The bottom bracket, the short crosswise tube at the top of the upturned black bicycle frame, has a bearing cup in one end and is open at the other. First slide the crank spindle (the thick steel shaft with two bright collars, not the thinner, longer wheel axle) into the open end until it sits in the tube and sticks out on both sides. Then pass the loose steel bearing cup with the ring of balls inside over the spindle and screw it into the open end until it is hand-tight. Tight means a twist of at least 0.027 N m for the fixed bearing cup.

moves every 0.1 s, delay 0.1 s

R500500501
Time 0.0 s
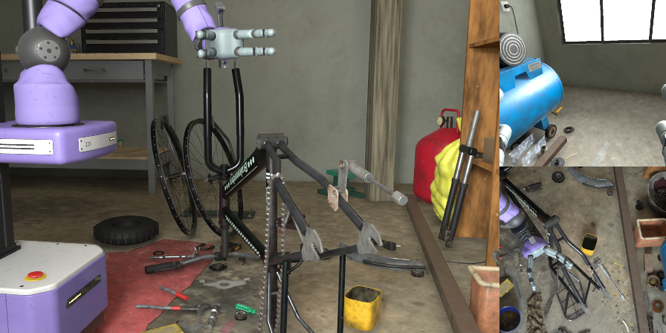C508 R492477503528507404404506473126t518426647i518574647m482574647r482426647e428405571

R500507504500498503500t500506500i500494500m500494500r500506500
R500517508500494508500t500512500i500489500m500489500r500511500
R500525512500490512500t500511500i500489500m500489500r500511500
R500530514501489514500t500509499i500489499m500489499r500511499
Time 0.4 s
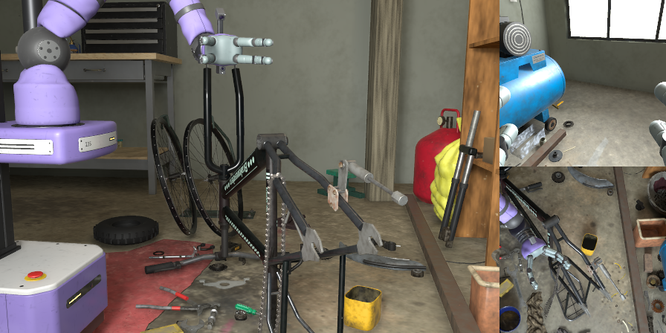C508 R493483505533510406406498467115t518435647i518565647m482565647r482435647e429405572

R501532515501488515500t500506500i500489500m500489500r500511500
R501532514501488515500t500505500i500489500m500489500r500511500
R500532515501488515500t500506500i500488500m500488500r500512500
R499532515501488515500t500507500i500489500m500489500r500511500
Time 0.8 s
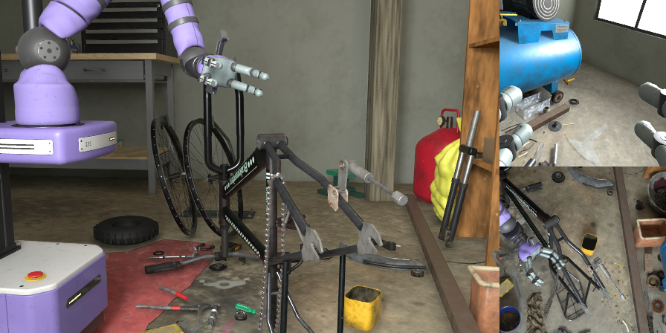C508 R493497511546520413416478451094t518443647i518553647m482553647r482447647e432408574

R498532515501488515500t500508500i500489500m500489500r500511500
R497532516501489515500t500508500i500488500m500488500r500512500
R496532516501489515500t500508500i500488500m500488500r500512500
R495532516502488516500t500509500i500488500m500488500r500512500
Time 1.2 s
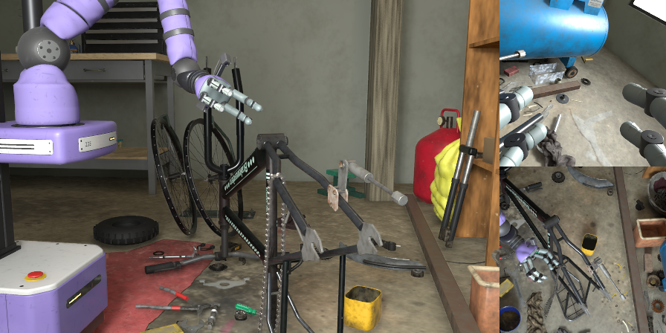C508 R493512518554532422433461437071t518453647i518539647m482539647r482461647e435412577

R493531517502488516500t500509500i500488500m500488500r500512500
R491531518502489515500t500511500i500489500m500489500r500511500
R490532519502489515500t500512500i500494500m500494500r500506500
R490532519502488515500t500512500i500496500m500496500r500504500
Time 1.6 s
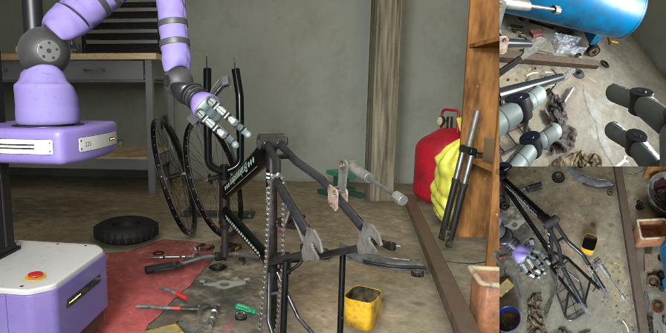C508 R490526526557548434455450426045t518464647i518526647m482526647r482474647e438415578

R489531519502488515500t500502499i500497499m500497499r500503499
R488531519502488515500t500509497i500484495m500484495r500516495
R489530521502488515500t500503500i500499500m500499500r500501500
R489529522502488515500
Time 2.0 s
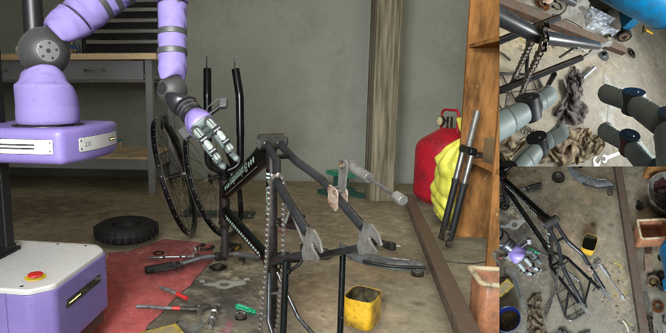C508 R485541535556563446482445418027t518474645i518517645m482517645r482483645e441419579

R489529522503488514500t500499501i500504501m500504501r500496501
R488529522503487514500t500502501i500504501m500504501r500496501
R488528523503487514500t500502500
R488527525503487514500
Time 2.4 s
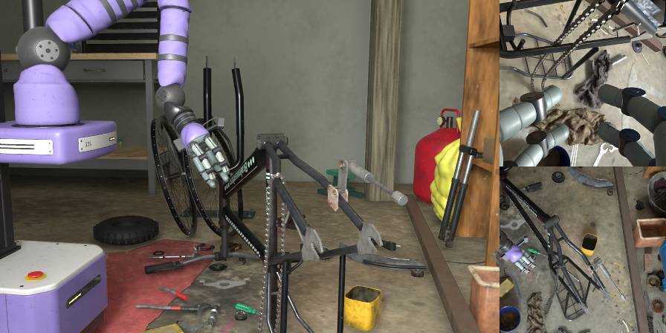C508 R480554545550576458510447416029t518476647i518521646m482521646r482479646e445423580

R488526525502487514500
R489525526502486513500
R490524527503486513500
R491524527503486513500
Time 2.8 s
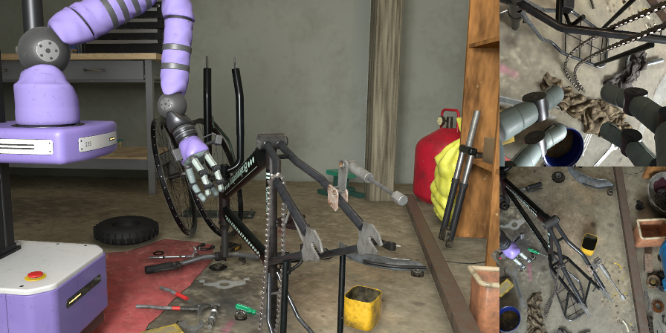C508 R475566556541586470537455419030t518477646i518523647m482523647r482477647e447428582

R492523529503485512500
R493523530503485511500
R494521530503485511500
R495520531503484510500
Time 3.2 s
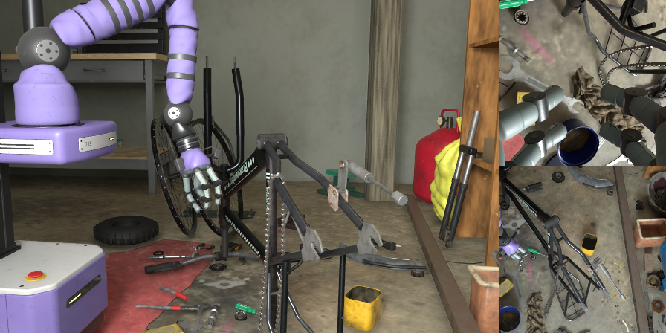C508 R471577569529594482561467428030t518477646i518523647m482523647r482477647e450434585

R497519531503483509500
R499519531503483509500
R501517532502483509500
R502516532502483508500
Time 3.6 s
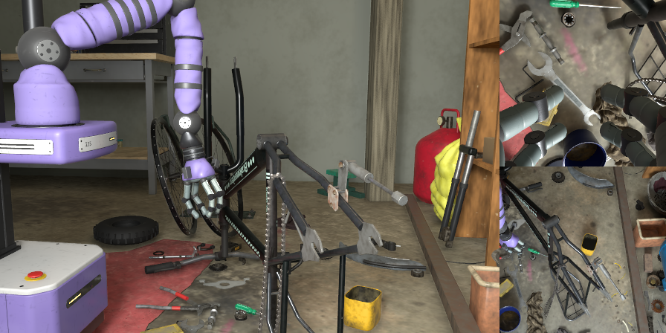C508 R470585583519598492582480446030t518477646i518523647m482523647r482477647e452440588

R503516532502483507500
R505514532502482506500
R506513532501482505500
R507513532501482505500
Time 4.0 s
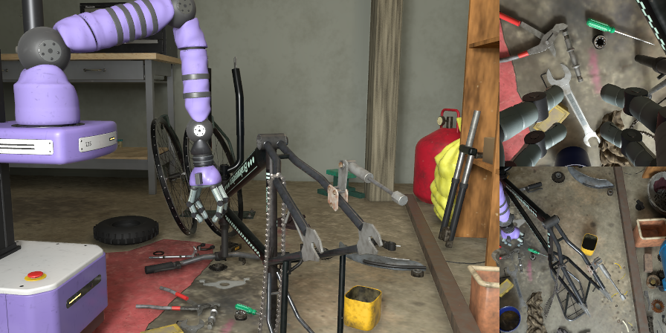C508 R472592597510600498595490470030t518477646i518523647m482523647r482477647e451447594

R507511529502484505500
R506509523502487504500
R503506515501491502500
hold
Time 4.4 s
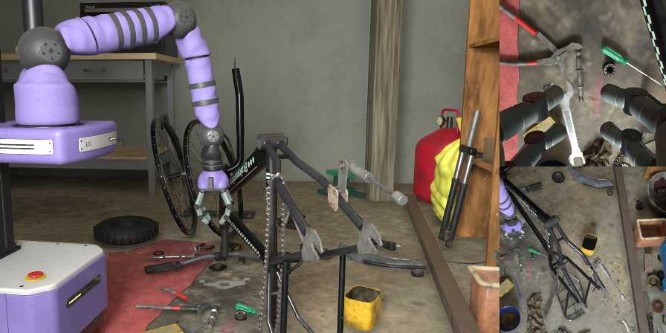C508 R475597609503600502600497491030t518477646i518523647m482523647r482477647e451454598

R500500501
hold
hold
R500501500
R500506500e500506500
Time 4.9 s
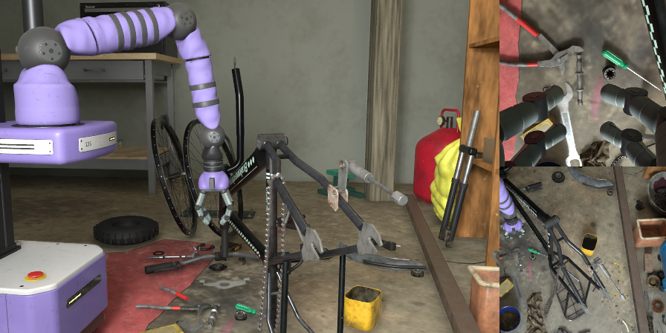C508 R475597610503600502600497493030t518477646i518523647m482523647r482477647e451455598

R500512501e500512500
R499518500e500518500
R500522500e500522500
R500527500e501526501
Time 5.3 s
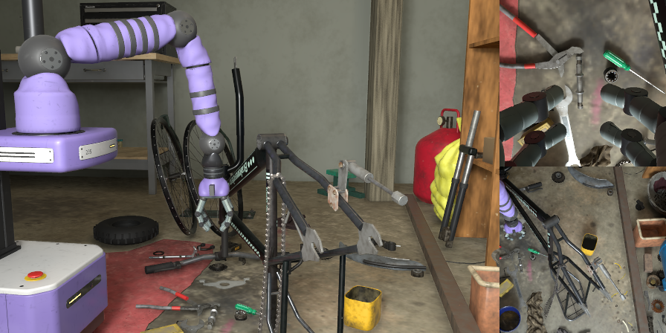C508 R475604610503600502600497493030t518477646i518523647m482523647r482477647e451460598

R500522501e501522500
R500518501e500518500
R500517500e500517500
R500516500e500516500
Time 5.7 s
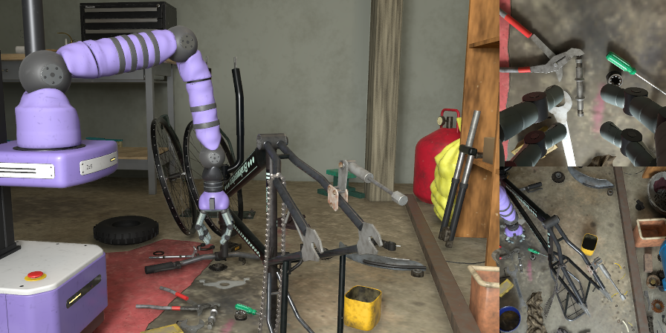C508 R475613610503600502600497493030t518477646i518523647m482523647r482477647e452470599

R500515500e500516500
R500516500e500517500
R500517500e500518500
R500517501e500517500
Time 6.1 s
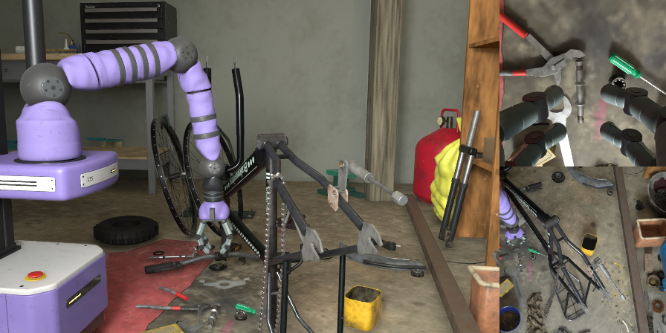C508 R475621610503600502600497493030t518477646i518523647m482523647r482477647e452477599

R500517501e500517500
R500516500e500516500
R500516500e500516500
R500516500e500516500
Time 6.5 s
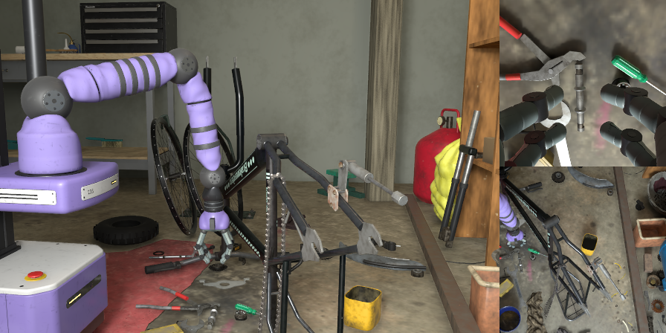C508 R475628610503600502600497493030t518477646i518523647m482523647r482477647e452485599

R499516500e500516500
R500515500e499515500
R500517501e499517499
R500516500e499517499
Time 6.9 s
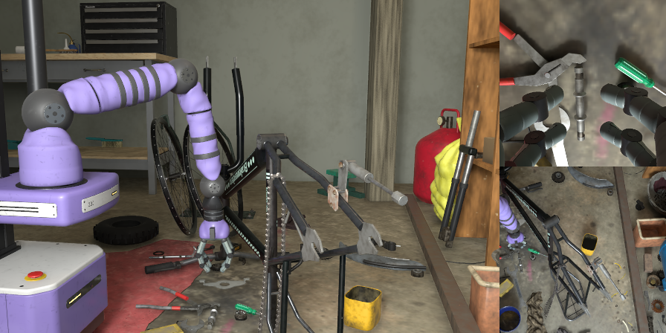C508 R475635610503600502600497493030t518477646i518523647m482523647r482477647e452492599

R500512500e499512499
hold
hold
hold
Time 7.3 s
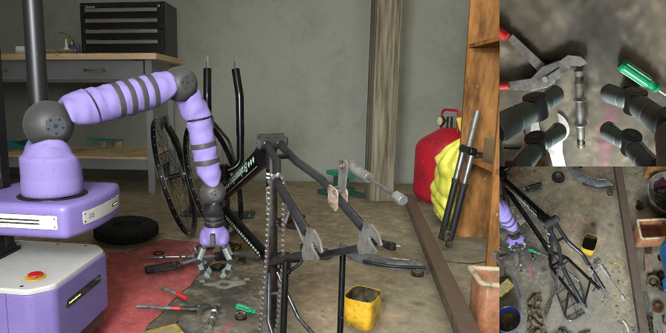C508 R475639610503600502600497493030t518477646i518523647m482523647r482477647e451497598

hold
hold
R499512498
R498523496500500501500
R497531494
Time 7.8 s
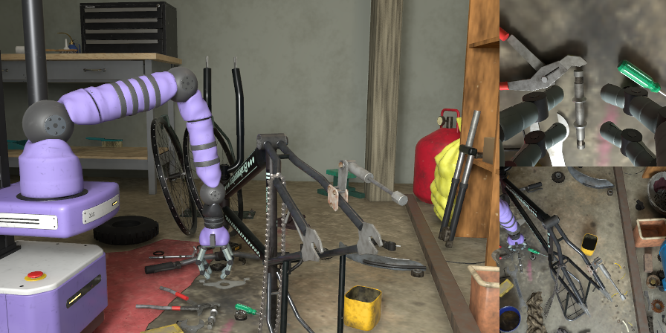C508 R475641609503600502600497493030t518477646i518523647m482523647r482477647e452499598

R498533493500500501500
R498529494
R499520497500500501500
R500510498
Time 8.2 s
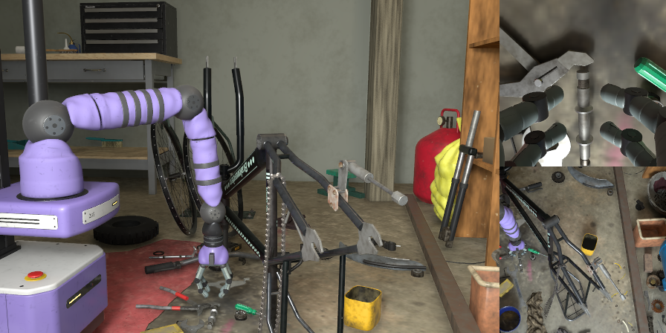C508 R473654607501600502600499493030t518477646i518523647m482523647r482477647e456511597

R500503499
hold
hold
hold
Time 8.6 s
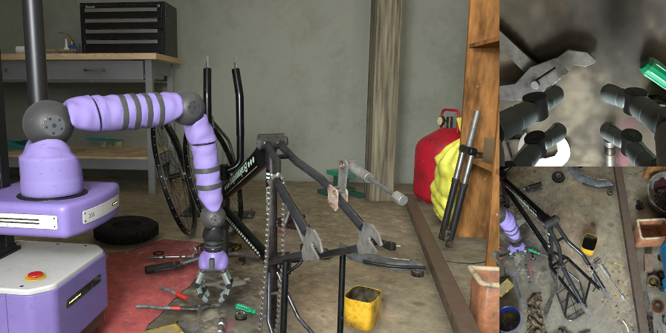C508 R473657606500600502600500493030t518477646i518523647m482523647r482477647e456513596

R503500490500499500500
R506500480
R508499471500499500500
R510499466500498500500
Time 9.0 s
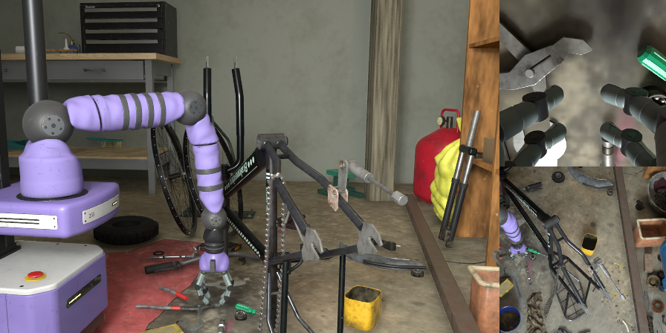C508 R475657602500600502600500494030t518477646i518523647m482523647r482477647e459513593

R510500464500498500500
R510500467
R508499474500499500500
R505500482
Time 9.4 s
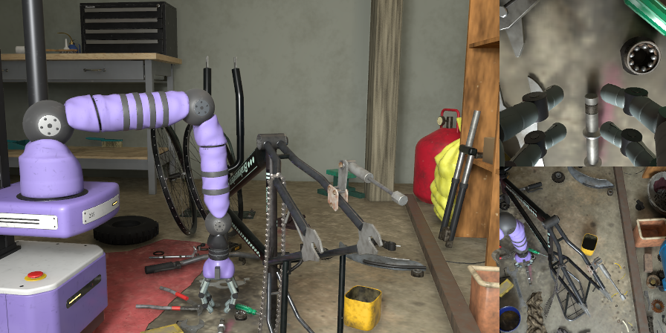C508 R479657587500600502600500496030t518477646i518523647m482523647r482477647e465512580

R502500491
R500500497
hold
hold
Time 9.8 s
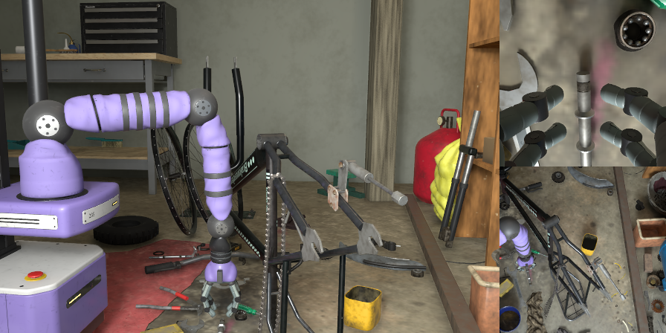C508 R480657582500600502600500497030t518477646i518523647m482523647r482477647e467512575

R500507501
R500514502
R500517502
R500516502
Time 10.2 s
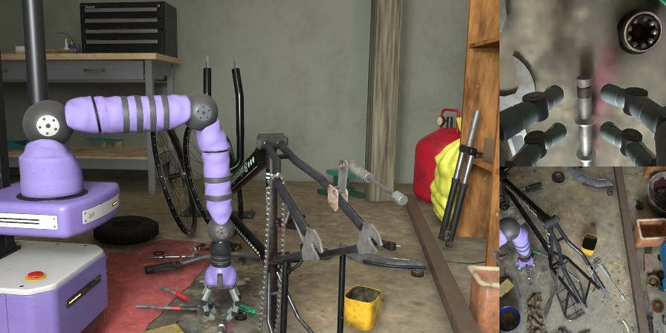C508 R480661583500600502600500497030t518477646i518523647m482523647r482477647e467515576

R500514501
R500512500
R500507500500499499500
hold
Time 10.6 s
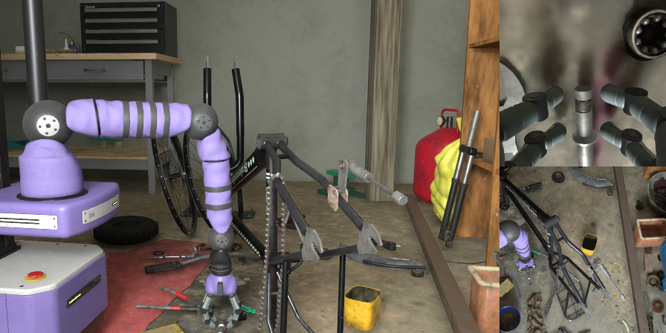C508 R480667583500600502600500497030t518477646i518523647m482523647r482477647e467522576

hold
Rt500502500i500497500m500497500r500503500
Rt500505500i500495500m500495500r500505500
Ri500495500m500495500r500505500
Rt500505500i500495500m500495500r500505500
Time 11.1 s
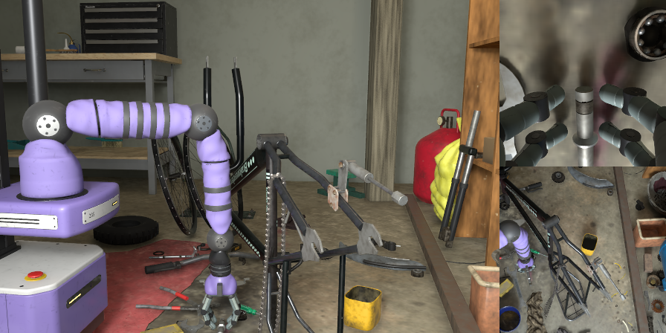C508 R480667583500600502600500498026t518479646i518521647m482521647r482479647e467522576

Rt500505500i500495500m500495500r500505500
Ri500495500m500495500r500505500
Rt500505500i500495500m500494500r500505500
Rt500505500i500495500m500499500r500506500
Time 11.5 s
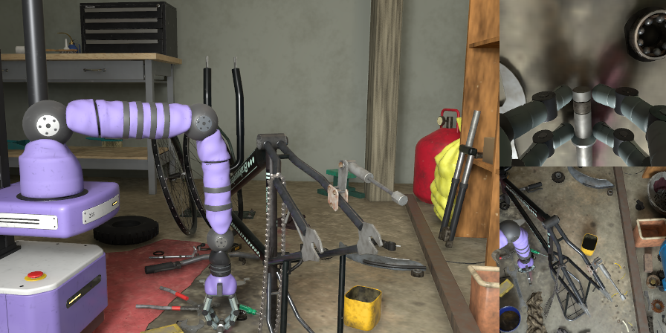C508 R480667583500600502600500498014t518485646i518515647m482516647r482485647e467522576

Rt500502499i500496498m500496498r500504498
Rt500506497i500488495m500488495r500511495
Rt500509496i500484493m500483493r500514493
Rt500509496i500486494
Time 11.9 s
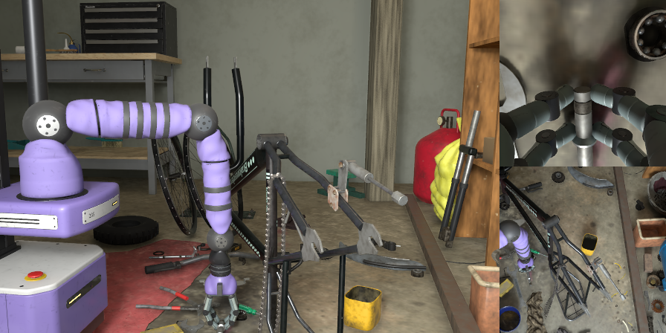C508 R480667583500600502600500498011t518486647i518513647m482515647r482487647e467522576

Rm500486494
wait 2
Rt500512495i500482492m500481492r500518492
R500497500t500513494i500480491m500480491r500520491
R501487500
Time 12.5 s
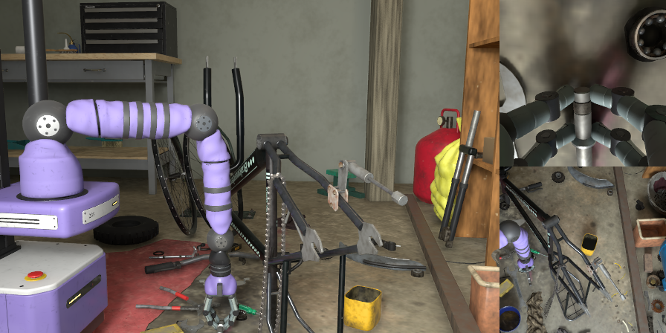C508 R480667583500600502600500498009t518487646i518512646m482513646r482487646e467522576

R500474500
R498463498498496496500
R496457497497492492500t500514494i500479490m500479490r500521490
R494460496497489489500t500516493i500476488m500476488r500524488
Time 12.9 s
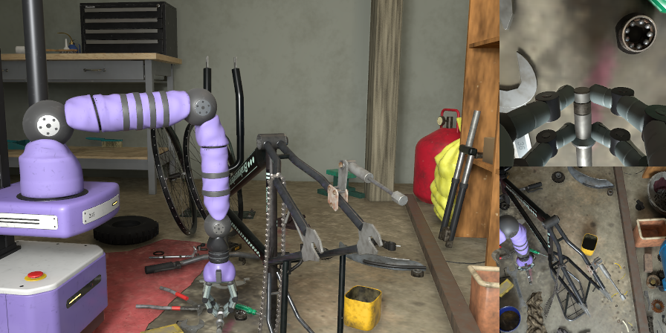C508 R480655582505600501600495502009t518487646i518512646m482513646r482487646e466512577

R493466494497487488500t500518491i500473486m500474486r500527486
R492469494496486488500t500519491i500472485m500472485r500528485
R493470494496486487500
R493470494496486487500
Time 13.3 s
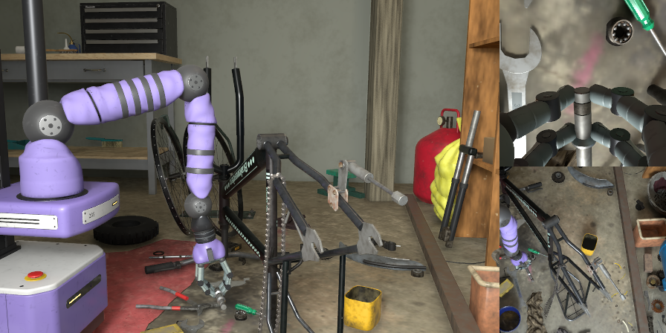C508 R477639580523597500595478522009t518488646i518512646m482512646r482488646e460497583

R494469493496486488500
R494467494496485489500
R494466494496484491500
R495464494495483493500
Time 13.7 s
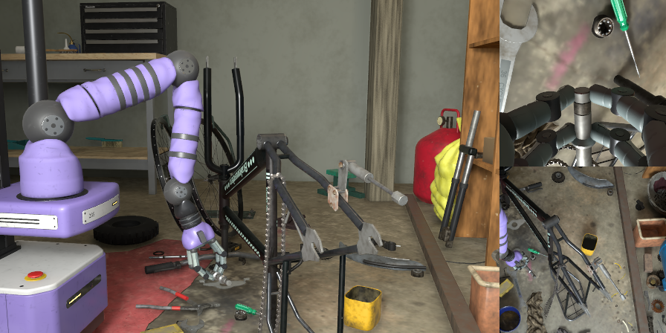C508 R475625577539592502582464544008t518488646i518512646m482512646r482488646e453487589

R496462493495483494500
R496460494495482496500
R497460493494482497500
R498460494494482498500
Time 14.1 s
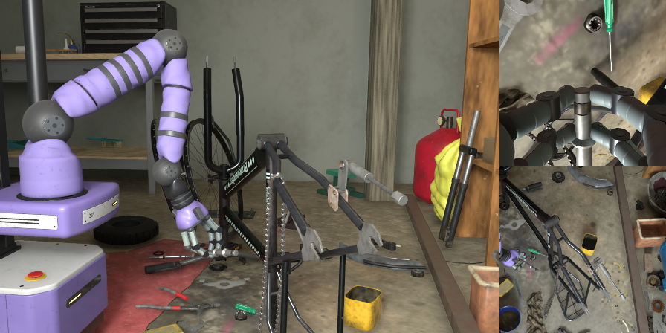C508 R473608575545589507565462566008t518488646i518512646m482512646r482488646e446473588

R498460495494482499500
R498460494494483501500
R499460495493483502500
R500459495493482502500
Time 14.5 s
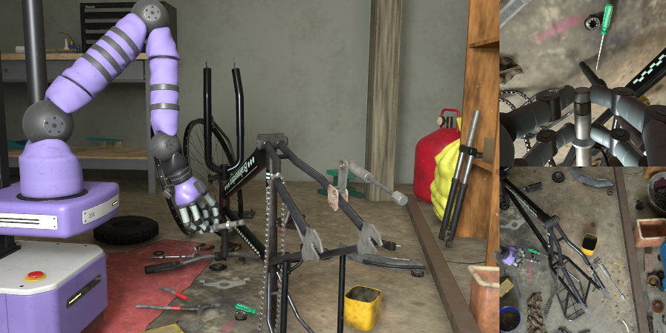C508 R472591572542590511544469584008t518488646i518512646m482512646r482488646e435455579

R500461495493483502500
R500467496494486502500
R500474498495489502500
R500477498496490503500
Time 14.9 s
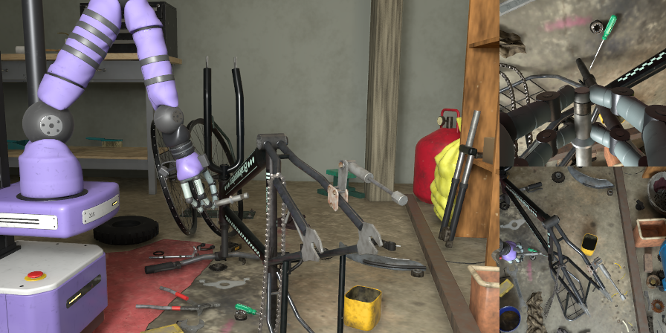C508 R472575570536592512524478595008t518488646i518512646m482512646r482488646e421441564

R500479498497491502500
R501482497497493501500
R500485498497494501500
R501485498498494501500
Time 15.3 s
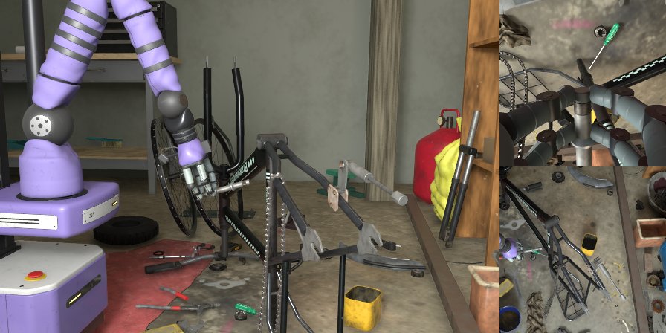C508 R472567569532594511512484598008t518488646i518512646m482512646r482488646e415436548

R501485499498494501500
R500485499497493501500
R500477499496490501500
R500466497495486502500e474494487
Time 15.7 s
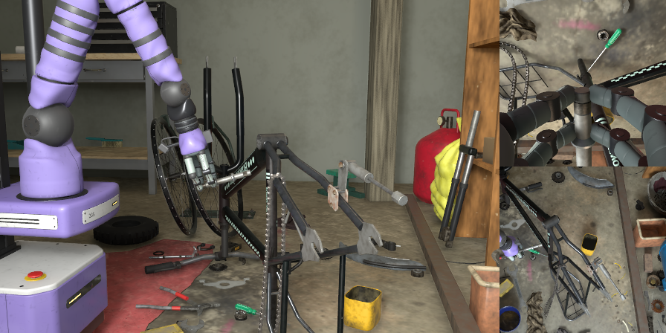C508 R472560568529595510502489599008t518488646i518512646m482512646r482488646e411434538

R499461496493483503500e471493494
R499460497493482504500e473494502
R500466497494485503500
R500474498496488502500
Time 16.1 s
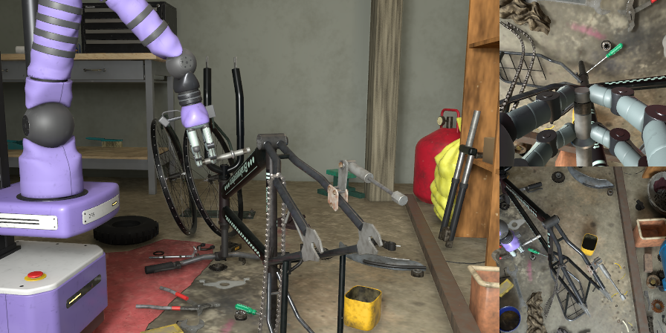C508 R471544566521597507478498598008t518488646i518512646m482512646r482488646e399431535

R500485500498493501500
hold
hold
hold
hold
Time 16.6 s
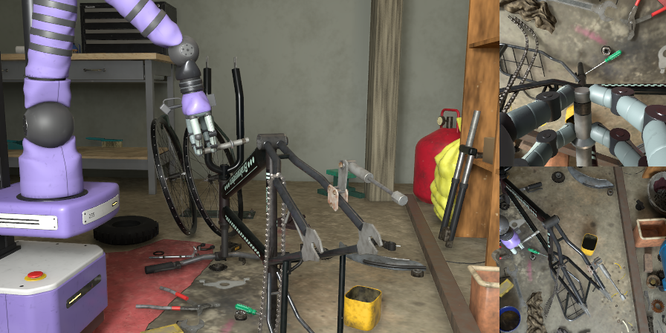C508 R471539566519598506470500595008t518488646i518512646m482512646r482488646e395430538

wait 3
R506495506498499505500
R512491512496499511500
R517491513496500512500
R517491513496500510500
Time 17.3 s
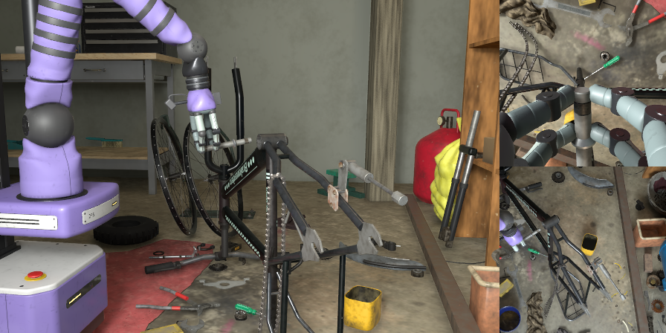C508 R473537568511599504469500595008t518488646i518512646m482512646r482488646e403433533

R519494511497500507500
R522497510499500503500
R522499508
R520500507
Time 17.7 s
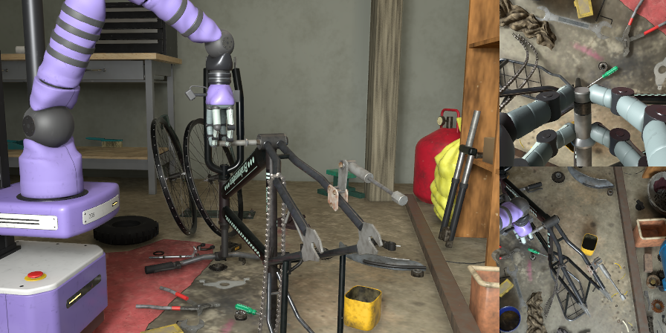C508 R482534572499600500469500595008t518488646i518512646m482512646r482488646e419439529

R514500506
R508499504
R505498502
R504499502
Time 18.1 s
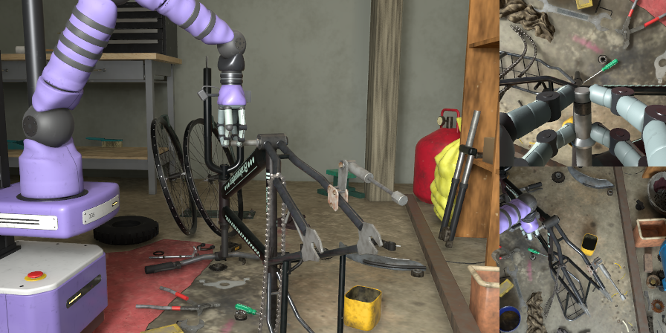C508 R488535574500600500469500595008t518488646i518512646m482512646r482488646e425443529

R502499502
hold
hold
hold
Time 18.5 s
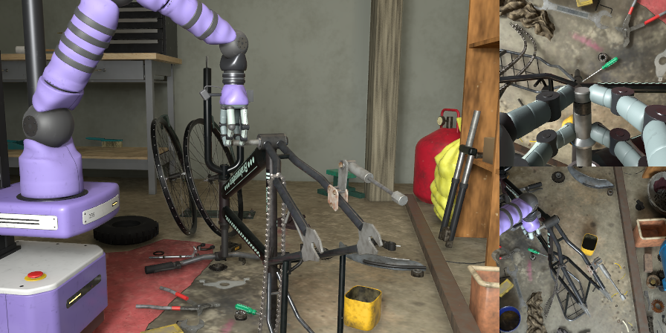C508 R489535575500600500469500595008t518488646i518512646m482512646r482488646e426443529

hold
hold
hold
R499498501
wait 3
R504500502
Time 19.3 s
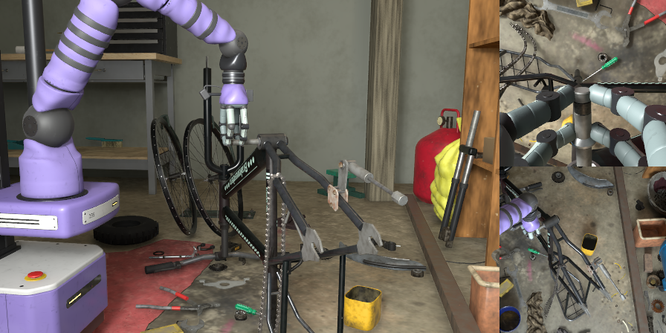C508 R489534575500600500469500595008t518488646i518512646m482512646r482488646e426443529

R508500503
R509500503500500499500
R508501503
R506502503501500497500
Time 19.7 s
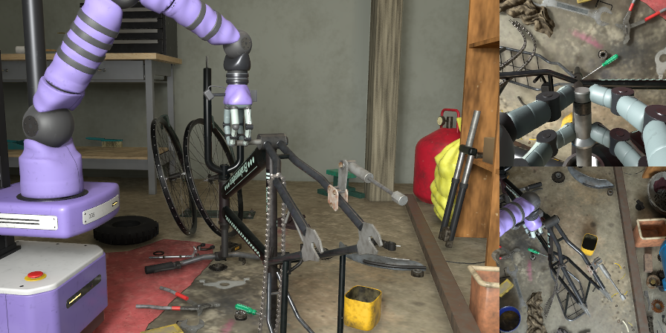C508 R492535576500600500469500595008t518488646i518512646m482512646r482488646e428444530

R505503502501500497500
R504502502501500497500
R506502503501500497500
R505500502
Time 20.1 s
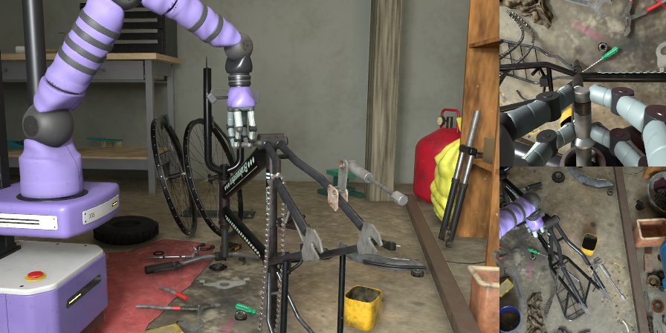C508 R495536577504600501469500595008t518488646i518512646m482512646r482488646e430445530

R505499502
R503499502
hold
hold
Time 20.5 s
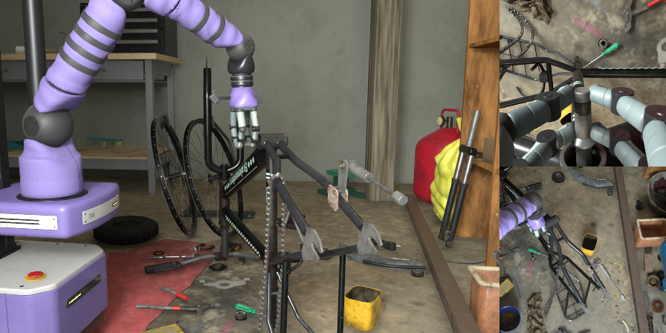C508 R497536577505600502469500595008t518488646i518512646m482512646r482488646e431446530

hold
R504498502
R508498503500500501500
R508499503500500500500
R506501503500500498500t500514493i500478489m500479490r500521490
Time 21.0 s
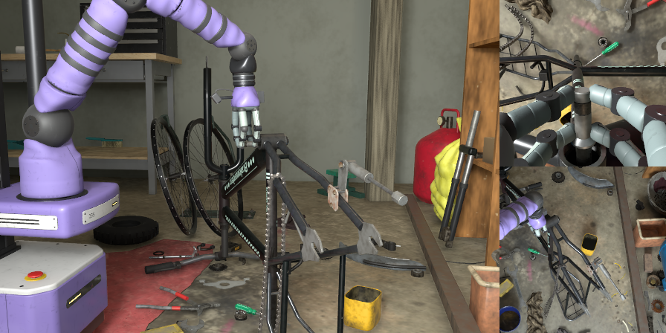C508 R499536578504600502469500595008t518488646i518512646m482512646r482488646e432447530

R503500502t500505498i500492497m500493497r500507497
R501500501t500499500i500501500m500501500r500499500
Rt500499500i500501500m500501500r500499500
Rt500499500i500502500m500502500r500499500
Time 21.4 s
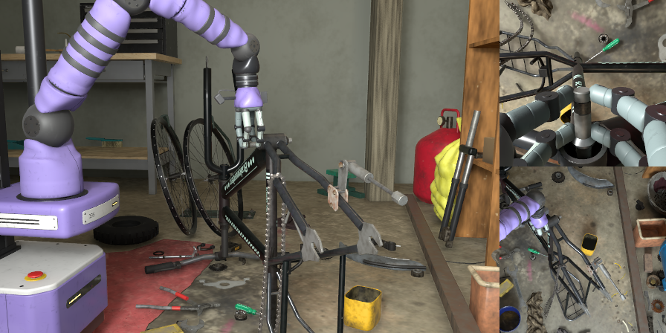C508 R500536578505600502469500595011t518486646i518513646m482513646r482487646e433448531

Rt500498500i500502500m500502500r500498500
Rt500496500i500505500m500505500r500495500
Rt500495500m500506500r500494500
Rt500497500m500506500r500494500
Rm500506500r500494500
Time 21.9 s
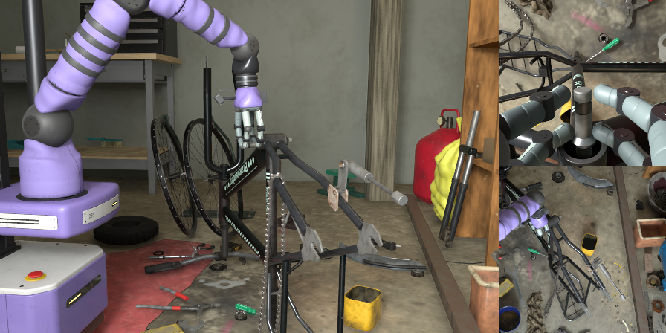C508 R500536578506600502469500595020t518482646i518518647m482517646r482483646e433447531

hold
hold
Rm500503501r500497501
Rm500502501
Rm500501501
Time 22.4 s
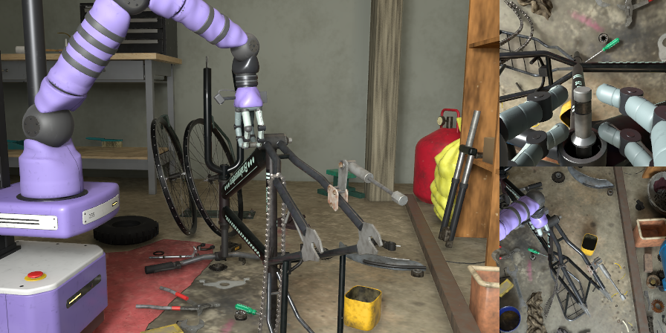C508 R500536578506600502469500595023t518481646i518519647m482522646r482479646e433447531

R496500499
R491501497m500499500r500499501
R490501497m500498500r500501500
R492500497m500497500r500502500
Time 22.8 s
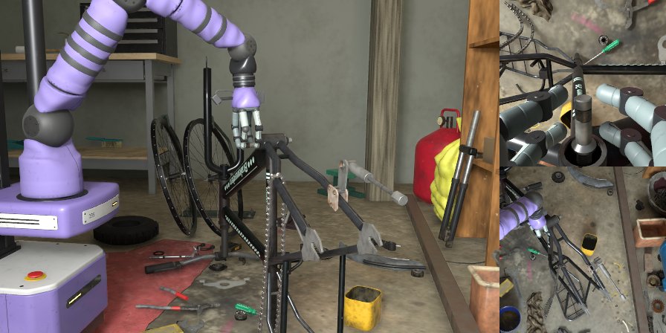C508 R498536577506600502469500595023t518481646i518519647m482522647r482478647e432446530

R495500499r500503500
hold
Rr500501500
Rt500502500i500497500m500496500r500503500
Rt500504500i500495500m500494500r500506500
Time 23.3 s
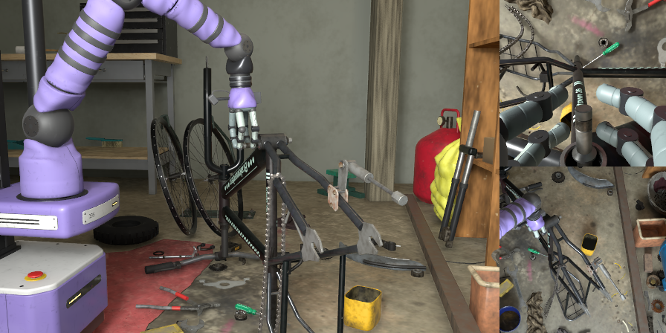C508 R496536577506600502469500595023t518481646i518519647m482519647r482480647e430445530

Ri500495500
Rt500504501i500495500m500494500r500506500
Rt500504501i500495500m500494500r500506500
Rt500505500i500495500m500499499r500501499
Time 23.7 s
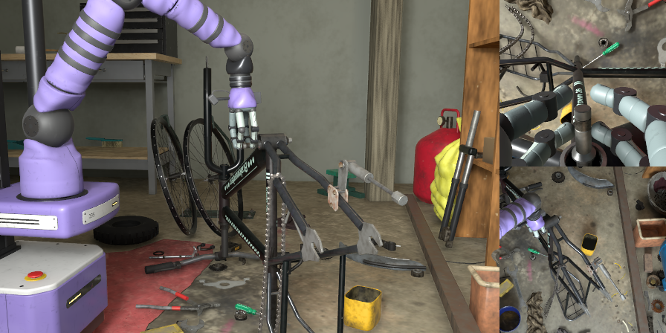C508 R496536577506600502469500595013t518485647i518514647m482514647r482486647e430445530

Rt500506500i500494500r500501499
Rt500506500i500494500
Rt500506500i500494500
Rt500502499i500497499m500496499r500504499
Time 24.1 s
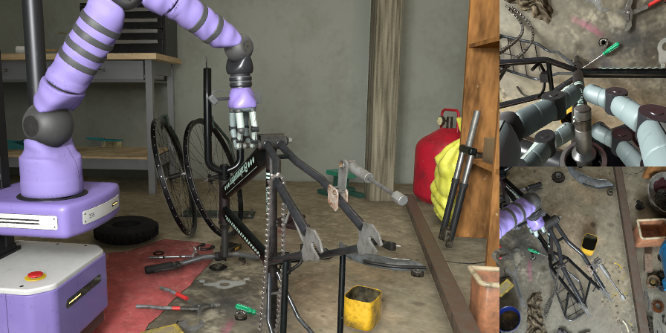C508 R496536577506600502469500595000t518492647i518508647m482515647r482486647e430445530

Rt500507496i500489494m500486495r500514495
Rt500508495i500487493m500485494r500516494
Rt500502499i500497498m500495498r500506498
Rt500501499m500495498r500505498
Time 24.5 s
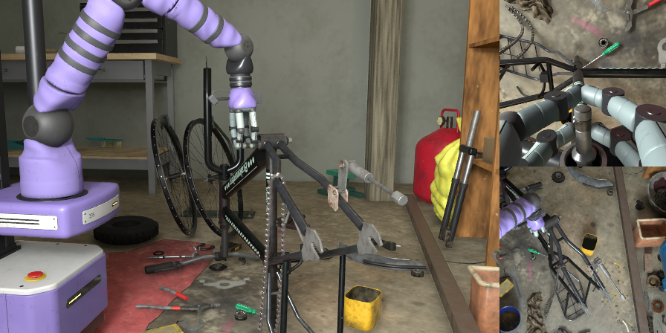C508 R496536577506600502469500595000t518494646i518505646m482513646r482487647e430445530

Rt500501499i500498499
R501497501
R503496502
R504497502
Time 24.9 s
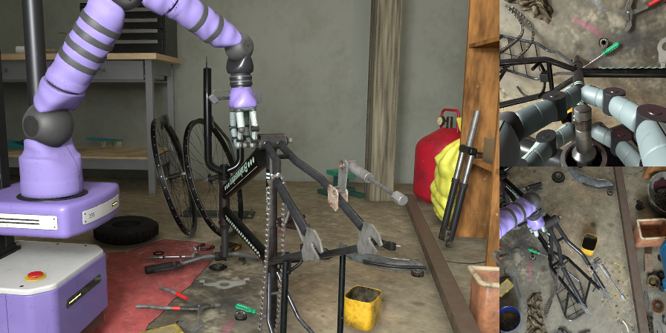C508 R497536577506600502469500595000t518493646i518506646m482514647r482487647e430445530

R505499502
R504500502
R503501502
R501502501
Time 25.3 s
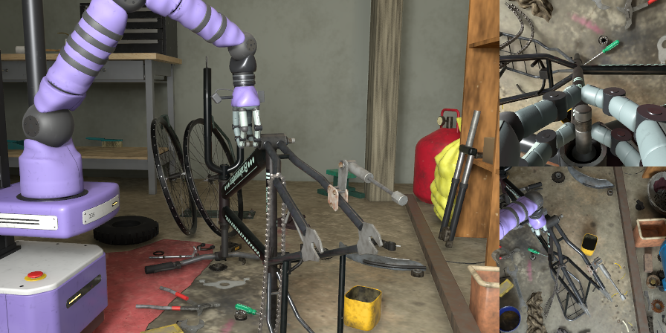C508 R499536578506600502469500595000t518493646i518506646m482514647r482487647e431446530

hold
R500501501t500498500i500502500m500498499r500502499
Rt500490501i500510501m500504500r500495500
Rt500485501i500516501m500509500r500491500
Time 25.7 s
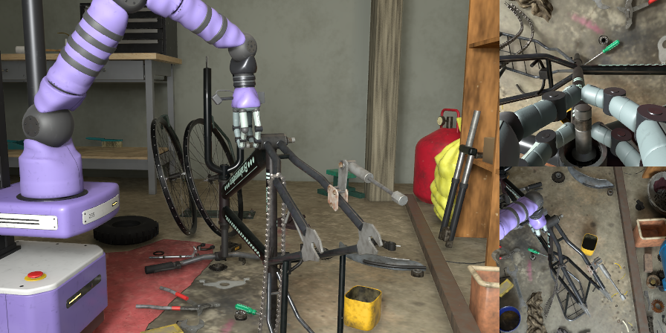C508 R499536578506600502469500595000t518492646i518507646m482514647r482486647e432447530

Ri500515501m500509500r500491500
hold
Ri500504500m500503500
hold
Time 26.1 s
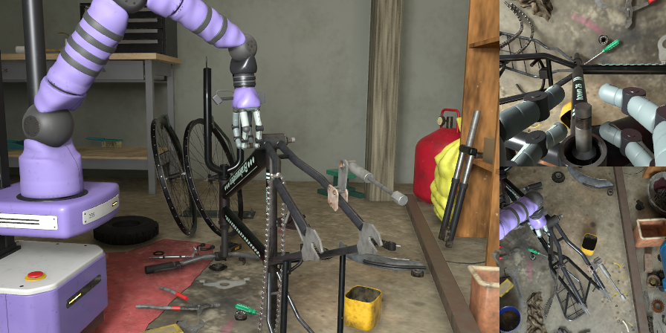C508 R499536578506600502469500595029t518478647i518522647m482523647r482478647e432447530

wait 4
R487501496501505498500t500495500i500505500m500504500r500496500
R474503492503510496500t500493500i500507500m500507500r500493500
R469504491504514495500
R472508492504517496500
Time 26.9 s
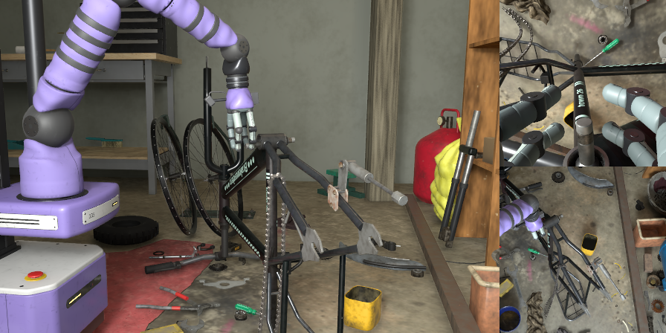C508 R493537576509600503477499597037t518474647i518526647m482526647r482474647e425442530

R479512495505518497500
R487516499507518498500
R493519502508517498500
R496520503507517498500
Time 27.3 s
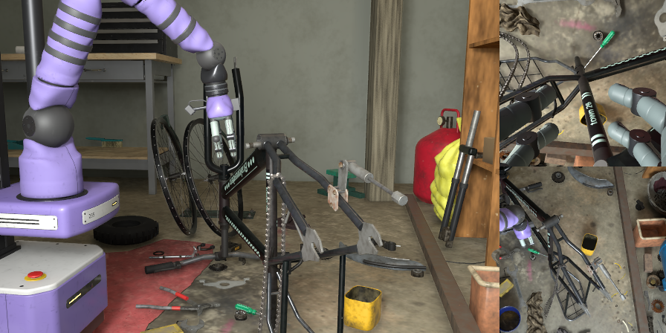C508 R484542574516598508503491600043t518471647i518529647m482530647r482470647e414437532

R497520503507517498500
R497520503508517498500
R497520503508518498500
R497521504507518498500
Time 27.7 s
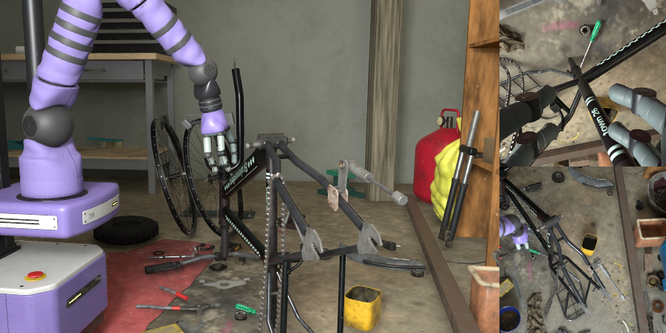C508 R483551575522596515528479594043t518471647i518530647m482530647r482470647e415437533

R497521504507517498500
R497520504508517498500
R496520503508517498500
R496521503507517498500
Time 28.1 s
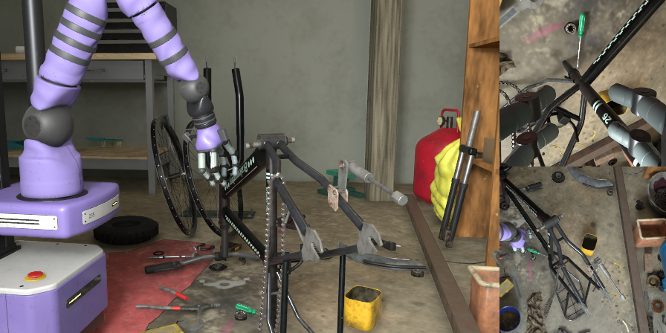C508 R482560577529594519551468580043t518470647i518530647m482530647r482470647e418437538

R497521504507517498500
R497520505507518498500
R497520504507518498500
R497520503507517497500
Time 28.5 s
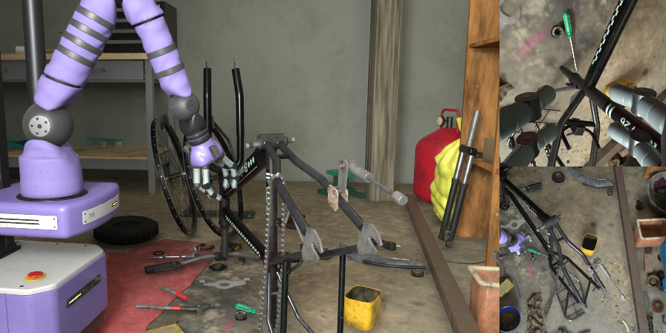C508 R481569579537591521569458560043t518471647i518530647m482530647r482470647e422439549

R497520503507517498500
R497520503508517498500
R498521503508518498500
R498522504508517498500
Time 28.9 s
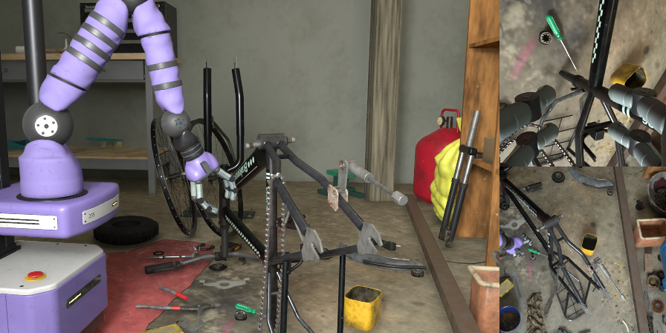C508 R480578580545587520580450534043t518471647i518530647m482530647r482470647e428444559

R497522505508517499500
R498523504508517499500
R498523505509516499500e522524514
R498523505509516499500e523526512
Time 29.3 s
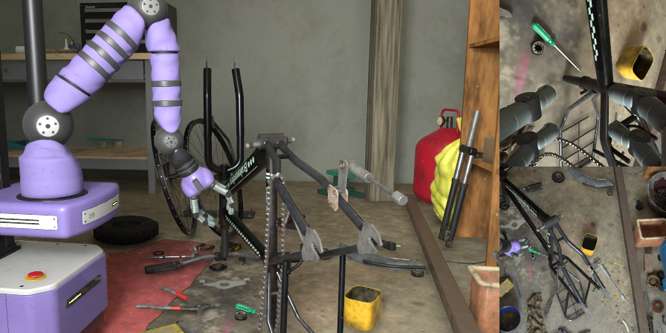C508 R479588581552583518584446506043t518470647i518530647m482530647r482470647e438453566

R499523505510517499500e524527509
R500524505510516500500
R500525505511515500500
R500526506511515500500
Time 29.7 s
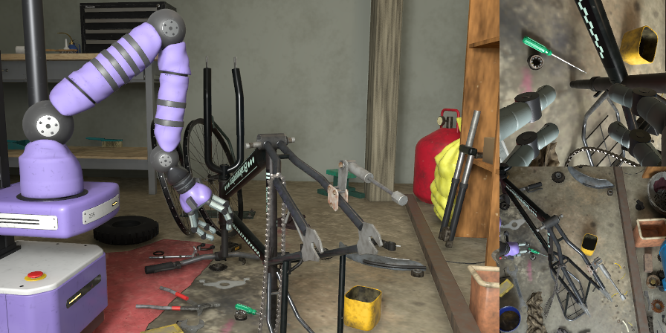C508 R479598583557580516581447477043t518470647i518530647m482530647r482470647e448465570

R500527506512515500500
R501528506513514501500
R503529507514512501500
R504530507515510502500
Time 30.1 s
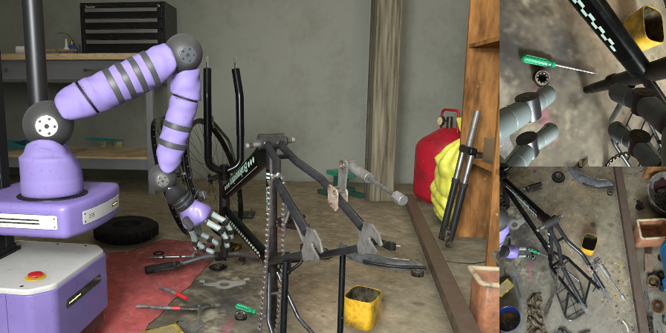C508 R480610586561578517573454450043t518470647i518530647m482530647r482470647e459480569

R506531507517508502500
R507531507518505502500
R508532508519502502500
R509532508519501502500
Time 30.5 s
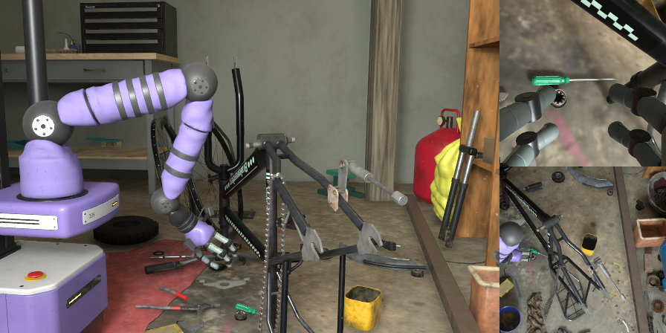C508 R482623589561574528567471431043t518470647i518530647m482530647r482470647e468499558

R510534508519502502500
R511537509519502501500
R513540510515504499500e500555481
R513539511511506498500e496553495
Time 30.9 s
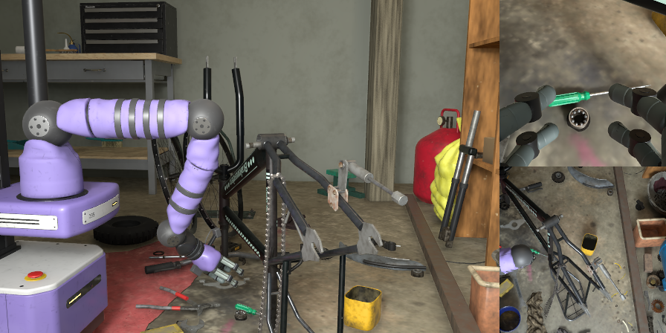C508 R487638594561564546565493424043t518470647i518530647m482530647r482470647e472522542

R510531510507505497500
R508522506503504497500
R504512503
R501503501500501499500
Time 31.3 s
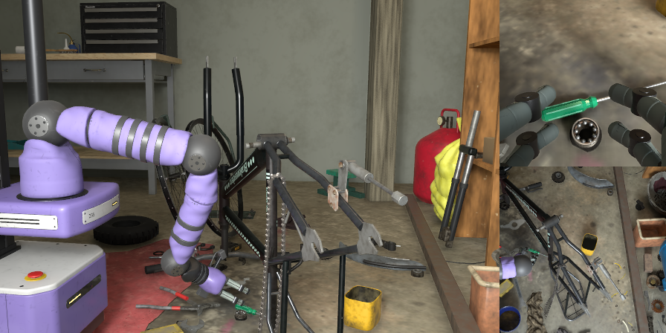C508 R492652598567556548558500419043t518470647i518530647m482530647r482470647e470540541

hold
hold
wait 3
R501500499
hold
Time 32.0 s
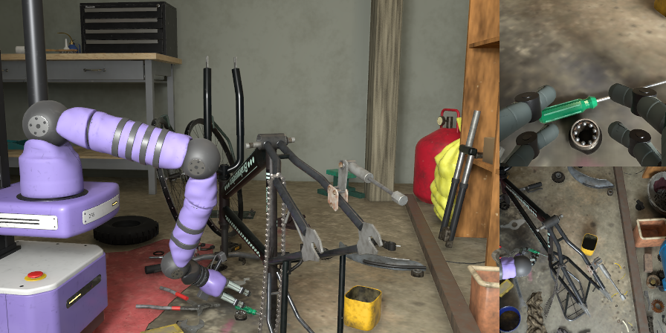C508 R492653598568556548558500418043t518470647i518530647m482530647r482470647e470542542

hold
hold
R501507501501500498500
R502514503502500496500
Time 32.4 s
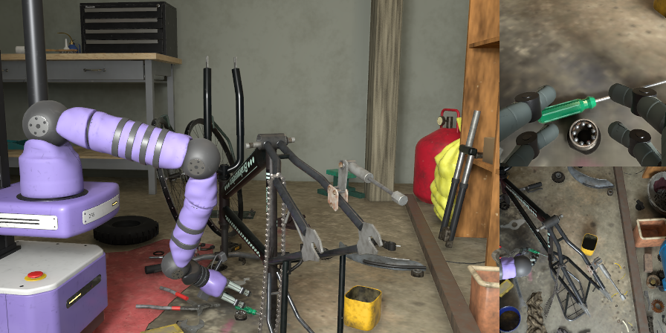C508 R493653598568555548558500418043t518470647i518530647m482530647r482470647e470542541

R502518503503500496500
R502517503504500496500
R503515502503500496500
R503512502502500496500
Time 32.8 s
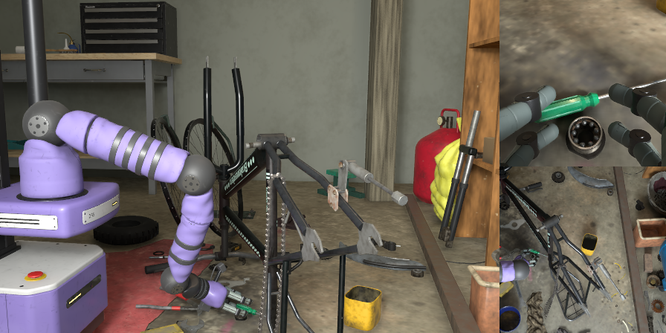C508 R494660599571549551558500418043t518470647i518530647m482530647r482470647e467552541

R501507501
R500502500501500499500
R500500500
Rt500504500i500496500m500497500r500504500
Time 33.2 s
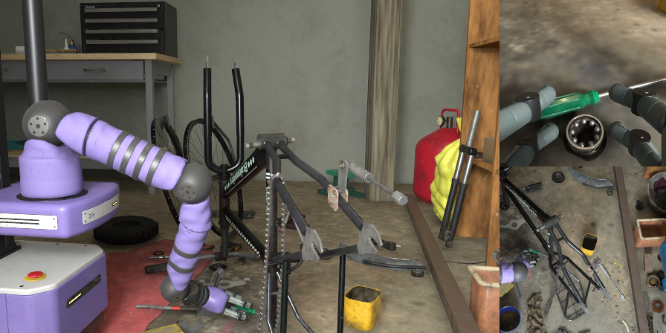C508 R494663599573545552558500418043t518470647i518530647m482530647r482470647e465557542

Rt500509500i500491500m500491500r500509500
Rt500503499i500497499m500497499r500503499
Rt500506498i500492498m500492498r500508498
Rt500509497i500486496m500486496r500514496
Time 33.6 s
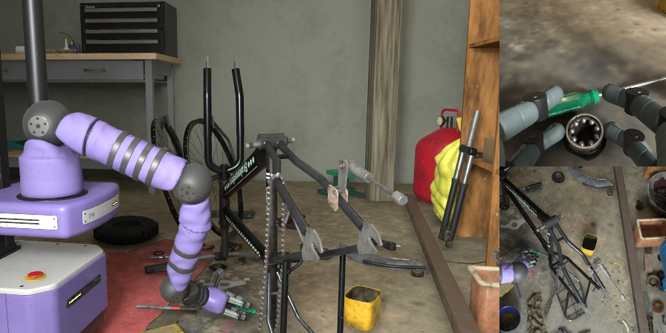C508 R494663599573545551558500418032t518476647i518524647m482525646r482476647e465557541

Rt500513497i500482495m500482495r500518495
Rt500510497r500516495
hold
Rt500501499i500498499
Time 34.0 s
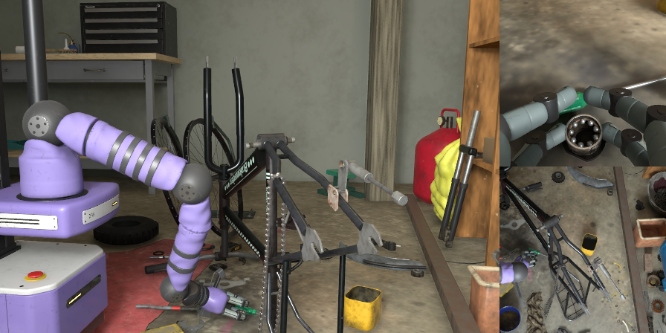C508 R494663599573545551558500418003t518489643i518507642m482522646r482479646e465557542

hold
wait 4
R500498500499500501500
R499494499495500506500
R498489497492500511500
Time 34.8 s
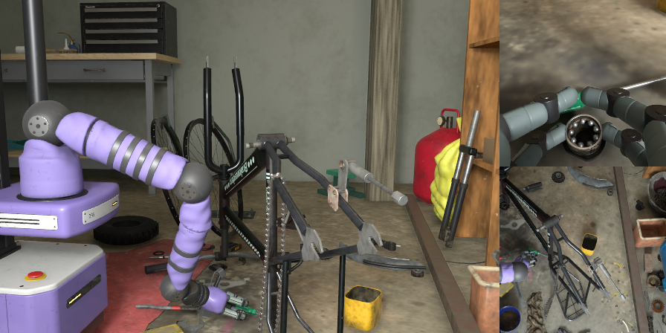C508 R494663599572547551558500418002t518489642i518506641m482522646r482479646e465556542

R496488496490500513500
R494491495489499514500
R492495494489499515500
R491499493489499515500
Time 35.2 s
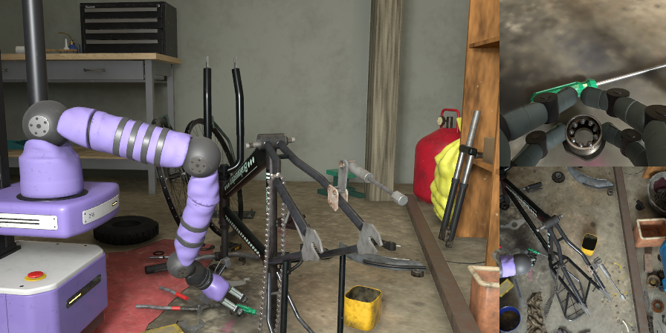C508 R492659597560568543558500419002t518489642i518506641m482522646r482479646e470541544

R491501492489499515500
R491501492489500515500
R492501493489500514500
R492501493488499514500
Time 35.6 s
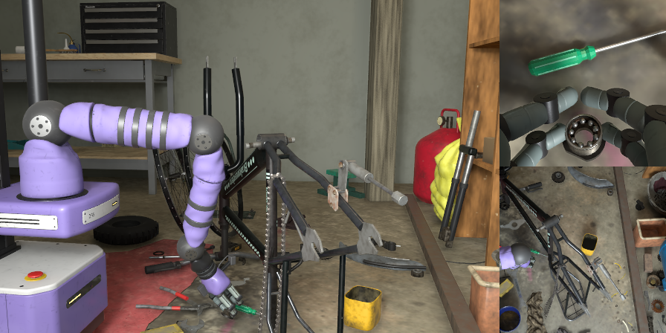C508 R487660593542585531559500419002t518489642i518506641m482522646r482479646e472528550

R492501492488499515500
R492501493489500515500
R492502494489500515500
R493503495489499514500
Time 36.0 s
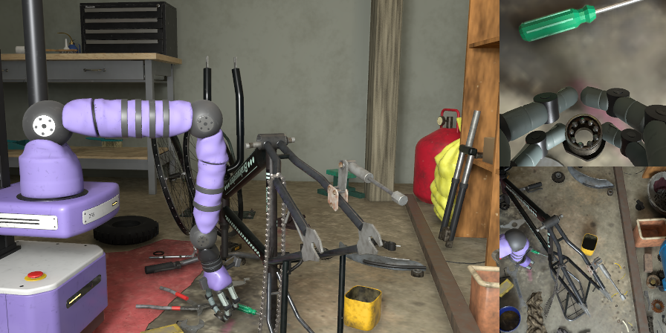C508 R483661589521596516560500420002t518489642i518506641m482522646r482479646e470519563

R498505498490499513500
R501507501491500512500
R504507503491500511500
R506505504492500509500
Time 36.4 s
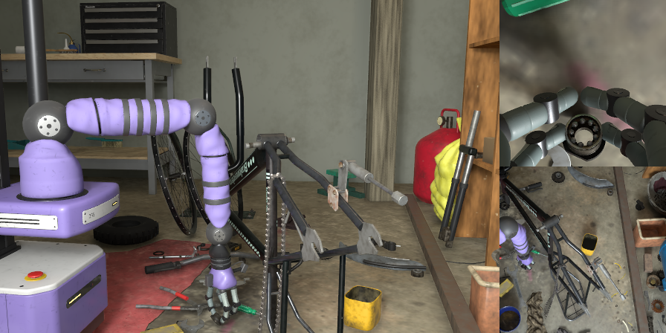C508 R482664588502600502560501420002t518489642i518506641m482522646r482479646e465519579

R506504505495500506500
R505504505
R505503504500500499500
R504502503502500497500
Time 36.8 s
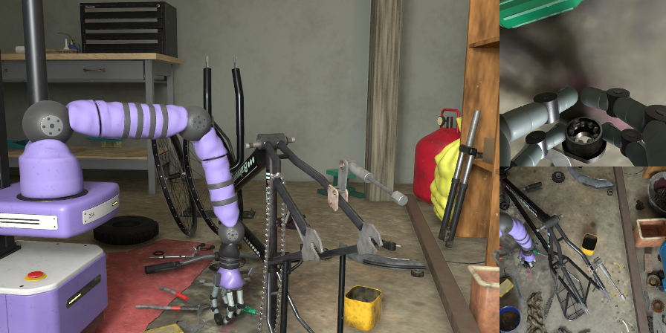C508 R484665590495600496560500420002t518489642i518506641m482522646r482479646e461524588

Rt500496502i500505502m500490497r500510497
Rt500489503i500514504m500499499r500500499
Rt500484504i500520505m500505501r500494501
Ri500517504m500506501r500493501
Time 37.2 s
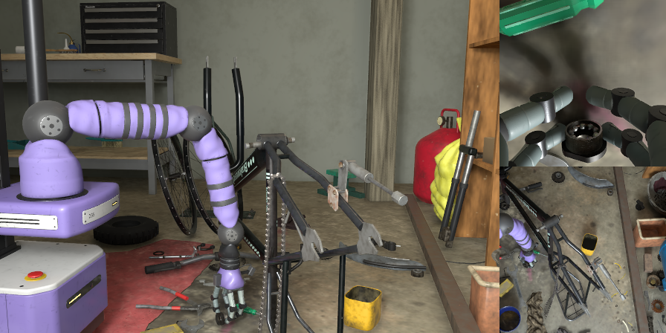C508 R485666591497600498560500420016t518482645i518514644m482523646r482478646e462524588

Rm500506501r500493501
R500500500m500503500r500497500
Ri500502500r500499500
hold
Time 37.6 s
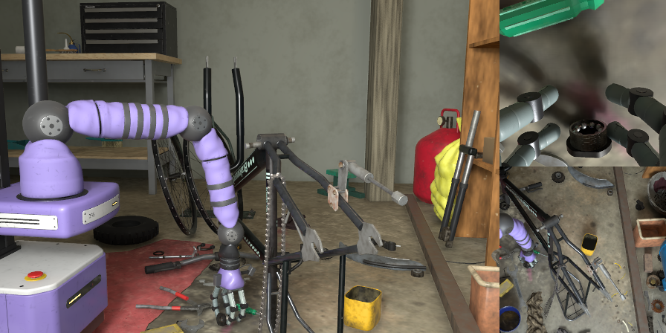C508 R485666591497600498560500420039t518473647i518527647m482528647r482472646e462524587

hold
hold
R499500499504500494500
R497499498508500489500
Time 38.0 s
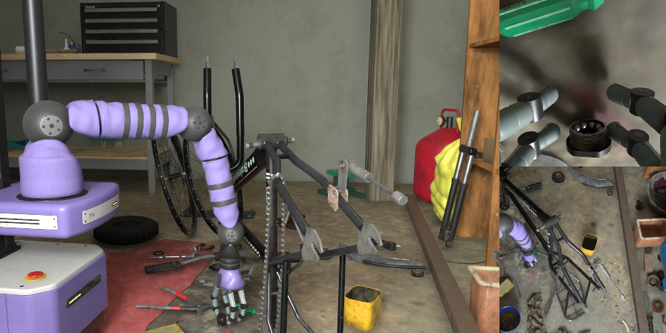C508 R485666591498600499561500420040t518472647i518528647m482528646r482472646e462524587

R496498496510500487500
R497498497511500486500
R497498498511500486500m500499500
R497498498511500486500e510513454
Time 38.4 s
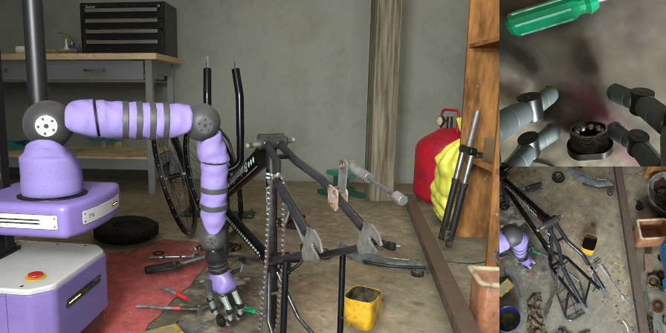C508 R484665590518597514560500420040t518472647i518528647m482529646r482472646e469522571

R498498498511500486500
R498499498511500486500
R497500498511500486500
R497498498511500486500
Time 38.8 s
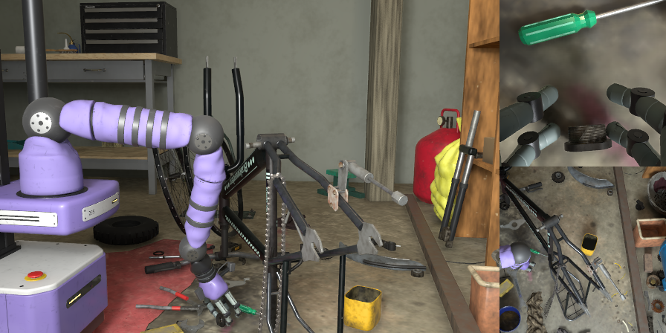C508 R483664590538588529560500420040t518472647i518528647m482528646r482472646e471528552

R497499497511500486500
R497499498511500486500
R497500498511500486500
R497500498511500486500
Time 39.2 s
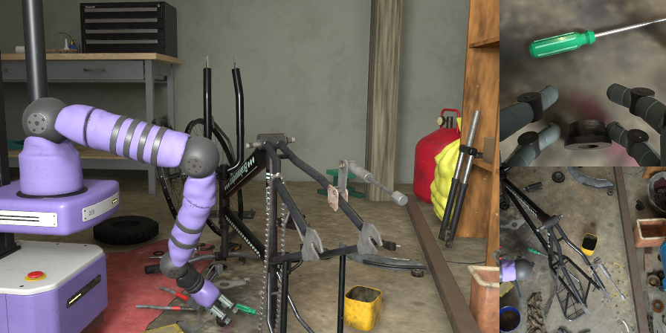C508 R483663589555572542560500420040t518472647i518528647m482528646r482472646e469540537

R497500497510500487500
R498499498508500489500
R499500499505500493500
hold
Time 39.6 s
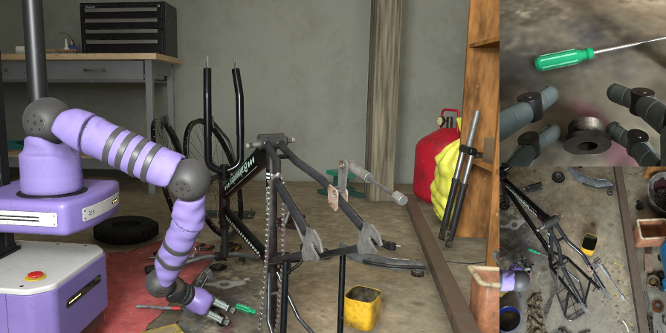C508 R482662589566555550560500420040t518472647i518528647m482528646r482472646e465552529

R500500500
Rt500503500i500497500m500497500r500503500
Rt500505500i500495500m500492500r500508500
Rt500505500i500495500m500495500r500510500
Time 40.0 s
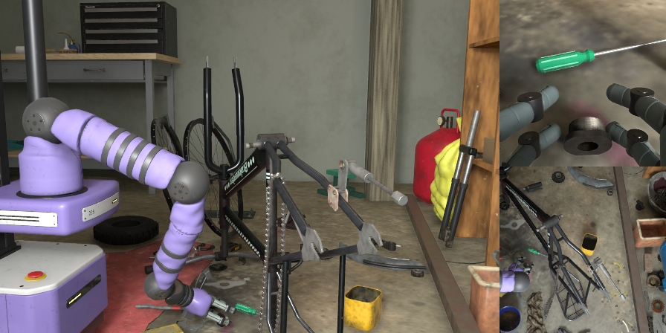C508 R482662589567554551560500420037t518474647i518527647m482527647r482473646e464554529

Rt500505500i500495500m500499500r500505500
Rt500505500i500495500m500502500r500499500
Rt500501499i500498499m500497499r500503499
Rt500503499i500494498m500491498r500508498
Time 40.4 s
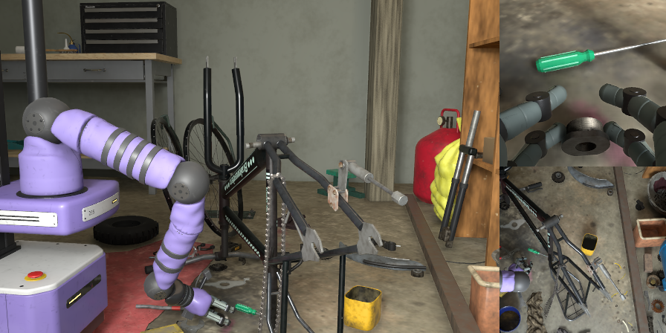C508 R482662589567554551560500420025t518480647i518521647m482526647r482477647e464554529

Rt500506497i500490496m500485496r500514496
Rt500510497i500486495m500481494r500518494
Rt500508497m500482494
hold
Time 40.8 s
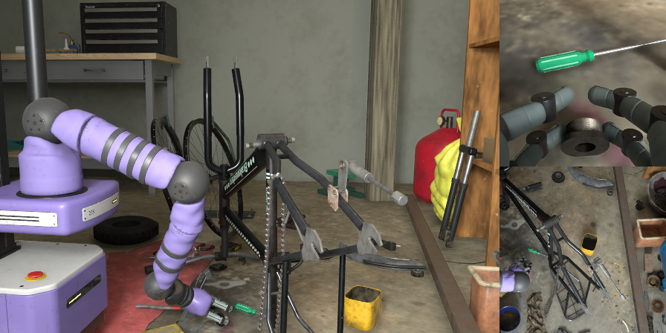C508 R482662589567554551560500420007t518487644i518510643m482523646r482479646e464554529

hold
Rt500499500i500499500
Ri500500501
R500500500499500501500i500501500
R502500501495500506500t500501500
R503499502491500511500t500501500
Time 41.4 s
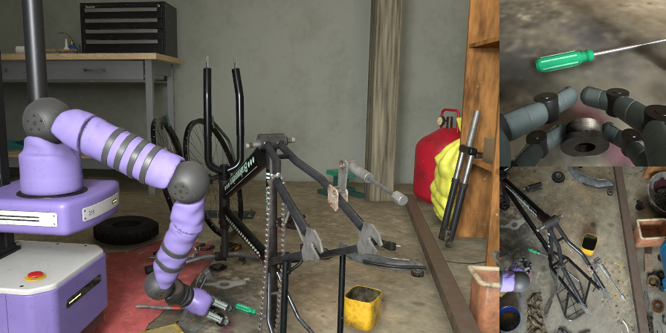C508 R482662589567555550560500420002t518489643i518506642m482523646r482479646e464553529

R503498503490500513500
R504498503489500514500
R504498504488500515500
R504498504488500515500
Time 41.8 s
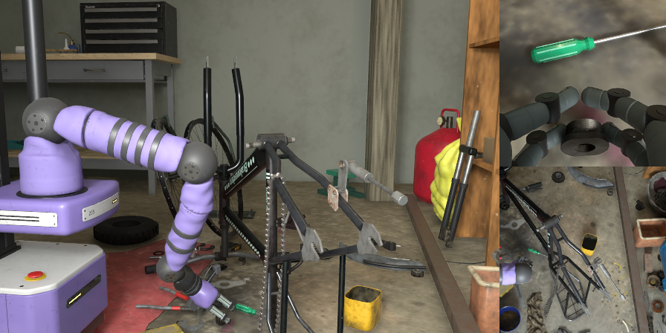C508 R483662590555573541560500420001t518490643i518507641m482523646r482479646e469541535

R504500503489500514500
R504502503489500514500
R504503503489500515500
R504503503488500515500
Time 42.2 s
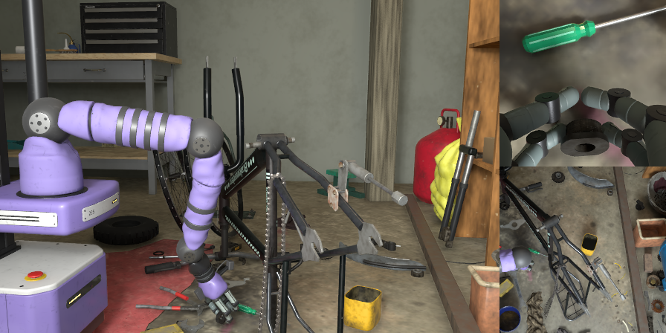C508 R484663590537589528560500420001t518490643i518507641m482523646r482479646e472528549

R504504503488500514500
R504504504489500514500
R504504503489500514500
R503504503489500514500
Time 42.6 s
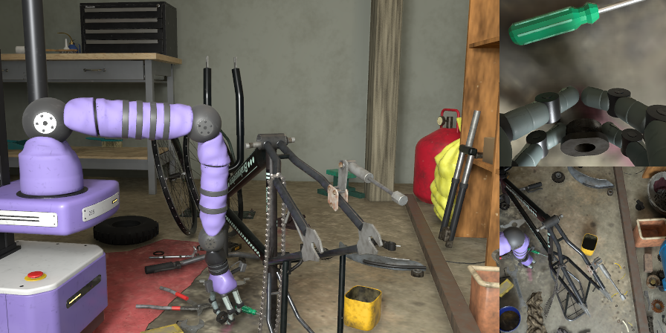C508 R486665591516598512560500420001t518490643i518507641m482523646r482479646e469522570

R502505503489500513500
R502505502490500511500t500499500
R500503501494500507500t500494501i500506502m500490496r500510496
Rt500484503i500518504m500502499r500497499
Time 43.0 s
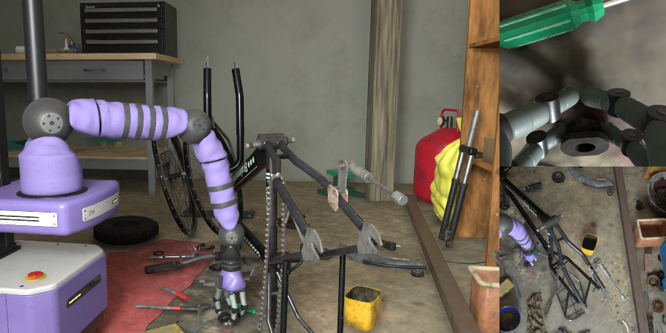C508 R486667592497600497560500420001t518490643i518507641m482523646r482479646e460527590

Rt500479503i500525505m500510500r500488500
R500500499t500482503i500522504m500512501r500487501
Rt500486502r500489501
Rt500491501i500511501m500505500r500495500
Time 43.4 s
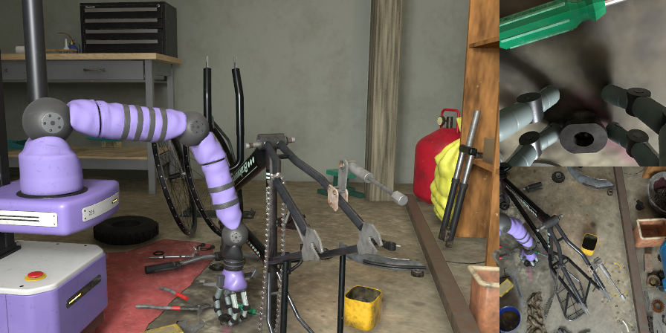C508 R486667592494600496560500420039t518471646i518526645m482530646r482470646e460527591

Ri500509501m500501500
Rt500496500i500509501
hold
R499501499t500503499i500498500m500495499r500505499
Rt500509499i500490499m500488498r500512498
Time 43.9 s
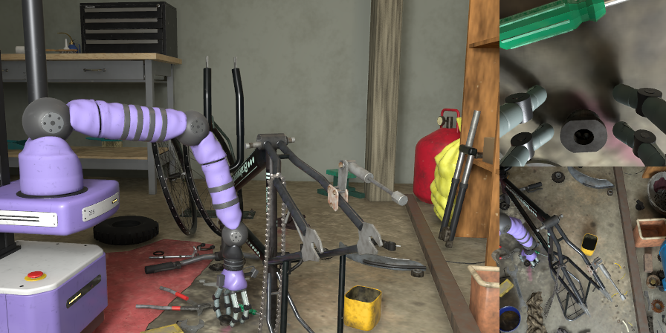C508 R486667592495600496560500420054t518463647i518533646m482534647r482466647e460527591

R499500499t500514498i500483497m500482496r500518496
R499495500t500500501i500502501m500504501r500496501
R500488500t500499501i500505501m500503501r500497501
R498487497502500498500i500508502m500504501r500496501
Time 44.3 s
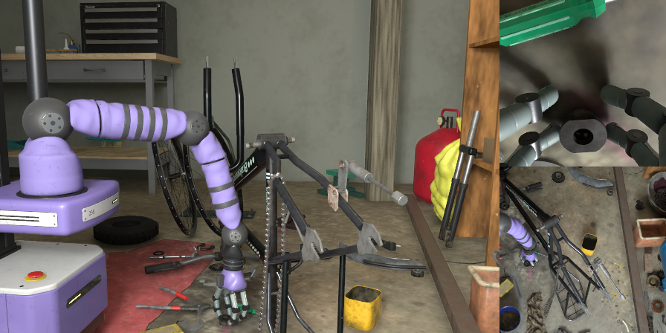C508 R486667592494600496560500420034t518473645i518522645m482527645r482473645e460526591

R494490494504500495500
R491494493505500494500t500501500r500500501
R490497494505500494500
R494499496503500496500r500501500
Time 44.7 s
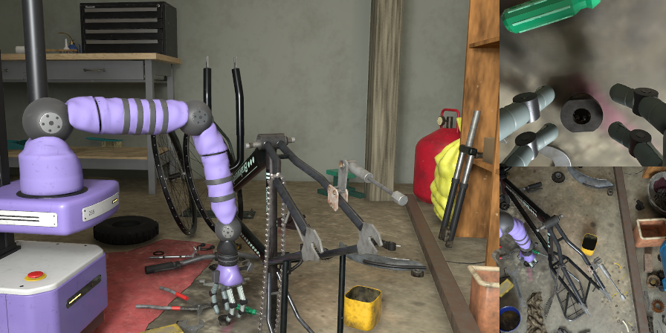C508 R484662590500600501560500420045t518470646i518530647m482530646r482469647e463519585

Rm500499500
hold
hold
R500504500499500501500
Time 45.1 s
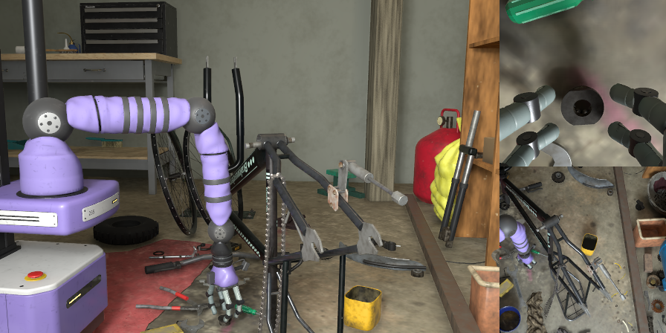C508 R482662589504600503560500420044t518470646i518530647m482530646r482471647e465518581

R499507501498500502500
R499508501498500503500
R499507501498500502500
R500504501
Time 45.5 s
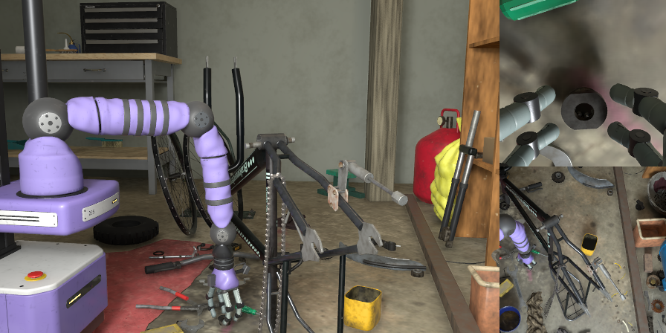C508 R482665589501600501560500420044t518470646i518530647m482530646r482471647e464521584

hold
R500500500
Rt500502500i500497500m500498500r500503500
Rt500505500i500495500m500495500r500505500
Ri500495500
Rt500505500i500495500m500495500r500505500
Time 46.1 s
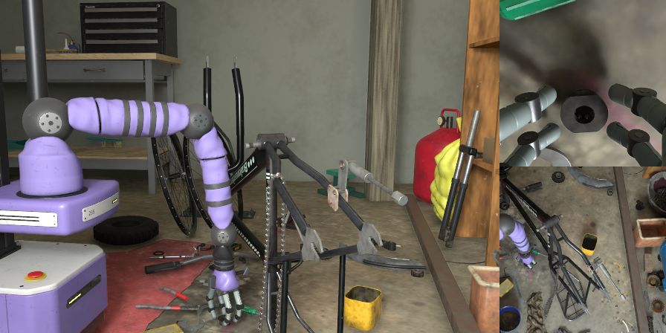C508 R482666590500600500560500420040t518472646i518528647m482528646r482473647e463522585

Rt500505500i500495500m500495500r500505500
Rt500505500i500495500r500505500
Rt500505500i500495500m500496500r500505500
Rt500505500i500495500m500495500r500505500
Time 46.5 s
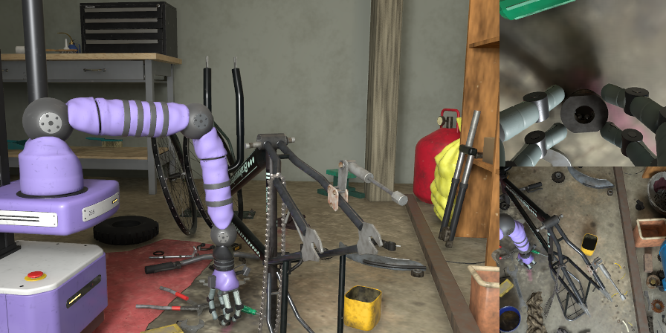C508 R482666590500600500560500420028t518478646i518523647m482522646r482478647e463522585

Rt500505500i500495500m500499500r500505500
Rt500502499i500496499m500496499r500504499
Rt500506497i500490496m500490496r500510496
Rt500509496i500485494m500484494r500515494
hold
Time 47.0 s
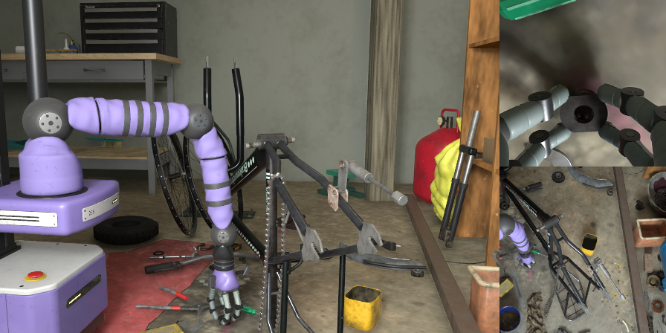C508 R482666590500600500560500420022t518481646i518520647m482521646r482481647e463522585

hold
Rm500488496
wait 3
R500498500
R498490499502501497500
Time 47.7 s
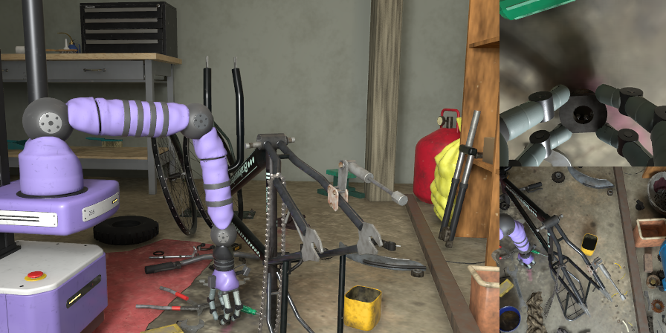C508 R482666590500600500560500420020t519482646i518519646m482519646r482482646e463522585

R496479498505502493500
R495470497508503490500
R494466497509503488500
R495471498507502490500
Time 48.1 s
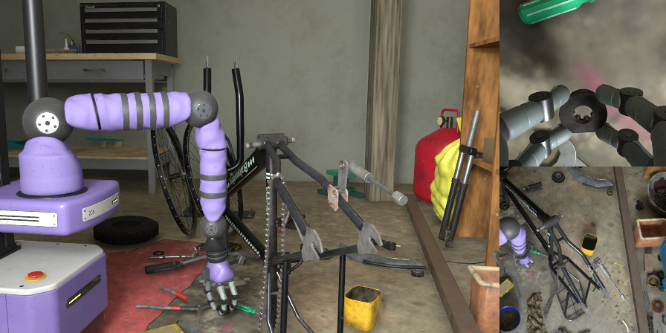C508 R481656589512599509558500418020t519482646i518519646m482519646r482482646e467513575

R496480499505501493500
R498490500503501496500
hold
hold
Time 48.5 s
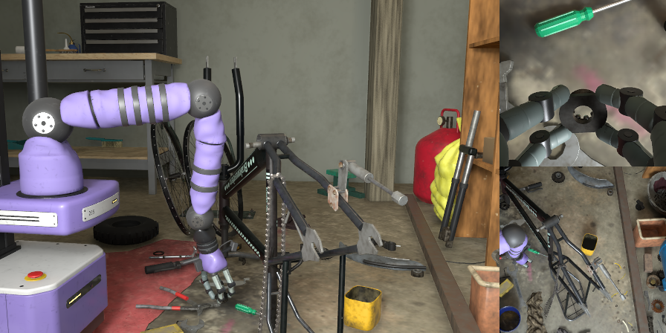C508 R479648589522596515556500417020t519482646i518519646m482519646r482482646e469506562

R500500500
hold
R500496500e500496501
R500491500e500490501
R500485500e500485501
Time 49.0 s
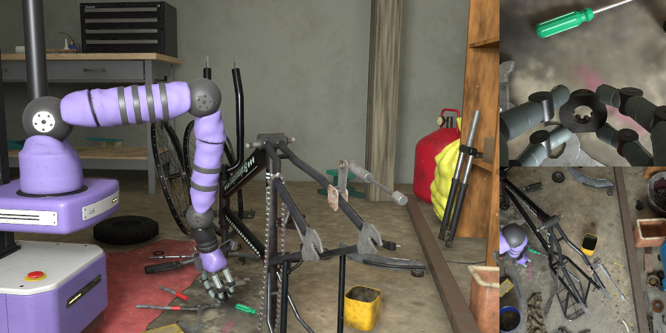C508 R480647589522597515556500417020t519482646i518519646m482519646r482482646e470506562

R499480500e500479500
R500474500e499474500
R500475500e499475500
R500478500e500478500
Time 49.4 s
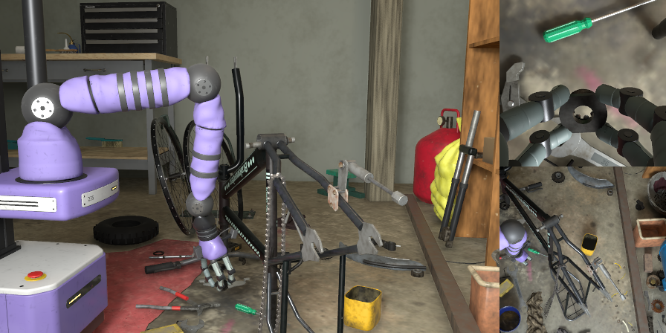C508 R480637589522597515556500417020t519482646i518519646m482519646r482482646e469497562

R500478500e500478500
R500479500e500479500
R500479500e500479500
R500480500e500480500
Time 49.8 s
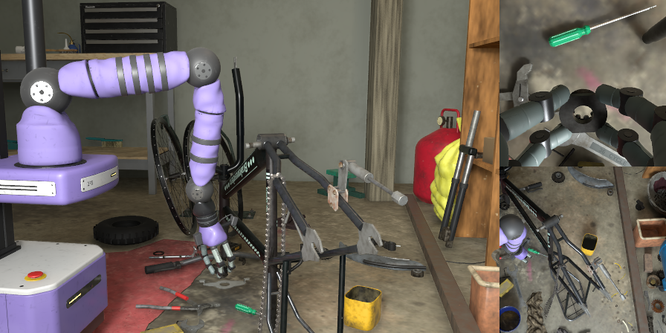C508 R479628589522597515556500417020t519482646i518519646m482519646r482482646e469487562

R500480500e500480500
R500481500e500481500
R500481501e500481500
R500481501e500481500
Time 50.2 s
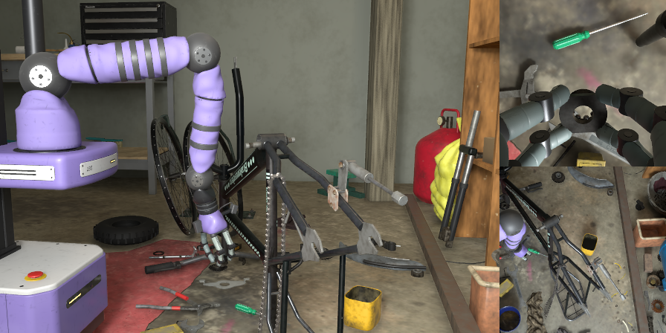C508 R480619589522597515556500417020t519482646i518519646m482519646r482482646e469478562

R500481500e500481500
R499481500e500481500
R499484500e501483500
R500489500e501489500
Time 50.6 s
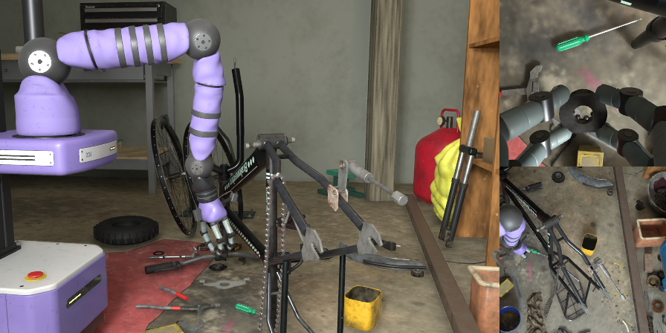C508 R479611589522597515556500417020t519482646i518519646m482519646r482482646e469470562

R500495500e501495499
hold
hold
hold
hold
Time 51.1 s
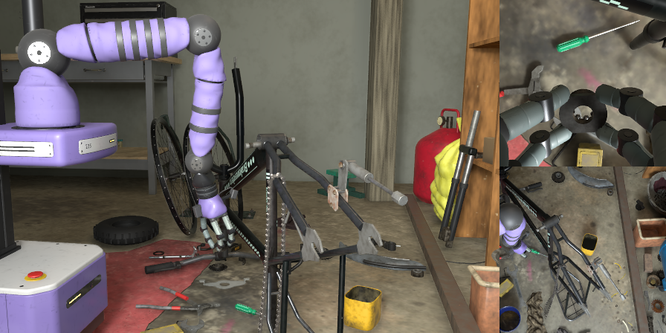C508 R479609589522597515556500417020t519482646i518519646m482519646r482482646e470467562

R501487497504501497500
R502474493509502493500i501487495m501488496r501514494
R503464491512503490500
R503462491514504489500
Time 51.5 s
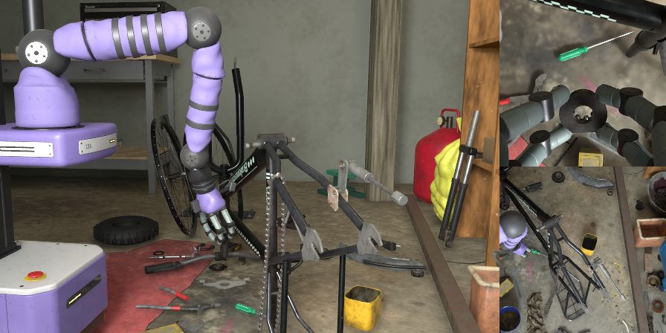C508 R480601587529593522554503416020t519482646i518519646m482519646r482482646e470465552

R504460490515504488500
R503459490515504487500
R503460491513505486500
R503461491512505485500e489496460
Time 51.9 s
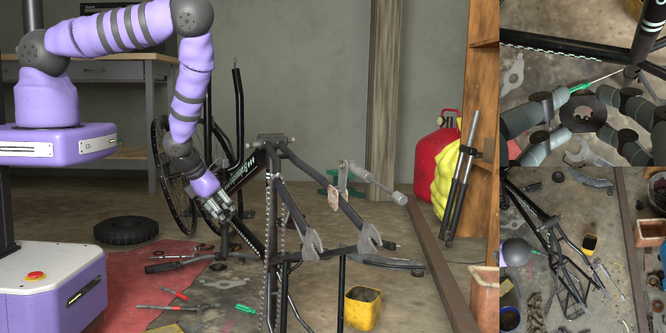C508 R482584583547580538550512414020t519482646i518519646m482519646r482482646e468461525

R503462492510505485500e489500468
R504464492509506484500e491504473
R504467493507506483500
R504469493505506482500
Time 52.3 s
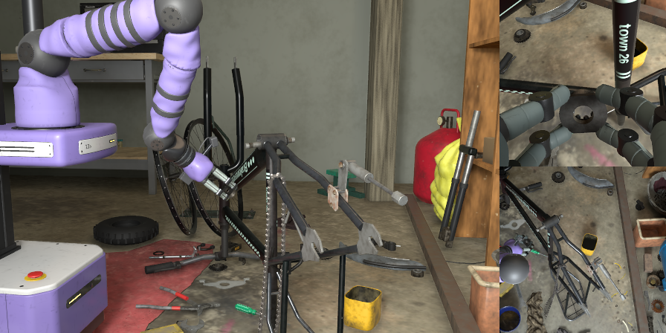C508 R484566579567560543546513412020t519482646i518519646m482519646r482482646e463460510

R504471494503507482500
R504472495502508482500i501487496m501488497r501514495
R504473496502508482500i501487496m501488497r501514495
R503474496502507483500i501487496m501488496r501514495
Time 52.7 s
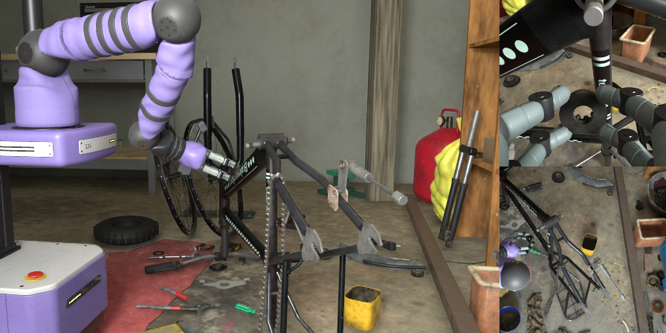C508 R487553576585538537538505408020t519482646i518519646m482519646r482482646e462465507

R503477496502506484500i501487495m501488496r501514495
R503481497501506487500t499508497i501487495m501487496r501514495
R502490499501504492500i501487495m501488496r501514495
R500497501500501497500i501487495m501488496r501514495
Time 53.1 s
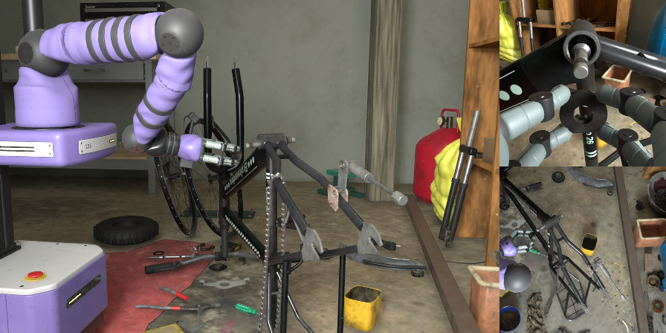C508 R488543574594519530530500405020t519483646i518519646m482519646r482482646e463472507

Ri501487495m501487495r501514495
Ri501487495m501487495r501514495
Ri501487495m501487495r501514495
Ri501487496m501488496r501514495
Ri501487496m501488496r501514495
R500500502i501487495m501488496r501514495
Ri501487495m501488496r501514495
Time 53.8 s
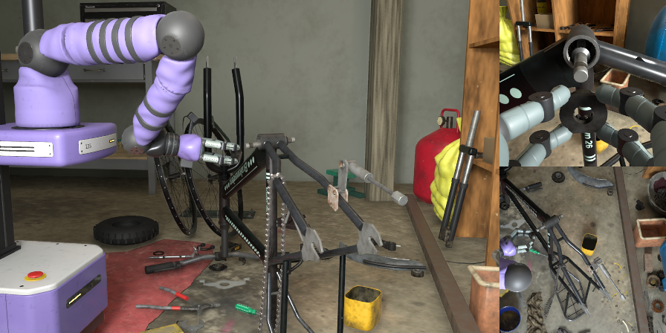C508 R488543574594518530530500405020t518482646i518519646m482519646r482482646e464473507

Ri501487495m501488496r501514495
Ri501487495m501488496r501514495
Ri501487495m501488496r501514495
R501498501501500496500i501487495m501488496r501514495
R502495502504500490500i501487495m501488496r501514495
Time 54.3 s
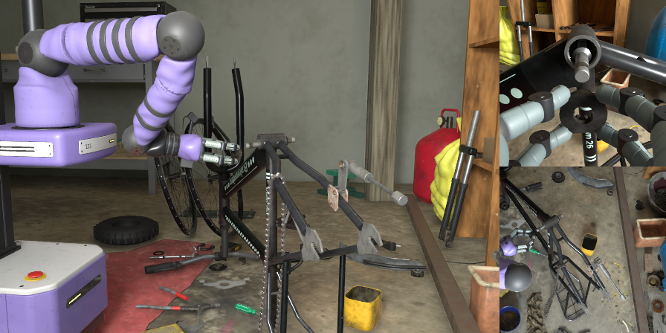C508 R489543575594517530530500405020t518482646i518519646m482519646r482482646e464474508

R503494502505500485500i501487495m501488496r501514495
R503493502505500483500i501487495m501488496r501514495e495535488
R505494503505500486500i501487495m501488496r501514495e491533482
R508496503503500492500i501487495m501488496r501513495e493519488
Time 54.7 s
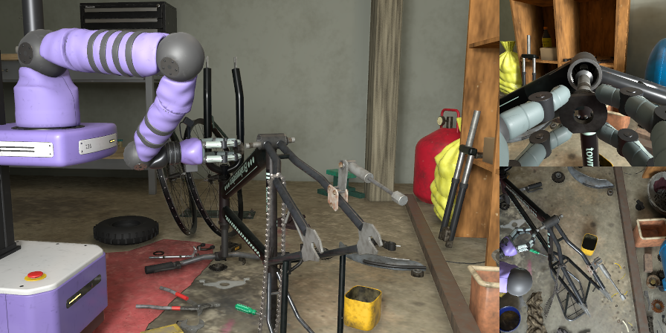C508 R490539575595494530530500405020t518482646i518519646m482519646r482482646e464484507

R509497504i501487495m501488496r501513495e496505494
R508496502500500499500i501487495m501488496r501513495e496500491
R506494502i501487495m501487496r501514495e496498491
R505493502i501487496m501487496r501514495e495500491
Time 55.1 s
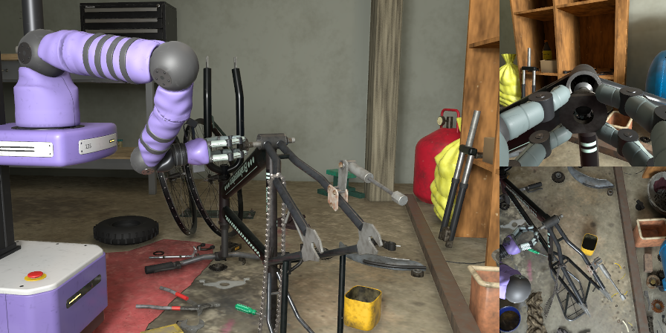C508 R494538576595489530530500405020t518482646i518518646m482519646r482482646e461489502

R505494502i501487496m501487496r501514495e495500490
R505497502i501487495m501487495r501513495e496501492
R506499502i501487495m501487495r501513495e496503493
R506499503i501487495m501487495r501513495e495506493
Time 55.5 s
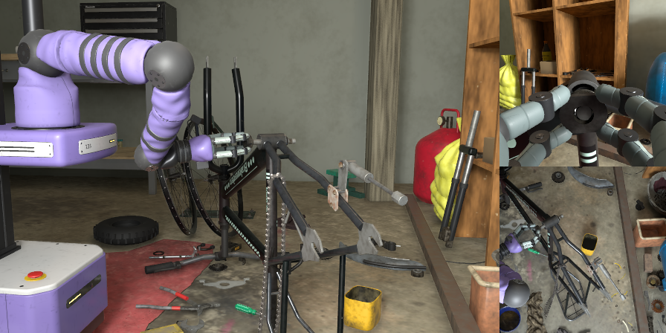C508 R496536577595489530530500405020t518482646i518519646m482519646r482482646e459489499

R505499502i501487495m501488496r501513495e496504494
Ri501487495m501488496r501513495
Ri501487495m501488496r501513495
Ri501487495m501488496r501513495
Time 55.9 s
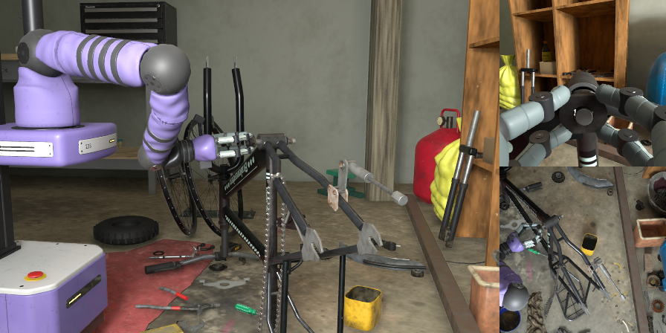C508 R498536577595489530530500405020t518482646i518518646m482519646r482482646e458491496

Ri501487495m501488496r501513495
R501499502i501487495m501487496r501513495
R504499503499500501500i501487496m501487496r501513496
R505499503i501487496m501488496r501513496
R505500502500500501500i501487496m501487496r501513496
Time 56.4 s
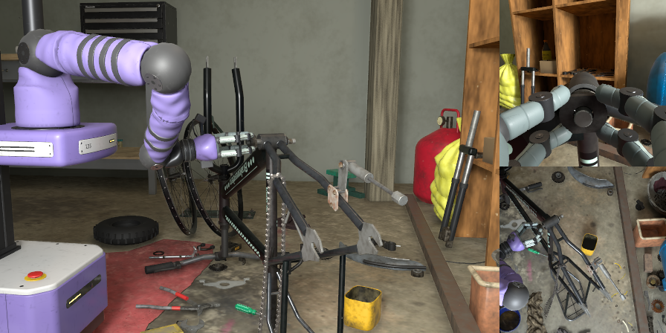C508 R499535578595490530530500405020t518482646i518518646m482519646r482482646e458490497

R504500502500500501500i501487495m501487496r501514495
R504499501i501487495m501487496r501514495
R503499501503500502500i501487495m501487495r501514495
R502500499510499505500i501487495m501487495r501514495
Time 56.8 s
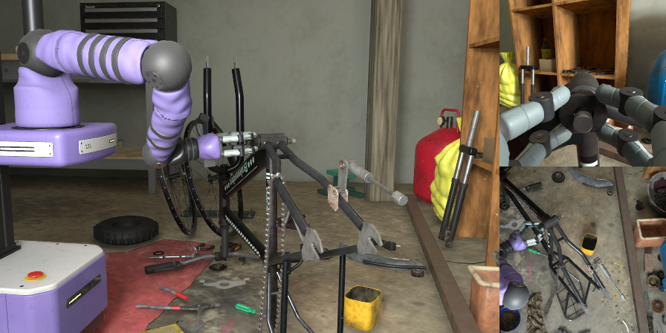C508 R501535578595491530530501405020t518482646i518518646m482519646r482482646e458489497

R501500499515499507500i501487495m501487495r501514495
R501500500517499507500i501487495m501488496r501514495
R500500503517499507500i501487495m501488496r501514495
R499500504517499507500i501487495m501488496r501514495
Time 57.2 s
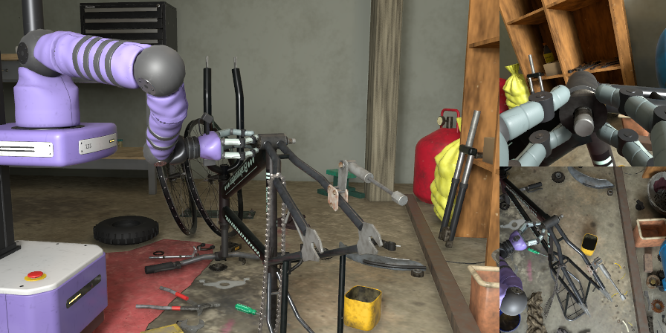C508 R502536578595494530530525408020t518482646i518518646m482519646r482482646e455491493

R499499504517499507500i501487496m501488496r501514495
R500499502516499507500i501487496m501488496r501514495
R500498502516499507500i501486495m501487495r501513495
R500498501517499508500i501486495m501487496r501512496
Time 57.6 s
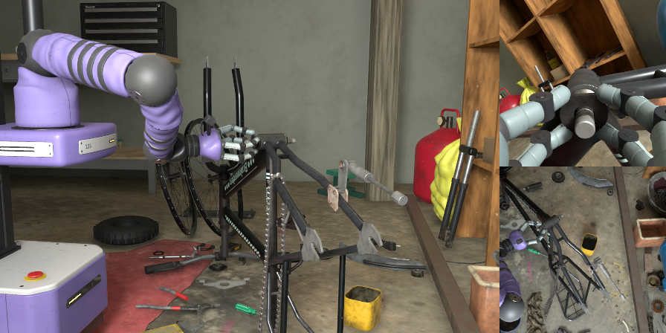C508 R502536579595497530527551418021t518483646i518519646m482519646r482483646e452496489

R500499500517500507500i501486494m501487495r501512495
R501499499517500506500i501486494m501487495r501512495
R501500499517500505500i501486495m501486495r501512495
R500500500517500505500i501486495m501487495r501512495
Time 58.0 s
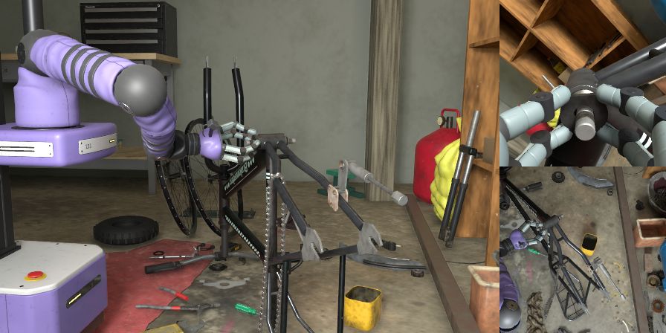C508 R502535579596499529521573435020t518483646i518519646m482519646r482483646e447501485

R500500501517500505500i501487496m501487496r501513496
R500500501517500506500i501487496m501487496r501513496
R500500502517500506500i501487495m501487496r501512496
R500500501517500505500i501486495m501487496r501512496e495508498
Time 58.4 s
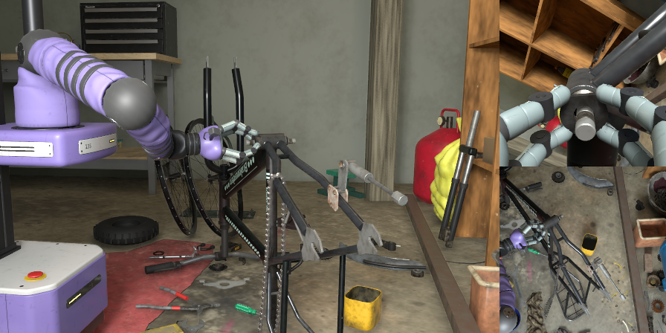C508 R502535579596499529514589456020t518483646i518519646m482519646r482483646e443507483

R500500501517500505500i501486495m501487496r501512496e501500500
R500500501517500506500i501486495m501487495r501512495e503496502
R500500501517500506500i501486495m501487495r501512495e504495502
R500500502517500505500i501486495m501487496r501512496e502499501
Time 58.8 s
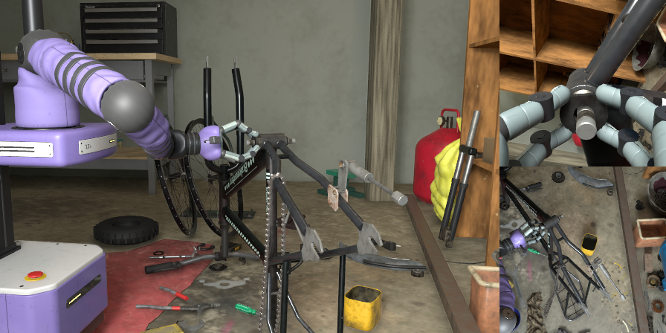C508 R502535579596500529506598481020t518483646i518519646m482519646r482483646e442509482

R500500502513500504500i501486495m501487496r501512496
R500500501507500502500i501486495m501487496r501512496
Ri501486495m501487496r501512496
Ri501486495m501487496r501512496
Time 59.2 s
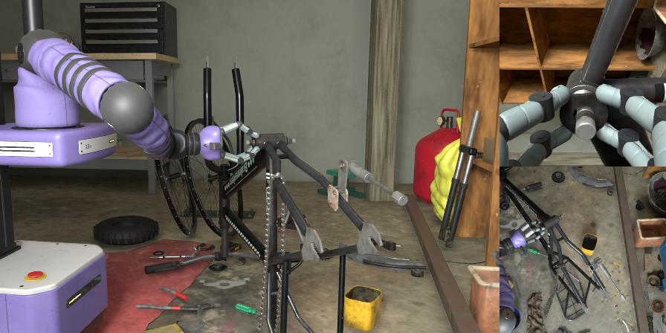C508 R502535579596499529501600497020t518483646i518519646m482519646r482483646e441509482

Ri501486495m501487496r501512496
Rt500504499i501493498m501494498r501506498
Rt500501500i500499500m500499500r500501500
Rt500499500i500501500m500501500r500499500
Rt500498500i500502500m500501500r500499500
Rt500498500i500502500m500502500r500498500
Rt500497500i500503500m500503500r500497500
Rt500492500i500507500m500508500r500491500
Ri500509500r500491500
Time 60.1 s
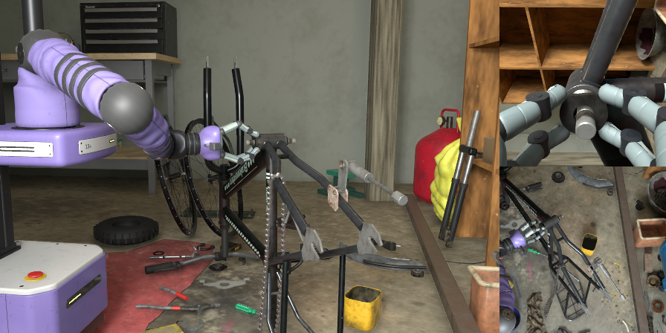C508 R502535579596499529502600497026t519479646i518522646m482522646r482480646e441509482

R500500501i500506500m500504500r500494500
Ri500502500
R500500501488500497500
R499500500467500490500
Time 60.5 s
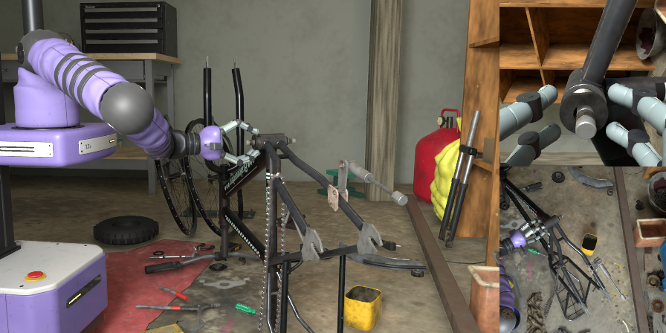C508 R502535579596499529502600497041t519472646i518529646m482528646r482472646e441509482

R498499501453500485500
R500500500449500484500e530458524
R500500501448500484500
R498500501448500484500
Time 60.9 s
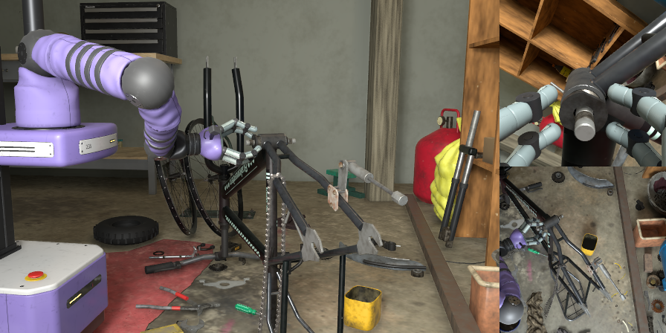C508 R502536579596499529519578440041t519472646i518529646m482528646r482472646e452495489

R499500500448500484500
R500500500448500484500
R500500501449500484500
R500500501449500483500e516471545
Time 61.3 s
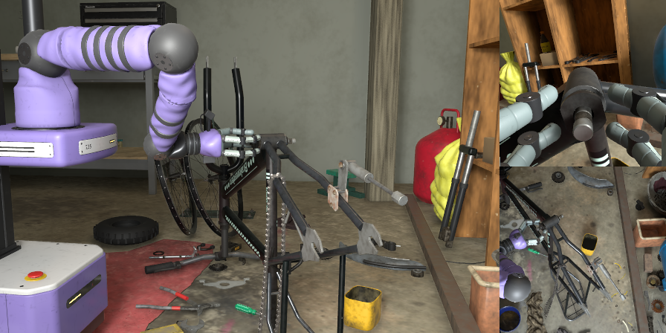C508 R502536579595500530530506405041t519472646i518529646m482528646r482472646e462479503

R500500500449501483500
R500500501449501484500
R499500501448500484500
R499500500448500484500
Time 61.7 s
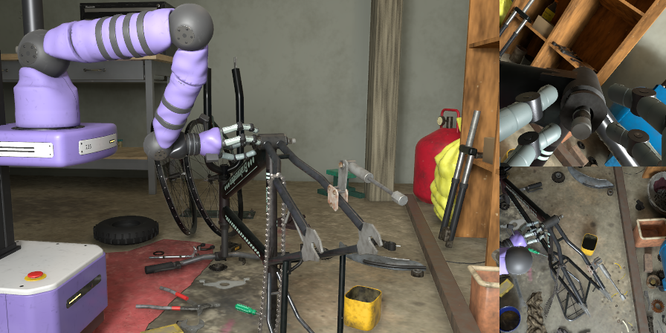C508 R502536579595500530522431431041t519472646i518529646m482528646r482472646e468466522

R499500500449500483500
R499500501449500483500
R500500501449501483500
R499500501449501483500
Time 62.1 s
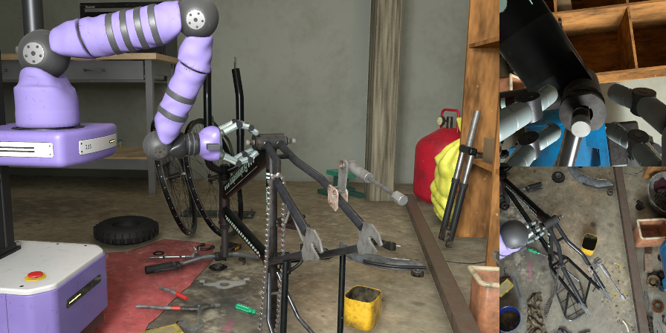C508 R502536579595500531499400502041t519472646i518529646m482528646r482472646e469459543

R499500501449501483500
R500499500449501483500
R500500500448501484500
R500500501449501484500
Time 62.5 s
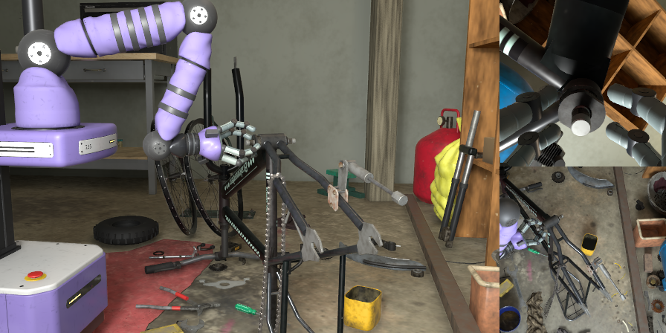C508 R502535579595500531477433571041t519472646i518529646m482528646r482472646e467457564

R499500501449500483500t500504500i500496500m500496500r500504500
R499500501449500483500
R499500501449501483500t500504500i500496500r500504500
R500500501449501483500t500504500i500496500m500496500r500504500
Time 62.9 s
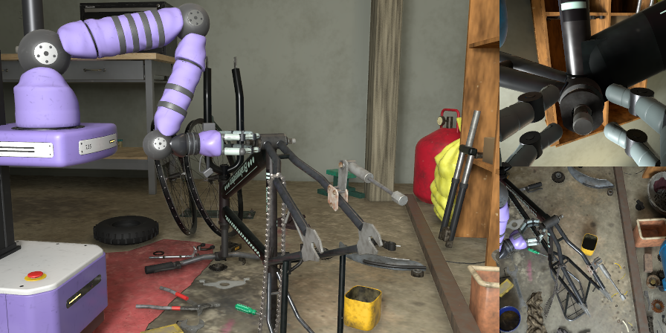C508 R502535579595500531469509595035t519475646i518526646m482526646r482474646e460458584

R500501500461501487500t500504500i500496500r500504500
R500500500481501493500t500504500i500496500m500496500r500504500
Rt500504500i500496500m500496500r500504500
Rt500504500i500496500r500504500
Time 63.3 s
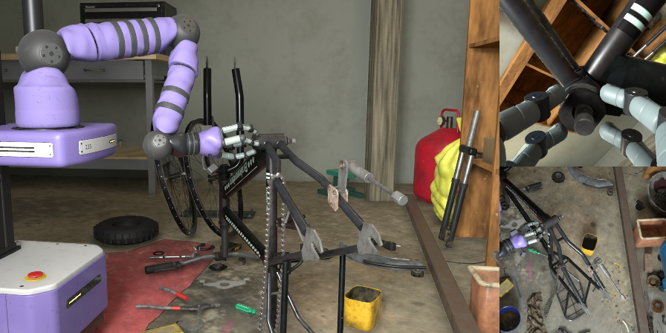C508 R502535579595500530477563574026t519480646i518522646m482522646r482479646e453463598

R499500501512500505500t500504500i500501500m500496500r500504500e507494487
R499500501533500511500t500504500i500501500r500499500
R500500501548500516500t500499500m500496501
R500500501552499517500t500499500
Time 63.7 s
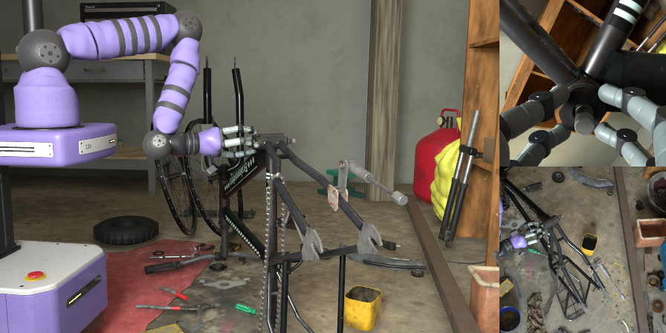C508 R501535579595500530473543586023t519482647i518521647m482518646r482481647e457460592

R500500501552499517500t500503499i500497499m500499500r500504499
R500500500551500517500t500509497i500491497m500495497r500509497
R500500500551500517500t500512496i500487496m500489495r500514496
R500500501552499517500t500508497i500492497m500492496r500509497e513499450
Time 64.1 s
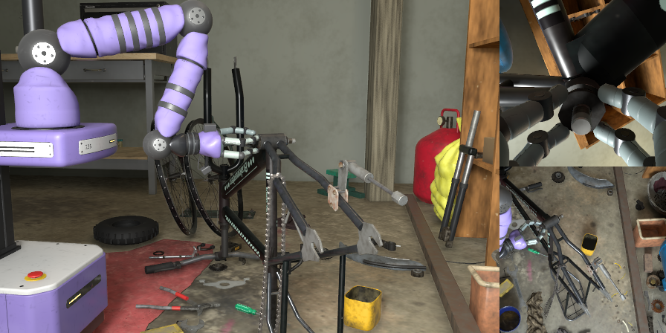C508 R502535579596500529473462588023t519482647i518520646m482517647r482481646e464456573

R499500501552499517500i500492498m500492497
R499500501552499517500
R499500501551499516500t499507498r500509498
R499500501551499516500t499508497i500491497m500491497r500510497
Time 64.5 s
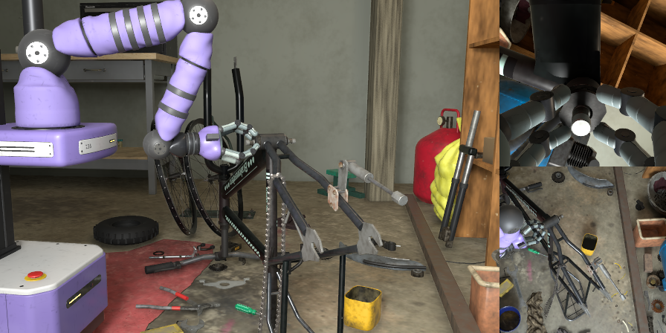C508 R502535579596500530490406533020t519483646i518519646m482517646r482482646e469457551

R499500502552499517500
R499500502552500517500t500509497i500490497m500490496r500511496
R500499501551500517500i500489496m500488496
R499499501551499517500t500509497i500488496m500487495r500512496
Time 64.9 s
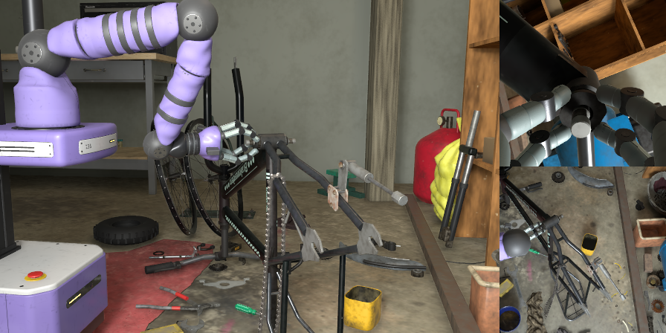C508 R502536579596500529514411456020t518483646i518519646m482517646r482482646e469463530

R499499501552499516500
R500499501552500516500
R499499501552500517500
R499499501552499517500
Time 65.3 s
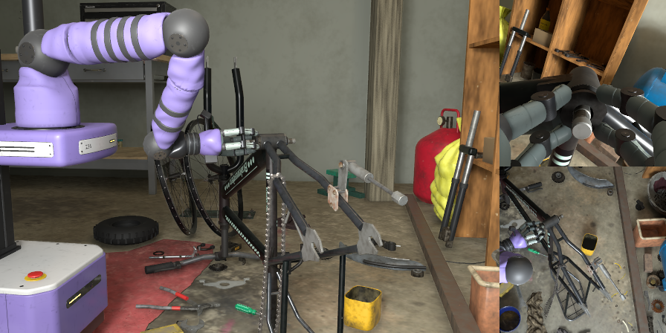C508 R502536579596500530529474408019t519484646i518519646m482517646r482482646e465473510

R500499501552499516500
R499500501552500516500
R499500500552500517500e477534470
R500499500552500517500
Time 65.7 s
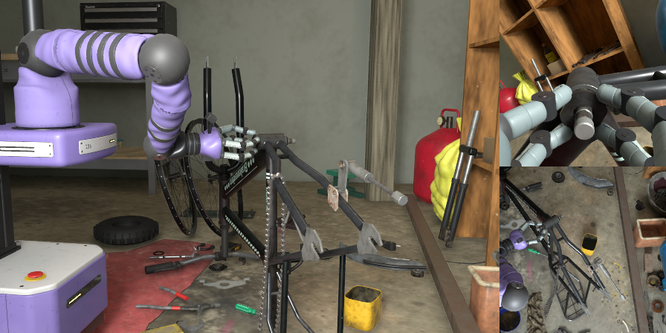C508 R502536579595500530525553419019t519484646i518519646m482517646r482483646e456488493

R500500500551500517500t500504498i500494498m500494498r500506498
R499500500551500517500t499500500i500499500m500499500r500501500
R499500500540500513500t500499500i500501500m500501500r500499500
R500500501519500506500t500499500i500501500m500501500r500498500
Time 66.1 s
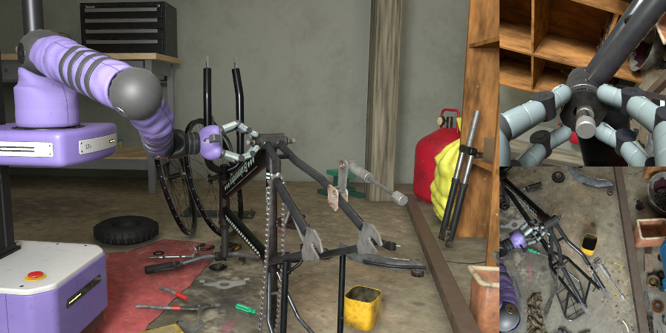C508 R502535579595501530505598483021t519483646i518520646m482518646r482482646e444505483

Rt500498500i500502500m500501500r500498500
Rt500497500i500502500m500502500r500497500
Rt500490500i500509500m500509500r500490500
Ri500510500m500510500r500490500
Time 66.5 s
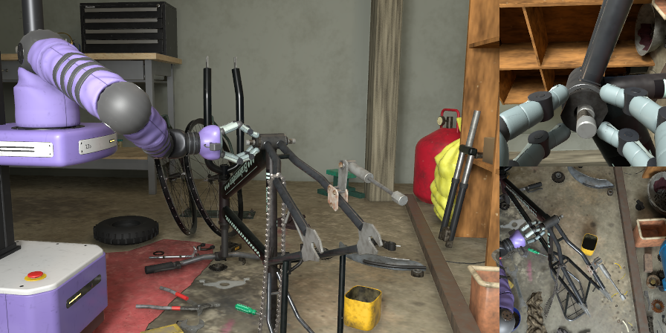C508 R502535579595500530500600500026t519481647i518523646m482520646r482480646e440509481

R500501500500500500500i500507500m500507500r500493500
R500500500498500499500i500501500m500502500r500498500
R499500501480500493500i500497500
R499500501460500487500i500497500
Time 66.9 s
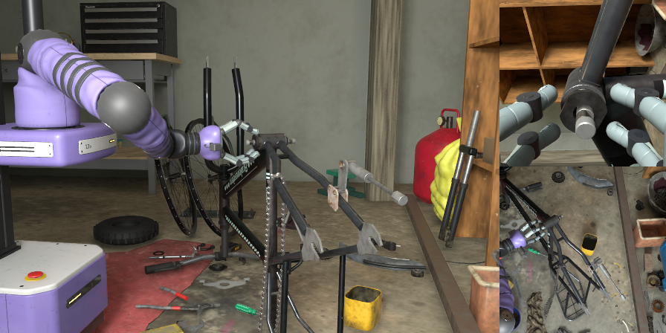C508 R502535579595500530500600499043t519472647i518531647m482529647r482472646e440509481

R500500501450500484500e532457521
R500500501448500483500
R500500501448500483500
R500500501448500483500
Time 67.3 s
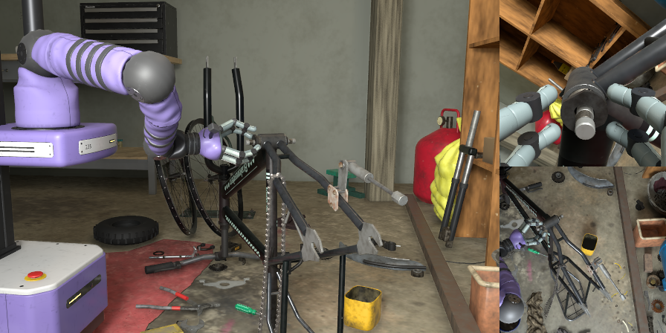C508 R502536579595500530521574436040t519472647i518528647m482528647r482472646e453493489

R500500501448500483500
R500500501448501483500e521466538
R500500500449501483500
R500500501449500483500
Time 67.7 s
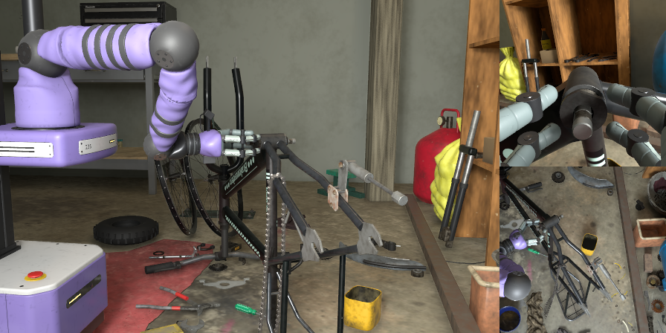C508 R502536579595500531531500405040t519472647i518528647m482528647r482472646e463477504

R500500501448500483500
R500500501448501483500
R499500500448501483500
R499500501448501484500
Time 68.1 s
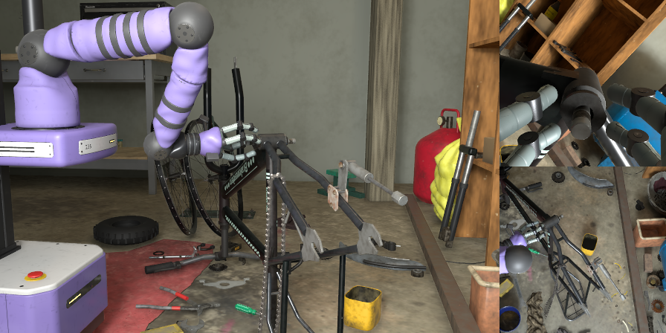C508 R502536579595500531520426436040t519472647i518528647m482528647r482472646e468466523

R500500501448501484500
R500500501449500483500
R500499501449500483500
R499500501448501483500
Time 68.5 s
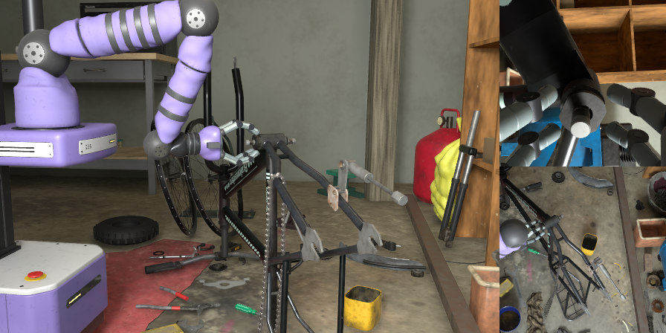C508 R502536579595500531497400508040t519472647i518528647m482528647r482472646e469459544

R499500501448501483500
R500500501448500483500
R500500500449500483500
R499500500449501483500
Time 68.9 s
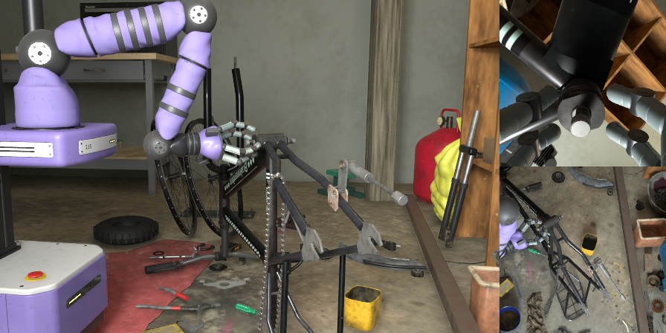C508 R502535579595500531475439576040t519472647i518528647m482528647r482472646e467456565

R499500501448501483500
R499500501448501483500t500502500i500498500m500498500r500501500
R500501500449501483500t500505500i500495500m500495500r500504500
R500501500449501483500
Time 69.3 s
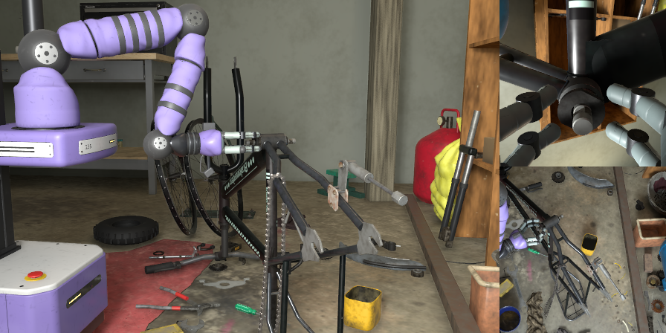C508 R502535579595500531470518594040t519472647i518528647m482528647r482472646e460458585

R499500501449501483500t500505500i500495500m500495500r500504500
R499499501451500484500t500505500i500495500m500495500r500504500
R500500501468500490500t500505500i500495500m500495500r500504500
R500500501488501496500t500499500i500495500m500495500r500504500
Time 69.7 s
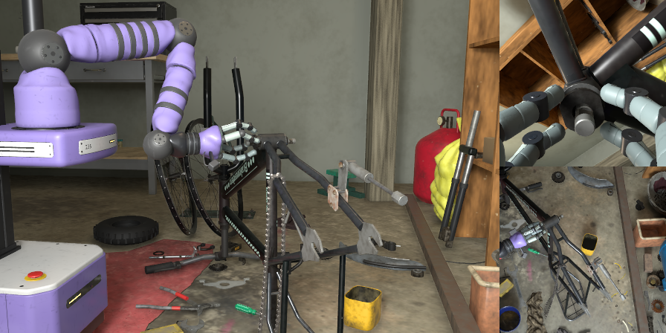C508 R502535579595500531483584552028t519478647i518522647m482522647r482477646e449465604

Rt500499500i500500499m500495500r500504501
R500500501503500500500i500501500m500501500r500504501
R500500500521500506500m500501500r500501500e514491482
R500500500540500514500t500504499i500493498m500494498r500504498
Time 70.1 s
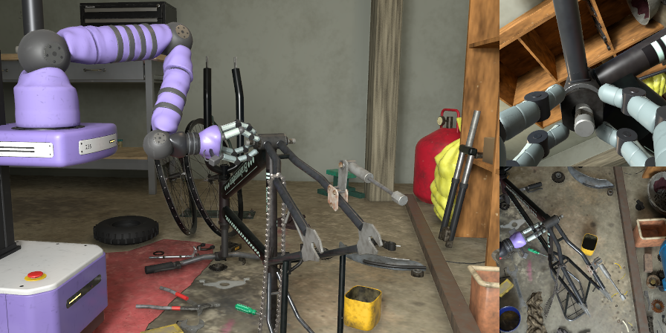C508 R502535579595500530486589544027t519479647i518522647m482519647r482480647e448467606

R500500500550500517500t500509497i500488496m500488496r500508496
R500500500552500517500t500510497i500485495m500485495r500512496
R500501500552500518500m500488496r500511496
R499501500553499518500e521490454
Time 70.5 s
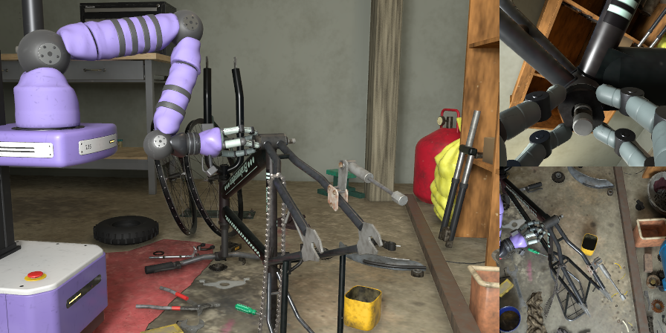C508 R502535579595500530472537589023t519480646i518519646m482516646r482483646e457459591

R499501500553499518500t499509497
R499502500552499517500
R499502500553500517500
R499501501553499518500
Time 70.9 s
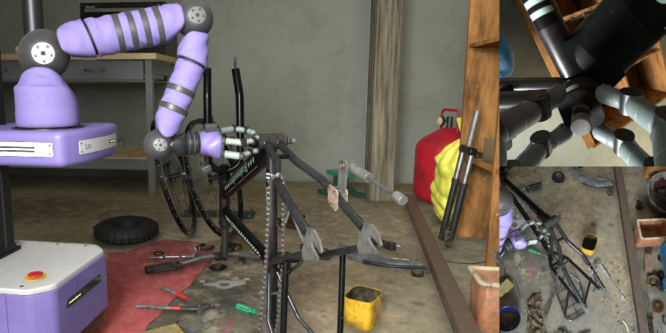C508 R502535579595500530473456586023t519480646i518518646m482516646r482483646e465456571

R499501501553499518500
R499501502553499518500
R499501502552499517500t500508497i500489497m500491497r500509497
R498501502552499517500t500509497i500488496m500489496r500510496
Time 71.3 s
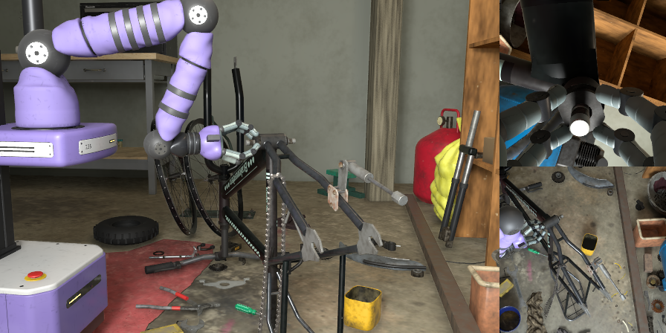C508 R502535578596500529492404526023t519480646i518518646m482516646r482483646e469457550

R498500502552499517500
R498500503552499517500
R499500503553499517500
R499499502553499517500
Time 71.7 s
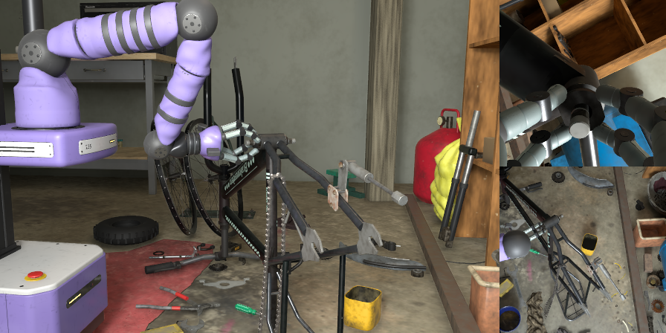C508 R502536578596501529516415450023t519480646i518519646m482516646r482483646e469463529

R498499502552499516500
R498499502552500516500
R499498502552500517500
R499498502552499517500
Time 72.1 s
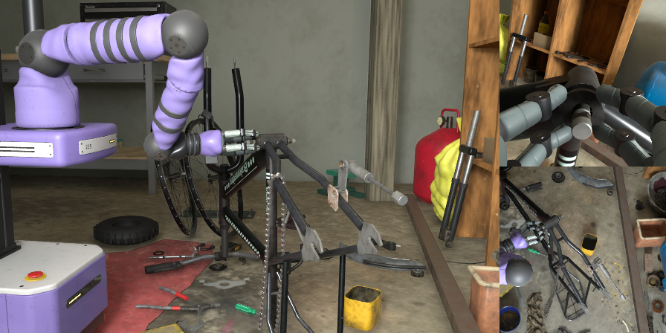C508 R502536579596500529529481406023t519480646i518519646m482516646r482483645e465474509

R499498501552499516500t499507498i500489497m500491497r500507498
R499498501552500516500t499506498i500491497m500493497r500505498
R499498501552500517500
R499499500552500517500t500505499i500492498m500493498r500505499
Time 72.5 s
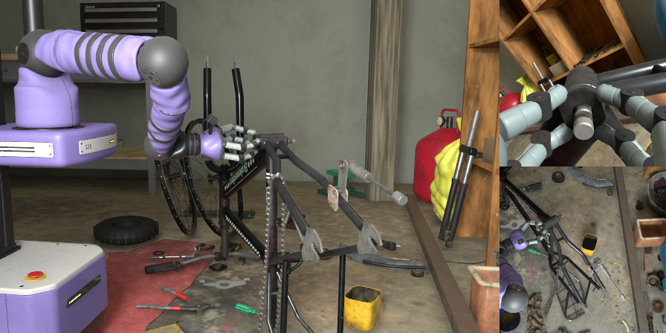C508 R502536579595500530524560424023t519480646i518519646m482517646r482483645e455489493

R499499500552500516500t500502499i500497499m500497499r500502499
R499499500549500515500t500499500i500499500m500499500r500499500e470539481
R500499499532499510500i500501500m500501500r500498500
R500500499512499504500t500498500i500501500m500501500r500497500
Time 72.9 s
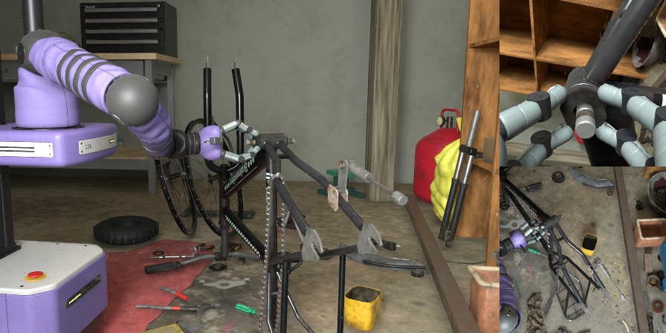C508 R502535579595500530503599489025t519480646i518521647m482519647r482483645e442507482

Rt500497500i500501499m500501499r500497500
Rt500494500i500504499m500504499r500494500
Ri500507500m500508500r500492501
Rt500496500i500506500m500509500
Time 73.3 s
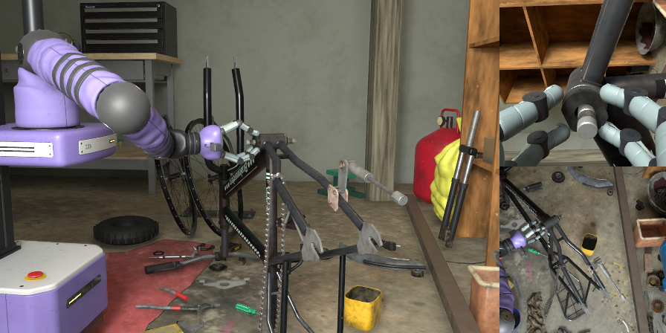C508 R502535579595500530500600501031t519476646i518523646m482522646r482480645e440509481

R499501501497500499500i500503500m500506500r500495501
R499501501480500494500i500501500m500501500
R500501501460500487500
R500500501450500484500e532458523
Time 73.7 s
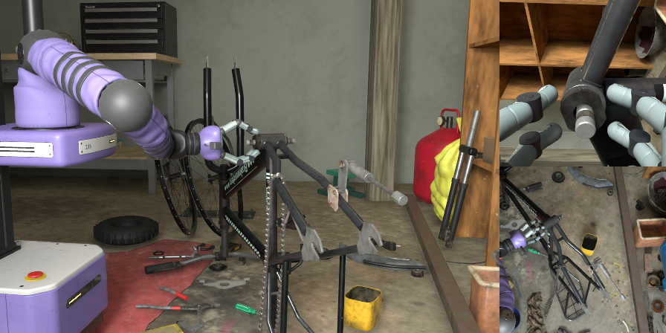C508 R502535579595500530504599488040t519472646i518528646m482530646r482473646e442506482

R500500501448500483500
R500499501448500483500
R500500501448501483500
R500500501448501483500
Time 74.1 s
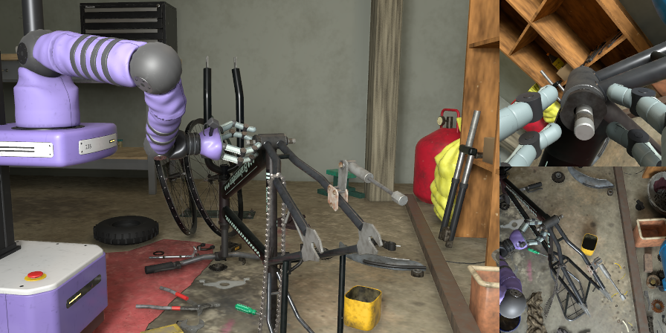C508 R502535579595500531525559423040t519472646i518528646m482528646r482472647e455488492

R500500501448500483500
R500500501449500483500
R500500501449500483500e515471543
R499500501448501483500
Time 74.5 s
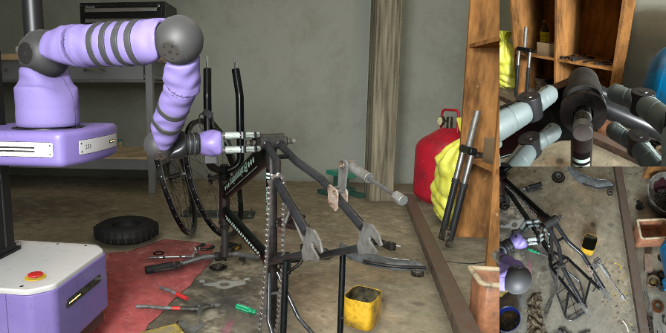C508 R502536579595500531530480407040t519472646i518528646m482528646r482472647e464474508

R499499501448501483500
R500500500448500483500
R500500500448500483500
R500500501448501483500
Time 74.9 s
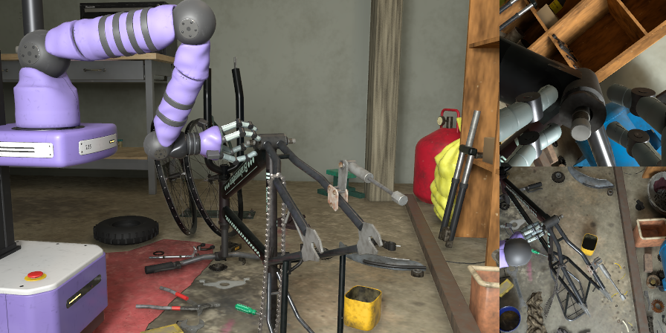C508 R502535579595500531515414451040t519472646i518528646m482528646r482472647e469463528

R499500501448501483500
R499500501449501483500
R500500501449501483500
R500500501448501483500
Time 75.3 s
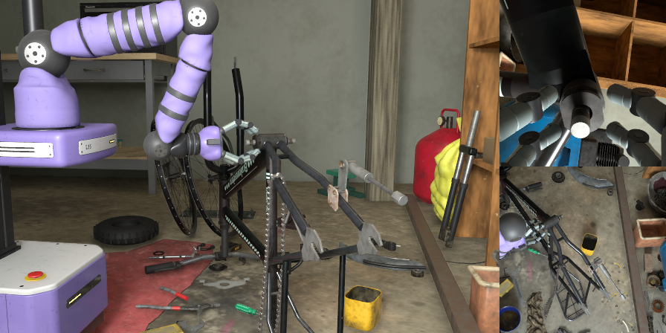C508 R502536579595500531491404527040t519472646i518528646m482528646r482472647e469458549

R499500501448501484500
R499500501448501484500
R500500500449500483500
R500500500449500483500
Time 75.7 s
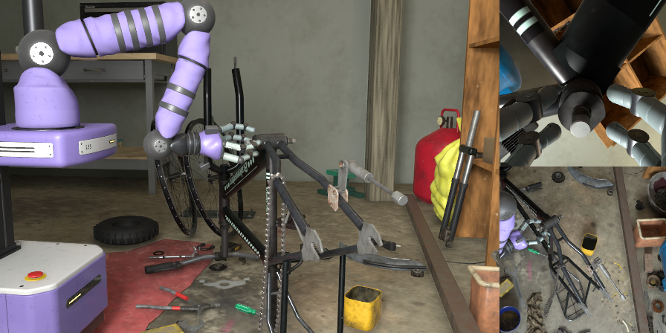C508 R502535579595500530473457586040t519472646i518528646m482528646r482472647e465456570

R500500501449501483500t500502500i500498500m500498500r500502500
R499500501449501483500t500504500i500496500m500495500r500505500
R499501501448501483500t500504500i500496500
R499501501448501483500t500504500i500496500m500495500r500505500
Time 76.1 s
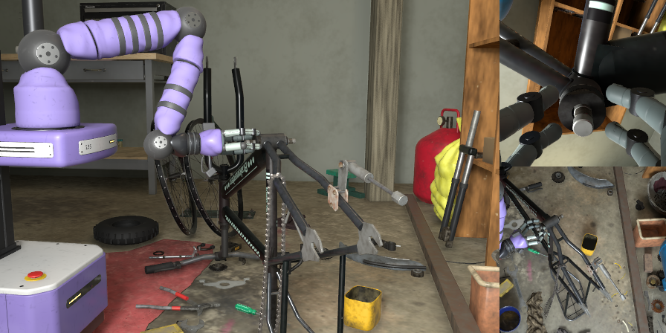C508 R502535579595500531471537588037t519474646i518527646m482527646r482474647e458459590

R500500500451500483500t500504500i500496500m500495500r500505500e477517537
R500499500468500489500t500504500i500496500m500495500r500505500
Rt500504500i500496500m500495500r500505500
Rt500499500i500496500m500495500r500505500
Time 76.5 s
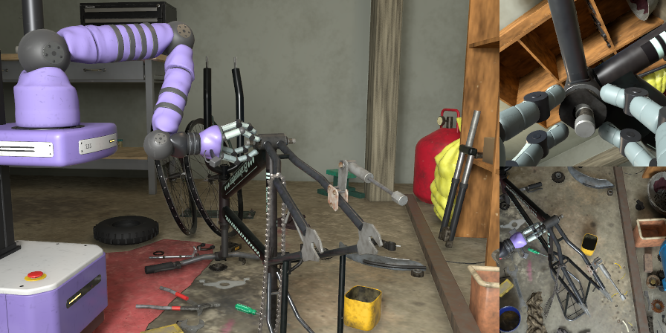C508 R502535579595500531485588544027t519479646i518522646m482521646r482480647e448466605

R500501501502501501500i500496500m500501500r500505500
R500501501520501507500i500496500m500501500r500505500
R500500500540500513500i500496500r500501500
R500500500550500516500i500500501m500498500r500501500
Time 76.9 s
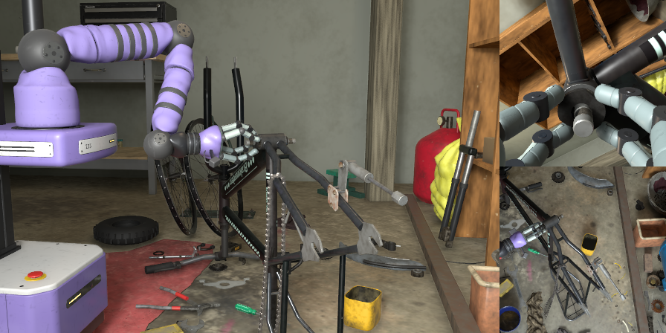C508 R502536579595500530483582554024t519477647i518518646m482520647r482485647e450465603

R500500500552500517500t500504499i500495499m500493498r500506498e525484456
R500500500552499517500t500508498i500491496m500488496r500511496
R500500500553499517500t500509497i500488495m500486495r500514494
R500500500553499518500i500488495
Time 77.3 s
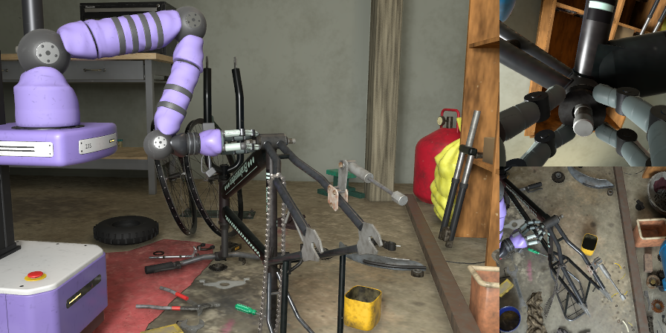C508 R502535579595500530471517594021t519479646i518516646m482518646r482486647e460458585

R499500501552499518500i500489496
R499501501552499517500
R499501501552499517500t499506498i500491497m500490497r500511496
R499501501552499517500t499507498i500490496m500489496r500512495
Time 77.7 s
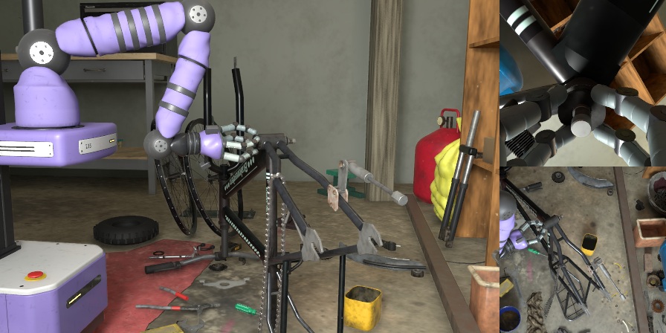C508 R502535579595500530477438575019t519480646i518515646m482517646r482487646e466456565

R499501501552500517500
R499500502552500517500e505509449
R499500502551499517500
R499500501552499517500
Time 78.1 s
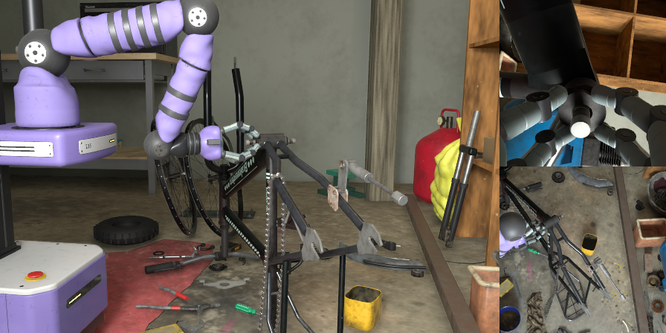C508 R502535579596500529498400506019t518480646i518515646m482517646r482487646e469459544

R499500502552499517500
R499500502552499516500
R499500502552499516500
R499499502552499517500
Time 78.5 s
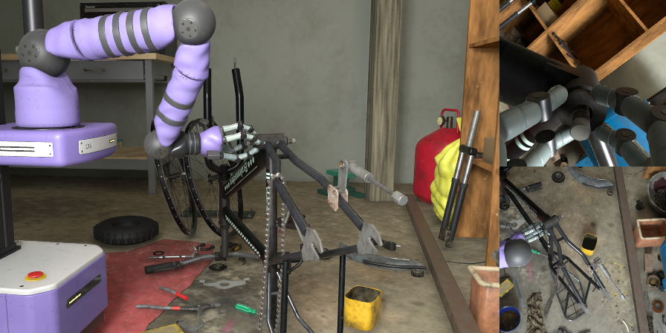C508 R502536579596500530521428434019t518481646i518515646m482517646r482487646e468466523

R499499501552500517500
R499499501552500517500
R499499501552499516500
R499499501551499516500
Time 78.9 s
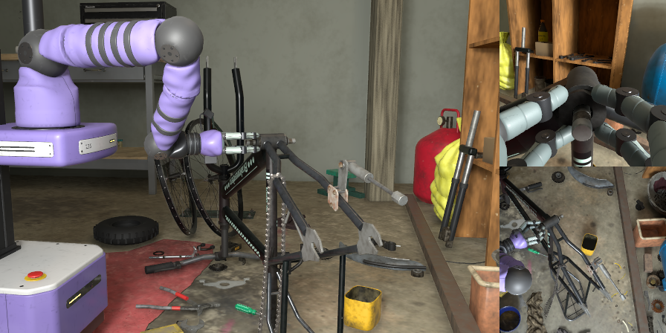C508 R502536579596501530530503405019t518481646i518515646m482518646r482487646e462478503

R499499501551500517500e478533468
R499499501552500517500
R499499500552500517500t500505498i500492497m500490496r500509496
R499499500552500516500t500502499i500496499m500496499r500503499
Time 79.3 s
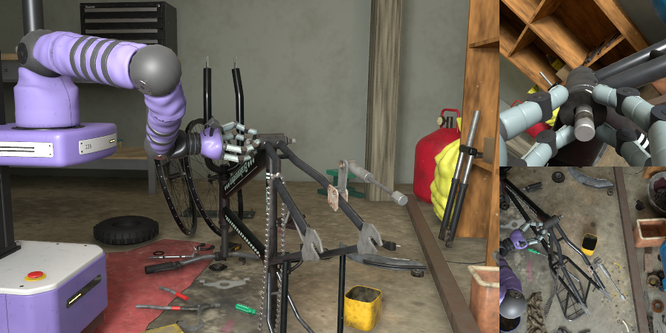C508 R502536579595500530519576437019t518481646i518516646m482518646r482488646e452494489

R499499500549500516500t500499500i500499500m500501500r500499500e470539482
R500500500532500510500t500498500i500501500r500498500
R500500500t500498500m500501500r500498500
Rt500497500i500501499m500501499r500497500
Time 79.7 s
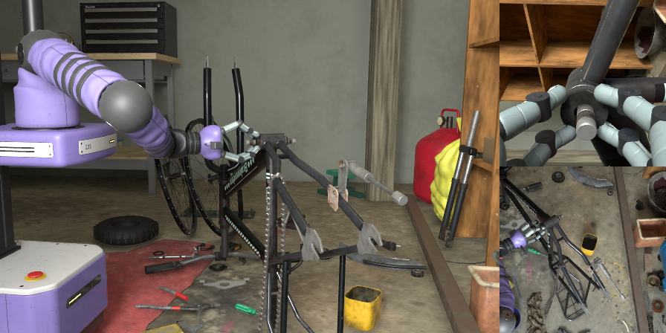C508 R502535579595500530500600499022t519480646i518518646m482520647r482487646e440509481

R499500500500500500500t500495500i500506499m500505499r500493500
Rt500493501i500510500m500508500r500484501
Rt500496500i500512500m500509500r500484500
R500501501t500498501i500507501m500506501r500491501
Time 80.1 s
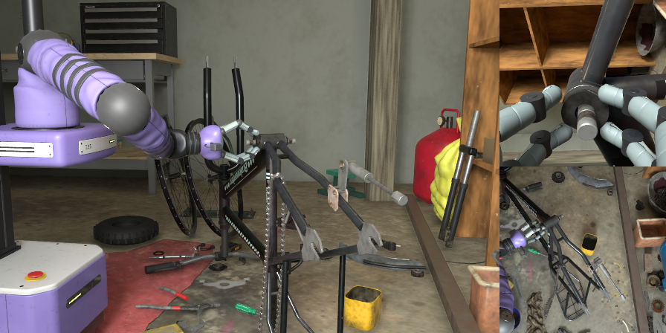C508 R502535579595500530500600500032t519475646i518523646m482524646r482480646e440510481

R500501501497499499500t500499500i500502500m500501500r500498500
R500501501480500494500
R500500501461500488500i500498500
R500500501452500484500m500499500e531458520
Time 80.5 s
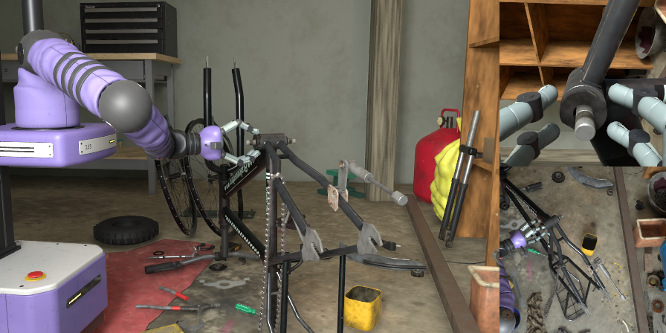C508 R502535579595500530504599488041t519472646i518529646m482529646r482471647e442507482

R499500501449500483500
R500500501449500484500
R500500501450500484500
R500500501449500483500
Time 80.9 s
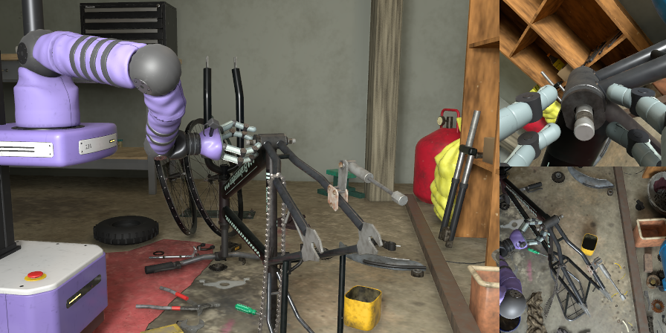C508 R502536579595500531524561424040t519472646i518528646m482528646r482472646e455489492

R500500501449501483500
R500500501450501483500e519469541
R500500501450500484500
R500499500449500484500
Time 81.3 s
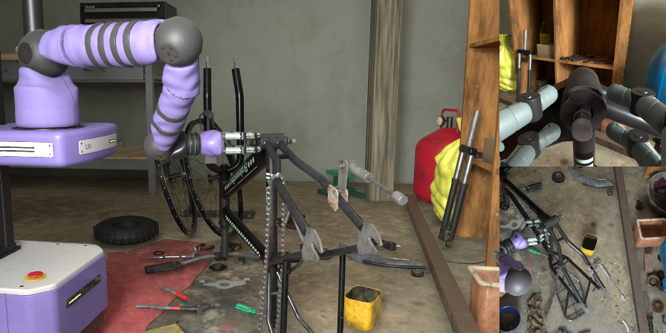C508 R502536579595500531530484406040t519472646i518528646m482528646r482472646e464475508

R499500500449501483500
R499500501449501483500
R500500501450501484500
R500500501450500484500
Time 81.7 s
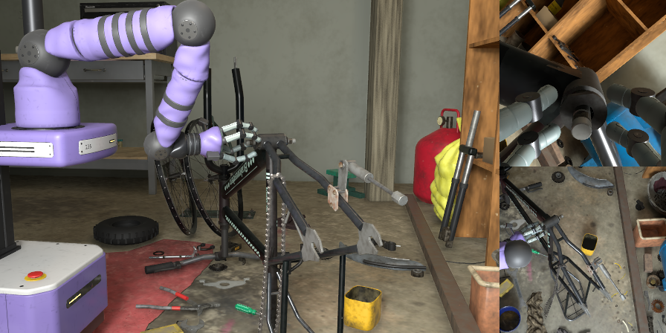C508 R502536579595500531517417447040t519472646i518528646m482528646r482472646e469464527

R500500501449500483500
R500500501450501483500
R499500501450501484500
R500500501449501484500
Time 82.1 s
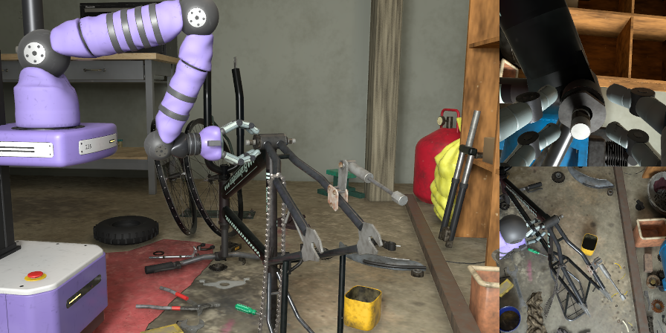C508 R502536579595500531493402520040t519472646i518528646m482528646r482472646e469458547

R500500500449501483500
R499500500450500483500
R499500501450500484500
R500500501450501484500
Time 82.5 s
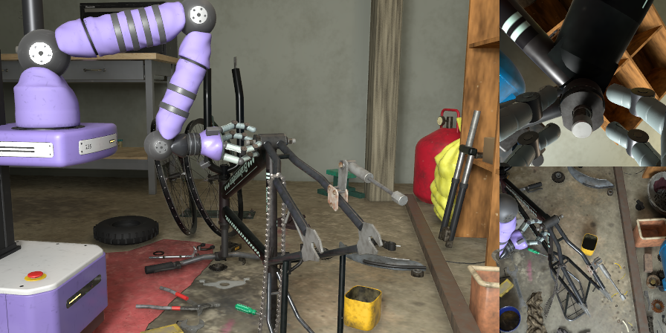C508 R502535579595500531473448581040t519472646i518528646m482528646r482472646e466456568

R500500501450501483500t500502500i500499500m500498500r500502500
R499500501450501483500t500504500i500496500m500496500r500505500
R499500500450501484500t500504500m500496500
R500500500449501484500t500504500i500496500m500496500r500505500
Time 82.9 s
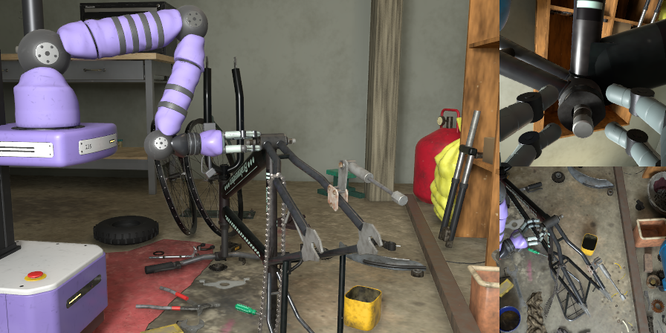C508 R502535579595500531470526592037t519474646i518527646m482527646r482473646e459459587

R500500501452500484500t500504500i500496500m500496500r500505500e478515536
R499500501469500489500t500504500i500496500m500496500r500505500
Rt500504500i500496500m500496500r500505500
Rt500499500i500496500m500496500r500505500
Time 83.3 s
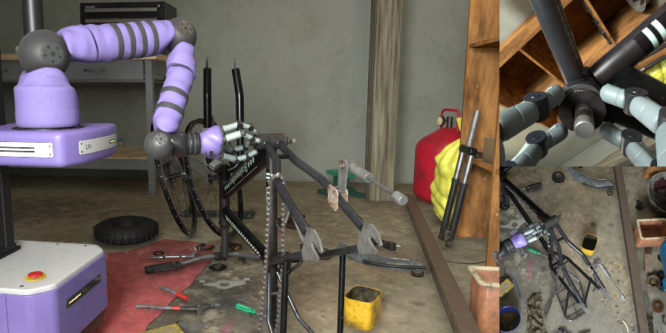C508 R502535579595500531482581555027t519479646i518522646m482522646r482479646e450464602

R500500501503501501500i500501500m500496500r500502500
R500500501519501506500i500501500m500499500r500499500
R500500500539500513500t500505499i500495499m500497499r500505498
R500500500549500516500t500509498i500489497m500491497r500511496
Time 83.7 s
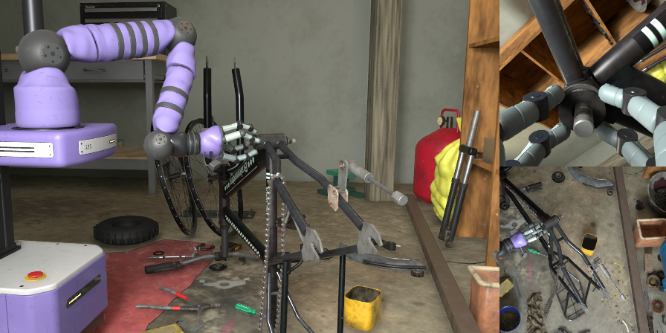C508 R502535579595500530480574564028t519477646i518522647m482519647r482481647e452463600

R500501500551500517500t500511497i500486495m500487495r500514495
R500501500551499517500e522489454
R499501500551499517500m500490496
R499501501551499517500i500488496
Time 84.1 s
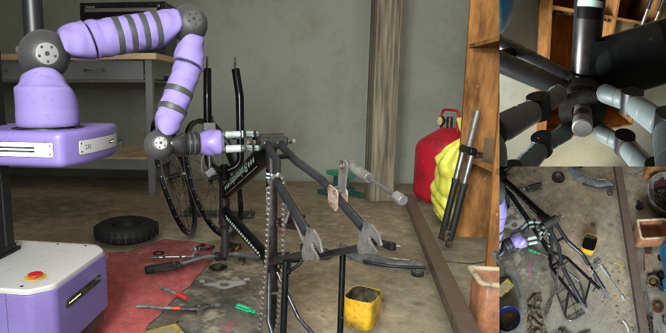C508 R502535579596500530471505595023t519480646i518519646m482516645r482483646e461457582

R499501501551499517500m500491497
R499501501552499517500
R499501502552499517500
R499501502551499517500
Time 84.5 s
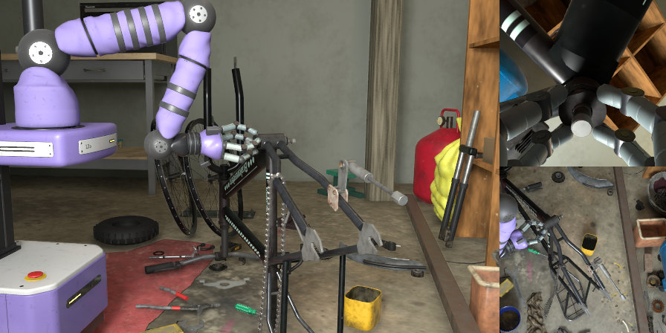C508 R502535579596500529479431569023t519480646i518520646m482516645r482484646e467456563

R499501502551499517500
R499500502551499516500
R499500502551499516500
R499500502551499516500
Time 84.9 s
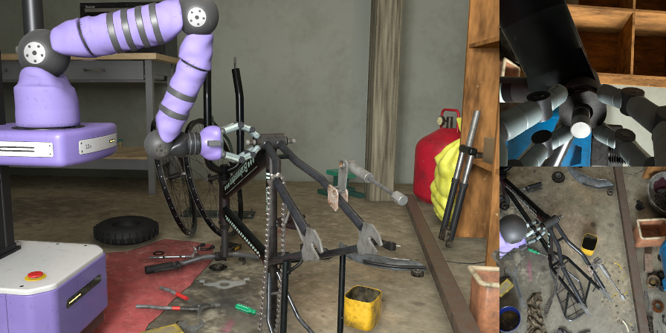C508 R503536578596500529500400499023t519481646i518520646m482516646r482484646e469459542

R499499502551499516500
R499499502551499516500
R499499502550499516500
R499498502550500516500
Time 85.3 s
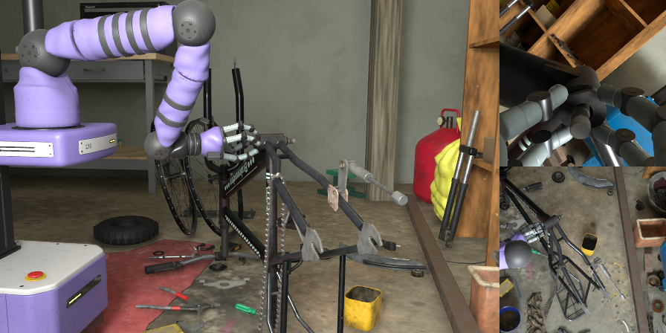C508 R503536579595500530522432430023t519481646i518520646m482516646r482484646e468466522

R499498502551500516500i500489496m500492497r500510496
R499498501551499516500t499507498i500490497m500493498r500508497
R499498501551499516500t499506498i500491497m500494498r500507498
R499498500551500516500i500489497m500493498
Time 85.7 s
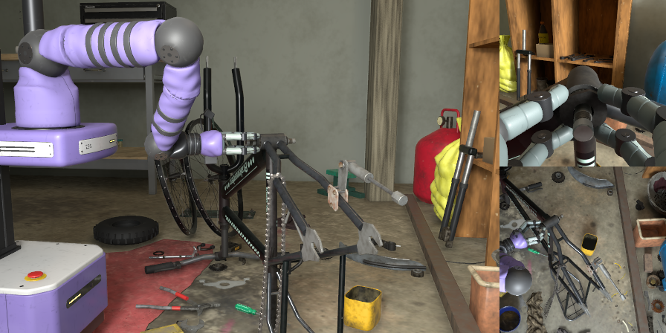C508 R502536579595500530530506405023t519481646i518520646m482517646r482484646e462478503

R499499500551500516500t500505498i500490497r500506498
R500499500550500516500t500506498i500488496m500491497r500508497
R500499500550500516500t500505498i500490497m500492497r500507498
R500499499550500516500t500502499i500496499m500497499r500502499
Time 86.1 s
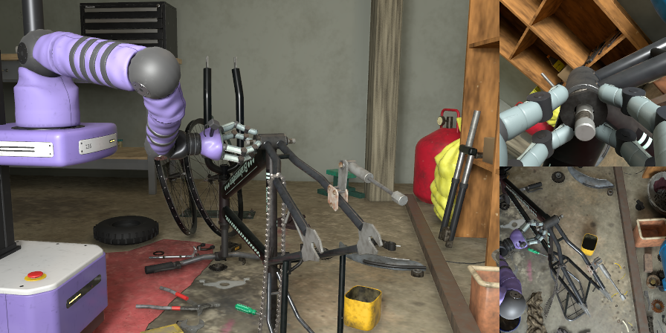C508 R502536579595500530519577439024t519481646i518521646m482517646r482484646e452495489

R500500499548500516500t500499500i500501500m500501500r500499500e471536482
R500500499532500510500t500499500i500501500m500501500r500498500
R500500499512500504500t500498500i500501500m500501500r500498500
R500501500t500497500i500501500m500501500r500496500
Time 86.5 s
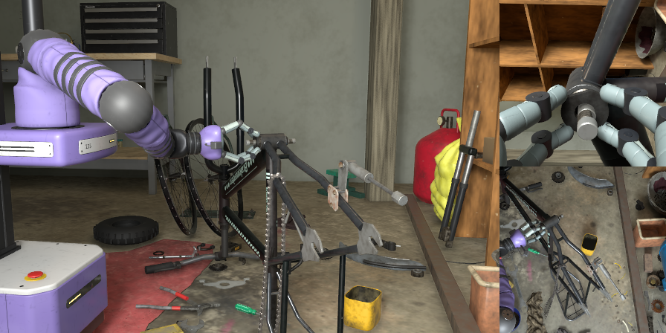C508 R502535579595500530501600499027t519480646i518523647m482520646r482484646e440509482

Rt500494501i500504500m500505500r500492501
Rt500494501i500507500m500508500r500490501
Ri500507500m500508500
Ri500503500
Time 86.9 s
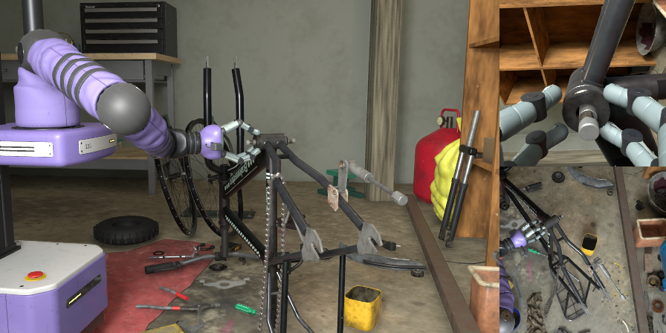C508 R503535579595500530500600501036t519475647i518526647m482524646r482477646e440510481

R499501501491500497500i500499500m500501500
R499501501471500491500t500499500
R499501501455500486500
R500500501449500483500m500499500e532457523
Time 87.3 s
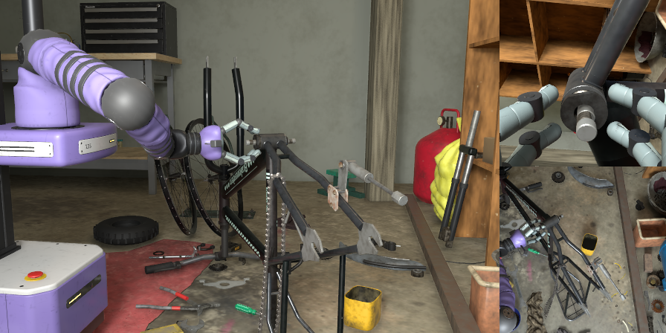C508 R502535579595500530506598481040t519473647i518529647m482529646r482473647e444505483

R500500501448500483500
R500500501448500483500
R500500500448500483500
R500500500448500483500
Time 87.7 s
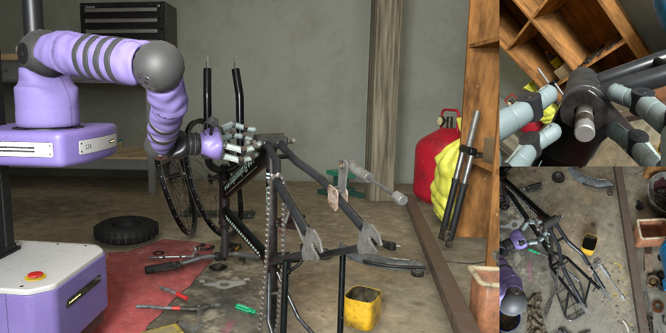C508 R502536579595500531526552419040t519472647i518528647m482528646r482473647e456487494

R500500501448501483500
R500499501448501483500
R500500501448500483500e515469546
R499500501448500483500
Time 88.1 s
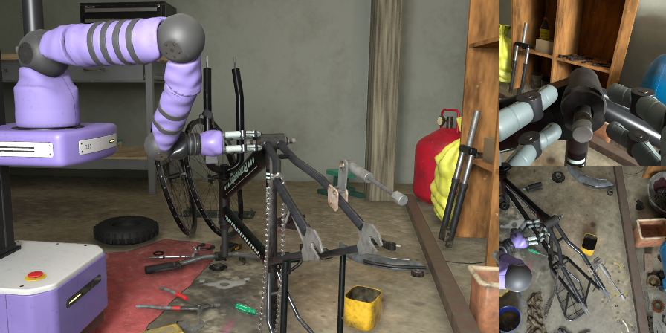C508 R502536579595500530529472409040t519472647i518528647m482528646r482473647e465473510

R500500501448501483500
R500500501449501483500
R500499501449501483500
R500500501448501483500
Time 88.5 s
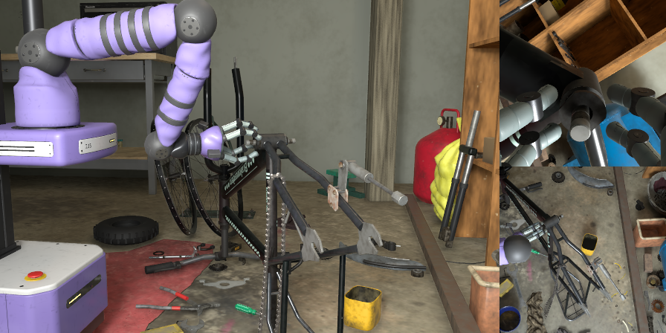C508 R502536579595500531513410458040t519472647i518528647m482528646r482473647e469463531

R499500501448501484500
R499500501448501484500
R499500500448500483500
R500500500448500483500
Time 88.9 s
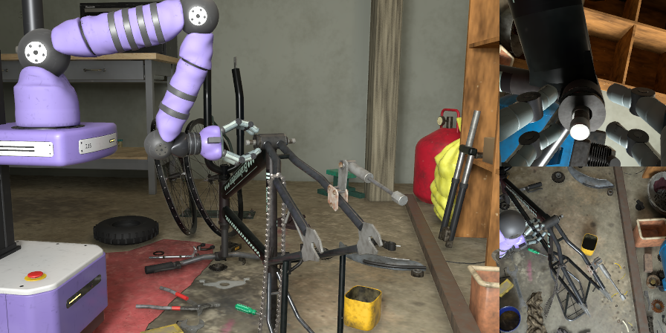C508 R502535579595500530489407535040t519472647i518528647m482528646r482473647e469457552

R500500501449501483500
R500500501449501483500
R499500501449500483500
R499500501448500483500
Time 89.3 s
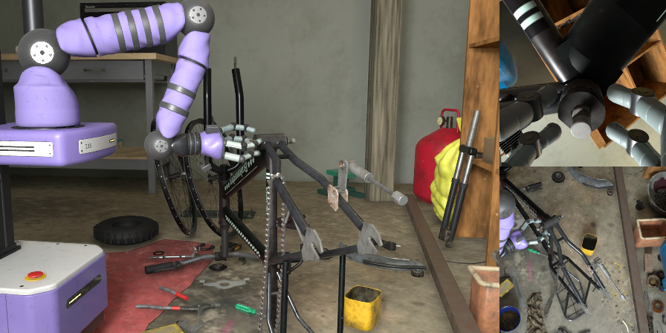C508 R502535579595500531471464589040t519472647i518528647m482528646r482473647e465456572

R500501501448501483500t500505500i500495500m500496500r500505500
R500500500449501483500t500506500m500495500e480509541
R499500500449501483500t500506500i500495500r500505500
R499500500448501483500t500506500i500495500m500495500r500505500
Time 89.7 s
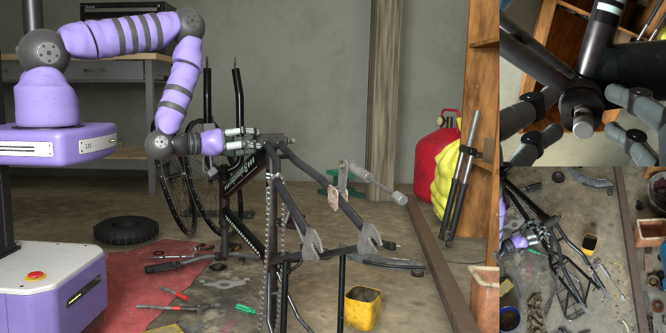C508 R503535579595500531472545585034t519476647i518525647m482526646r482475647e457460592

R500500501457501485500t500506500i500495500m500495500r500505500
R500500501477500492500t500506500i500495500m500495500r500505500
Rt500506500i500499500m500495500r500505500
Rt500500499m500495500r500501500
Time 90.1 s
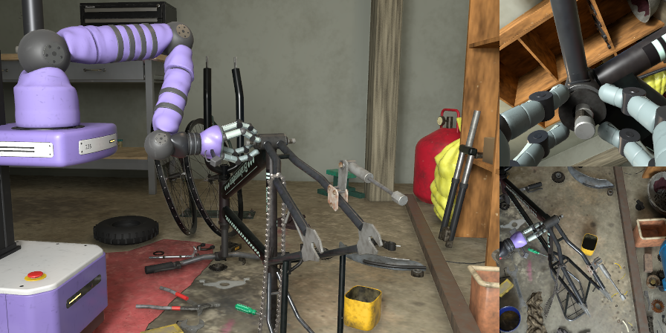C508 R503535579595500531486589543023t519482647i518521647m482520646r482480647e448466606

R500500501509501503500m500495500
R500500501528501509500t500499499m500495500r500500499e517488475
R500500500545500515500m500495500
R500500500551500517500i500497499m500498499r500502499
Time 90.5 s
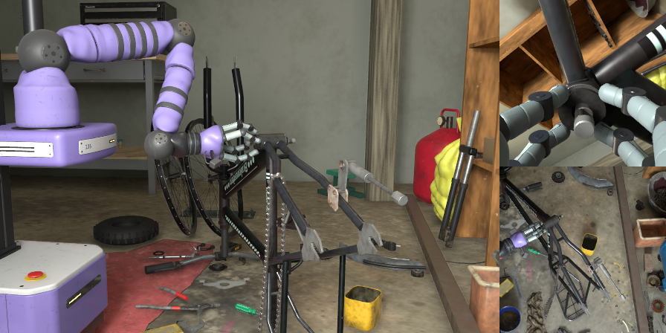C508 R502535579595500530482578559024t519481647i518521647m482515647r482481647e451463601

R500500500552500517500t500505498i500492497m500494497r500508498
R500500500553499517500t500508497i500488496m500489495r500513496
R499501500553499517500t500510497i500487496m500487495r500515495
R499501500552499518500
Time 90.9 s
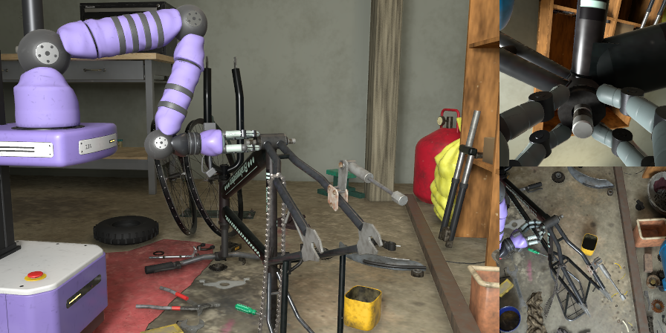C508 R503535579595500530470508595021t519483646i518519646m482514646r482482646e461458583

R499501500552499518500
R499501501553499518500e513500449
R499501501552499517500i500487496
R499501501552499517500
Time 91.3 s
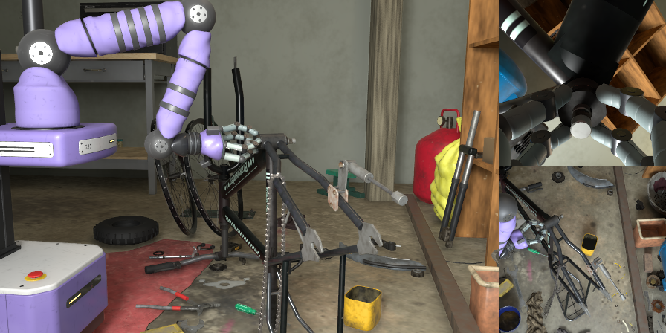C508 R503535579595500530478431569019t519484646i518519646m482514646r482483646e467456563

R499501502552499517500
R499500502552500517500
R499500502551499517500
R499500502552499517500
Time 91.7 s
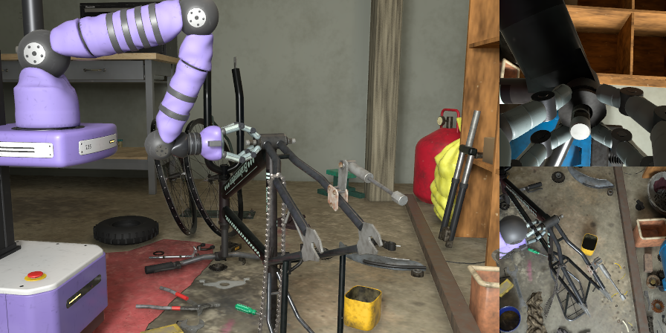C508 R503535579596500529501400498019t519484646i518519646m482514646r482483646e469459541

R499500502552499517500
R499500502552499517500
R499499502552500516500
R499499502552500516500
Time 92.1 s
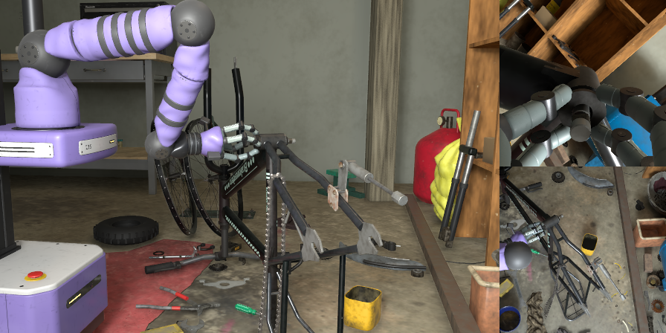C508 R503536579595501530523434429019t519484646i518519646m482514646r482483646e468466521

R499499502552499517500
R499499501552499517500
R499499501552500516500
R499499501551500516500
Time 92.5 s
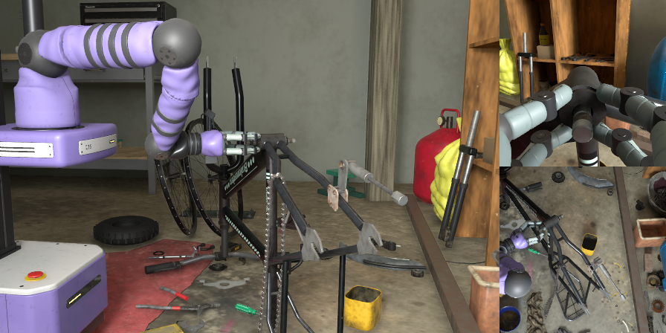C508 R503536579595501530530511405019t519484646i518519647m482514646r482483646e461479502

R499498501551499517500
R499499500552499517500e473536471
R499499500552500516500t500504498i500492497m500492497r500508497
R500499500551500516500t500501500i500498500m500498500r500501500
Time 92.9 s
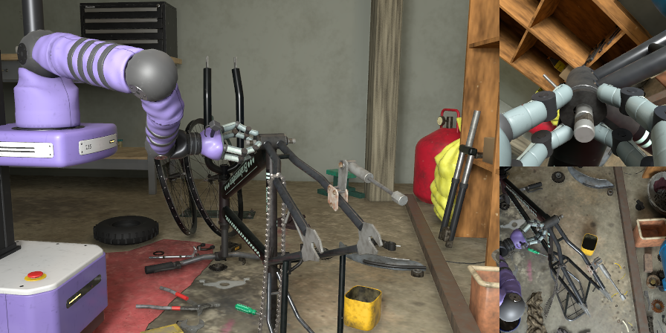C508 R503536579595501530517581444019t519485646i518520647m482514646r482483646e451496488

R500499500543500514500t500499500i500501500m500501500r500499500
R499500500524500508500t500498500i500501500m500501500r500498500
Rt500497500i500501499m500501499r500497500
R500501500t500497500i500501499m500501499r500497500
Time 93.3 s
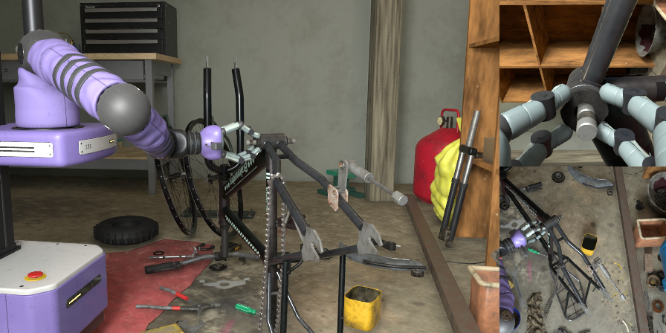C508 R503535579595500530500600500023t519483646i518522647m482517647r482483646e440510481

Rt500493500i500506499m500509499r500491500
Rt500491500i500509500m500513500r500490500
Ri500507500m500512500r500493500
R499501501i500502500m500505500
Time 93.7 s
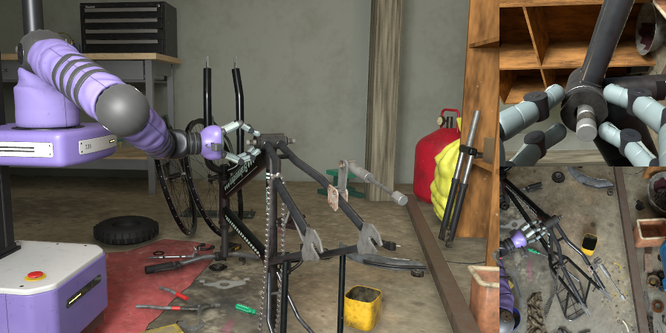C508 R503535579595500530500600500035t519476646i518527646m482524646r482475646e440510481

Ri500499500
Rt499499500i500498500m500498500
hold
hold
R500500500478500493500e516479507
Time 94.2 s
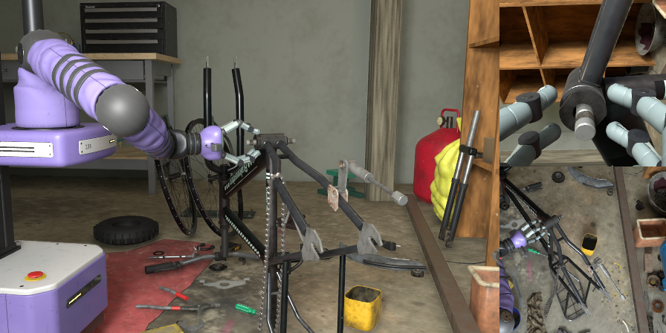C508 R503536579595500530500600500041t518472646i518528646m482528646r482472646e440510481

R500501500456500486500
R500500501448500483500
R500499501448500483500
R500500501448500483500
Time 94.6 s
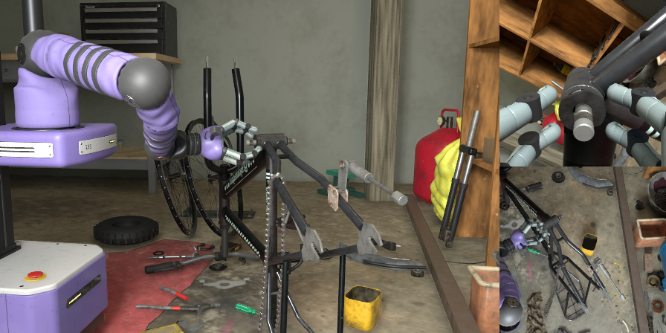C508 R502536579595500530518579442041t518472646i518528646m482528646r482472646e449498486

R500500500449500483500e525462532
R500500500448500483500
R500499501448501483500
R499500501448501483500
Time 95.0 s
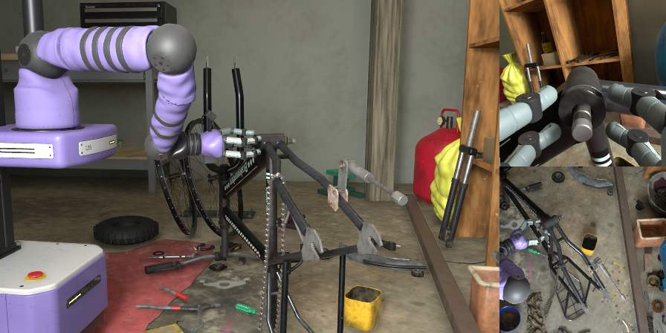C508 R503536579595500531531509405041t518472646i518528646m482528646r482472646e460481500

R499500501448500483500
R500500501448500483500
R500500501448500483500
R500500501449500483500
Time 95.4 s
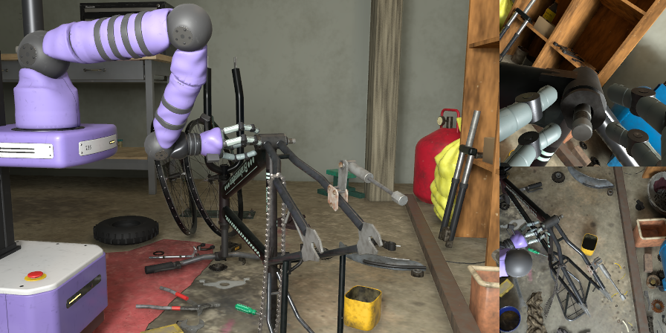C508 R502536579595500531523432430041t518472646i518528646m482528646r482472646e467468518

R500499501449501483500
R500500501448501483500
R499500501448501483500
R499500501449501483500
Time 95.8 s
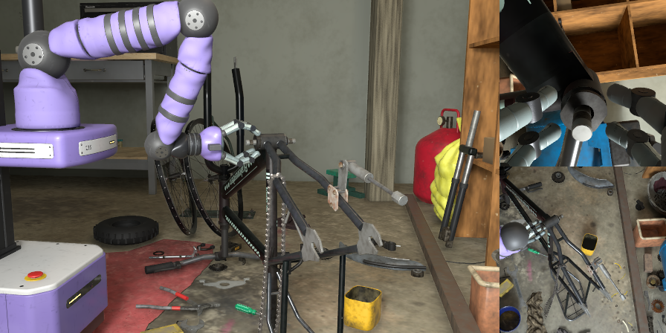C508 R503536579595500531500400500041t518472646i518528646m482528646r482472646e469460538

R500500501449500483500
R500500500448500483500
R500500500448501483500
R500500501449501483500
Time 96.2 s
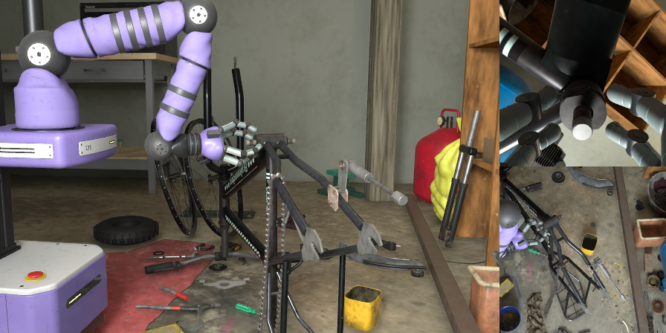C508 R502536579595500531477433571041t518472646i518528646m482528646r482472646e468457559

R499500501449501483500
R499500501448501483500
R499500501448501483500t500502500i500498500m500498500r500502500
R500501500448501483500t500504500i500495500m500495500r500505500
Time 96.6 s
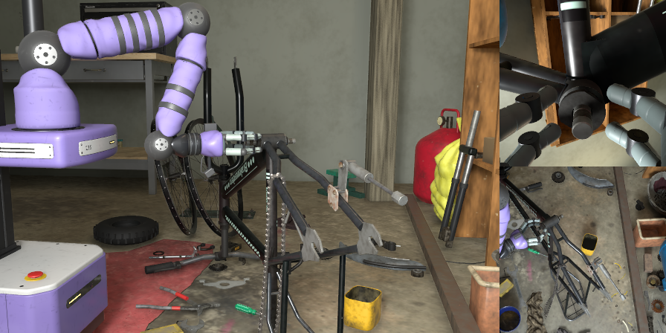C508 R503536579595500531469510595041t518472646i518528646m482528646r482472646e462457580

R500501500449501483500t500504500
R499500501449501483500t500504500i500495500m500496500r500504500
R499500501452501484500t500504500i500495500m500496500r500504500
R500500501470501490500t500504500m500496500r500504500
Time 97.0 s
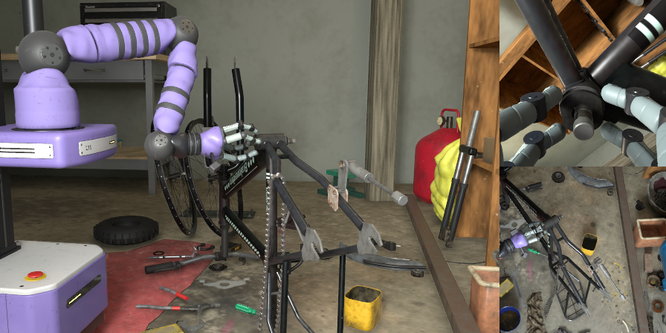C508 R502536579595500531481579558030t518477646i518523646m482523646r482477646e452463599

R500500500t500504500i500495500m500496500r500504500
R500500500499500500500t500499500i500495500m500496500r500500501
R499500501504500501500i500498500m500501500r500499500
R499500501522500507500t500503499i500496498m500496498r500506498e514489482
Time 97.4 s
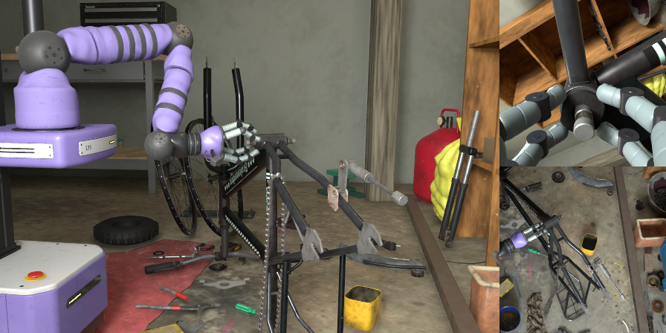C508 R502536579595500530486589544025t518478647i518519647m482520647r482478647e448466605

R500500501542500514500t500508498i500491496m500491497r500511496
R500500500551500517500
R500500500552500517500i500491497m500491497
R500500500552499517500t500507498i500491497r500510497
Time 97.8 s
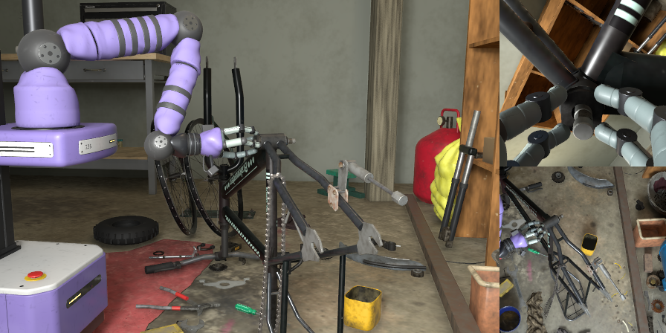C508 R502536579596500530473543586022t518480646i518518646m482518646r482481646e456461594

R500500500552499517500i500489497m500490497r500511497
R500500500552499517500t500508497i500488496m500489496r500512496e518493452
R500501501552499517500
R500501501552499518500i500489496
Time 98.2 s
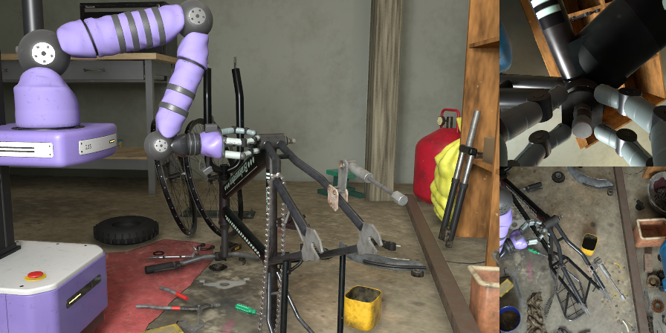C508 R502536579595499530472463588021t518481646i518517646m482518646r482482646e464457574

R500501501551499518500i500488496
R500501501551499517500
R500501501552500517500
R500501501552500517500
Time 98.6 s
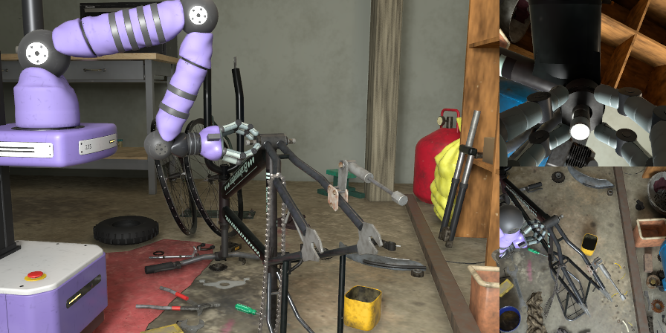C508 R502536579596500530490406533020t518481646i518517646m482517645r482482646e469457554

R500501501551499517500
R500501501552499517500
R500501501552499517500
R500501501551499517500
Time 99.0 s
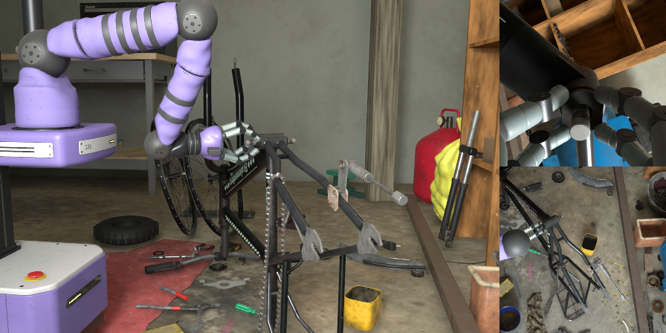C508 R502536579596500530514411456020t518481646i518518646m482518645r482482646e469462533

R500501501551499517500
R500501501552500517500
R500501501552500517500
R500500501552499517500
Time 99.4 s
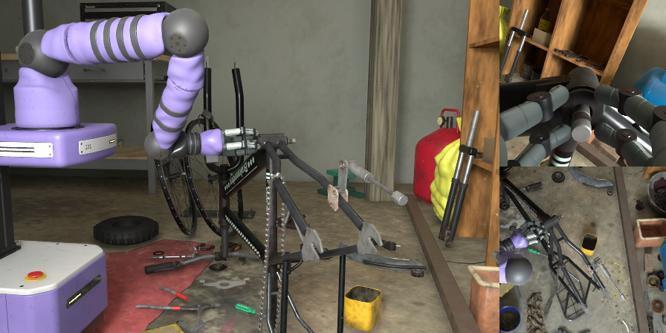C508 R502536579596500529529474408020t518481646i518518646m482517645r482482646e466472512

R500500501551499517500
R500500501551500517500
R500500501552500516500
R500500501552500516500
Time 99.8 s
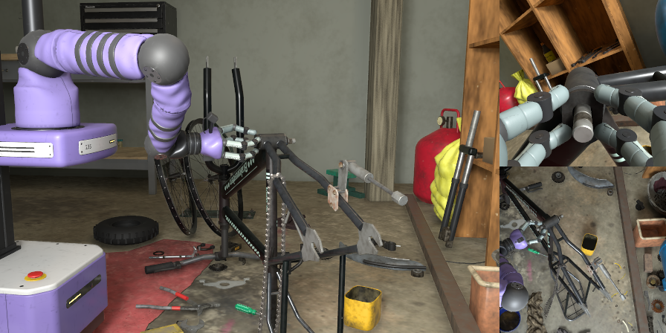C508 R502536579595501530525553419020t518481646i518518646m482517645r482482646e457486495

R500500501552500517500t500505498i500491497m500491497r500508497e473538475
R500500501552499517500t500502499i500497499m500497499r500503499
R501500501548499515500t500499500i500501500m500501500r500499500
R500500501530500509500t500499500i500501500m500501500r500499500
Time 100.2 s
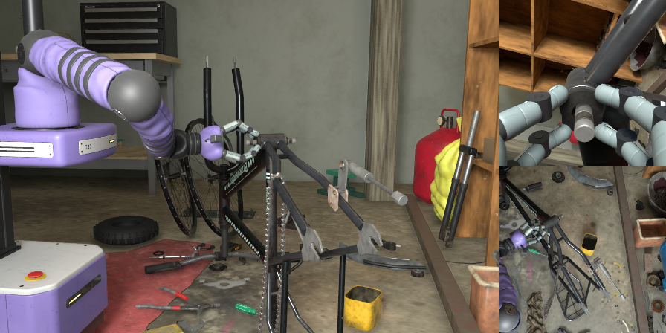C508 R503536579595500530505598483022t519481646i518518646m482518646r482481646e445504483

R500500501t500498500i500501500m500501500r500498500
Rt500498500i500502500m500502500r500498500
Rt500494500i500507500m500506500r500493500
R500500501500500500500i500509500m500508500r500491500
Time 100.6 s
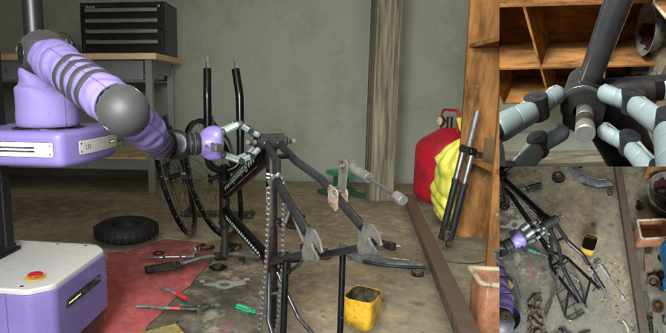C508 R503536579595500530500600500026t519478646i518521646m482521646r482479646e440510481

Rt500495501i500509501m500508501r500493501
R500501500496500499500i500504501m500504501r500497501
R500501500478500493500i500501500
R500500501458500487500i500499500e527464514
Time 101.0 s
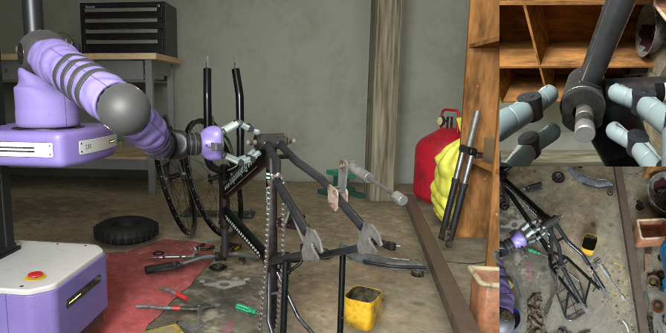C508 R503536579595500530502600494041t519472647i518529647m482528647r482472647e440510481

R500500501449500484500
R499500501448500483500
R500500501448500483500e528460529
R500500501449500483500
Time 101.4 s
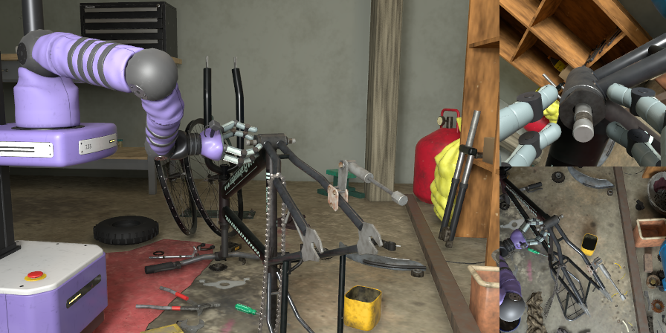C508 R503536579595500530523565428040t519472647i518528647m482528647r482472647e452493489

R500500500449500483500
R500500500448501483500
R500500501448501483500e519468543
R500500501448500483500
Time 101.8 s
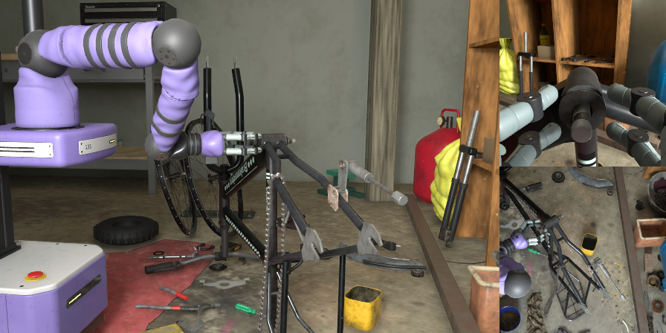C508 R503536579595500530530488405040t519472647i518528647m482528647r482472647e462478504

R500499501448500483500
R500500501448501483500
R499500501448501483500
R499500501448500483500
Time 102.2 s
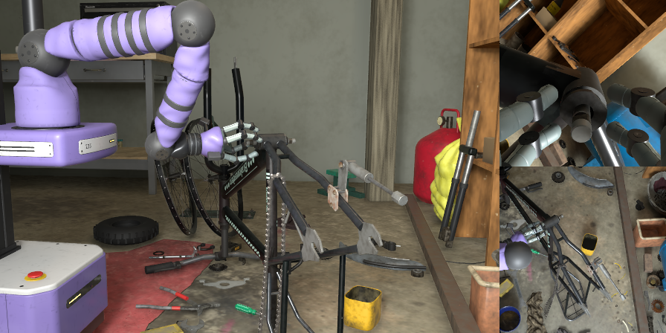C508 R503536579595500531517418445040t519472647i518528647m482528647r482472647e468466523

R500500501449500484500
R500500501449501483500
R500500501448501483500
R499500501448501483500
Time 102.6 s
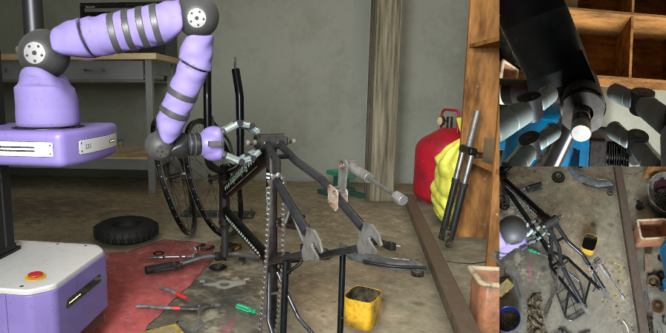C508 R503536579595500531493402520040t519472647i518528647m482528647r482472647e469459544

R499499500448501483500
R500500500448500483500
R500500501449500483500
R500500501449501483500
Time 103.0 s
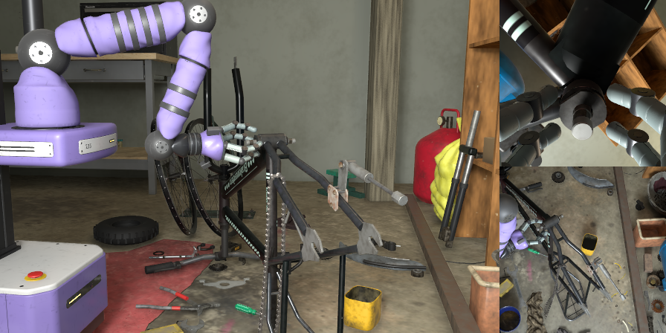C508 R503536579595500531473450582040t519472647i518528647m482528647r482472647e467456565

R499501501449501483500
R499501501448501483500t500503500i500497500m500497500r500503500
R500500500448501483500t500506500i500495500m500495500r500506500
R500500500449501483500i500495500m500495500
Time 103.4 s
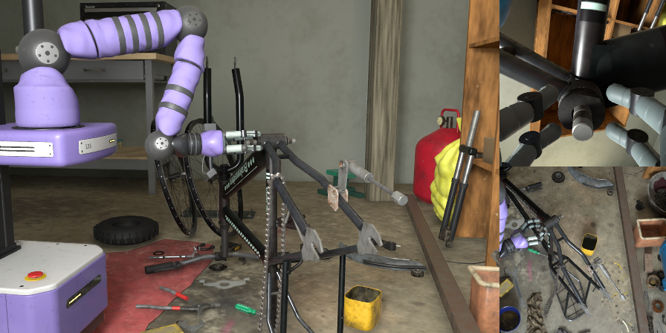C508 R503536579595500531471530591037t519474647i518527647m482527647r482473647e460459586

R499500501449501483500t500505500i500495500m500495500r500506500e477515539
R499500501452501484500t500505500i500495500m500495500r500506500
R499500500470500490500t500505500i500495500m500495500r500506500
Rt500499500i500495500m500495500r500506500
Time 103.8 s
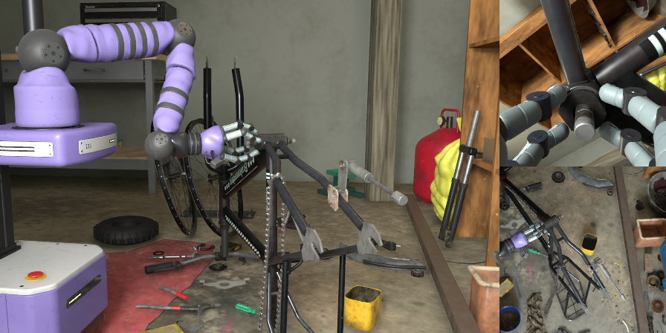C508 R503536579595500531485587546025t519480647i518521647m482521647r482480647e450465603

R500500501499501500500i500495500m500498500r500501500
R500500501504501501500i500494500m500499500
R500500501522500507500t499505499i500497499m500496499r500506498
R500500501542500514500t500509498i500493497m500491497r500512496
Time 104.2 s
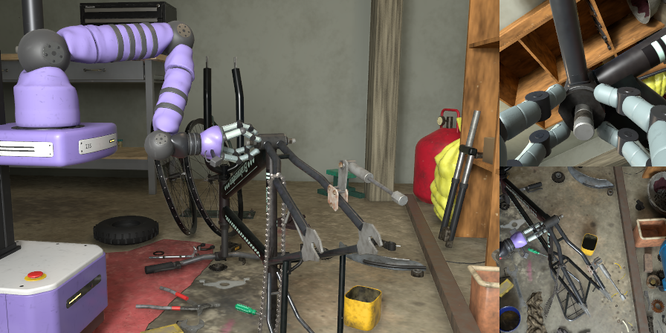C508 R503536579595500530485586549022t519479647i518517647m482520647r482481647e449466605

R500500501551500517500t500510497m500489496e525481459
R500500501552500517500i500494497m500489496
R500500501551499517500
R499500500551499517500i500493497m500489496r500510496
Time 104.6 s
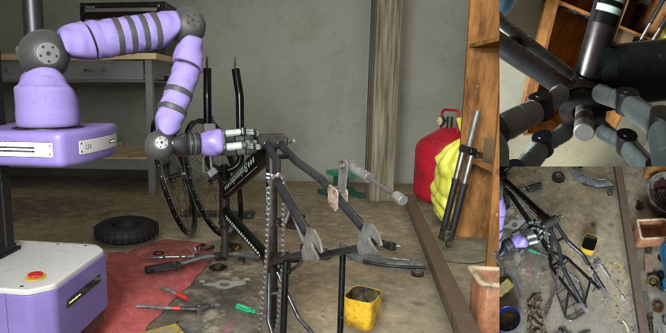C508 R503536579596500529471524593018t519482647i518516646m482519646r482484647e458459589

R499500500552499517500i500494498m500490497r500509497
R500501501552500517500e516497451
R500501501552500517500
R499500500552499517500i500493498m500489496r500509497
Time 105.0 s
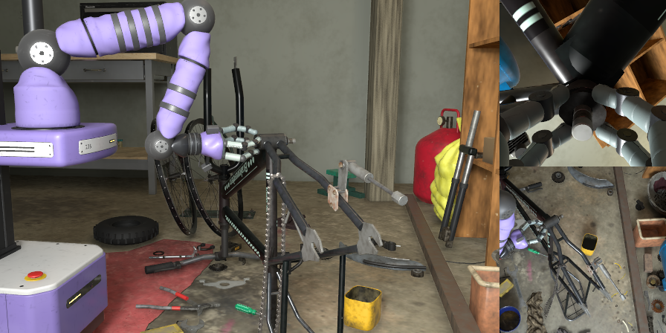C508 R503536579596500529476444579018t519482646i518516646m482519647r482484646e466456569

R499500500551499517500t500508497i500492497m500487495r500511496
R500500501551499517500t500509497i500490497m500486495r500512496
R500501501552499517500i500489496m500485494
R499500501552500517500t499508497i500491497m500488496r500510496
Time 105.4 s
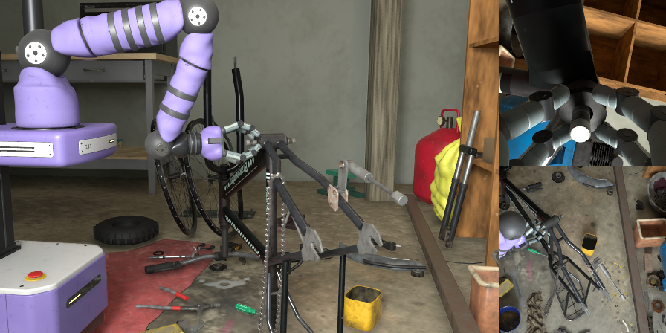C508 R503536579595500530496401514018t519482646i518516646m482519646r482484646e469457548

R499500501552500517500r500510496
R500500501552499516500t499509497i500489496m500486495r500512496
R500500500551499516500t500509497m500485495
R500500500551499517500t500506498i500493498m500490497r500507498
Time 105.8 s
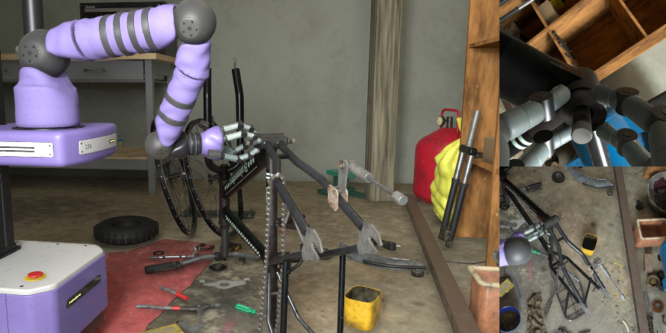C508 R503536579595500530519422440017t519483646i518516646m482519647r482485646e469464527

R500500500552500517500m500489496
R500500501552500517500
R500500501552500517500t500508497i500492497m500487495r500509496
R500500500551500517500t500507498i500493497m500489496r500508497
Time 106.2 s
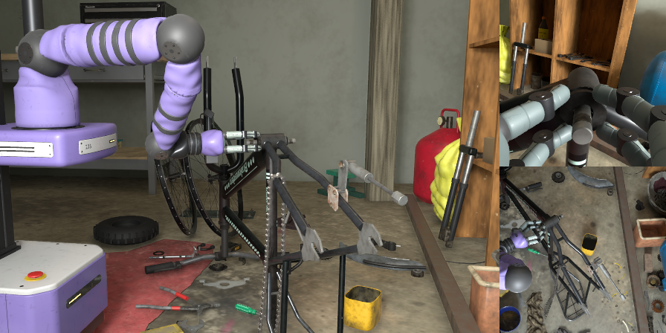C508 R503536579595500530530494405018t519482646i518516646m482519647r482485647e464475507

R500501500552499516500
R499501500552500516500i500493498
R500500501551500517500t499508497i500492497m500488496r500509497e475537472
R500500501551499517500t500506498i500494498m500490497r500507498
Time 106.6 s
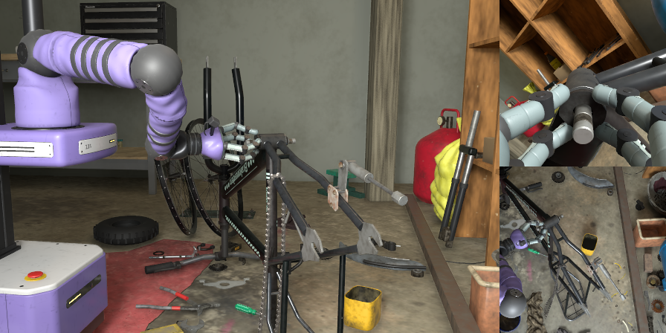C508 R503536579596500530521570431018t519482647i518516646m482519646r482484646e454491491

R499501500552499517500t500502499i500498499m500497499r500502499
R500501501549500516500t500499500i500501500m500501500r500499500e475533484
R500500501530500510500t500499500r500499500
R500500501510500503500t500498500i500502500m500502500r500498500e498503499
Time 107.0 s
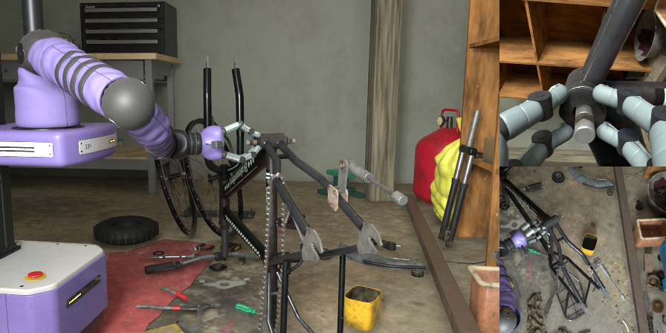C508 R503536579595500530501600497020t519481647i518517646m482520647r482483646e442507482

Rt500498500i500503500m500502500r500497500
Rt500494500i500507500m500505500r500492500
Rt500493500i500511500m500508500r500489500
Ri500508500m500505500r500491500
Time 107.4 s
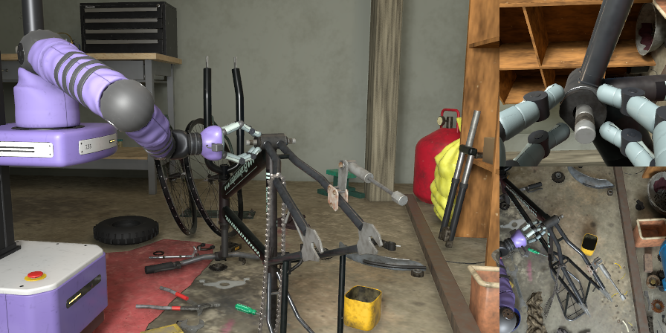C508 R503536579595500530500600500029t519476647i518521646m482524647r482479646e442508482

Rt499497500m500503500r500495500
R499500500495500499500
R499500500477500493500i500501501
R500500501460500487500
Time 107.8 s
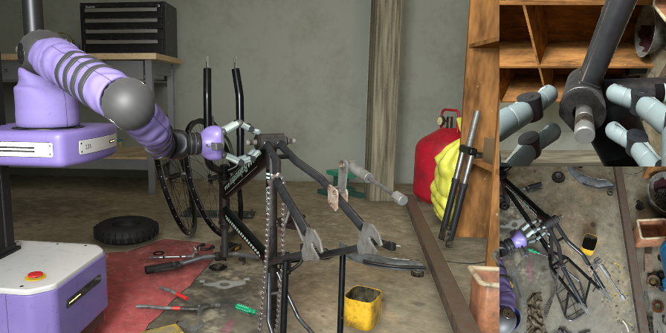C508 R503536579595500530502600493040t518472647i518528646m482528647r482472647e442507482

R501500501453500484500
R500500501451500484500e528461525
R500500501451500484500
R500500501452500484500
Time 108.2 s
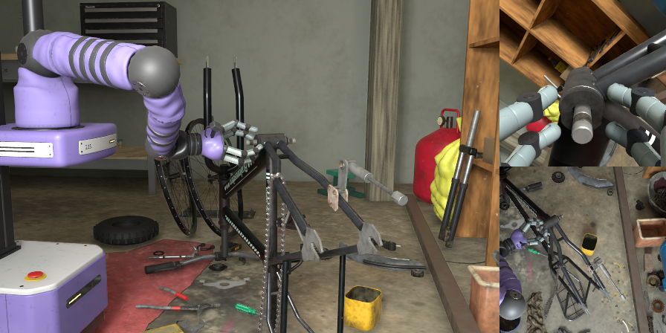C508 R503536579595500530522568430040t518472647i518528647m482528647r482472647e453492490

R500500500452500484500
R500499501452501484500e520467537
R500499501451501484500
R500500501451500484500
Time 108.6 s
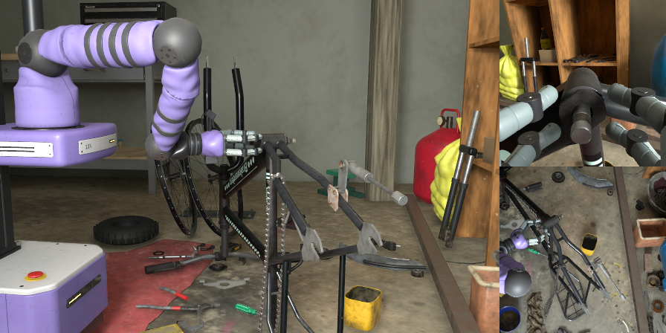C508 R503536579595500530530497405040t518472647i518528647m482528647r482472647e463477504

R499500501452500485500
R499500501452501485500
R500500500452501484500
R500500501452500484500
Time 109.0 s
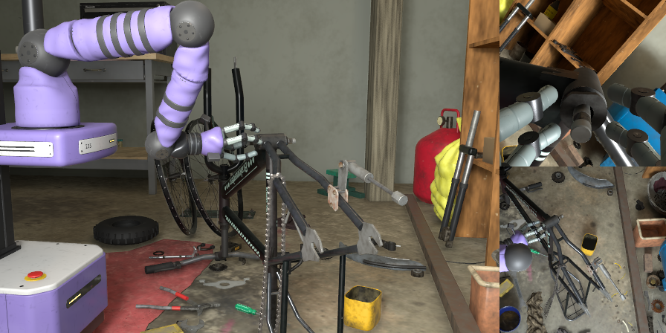C508 R503536579595500530521428434040t518472647i518528647m482528647r482472647e468466522

R500500501452500484500
R499500501451501484500
R499500501452501484500
R500500501452500485500
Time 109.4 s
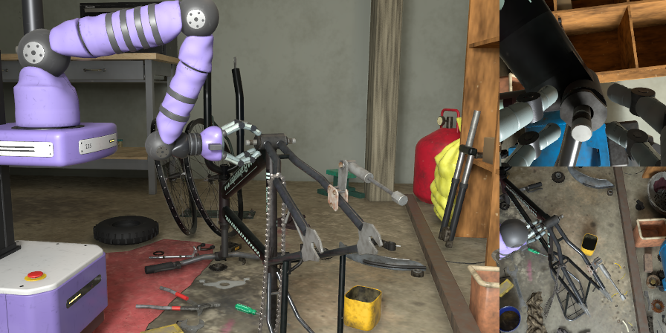C508 R503536579595500530499400501040t518472647i518528647m482528647r482472647e470459541

R500500500452500485500
R500500500452501484500
R500500501452501484500
R499500501452500484500
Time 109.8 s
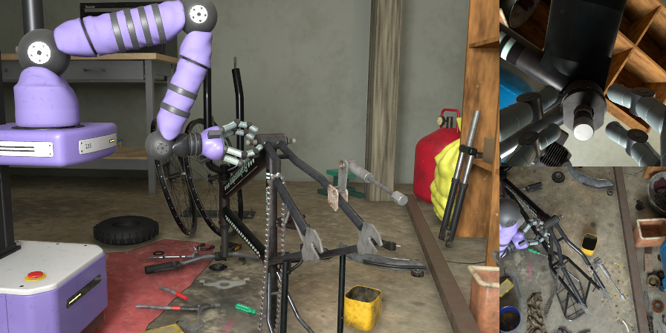C508 R503536579595500531479429567040t518472647i518528647m482528647r482472647e468456560

R499500501452500484500
R500500501451501484500t500504500i500496500m500496500r500503500
R500500501452501484500t500506500i500494500m500495500r500505500
R499500500452501484500m500495500
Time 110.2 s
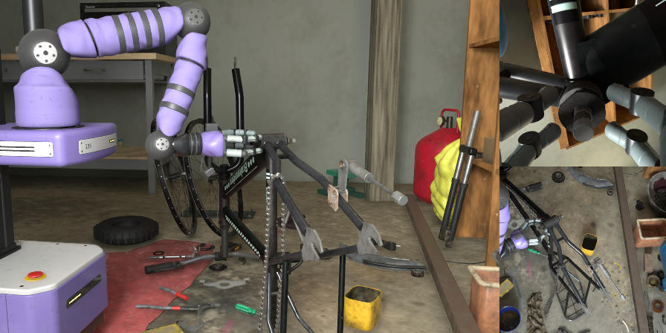C508 R503536579595500531469499595037t518474647i518527647m482526647r482473647e462457580

R499500500452501484500t500505500i500494500m500495500r500505500
R499500501457501486500t500505500i500494500m500495500r500505500
R500500501474500491500t500505500i500494500m500495500r500505500
Rt500500499i500494500m500495500r500505500
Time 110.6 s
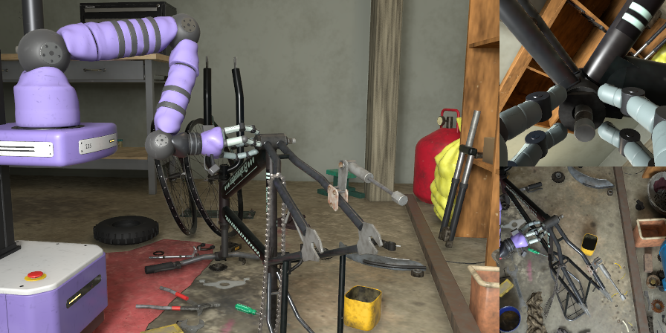C508 R503536579595500530476564573024t518480647i518520647m482520647r482478647e454462597

Rt500502499i500498499m500498499r500502499
R500500501505501502500t500505498i500493497m500493497r500506497
R500500501523501508500t500510498i500489496m500489496r500511496
R500500501540500513500t500509497i500488496m500488496r500512496e520487465
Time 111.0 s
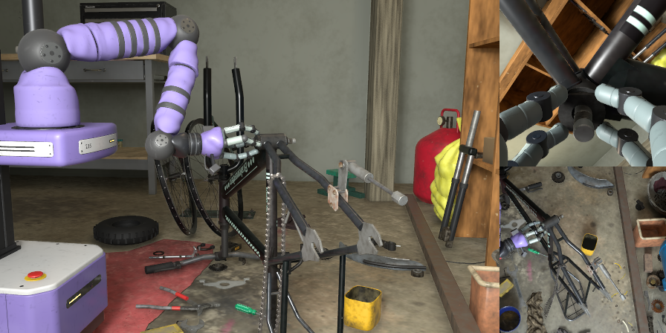C508 R503536579595500530476560576021t519481646i518518647m482519646r482479646e453463599

R500500500547500515500t500507498i500492497m500491497r500509498
R500500500548500516500
R500500500549499516500t499507498i500491497m500489497r500510497
R500500500549499516500t499508497i500489496m500488496r500512496
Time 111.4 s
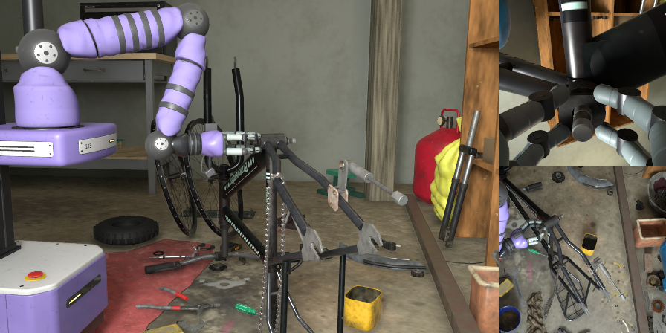C508 R503536579596500529471490595019t519482646i518517646m482519646r482480646e461457582

R500500500549499516500t499509497i500487496m500486496r500513496
R500500500548500516500m500486495
R500500500548500516500t500509497r500512496
R500500500549499516500i500487495
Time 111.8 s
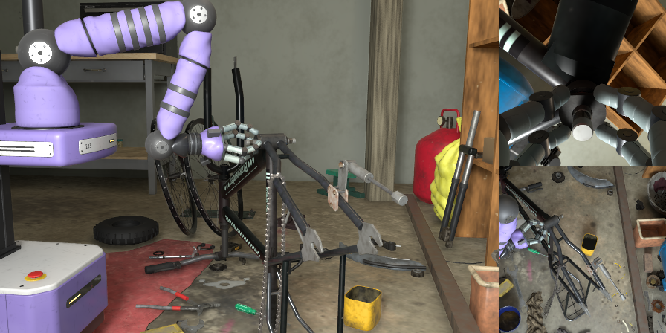C508 R503536579596500529481423561019t519482646i518517646m482519646r482481646e467456564

R500501500549499516500
R500501500548499516500
R500501500548500516500
R500501500549500516500
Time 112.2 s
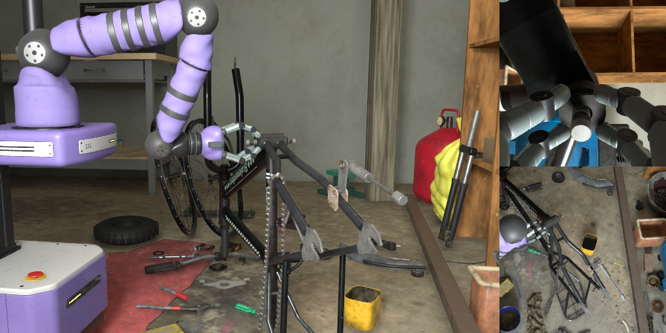C508 R503535579595500530502400492018t519483646i518517646m482518646r482481646e469458545

R500501500549499516500
R500501501549499516500
R500501501549500516500
R500501501548500516500
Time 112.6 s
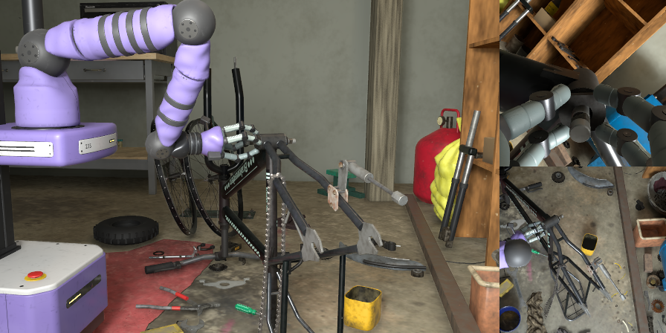C508 R503535579595500530523435427018t519483646i518517646m482518646r482481646e469465525

R500501501548499516500
R500501501548499516500
R500501501548499516500
R499501501549500516500
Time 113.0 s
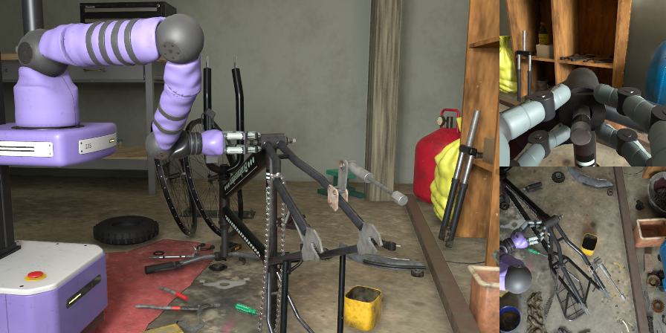C508 R503535579595500530530507405019t519483646i518517646m482518646r482481646e464475507

R499501501548500516500
R500501501548500515500
R500501501548500515500
R500501501549499516500t499506498i500491497m500490497r500509497e474537477
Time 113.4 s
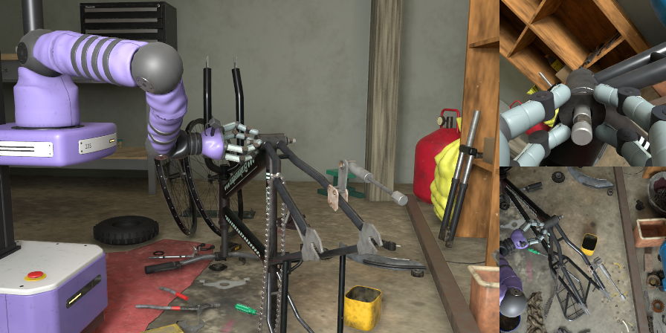C508 R503536579596500530520574436019t519483646i518517646m482518646r482481646e454490492

R500500501549499516500t500502499i500497499m500497499r500503499
R500500501544500514500t500499500i500501500m500501500r500499500
R500500501526500508500t500499500i500501500m500501500r500499500
R500500501t500498500i500502500m500502500r500498500
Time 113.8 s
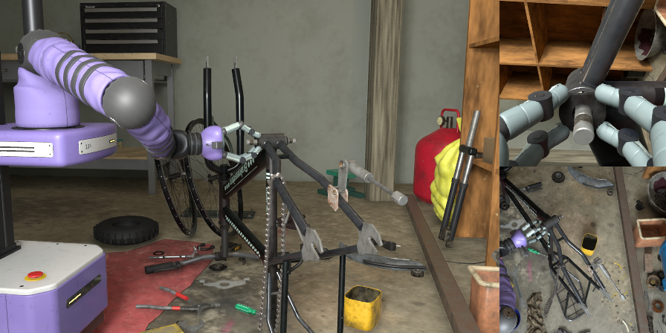C508 R503536579595500530501600498022t519481647i518519647m482520647r482480646e443507482

Rt500498500i500502500m500502500r500497500
R500500501500500500500t500493500i500507500m500506500r500493500
Rt499492500i500510500m500508500r500490500
Ri500510500m500505500r500494500
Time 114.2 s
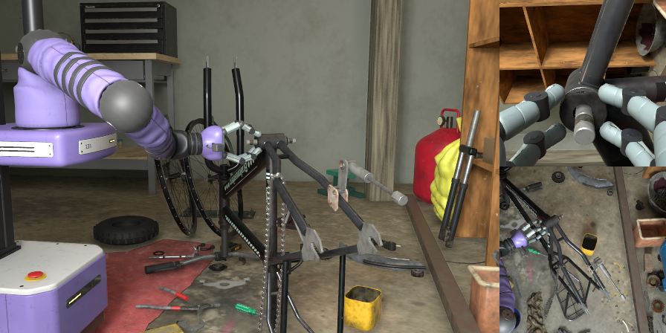C508 R503536579595500530500600500030t519476647i518523647m482524647r482475646e441508482

Ri500504500r500498500
R499500501486500496500
R499500501466500489500
R500500501454500485500i500499500e529461519
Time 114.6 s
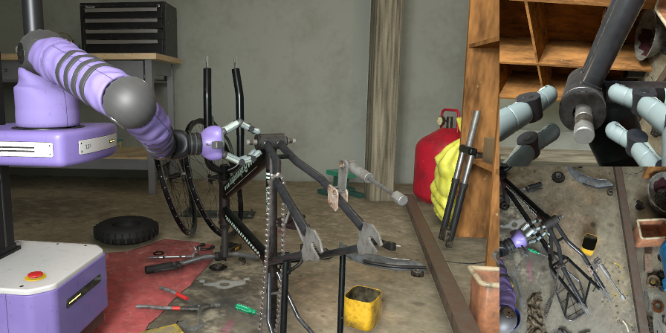C508 R503536579595500530505599485041t518472647i518529647m482528647r482471646e443507482

R500500500450500484500
R500500501450500484500
R500500501450500484500
R500500501450500483500e524464535
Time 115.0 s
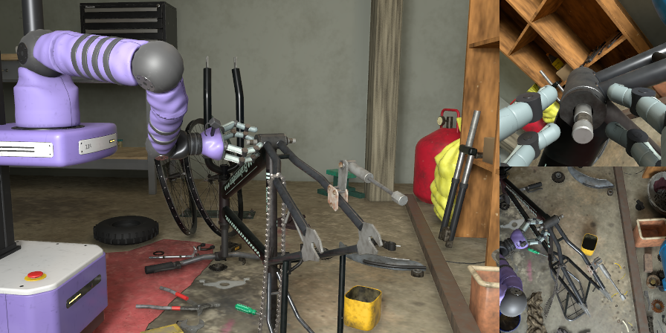C508 R503536579595500531525558423041t518472647i518528647m482528647r482472646e455490492

R500500501450500483500
R500500501450501484500
R500500500450501484500
R500500501450500484500
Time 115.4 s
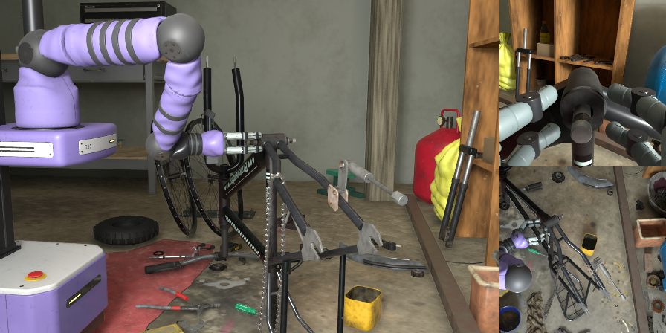C508 R503536579595500530530482406041t518472647i518528647m482528647r482472646e464475507

R500500501450500484500
R499500501450501484500
R499500501450501483500
R500500501450500483500
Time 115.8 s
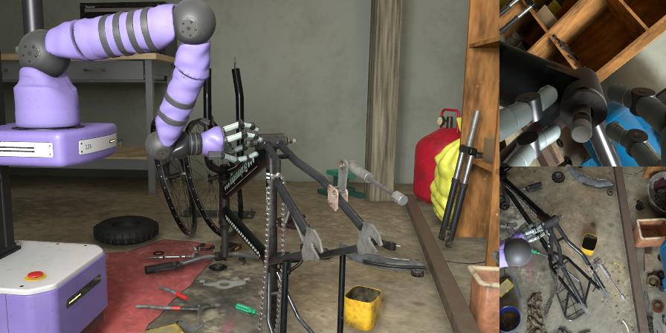C508 R503536579595500530517417447041t518472647i518528647m482528647r482472646e469464526

R500500501450500484500
R500500500450501484500
R500500500451501484500
R500500501451500484500
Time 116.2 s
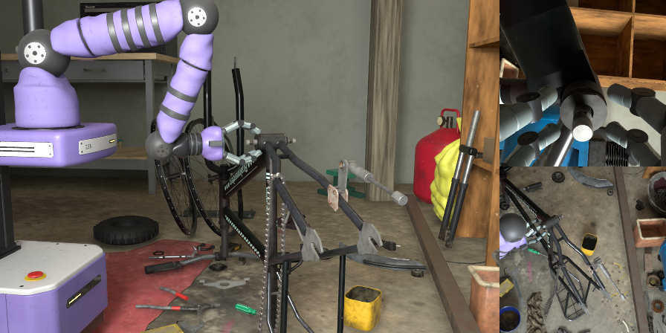C508 R503536579595500531494402520041t518472647i518528647m482528647r482472646e469458546

R499500501450500484500
R499500501450501483500
R500500501450501483500
R500500501450501484500
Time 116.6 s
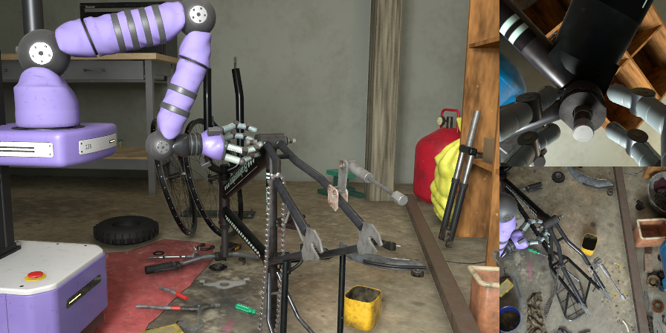C508 R503536579595500531474447580041t518472647i518528647m482528647r482472646e466456566

R499500500450501484500i500499500m500499500
R499500500450501484500t500505500i500495500m500495500r500504500
R500500501450500484500
R500500501451500483500t500505500i500495500m500495500r500504500
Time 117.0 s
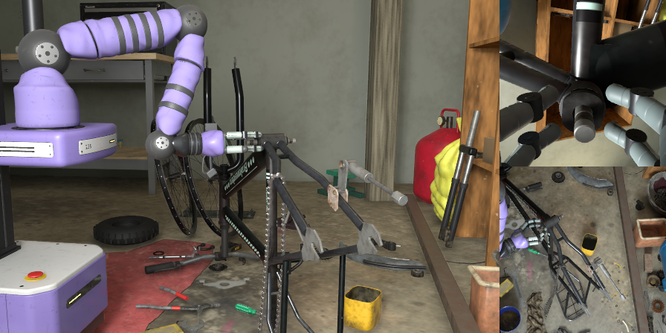C508 R503536579595501531470524592036t518474647i518526647m482526647r482473646e460458586

R499501501451501483500t500505500i500495500m500495500r500504500
R499500501464501488500t500505500i500495500m500495500r500504500
R500499500484501495500t500505500i500495500m500495500r500504500
Rt500505500i500495500m500495500r500504500
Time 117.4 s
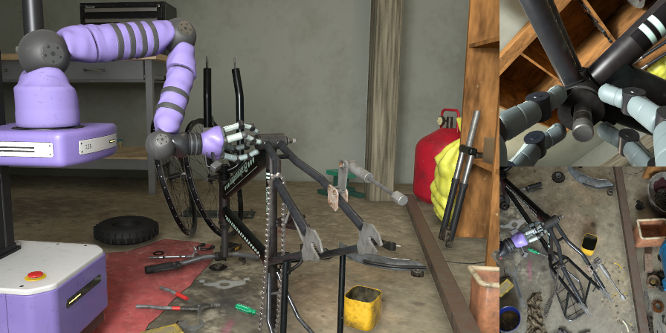C508 R503536579595500531480577561024t518480647i518521647m482520647r482478646e451464602

Rt500505500i500499500m500495500r500504500
R499500501514500504500t500505500m500495500r500499500
R499500501534500511500t500501500i500496499m500497499r500502500e518488472
R500500501546500515500t500505498i500491497m500493497r500507498
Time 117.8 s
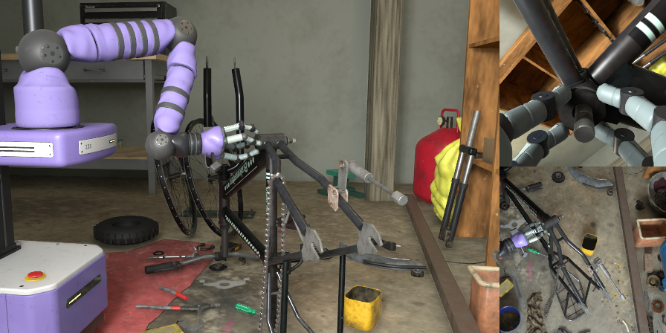C508 R503536579595500530478567571020t518483647i518520647m482517648r482479647e451464601

R500500500549500516500t500509496i500486496m500488495r500513496
R500500500550499516500t500510495i500486495m500486494r500513495
R500500500550499517500m500485494
R500500500550499517500r500512496
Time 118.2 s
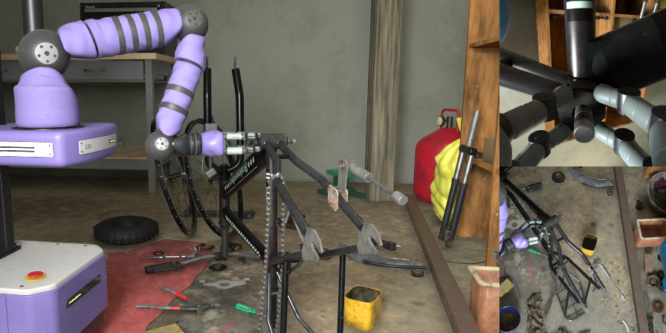C508 R503536579595500530470494595017t518485646i518517647m482517647r482481646e460458584

R500500500550500517500t500508497e515496452
R500501500550500517500
R500501500550500517500
R500501501550499516500
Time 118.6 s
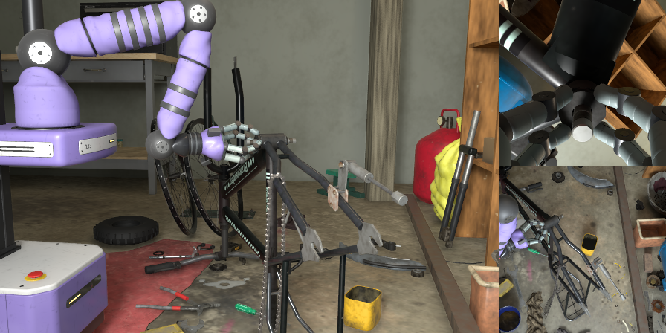C508 R503536579595500530481424562017t519485646i518517646m482517647r482482646e467456564

R500501500550499516500
R500501501550499517500
R499501501550500517500
R499501501550500517500
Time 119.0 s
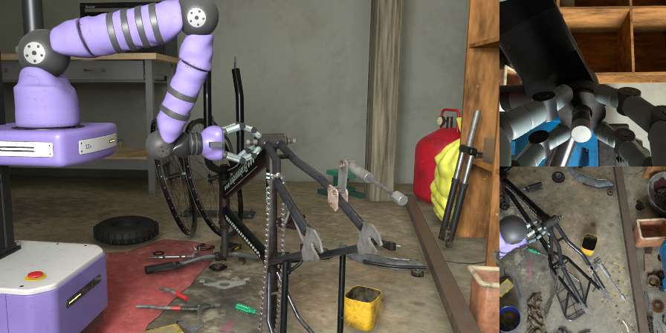C508 R503535579595500530502400492017t519485646i518517646m482517647r482481646e469458544

R500501501550499517500
R500501501550499516500
R500501501550499516500
R500501501550499516500
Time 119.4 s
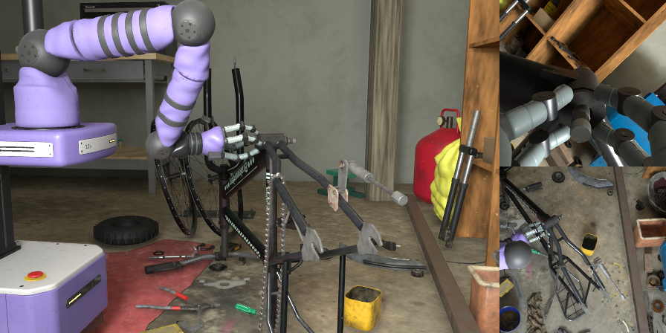C508 R503536579596500529523437426017t519485646i518517646m482517647r482482646e468465524

R499501501550499517500
R499501501550499517500
R500501501551499516500
R500501501550500516500
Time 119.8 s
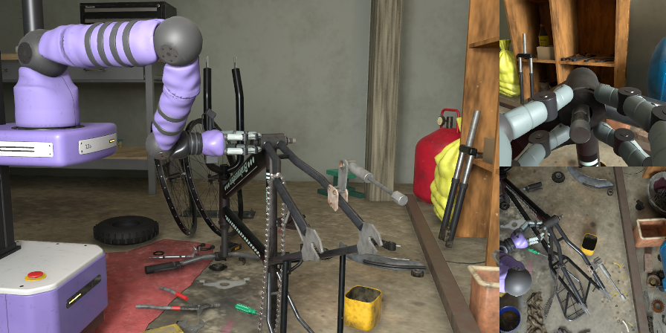C508 R503536579595500530530512405017t519485646i518517646m482517647r482482646e463476505

R500500501550500516500m500484493r500511496
R500500501550499516500
R500500501550499516500i500488496m500486494r500510497e475535474
R499500501550500516500t500504499i500494498m500493498r500505499
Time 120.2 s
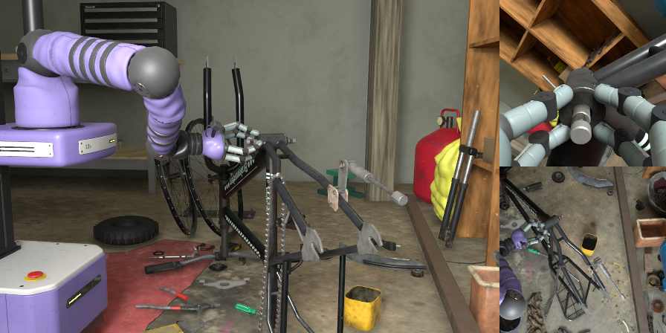C508 R503536579595500530518579442017t519485646i518517646m482516647r482481646e453492490

R500500501550500516500t500499500i500500501m500500501r500501500
R500500501537499512500i500501500m500501500r500499500
R500500501516499505500t500498500i500501500m500502500r500498500
R500500501504500501500t500498500i500502500m500503500r500498500
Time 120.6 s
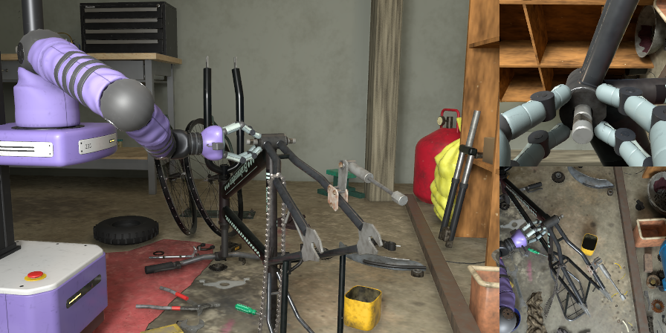C508 R503536579595500530500600499020t519483646i518519647m482518647r482480646e442508482

Rt500496500i500503500m500504500r500496500
Rt500490500i500509499m500510500r500489500
Ri500511499r500489500
Ri500508499r500494500
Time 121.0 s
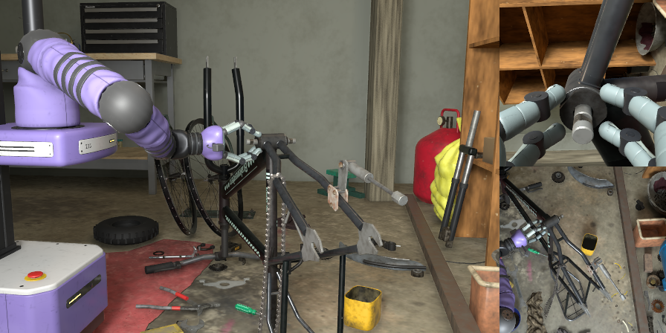C508 R503536579595500530500600501032t519476646i518524647m482524647r482474646e441509482

R500500500496500499500i500502500r500500501
R500501500478500493500r500502500
R499501501458500486500e528464516
R500500501449500483500r500501500
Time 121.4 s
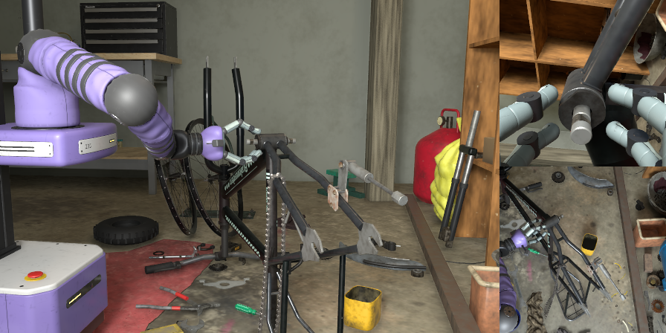C508 R503536579595500530507597478040t519473646i518529646m482528647r482471647e443505483

R500499501448500483500
R500499501448500483500
R500500501448500483500
R500500501448501483500
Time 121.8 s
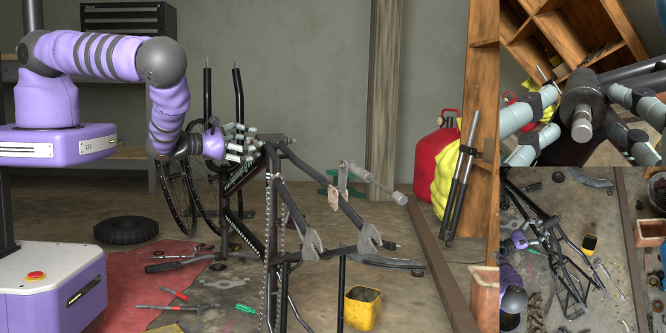C508 R503536579595500531527548417040t519472646i518528646m482529647r482472647e456487494

R500500501449501483500e521465541
R500500501449500483500
R500500501448500483500
R499500501448501483500
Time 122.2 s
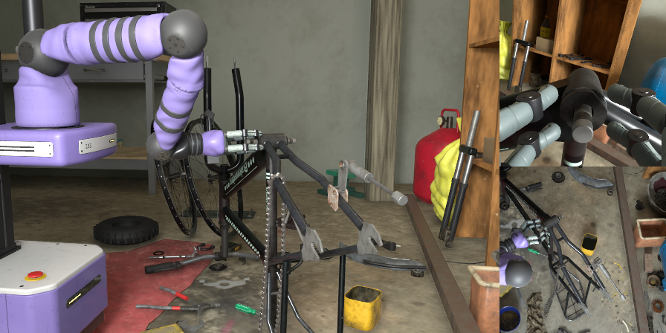C508 R503536579595500531529468410040t519472646i518528646m482529647r482472647e465472511

R499500501448501483500
R500500500448501483500
R500500500448501483500
R500500501449500483500
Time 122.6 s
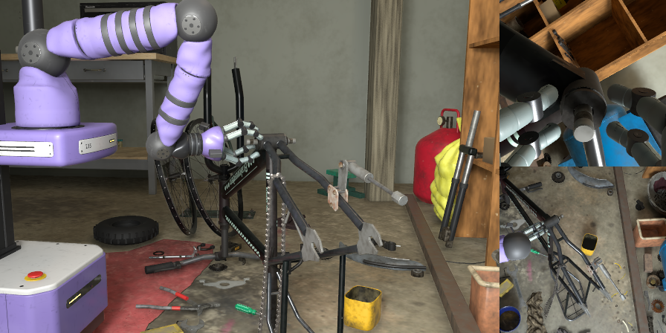C508 R503536579595500530512408462040t519472646i518528646m482529647r482472647e469463530

R500500501449500484500
R500499501448501483500
R499500501448501483500
R499500501449501483500
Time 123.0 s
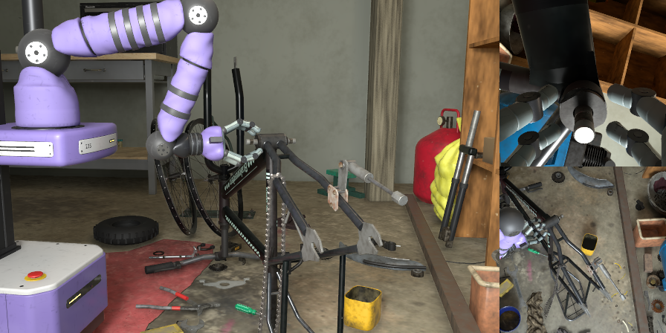C508 R503536579595500531487409539040t519472646i518528646m482529647r482472647e469457551

R499500501448501483500
R500500501448501483500
R500500500449500483500t500502500i500498500m500496499r500503500
R500500500449500483500t500505500i500496500m500494499r500505500
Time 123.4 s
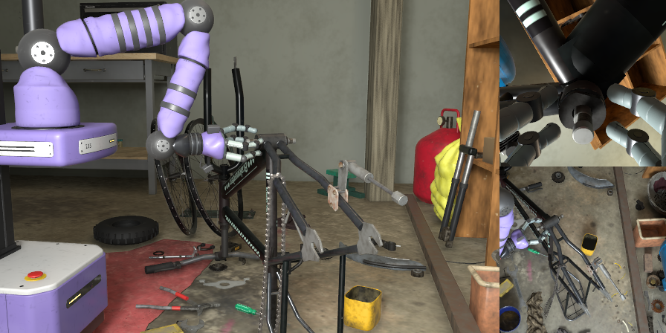C508 R503536579595500531471468590040t519472646i518528646m482528647r482472647e465456572

R499500501448501483500i500496500m500494500r500505500
R499500501448501483500t500505500i500496500m500495500r500505500
R499500501452501484500t500505500i500496500m500496500r500505500
R500500500471501490500i500496500m500495500r500505500
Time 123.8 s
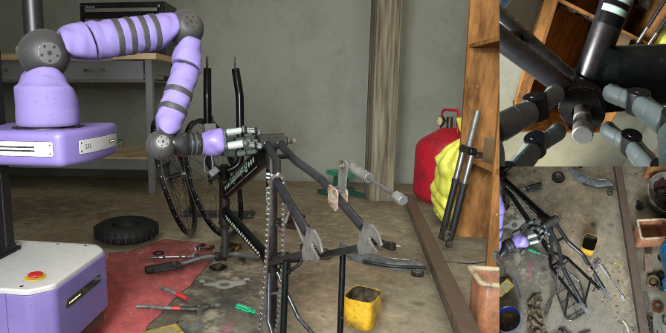C508 R503536579595500531473548583030t519478646i518524646m482522647r482477647e457460592

Rt499500500i500496500m500495500r500505500
R500500501499501500500i500496500m500499500r500506500
R500500501504500501500t500498500i500496500m500500499r500500499
R500501501522500507500t500501500i500499500m500498499r500503499
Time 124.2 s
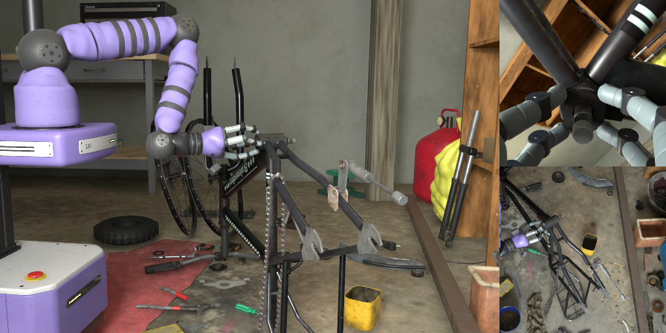C508 R503536579595500530476563574025t518479646i518520646m482520647r482480647e453462598

R500501501541500514500t500505499i500495499m500492498r500507498e520487463
R500500500550500517500t500509497i500492497m500488496r500513496
R500500500552500517500t500510497i500489496m500486496r500516495
R500500501552500517500i500489496m500486495
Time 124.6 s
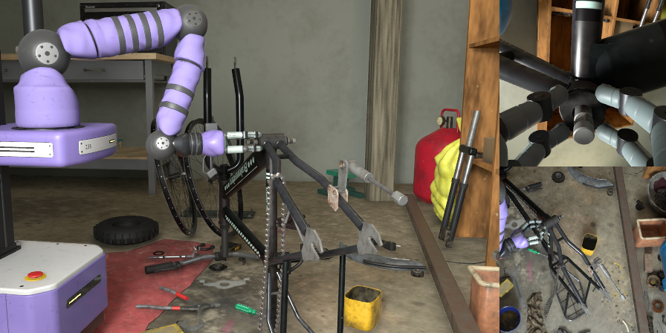C508 R503536579596500530470503595021t519481646i518518646m482519646r482481647e460458585

R500500501552499517500
R499501501552499517500
R500501501551499517500m500486495
R500500501551499517500i500489496
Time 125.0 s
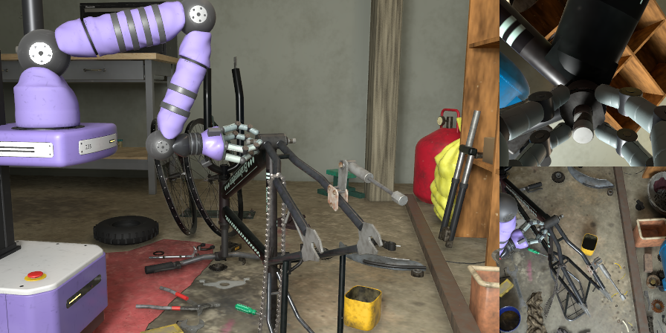C508 R503536579596500529480428566020t519482646i518518646m482518646r482482647e466456566

R500500501552499517500
R500501501552500517500
R500501501551500517500
R500500501551499517500
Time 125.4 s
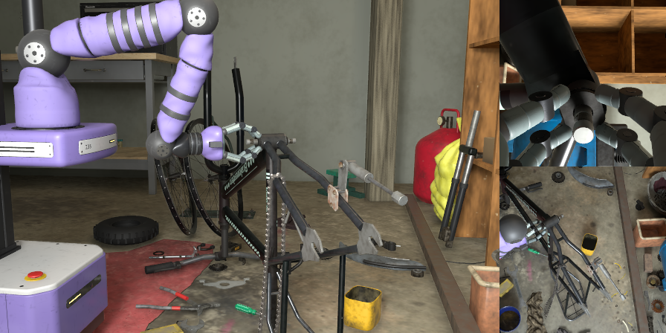C508 R503536579596500529502400494020t519482646i518518646m482518646r482482647e469458545

R499500500552499517500
R499500501552500516500
R500501501552500517500
R500500501551499517500
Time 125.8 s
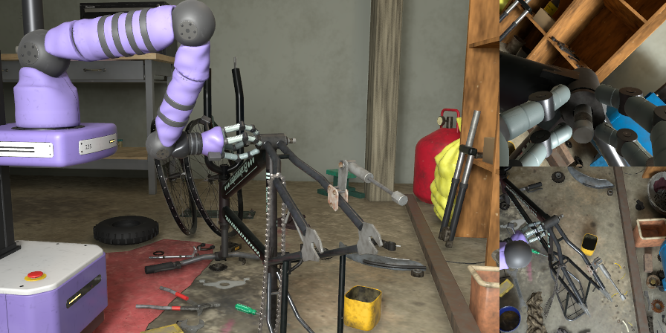C508 R503536579596500529523437426020t519483646i518518646m482518646r482482647e468465524

R500500500551499517500
R500500501552500516500
R500501501552500517500
R500500500552500517500
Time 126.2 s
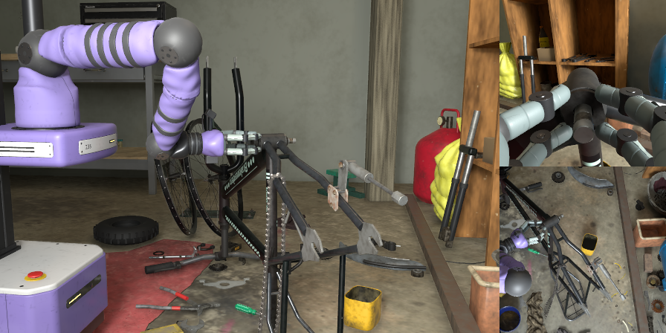C508 R503536579596500530529515406020t519482646i518518646m482518646r482483647e463477505

R500500500552500517500
R500501501552500516500
R500501500552499516500
R500500500552499517500e471538477
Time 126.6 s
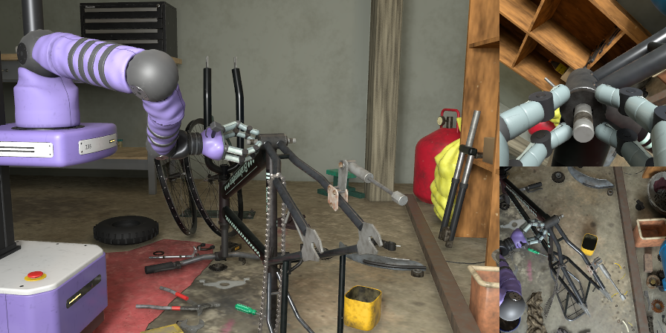C508 R503536579596500530517583447020t519482646i518518646m482518646r482483647e452494490

R500500501548500516500t499505498i500492498m500490497r500510497
R500500501530500510500t500502499i500497499m500496499r500503499
Rt500499500i500501500m500501500r500499500
Rt500499500i500501500m500501500r500499500
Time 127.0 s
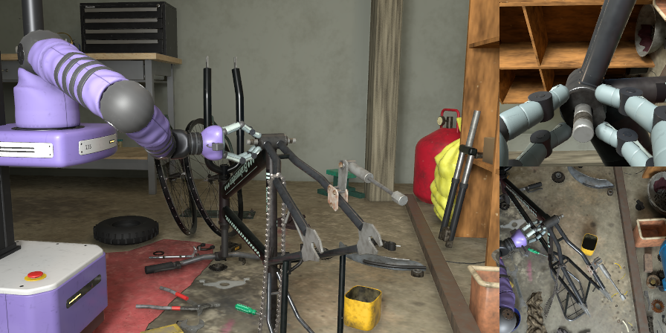C508 R503536579595500530500600500021t519481646i518519646m482519647r482482647e442509482

R500500501500500500500t500498500i500502500m500501500r500498500
Rt500498500i500502500m500501500r500498500
Rt500494500i500506500m500505500r500493500
Rt500492500i500509500m500508499r500490499
Rt500494500i500507500r500493499
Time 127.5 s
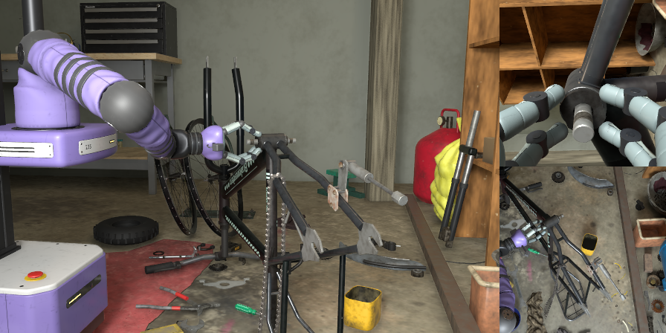C508 R503536579595500530500600500031t519477646i518523646m482523647r482477647e441509482

Ri500503500m500504500
hold
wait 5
R500500500479500493500
R500500500458500486500
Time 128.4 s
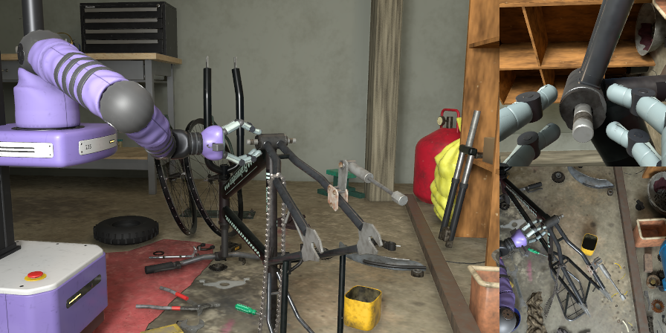C508 R503536579595500530500600500040t519472646i518528646m482528646r482472646e441509482

R500500501451500484500e531457522
R500500501451500484500
R500500501451500484500
R500500501451500484500
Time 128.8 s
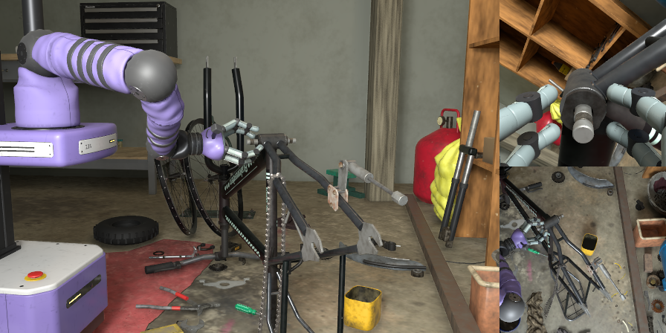C508 R503536579595500530520575437040t519472646i518528646m482528646r482472646e453492490

R500499501451500484500
R500499501451501484500
R499500501451501484500
R499500501451500484500
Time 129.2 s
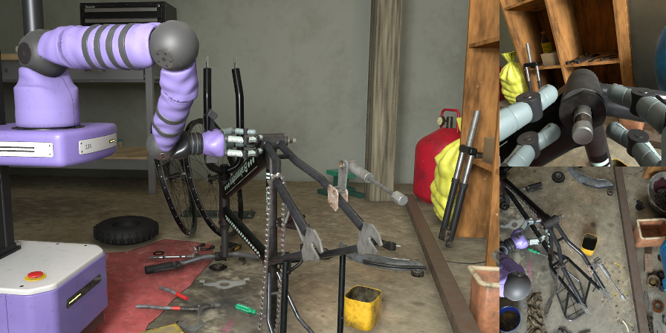C508 R504535579595500530530507405040t519472646i518528646m482528646r482472646e462477504

R500500501451500484500e512474543
R500500501451501484500
R500500501451501484500
R500500500451501484500
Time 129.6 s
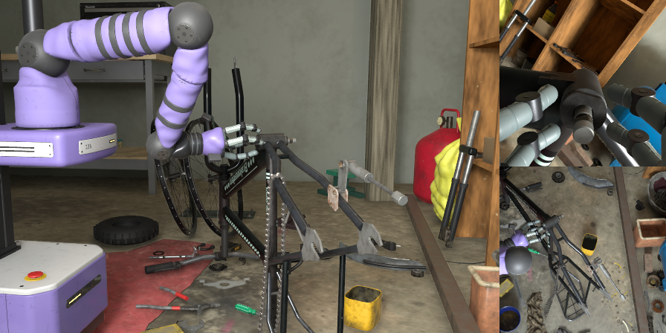C508 R503536579595500531523434429040t519472646i518528646m482528646r482472646e468466522

R500500500451500484500
R499500501451500484500
R499500501451501484500
R500500501451501484500
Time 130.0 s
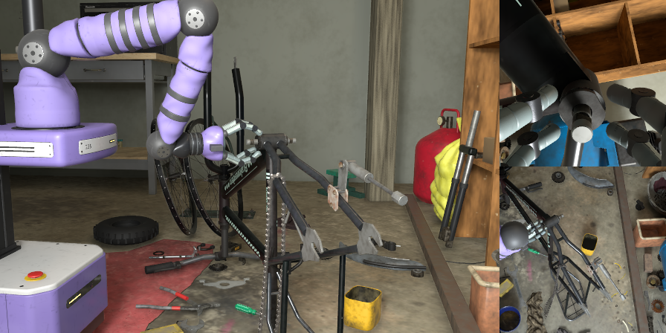C508 R503535579595500531502400494040t519472646i518528646m482528646r482472646e469459541

R500500501451501484500
R500500501451501484500
R499500501451501484500
R499500501451500484500t499502500i500498500m500497500r500502500
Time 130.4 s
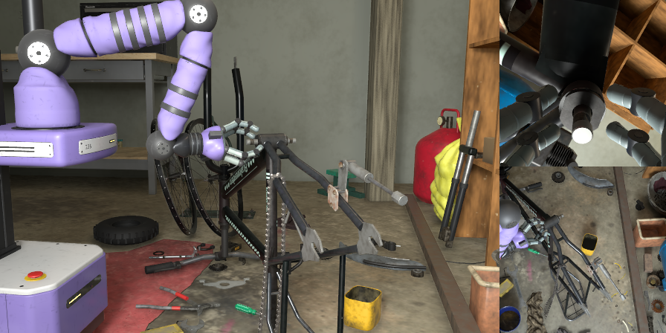C508 R504536579595500531480425563040t519472646i518528646m482528646r482472646e467456561

R500500500451500484500t499504500i500496500m500495500r500504500
R500500500452501484500t500504500
R499500501452501484500t500504500i500496500m500495500r500504500
R499500501455501485500t500504500i500496500m500495500r500504500
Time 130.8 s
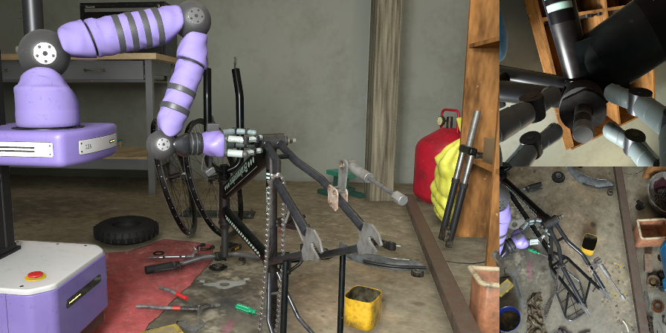C508 R504535579595500531469494595034t518475646i518525646m482525646r482474646e462457581

R500500501472501491500t500504500i500496500m500495500
R500500500490501497500t500504500i500496500m500495500r500504500
Rt500499500i500496500m500495500r500504500
R500500501504500501500i500501500m500500499
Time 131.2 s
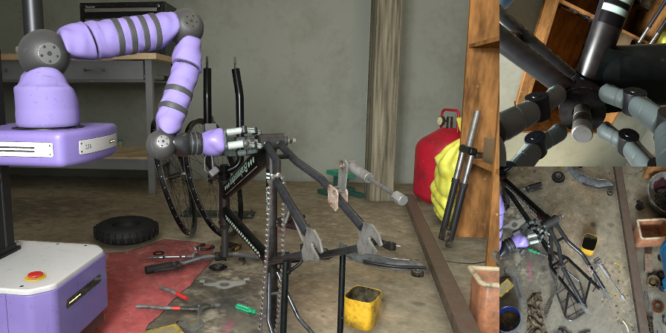C508 R504535579595500530472539588026t518480646i518521646m482520647r482478646e457459592

R500500501521500507500i500501500m500500499r500504500
R500500500539500513500t500504499i500496499m500495498r500503499
R500500500548500516500t500508498i500491497m500490497r500507497
R500501501549500516500t500511497i500486496m500485496r500510496
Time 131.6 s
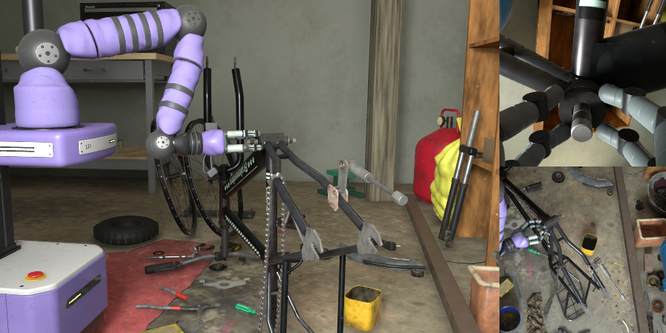C508 R503535579595500530470508595027t518478646i518521646m482519646r482482646e460457584

R499501501549499516500i500487496m500487496e516497453
R499501501550499517500
R500501501550499517500
R500501501550499516500
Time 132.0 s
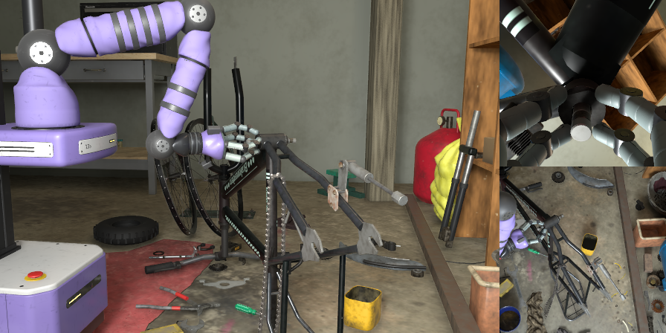C508 R503535579596500530477436573022t519480646i518518646m482516646r482484645e466455565

R500501501550499516500
R500501502550499517500
R500501502549499516500
R500500502549500516500
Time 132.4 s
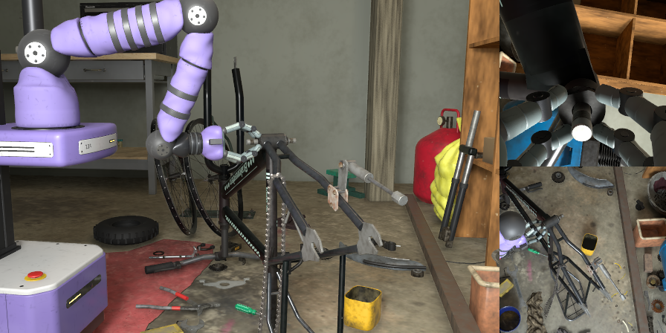C508 R503535579595500530498400507022t519480646i518518646m482516646r482484645e469458545

R499500502550500516500
R499500502550499516500
R500499502549499516500t500507498i500491497m500492497r500506499
R500499502549499516500t500508497i500489496m500490496r500507498
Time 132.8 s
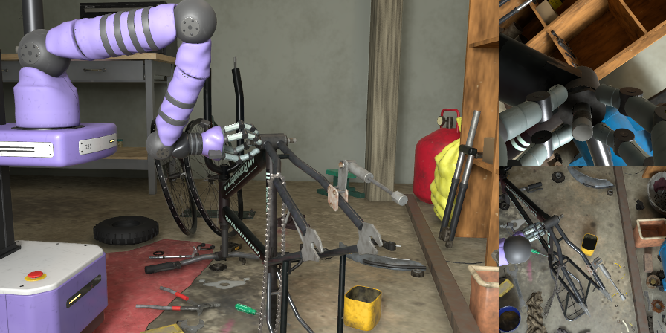C508 R503536579596500529519424438022t519480646i518518646m482516646r482484645e469464525

R500499502549499515500t500509497m500489496
R500499502549500515500
R500499502550500516500
R500498501550500516500t500505498i500494498m500494498r500502499
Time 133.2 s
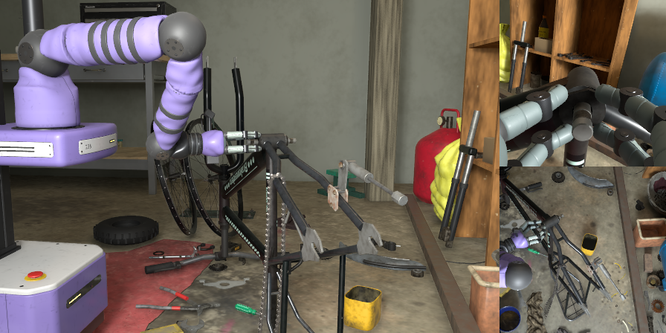C508 R503536579595500530530492405022t519481646i518518646m482516646r482485645e464475507

R500498501549500515500
R500498501549500515500e479532469
R500499500550499515500
R500499500550500516500i500493498m500492497r500502500
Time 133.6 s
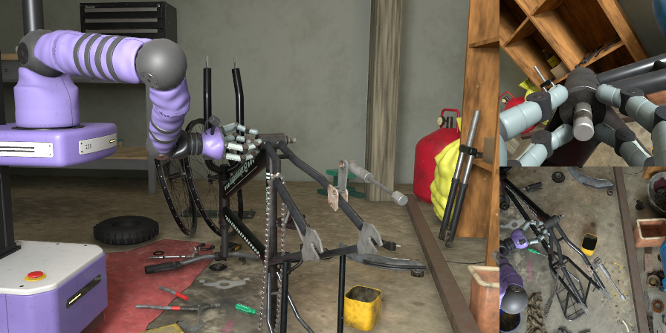C508 R503536579595501530522565427022t519481646i518519646m482517646r482484645e455490492

R500499500549500516500
R500499500546500515500t500503499i500494498m500494498e473535483
R500499500529500509500t500501500i500498500m500498500r500501500
Rt500499500i500501500m500501500r500499500
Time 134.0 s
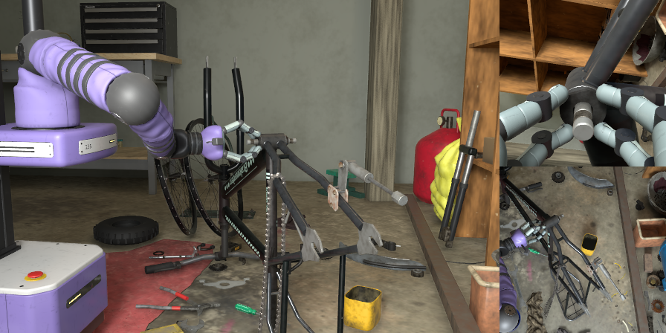C508 R503536579595501530502600491023t519481646i518519646m482517646r482485645e443506483

Rt500498500i500501500m500501500r500497500
Rt500497500i500501500m500501500r500496500
R501501500t500497500i500501499m500501499r500496500
Rt500494501i500505500m500506500r500492501
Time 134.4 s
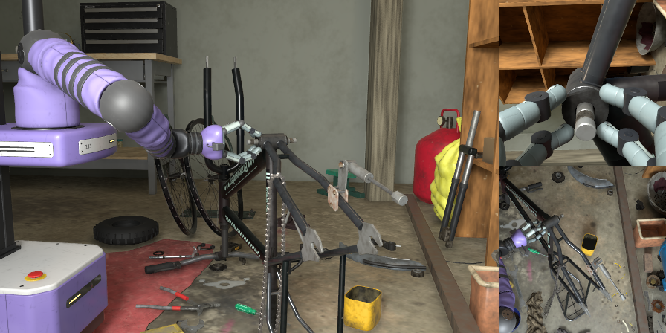C508 R503535579595500530500600500027t519479646i518522647m482520647r482483645e441508482

Ri500507500m500509500r500492501
Rt500496500m500510500r500492501
R499501501500500500500i500503500m500506500r500495501
Rt500499500m500501500
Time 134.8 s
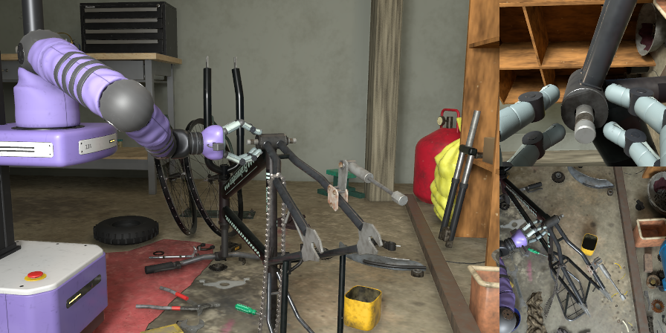C508 R504535579595500530500600500038t519474647i518528646m482527646r482475646e441508482

hold
hold
R500500501480500494500r500499500
R500500501459500487500
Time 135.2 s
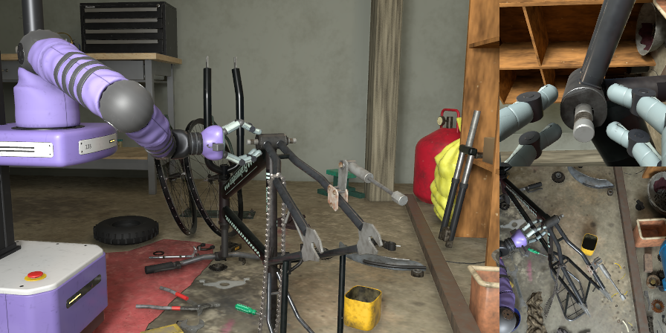C508 R503536579595500530501600497040t519473647i518528646m482529646r482473646e441508482

R500500501451500484500
R500500500451500484500
R500500501452500484500e526462527
R499500501452500484500
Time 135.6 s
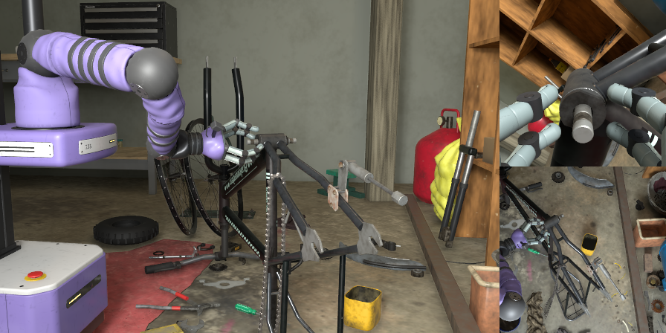C508 R503536579595500530522569431040t519473647i518528646m482528646r482472646e452493489

R500500501452501485500
R500500501452501485500
R500500501452500484500
R500499501452500484500t500503500i500498500m500498500r500502500
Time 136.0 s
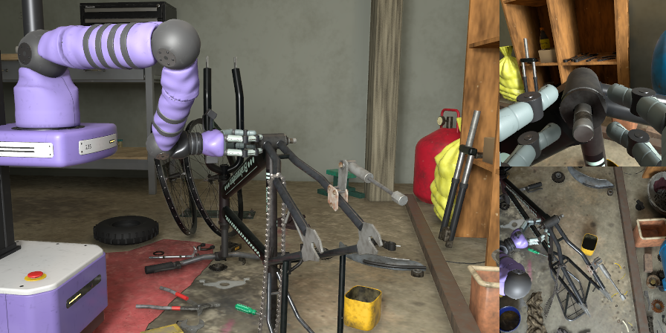C508 R503536579595500530530500405040t519473647i518528646m482528646r482472646e462478503

R500499501452500484500t500505500i500495500m500496500r500504500e513471543
R499500501452500484500m500496500
R500500501452501484500t500505500i500496500m500496500r500504500
R500500500455501486500t500505500i500496500m500496500r500504500
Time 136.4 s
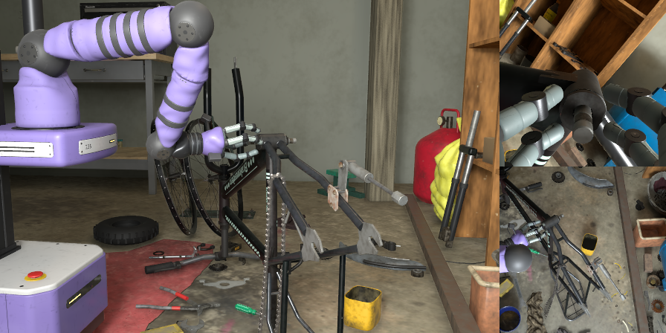C508 R503536579595500531522430432031t519477647i518524646m482525646r482475646e468466521

R500500500472501491500t500505500i500496500m500496500r500504500
Rt500505500i500496500m500496500r500504500
R500501501499500500500t500505500i500496500m500496500r500499500
R499500501503500502500t500505500i500496500m500496500
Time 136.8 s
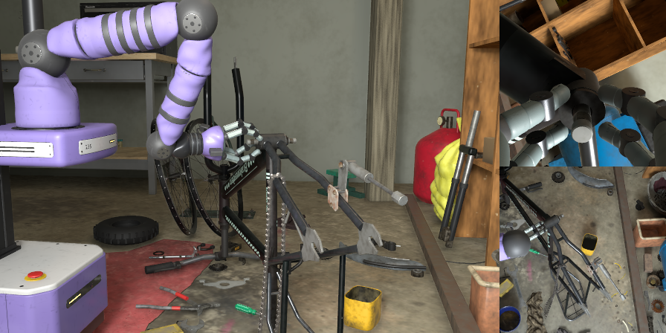C508 R504536579595500530513409459022t519483647i518520646m482521646r482479646e469462532

R499500501520500507500t500499500i500501500m500496500r500498500
R500500501539500513500i500501500m500496500
R500500500547500515500t500503499i500497499m500498499r500503499
R500500500548500516500t500508498i500491498m500493498r500508498
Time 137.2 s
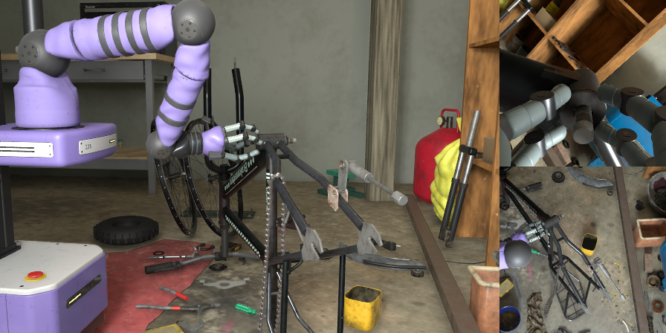C508 R503535579595500530523434428022t519482647i518520647m482519647r482477646e468465524

R500500500549500516500t500513496i500486496m500487495r500513496
R500500500549500516500m500485494r500512496
R500501500548499515500r500510497
R500501501548499515500
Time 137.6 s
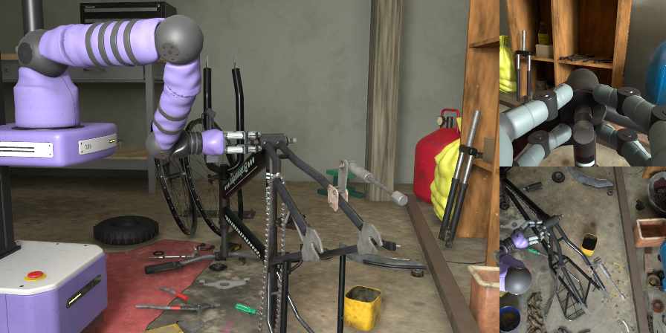C508 R503535579595500530530506405016t519485647i518517646m482518646r482482645e463476506

R500501501548500516500t499511496
R500501501549500516500t499509497i500492497m500488496r500506499e479534471
R500503502549499517500t499503499i500496498m500490497r500505499
R500502503549499516500t499502499i500496498m500490497
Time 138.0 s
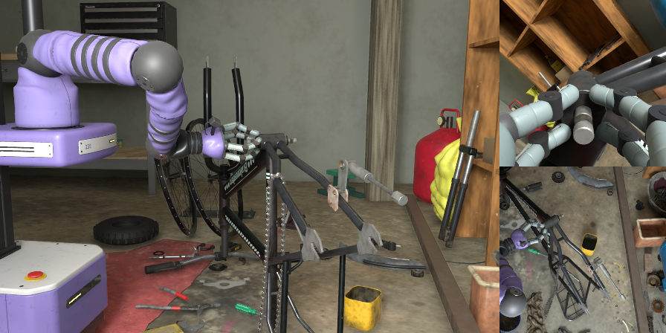C508 R503535579596500530520573435008t519490645i518514646m482520647r482481645e455490492

R500502503549499516500t499504498i500494497m500488496r500507498
R500501503545499515500
R500500504528499509500t500499499i500499499m500493497r500503499
R500500505511500504500t500490501i500509501m500501499r500496501
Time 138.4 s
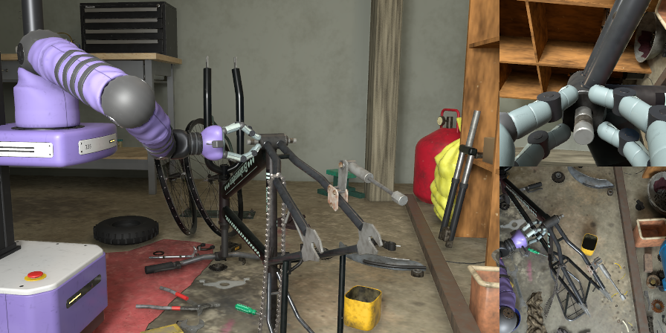C508 R503535578595500530501600495007t518490645i518513645m482521647r482481645e442506482

R500500505t500483502i500515502m500506500r500491501
Rt500483502i500515502m500507500r500490502
R500501504500499500500t500491501i500517503m500506501r500490502
Ri500507501m500503500r500496501
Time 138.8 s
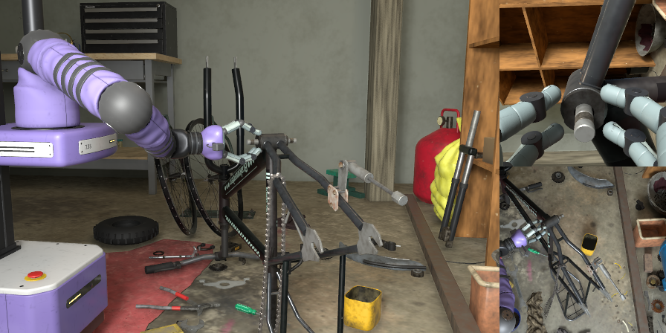C508 R504535579595500530500600500036t518473647i518525646m482527646r482473646e441509482

Ri500502500m500501500r500499500
Ri500499500r500501500
hold
Ri500499500
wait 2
R499500501481500494500e514482507
R499500501461500487500
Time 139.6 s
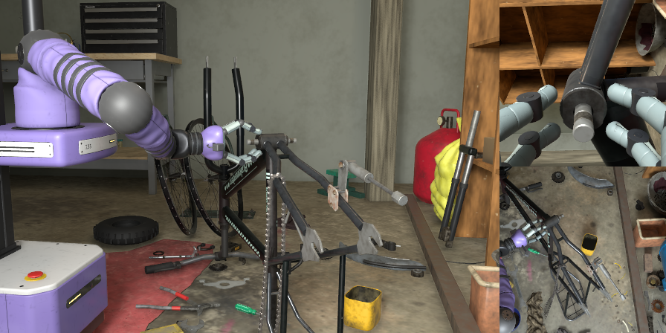C508 R504535579595500530500600500041t518472647i518529647m482528647r482472647e441509482

R499499501454500485500
R501500500454500485500t500504500i500497500m500497500r500504500
R500500501454500485500t500506500i500495500m500495500r500506500
R499499500454500485500t500506500i500495500m500495500e523465530
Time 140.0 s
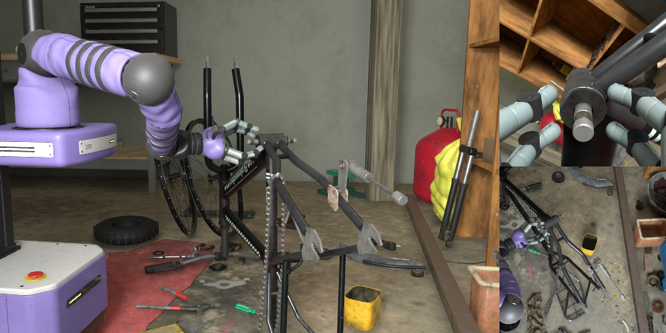C508 R504536579595500531519578441040t518473647i518528647m482528647r482472647e452494489

R500501500455501485500t500506500i500495500m500495500r500506500
R500500501458500486500t500506500i500495500m500495500r500506500
R500500501474500492500t500506500i500495500m500495500r500506500
R500500501491501497500t500500499i500495500m500495500r500503500
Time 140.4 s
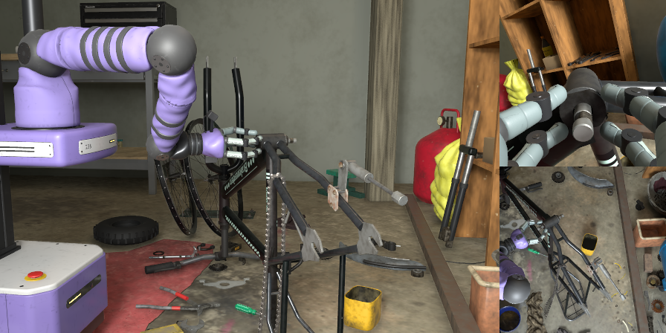C508 R503535579595500531530519407026t518481647i518522647m482522647r482479647e461480501

Rt500498500i500494500m500500499r500501499
R500500501503500501500i500497500m500501500
R500500501519500507500t500508498i500493497m500492497r500511496
R500500501537500513500t500514495i500485493m500483494r500519493
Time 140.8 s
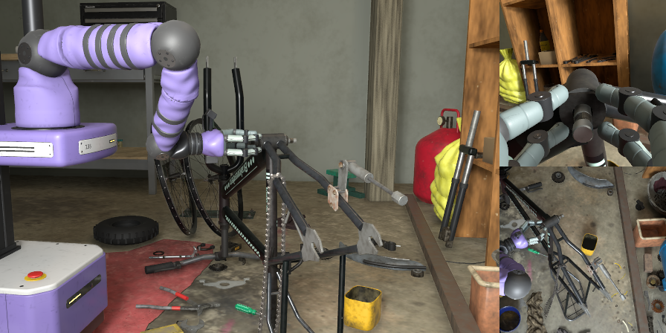C508 R503535579595500530530512405022t519481647i518519647m482521647r482479647e462479503

R500500501545500515500t500516494i500481491m500478492r500522492
R500500501546499514500t500513494i500480491m500479491r500522491e479532472
R501500501546499514500t500508497m500484494
R501499501547500515500
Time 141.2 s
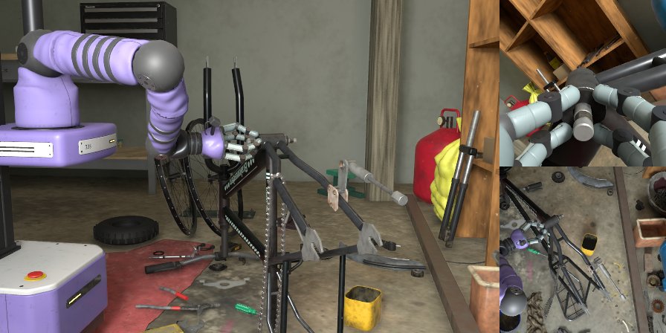C508 R503536579595500530522569431011t519490644i518517646m482512644r482483647e454491491

R501500502549500517500r500523490
R500502504546500515500i500485492m500481493r500523490
R499502506531500510500t499497501i500495496m500486496r500517494e484528494
R500500507t500485503i500510501m500499499r500503498
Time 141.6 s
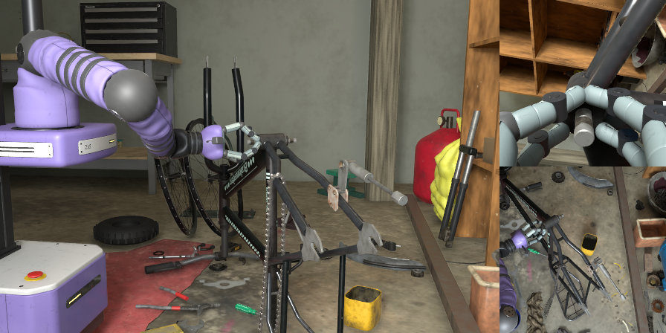C508 R503535578595500530503599489000t519495642i518508644m482519645r482480647e442506481

R501500507t500478504i500520503m500508501r500493500
Rt500481503i500520503m500509501r500490500
Ri500521505m500511502r500488502
Ri500522505m500505501r500494501
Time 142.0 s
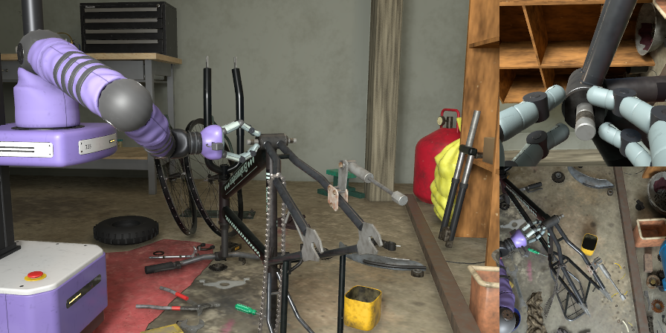C508 R503535579595500530500600500021t519476646i518513642m482524646r482477646e441508481

R502502502i500523505r500498500
Ri500524505
Ri500524505
Ri500518504
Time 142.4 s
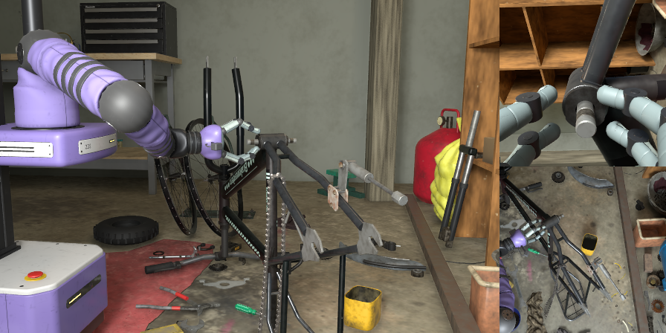C508 R503535579595500530500600500035t518472646i518523644m482529647r482472647e441509482

Ri500496500
Ri500489499
R498500500t500495500i500494498m500505499r500495500
R488499497t500489500i500505499m500510499r500489500
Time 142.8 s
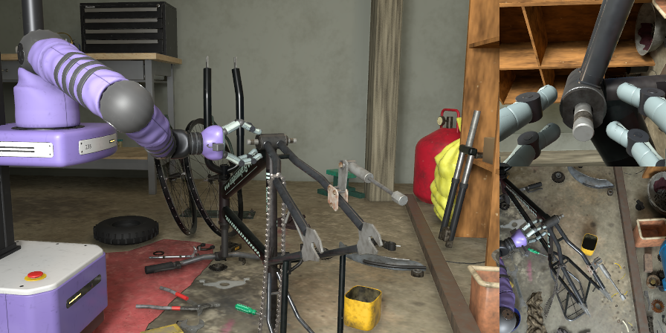C508 R503536579595500530500600500046t518472646i518534648m482529647r482472646e441509482

R478500493t500486500i500512499m500514499r500486500
R472502491i500510500m500511500
R471504491498499502500
R477511493493499507500
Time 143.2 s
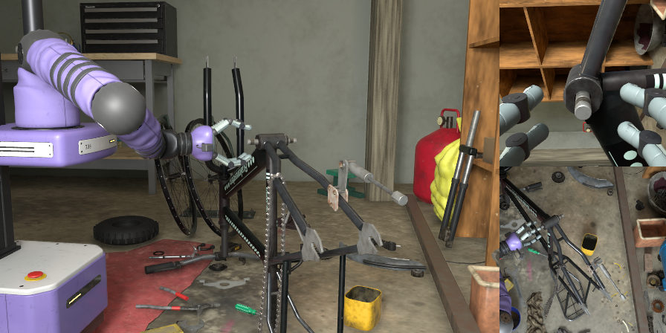C508 R495536577595500530500600500066t518459646i518541646m482541646r482460647e437510479

R485518496488498511500
R490522498487498512500
R492523498486498513500e512480504
R492523498486498513500e515478506
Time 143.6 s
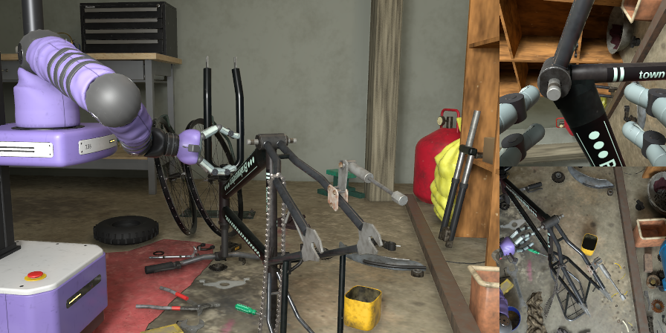C508 R487543574593518531486598485069t518457646i518542647m482543646r482457646e437505477

R493522498487498513500
R494520499488498512500
R494516499490498510500
R496509500494499506500
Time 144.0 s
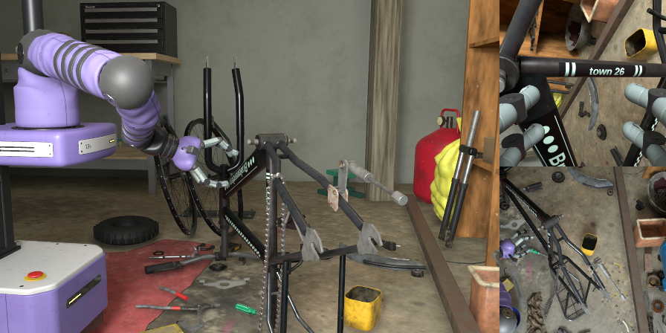C508 R484553573587541528469589466069t518457646i518542647m482543646r482457646e443496480

hold
hold
R500500500
hold
hold
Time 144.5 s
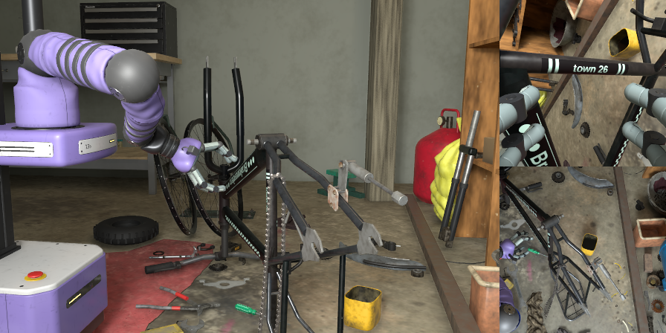C508 R483556573584547527464585462069t518457646i518542647m482543646r482457646e445494481

hold
R501500500
hold
hold
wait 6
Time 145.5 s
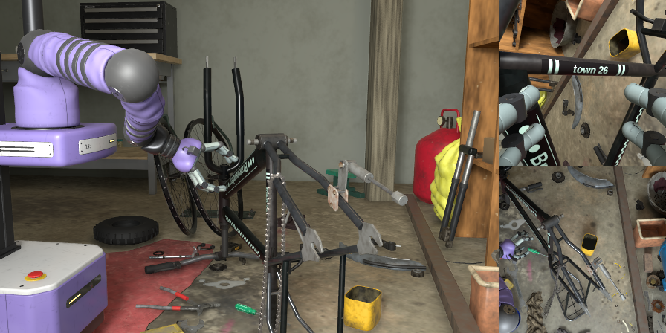C508 R483556573584547527464585462069t518457646i518542647m482543646r482457646e445494481

hold
hold
R500501501
hold
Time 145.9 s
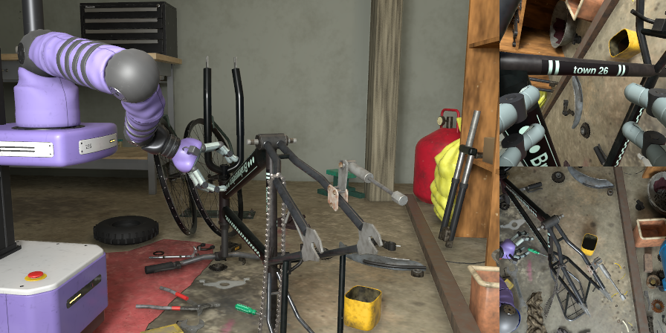C508 R484556573584547527464585462069t518457646i518542647m482543646r482457646e445494481

R499500501
hold
hold
hold
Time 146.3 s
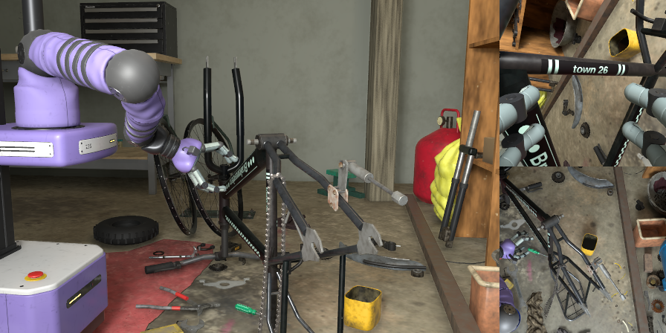C508 R483556573584547527464585462069t518457646i518542647m482543646r482457646e445495481

done
